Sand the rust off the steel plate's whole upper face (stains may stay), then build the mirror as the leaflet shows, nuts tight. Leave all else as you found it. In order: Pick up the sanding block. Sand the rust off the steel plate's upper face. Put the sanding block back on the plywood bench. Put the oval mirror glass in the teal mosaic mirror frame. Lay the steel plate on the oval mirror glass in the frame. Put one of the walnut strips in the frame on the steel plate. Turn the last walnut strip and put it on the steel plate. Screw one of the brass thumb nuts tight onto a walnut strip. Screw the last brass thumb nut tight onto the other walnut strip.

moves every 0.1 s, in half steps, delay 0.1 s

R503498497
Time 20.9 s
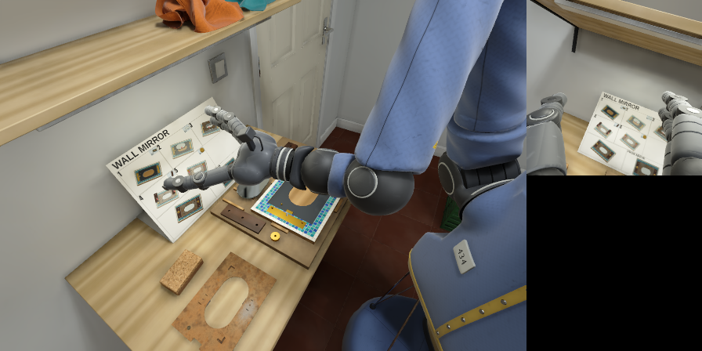C545 R460576350408507539537477590152t500408677i515590678m485590678e577482363

B498503498
R502496498 B493510491
B487520483
B481530475
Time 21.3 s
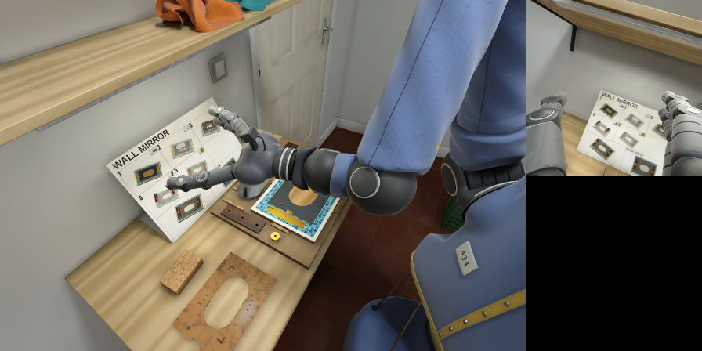C545 R463577351409508541539477589152t500408677i515590678m485590678e579482362

B476539468
B472545462
B469550458
B468553456
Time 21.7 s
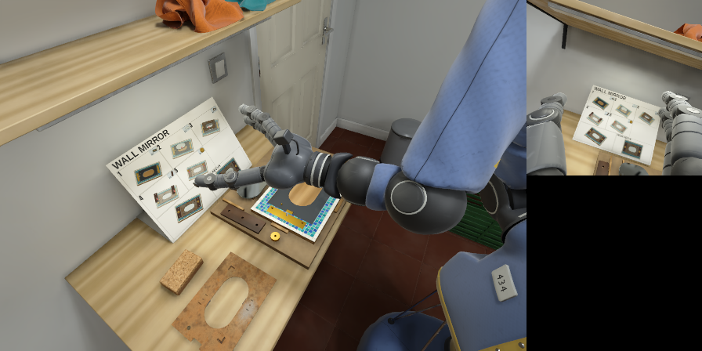C545 R480576349414507550548477585152t500408677i515590678m485590678e595482350

B467554455
B468552457
B470549460
B474542465
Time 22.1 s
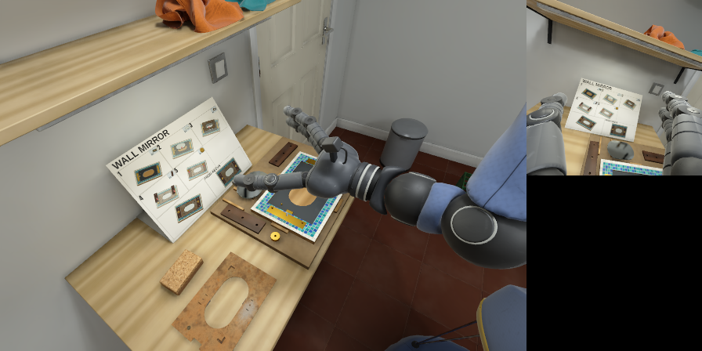C545 R501576346421507561559477578152t500408677i515590678m485590678e614482332

B477535470
B483526478
B489517486
hold
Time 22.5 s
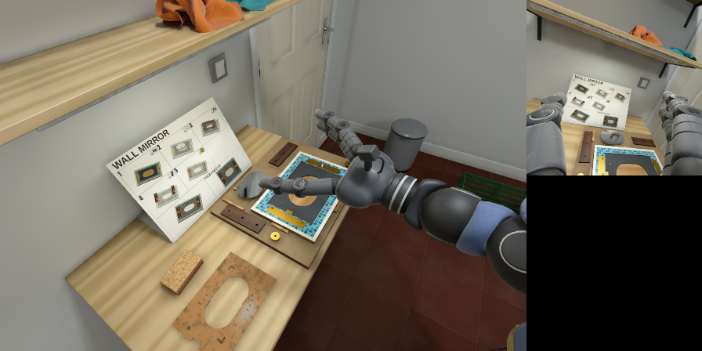C545 R513576343427507568565477572152t500408677i515590678m485590678e626482318

hold
hold
R503496496
hold
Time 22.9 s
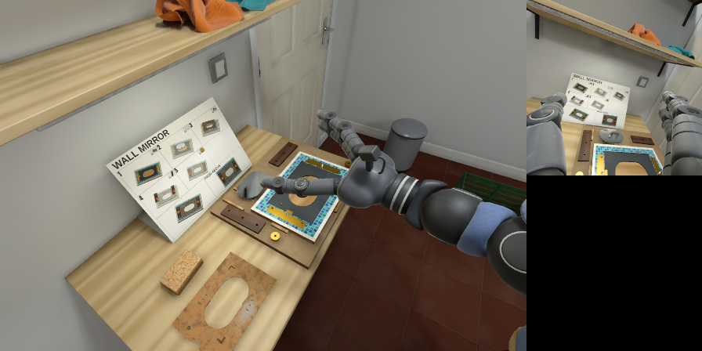C545 R513577344427508568565477572152t500408677i515590678m485590678e628482317

hold
hold
hold
hold
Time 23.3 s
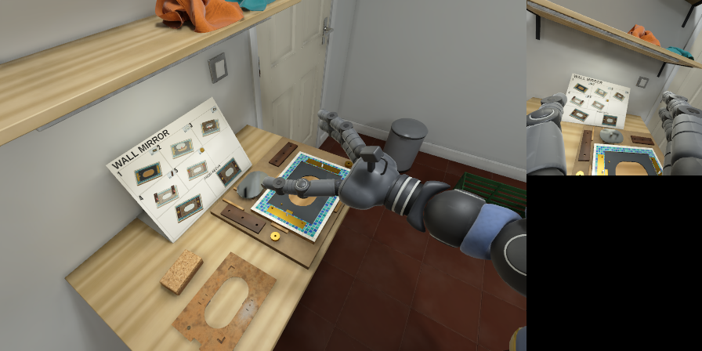C545 R514576343427507568565477572152t500408677i515590678m485590678e628482316

hold
hold
R502490496e497494504
R502478498e497482504
R502466498e497470504
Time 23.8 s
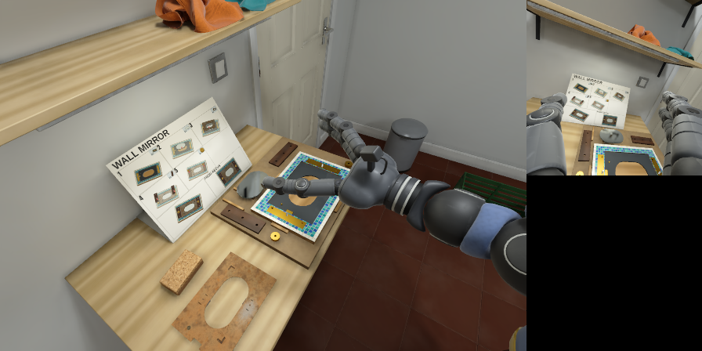C545 R513576343427507568565477572152t500408677i515590678m485590678e628481316

R502454496e501462508
R502446496e507458511
R502450498e503460508
R502454498e499460506
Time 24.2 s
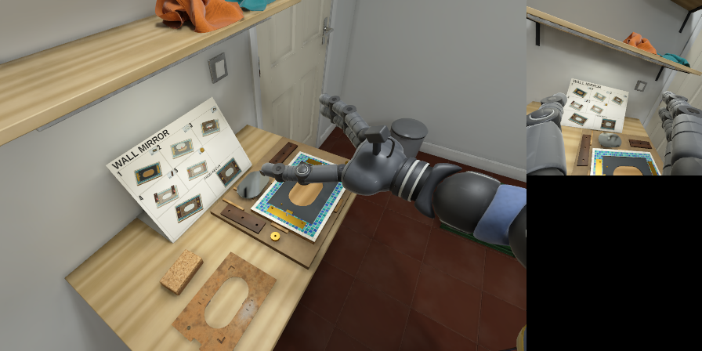C545 R514566343427507568565477572152t500408677i515590678m485590678e629473317

R500456496e497460504
R500458496e495462505
R502460496e495462505
R502456496e498460504
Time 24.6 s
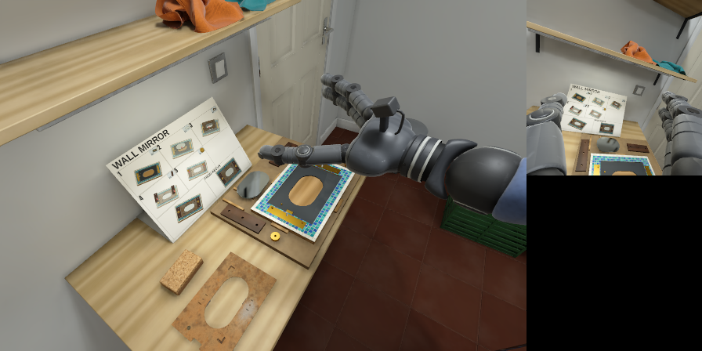C545 R513557343427507568565477572152t500408677i515590678m485590678e629464317

R502454496e498460504
R502458498e497462504
R502460498e495462505
R502462496e492462503
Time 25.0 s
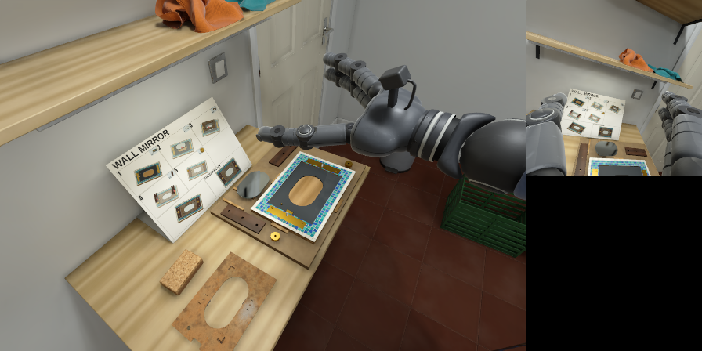C545 R513548343427507568565477572152t500408677i515590678m485590678e629455317

R502468496e486464498
R502480496e486476498
hold
hold
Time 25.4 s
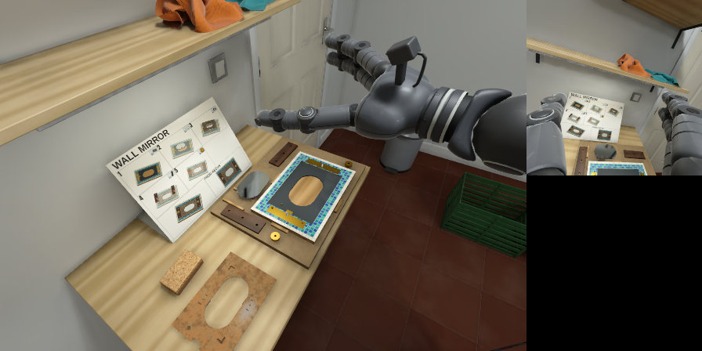C545 R513542343427507568565477572152t500408677i515590678m485590678e627447316

hold
hold
hold
R502496496 E495501
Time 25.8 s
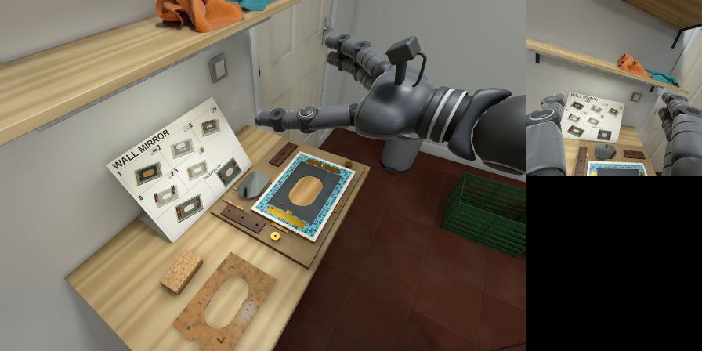C545 R513542343427507568565477572152t500408677i515590678m485590678e628447316

E474507
E442515
E411522
E392527
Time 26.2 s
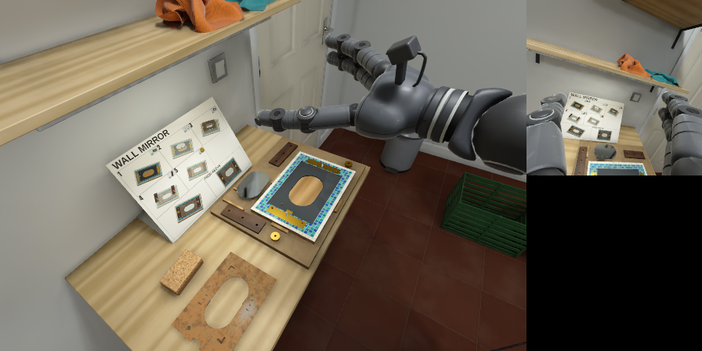C545 R513542343427507568565477572152t500408677i515590678m485590678e628447316

E391527
E409523
E442515
hold
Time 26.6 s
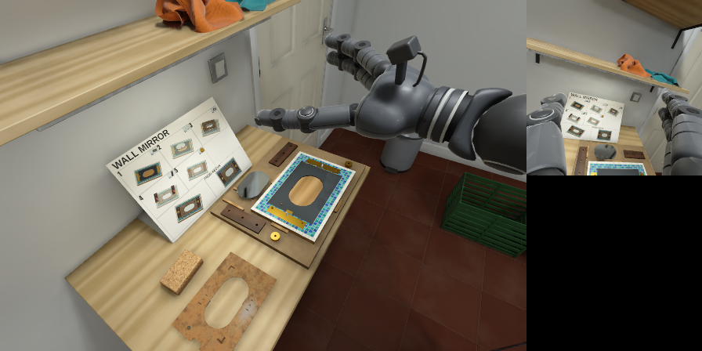C545 R513542343427507568565477572152t500408677i515590678m485590678e628447316

hold
hold
hold
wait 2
R485518493487492498500
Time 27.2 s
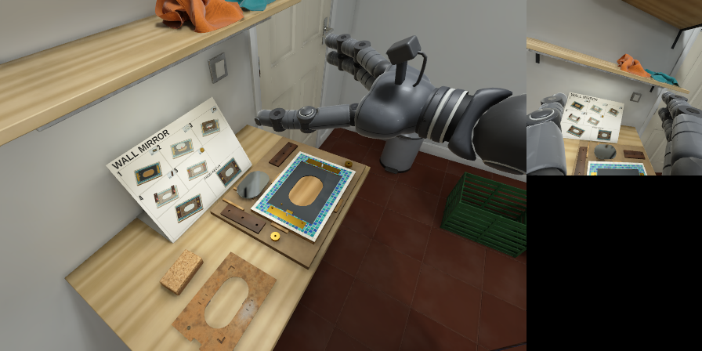C545 R513542343427507568565477572152t500408677i515590678m485590678e628447316

R468538490475484497500
R463546494470482495500
R462548493469482494500e514534629
R458550488468480495500e511544634
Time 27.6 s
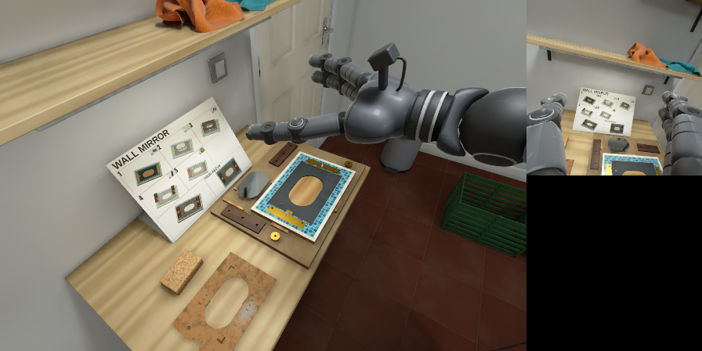C545 R508549342422518560558487580152t500408677i515590678m485590678e629450333

R456550484469480494500
R455554485469480491500
R451556487469482491500
R446564485469482488500e489576614
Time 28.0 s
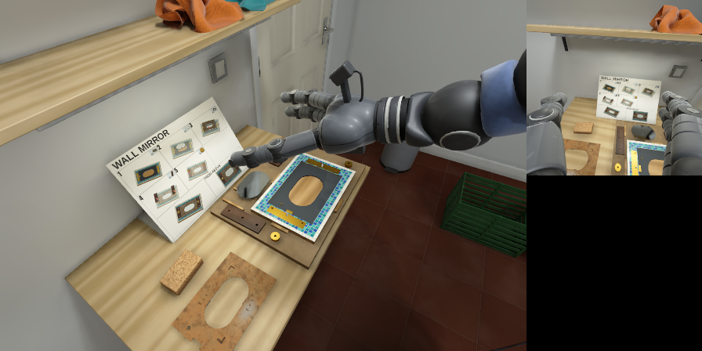C545 R497561339417534543547504588152t500408677i515590678m485590678e629461359

R442570484469484486500e479576599
R439572484473486484500e467574580
R438572482478488480500e456568557
R438572482480492477500e443556533
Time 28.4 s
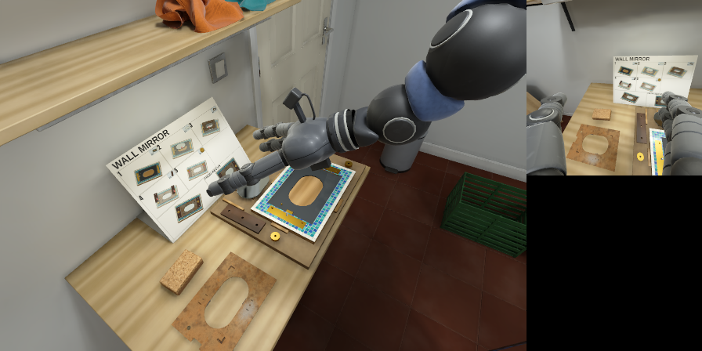C545 R484577337417551525539519590152t500408677i515590678m485590678e623475377

R437574481485494476500e431550512
R437574481489496474500e424544496
R437574481490498473500e418544485
R435572482493498473500e414544475
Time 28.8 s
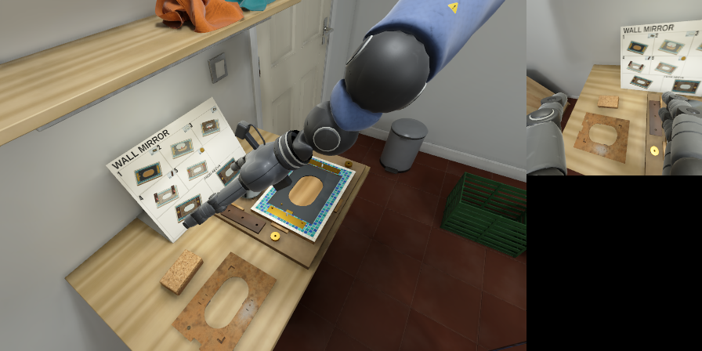C545 R470594333428567515540522589152t500408677i515590678m485590678e608484378

R435574482493498473500e411544467
R437572481495500472500
R437572481497502472500
R437572481500502472500
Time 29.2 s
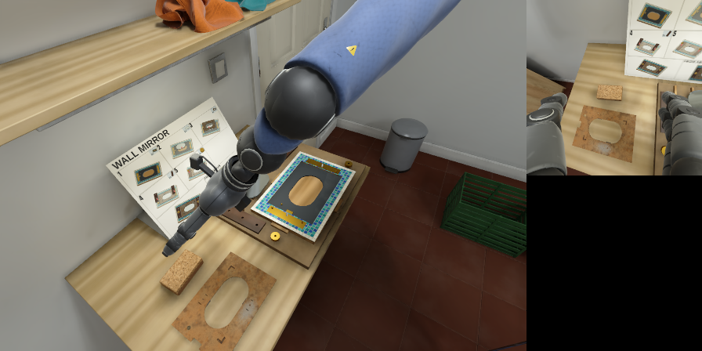C545 R456612330444582511544518588152t500408677i515590678m485590678e588493369

R437570481500500472500
R437570481502500473500e399592445
R439568481503502475500e400618458
R451560487502504479500e413616462
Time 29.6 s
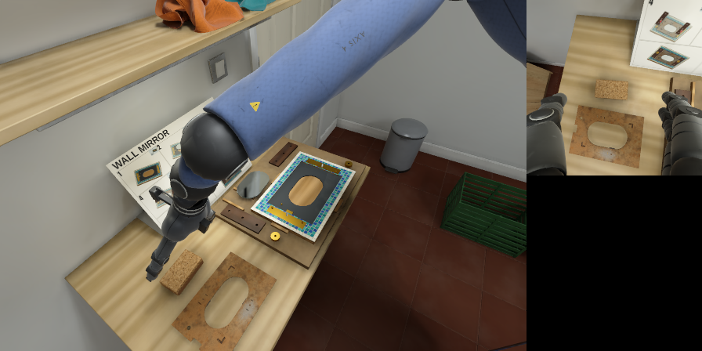C545 R441629326464593511547507588152t500408677i515590678m485590678e566508356

R462548487502502484500e433588457
R480534491502500490500e458556466
R494520494
R500508497
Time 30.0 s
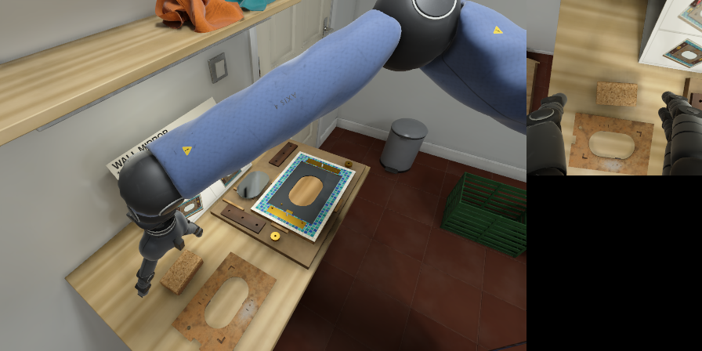C545 R433641324478597512549500587152t500408677i515590678m485590678e552526348

R501502499
hold
hold
hold
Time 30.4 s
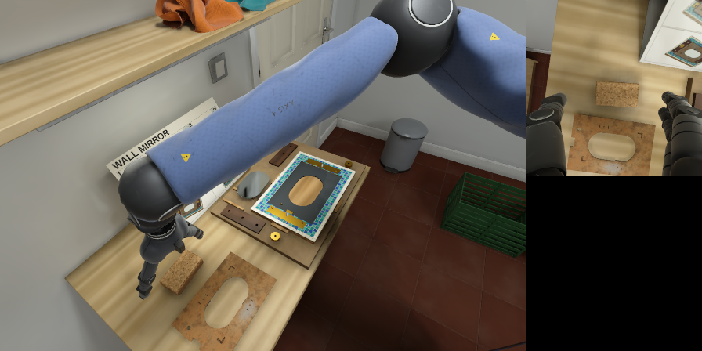C545 R433643324478597512549500587152t500408677i515590678m485590678e551527348

hold
hold
hold
R503494497
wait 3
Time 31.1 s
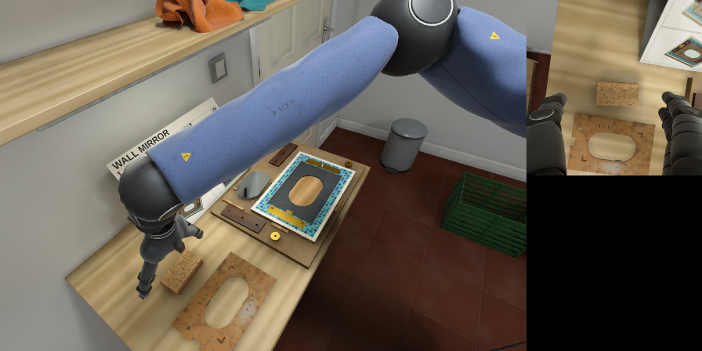C545 R433642324477597512549500587152t500408677i515590678m485590678e552527348

R501534507t500507500i500493500m500493500
R501568516t500512500i500488500m500488500
R501574516t500511500i500489500m500489500
R501554507t500509499i500490499m500490499e486550511
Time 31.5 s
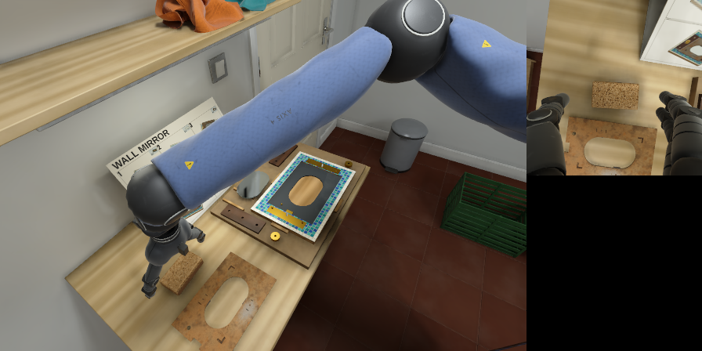C545 R433650326478597512549500587146t500415677i515583679m485583679e550532349

R503538500t500507500i500489500m500489500e490546513
R503526497t500506500i500489500m500489500e490542510
R501518496t500506500i500488500m500488500e490532501
R500514497t500507500i500489500m500489500e490524496
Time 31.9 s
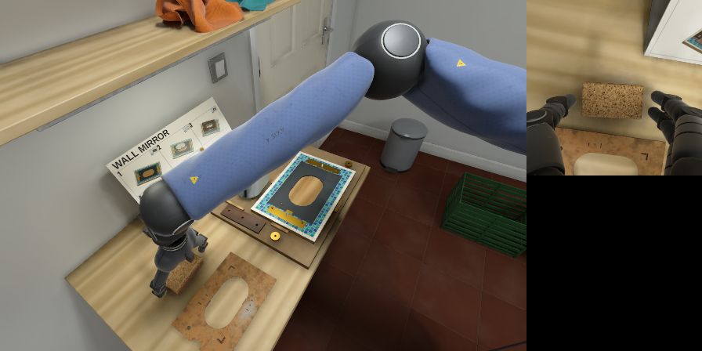C545 R433660327478597512549500587122t500425677i515570678m485570678e549540353

R501508499t500507500i500489500m500489500
Rt500508500i500488500m500488500
R503498497t500501500i500497500m500498500
Rt500513501i500491500m500491500
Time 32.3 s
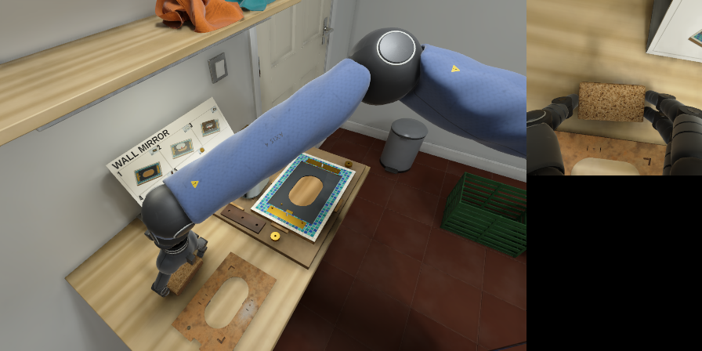C545 R433663327478597512549500587106t500430677i515559678m485559678e548542353

Rt500524501i500484500m500484500
Rt500528500i500481499m500481499
Rt500530499i500476498m500476498
Rt500531499i500475498
Rm500475498
Rm500476498
R501494499
R504480496
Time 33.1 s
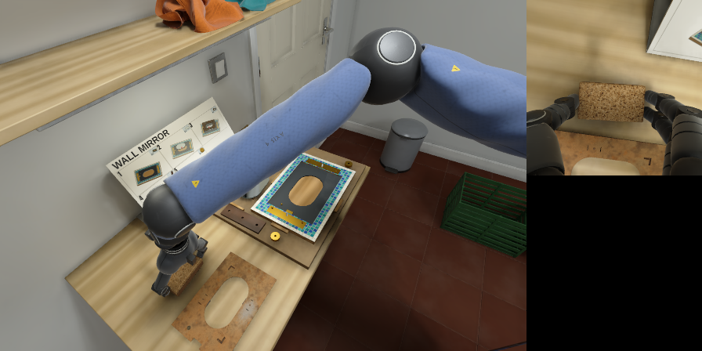C545 R433663327477597512549500587104t500432677i515558678m485558678e548542353

R511468492501502499500
R533470479501504499500
R554480467500506500500
R565488461500508500500
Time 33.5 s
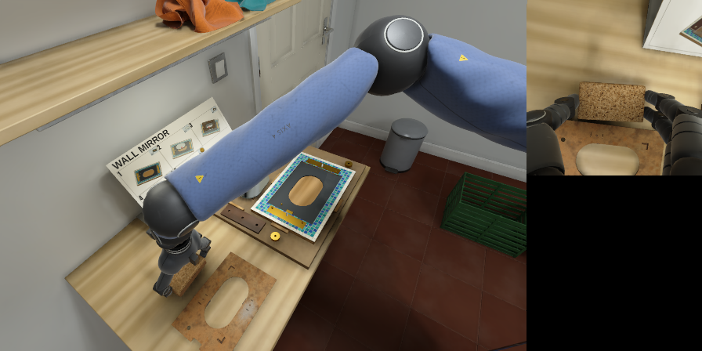C545 R438658324478597513551500586104t500432677i515558678m485558678e550538354

R570496457500508500500
R560504461500506500500
R546508469501504499500
R526514483500502497500
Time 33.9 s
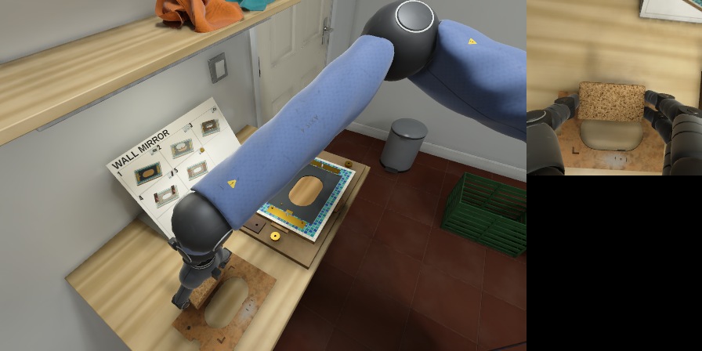C545 R451658316478596514555500583104t500432677i515558678m485558678e554534359

R511518492
R504512496
R503502497
hold
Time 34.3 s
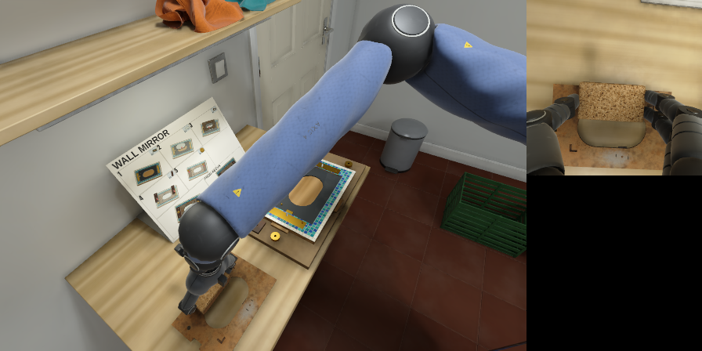C545 R454661315479597514556500583104t500432677i515558678m485558678e554536360

hold
R504498504
R525502534
R550506566
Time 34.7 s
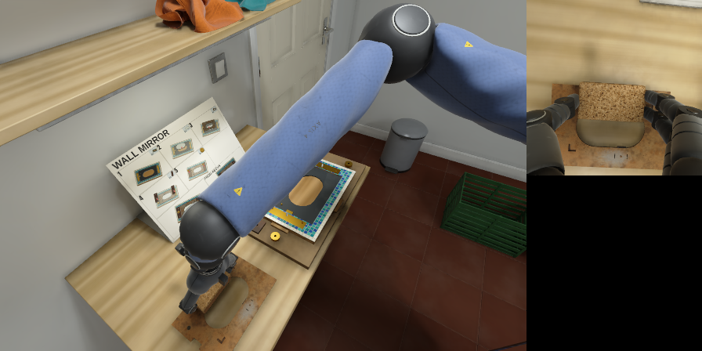C545 R455661316479597514556500583104t500432677i515558678m485558678e554536360

R566508578
R573508571
R579506526
R587508480
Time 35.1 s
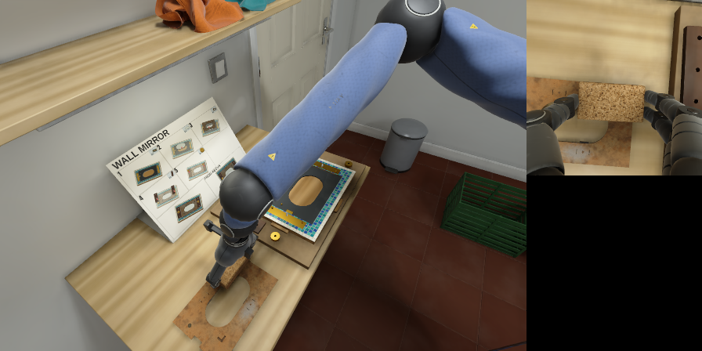C545 R469662331478597514556501583103t500432677i515558678m485558678e565534377

R590508452
R583508439
R549508424
R510508410
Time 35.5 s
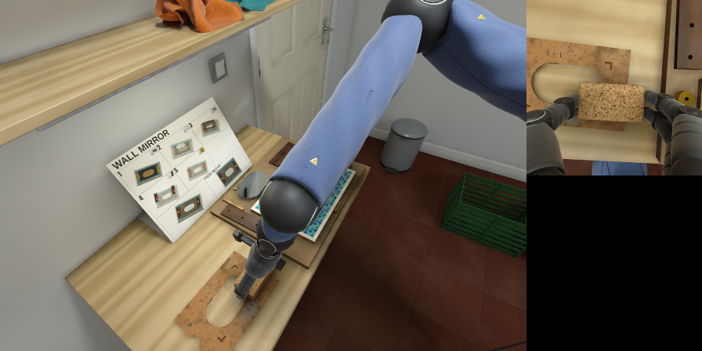C545 R486662321478596514556501583103t500432677i515558678m485558678e570532381

R474508405
R453508406
R444508409
R442508409
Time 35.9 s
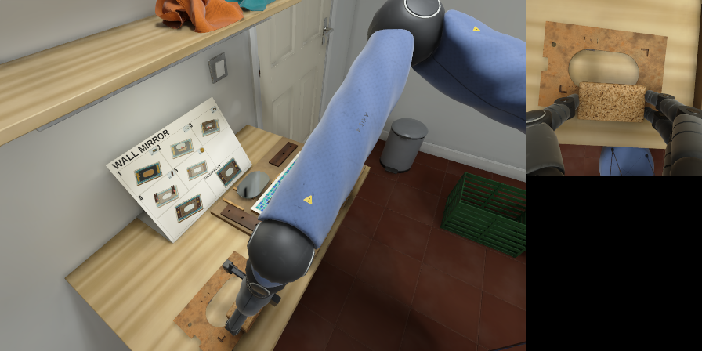C545 R480662302479597514556500583103t500432676i515558678m485558678e560534368

R442508409
R440506416
R428506447
R415506482
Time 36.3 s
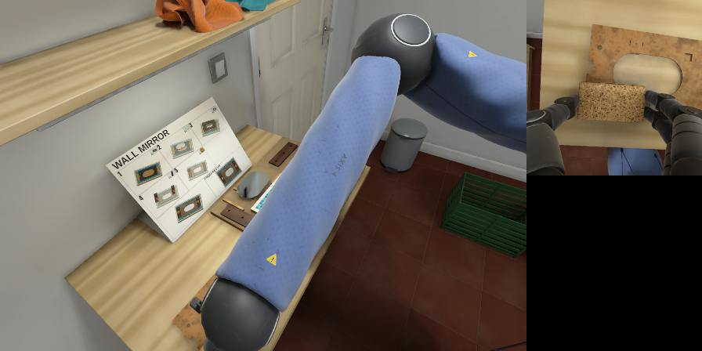C545 R466662284479597514556500583103t500432676i515558678m485558678e549537350

R414506520
R419506549
R436506566
R460506576
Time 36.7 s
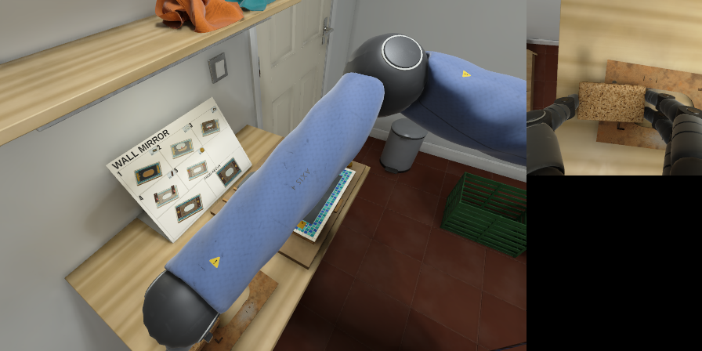C545 R448662291480597514556500583103t500432676i515558678m485558678e544541342

R500506586
R537506584
R543506564
R527506533
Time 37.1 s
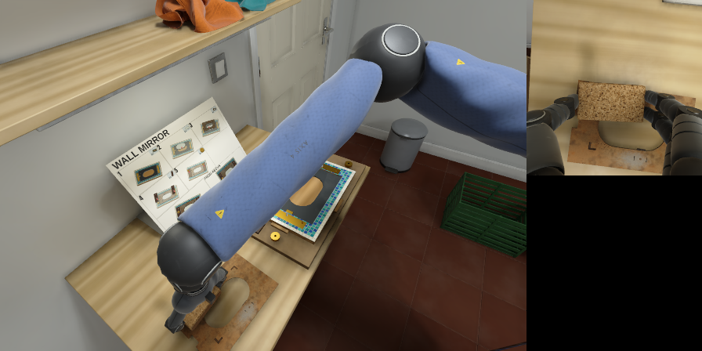C545 R449662308479597514556500583103t500432676i515558678m485558678e549541353

R489508480
R460508433
R462508406
R486508402
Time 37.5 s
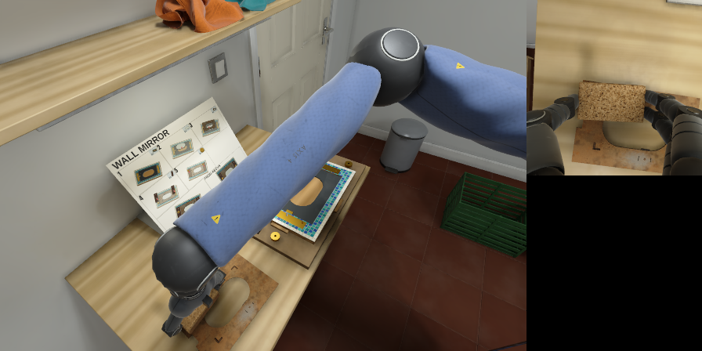C545 R446662302479597514556500583103t500432676i515558678m485558678e547542351

R529508415
R570508431
R590508443500500500500
R592508460
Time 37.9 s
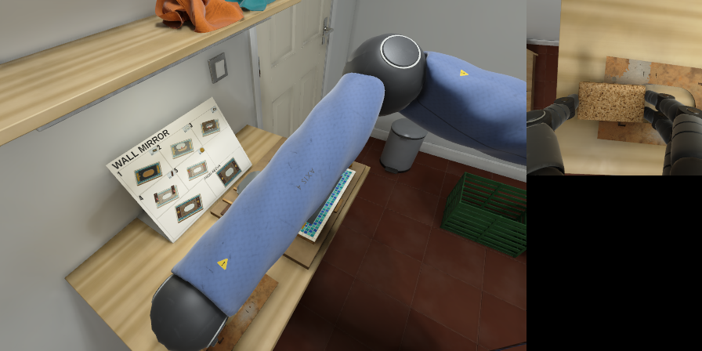C545 R454662286478597515556500583103t500432676i515558678m485558678e545541344

R585508504
R576508549
R569508576
R563508584
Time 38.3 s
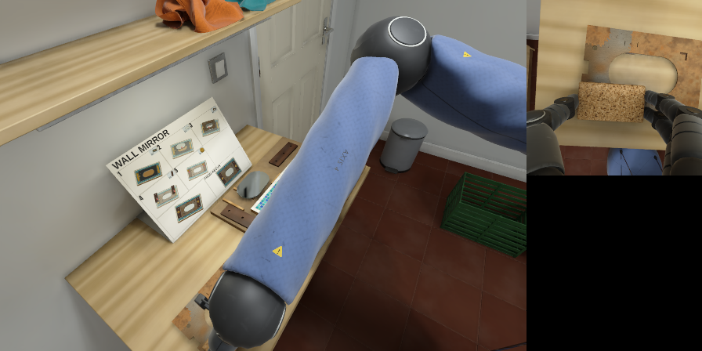C545 R471662290478596515556500583103t500432676i515558678m485558678e550539354

R561508586
R560508584
R556508588
R543508590
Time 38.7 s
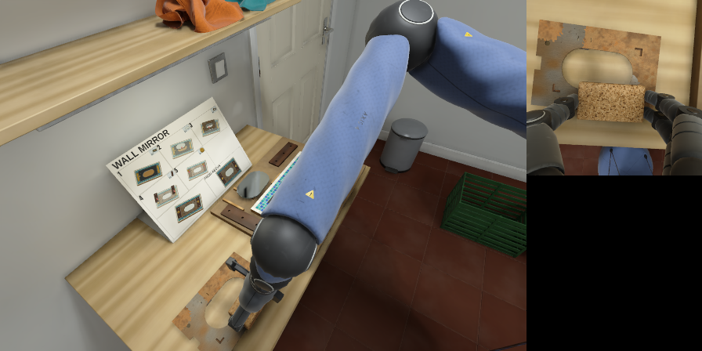C545 R484662308478596514556500583103t500432676i515558678m485558678e561537372

R500508583
R454508573
R426508564
R416508551
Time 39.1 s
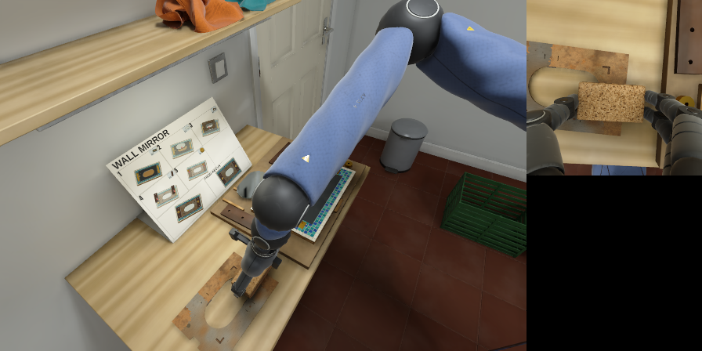C545 R481662326479597514556500583103t500432676i515558678m485558678e569539384

R415508516
R418508474
R424508437
R439508423
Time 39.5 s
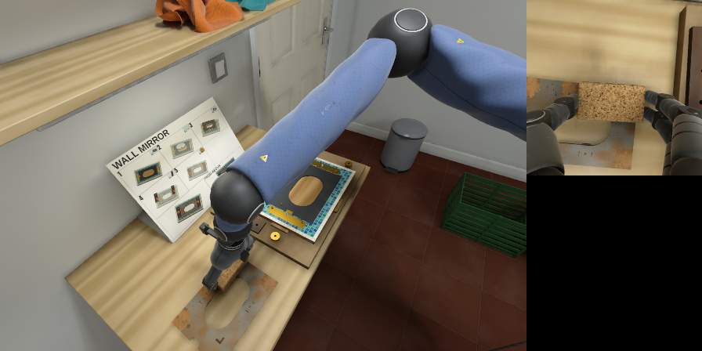C545 R463662327479597514556500583103t500432676i515558678m485558678e563542377

R472508457
R508508506
R538508550
R557508570
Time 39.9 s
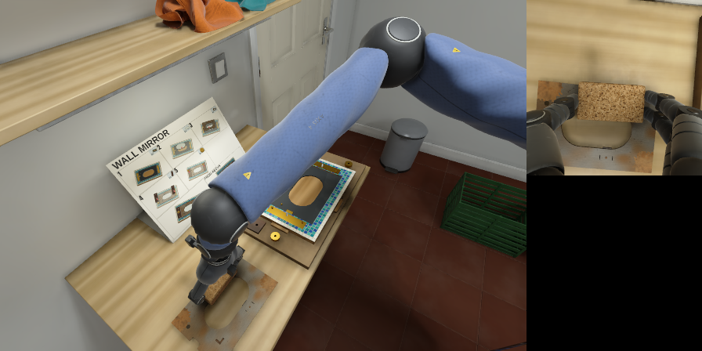C545 R459662322479597514556500583103t500432676i515558678m485558678e558543370

R576508549
R588508512
R589508474
R585508447
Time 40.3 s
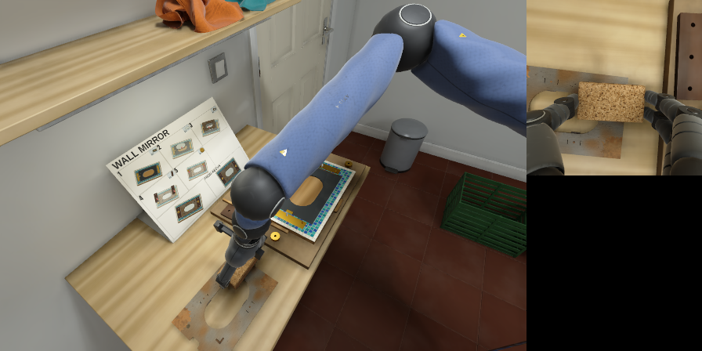C545 R475662329478596515556500583103t500432676i515558678m485558678e568542383

R569508427
R542508414
R500510411
R461510409
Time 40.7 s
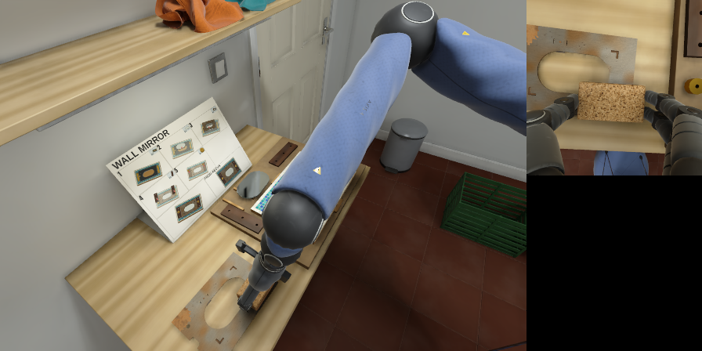C545 R487662314478596515556500583103t500432676i515558678m485558678e567541382

R443510407
R442510409
R442508409
R442508412
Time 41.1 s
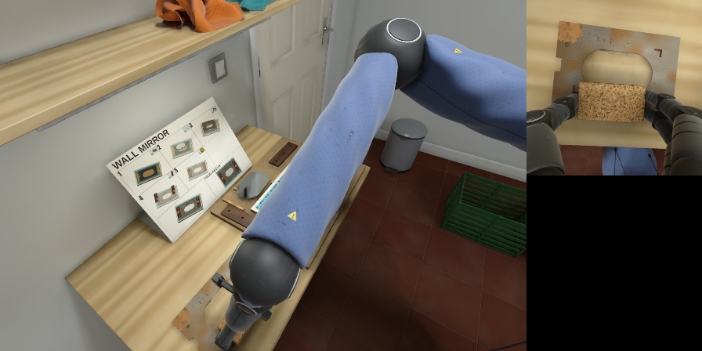C545 R475662295479597515556500583103t500432676i515558678m485558678e555542365

R433508426
R423508450
R415508493
R416508534
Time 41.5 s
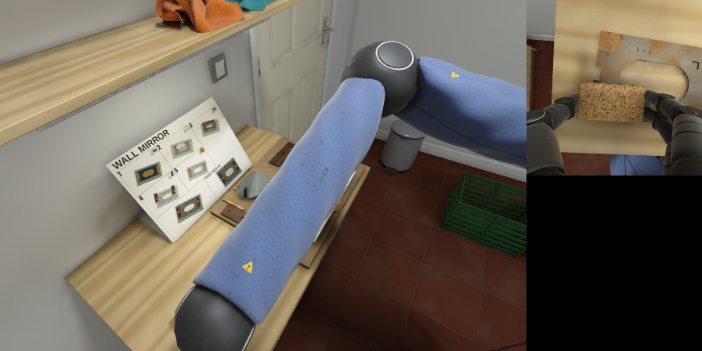C545 R460662283479597514556500583103t500432676i515558678m485558678e545545348

R422508560
R434506570
R478506580
R523508587
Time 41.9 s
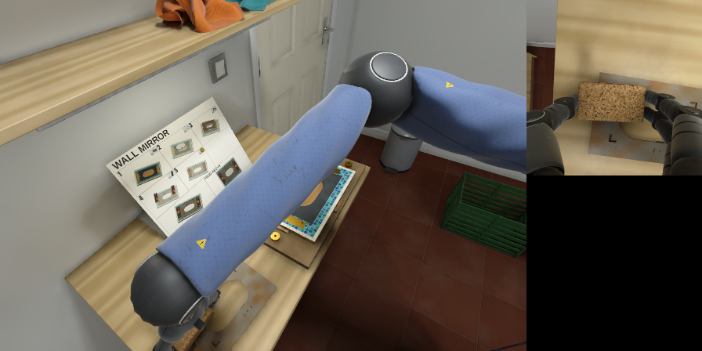C545 R444662296479597514556500583103t500432676i515558678m485558678e544548346

R550506591
R556506583
R535506550
hold
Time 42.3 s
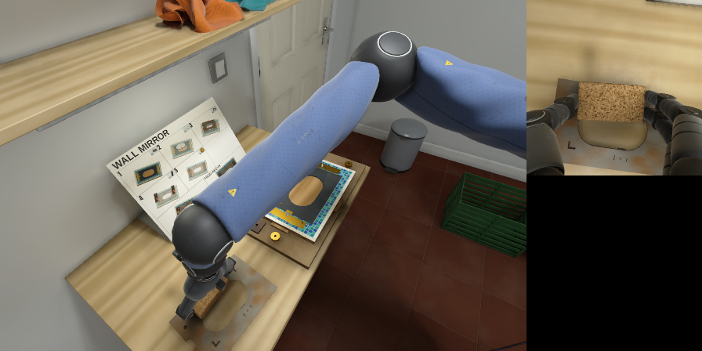C545 R454662314478597515556500583103t500432676i515558678m485558678e552547363

hold
hold
hold
R499484501
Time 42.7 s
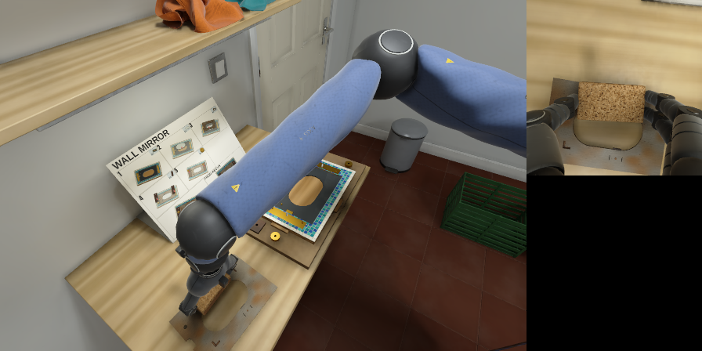C545 R454662315479597515556500583103t500432676i515558678m485558678e553546365

R489472506500498500500
R463474519500496500500
R440486533500494500500
R429496539500492500500
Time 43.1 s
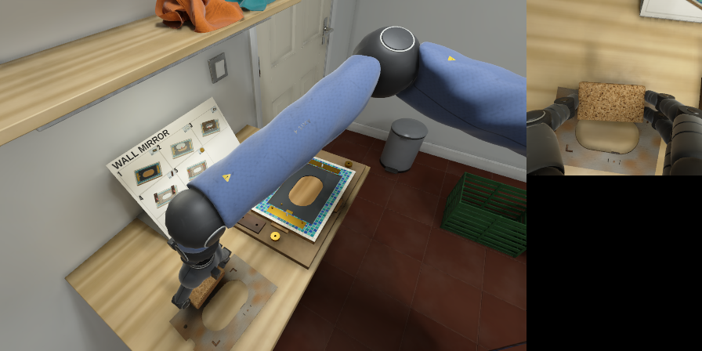C545 R448658318479597514554500584103t500432676i515558678m485558678e553545364

R427500540499492501500
R446508531500494503500
R466518519500496503500
R483520505
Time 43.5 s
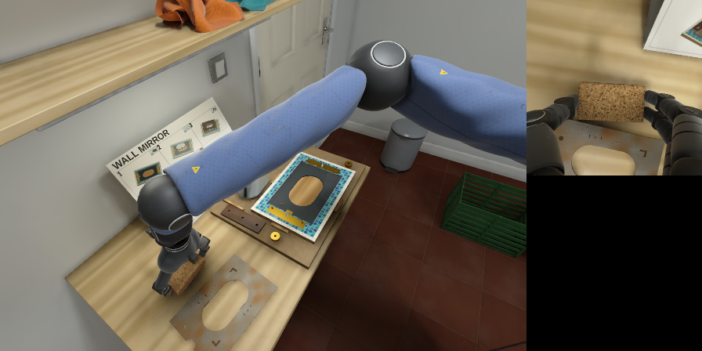C545 R434660327478597512550500587103t500432676i515558678m485558678e550549359

R494516500501498501500
R501508499
Rt500523500i500482499m500482499
Rt500508501i500494500m500494500
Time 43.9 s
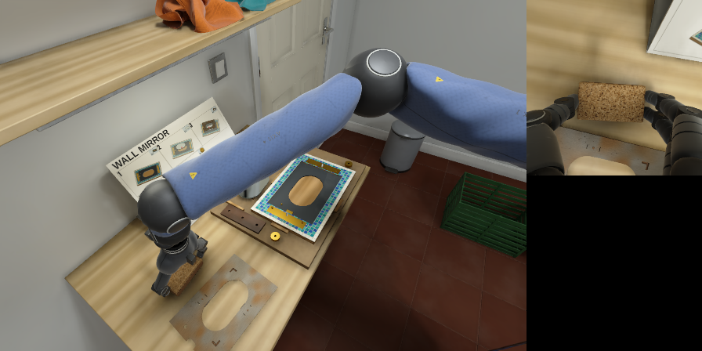C545 R433663327478597512549500587103t500432676i515558678m485558678e548551358

R503498497t500499500i500501500m500501500
Rt500498500i500502500m500502500
Rt500497500i500503500m500503500
Rt500497500i500504500m500504500
Rt500491500i500513500m500513500
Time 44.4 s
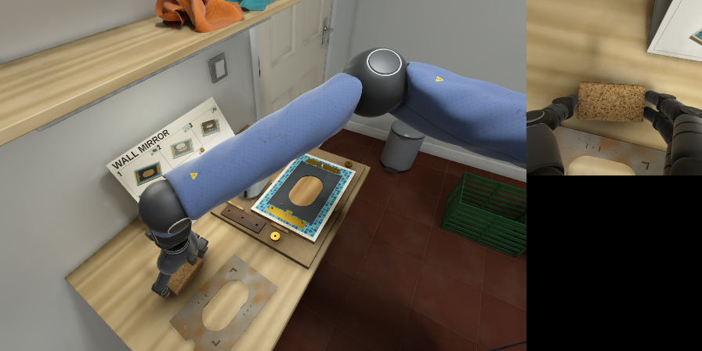C545 R433663327478597512549500587109t500429676i515560678m485560678e548551358

R501496499t500494500i500513500m500514500
Rt500497500i500510500m500510500
Rt500501500
Rt500502500
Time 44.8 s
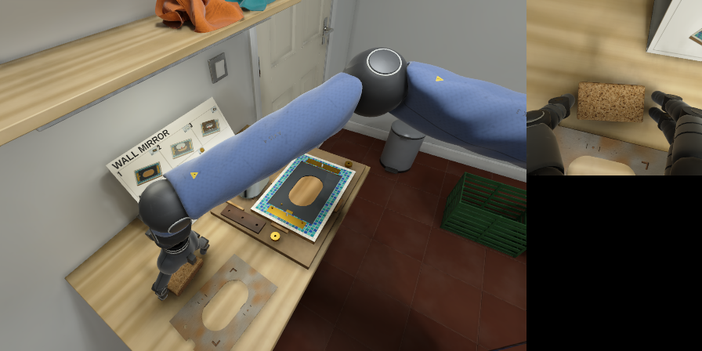C545 R433663327478597512549500587129t500422676i515573678m485574678e549551358

hold
R500488497
R500470497
R507454507499506504500
R521448527494514511500
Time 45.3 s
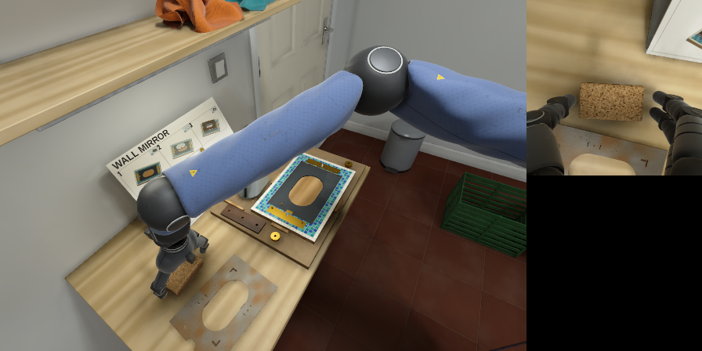C545 R433660327478597512549501587128t500424676i515574678m485574678e549550358

R535456547491524520500t500508500i500492500m500492500e556474583
R543476564488532525500t500513500i500488500m500487500e570484600
R547488568486536528500i500488500m500487500
R550492574484540527500t500507500i500488500m500487500
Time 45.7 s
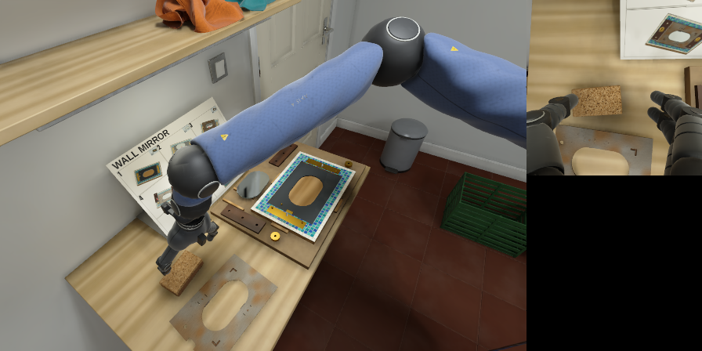C545 R439652337466593511563513577115t500430676i515568678m485568678e561544376

R553492580484542524500t500504500i500488500m500487500
R553492580484542518500t500504500i500488500m500487500
R554494581483544514500t500507500i500488500m500489500
R553494580484544510500t500509500i500495500m500495500
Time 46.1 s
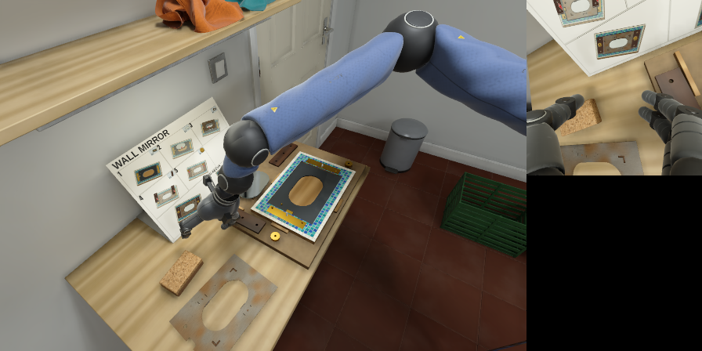C545 R450650355453588513579534551092t500438676i515554678m485552678e580548398

R553494580483542505500t500510500i500495500m500496500e559514549
R551496581483544500500t500509500
R550496583480544494500t500502500i500497500m500497500
R549496581476544484500t500510499i500490499m500490499e527502519
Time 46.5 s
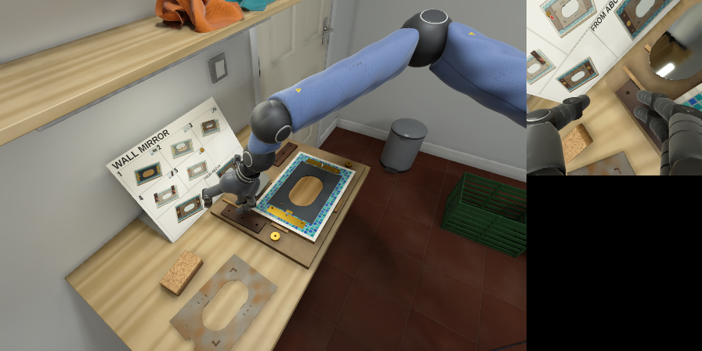C545 R462650374454587517589543516075t500449676i515547678m485546678e594551410

R549496584473546476500t500503500i500498500m500498500e510490504
R546496581469544469500t500511499i500493499m500494499e493490493
R544498577468542464500t500499501i500504501m500505501e475476477
R536498565471536467500e461466466
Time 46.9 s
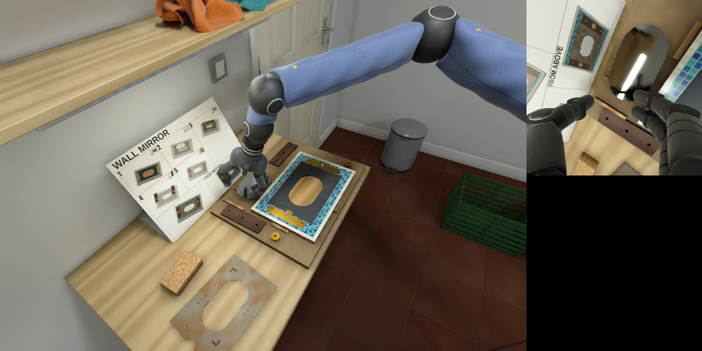C545 R474650393474596510593527476063t500455676i515541678m485540677e598550412

R528496551476528473500e461480468
R518500530486518483500i500502500e465496476
R511504514493508490500e475502483
Re483504489
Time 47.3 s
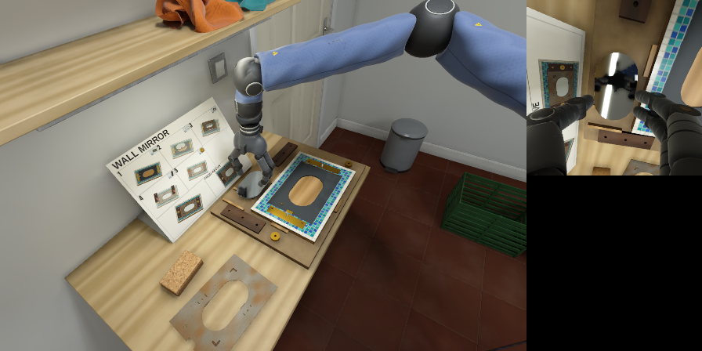C545 R480651405494600494588503453068t500454677i515544678m485544678e593545408

R503498500501502499500
hold
R500496497
hold
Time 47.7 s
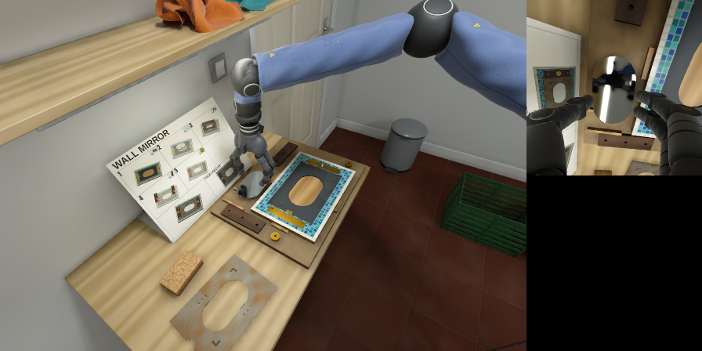C545 R481652406496600494588500452068t500454677i515545678m485545678e592544407

hold
hold
R500496497
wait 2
R501500496
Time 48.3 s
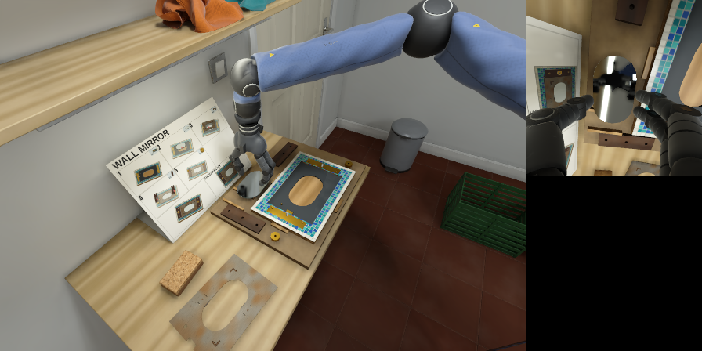C545 R481652406496600494588500452068t500454677i515545678m485545678e592544406

R501512499
R501526499499500501500
R501526499
R501518499
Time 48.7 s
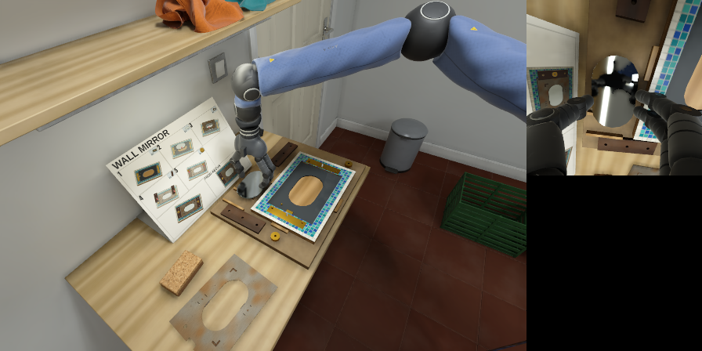C545 R481656406496600493588500452068t500454677i515545678m485545678e592546407

R503510497
R503506497
hold
Rt500504500i500496500m500495500
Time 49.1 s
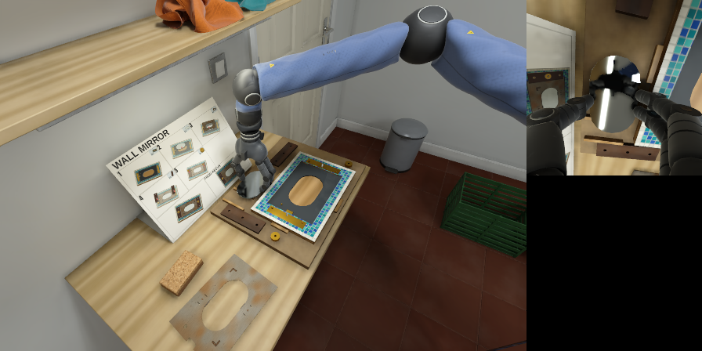C545 R481659406496600493588501452068t500454677i515545678m485545678e592548407

R500500497t500512500i500488500m500488500
Rt500512500i500488500m500488500
R500502497t500512500i500500499m500500499
Rt500505498i500496498m500496498
Rt500510497i500491498m500491498
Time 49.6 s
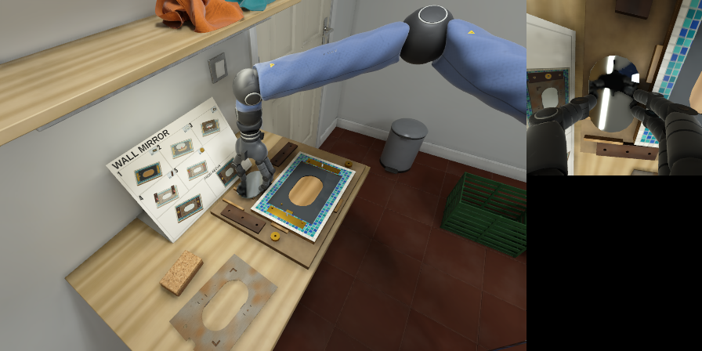C545 R481659406496600493588501452060t500459678i515542679m485542679e591549407

R503502497t500514496i500486498m500486498
R503500497
R501490499
R503478497
R516464493503500500500
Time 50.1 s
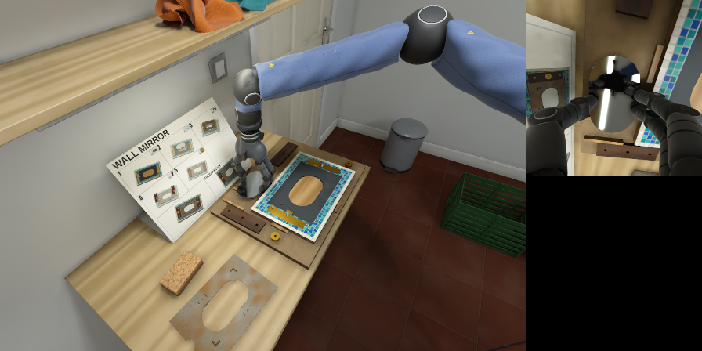C545 R481659406496600493588500452061t500459677i515543678m485542678e591548407

R534456489504502499500
R564470482504504496500
R585488475506504494500e552482527
R598496474506504494500e561464525
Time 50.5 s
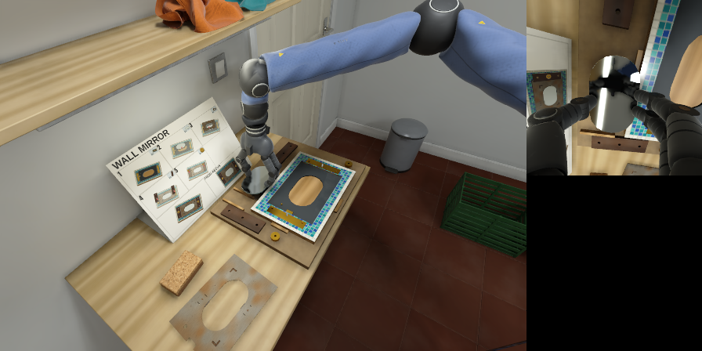C545 R488652404497600496587501450061t500459677i515543678m485542678e598544411

R602496473506506494500e563468525
R601498474501506496500e566490530
R598500474500506497500e569504533
R585498478e562508529
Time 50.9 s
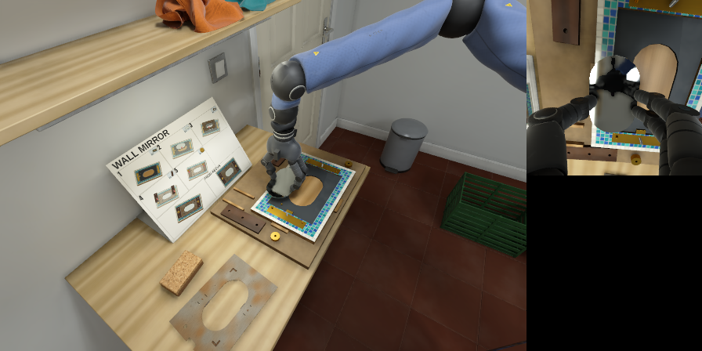C545 R510652398499600500585501447061t500459677i515543678m485542678e614538418

R568496481499504499500e546510522
R543500486e527508513
R526504492
R511504494
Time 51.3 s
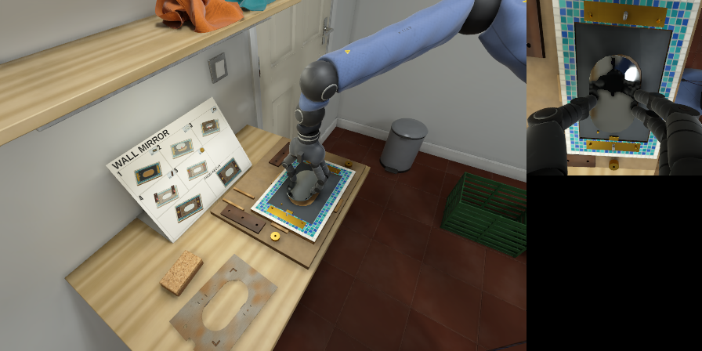C545 R525652395499600500583501444061t500459677i515543678m485542678e627539423

hold
R501498499499500499500
hold
hold
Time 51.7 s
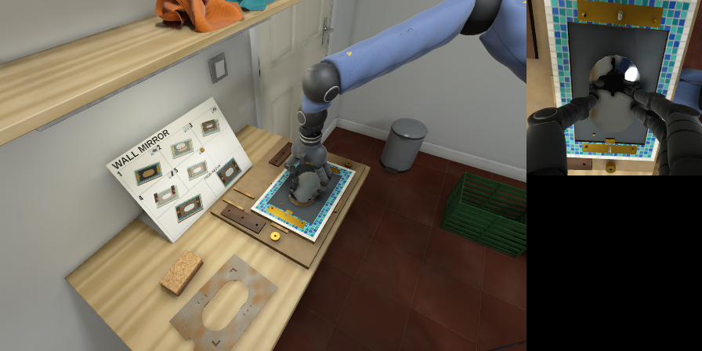C545 R527654395500600499583500444061t500459677i515543678m485542678e627539423

hold
R501504496501502499500
R501514496
R503514497
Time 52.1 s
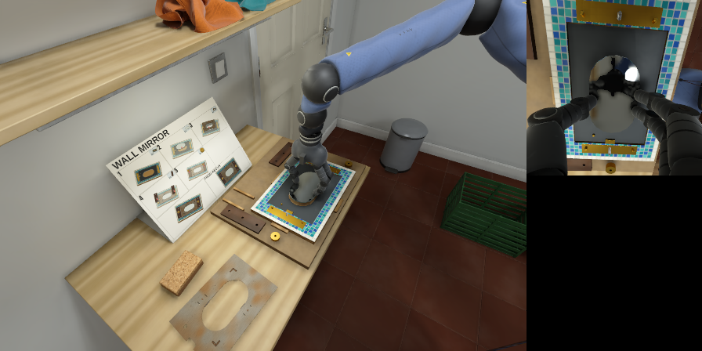C545 R527654395500600499583499444061t500459677i515543678m485542678e627539423

R503508497501500501500
R503504497
R500502497
R500502497
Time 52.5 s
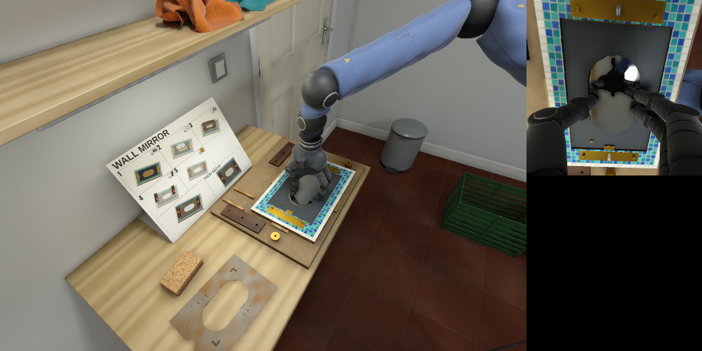C545 R527657394500600500583500444061t500459677i515543678m485542678e626541424

hold
Rt500510498i500491499m500492499
Rt500500499i500499499m500499499
R501494499t500493500i500504500m500505500
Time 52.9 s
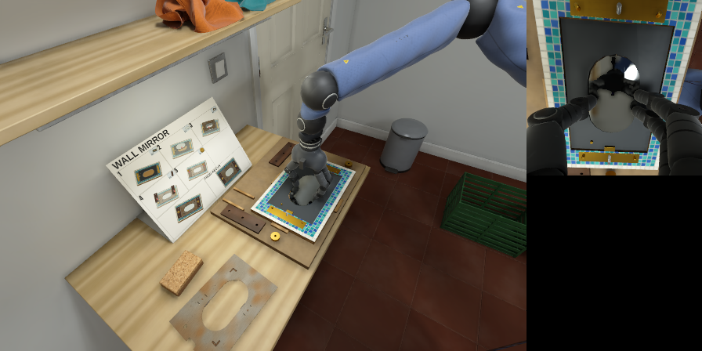C545 R527658394500600500583500444061t500459677i515542678m485542678e626541424

Rt500492500i500506500m500506500
Ri500506500
Ri500503500
R500494497t500499500m500501500
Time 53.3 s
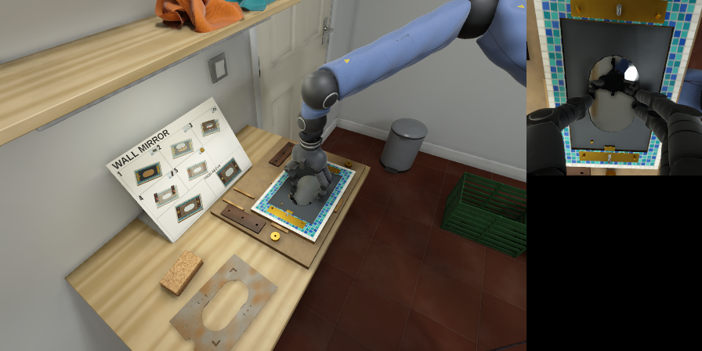C545 R527658395500600500583500444072t500452677i515547678m485547678e626541424

R500478494
R497460491503500503500t500496500i500504500m500504500
R486454474507502513500t500487500i500512500m500512500
R474460453510502521500t500480500i500520500m500520500e511486500
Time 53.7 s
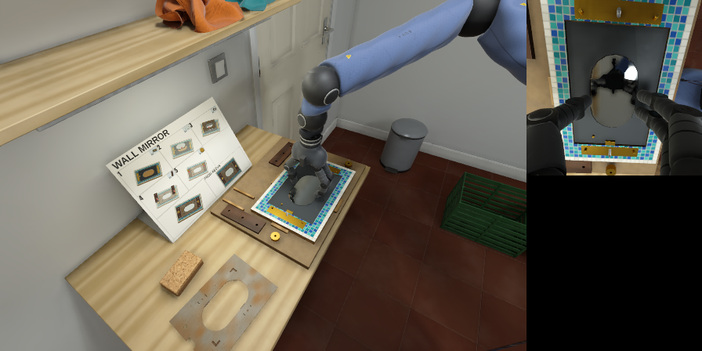C545 R527654394499600501583501444075t500451677i515548678m485548678e627540423

R465472439511502528500t500475500i500525500m500525500e507490499
R460480433514502531500i500521499m500521499
R458484429512500533500t500486499i500513499m500513499
R454484425512500533500t500492499
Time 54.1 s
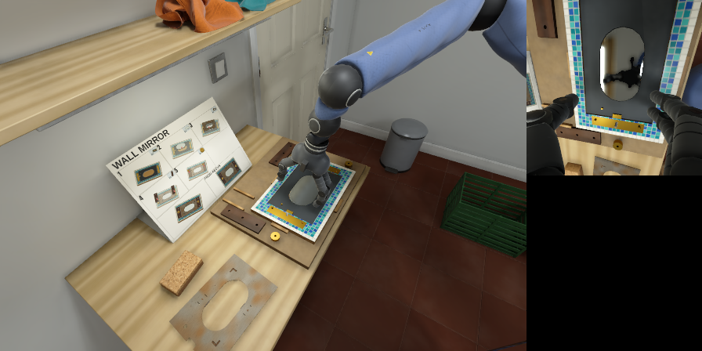C545 R519647382479597510579522443126t500425677i515573679m485573679e628536422

R451486419510502530500t500495500e459496484
R447490415505502526500t500499500m500501500e447494477
R443494413503500520500t500501500e437500472
R444500415498500513500e434502470
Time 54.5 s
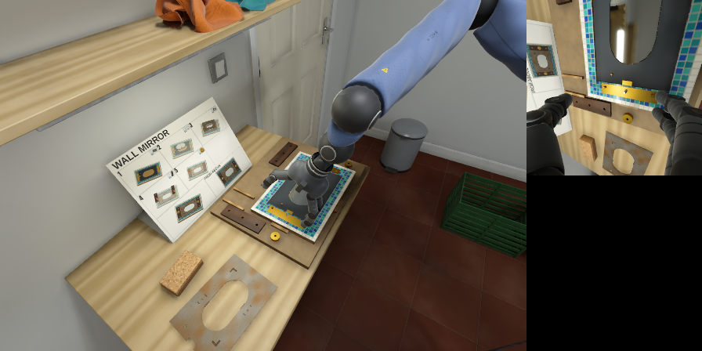C545 R507645365459590517571543445139t500418677i515579678m485579678e618535418

R446502416494500508500e434506467
R444502417491500506500e434506464
R444504417492500500500
R443506416492500494500
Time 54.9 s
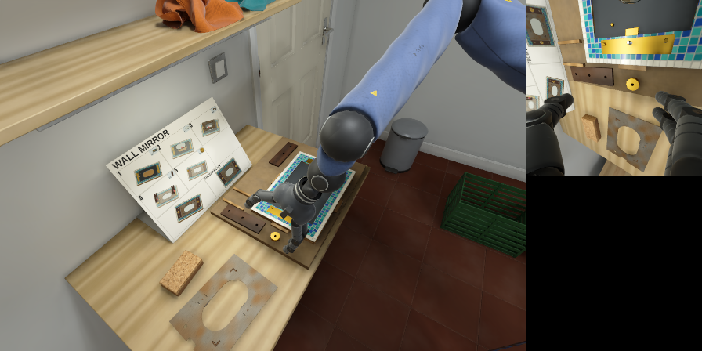C545 R494645347453587515568546443137t500419676i515579678m485579678e601534409

R443512416490500487500
R443516419490502482500e414508433
R444516420492502474500
R447518423492502469500
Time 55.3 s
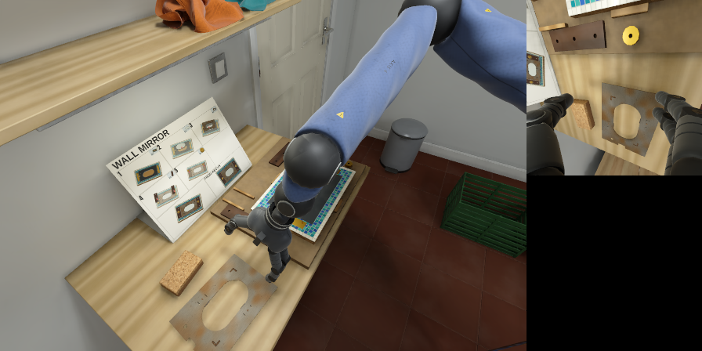C545 R481649328462592509571535439137t500419676i515579678m485579678e582535395

R448520430492502469500
R453520437492502469500
R461518443493502470500e425520406
R467516452496502476500e436506406
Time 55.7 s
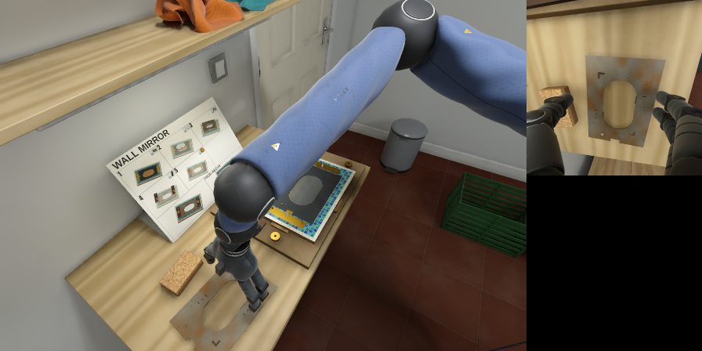C545 R470654313486599503576512437138t500419676i515579678m485579678e563539375

R478514466499500484500e457498427
R489512480500500492500e475500454
Re489502480
hold
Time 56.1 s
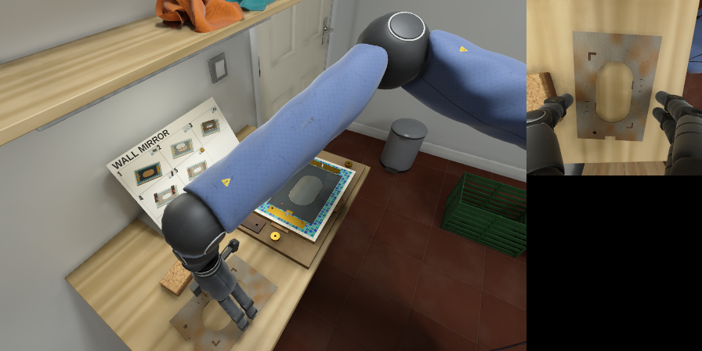C545 R464658305501600500577500436138t500419676i515579678m485579678e553539359

R500498497499500501500
hold
R500500497
R503514497
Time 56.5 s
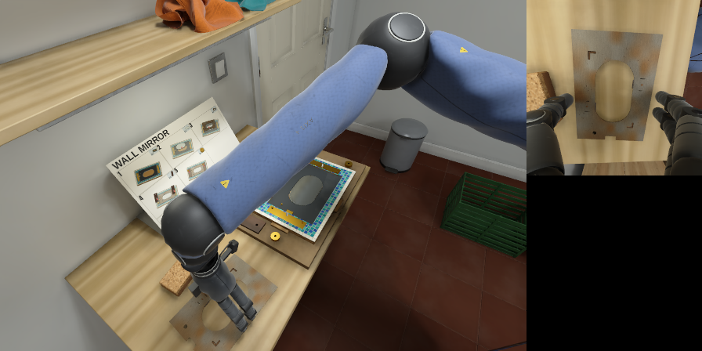C545 R464658305500600500577500436138t500419676i515579678m485579678e553539359

R503526497
R501526499500502500500
R501518499
R501512499500500500500
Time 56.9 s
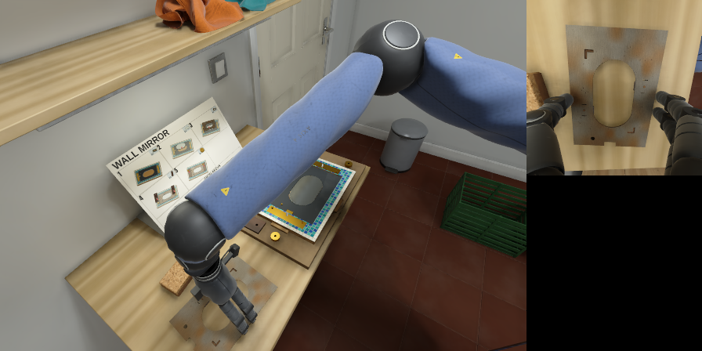C545 R464663305500600500576499435138t500419676i515579678m485579678e552542360

R501508499
hold
R501502496t500505500i500495500m500495500
Rt500512500i500487500m500487500
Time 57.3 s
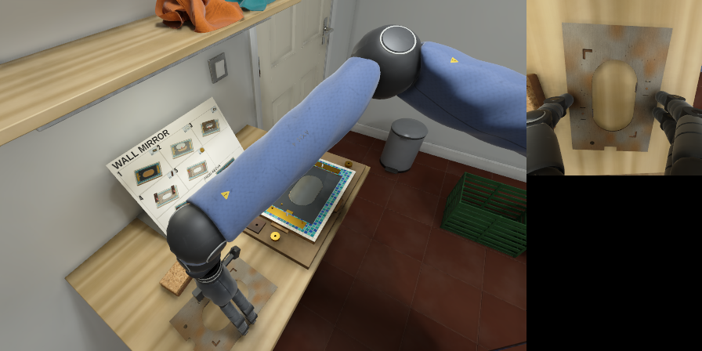C545 R464665305500600500576500435138t500419676i515579678m485579678e551543360

Rt500512500
R501502499t500510500i500488500m500487500
R501502499t500502502i500496501m500496501
Rt500511503i500490502m500490502
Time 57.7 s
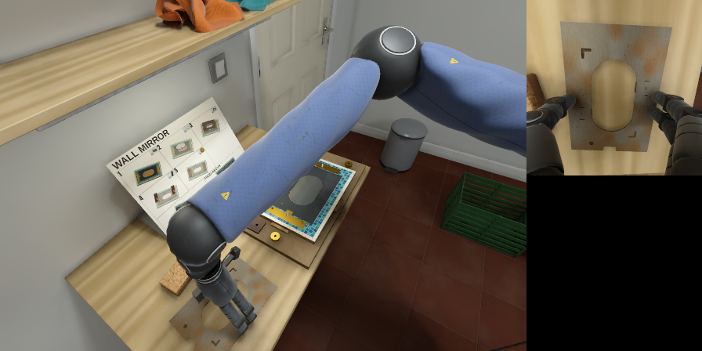C545 R464665305500600499576499435127t500423675i515573677m485573677e551543360

Rt500520504i500484503m500484503
Rt500522503i500483502m500483502
R501500499
R501498499
R503496497
R503490497
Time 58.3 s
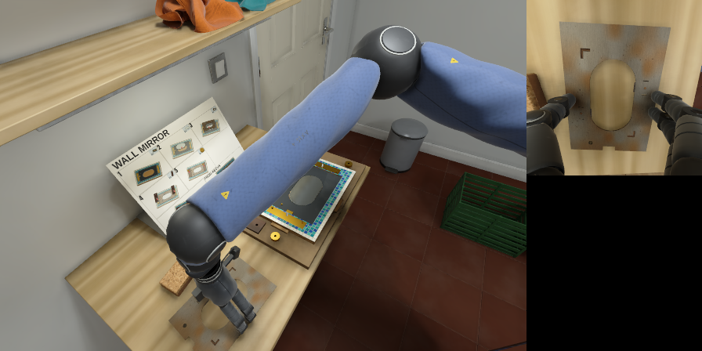C545 R464665305500600499576499435126t500423677i515571678m485572678e551543360

R501478499
R504464504
R518458521
R533456543500498500500e531470537
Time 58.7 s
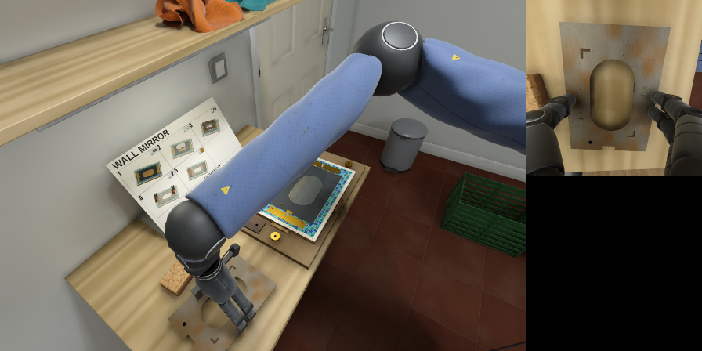C545 R465662306501600499576499435126t500423677i515571678m485571678e553541361

R546462564e543472556
R556468577500498500500e552478567
R560474581e557484570
R560474581501498499500e560484567
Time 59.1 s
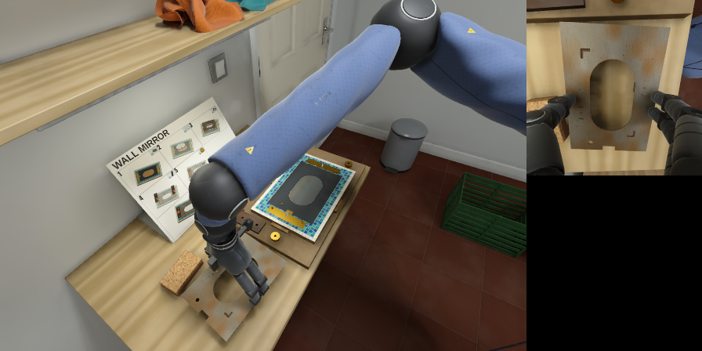C545 R474654319500600499577500436126t500423677i515571678m485571678e563534373

R560478581501496499500e560488564
R559480580e562490563
R558482583500498500500e566492562
R560484581e564496557
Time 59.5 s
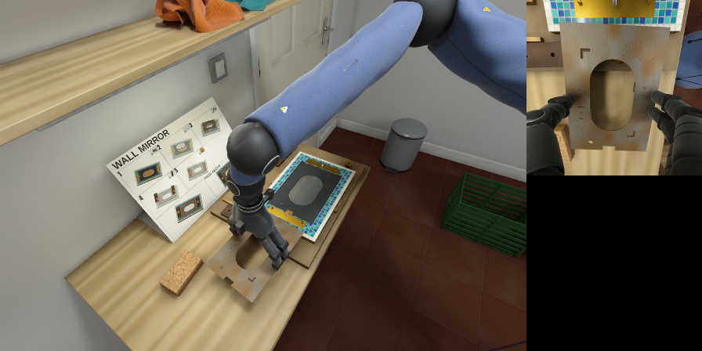C545 R487650338500600500579500438126t500423677i515571678m485571678e578531389

R561486583500498497500e566498556
R561486583e569498553
R561490583501498499500e569500550
R561492583501496499500e569502547
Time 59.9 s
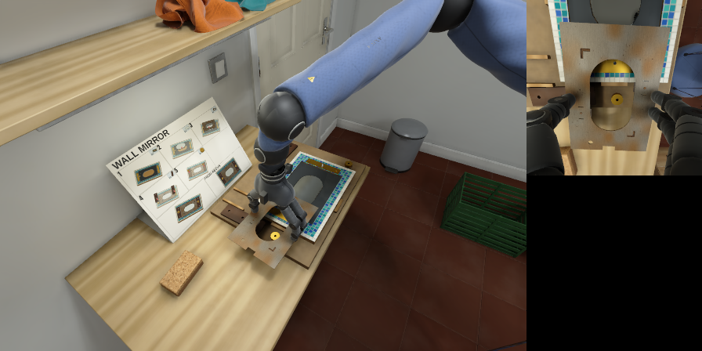C545 R501648357500600499580499440126t500423677i515571678m485571678e594529402

R560494581e569506545
R560498581501498499500e567508540
R559498580501498499500e566512539
R556500577501498499500e562512535
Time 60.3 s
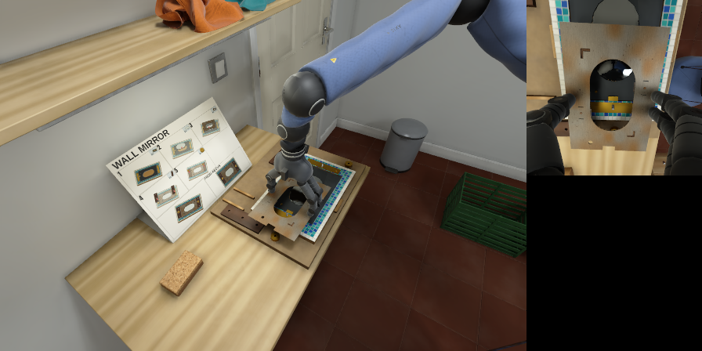C545 R514648376500600500581499442126t500423677i515571678m485571678e611529413

R549500567501498499500e552510527
R539498551501498499500e539510520
R525502531e524510513
R513504516e508508506
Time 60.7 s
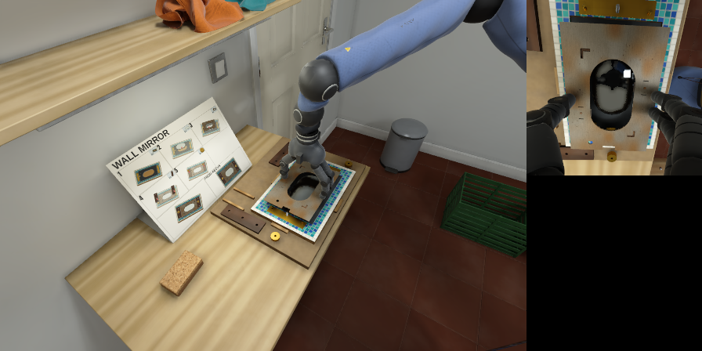C545 R525649392501600500582499443126t500423677i515571678m485571678e624531419

R506500506
R503498500
hold
hold
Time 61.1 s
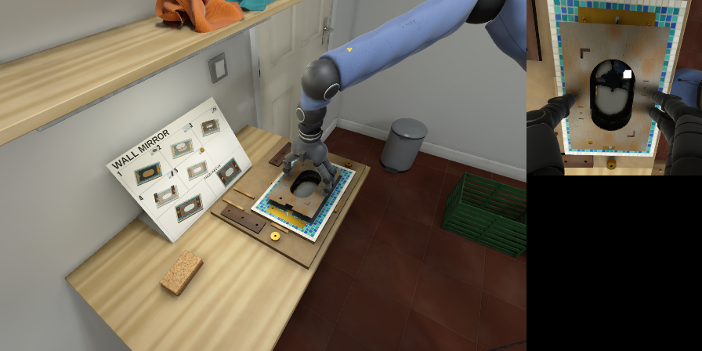C545 R527651394501600500582499443126t500423677i515571678m485571678e626532420

hold
R504510496504498499500
R504524496
R504520496
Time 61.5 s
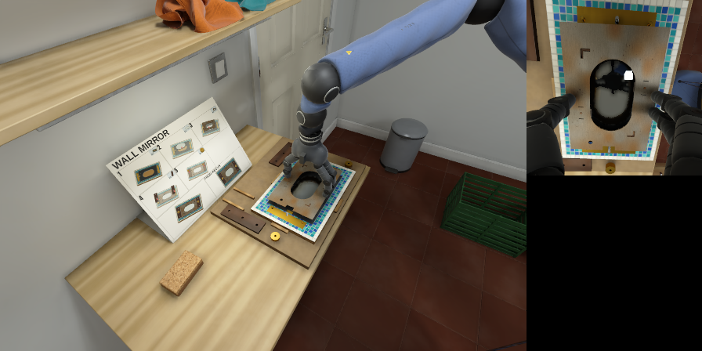C545 R528653394502600502583499444126t500423677i515571678m485571678e625532420

R503510497503500500500
R500504497
R501504496
R501502496
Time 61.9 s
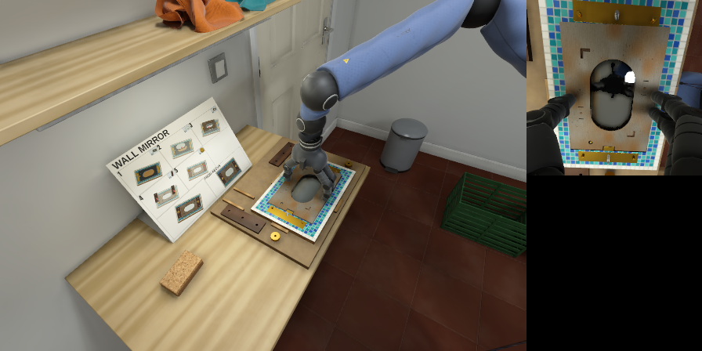C545 R528657394502600503583500444126t500423677i515571678m485571678e623534420

hold
R499496496
Rt500521503
R500496494t500515503i500490502m500489502
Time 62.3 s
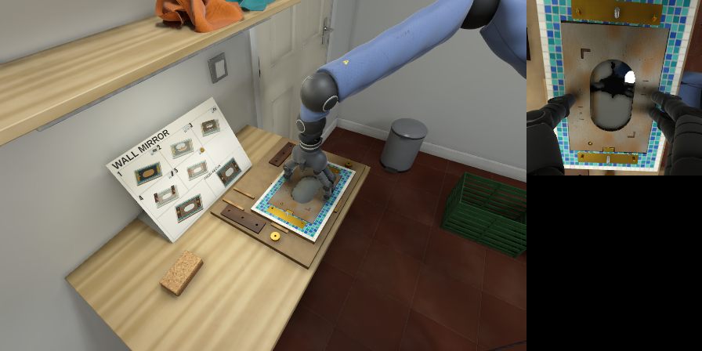C545 R527657394502600503583500444126t500423677i515571678m485571678e623535420

R501494496t500504501i500501501m500500501
Rt500496500i500508500m500508500
Rt500494499i500509499m500509499
Ri500508499m500508499
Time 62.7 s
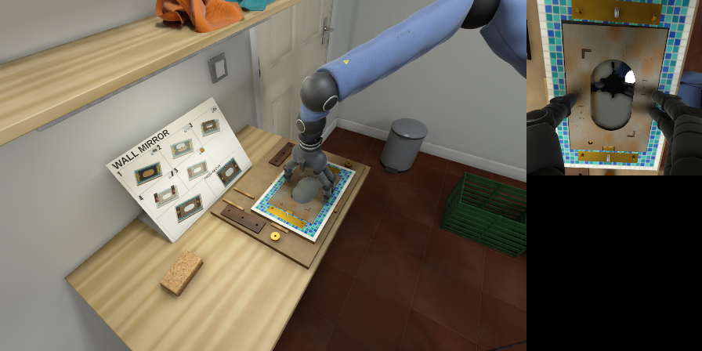C545 R527657394502600503583500444129t500423678i515575679m485575679e623534420

Rt500497499
Ri500501500m500501500
R500482497
R499462496t500503500i500498500m500498500
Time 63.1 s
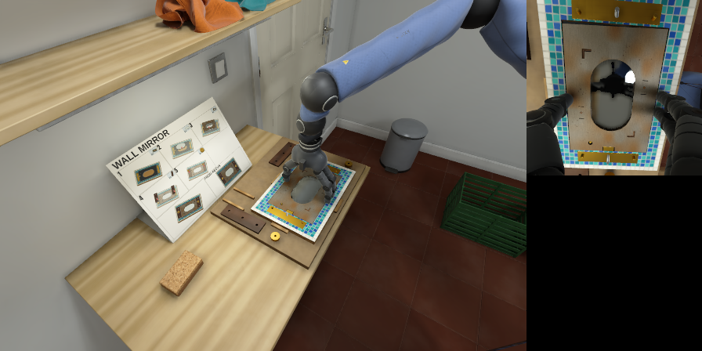C545 R527657394502600503583500444139t500418677i515580678m485580678e623535420

R480452486503500509500t500506500i500495500m500495500e506480494
R455456474508498520500m500495500
R437464464512498527500i500496500m500496500
R424472460512498533500t500499500i500499500
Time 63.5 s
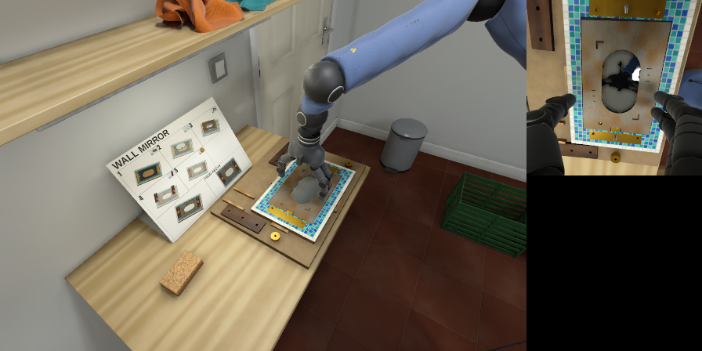C545 R520648390492599507583510445129t500424677i515576678m485576678e624530419

R418482457510498530500t500505502i500495501m500494501
R411488455507498521500t500501500i500499500m500499500e451498478
R407496454503498509500t500506501i500495501m500495501e424494462
R406506452497498497500t500498499i500501500m500502500
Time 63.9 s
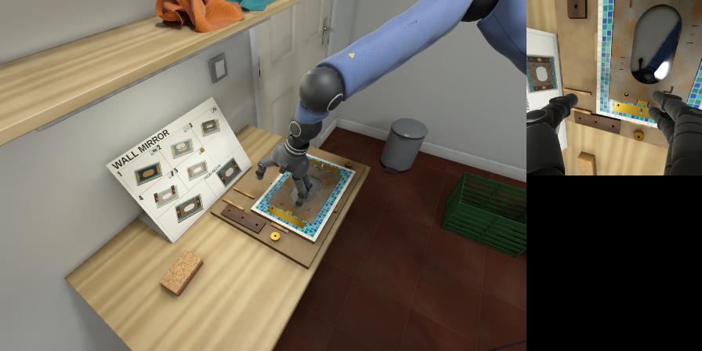C545 R501644381475596513580528447124t500426677i515573679m485572678e617529415

R410516457490498484500t500498499
R414522461486500474500i500502499
R424520465486500474500
R437518470489498477500
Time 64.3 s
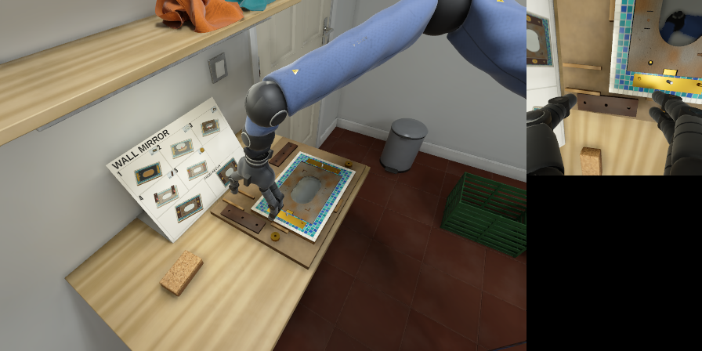C545 R481649372490599505583511446126t500425676i515573678m485573679e592531402

R458514477493500484500
R478512486497500491500
R490506493
R499502496500500500500
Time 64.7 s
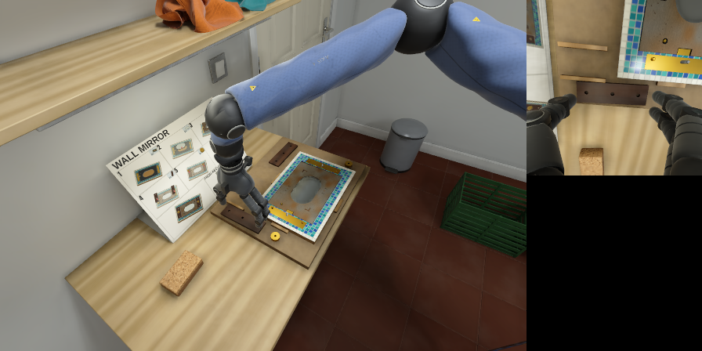C545 R473653368501600500584499446126t500425676i515573678m485574678e576535390

hold
hold
R503512500e492510497
R501528501e493520501
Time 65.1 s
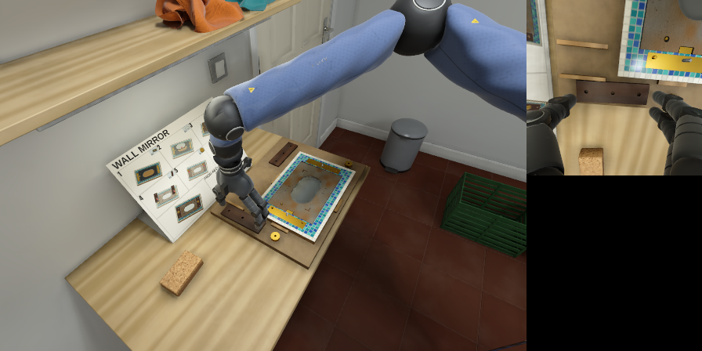C545 R473653368501600499584499446126t500425676i515573678m485574678e575536389

R501528501e494520503
R503518500501500501500
R503510497
R503506497
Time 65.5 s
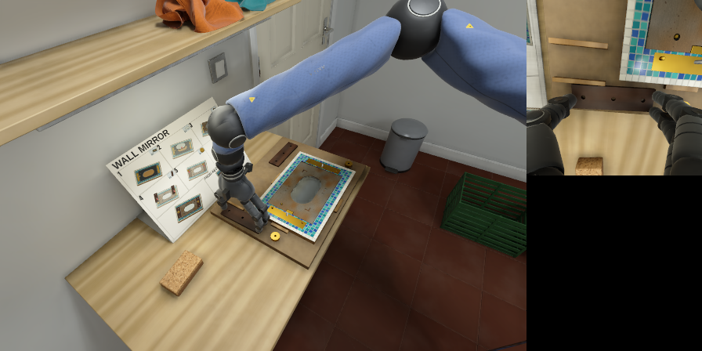C545 R473659369500600500584500446126t500425676i515573678m485574678e575538389

R501502499
Rt500506500i500495500m500497499
R501504499t500514500i500488500m500489499
Ri500487500m500488500
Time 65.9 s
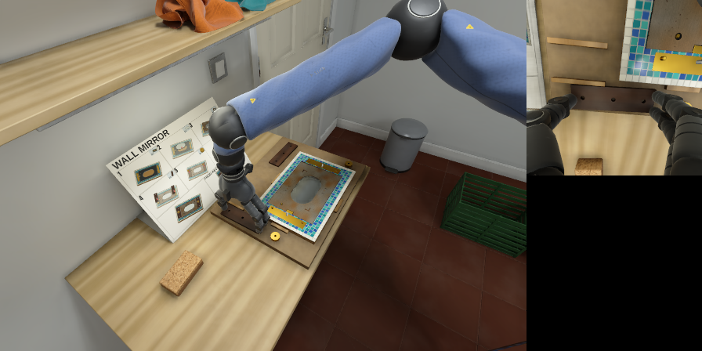C545 R473660369500600500584500446123t500427676i515572678m485573678e575539390

Ri500487501m500486501
Rt500501501i500495501m500495501
Rt500510503i500489502m500489502
Rt500519502i500484501m500483501
Rt500521501i500482501m500482501
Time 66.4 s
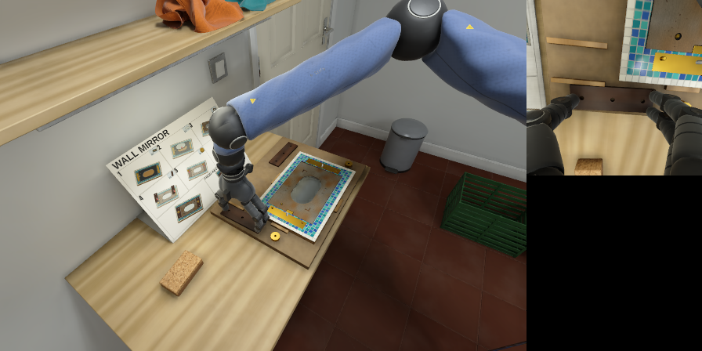C545 R473660369500600500584500446116t500429677i515568678m485568678e575539390

R500502497t500521501
R500500497
R501498499
R503494497
R503482497
R506470497
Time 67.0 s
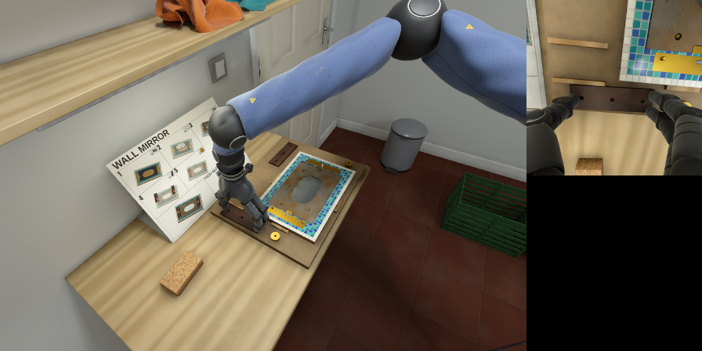C545 R473660369500600500584500446115t500429677i515567678m485567678e575539390

R524462493500502500500
R545464489
R568472487
R584482485500502500500
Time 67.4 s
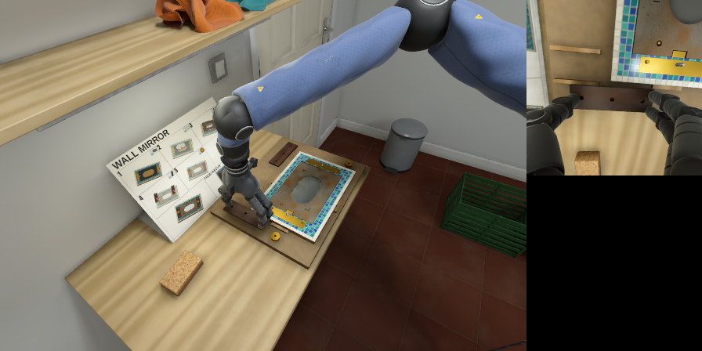C545 R478653368500600500584500445115t500429677i515567678m485567678e580534393

R586484483e558488542
R584486483499502499500e553488535
R571488484
R557492486500502497500
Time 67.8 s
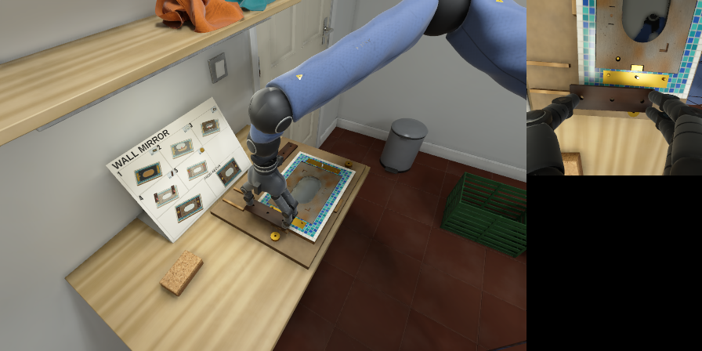C545 R496650365499600500583501444115t500429677i515567678m485567678e594531402

R537496492
R520500495
R510502496
hold
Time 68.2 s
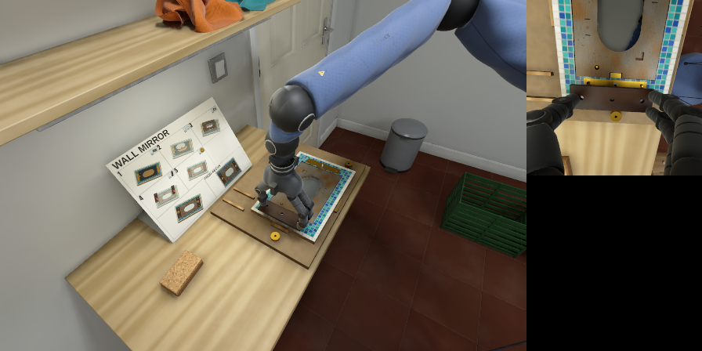C545 R505650363500600500582500443115t500429677i515567678m485567678e599530406

R500498497
hold
hold
hold
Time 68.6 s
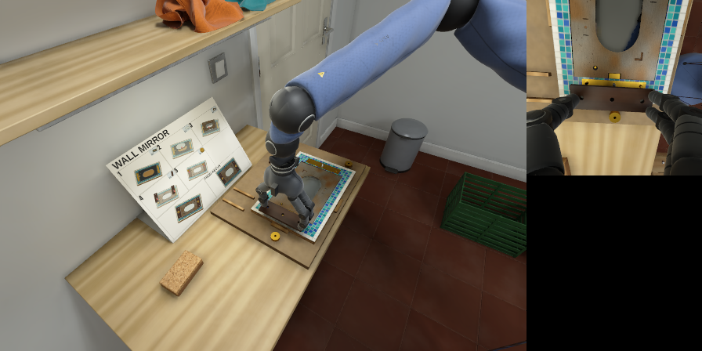C545 R505650363500600500582500443115t500429677i515567678m485567678e599531406

R503496500
R506498503
R508498506
R508498506
R508496506
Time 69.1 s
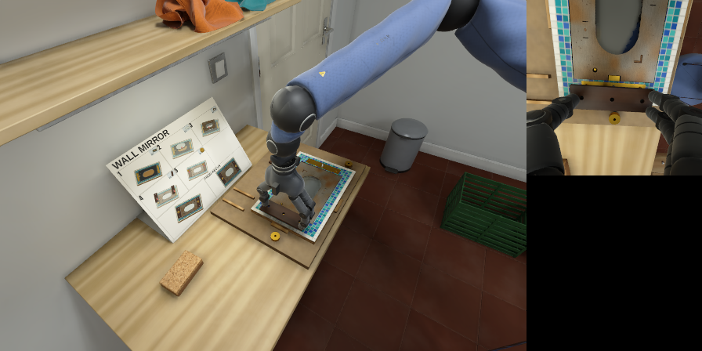C545 R506650364500600500582500443115t500429677i515567678m485567678e600531407

R508496506
R508498506
R508498506
R506500506
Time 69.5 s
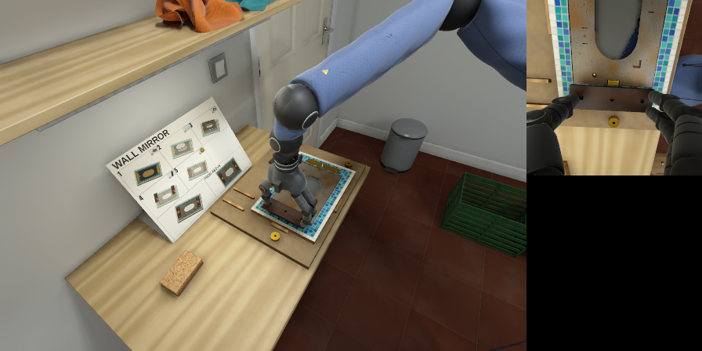C545 R508650366500600500582500443115t500429677i515567678m485567678e602531408

R506502503
R503506500
R501508499
R501508499
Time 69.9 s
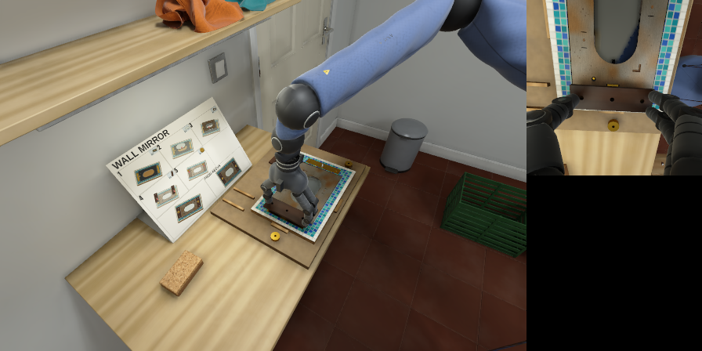C545 R509651367500600500582500443115t500429677i515567678m485567678e603532409

R501506499
R501506496
R501508496
R501508499e496508501
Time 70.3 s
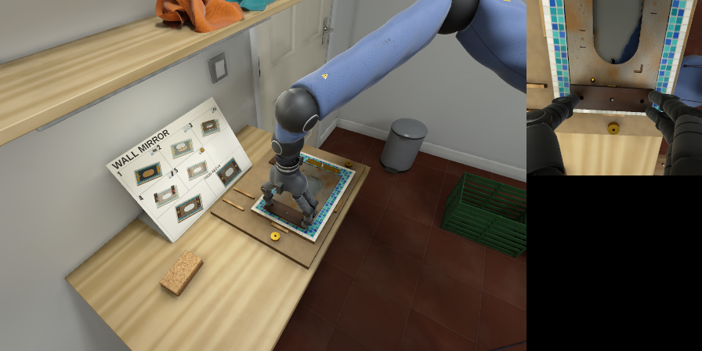C545 R509654367500600500582500443115t500429677i515567678m485567678e602533409

R501504499e499504501
Rt500521501e497504500
Rt500517501i500487501m500486501
Rt500507501i500496501m500496501
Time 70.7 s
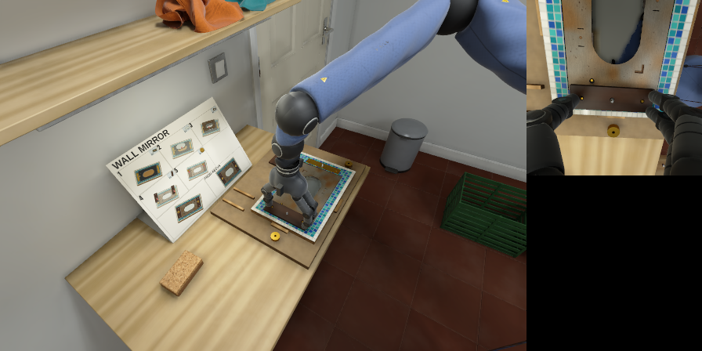C545 R509655367500600500582500443116t500429677i515567678m485567678e602533409

Rt500497500i500505500m500505500
Rt500495500i500507500m500507500
Rt500493499i500508499m500508499
Rt500494499i500505500m500504500
Rt500496499i500502500
R500488497t500499500
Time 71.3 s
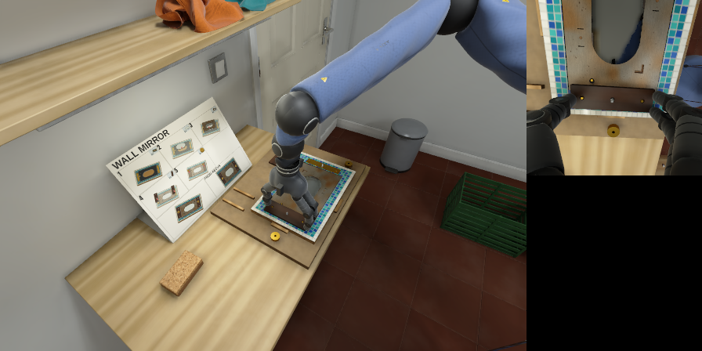C545 R509655367500600500582500443128t500424676i515575678m485574678e602533409

R501470499499502501500t500501500i500499500
R503458511501510510500t500503501i500498500m500499500
R505458537508522526500t500502500
R509466561512536538500i500499500e594506550
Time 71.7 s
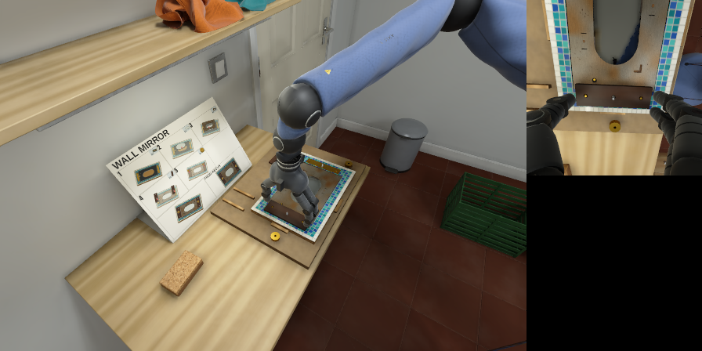C545 R509650369497600500580503441129t500423676i515575678m485575678e606532411

R509478575515546547500e604518555
R508486585514552548500e600530551
R505492588508552543500
R503494592502554534500
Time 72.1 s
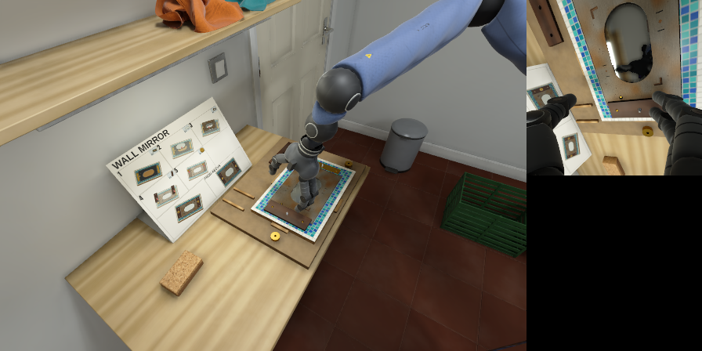C545 R510645385468593516551531420127t500425676i515574678m485574678e627534422

R503498592493552524500
R503502592488552517500e538528519
R503504595483554511500e527520513
R500502595479554504500e506516506
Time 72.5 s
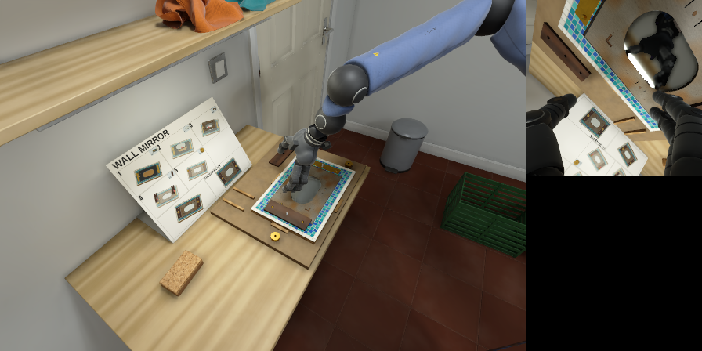C545 R510645407459587527508533406127t500425676i515574678m485574678e639541427

R502508596475554494500e483514500
R500510592469552483500e455510491
R498514589464550474500e425498478
R496514582464546471500e406486466
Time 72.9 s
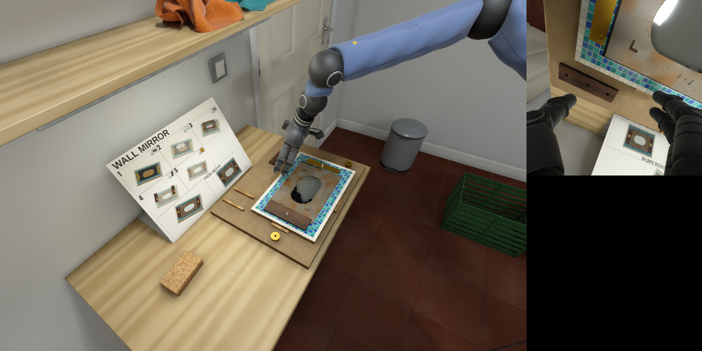C545 R511648429474594523469514406127t500425676i515574678m485574678e636544427

R498508566469540474500e404496465
R499506548478530480500
R501510527487516487500
R503506511496508493500
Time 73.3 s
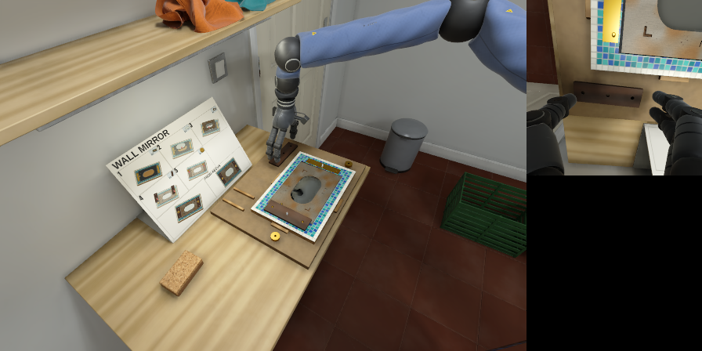C545 R511652444497600502444499417127t500425676i515574678m485574678e619543421

R501502501
hold
R501496496
hold
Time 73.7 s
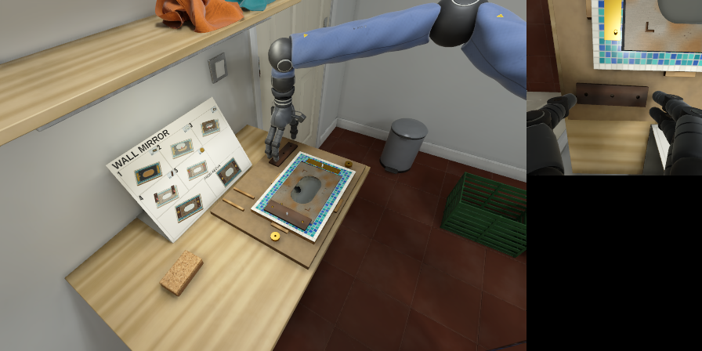C545 R511653446500600499441499420127t500425676i515574678m485574678e615544420

R501504499
R499520501
R499528501
R499524499
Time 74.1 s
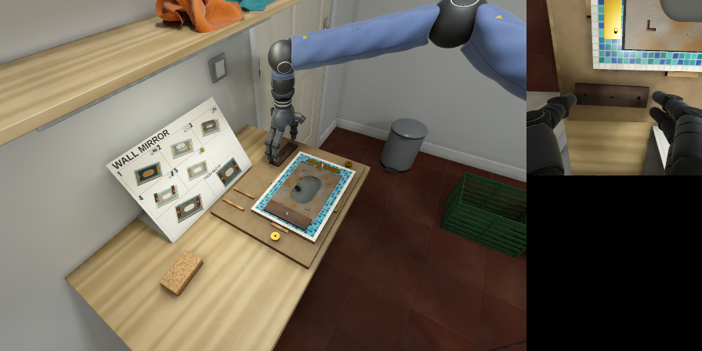C545 R510655446500600500441500419127t500425676i515574678m485574678e614545420

R500514497
R500508497
R501504499
hold
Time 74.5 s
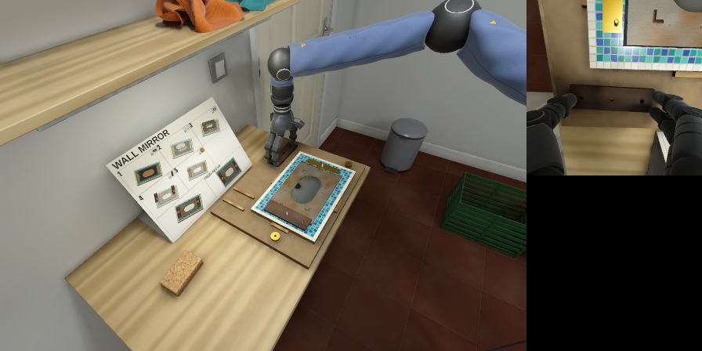C545 R510660446500600500441500419127t500425676i515574678m485574678e613548420

R503500497t500507500i500493500m500493500
R503502497t500512500i500488500m500488500
R501502499500498500500i500488500m500488500
Rt500498500i500487500m500487500
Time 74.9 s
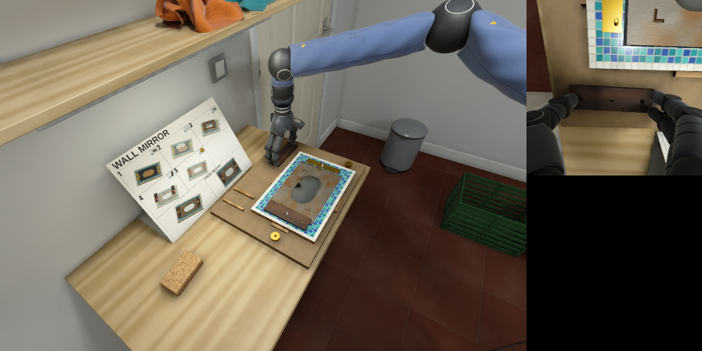C545 R510660446499600500441499419118t500428676i515568678m485569678e614548420

Rt500502502i500497501m500497501
Rt500511502i500492501m500492501
Rt500521502i500487501m500487501
Rt500523501i500485501m500485501
R503500497
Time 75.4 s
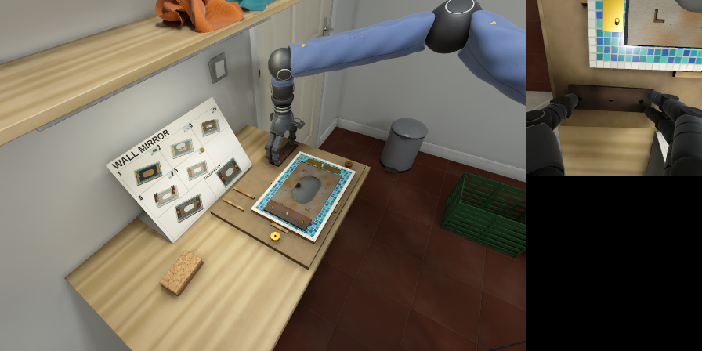C545 R510660446499600499442499419116t500427677i515566678m485566678e614548420

R503498497
R503494497
R503486497
R501474496
R510466490500490500500
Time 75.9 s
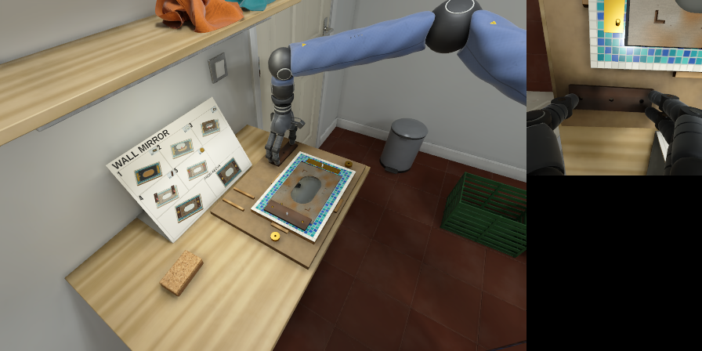C545 R510659447499600499441499419116t500428677i515566678m485566678e614548420

R526464480500468500500e518474502
R541470471500450500500
R551478464500438500500
R557488461500430500500
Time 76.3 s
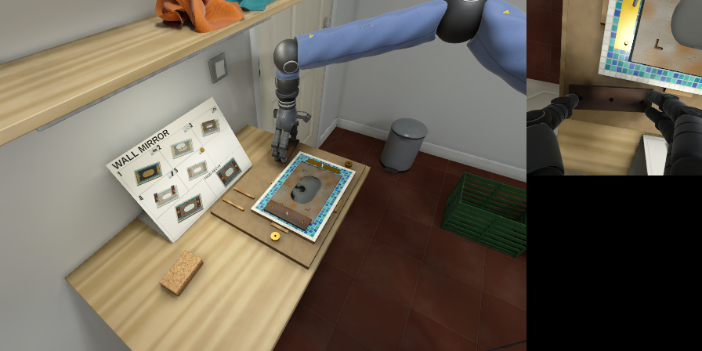C545 R515653443499600500461499408116t500428677i515566678m485566678e620542421

R558490460499428499500e548484512
R557490458499428499500e545482509
R557488458499428499500e545486509
R557488458499428499500e545488509
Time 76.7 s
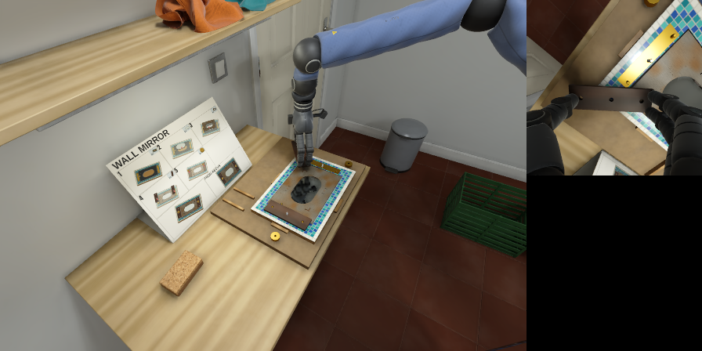C545 R528651434499600500515500401116t500428677i515566678m485566678e633537425

R558490460499428499500e544490508
R556490462497432497500e541494508
R550492465497438497500e537496506
R537494472499450499500e525496503
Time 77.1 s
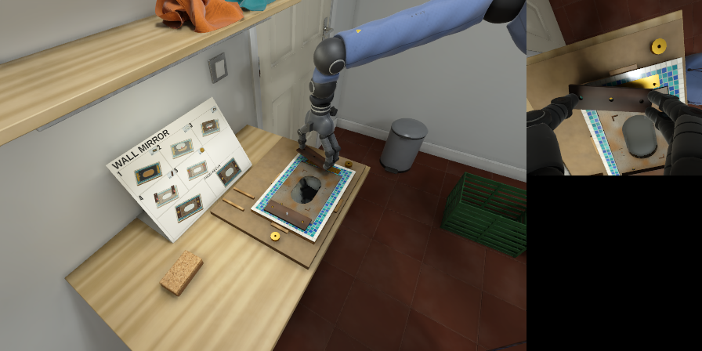C545 R540650426500600500565500424116t500428677i515566678m485566678e645534426

R524498482499470499500
R511500489499486499500
hold
R501500496
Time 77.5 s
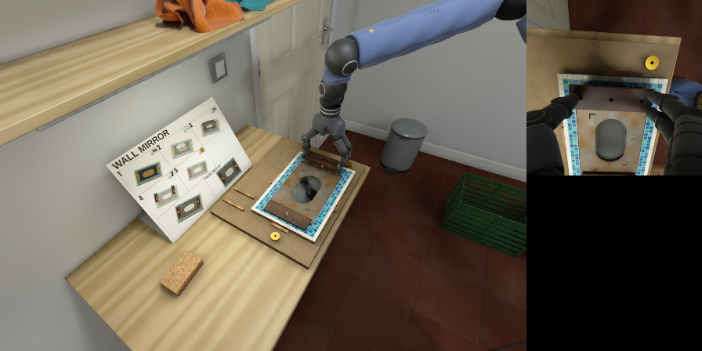C545 R546650422501600499583499444116t500428677i515566678m485566678e649533427

R501498499500500500500
R501496499
hold
hold
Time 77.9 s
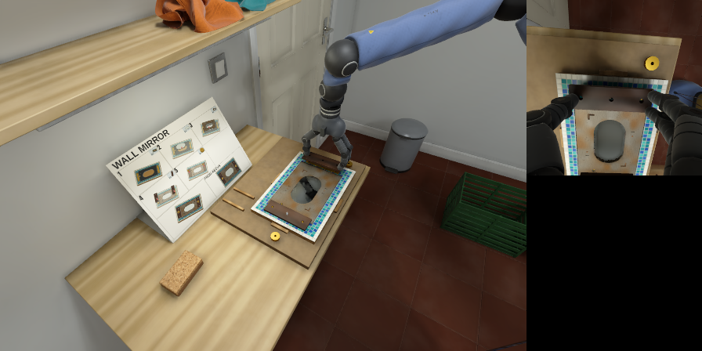C545 R546650422501600499583499444116t500428677i515566678m485566678e649533427

hold
R501498496
hold
R501500496
R500502497
R500506497
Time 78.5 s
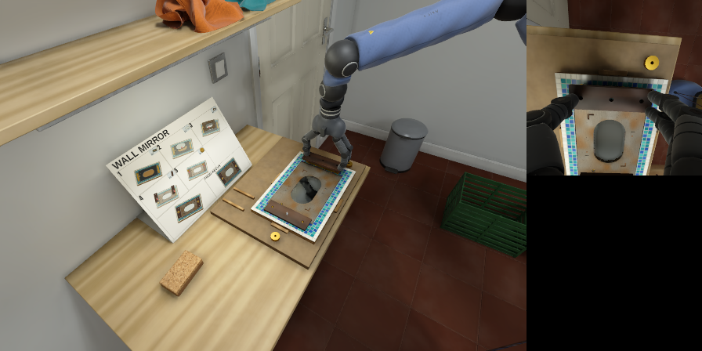C545 R546650421501600499583499444116t500428677i515566678m485566678e649534427

R501506499
R503506497
R503508497
R500508497
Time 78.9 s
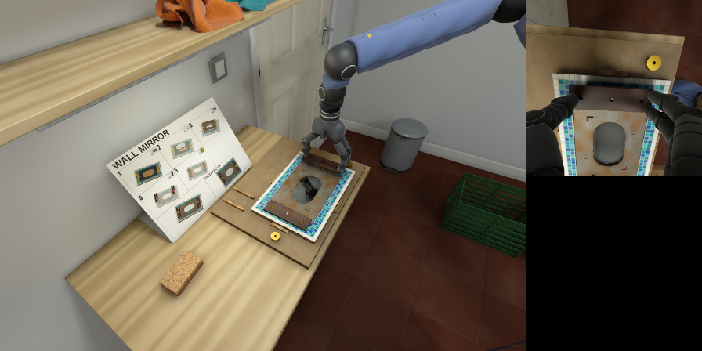C545 R546653421501600499583499444116t500428677i515566678m485566678e649535427

R500506497
R503506497
R503504497
Rt500521502
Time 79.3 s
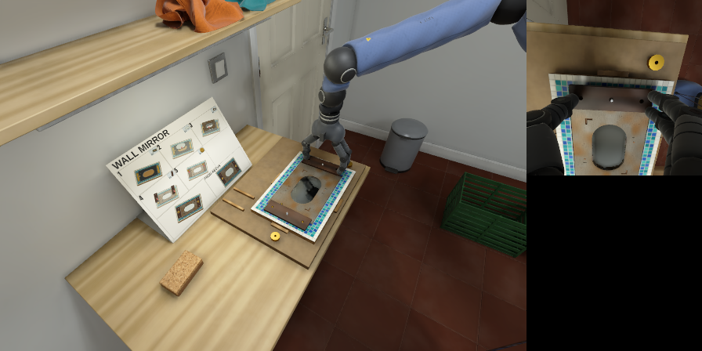C545 R546655421501600499583499444116t500428677i515566678m485566678e649536428

Rt500517502i500488501m500488501
Rt500506501i500498501m500498501
Rt500498500i500507500m500507500
Rt500495500i500508500m500508500
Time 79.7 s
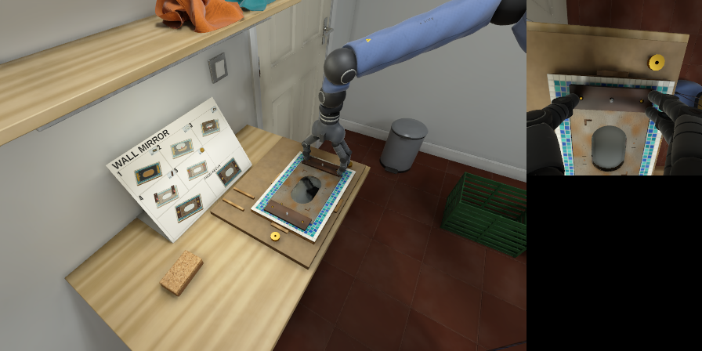C545 R546655421501600499583499444116t500429677i515567679m485567678e649536428

R500496497t500494499i500508499m500508499
Rt500495499
R500496497t500497499i500501500m500501500
R501486499t500499500
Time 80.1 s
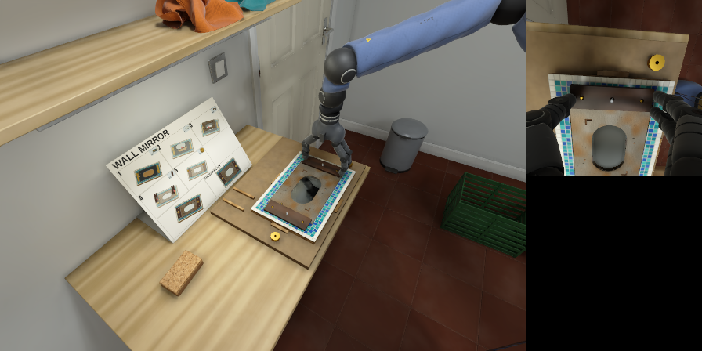C545 R546655421501600499583499444129t500423676i515575678m485575678e649536428

R503472497t500501500
R507466499501496501500
R513468499501492501500t500504500i500498500m500498500
R520478500501488501500t500512500i500490500m500489500e520492500
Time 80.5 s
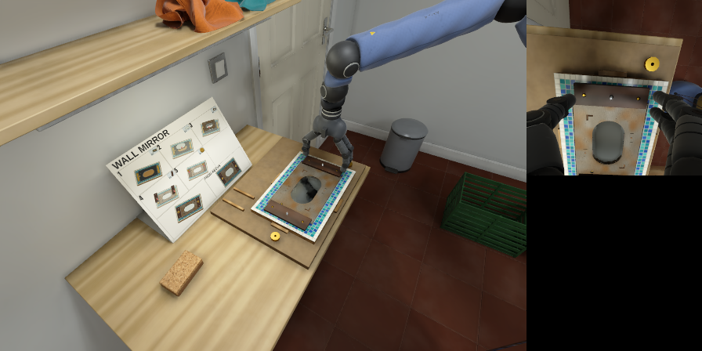C545 R547650422500600500584500446128t500424676i515574678m485575678e650535428

R527490502503484500500t500512500i500489500m500488500
R531496503504480501500i500489500m500488500
R534502503503480503500t500505500i500488500m500488500
R532502505501480501500t500504500i500488500m500488500
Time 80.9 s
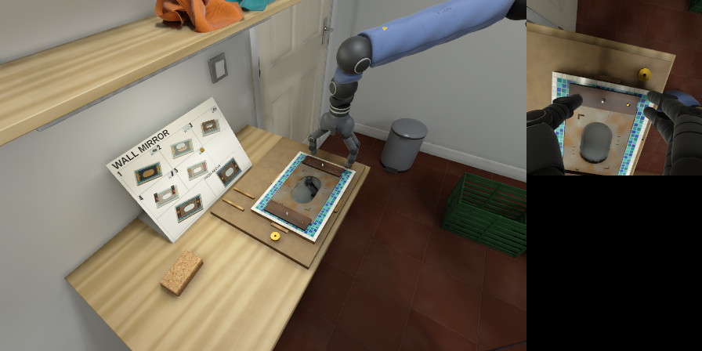C545 R553649423499600502590502457104t500436676i515563678m485562678e657534428

R531502503500480500500t500505500i500488500m500488500
R531502503501480499500t500507500i500488500m500488500
R531500503501480499500t500509500i500488500m500488500
R531500503499480499500t500509500i500488500m500488500
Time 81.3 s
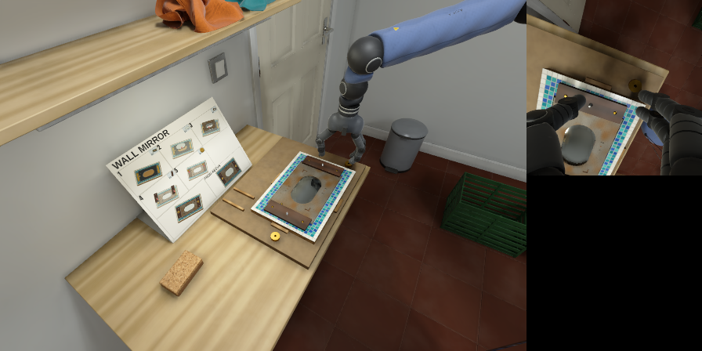C545 R560650424498600502596502472083t500442676i515548678m485547678e665537430

R531502503499480499500t500509500i500488500m500488500
R532502505499480499500t500512500i500488500m500488500
R531502503497482497500t500512500i500488500m500489500e523508503
R524502502497486497500t500512500i500494500m500495500
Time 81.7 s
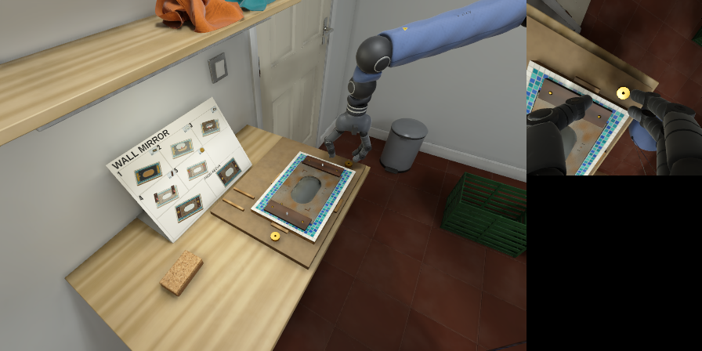C545 R567651425499600501599502487057t500454676i515534678m485533678e672540431

R517504500500488497500t500512500i500495500m500496500
R510504499t500511500
R504500499t500502499i500495499m500495499
Rt500501500i500499500m500499500
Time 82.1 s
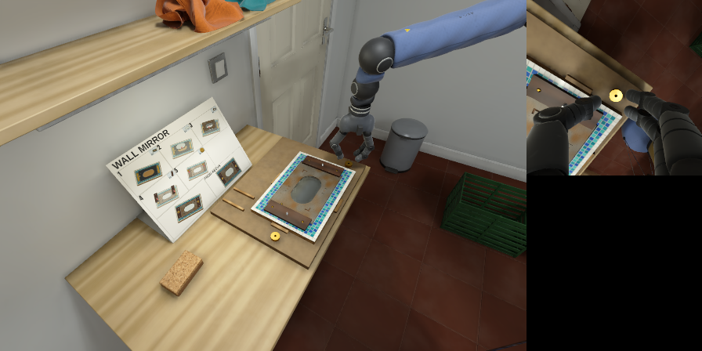C545 R570653426500600500600500494037t500468676i515528678m485528678e674540431

R500498497t500503499i500498499m500498499
Rt500511498i500494498m500494498
R501498496t500500501i500501500m500501500
Rt500500501i500500501m500500501
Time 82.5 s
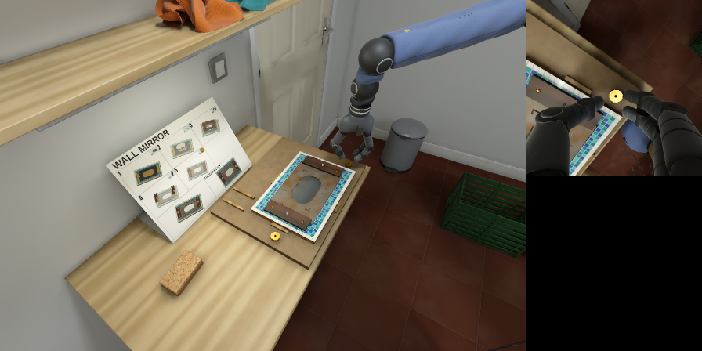C545 R570653426500600500600500494027t500474675i515523677m485524677e674540431

Ri500504501m500504501
hold
R500510497e499516504
R501528496499500501500e501538510
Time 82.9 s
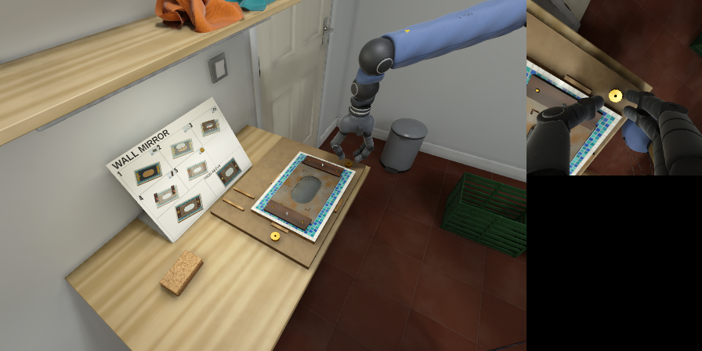C545 R570653426500600500600500494033t500471676i515527678m485527678e674540431

R501532496e501538510
R503524497
R501514496
R500508497t500502500i500498500m500498500
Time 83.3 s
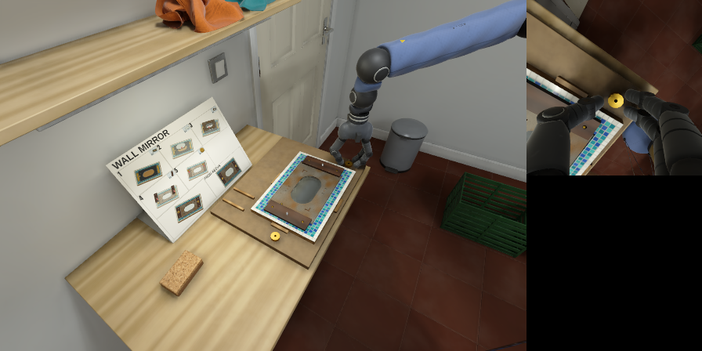C545 R570660426500600499600500494033t500471676i515527678m485527678e674546433

R500504497t500504500i500496500m500496500
R501502499t500504500i500496500
Rt500504500i500496500m500496500
Rt500504500i500496500m500496500
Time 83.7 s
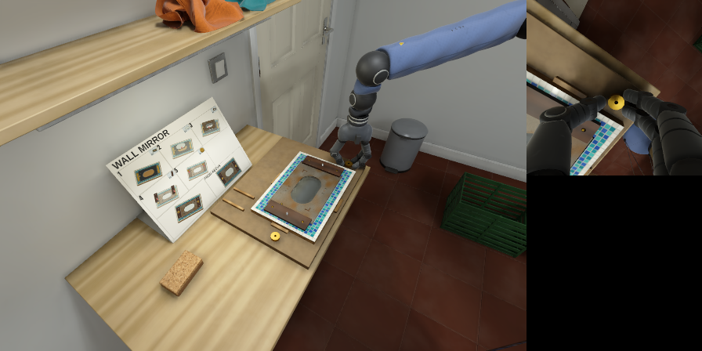C545 R570661426500600500600500494026t500475676i515524678m485524678e674547433

Rt500504500i500496500m500496500
Rt500504500i500496500m500496500
Rt500505500i500495500m500496500
Rt500501500i500499500m500501500
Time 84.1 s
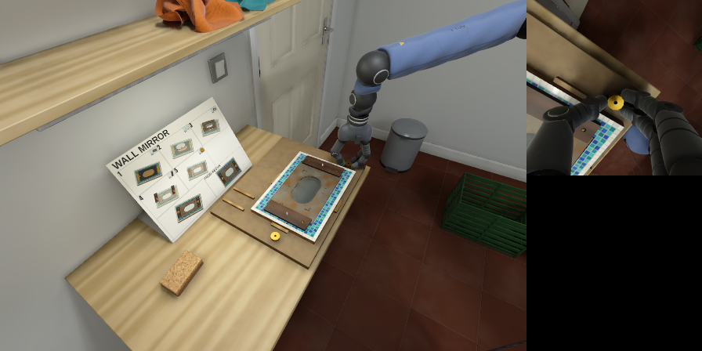C545 R570661426499600500600501494020t500478677i515520678m485520678e674547433

Rt500504498i500498499m500498499
Rt500507497i500495498m500495498
Rt500510496i500493497m500493497
R501488496m500493498
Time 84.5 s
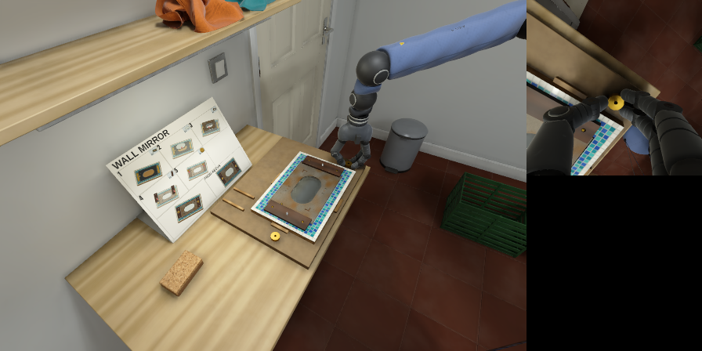C545 R570661426499600500600501494018t500479676i515520678m485520678e674547433

R501478496i500493498
R496466496500486500500
R490458496500470500500
R480466494501450499500e476472493
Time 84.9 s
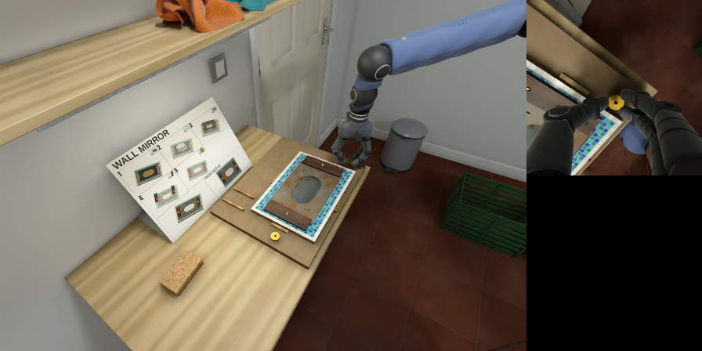C545 R569656425499600500600501502017t500479676i515519678m485519677e674546433

R475484494500434497500e465472493
R470490493499426499500e463480494
R473492493500424500500e469482494
R473490493500422500500e468480493
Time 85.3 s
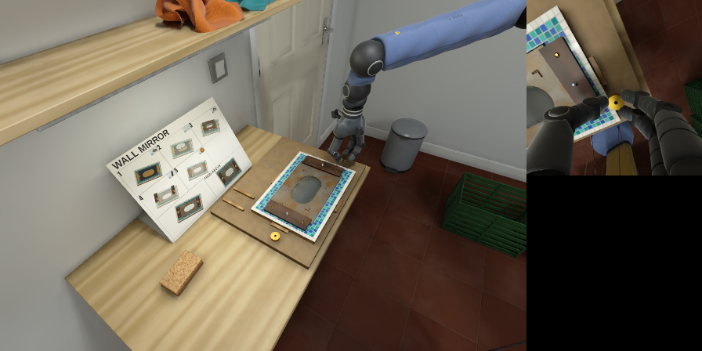C545 R563653424501600500586500550017t500479676i515519678m485519677e668540431

R473490493500424500500e468484493
R470490493499424501500e468484493
R472490491499424501500e470484493
R472490491499422501500e468488493
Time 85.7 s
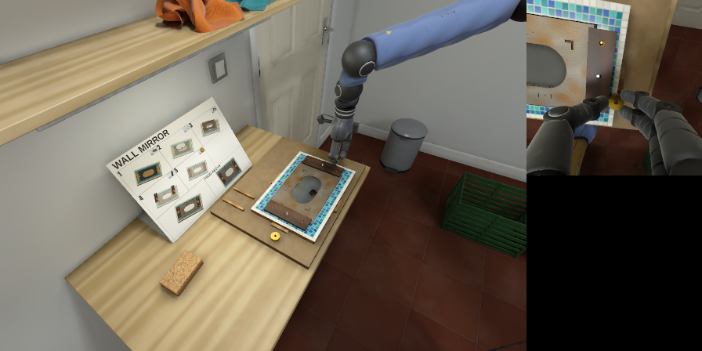C545 R557652423501600500543500590017t500479676i515519678m485519677e661535429

R473492493500424500500e473510501
R477496494500438500500e477516503
R486500494499456501500
R493500496499476501500
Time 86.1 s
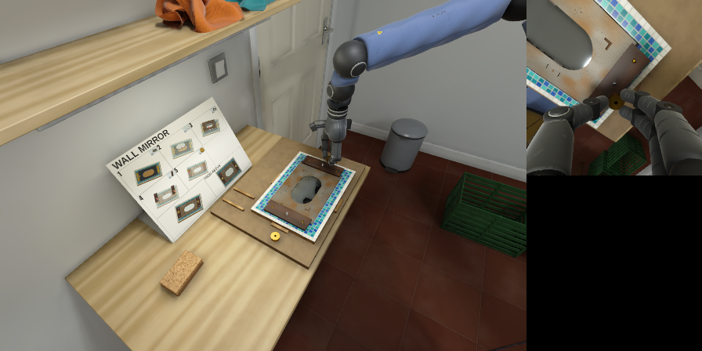C545 R551652422501600500493500600017t500479676i515519678m485519677e655534428

R499498496500492500500
hold
hold
hold
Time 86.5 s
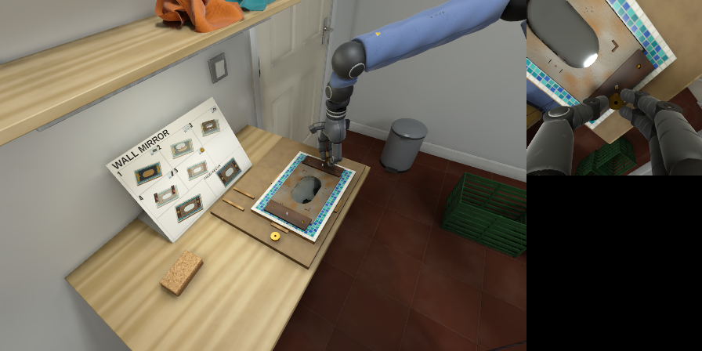C545 R551652422501600500486500599017t500479676i515519678m485519677e654534428

R499496499
R494496497
R490496496
R490496496
R490496496
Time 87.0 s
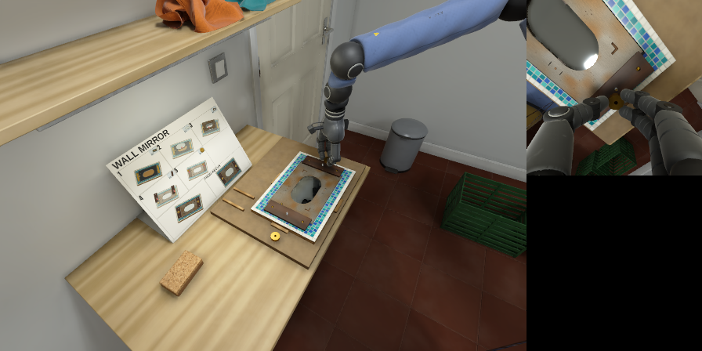C545 R549652422501600500486500599017t500479676i515519678m485519677e652534428

R490496496
R490496496
R492498497
R493500496
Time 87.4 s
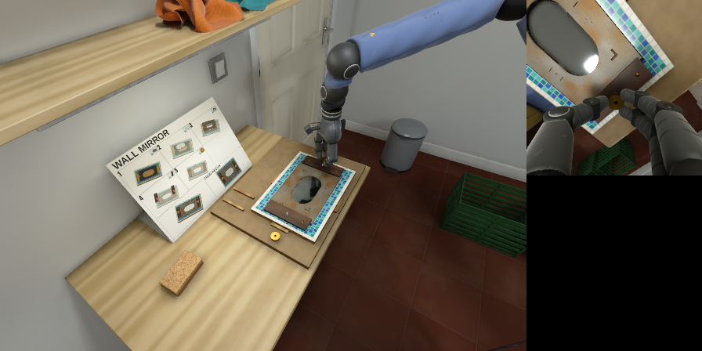C545 R547652421501600500486500599017t500479676i515519678m485519677e650533427

R494500497
R499502499
R500504497
R500506497i500492497
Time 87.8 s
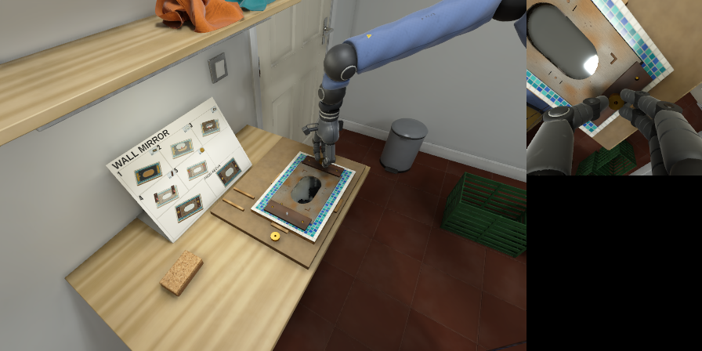C545 R545653421501600500486500599017t500479676i515519678m485519677e648534427

R500506497
hold
R500494497
hold
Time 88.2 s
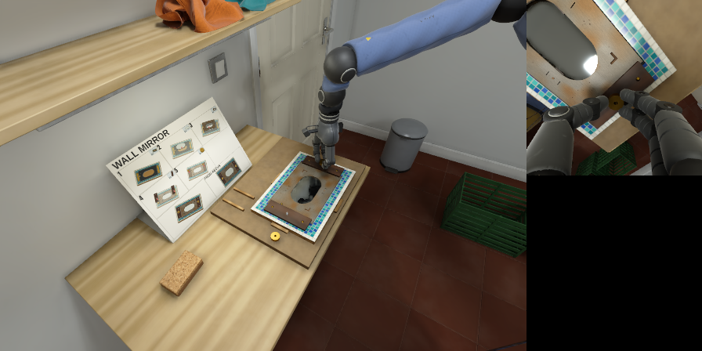C545 R545654421501600500486500599017t500479676i515519677m485519677e648534427

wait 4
Rt500509497m500494498
R500496497500506500500t500510497m500493498
R500496497501540501500
R500496497501574501500i500492497
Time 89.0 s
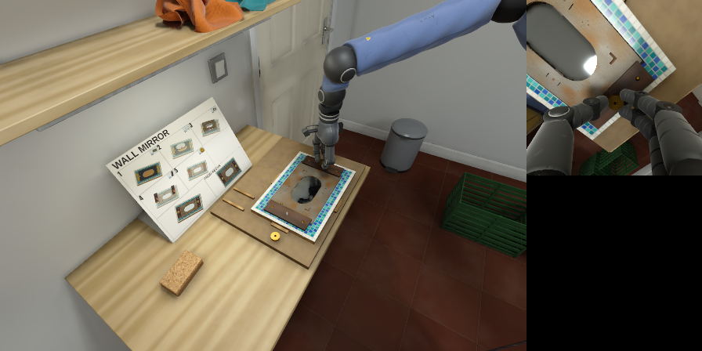C545 R545654421500600500492500600016t500480676i515518677m485519677e648534427

R501496499501590499500e497518506
R501496499501594499500
R501496499503592500500e503516506
R503496497501592501500
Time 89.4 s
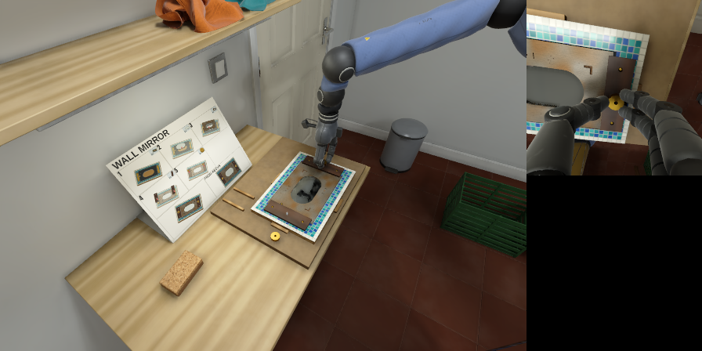C545 R545654421501600500557500582015t500480676i515518677m485518677e648538428

R503496497501594501500e499516504
R503496497501592499500
R504496496501592499500
R504496496503594500500e501516504
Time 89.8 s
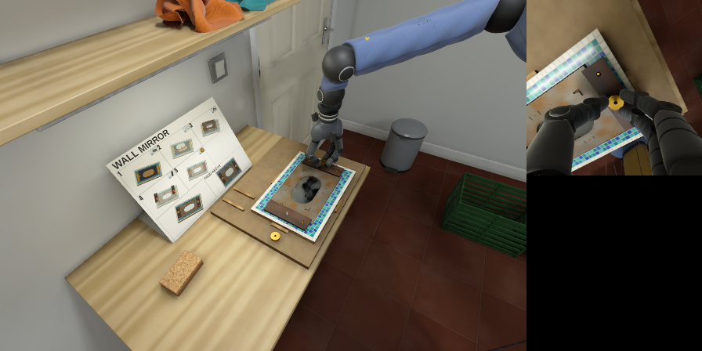C545 R545654422500600500597500524015t500480676i515518677m485517677e649541429

R506496494503592500500
R504496493500594500500t500511496i500493498e501514504
R503496494500592500500e497512503
R503496494501592499500
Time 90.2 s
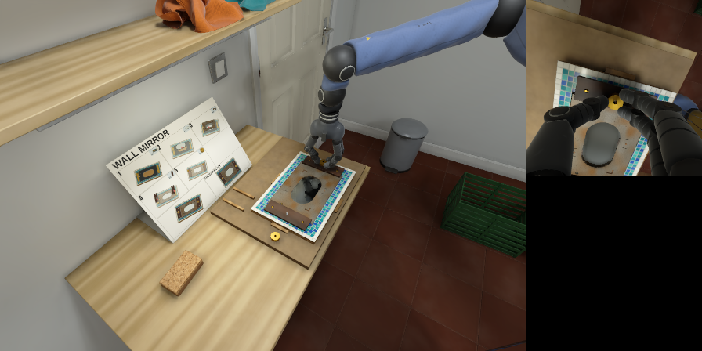C545 R545654422500600500589500454015t500479677i515517677m485516677e650544430

R503496494501594499500
R501496493501592499500e497512503
R501496493500592500500
R501496493501592501500e497512503
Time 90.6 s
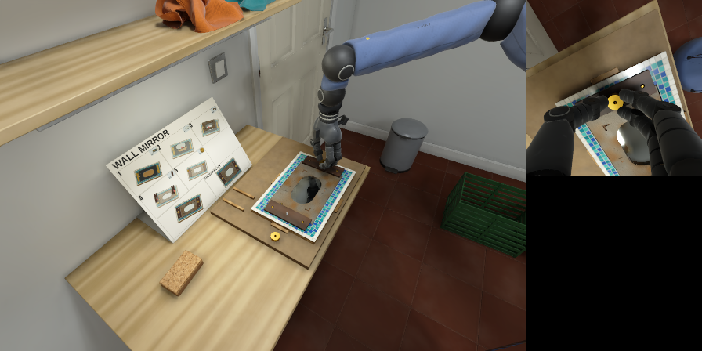C545 R545654422500600500536500407015t500479677i515517677m485516677e650546431

R501496493503592500500
R500496492501594499500
R500496492500594500500e496512501
R500496492500592500500
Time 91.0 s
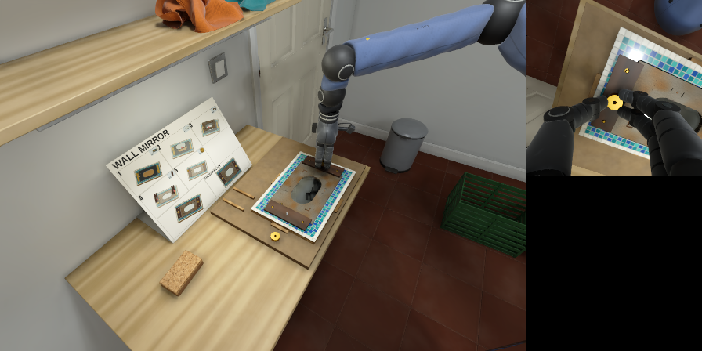C545 R545654422501600501465501406015t500478677i515516677m485516677e650549432

R500496492501592501500
R499496493501592501500e499508501
R499496493500592500500
R499496493500592500500
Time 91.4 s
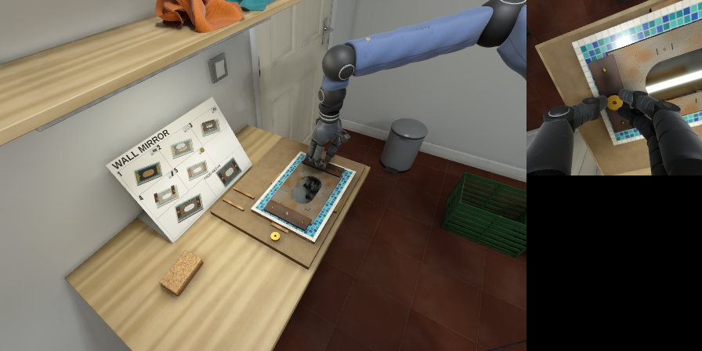C545 R546654422501600501413501452015t500478677i515516677m485516677e650550432

R499496493501592501500e500512503
R499496493501594501500
R497496494501592501500e496496499
R497496494501590501500e496484496
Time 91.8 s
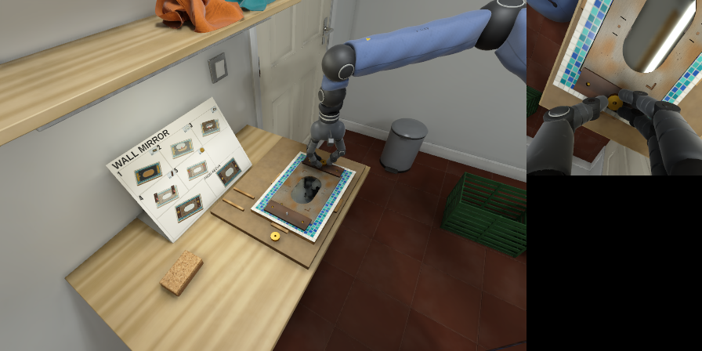C545 R546654422501600500402501522015t500479677i515516677m485516677e650552432

R497496494501588501500t500513495i500496498m500497499
R499496496500592500500e499508501
R499496496500584500500t500510496i500496499
R497496497500520500500t500503499i500498500m500498500
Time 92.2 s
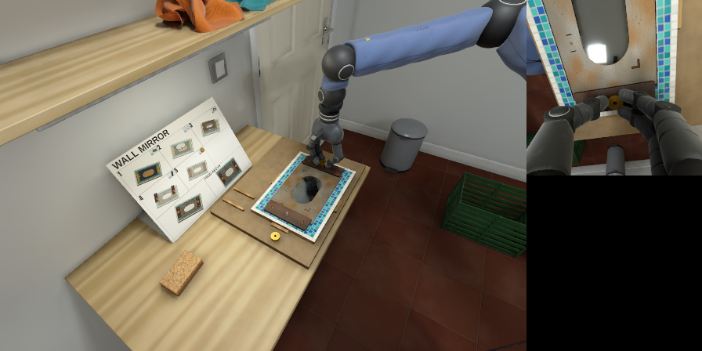C545 R546654422501600500439501579015t500479676i515517677m485517677e650551432

R497496497499446501500t500499500i500499500m500500499e499496499
R499496496499414501500t500498500i500501500m500502500
R499496496500406500500t500497500i500503500m500504500
R499496496500402500500t500496500i500505500m500504500e499492499
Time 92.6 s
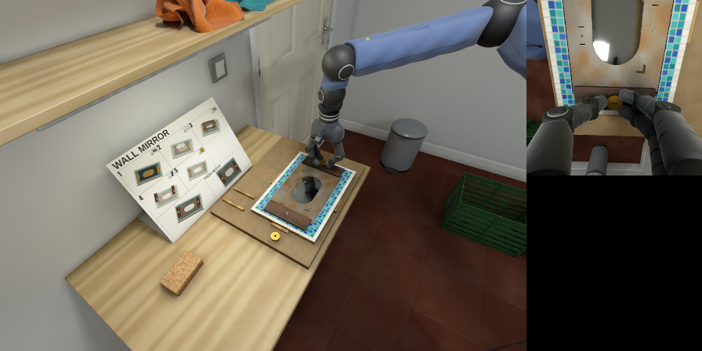C545 R545654422501600500414500552019t500476677i515517677m485518677e650550432

R501496496499404501500t500496500i500507500m500507500
R503496497497406500500t500497500m500505501e499494499
R501498499499408499500t500499500m500504501
R500496497500406500500i500502501e494490497
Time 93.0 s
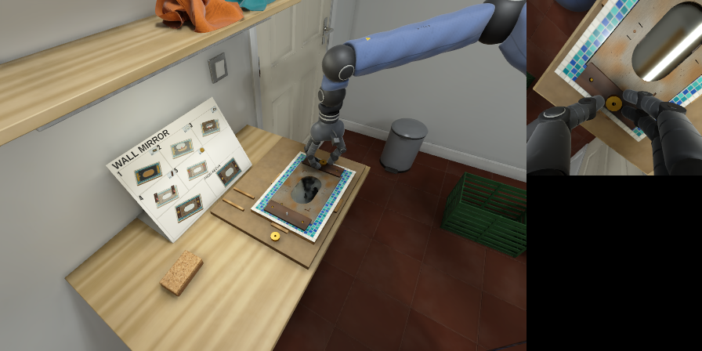C545 R545654421501600500402501481030t500472677i515524677m485524678e650548431

R500496497500408500500t500501499
R501496499500406500500e497492497
R501496499497408500500t500501500
R501496496497406500500e497492497
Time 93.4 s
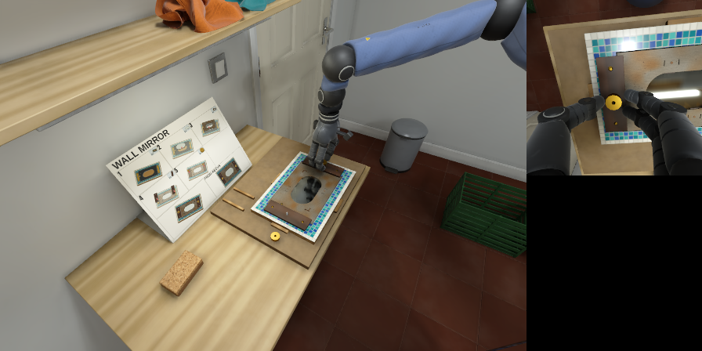C545 R545654422500600500439500421030t500473676i515526678m485525678e650546431

R501496496500406500500
R500496497500408500500e494490497
R501498499500408500500
R501496499500408500500e497492497
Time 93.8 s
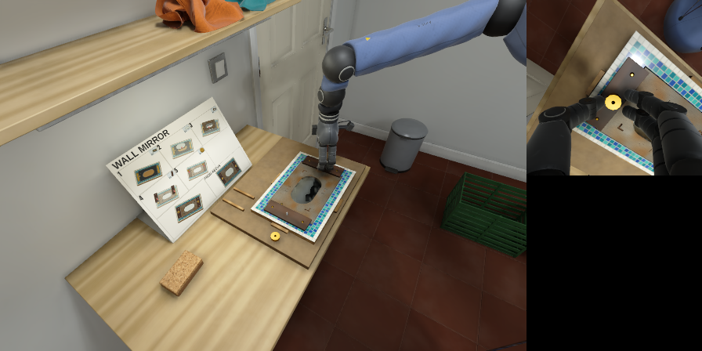C545 R545654421501600500506500400030t500473677i515526678m485525678e649543430

R503496497497406500500
R500494497497406500500e497490497
R501496499500408500500
R501498496500408500500e496488496
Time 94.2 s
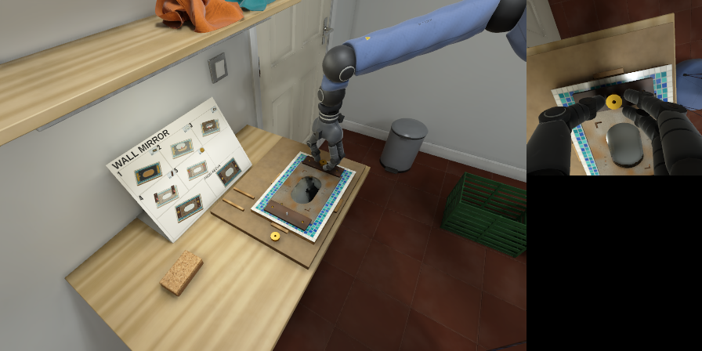C545 R545654422501600500571499429030t500473677i515525678m485525678e649541429

R500498497499406501500
R501494499499408501500
R501496499500408500500e496488496
R501498499500408500500
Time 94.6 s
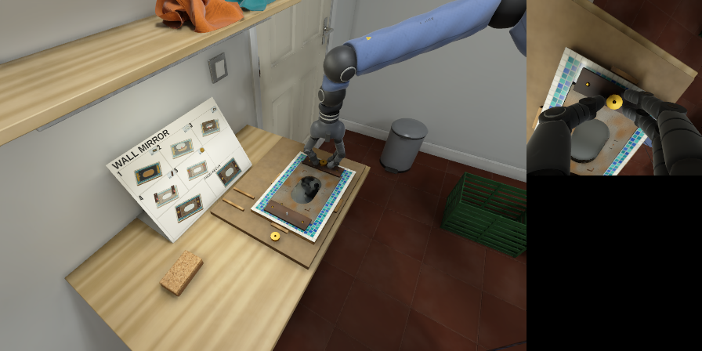C545 R545654421500600500600500493030t500473677i515525678m485525678e649538428

R500496497499408499500e492486494
R503496497499406499500
R500496497499406501500e494486494
R501496499499408501500
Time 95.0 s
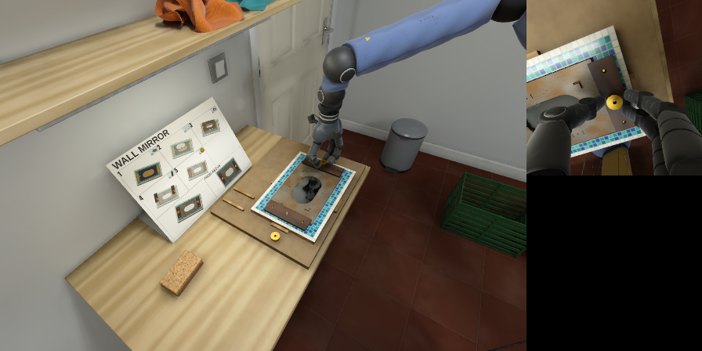C545 R545654421501600500579499561030t500473677i515525678m485525678e648534427

R501494499500408500500
R501496496500408500500t500505500i500494500m500495500e490486493
R500496497499406499500
R501496499499412499500t500505500i500494500m500495500
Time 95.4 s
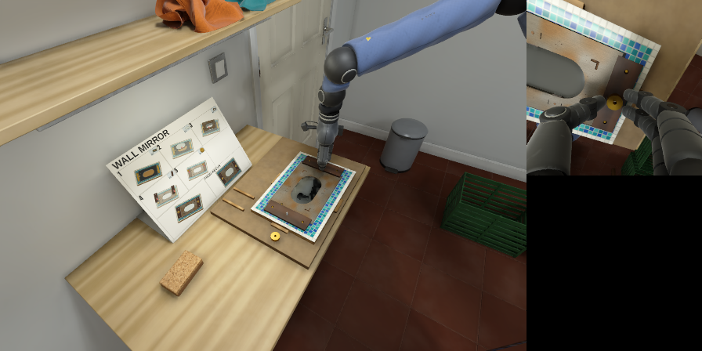C545 R545654421501600500520500598026t500475677i515523678m485523678e647530425

R503498497499444501500t500501500i500494500m500495500
R503498497499480501500i500494500m500495500e501512504
Rt500499500i500494500m500495500
Ri500499500m500495500
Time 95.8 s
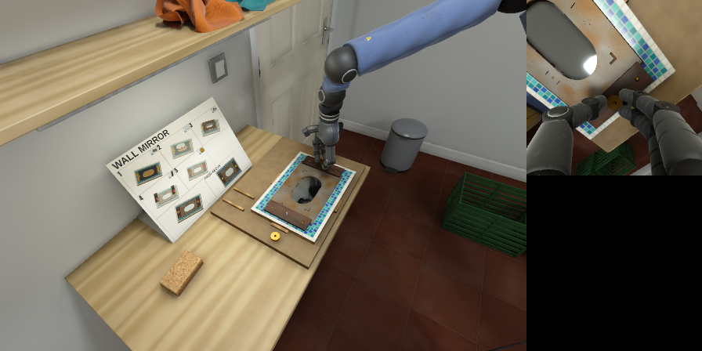C545 R545654422500600500485500599018t500476677i515517679m485518678e647529425

Rt500505498i500497498m500498499
Rt500510497i500494497m500496498
R501498496500504500500t500510497i500493497m500495498e496514504
R500496497503536500500m500495498e504540516
R500496497503572500500i500492498m500494498
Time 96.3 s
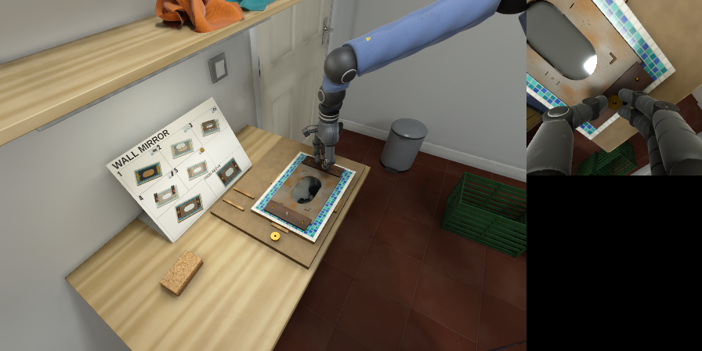C545 R545654421501600500487500599015t500478676i515516678m485517678e647530425

R501496499501590501500t500508497i500492497m500493497
R500496497501594501500t500510497i500491497m500493497
R500496497500592500500t500511496i500490496m500492497e500518506
R500496497500594500500
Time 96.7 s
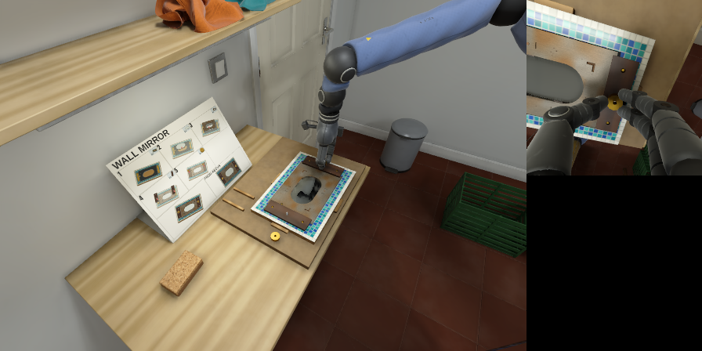C545 R545654421500600500547500588015t500479676i515516678m485516678e649537428

R501496496503592500500
R503496497503592500500e499516504
R501496496501592499500
R501496496500590500500e496506501
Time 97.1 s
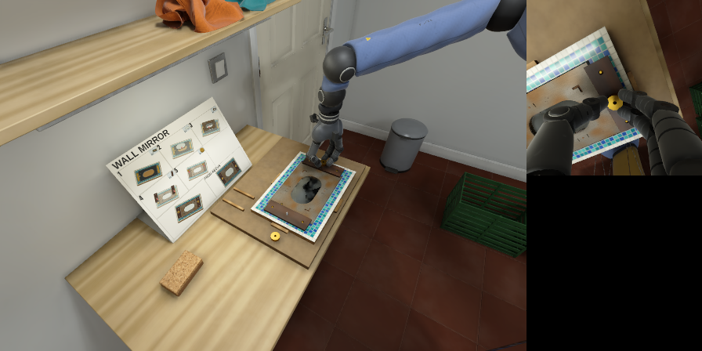C545 R545654422500600500594500535014t500479676i515516678m485516678e649540429

R501496496501588501500e500500500
R501496496503588500500
R501496496501590499500
R501496496500592500500e499514504
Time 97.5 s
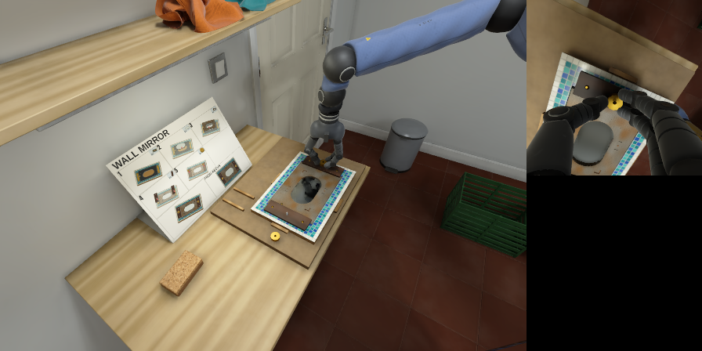C545 R545654422500600500595500468014t500479676i515516678m485516678e649541429

R501496496501594501500
R503496494503594500500
R500496494501592499500e497512503
R500496494500592500500
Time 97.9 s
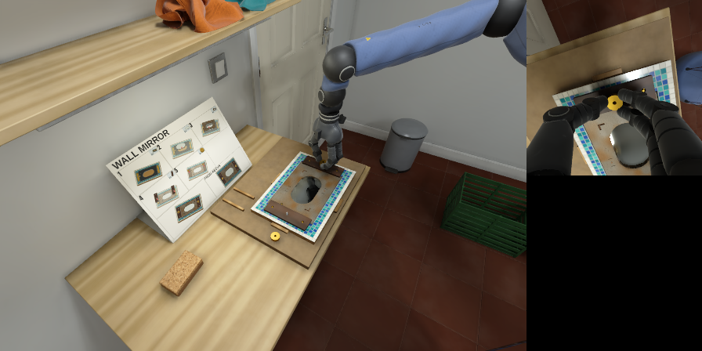C545 R545654422500600500550500413014t500478676i515515678m485515678e650544430

R500496494501592501500
R500496494503592500500e497512503
R500496494501592499500
R500496494500592500500e499508501
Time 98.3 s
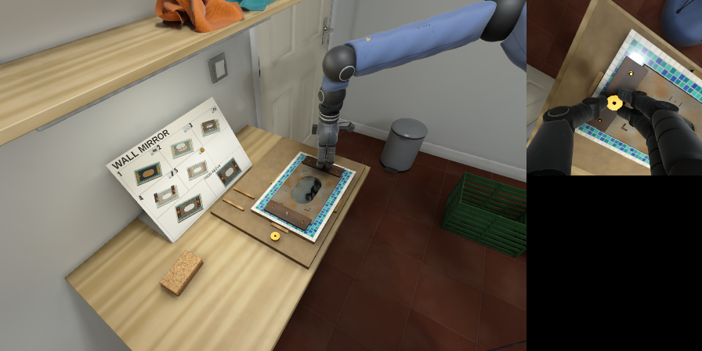C545 R545654422500600501481501402014t500478676i515515678m485515677e650546431

R500496494501594501500
R500496494501592501500
R500496494500592500500e497514503
R500496494500592500500
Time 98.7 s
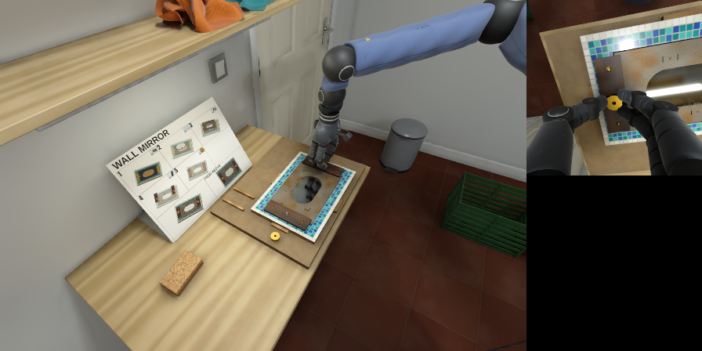C545 R545654422500600500421500439014t500478677i515514678m485515677e650549432

R500496494503594500500i500493498m500494498
R500494494503592500500e496510501
R500496494500594500500
R500496494501594501500e499508501
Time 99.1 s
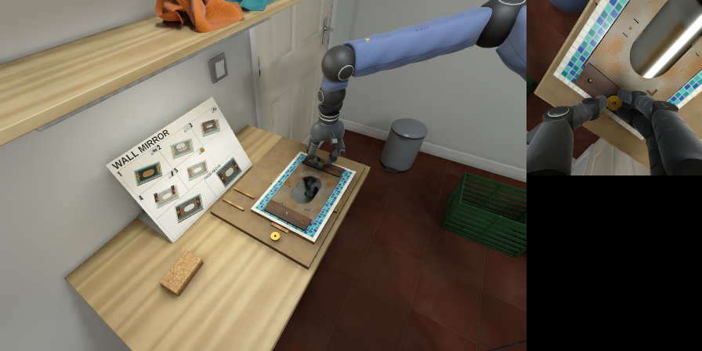C545 R545654422501600501400501505015t500478677i515515678m485515678e650551432

R499496496501594501500
R499496496501592501500
R499496496501590501500t500511496e499510501
R499496496500536500500t500505499i500497499m500497499
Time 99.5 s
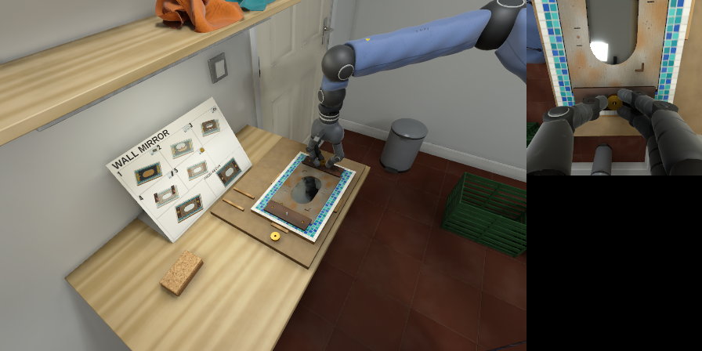C545 R545654422500600500429500570014t500478676i515515678m485516678e650553432

R499496496500458500500t500499500i500501500m500501500
R499496496500416500500t500498500i500502500m500502500
R499496496497406500500t500497500i500503500m500503500e499492499
R501496496497404500500t500496500i500504500m500504500
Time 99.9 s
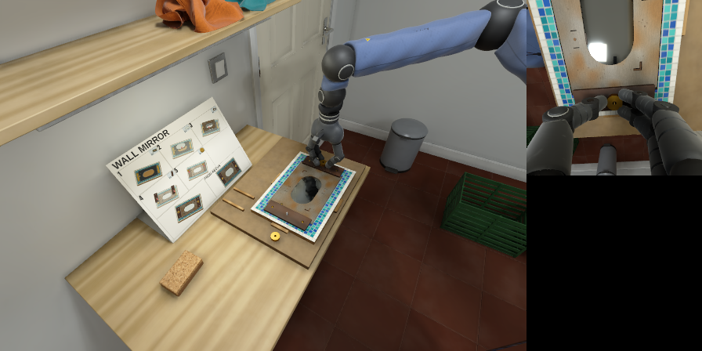C545 R545654422500600501421500561018t500476677i515517679m485517678e650553432

R501496496500404500500t500494500i500509500m500508500
R500496497500406500500m500509500e494492497
R500496497499408499500t500499500m500505500
R503496497499408499500t500502500
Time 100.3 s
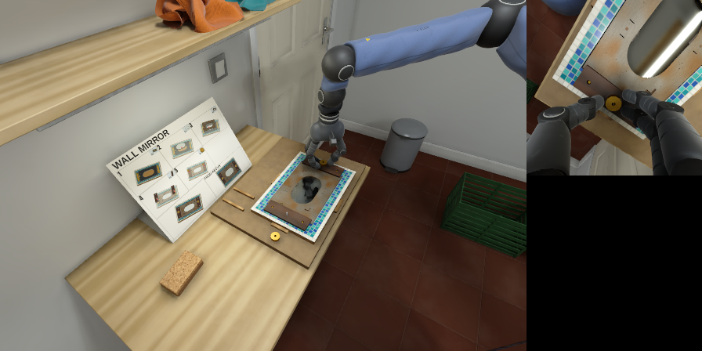C545 R545654421500600500400500491031t500471677i515524679m485524678e650550432

R501496499499406501500e501494499
R501496499499408501500
R501496499500406500500
R500498497500408500500e494490497
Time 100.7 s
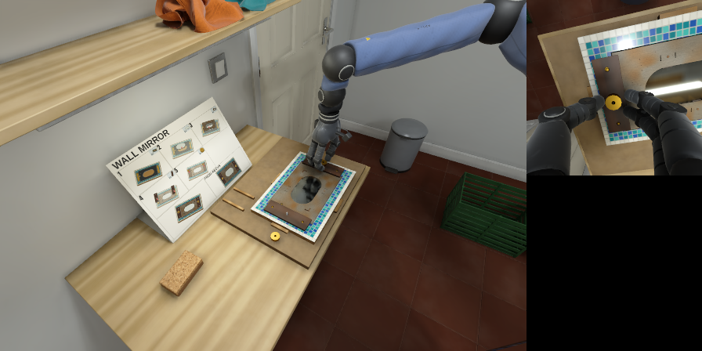C545 R545654421500600500431500428031t500472677i515526679m485526678e650548431

R500498497499408499500
R503496497499408499500
R503496497499408501500e497492497
R501496499499408501500
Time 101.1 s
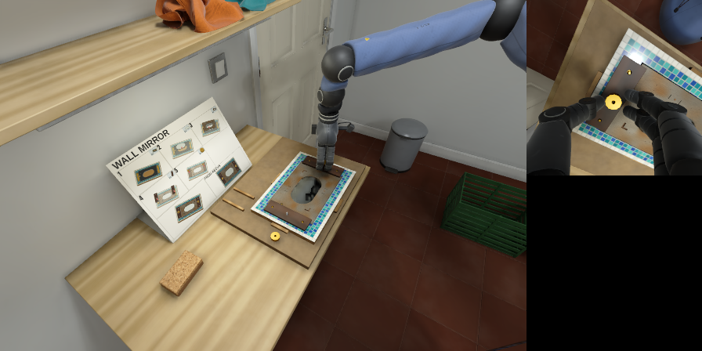C545 R545654421501600500496500400031t500473677i515526679m485526678e649546431

R500496497500408500500
R501496496500408500500e494492497
R500496497500406500500
R501496499499406501500e497492497
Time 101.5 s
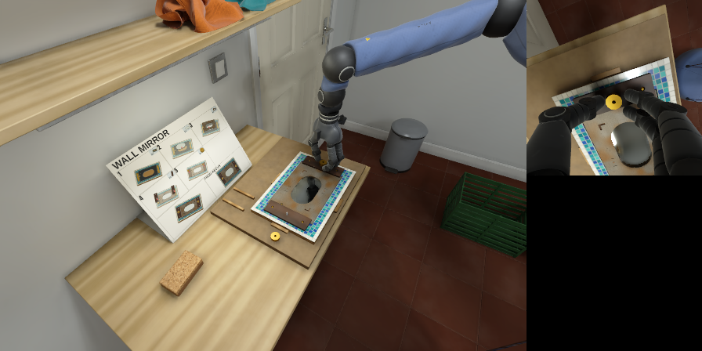C545 R545654421501600500562500421031t500473677i515526679m485526678e649543430

R501498499497408500500
R501494499500408500500
R503496497500408500500e496488496
R501498496499408499500
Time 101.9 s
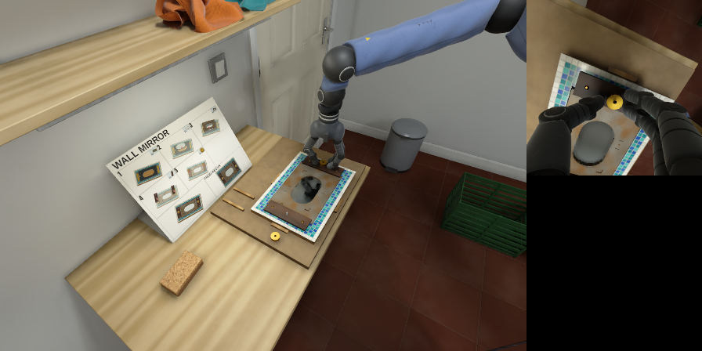C545 R545654422500600500598500482031t500473677i515526679m485526678e649541429

R500496497500408500500
R501496499499408501500e499488496
R501496499497408500500
R500496497500406500500
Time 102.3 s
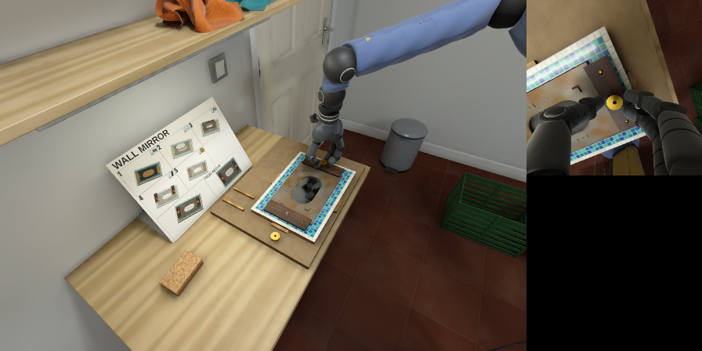C545 R545654422500600500586500551031t500473677i515526679m485526678e649537428

R500496497500406500500e494486494
R503496497499406499500t500504500i500495500m500497500
R501496499497408500500t500506500i500494500m500495500
R500496497499410501500i500494500m500495500e496488496
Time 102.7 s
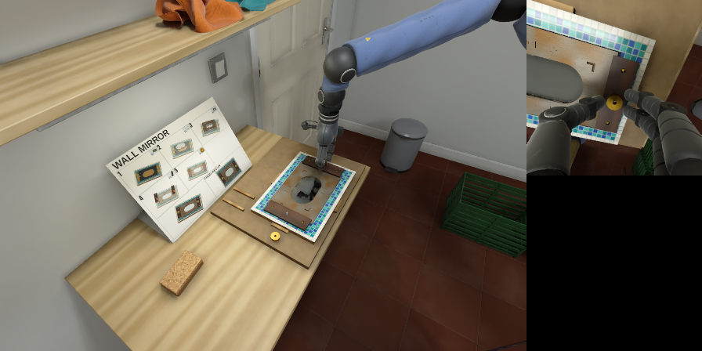C545 R545654421501600500530499595030t500473677i515525679m485526678e647533427

R501496499500436500500t500502500i500494500m500495500
R500496497500474500500t500500499i500494499m500495500e497512503
R501498499i500494499m500495500
Ri500494500m500495500
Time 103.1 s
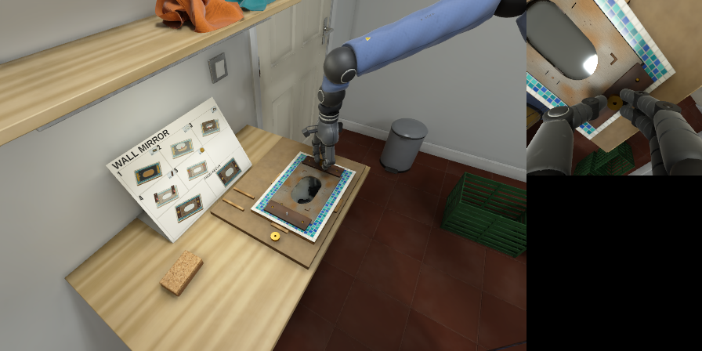C545 R545654421501600500484500599019t500477677i515518679m485520678e647532426

Rt500502500i500499500m500499500
Rt500508498i500497499m500497499
Rt500512496i500494497m500494497
R501498496500528500500t500512496i500493497m500493497
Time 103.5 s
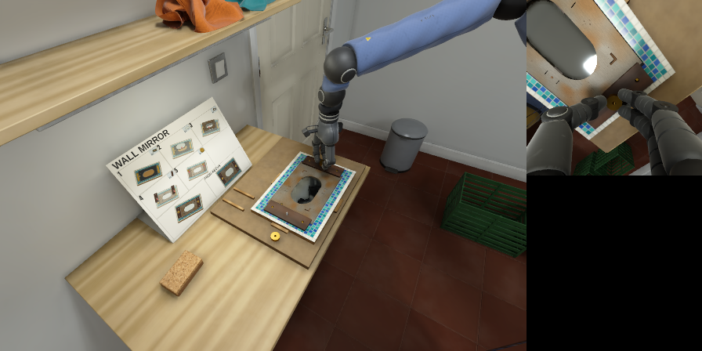C545 R545654422500600500484500599017t500477677i515516679m485517678e648533426

R503496497501568499500t500508498i500495498m500495498
R501496499503590500500t500507498i500494498
R500496497501594501500t500509497i500493497m500494498e501520507
R503496497501594501500t500511496i500492497m500493497
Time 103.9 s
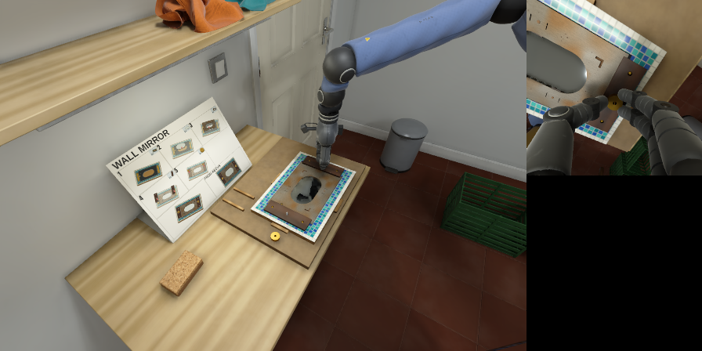C545 R545654422501600500526500597015t500478676i515515678m485517678e648536427

R503496497501592499500
R501496496501592499500e500516506
R501496496503594500500
R501496496503594500500e500518506
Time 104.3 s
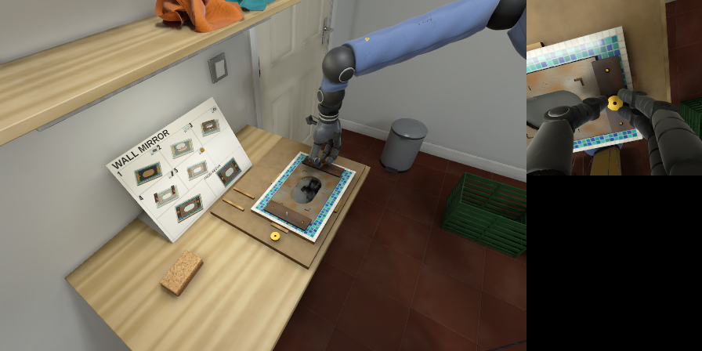C545 R545654422501600500584499555014t500479676i515515678m485517677e649539429

R501496496501592501500
R501496496501592501500e500512503
R503496494500594500500
R503496494501594499500
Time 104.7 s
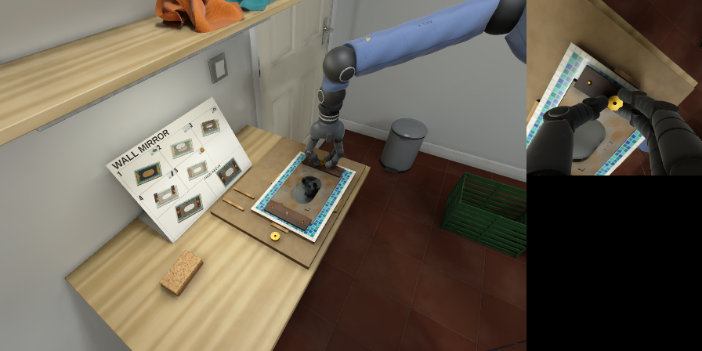C545 R545655422500600500599500486014t500479676i515515678m485516677e649542430

R501496496501592499500e499514504
R500496494501592501500
R501496493501594501500e497514503
R500496494500594500500
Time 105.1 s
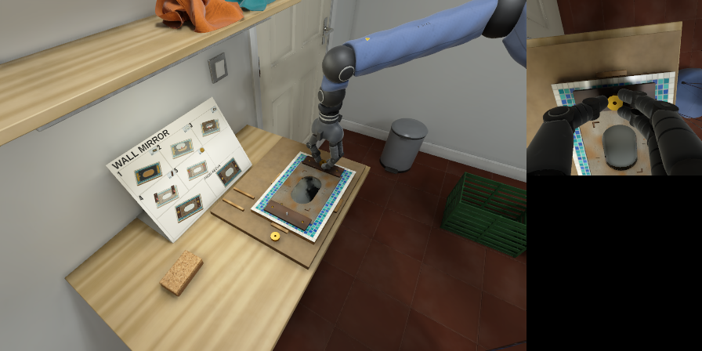C545 R545655422500600500565500424014t500479676i515515678m485516677e650545431

R500496494500592500500
R500496494501594499500e497512503
R500496494501594499500
R499496493503592500500e496508501
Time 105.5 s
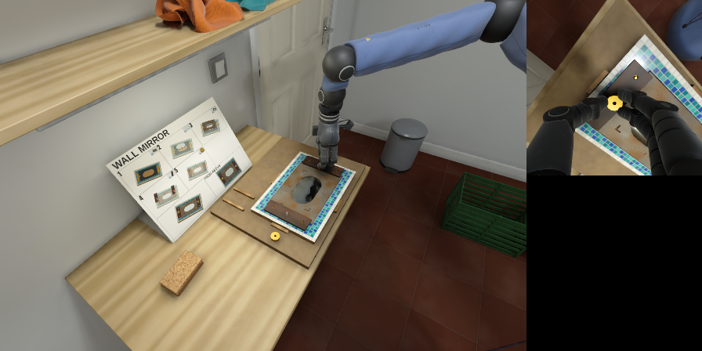C545 R546655422501600500498500400014t500478676i515515678m485516677e650547431

R499496493501594501500
R500496494501592501500
R499496496501594501500e500514503
R499496496500592500500
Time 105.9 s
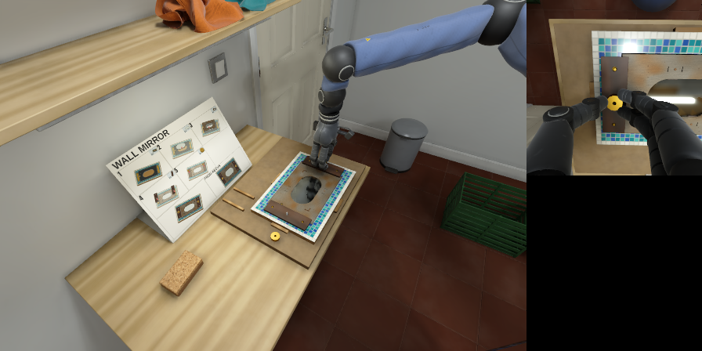C545 R546655422501600500433501426014t500478676i515515678m485516677e650550432

R499496496500594500500i500493497m500495499e496510501
R499496496501594501500
R499496496503594500500
R499496496501592501500e496512501
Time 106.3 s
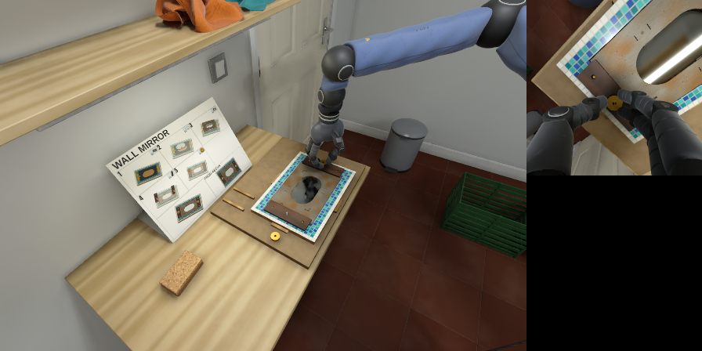C545 R546655422501600500401501489015t500478676i515514678m485516677e650551432

R499496496501592501500
R499496496501594501500e499508501
R499496496500592500500
R499496496500590500500t500510496m500495498
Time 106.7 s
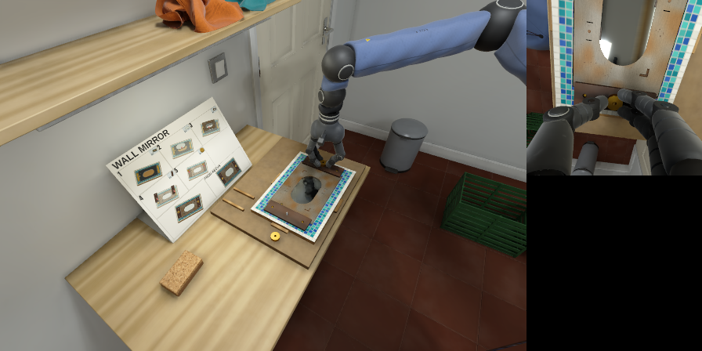C545 R545655422500600500418500557015t500478676i515515678m485516678e650553432

R500496497501536501500t500504498i500497499m500497499
R500496497500460500500t500499500i500500499m500500499e499494499
R500496497500418500500t500498500i500502500m500502500
R499494496500408500500t500497500i500503500m500503500
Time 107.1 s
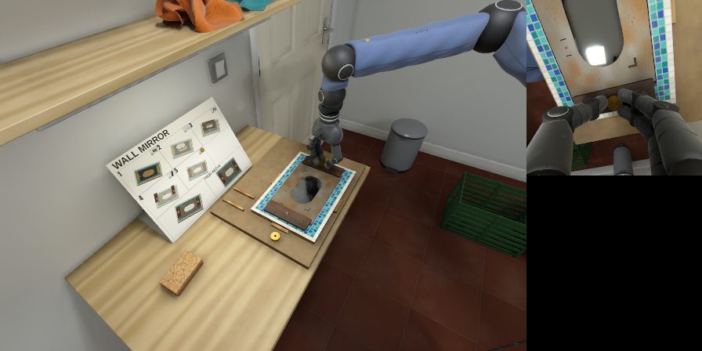C545 R545655422501600500432500574016t500478676i515516678m485517678e650554433

R501496496499406499500t500497500i500504500m500504500e499492499
R501496499497406500500t500495500i500508500m500507500
R501496499499408501500t500495500i500507500m500507500
R501498499500408500500t500497500i500506500m500504500e499494499
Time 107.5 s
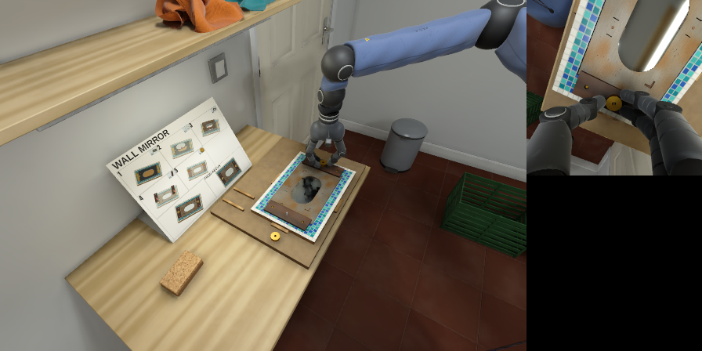C545 R545654421501600500401501510025t500473677i515520678m485521678e650552432

R500496497500408500500t500501500
R500494494499408499500e499492499
R503498497499408499500t500502500
R501496499500408500500e494492497
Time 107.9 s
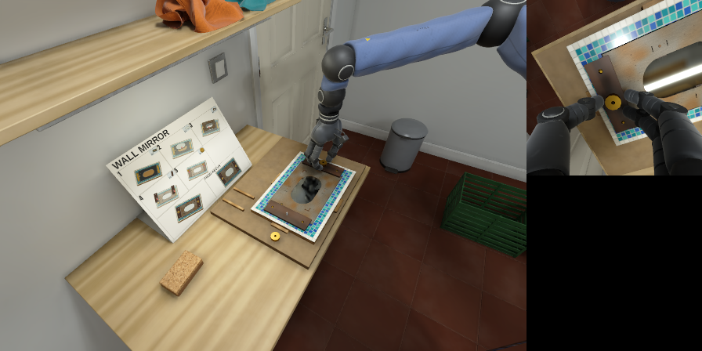C545 R545654421501600500418500443031t500472677i515526678m485525678e650550432

R501496499499408501500
R500496497499408501500e497490497
R501498499500406500500
R501496496500408500500
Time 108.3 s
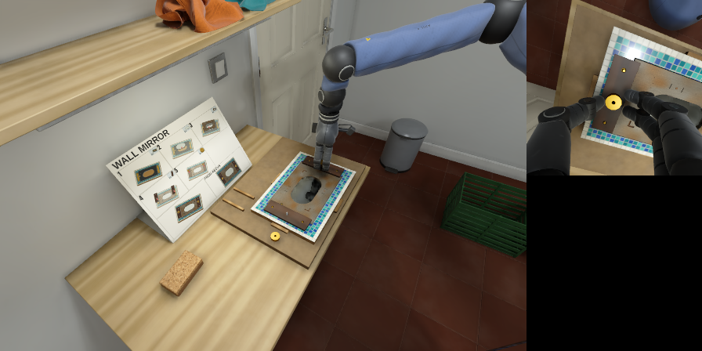C545 R545655422500600500476500403030t500473677i515526678m485525678e650547431

R501496496499406499500
R501496499499408499500e494490497
R500496497500406500500
R501496496499406501500e500490497
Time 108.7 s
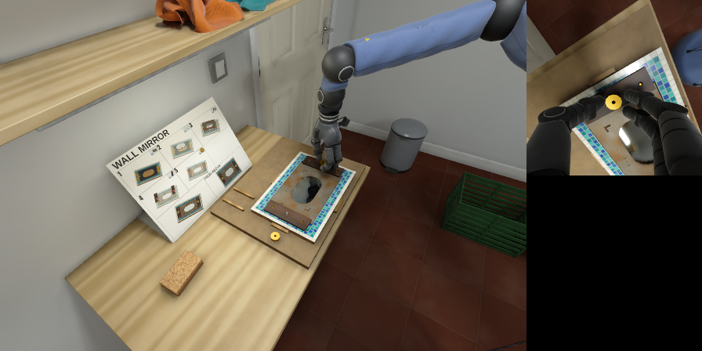C545 R545654422501600500545500411030t500473677i515526678m485525678e649545431

R501496499497408500500
R501496499500408500500
R500498497500406500500e497490497
R501496499500406500500
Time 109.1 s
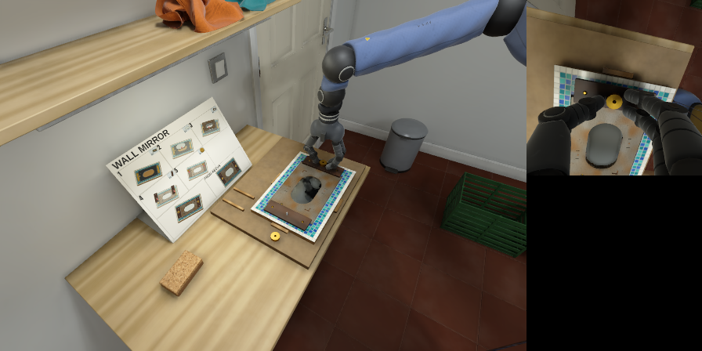C545 R545654421501600500593500463030t500473677i515526678m485525678e649543430

R501494499500406500500
R503496497497408500500e496490496
R501498499497408500500
R500496497500408500500
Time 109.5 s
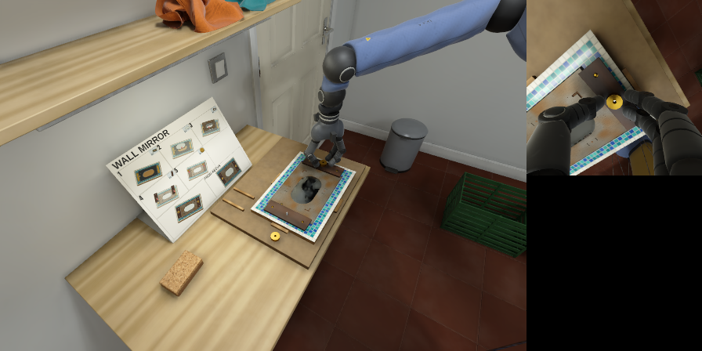C545 R545654422501600500594499534030t500473677i515526678m485525678e649540429

R501496496500408500500e493488496
R500496497497406500500
R501496499497406500500t500503500i500498500m500498500
R501496499500408500500t500505500i500496500m500496500e494488494
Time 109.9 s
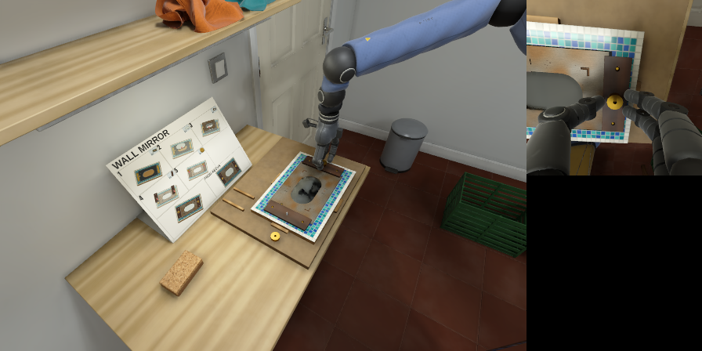C545 R545654421501600500548500588030t500473677i515526678m485525678e648537428

R501496499500408500500
R501496496500436500500t500505500i500496500m500496500
R501498496500474500500t500499500i500496500m500496500
R501498499i500496501m500496501
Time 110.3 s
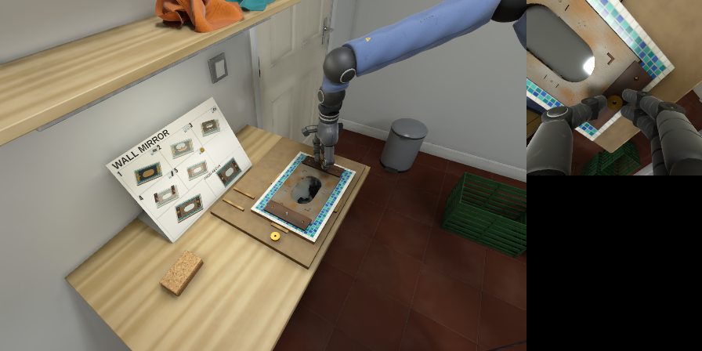C545 R545654421501600500487500599022t500477677i515522678m485522678e648534427

Ri500496501m500496501
Ri500495500m500495500
Ri500494500m500494500
R500496497500502500500i500494500m500494500
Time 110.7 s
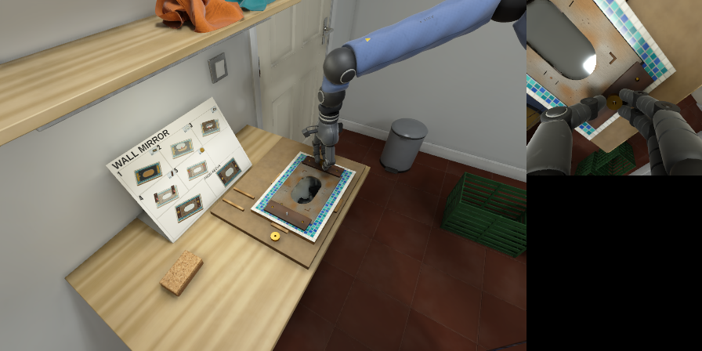C545 R545655422501600500485500599019t500475677i515517679m485517679e648534427

R501496496500528500500t500504499i500497499m500497499e499504501
R501496496501566501500t500508497i500494497m500494497
R501496496501588501500t500512495i500492495m500491495
R501496496501596501500t500511496i500491496e500518506
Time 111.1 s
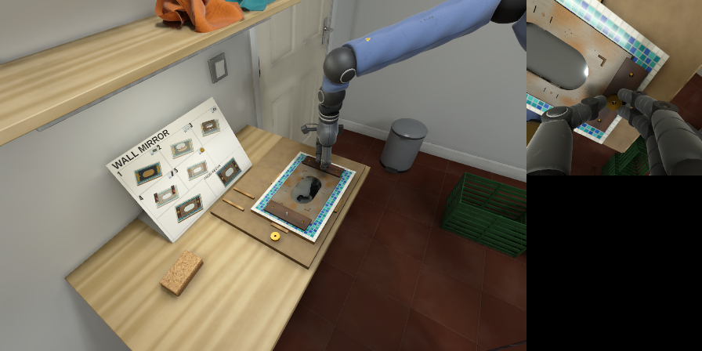C545 R545655422500600500518500598016t500477676i515515678m485516679e648535427

R501496496501594499500t500511497i500490496m500490496
R501494496501592499500
R500494497501592501500t500510497e503516506
R501496496501594501500m500489496
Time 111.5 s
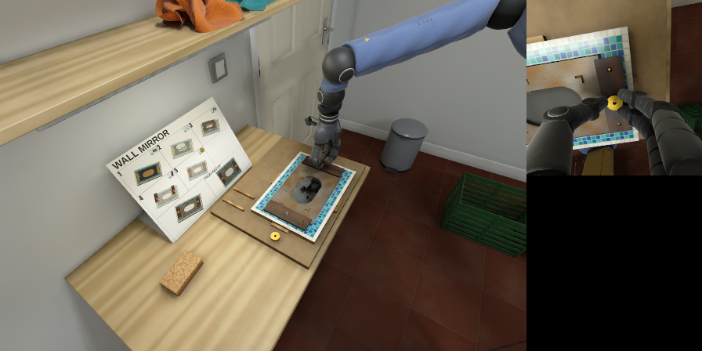C545 R545655422501600500579499562014t500478676i515515678m485515678e648538428

R501494496503594500500
R501494496501592499500e499516504
R500496494501592501500
R501496496501594501500e499516504
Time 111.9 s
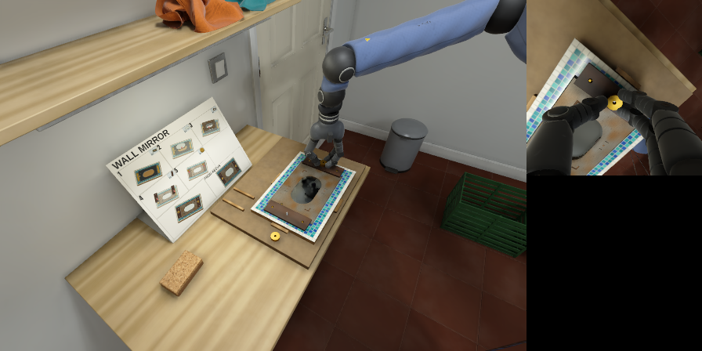C545 R545655422501600500600499494014t500478676i515515678m485515678e649541429

R501494496501594499500
R500494494501594499500
R499496496501592501500e500512503
R501494496501592501500
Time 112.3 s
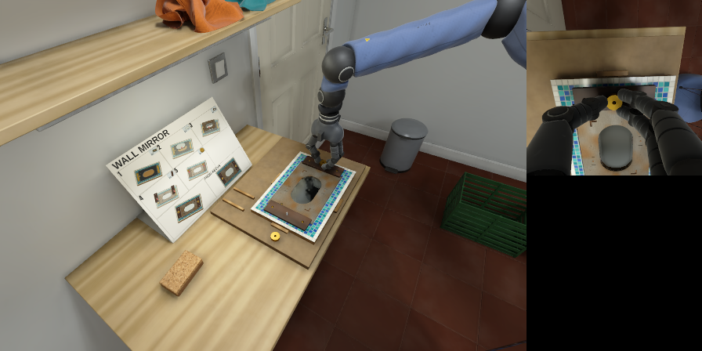C545 R545655422501600500571500429014t500478676i515515678m485515678e649544430

R501494496501592499500
R499496496501592499500t500511496i500492497m500491497e494514503
R499496496501594501500
R500494497501594501500e500512503
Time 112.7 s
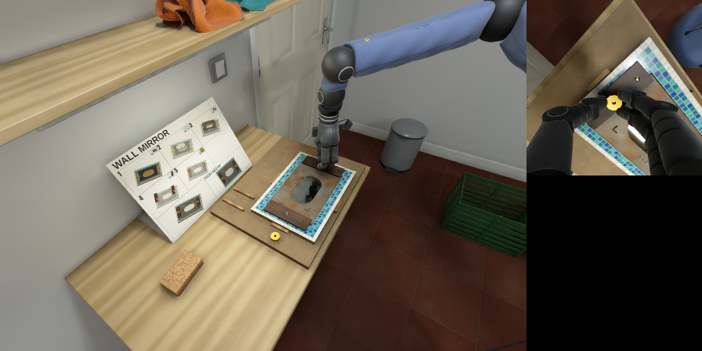C545 R545655422501600500507500400014t500477676i515514678m485514678e650547431

R500494497500592500500
R500496494501592499500
R501496496503594500500e496510501
R500494497501594501500
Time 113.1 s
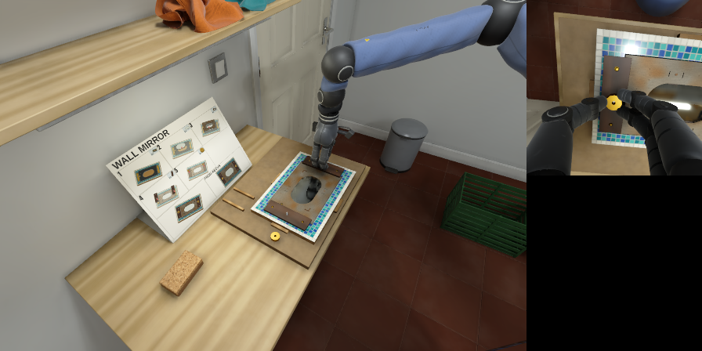C545 R545655422501600500439501420014t500477676i515514678m485514678e650549432

R501494496501594501500
R501496496500594500500e500514503
R501496496500592500500
R501494496503592500500e499508501
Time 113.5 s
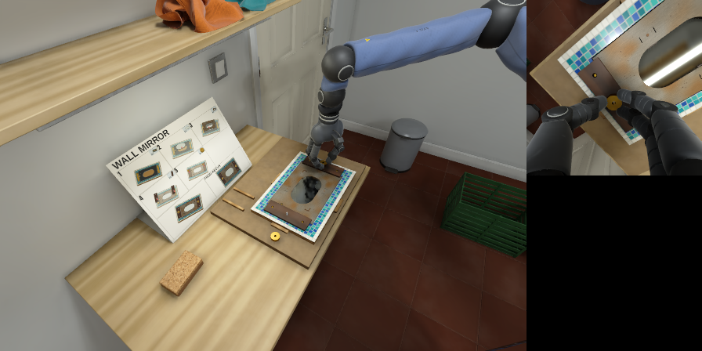C545 R545655422500600500402500480015t500477676i515514678m485514678e650551432

R501496496503594500500
R500496494500592500500
R501494496500592500500e499508501
R501494496501594501500
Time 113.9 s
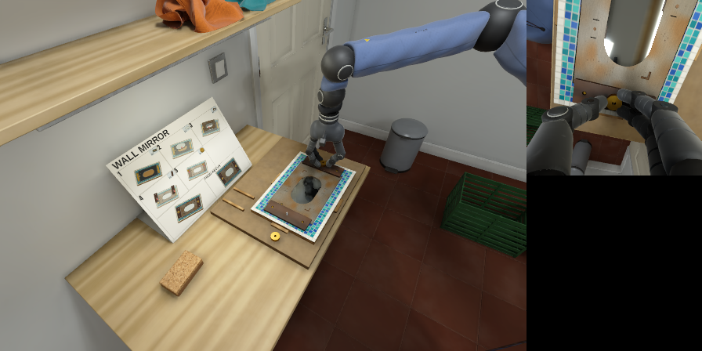C545 R545655422501600500413501549014t500477676i515514678m485515678e650553432

R500496494503592500500i500493497m500492496
R500496494500534500500t500505499i500497499m500496499e497502500
R500494494500458500500t500499500i500499500m500499500
R501494496500418500500t500497500i500501500m500501500
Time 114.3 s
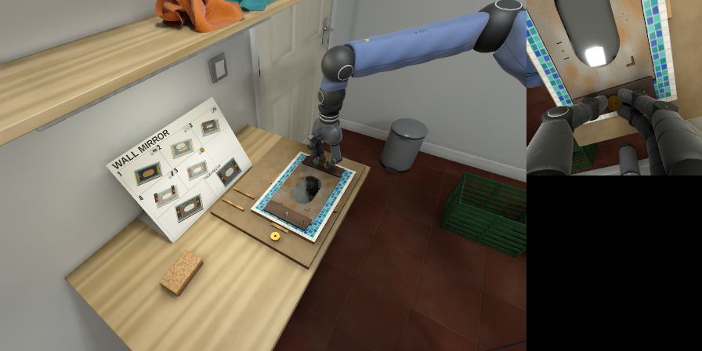C545 R545655422500600500439500579015t500478676i515515678m485516679e650554433

R500496497497406500500t500496500i500502500m500502500e496496499
R500496497497404500500t500496500i500503499m500503499
R501496496500404500500t500495500i500509499m500510499
R501498496500406500500t500498500m500510499e499494499
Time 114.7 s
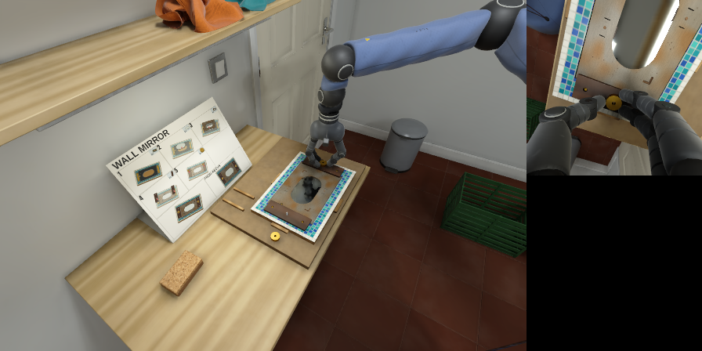C545 R545654421500600500402500520023t500473677i515518678m485519679e650552432

R500498497499408499500t500501500m500507499
R501496499499408499500t500502500m500502500e494490497
R501496499499406501500t500501500m500499500
R501496499499406501500
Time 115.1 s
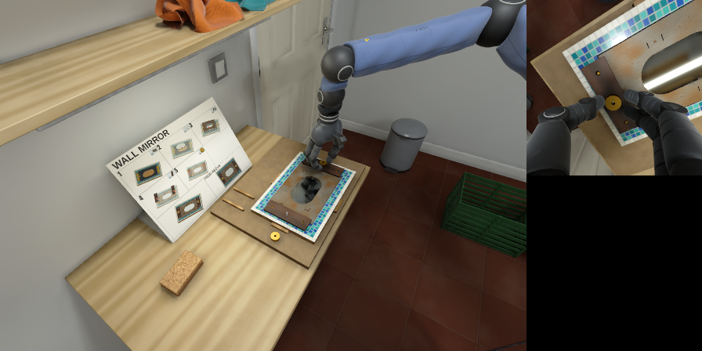C545 R545655421501600500413501451031t500473676i515525678m485527678e650550432

R501496499499408499500e496496499
R500496497499406499500
R500496497500408500500e497490497
R503496497500408500500
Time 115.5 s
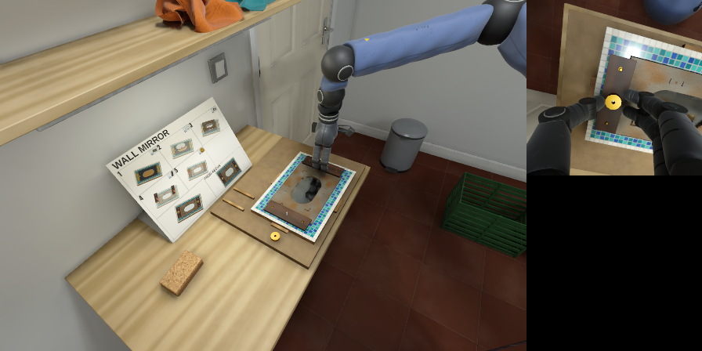C545 R545655421501600500467500405030t500473676i515526678m485526678e650549431

R503496497499408501500e497492497
R501498499499408501500
R500496497500408500500
R501496496499408499500e494490497
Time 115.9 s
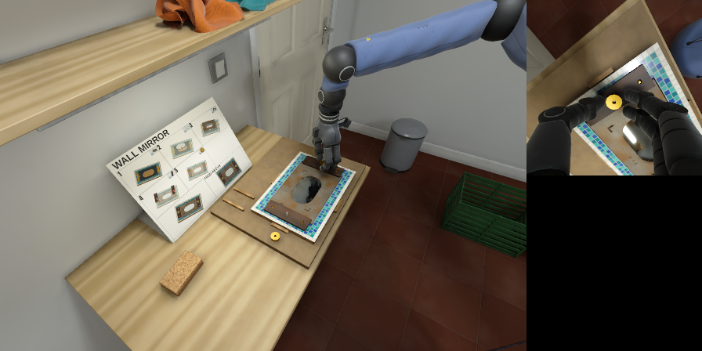C545 R545655422500600500537500407030t500473676i515526678m485526678e650546431

R500496497499406499500
R500496497500406500500
R503496497499406501500e500492497
R501496499499406501500
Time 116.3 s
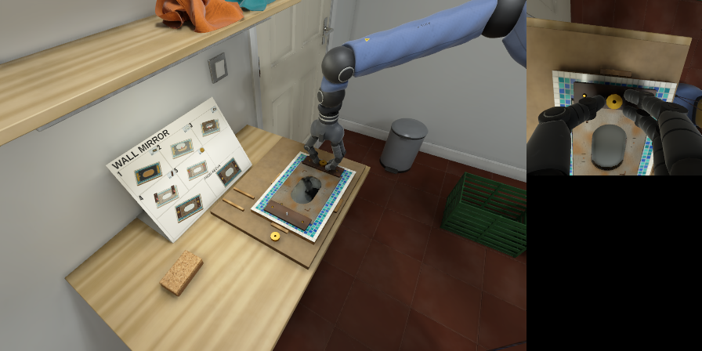C545 R545655421501600500589499455030t500473676i515526678m485526678e649544430

R501496499500408500500
R501496499500408500500e493488496
R500496497497408500500
R501496496497408500500
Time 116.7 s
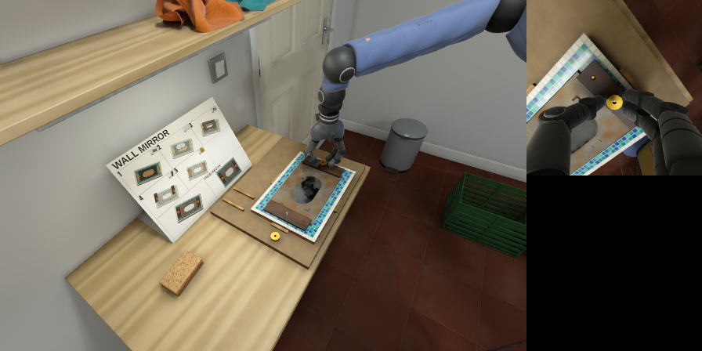C545 R545655422501600500597499526030t500473676i515526678m485526678e649541429

R500496497500408500500e496488496
R501496499500408500500
R500496497500406500500
R501498499497408500500t500503500i500498500m500497500e496488496
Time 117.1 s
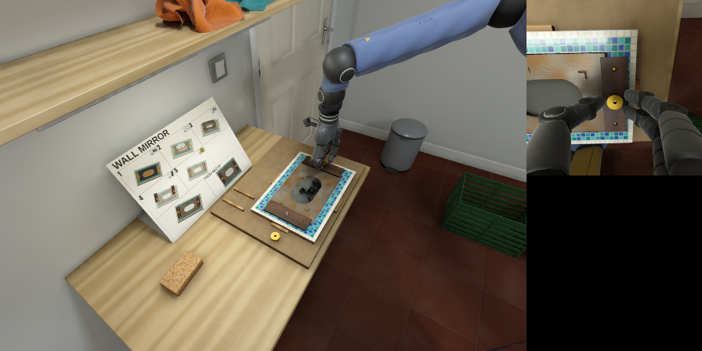C545 R545655421501600500556499583030t500473676i515526678m485526678e648538428

R501496499497408500500t500505500i500496500m500495500
R501494499500408500500
R501496496500434500500t500499500i500496500m500495500
Rt500499500i500496500m500495500
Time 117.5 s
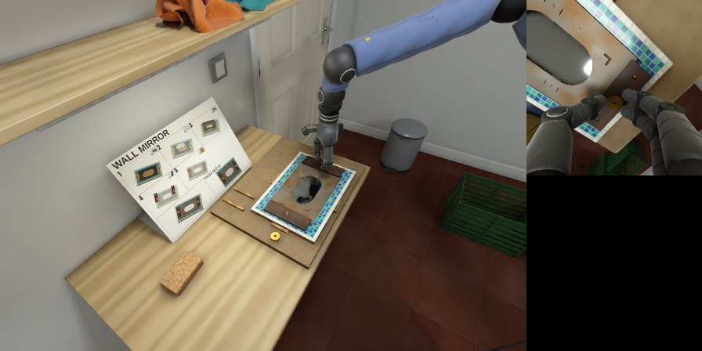C545 R545654421501600500491500600023t500476677i515522678m485522678e648535427

R501498499500496500500i500496500m500495500
Ri500496500m500495500
Ri500496500m500495500
Ri500496500m500501500
Ri500496501m500501500
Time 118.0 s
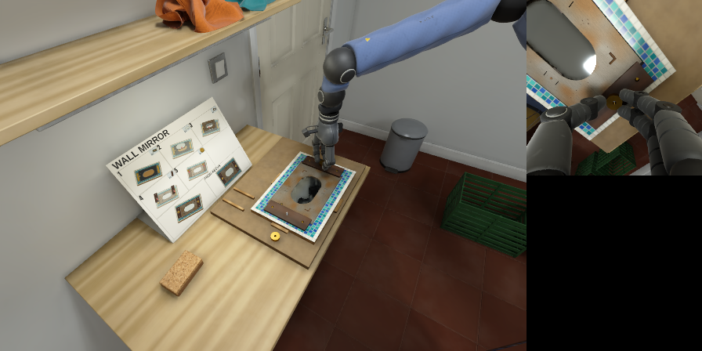C545 R545655422501600500486500599019t500475677i515517678m485516679e648534427

R501496496500530500500t500502499i500499500m500497499e497504500
R501496496501570501500t500509497i500495497m500491497
R501496496503590500500t500514495i500491495m500487495
R503498497500596500500t500517494i500488495m500484494e497518506
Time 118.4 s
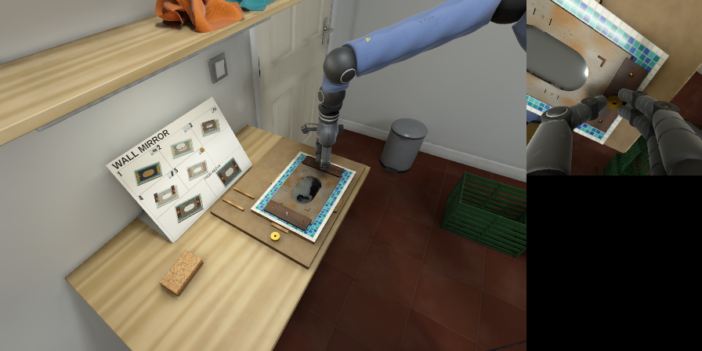C545 R545655422500600500520500598016t500478676i515516678m485516678e648535427

R501496496501596501500t500519493i500485494m500482493
R501496496503598500500t500521491i500484493m500481492
R503496497503596500500i500483492m500480491e497520506
R503496497500594500500
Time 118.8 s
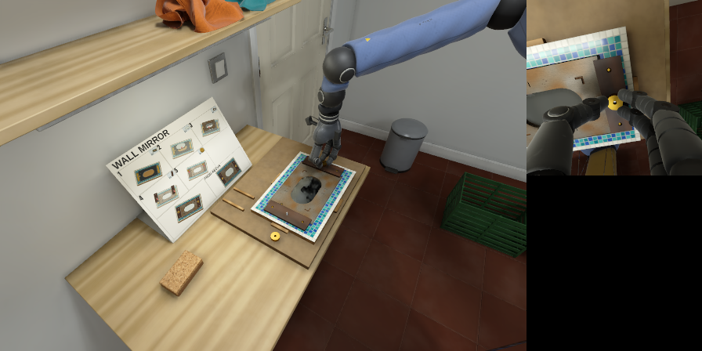C545 R545655422500600500581500558013t500479675i515515677m485516678e649539429

R501496496500592500500t500521491i500483493e499516504
R501496496503592500500
R501496496503592500500
R501496496501586499500e499514504
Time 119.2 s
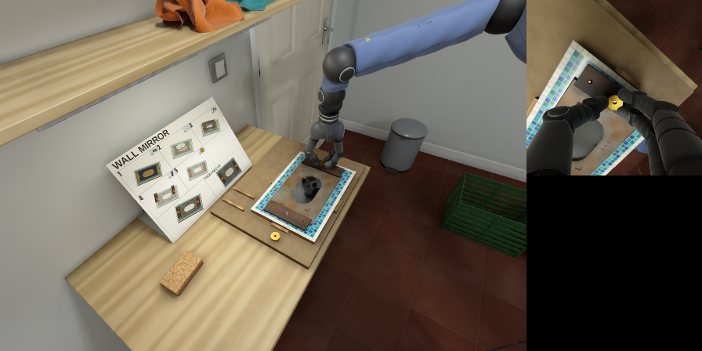C545 R545655422500600500600500491013t500479676i515515677m485515678e649542430

R501496496501580499500
R501496496501574499500
R501496496501572501500e500510503
R501496493501572501500
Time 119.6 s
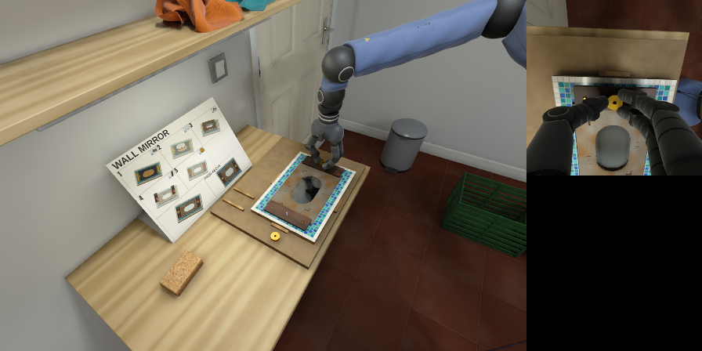C545 R545655422501600500577500436013t500479676i515515677m485515678e649544430

R501496493500572500500
R500496494500572500500
R500496494501572499500e496510501
R500496494501570499500
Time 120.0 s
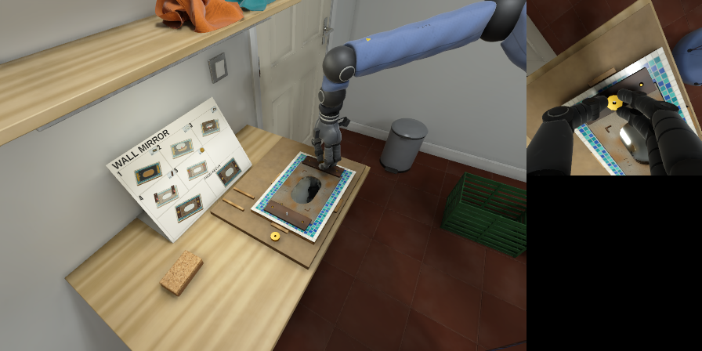C545 R545655422500600500530500405013t500479676i515514677m485515678e650547431

R500496494500570500500e496508501
R500496494500572500500e499494499
R500496494500572500500e496484496
R500496494501570501500
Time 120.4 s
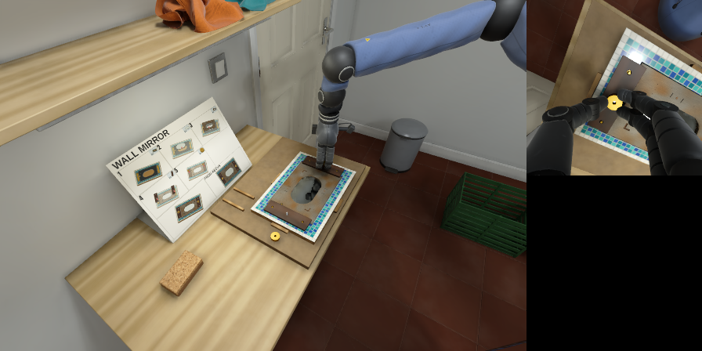C545 R545655422501600500475500403013t500479676i515514677m485515677e650546431

R499496496501572501500
R499496496500572500500t500522490i500485494m500481492e496510501
R499496496500572500500
R499496496500572500500
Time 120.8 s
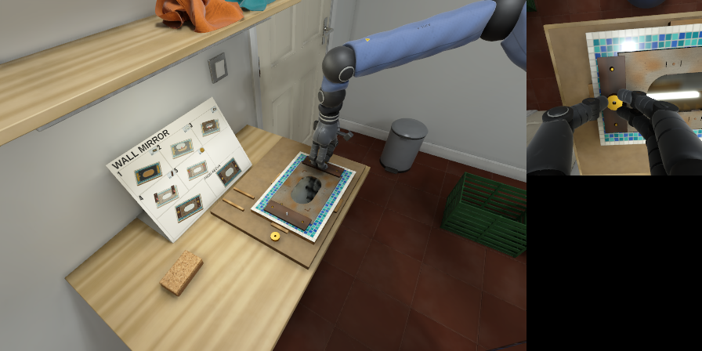C545 R545655422501600500428501430013t500479676i515514677m485515678e650546431

R499496496501572501500e500510503
R499496496501572501500e497492497
R500496497500572500500e496486496
R500496497500572500500
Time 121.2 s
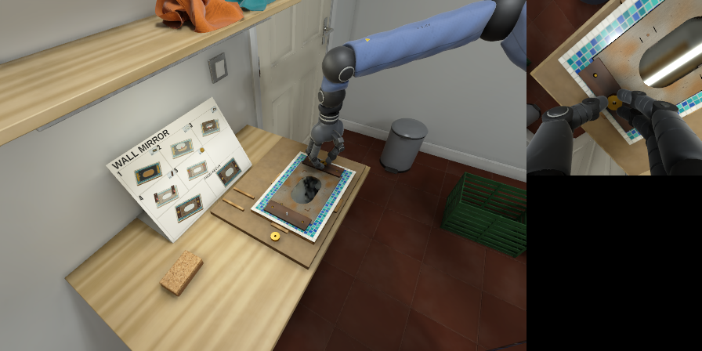C545 R545655422501600500402501479013t500478676i515514677m485515678e650546431

R499496496501572501500e499506501
R500496497501562501500
R501496499500500500500
hold
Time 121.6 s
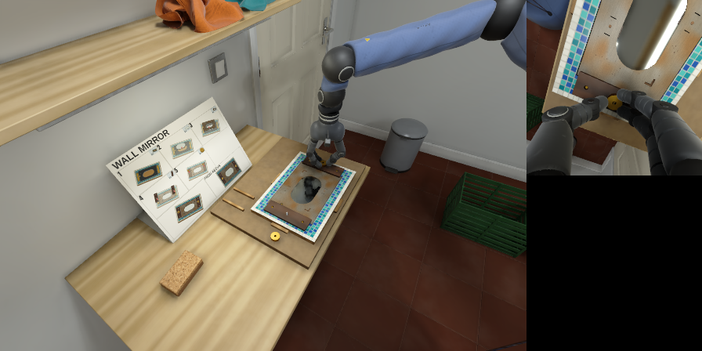C545 R545655422501600500402501522013t500478676i515514677m485515678e649546431

hold
hold
hold
R501496496500504500500
R501496496501516501500
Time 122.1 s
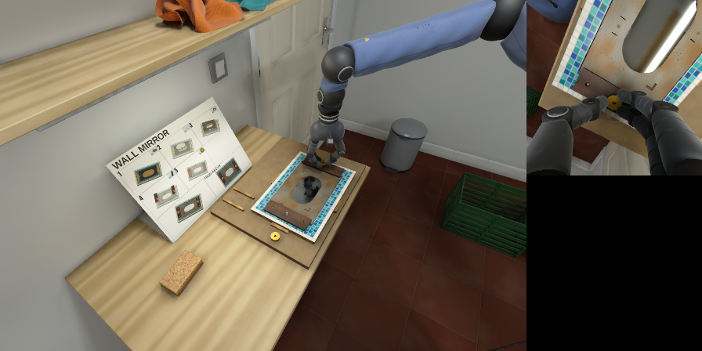C545 R545655422501600500401501513013t500479676i515514677m485515678e649546431

R500496497501528501500
R501496499500534500500
R501496499500534500500t500517493i500489496m500484494e497502500
R501496499500522500500t500506498i500496499m500494498
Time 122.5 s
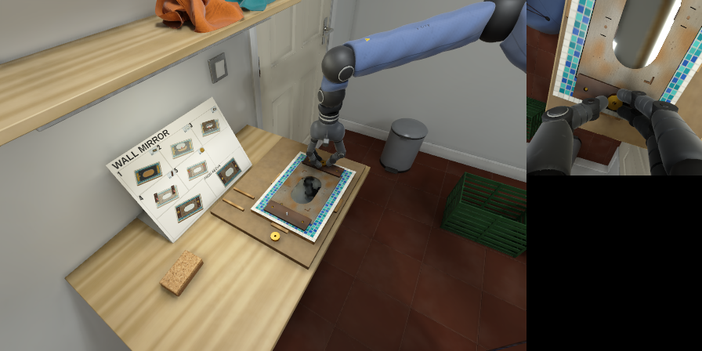C545 R545655422501600500405501532014t500478676i515514677m485516678e650547431

Rt500499500i500501500m500500499
R501496499501504501500t500498500i500503500m500501499
Rt500497500i500504500m500502500
Rt500496500i500505500m500502500
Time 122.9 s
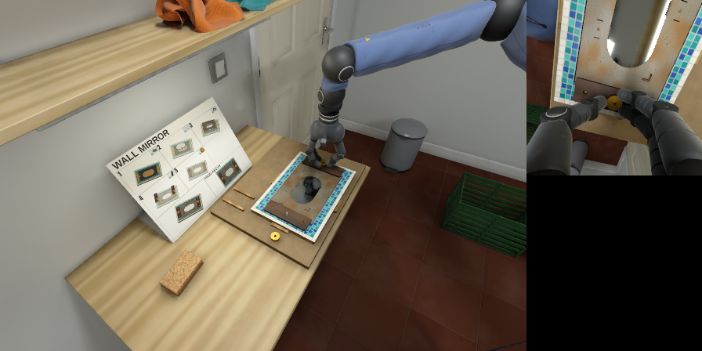C545 R545654421501600500408500538018t500476676i515515678m485519678e650546431

Rt500492500i500513500m500510499
Rt500494501i500513500m500508500
Rt500498501i500509500m500506500
R500488497t500502500i500502500
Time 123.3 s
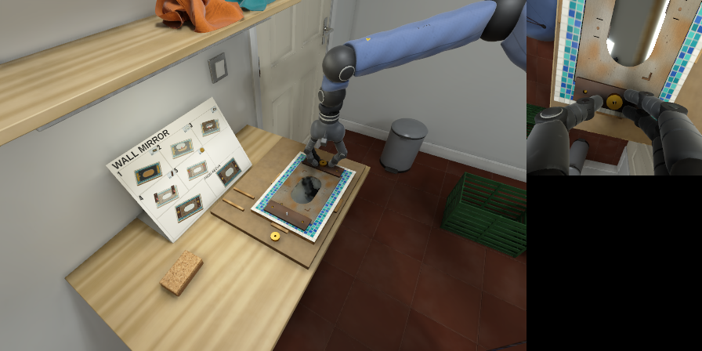C545 R545654422500600500408500539035t500469676i515527678m485526678e650546431

R499468496501498499500e496486496
R493458484508486503500e494460489
R483464463520462509500e500456489
R474476447528442514500e500470492
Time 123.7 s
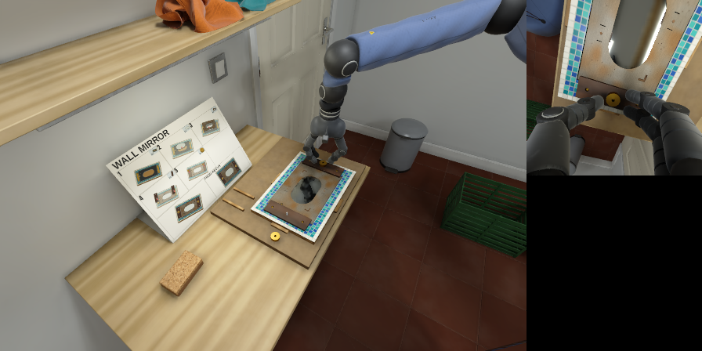C545 R544649420498600505405497530034t500471676i515528678m485527678e650542430

R470490443532436516500
R468496442534432517500e500510503
R467498440532430516500e503516506
R467500440531430512500e497510503
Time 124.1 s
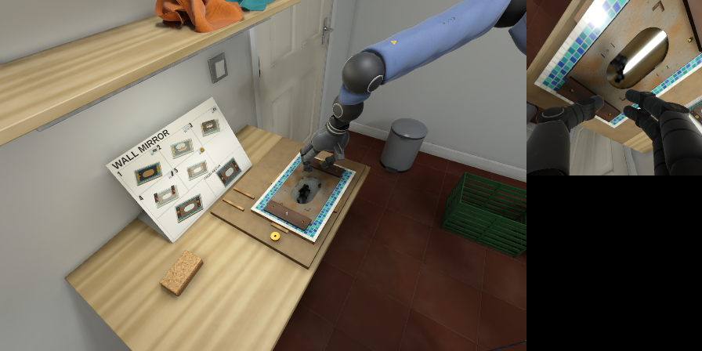C545 R536647408479595524404484478034t500471676i515528678m485527678e649538428

R465500436530428507500e490504498
R464500435528428500500e483502497
R463498436527430496500e475500494
R460500436527428490500e468494493
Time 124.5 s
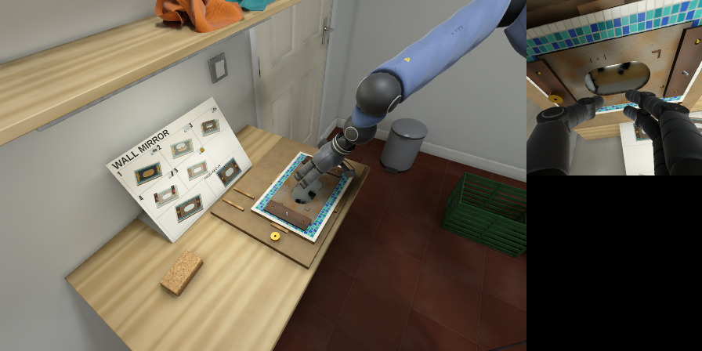C545 R528647394461588529431493428033t500471676i515528678m485527678e645537427

R461500437527430488500e458492488
R461502437526430483500e455488485
R461502437524428482500e452502485
R460502439520428480500e453510487
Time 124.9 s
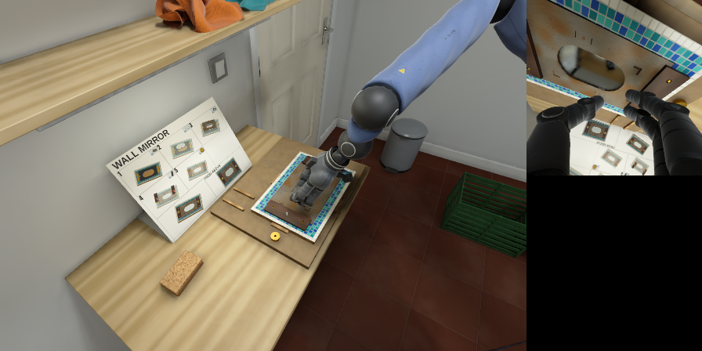C545 R518648380457587524479517404033t500471676i515528678m485527678e634533423

R461502440516430476500e452498483
R461502440513428473500e445490475
R460502442507430470500e438486468
R461504443503430466500e427482460
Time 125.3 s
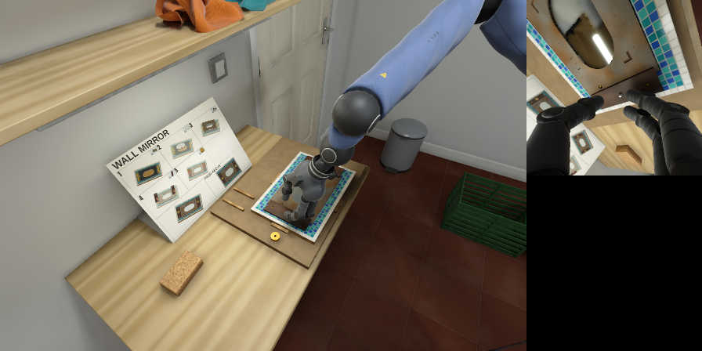C545 R509649367464592513536527411033t500471676i515528678m485527678e621532418

R460504444502430465500e413482448
R461504446500434463500e402482437
R464504449500438463500e396484425
R469504457502450470500e409490430
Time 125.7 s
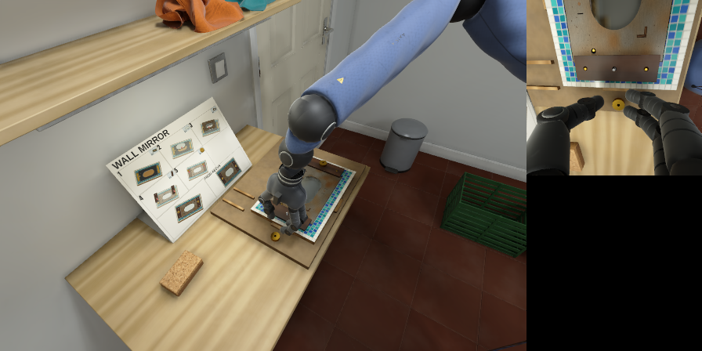C545 R501651355487599501581511443033t500471676i515528678m485527678e602526406

R482506470502468482500e437498450
R494506486500484492500e466502474
R499502496500494497500e486506491
hold
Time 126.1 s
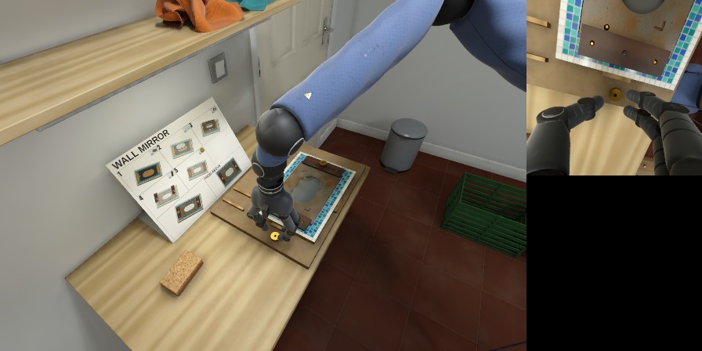C545 R498653350500600500592500462033t500471676i515528678m485527678e588524395

hold
hold
R501518499
R503538500
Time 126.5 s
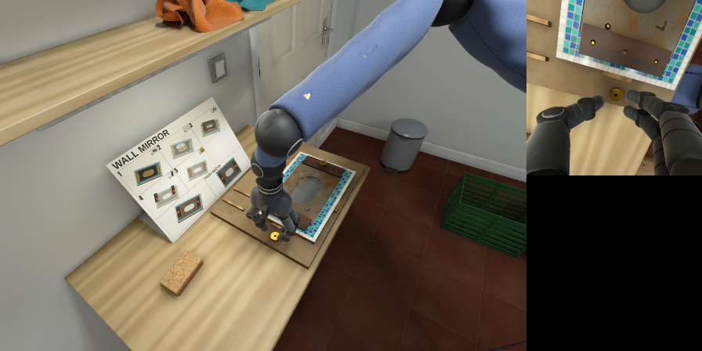C545 R497654350500600500592500462033t500471676i515528678m485527678e587524394

R503536500
R501520499t500503501i500497501m500495500
R500508497t500504501i500496501
Rt500504500i500495500m500494500
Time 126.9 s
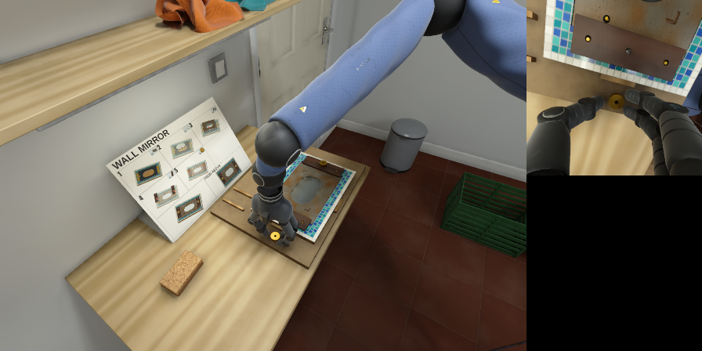C545 R497661350500600500592500462031t500473677i515527678m485525678e585529395

Rt500506500i500494500m500494500
Rt500506500i500494500m500495500
Ri500494500m500494500
Rt500506500i500494500m500494500
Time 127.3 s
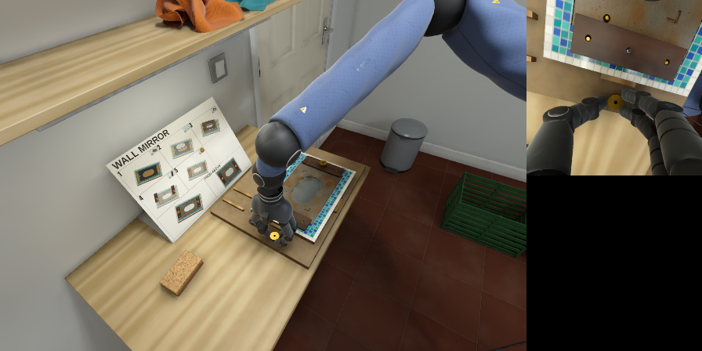C545 R497661350500600500592500462020t500477677i515520679m485519678e585529395

R503500497t500502499i500499499m500498499
Rt500506498i500497499m500498499
Rt500509496i500494497m500495497
Rt500512495i500492497m500493497
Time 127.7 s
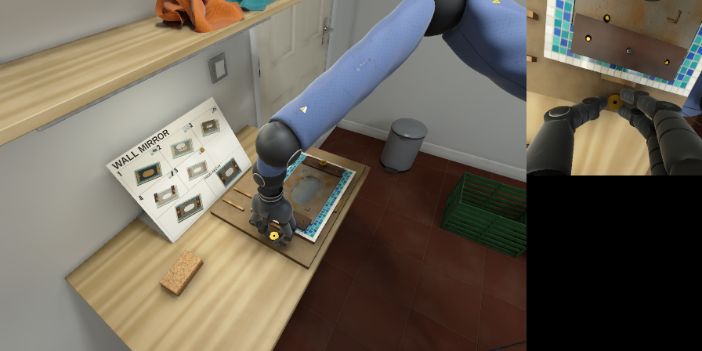C545 R497661350500600500592500462017t500478677i515519678m485517678e585529395

R503498497
R503488497
R501474499500496500500t500510497
R504462501500480500500e513500510
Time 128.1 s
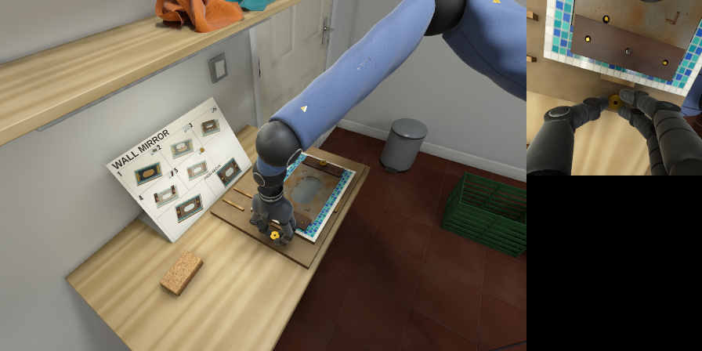C545 R497660350500600500593500462015t500480676i515518678m485517678e586529395

R508458509500460500500e518500516
R513470516499438499500e518488510
R517482520499424499500e518478504
R520490520499420499500e518478502
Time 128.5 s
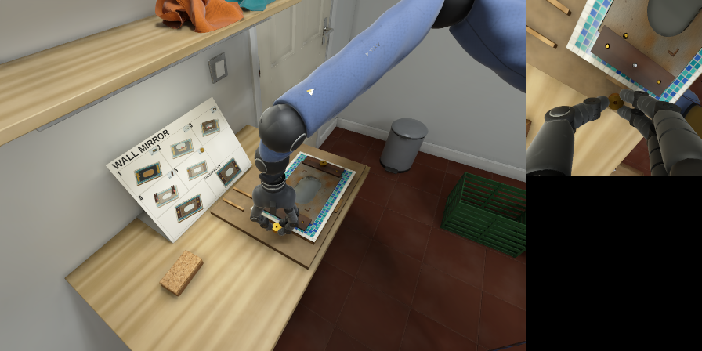C545 R500653353500600500600500499015t500480677i515518678m485517678e590526397

R520488520500418500500e518478502
R518488519500418500500e517478500
R518488519500418500500e516476499
R520492520499418499500e516478499
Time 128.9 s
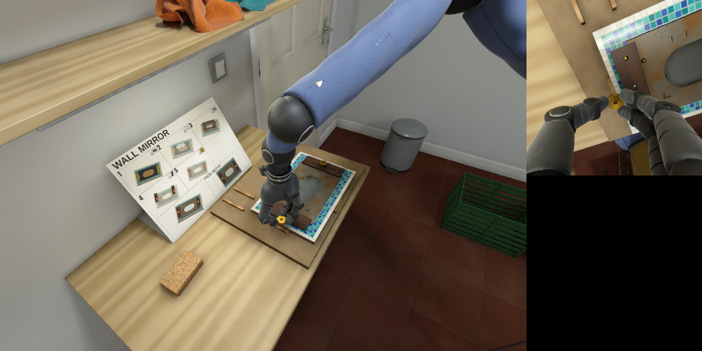C545 R503651358500600500581500558015t500480677i515518678m485517678e594520398

R518492521499418499500e517484503
R518494519500420500500e518510519
R518494519500422500500e518514521
R518496521500422500500e520522526
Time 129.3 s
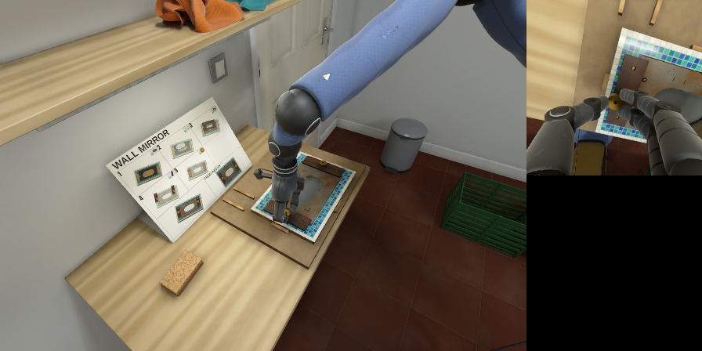C545 R508650363500600500532500595015t500480677i515518678m485517678e599517399

R517496517500422500500e517514520
R518498519499420499500e515496507
R518496519499420499500
R517498514500432500500e513502510
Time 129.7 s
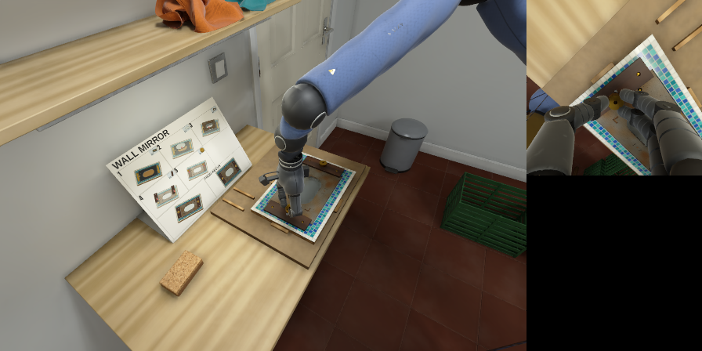C545 R511650368501600500471500596015t500480677i515518678m485517678e603518402

R511504509500450500500e503486494
R507506507500472500500e495472480
Re496484487
R501496499500500500500
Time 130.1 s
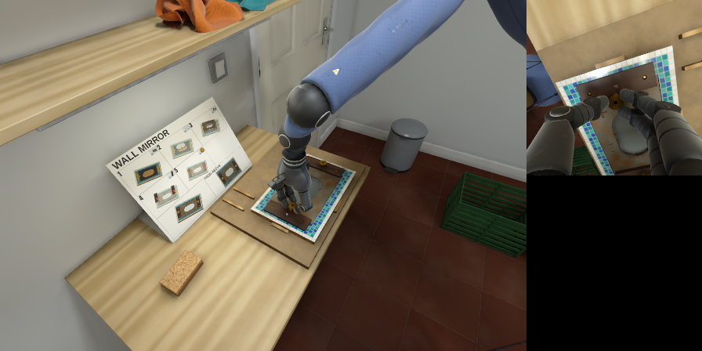C545 R513652370500600500443500582015t500480677i515518678m485517678e605513401

hold
hold
hold
hold
R497496494
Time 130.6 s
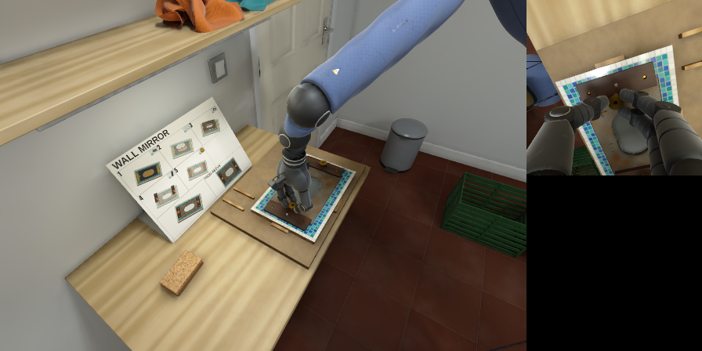C545 R513652371501600500443501582015t500480677i515518678m485517678e605513400

R494496491
R492498491
R492498491
R493496490
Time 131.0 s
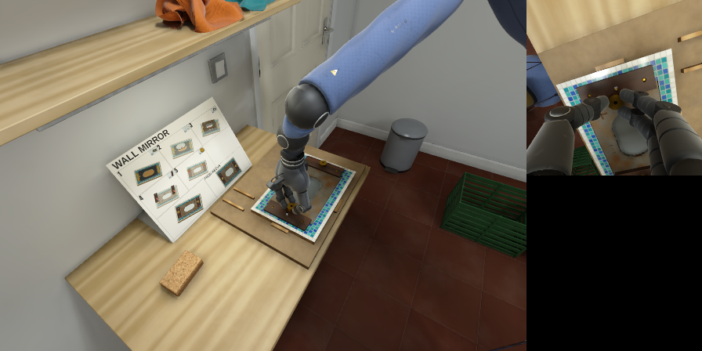C545 R512652370500600500443501582015t500480677i515518678m485517678e604513400

R493496490e491514503
R493498490e493518507
R492498491e490518504
R492498491e489516503
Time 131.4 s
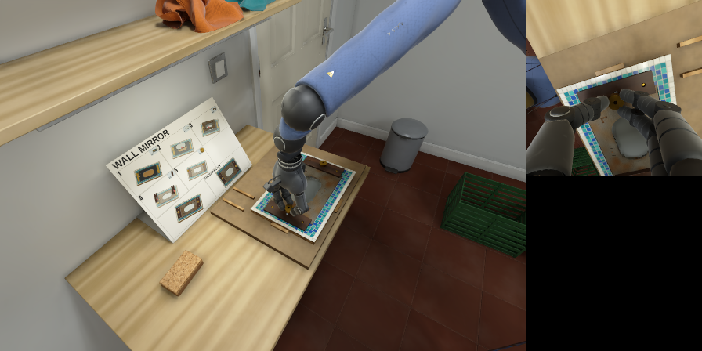C545 R510652368501600500443501582015t500480677i515518678m485517678e602514400

R496500493e491514503
R499502496
R500506497
R500508497
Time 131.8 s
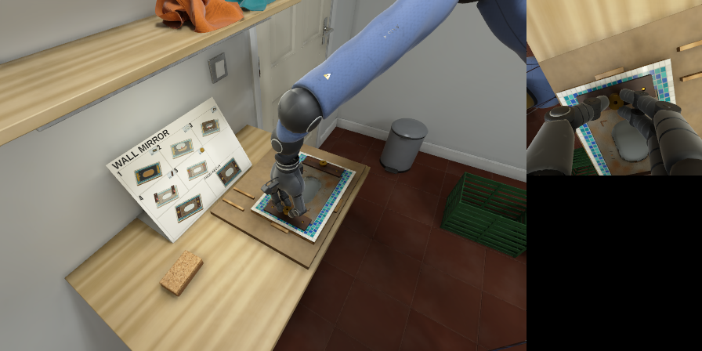C545 R509652367501600500443501582015t500480677i515518678m485517678e601516400

R500506497
hold
R501496499
hold
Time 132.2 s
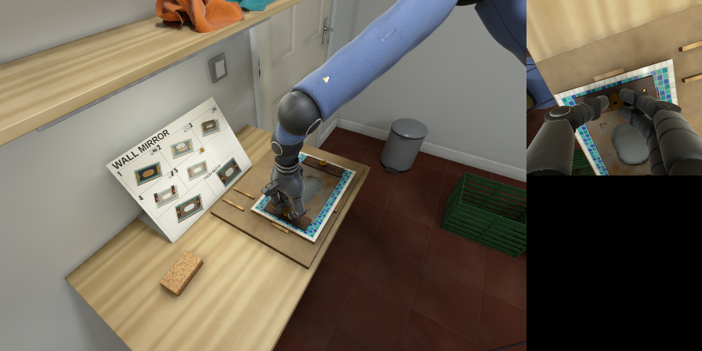C545 R509654367500600500443501582015t500480677i515518678m485516678e600517400

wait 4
R500498497t500511496i500492498m500492497
R499498499500506500500m500491497
R499498499500540500500t500512496e503542525
R500498497501578501500i500492497
R500498497501594501500
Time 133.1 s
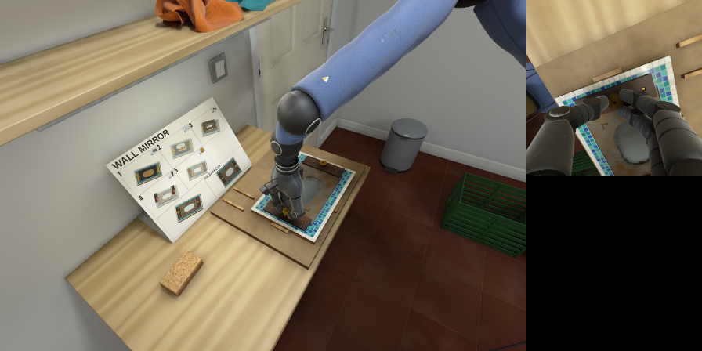C545 R508654367500600500454501589015t500480677i515517678m485516678e601520402

R500498497501596499500
R500498497501596499500
R500498497503594500500
R501498499501592501500
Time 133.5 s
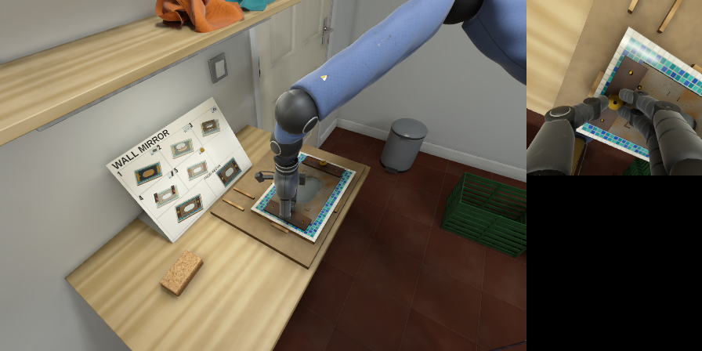C545 R508654367500600500525500597014t500480677i515517678m485516678e601528406

R501498499500594500500e500526511
R503498497501594499500e497510503
R503498497501590499500e499506501
R503496497503586500500
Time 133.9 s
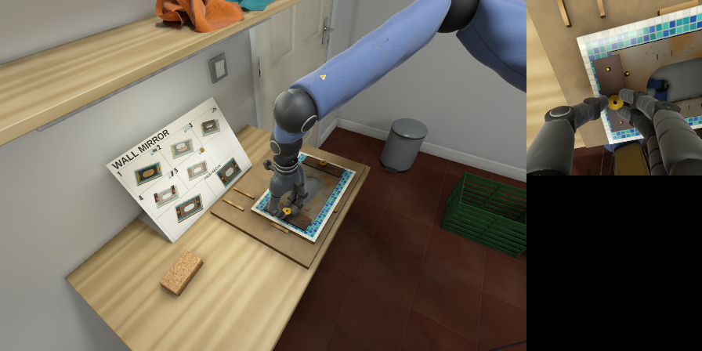C545 R508654367500600499583500556014t500480677i515517678m485516678e602532409

R503498497503588500500
R503498497500592500500
R504498496500594500500e500522508
R504498496501592499500
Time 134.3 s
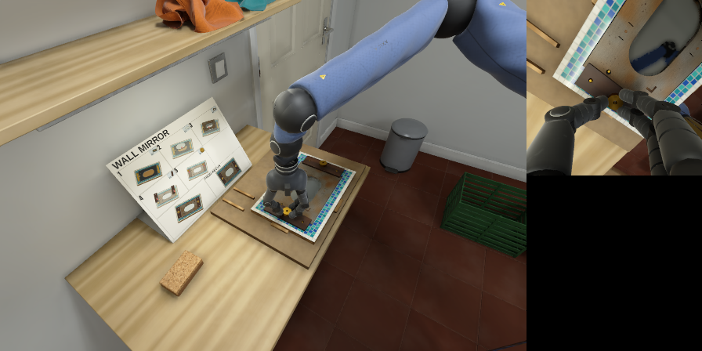C545 R508654368500600499600500491014t500479677i515517678m485516678e602536411

R504498496501592499500
R503498494501594499500
R503498494501594499500e497520506
R504498493500594500500
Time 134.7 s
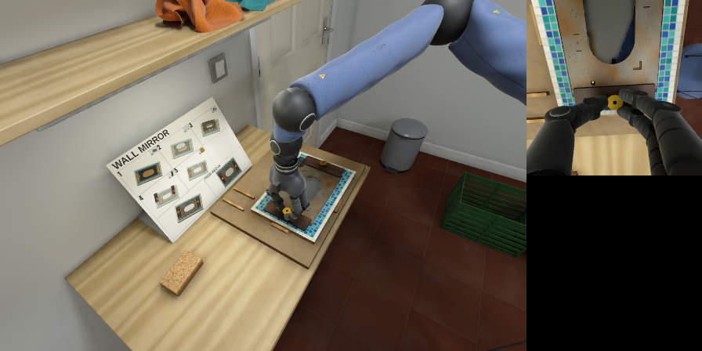C545 R508654368500600500569500427014t500479677i515517678m485515678e602541412

R504498493500592500500
R503496494501592499500e494522503
R501498493501592499500t500513495i500494498m500493497
R503498492500594500500e497518503
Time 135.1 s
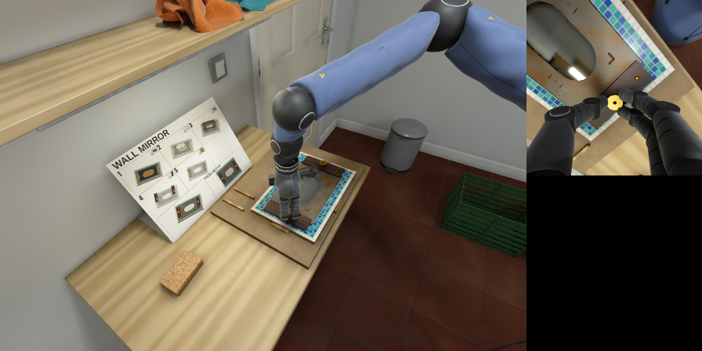C545 R508654368500600500503500400014t500479677i515516678m485515678e603544413

R501496493500594500500e499518504
R501496493500590500500
R501498493500586500500e499508501
R501496493500586500500e497498497
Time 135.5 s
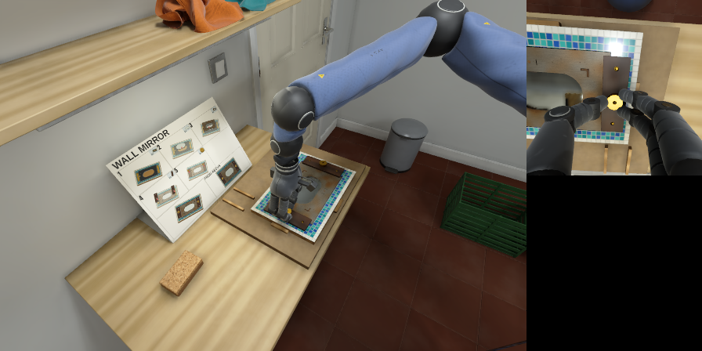C545 R508654368500600500437500422015t500479677i515516678m485515677e603548415

R500496492501584499500
R500496492500586500500e496502499
R499496493501586501500e499484496
R500496494501586501500
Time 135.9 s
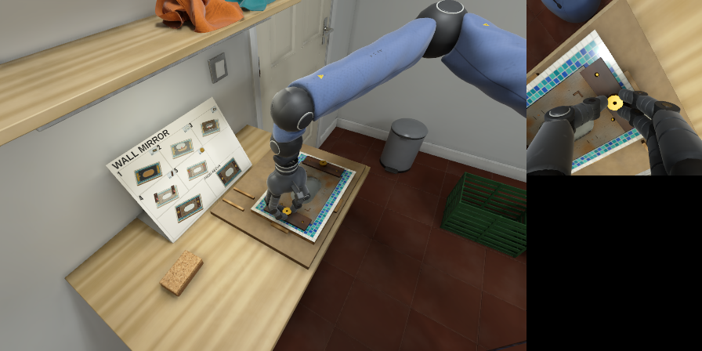C545 R508654368501600500402500478015t500479677i515516678m485515677e603547414

R499496493500588500500e499512501
R499496493500590500500
R499496493500562500500t500508497i500496499m500495499
R500496494500488500500t500501500i500499500m500499500
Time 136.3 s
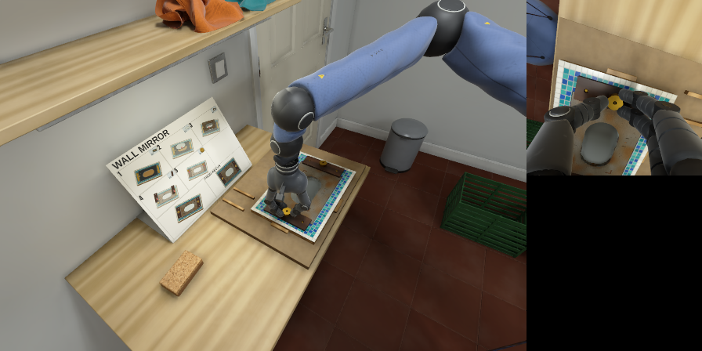C545 R509654368500600500410501544015t500479677i515517678m485516678e602548414

R500496494500430500500t500499500i500501500m500501500e500486497
R499496496499408501500t500497500i500502500m500502500
R500498494499404501500t500497500i500504500m500504500
R500498494499404501500t500494500i500507500m500507500e497486494
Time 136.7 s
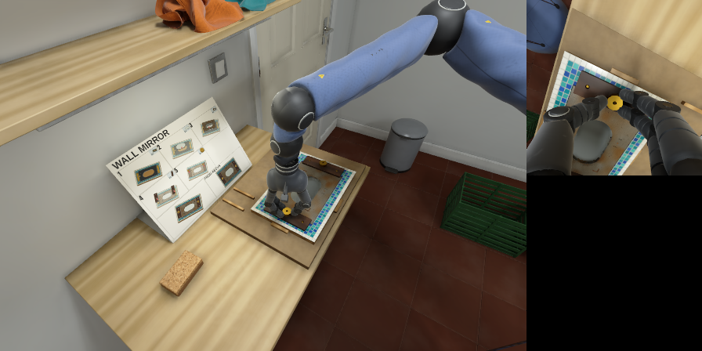C545 R508654368500600500401500512018t500477677i515518678m485518678e602546414

R500496497499406499500t500495500m500508500
R501496499500406500500t500496499i500505500m500506500
R501498499500406500500t500500499m500503500e500484494
R501496499500408500500t500502499
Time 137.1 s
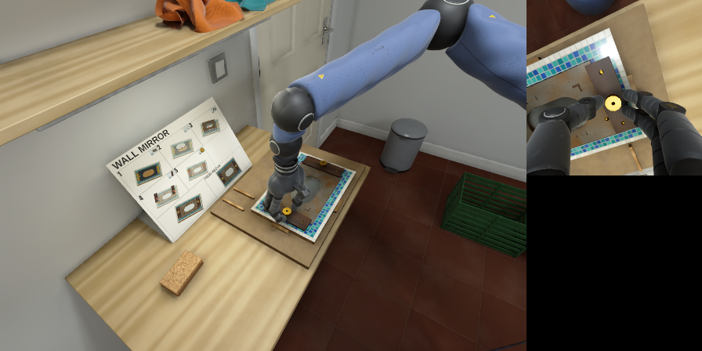C545 R508654367500600500418500442031t500471677i515524678m485525678e602543413

R501494496500406500500t500502500e500482494
R501498496497406500500
R501496499499408499500e499482493
R500496500500408500500
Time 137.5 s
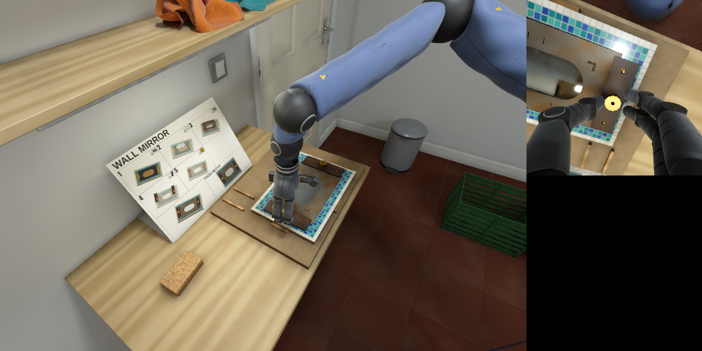C545 R508654367500600499477500403031t500472677i515526678m485526678e602538411

R501496499499406501500
R500496497499406501500e499484493
R501498499500408500500
R501496496500408500500e494480489
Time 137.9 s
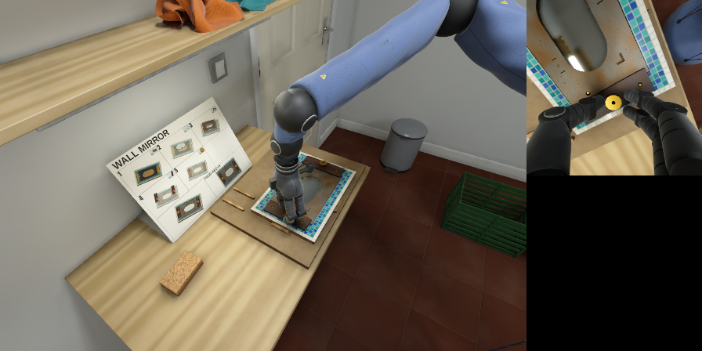C545 R508654367500600499547499412031t500473677i515526678m485526678e602534409

R500496497499408501500
R501496499499408501500
R501498499500406500500e496478487
R501496499500404500500
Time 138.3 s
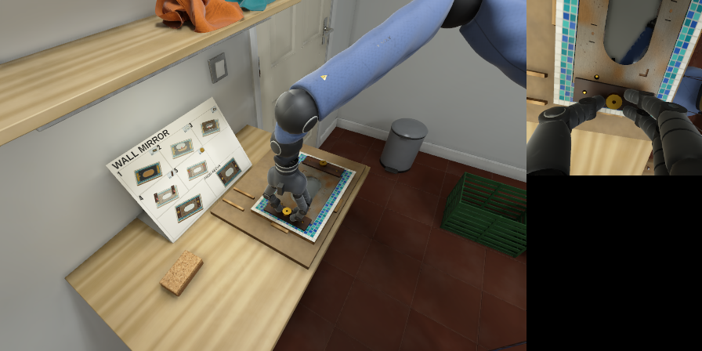C545 R508654367500600499593500464031t500473677i515526678m485526678e602529407

R501496496500402500500
R503498497499402499500e494478486
R501496499497402500500
R500496497499404501500
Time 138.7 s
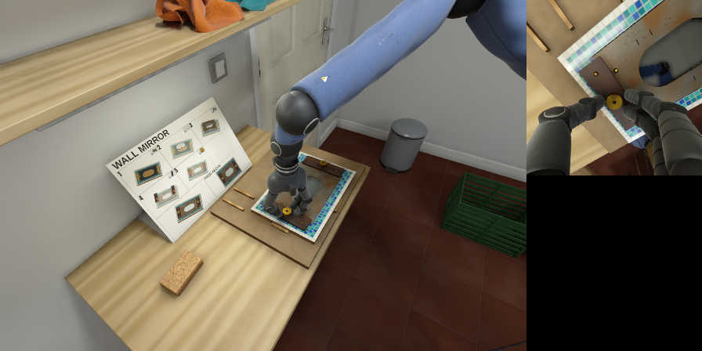C545 R508654367501600500593499538031t500473677i515526678m485526678e601523403

R501496499499402501500e493476482
R501496499500404500500
R500496497500402500500
R500496497499404501500e492478480
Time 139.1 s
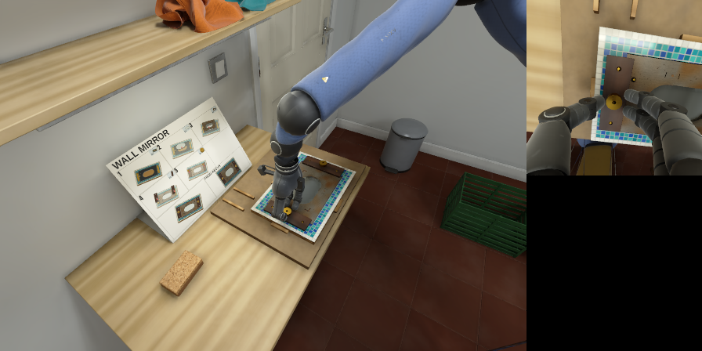C545 R508654367501600500542500591031t500473677i515526678m485526678e600516399

R501498499497402500500t500504500i500495500m500496500
R501496499500402500500t500505500m500495500
R501496499500408500500t500505500i500495500m500495500
R501496499500442500500t500500499i500495500m500495500
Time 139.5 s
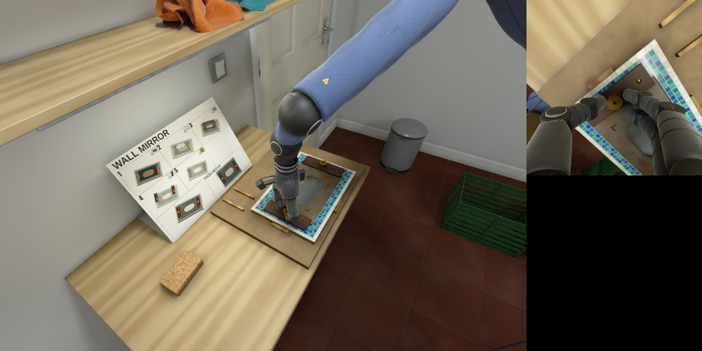C545 R508654367500600500468500595025t500475677i515523678m485523678e598510394

R500498497500478500500t500499500i500495500m500495500e500510506
Ri500495500m500495500
R501498499i500495500m500495500
Ri500500499m500495500
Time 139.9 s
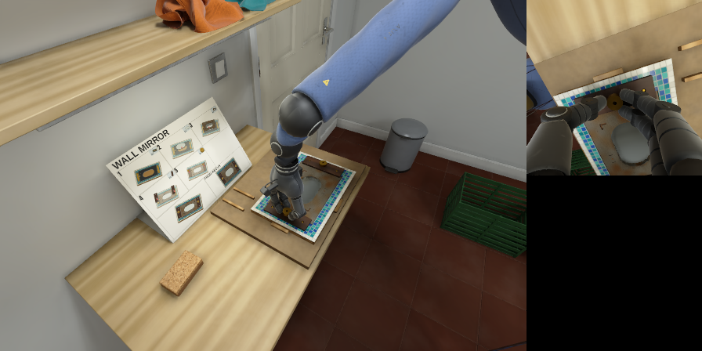C545 R508654367501600500444500583020t500475677i515518678m485518678e598510394

Ri500501500m500495500
R501496496500504500500t500505499i500496499m500497499
R501498496500538500500t500509497i500492498m500494497e504532527
R501498496500576500500t500512495i500489496m500491495
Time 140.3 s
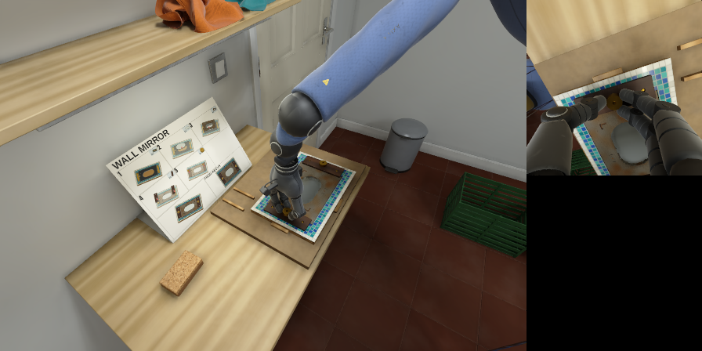C545 R508654367501600500445500584018t500476677i515517678m485516679e598510394

R501498499500594500500t500510496m500489495
R503498497503598500500t500511496
R501496496503598500500i500491497e501532518
R501496496501596501500
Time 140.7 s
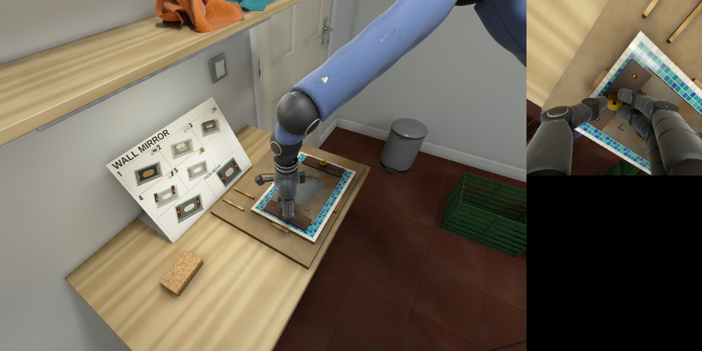C545 R508654367500600500508500600015t500478676i515515678m485515678e600518400

R501496496500596500500
R503496497501596499500e498530516
R501496496501598499500
R501496496501598499500e500528514
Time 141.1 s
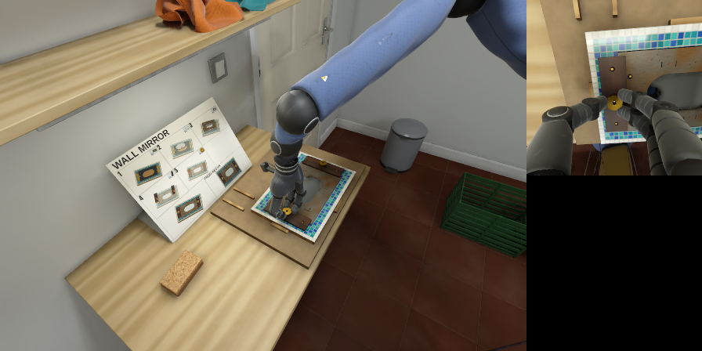C545 R508654368500600500574500568015t500478676i515515678m485515678e601524404

R501496496501598501500
R503498494503596500500
R501496496501598499500e498524510
R501496496500596500500
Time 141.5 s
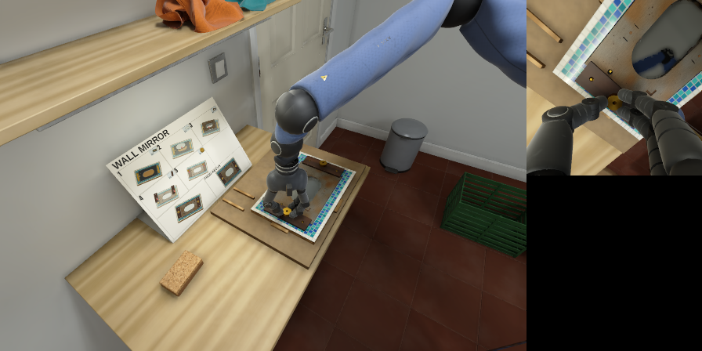C545 R508654368500600500600500499015t500478676i515515678m485515678e602530407

R501496496500596500500
R501496496501594499500e497526508
R501496496501592499500
R500496494503594500500m500492497e497524508
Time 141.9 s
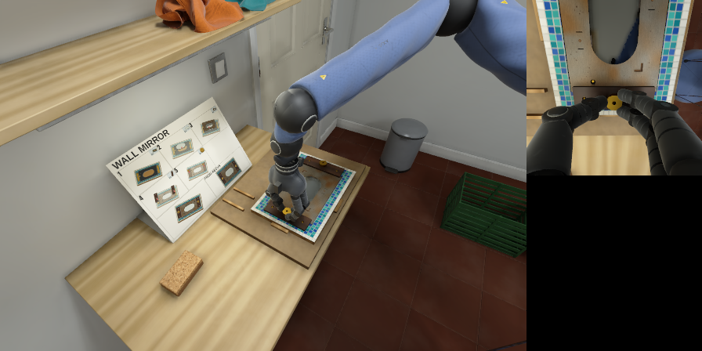C545 R508654368500600499573499432015t500477676i515515678m485515678e602534410

R501496496501594501500
R501496496500592500500e499522507
R501496496500592500500
R500496494501592499500
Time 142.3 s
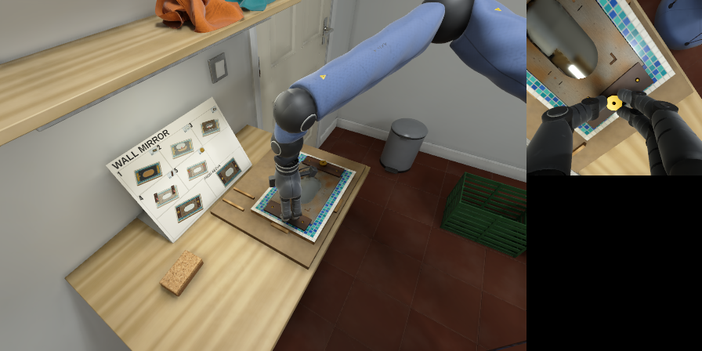C545 R508654368500600500510500401015t500477676i515514678m485515678e602539412

R501496496501592499500e497522506
R501496496500592500500
R501496496501592501500e500520506
R501496496503592500500
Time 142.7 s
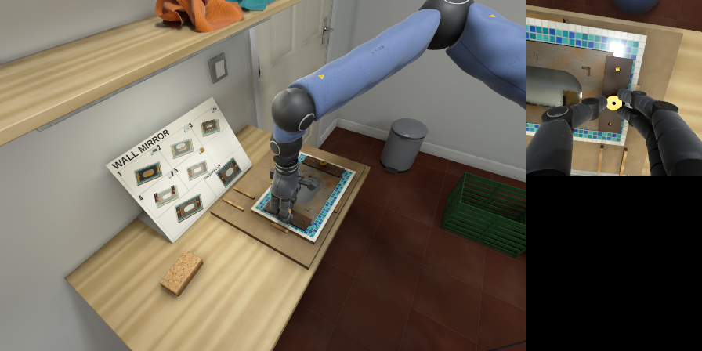C545 R508654368500600500442500418015t500477676i515514678m485515678e602543413

R500496494501594499500
R501496496500592500500e500520506
R501496496501592501500
R503496494501594501500e499520504
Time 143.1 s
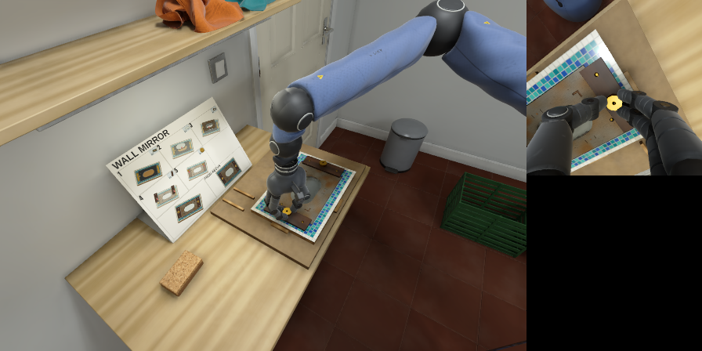C545 R508654368501600500403500476015t500477676i515514678m485515678e602547414

R501496496500592500500
R501496496500590500500e496506499
R501496496500548500500t500506498i500495498m500495499
R501496496500472500500t500499500i500499500m500499500e499488496
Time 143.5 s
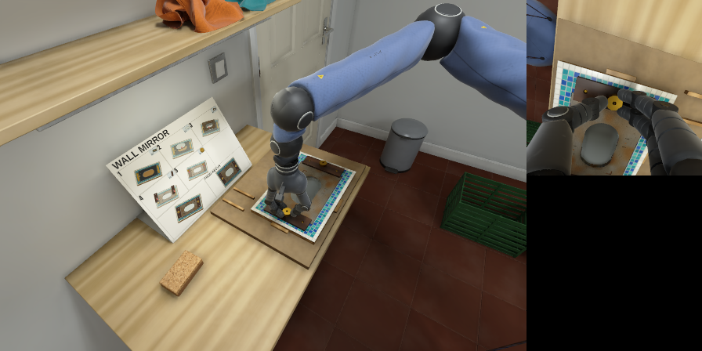C545 R508654368500600500411501545015t500478676i515515678m485516678e602549415

R501496496500422500500t500498500i500501500m500501500
R501496496500406500500t500497500i500502500m500503500
R501498496497404500500t500497500i500503500m500504500e499486496
R501498496497404500500t500495500i500510499m500508499
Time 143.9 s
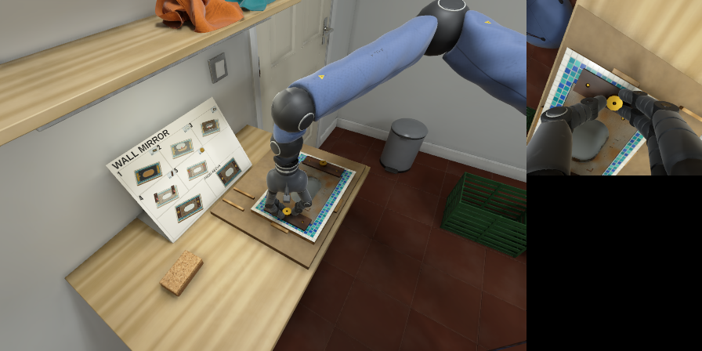C545 R508654367500600500400500505019t500476676i515517678m485518679e602546414

R500496497500406500500i500509500m500508499
R500496497500406500500t500499500i500506500m500506500e497488494
R501498499500406500500t500501500m500502500
R501496499499406501500e500482494
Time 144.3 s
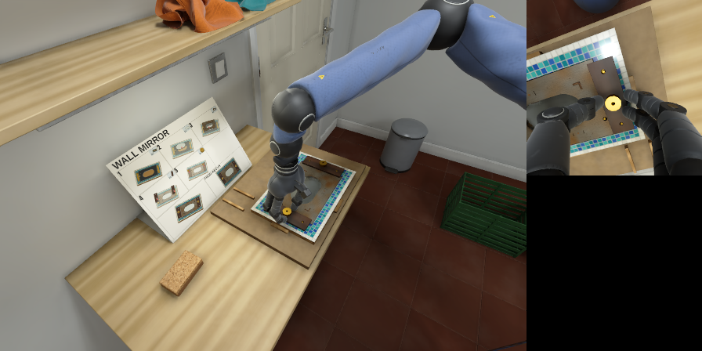C545 R508654367500600500423500437032t500471676i515525678m485526678e602542412

R501496499497408500500
R501496499500408500500
R501498499500406500500e497484491
R500496497500406500500
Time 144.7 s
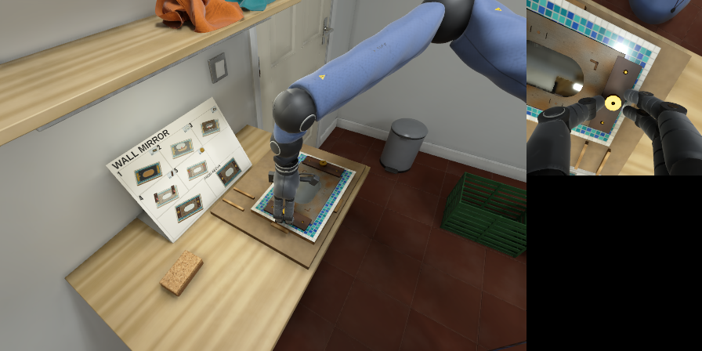C545 R508654367500600500483500401030t500473676i515525678m485526678e602538411

R501496499500408500500e497482491
R500496497499408501500
R500496497497406500500e497482491
R501498499499408499500
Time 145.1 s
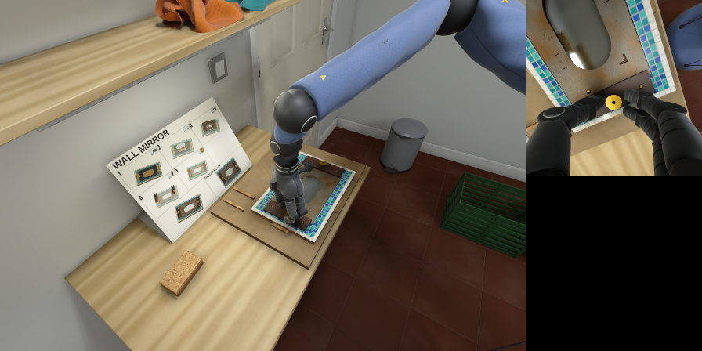C545 R508654367500600500553500415030t500473676i515525678m485526678e602533409

R501496499500408500500
R503496497499408501500e499480490
R501496496499406501500
R501496499500404500500
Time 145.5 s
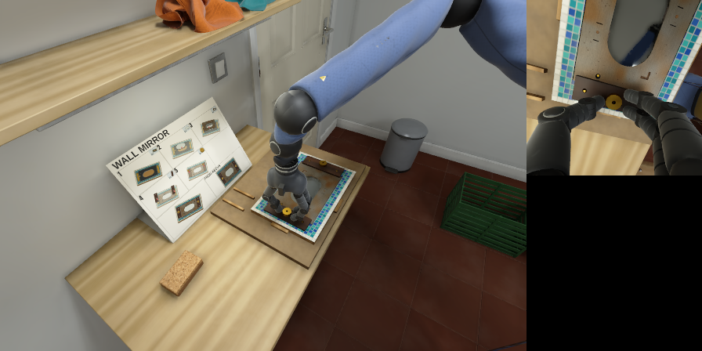C545 R508654367501600499596499471030t500473676i515525678m485526678e601528407

R501498499500404500500e494480486
R501496499499404501500
R503496497499404501500e496476484
R503498497500404500500
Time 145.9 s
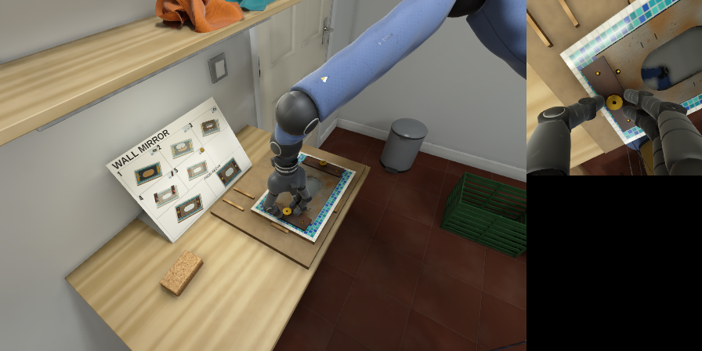C545 R508654367500600500590500544030t500473676i515525678m485526678e601523403

R500496497500402500500
R500496497497402500500
R501496499497402500500e492476480
R501496499500402500500
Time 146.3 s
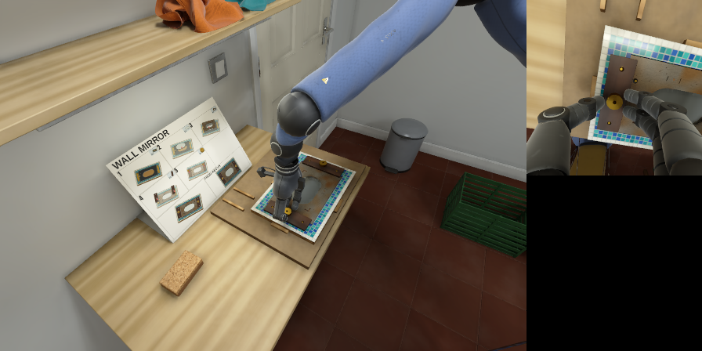C545 R508654367500600500535500594030t500473676i515525678m485526678e600517400

R500496497500404500500t500504500i500495500m500496500
R500496497499404501500
R501496499499412501500t500504500i500495500m500496500
R501496499500448500500t500504500i500495500m500496500
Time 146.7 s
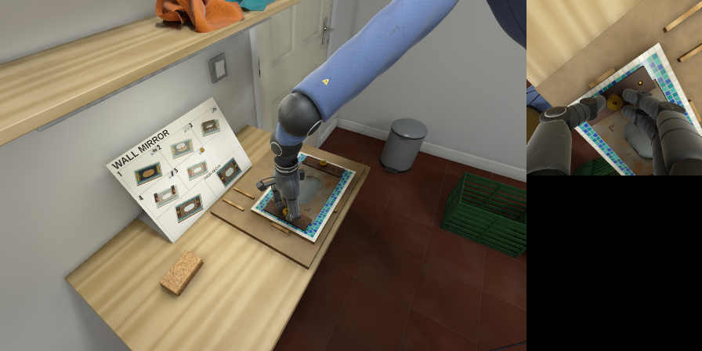C545 R508654367500600500462500592025t500475676i515522678m485523678e599510394

R501498499t500504500i500495500m500496500e494510503
Rt500499500i500495500m500496500
Ri500498500m500496500
Ri500500499m500496500
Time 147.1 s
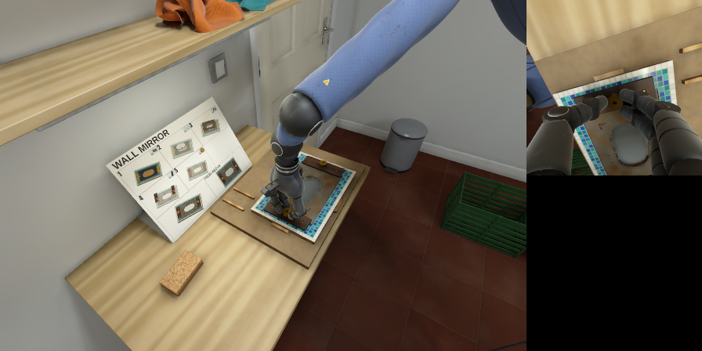C545 R508654367500600500441500581018t500477677i515517678m485519678e598509394

Ri500501500m500496500
R501496496500510500500m500495500e500518511
R501496496500546500500t500503499i500497499m500498499e503536525
R501498499500582500500t500508498i500493498m500495498
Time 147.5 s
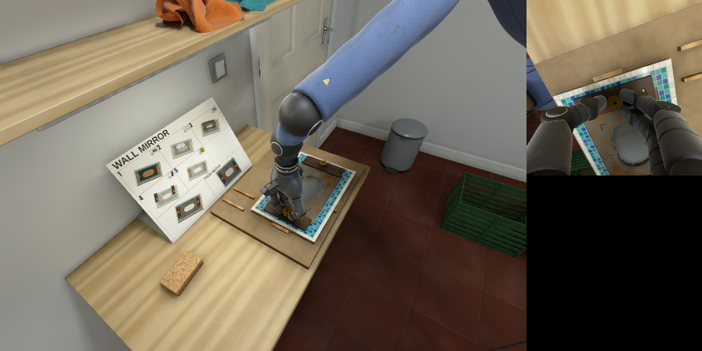C545 R508654367500600500448500586019t500476676i515518678m485517679e599510395

R503498497501596499500t500512496i500490497m500491496
R501498496503596500500i500491497
R501498496503596500500t500511496i500491497m500491497e501532518
R501496496500598500500i500491497
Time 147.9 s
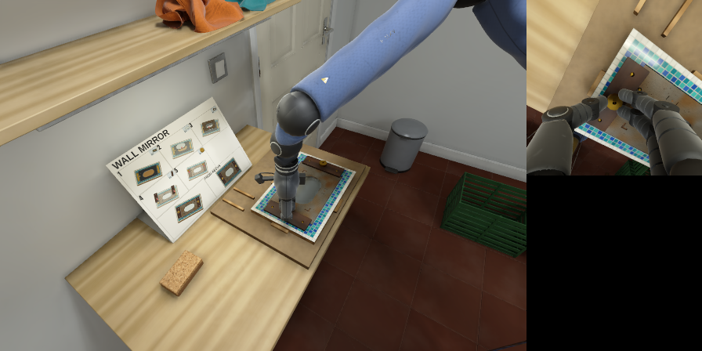C545 R508654367500600500518500598015t500478676i515516678m485516678e600518401

R501498496500598500500e501532518
R503498497503596500500
R501498496503596500500
R501498496500598500500e500530514
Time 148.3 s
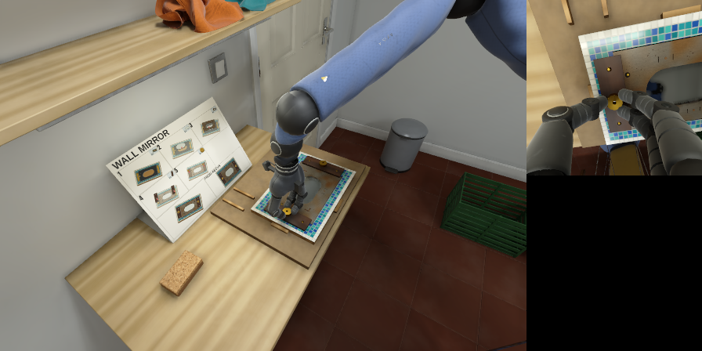C545 R508654367500600500580500559015t500478676i515516678m485516678e601524404

R501496496500598500500
R501498496501596499500
R501498496501592499500
R501496496503592500500e498524510
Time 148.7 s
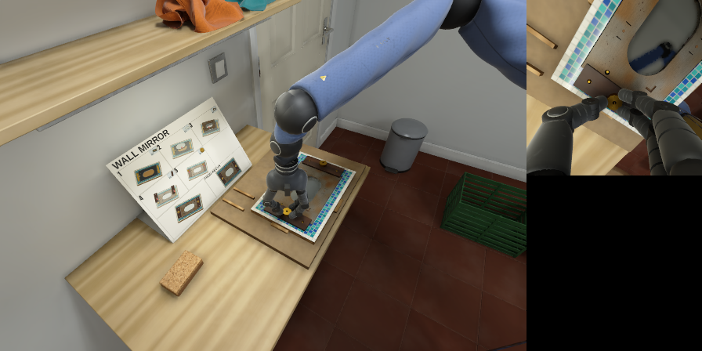C545 R508654368500600499599499489015t500478676i515516678m485515678e602530407

R501498496503594500500
R501498496500592500500e501522510
R501496496500592500500
R501496496501592499500
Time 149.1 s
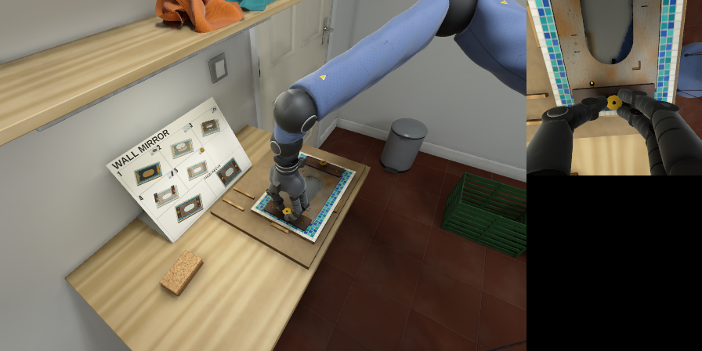C545 R508654368500600499567499426015t500477676i515515678m485515678e602534410

R501498496501592499500e496526507
R501498496501594501500
R501496496501592501500e499524507
R501496496501594499500
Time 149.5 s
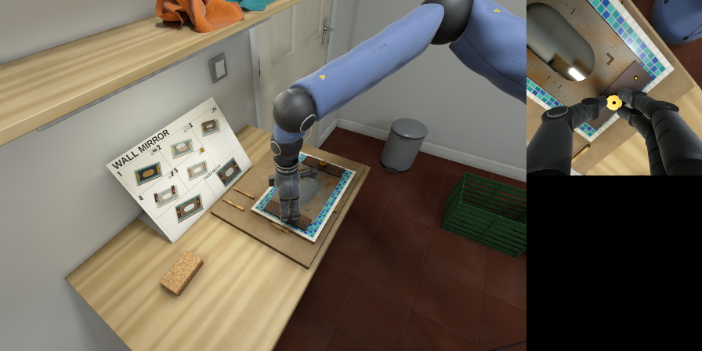C545 R508654368500600500503500400015t500477676i515515678m485515678e602539412

R500498494501594499500e496520504
R501498496500594500500
R501496496501594501500
R501498496501592501500e499518504
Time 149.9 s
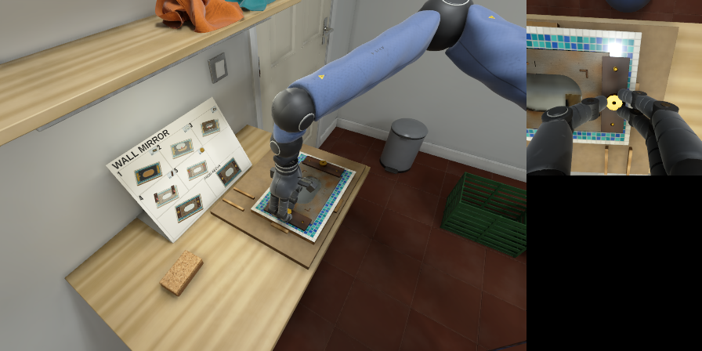C545 R508654368500600500435500424015t500477676i515515678m485515678e602543413

R500496494500592500500
R500496494501592499500
R501498496501592499500e499518504
R503498494500592500500
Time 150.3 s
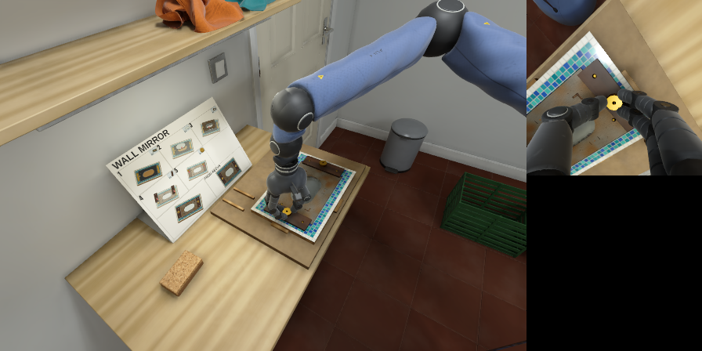C545 R508654368501600500401501485015t500477676i515515678m485515678e602547414

R503496494501590501500e500512503
R501496496503586500500e500500500
R500496494500550500500t500506498i500495498m500496498
R500496494500480500500t500501500i500499500m500499500
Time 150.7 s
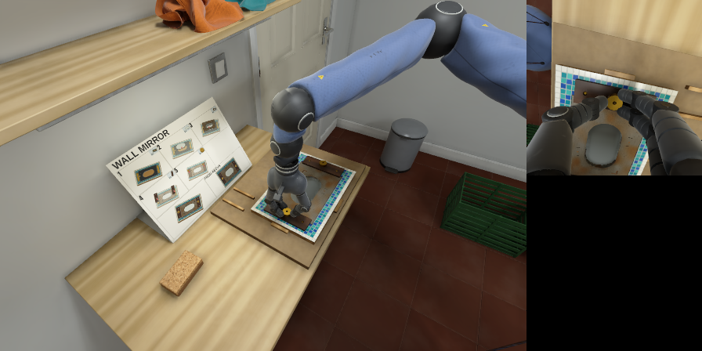C545 R508654368500600500412500547015t500478676i515515678m485516678e602548414

R501496496500426500500t500498500i500501500m500501500e500488497
R501496496497406500500t500497500i500502500m500502500
R501498496497404500500t500496500i500503500m500504500e499488496
R500498497499406501500t500495500i500509500m500509500
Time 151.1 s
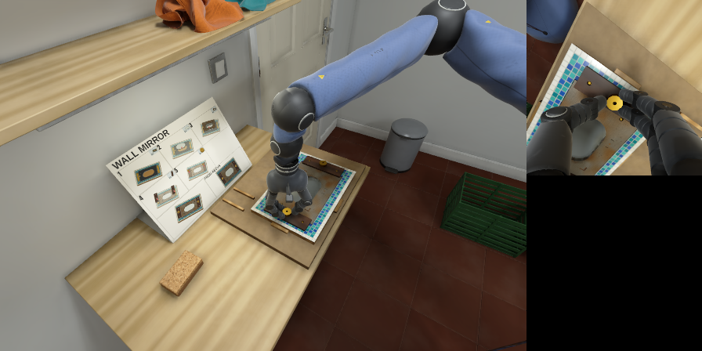C545 R508654367500600499400500497020t500476676i515517678m485518678e602546414

R500496497500406500500t500497500i500508500m500509499
R500496497500408500500t500500501m500506499e496484493
R500496497500408500500t500501500m500502500
R503496497500406500500e500482494
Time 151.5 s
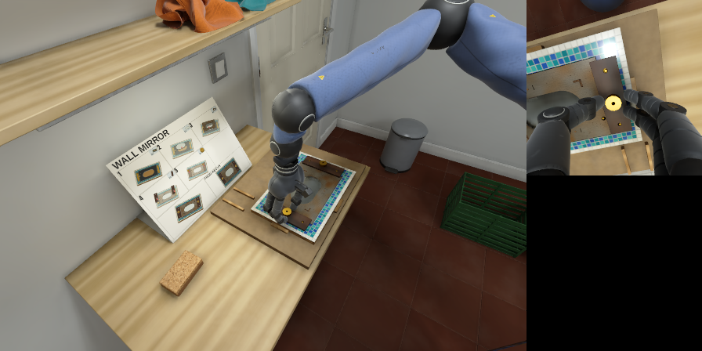C545 R508654367500600500427500431031t500472677i515525678m485527678e602542413

R501498499497408500500m500499500
R501496499497408500500m500499500e500484494
R501496499500406500500
R500496497500406500500
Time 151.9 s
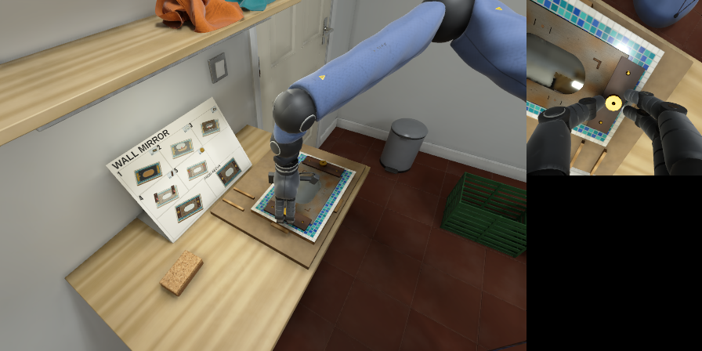C545 R508654367500600499491499400030t500473676i515525678m485526678e602538411

R501498499500408500500e497482491
R500496497499408501500
R501496496499408501500
R501498499500408500500e497484491
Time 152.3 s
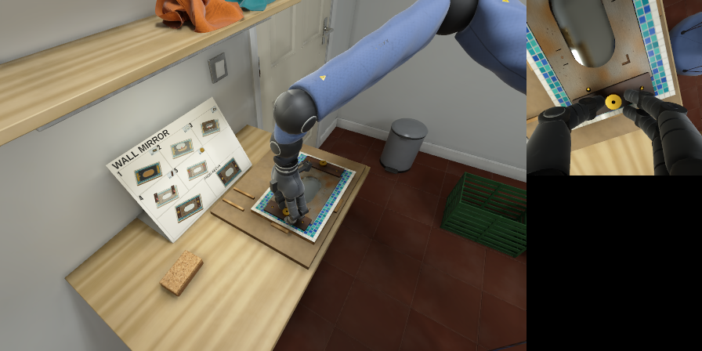C545 R508654367500600500559499419030t500473676i515525678m485526678e602533409

R501496499500406500500
R500494497500408500500e499478490
R500498497497406500500
R501496499497404500500e496480487
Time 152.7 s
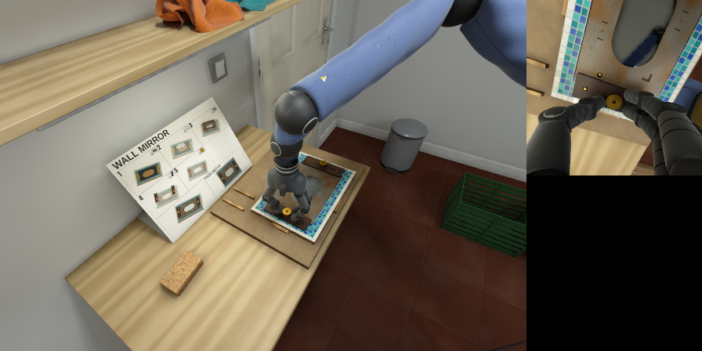C545 R508654367500600500598500478030t500473676i515525678m485526678e601528407

R501496499499404501500
R503496497500402500500
R503496497500402500500e493476484
R500498497499404501500
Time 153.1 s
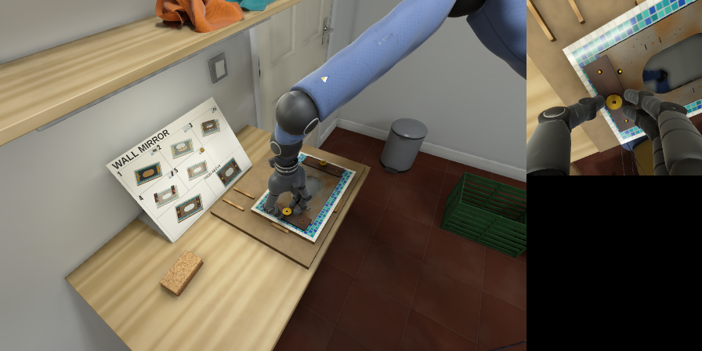C545 R508654367501600500586500551030t500473676i515525678m485526678e601523404

R500496497499404501500
R501498499500404500500e492476480
R501496499500404500500
R500494497499404499500
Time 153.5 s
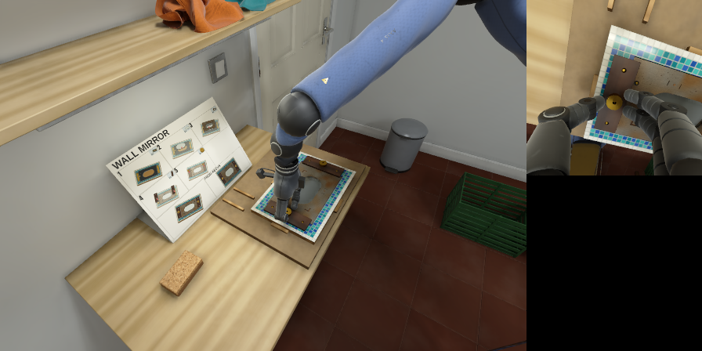C545 R508654367500600500528500596030t500473676i515525678m485526678e600517399

R501496499497404500500t500504500i500495500m500495500e493476479
R501498499499402501500
R503496497499410501500t500504500i500495500m500495500
R501496499500446500500t500499500i500495500m500495500
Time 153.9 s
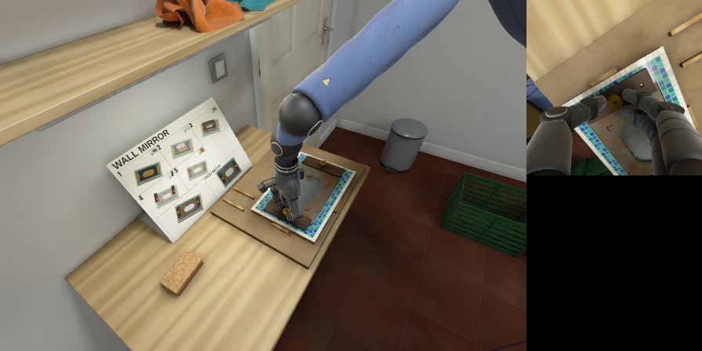C545 R508654367500600500455501590023t500476676i515522678m485522678e599510394

R501496499500480500500i500495500m500495500e497512506
R500498497i500495500m500495500
Ri500499500m500495500
Ri500499500m500499500
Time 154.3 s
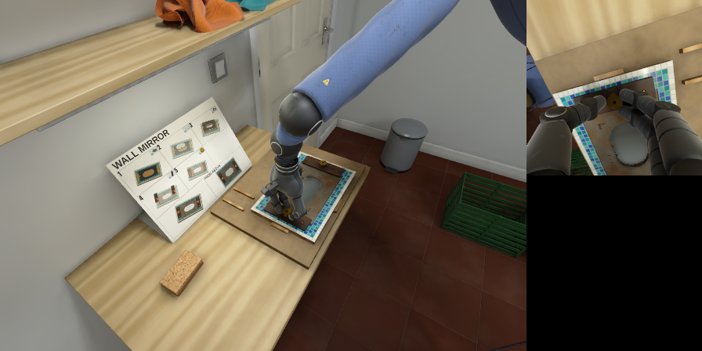C545 R508654367500600499441501581020t500475676i515517678m485517678e599510394

Rt500503499i500497499m500498499
R501498496500502500500t500507498i500494498m500495498
R503498497500530500500t500511496i500491496m500492496e501530521
R501496499503570500500t500510497m500491497
R501498499503594500500i500491496m500490496
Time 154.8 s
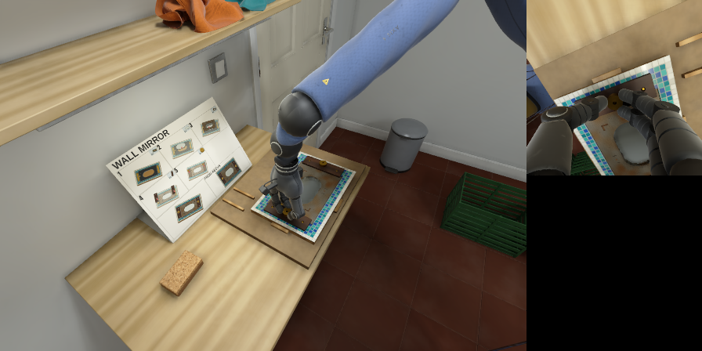C545 R508654367500600499456501590015t500478675i515516678m485516678e599512396

R501496496500598500500i500492497m500491497
R501496496500598500500t500509497
R501496496503598500500
R501496496503596500500e498528516
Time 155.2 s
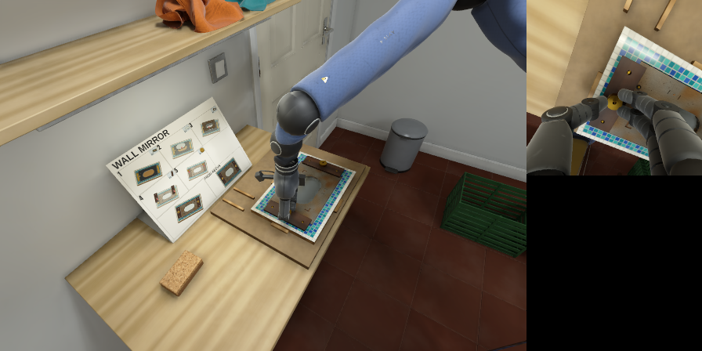C545 R508654367500600499529501596015t500478676i515515677m485516678e600520401

R501496496501598499500
R501496496501598499500e500528514
R501496496503598500500
R501496496503596500500
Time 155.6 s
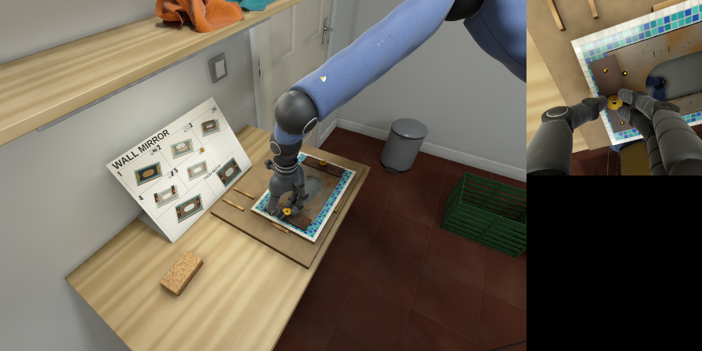C545 R508654367501600500587500549015t500478675i515515677m485516678e601525405

R501496496501594501500e501526513
R501496496500594500500
R501496496501594499500
R501498496501594499500e497524508
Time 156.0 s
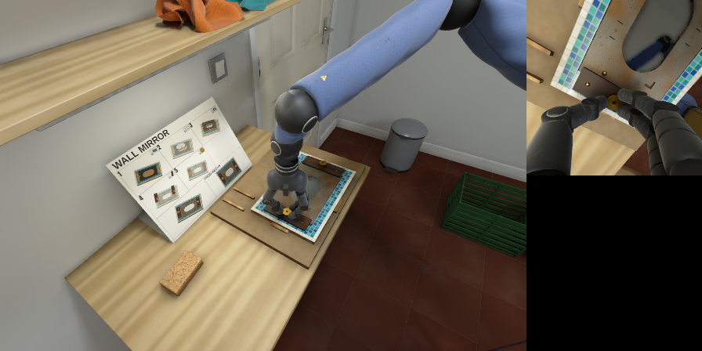C545 R508654368500600499598500478015t500478676i515515677m485515678e602531408

R501496496503592500500
R501496496503592500500
R501496496500594500500e498528510
R501496496500592500500
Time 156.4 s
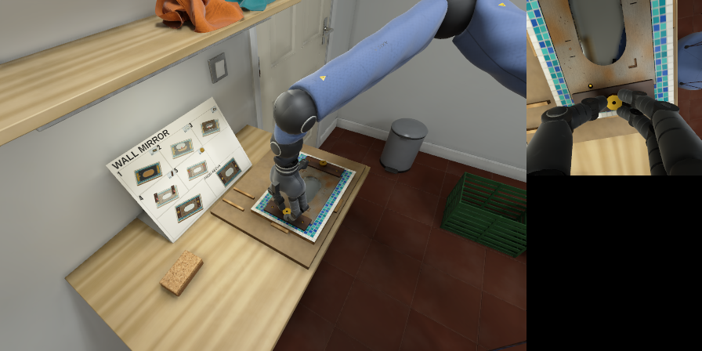C545 R508654368500600500559500419015t500477676i515515677m485515678e602536410

R501496496500594500500e499524507
R500498494500592500500
R500496494501592499500
R501496496501594499500i500494498m500493497e496520504
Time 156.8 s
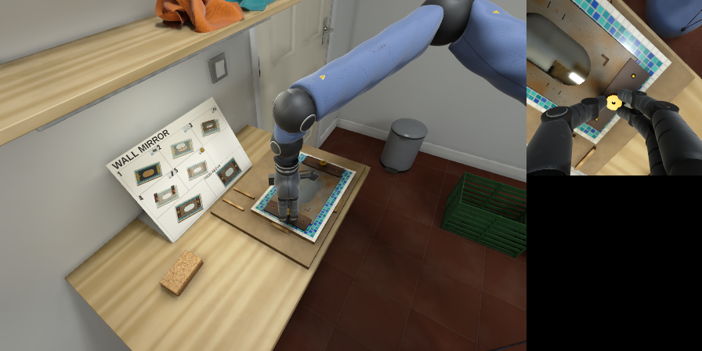C545 R508654368500600500492500400015t500477676i515514677m485515678e602540412

R501498496500594500500
R501496496501592501500
R501496496503592500500e499516504
R501496496501592499500
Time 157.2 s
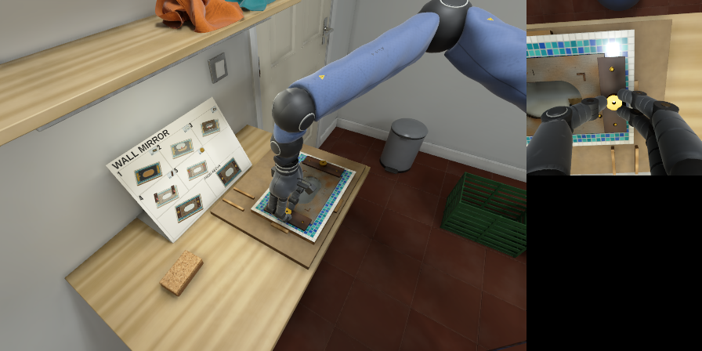C545 R508654368500600500428500431015t500477676i515514677m485515678e603545413

R501496496500594500500
R501498496500594500500e500520506
R501496496500592500500
R501496496503592500500e497506500
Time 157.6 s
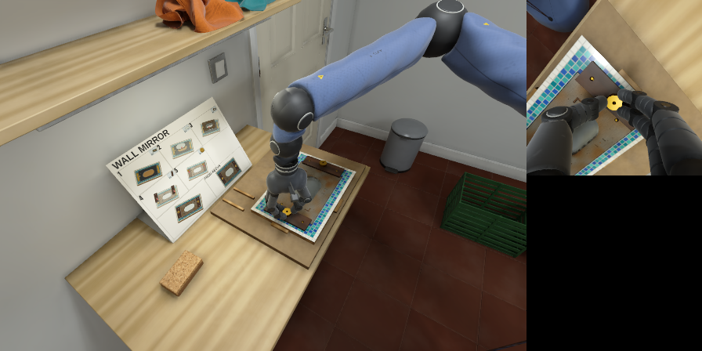C545 R508654368500600499400500496015t500477676i515515677m485515678e602548414

R501496496503588500500e500500500
R500496494500574500500t500508498i500495499m500494498
R501496496500508500500t500503499i500498499m500498499
R501496496500442500500t500499500i500501500m500501500e497494497
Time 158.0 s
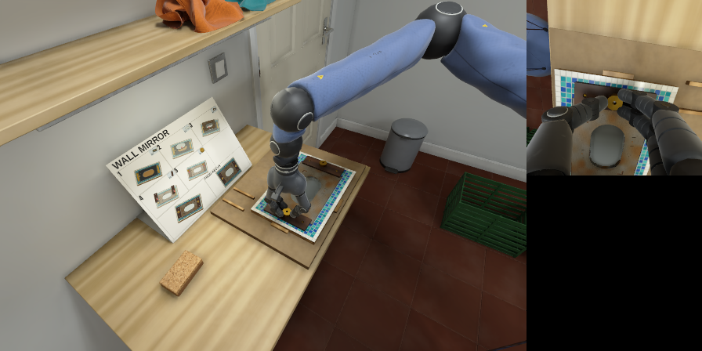C545 R508654368501600499413501550015t500478676i515515678m485516678e602549415

R501498496499410501500t500497500i500502500m500502500
R501496496499406501500t500496500i500503500m500503500e497488494
R501498496500406500500t500496500i500504500m500504500
R501496496500406500500i500508500m500508500e496484493
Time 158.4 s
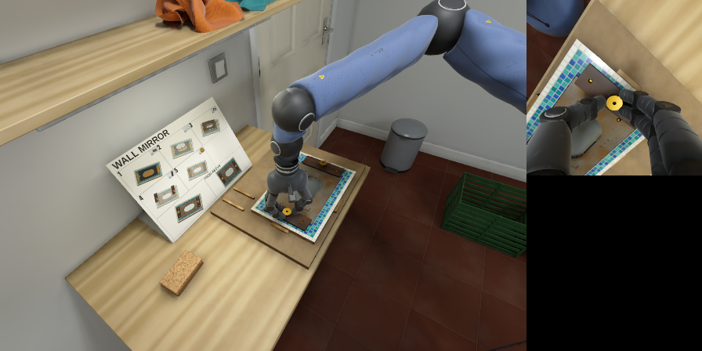C545 R508654367500600500401500486021t500475676i515518678m485519678e602546414

R501496499499408499500t500499500
R500496497497406500500e496486493
R501500499499408501500
R501496499499406501500t500500501e499484493
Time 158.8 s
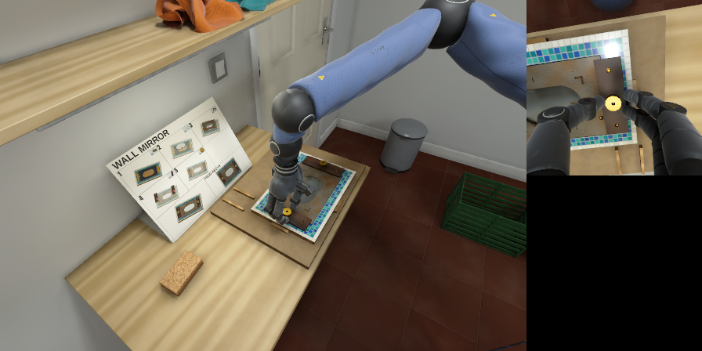C545 R508655367501600499435500424030t500473676i515525678m485526678e602542412

R501496499500406500500
R500496497500408500500
R500496497500408500500e496484493
R501496499499406501500m500499500
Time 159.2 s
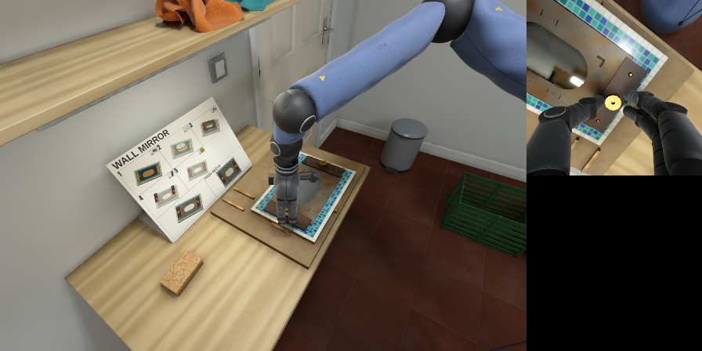C545 R508654367501600500501500400031t500473677i515525678m485526678e602538411

R501496499499408501500e499482493
R501496499500408500500
R500496497500408500500
R500498497500406500500e496484490
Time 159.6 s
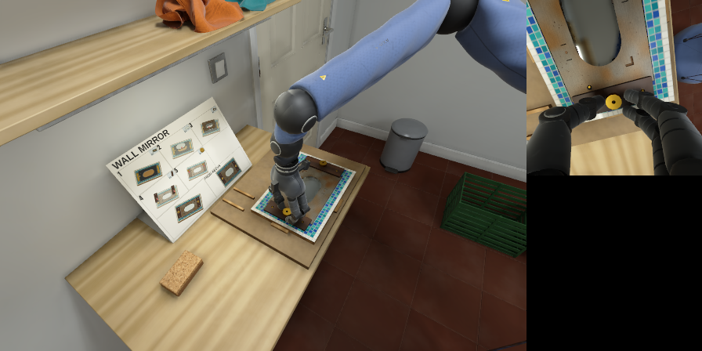C545 R508654367500600500567500426030t500473677i515525678m485525678e602533409

R501496499499406501500
R503496497497408500500e497478489
R503498497499406499500
R500496497500404500500
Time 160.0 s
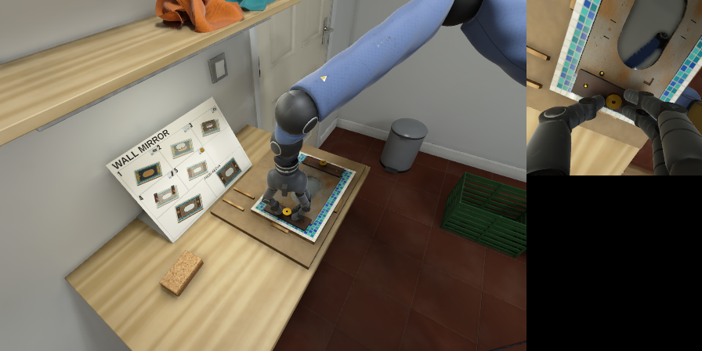C545 R508654367501600499599499488030t500473677i515525678m485525678e601528407

R501498499499402501500e496480487
R501496499499402501500
R501494499500404500500
R501496499500402500500e493478482
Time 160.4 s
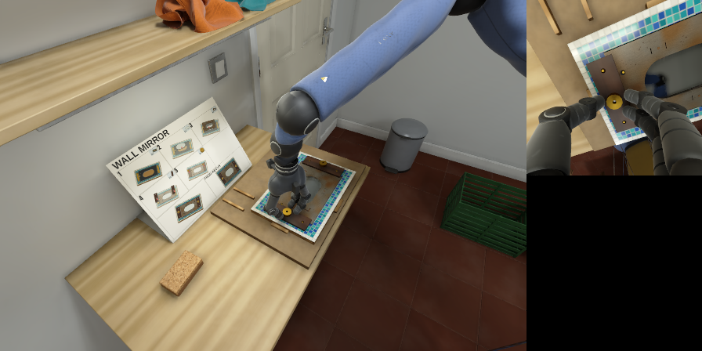C545 R508654367500600500580500560030t500473677i515525678m485525678e601522403

R500496497499404501500
R501498496497404500500e495478483
R501496499499404499500
R501496499500404500500t500502500i500498500m500498500
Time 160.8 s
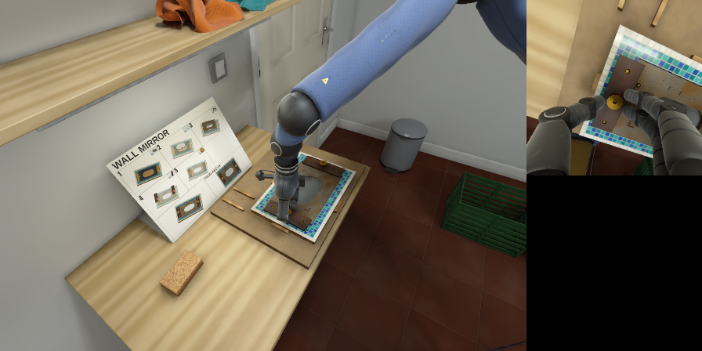C545 R508654367501600499517500598030t500473677i515525678m485525678e600516399

R501498499499402501500t500506500i500495500m500495500e493476479
R500496497499402501500m500495500
R501496499500430500500t500506500i500495500m500495500
R501498499500470500500t500500499i500495500m500495500e497510506
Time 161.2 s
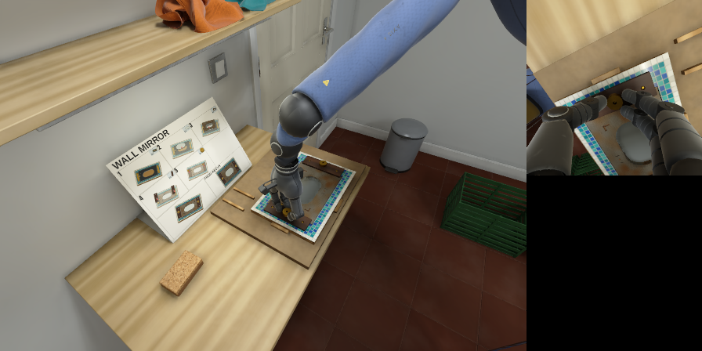C545 R508654367500600500448500585022t500477677i515521678m485521678e598509393

Ri500495500m500495500
Ri500495500m500495500
Ri500501500m500495500
Rm500494500
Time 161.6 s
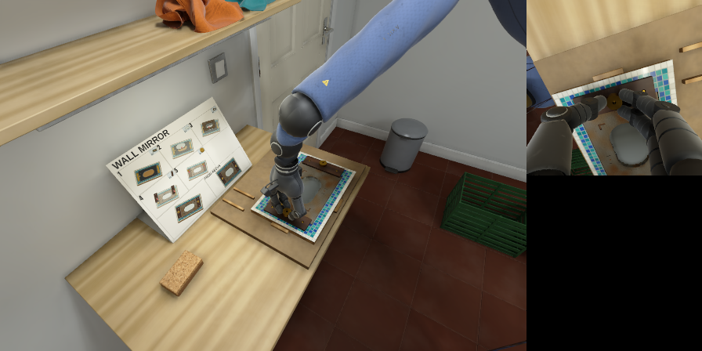C545 R508655367500600500442501581018t500476676i515517678m485516679e598510394

Rt500503499i500497499m500498499
R501498496500526500500t500509497i500491497m500493496e502544531
R500498494500566500500t500514495i500488496m500489495e511598568
R503498497500590500500t500517494i500486495m500483493e513608571
R503498497500596500500t500518493i500485494m500481492
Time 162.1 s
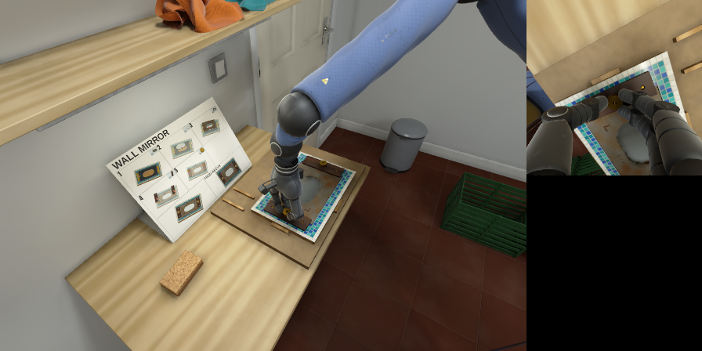C545 R508655367500600500463500593015t500478676i515515678m485516678e600519401

R501498496503598500500t500522491i500483493m500480491
R501498496504598499500t500522490
R501498496501594499500
R501498496500590500500e501524510
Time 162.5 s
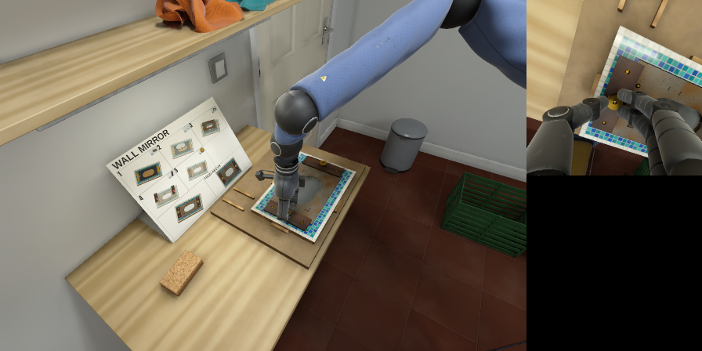C545 R508655367500600500535500593013t500479675i515515677m485515678e601530408

R503496497500586500500e499506501
R503496497501588499500
R503498494503592500500
R503498494503592500500e499524507
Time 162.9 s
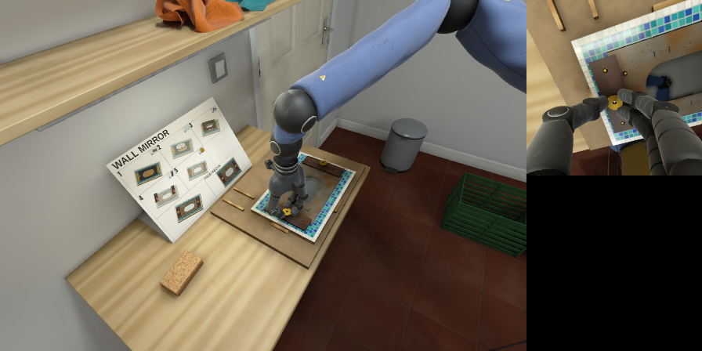C545 R508655368500600499587500550013t500479675i515515677m485515678e602533409

R504496496501584499500
R503498494500576500500
R503498494500572500500e497518506
R503496494501570499500e496500499
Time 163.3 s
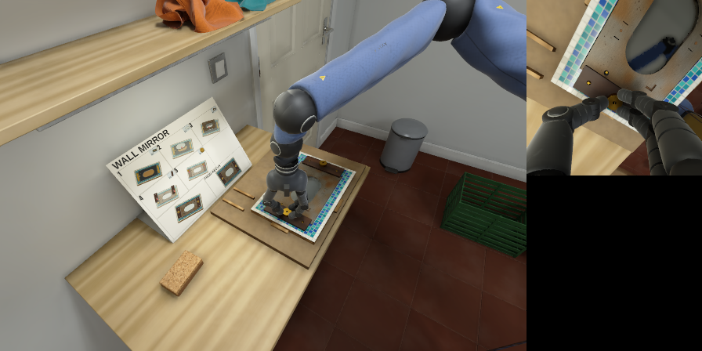C545 R508655368500600500599500487013t500479675i515514677m485515678e602538411

R503498494501572499500e496486493
R503498494500572500500
R501496496500570500500
R501496496500570500500e494518503
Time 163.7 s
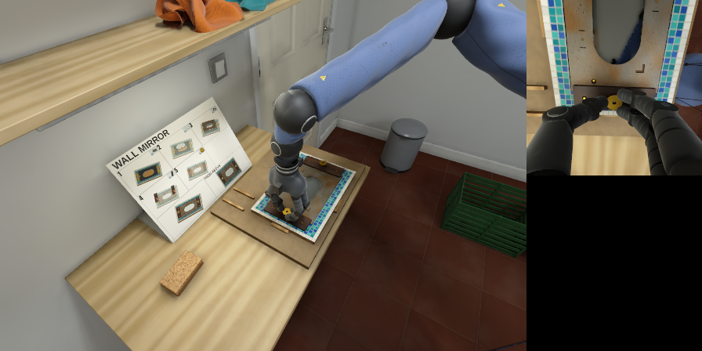C545 R508655368500600500577500436013t500479675i515514677m485514678e602537411

R500498494500572500500e494502497
R500496494500572500500e494486491
R501496496500572500500
R500496494500570500500e497512503
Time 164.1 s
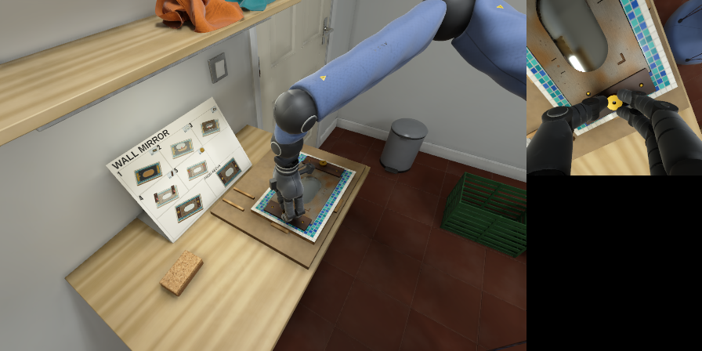C545 R508655368500600500532500405013t500479675i515514677m485514678e602536410

R501496496500570500500
R501496496500572500500e496512501
R500496494500572500500e497504500
R500496494500572500500
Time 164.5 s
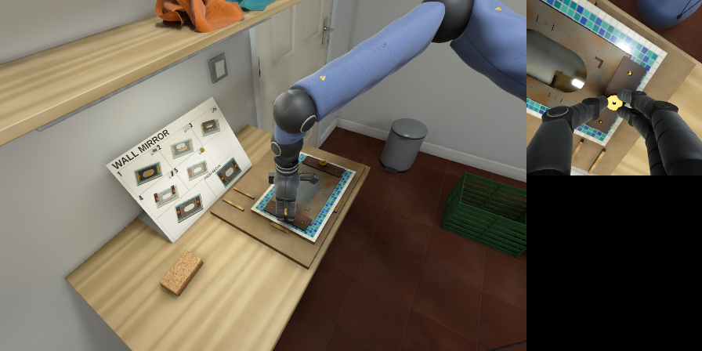C545 R508655368500600500478500402013t500479675i515514677m485514678e602538411

R501496496500572500500e499492496
R501496496500572500500e499484493
R501496496500574500500
R501496496500566500500e500516506
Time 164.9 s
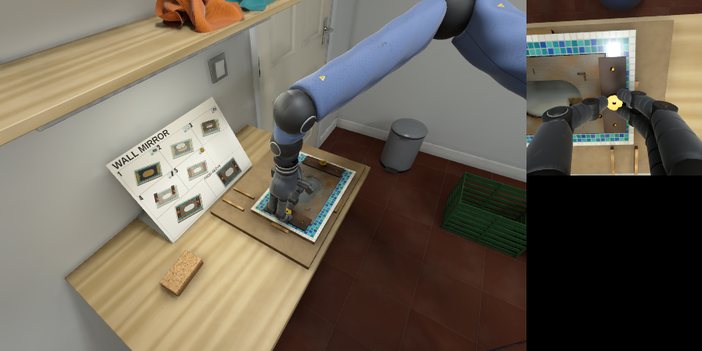C545 R508655367501600500430500428013t500478675i515513677m485515678e602536410

R501498496500546500500
R501498499500478500500t500522491i500486494m500479490
hold
hold
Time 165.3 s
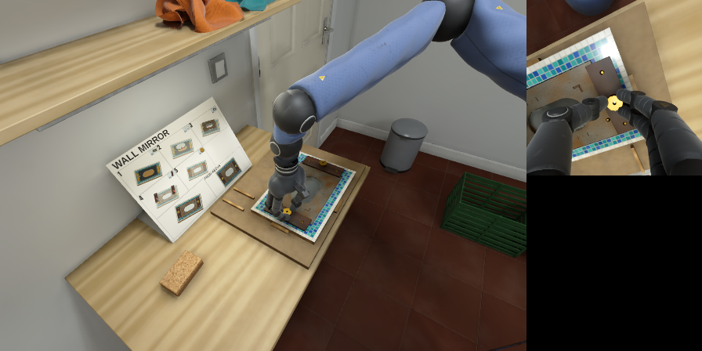C545 R509654367501600500417501444013t500479675i515513677m485516678e602537410

hold
hold
R500498497500514500500
R500498497501530501500
R501498499501536501500
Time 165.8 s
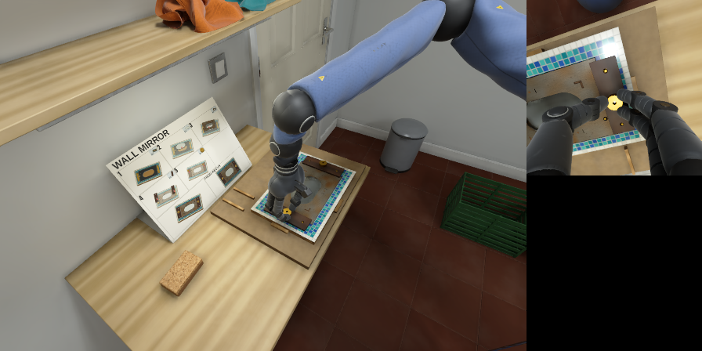C545 R508655368501600500417501444013t500479675i515513677m485516678e601537410

R501498499501534501500t500516494i500489495m500483493
R499496499500522500500t500505499i500496499m500493498
Rt500499500i500502500m500499500
Rt500498500i500504501m500500499
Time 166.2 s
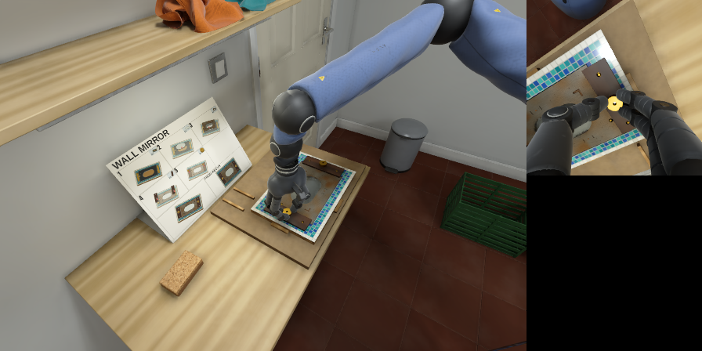C545 R509654367501600500407501463014t500478676i515512677m485518679e601539411

Rt500497499i500505500m500501499
Rt500497499i500506500m500503499
Rt500492500i500513500m500510499
Rt500492501i500514500m500508500
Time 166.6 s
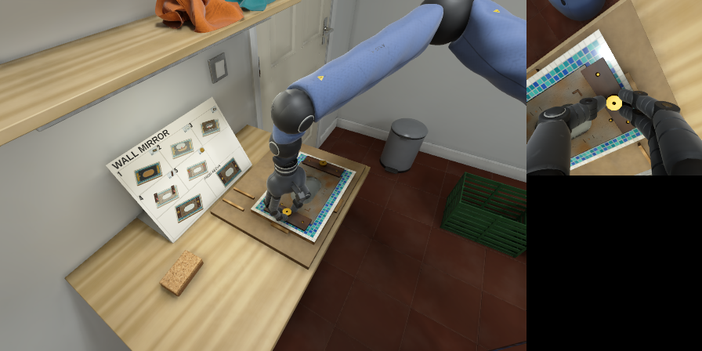C545 R508654367501600500407501464021t500475675i515517677m485520678e601539411

Rt500497501i500510500
R503484497t500502501i500503501e504480496
R503466497501498501500e509456489
R513448487504490507500t500491500i500509500m500512500e521450493
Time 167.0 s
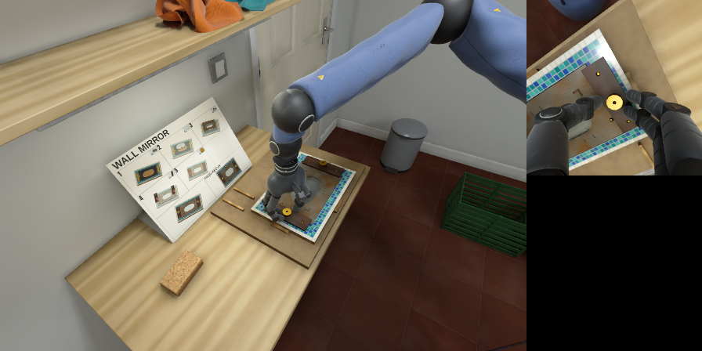C545 R508654368501600500407501464036t500469676i515529678m485527678e602537411

R533440476510474516500t500481500i500518500m500520500e547454508
R551436467517458523500t500475500i500525500m500525500e569458519
R564438457520446528500m500518500e583464525
R568440453524442530500t500490500
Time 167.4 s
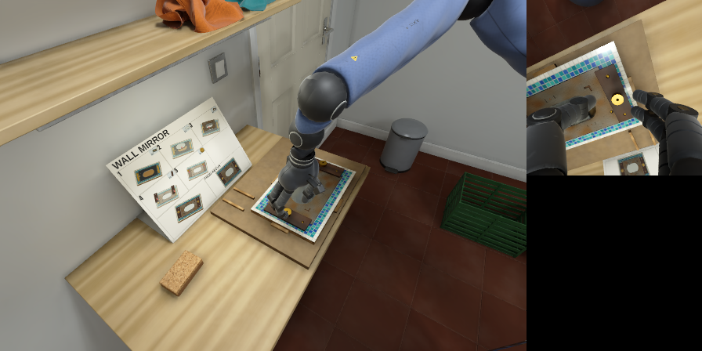C545 R515642363489599507416494446067t500454677i515544678m485544678e612526412

R568442453527444527500
R558450457527450522500
R547458465522458517500e548482506
R534468475517470512500e537488506
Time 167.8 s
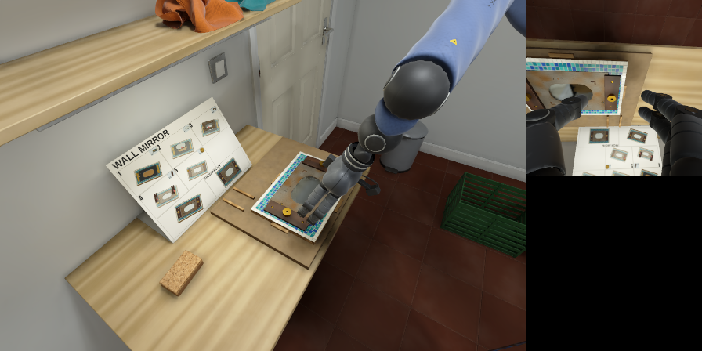C545 R529629354463592516447494415087t500445677i515554678m485554678e628519415

R521474485510484507500
R510482490504494501500
hold
R500496497500500500500
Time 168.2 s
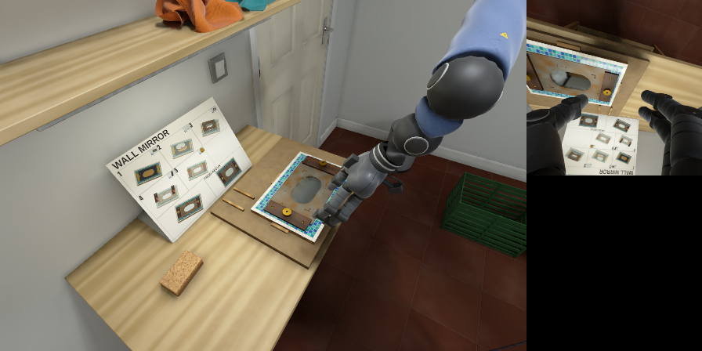C545 R534623350455587518461499408087t500444677i515555678m485554678e633516416

hold
hold
hold
R501498496
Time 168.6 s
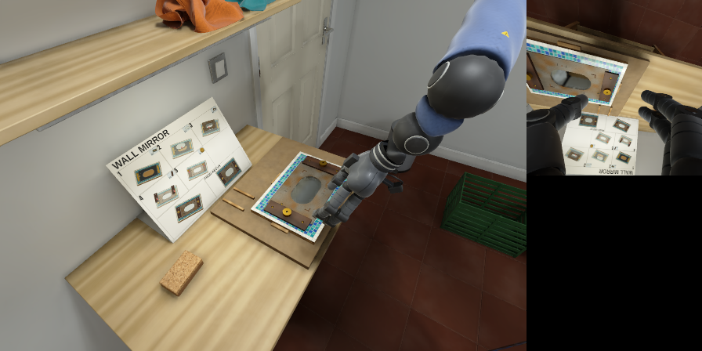C545 R534623351455587518461499408087t500444677i515555678m485554678e634516416

hold
hold
hold
hold
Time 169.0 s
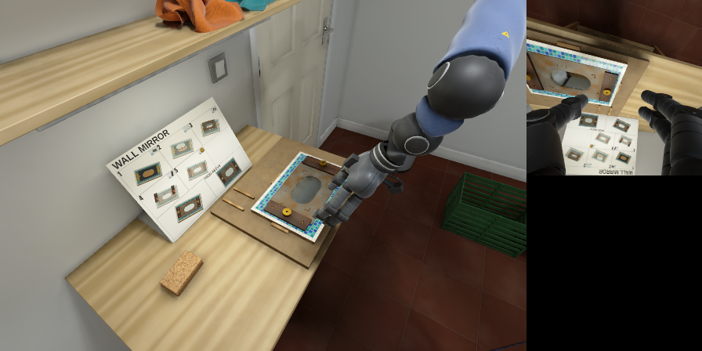C545 R534623350455587518461499408087t500444677i515555678m485554678e634516416

hold
hold
hold
hold
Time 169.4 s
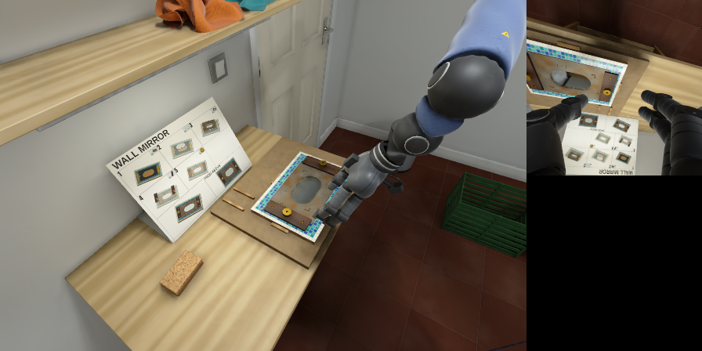C545 R534623350455587518461499408087t500444677i515555678m485554678e634516416

done
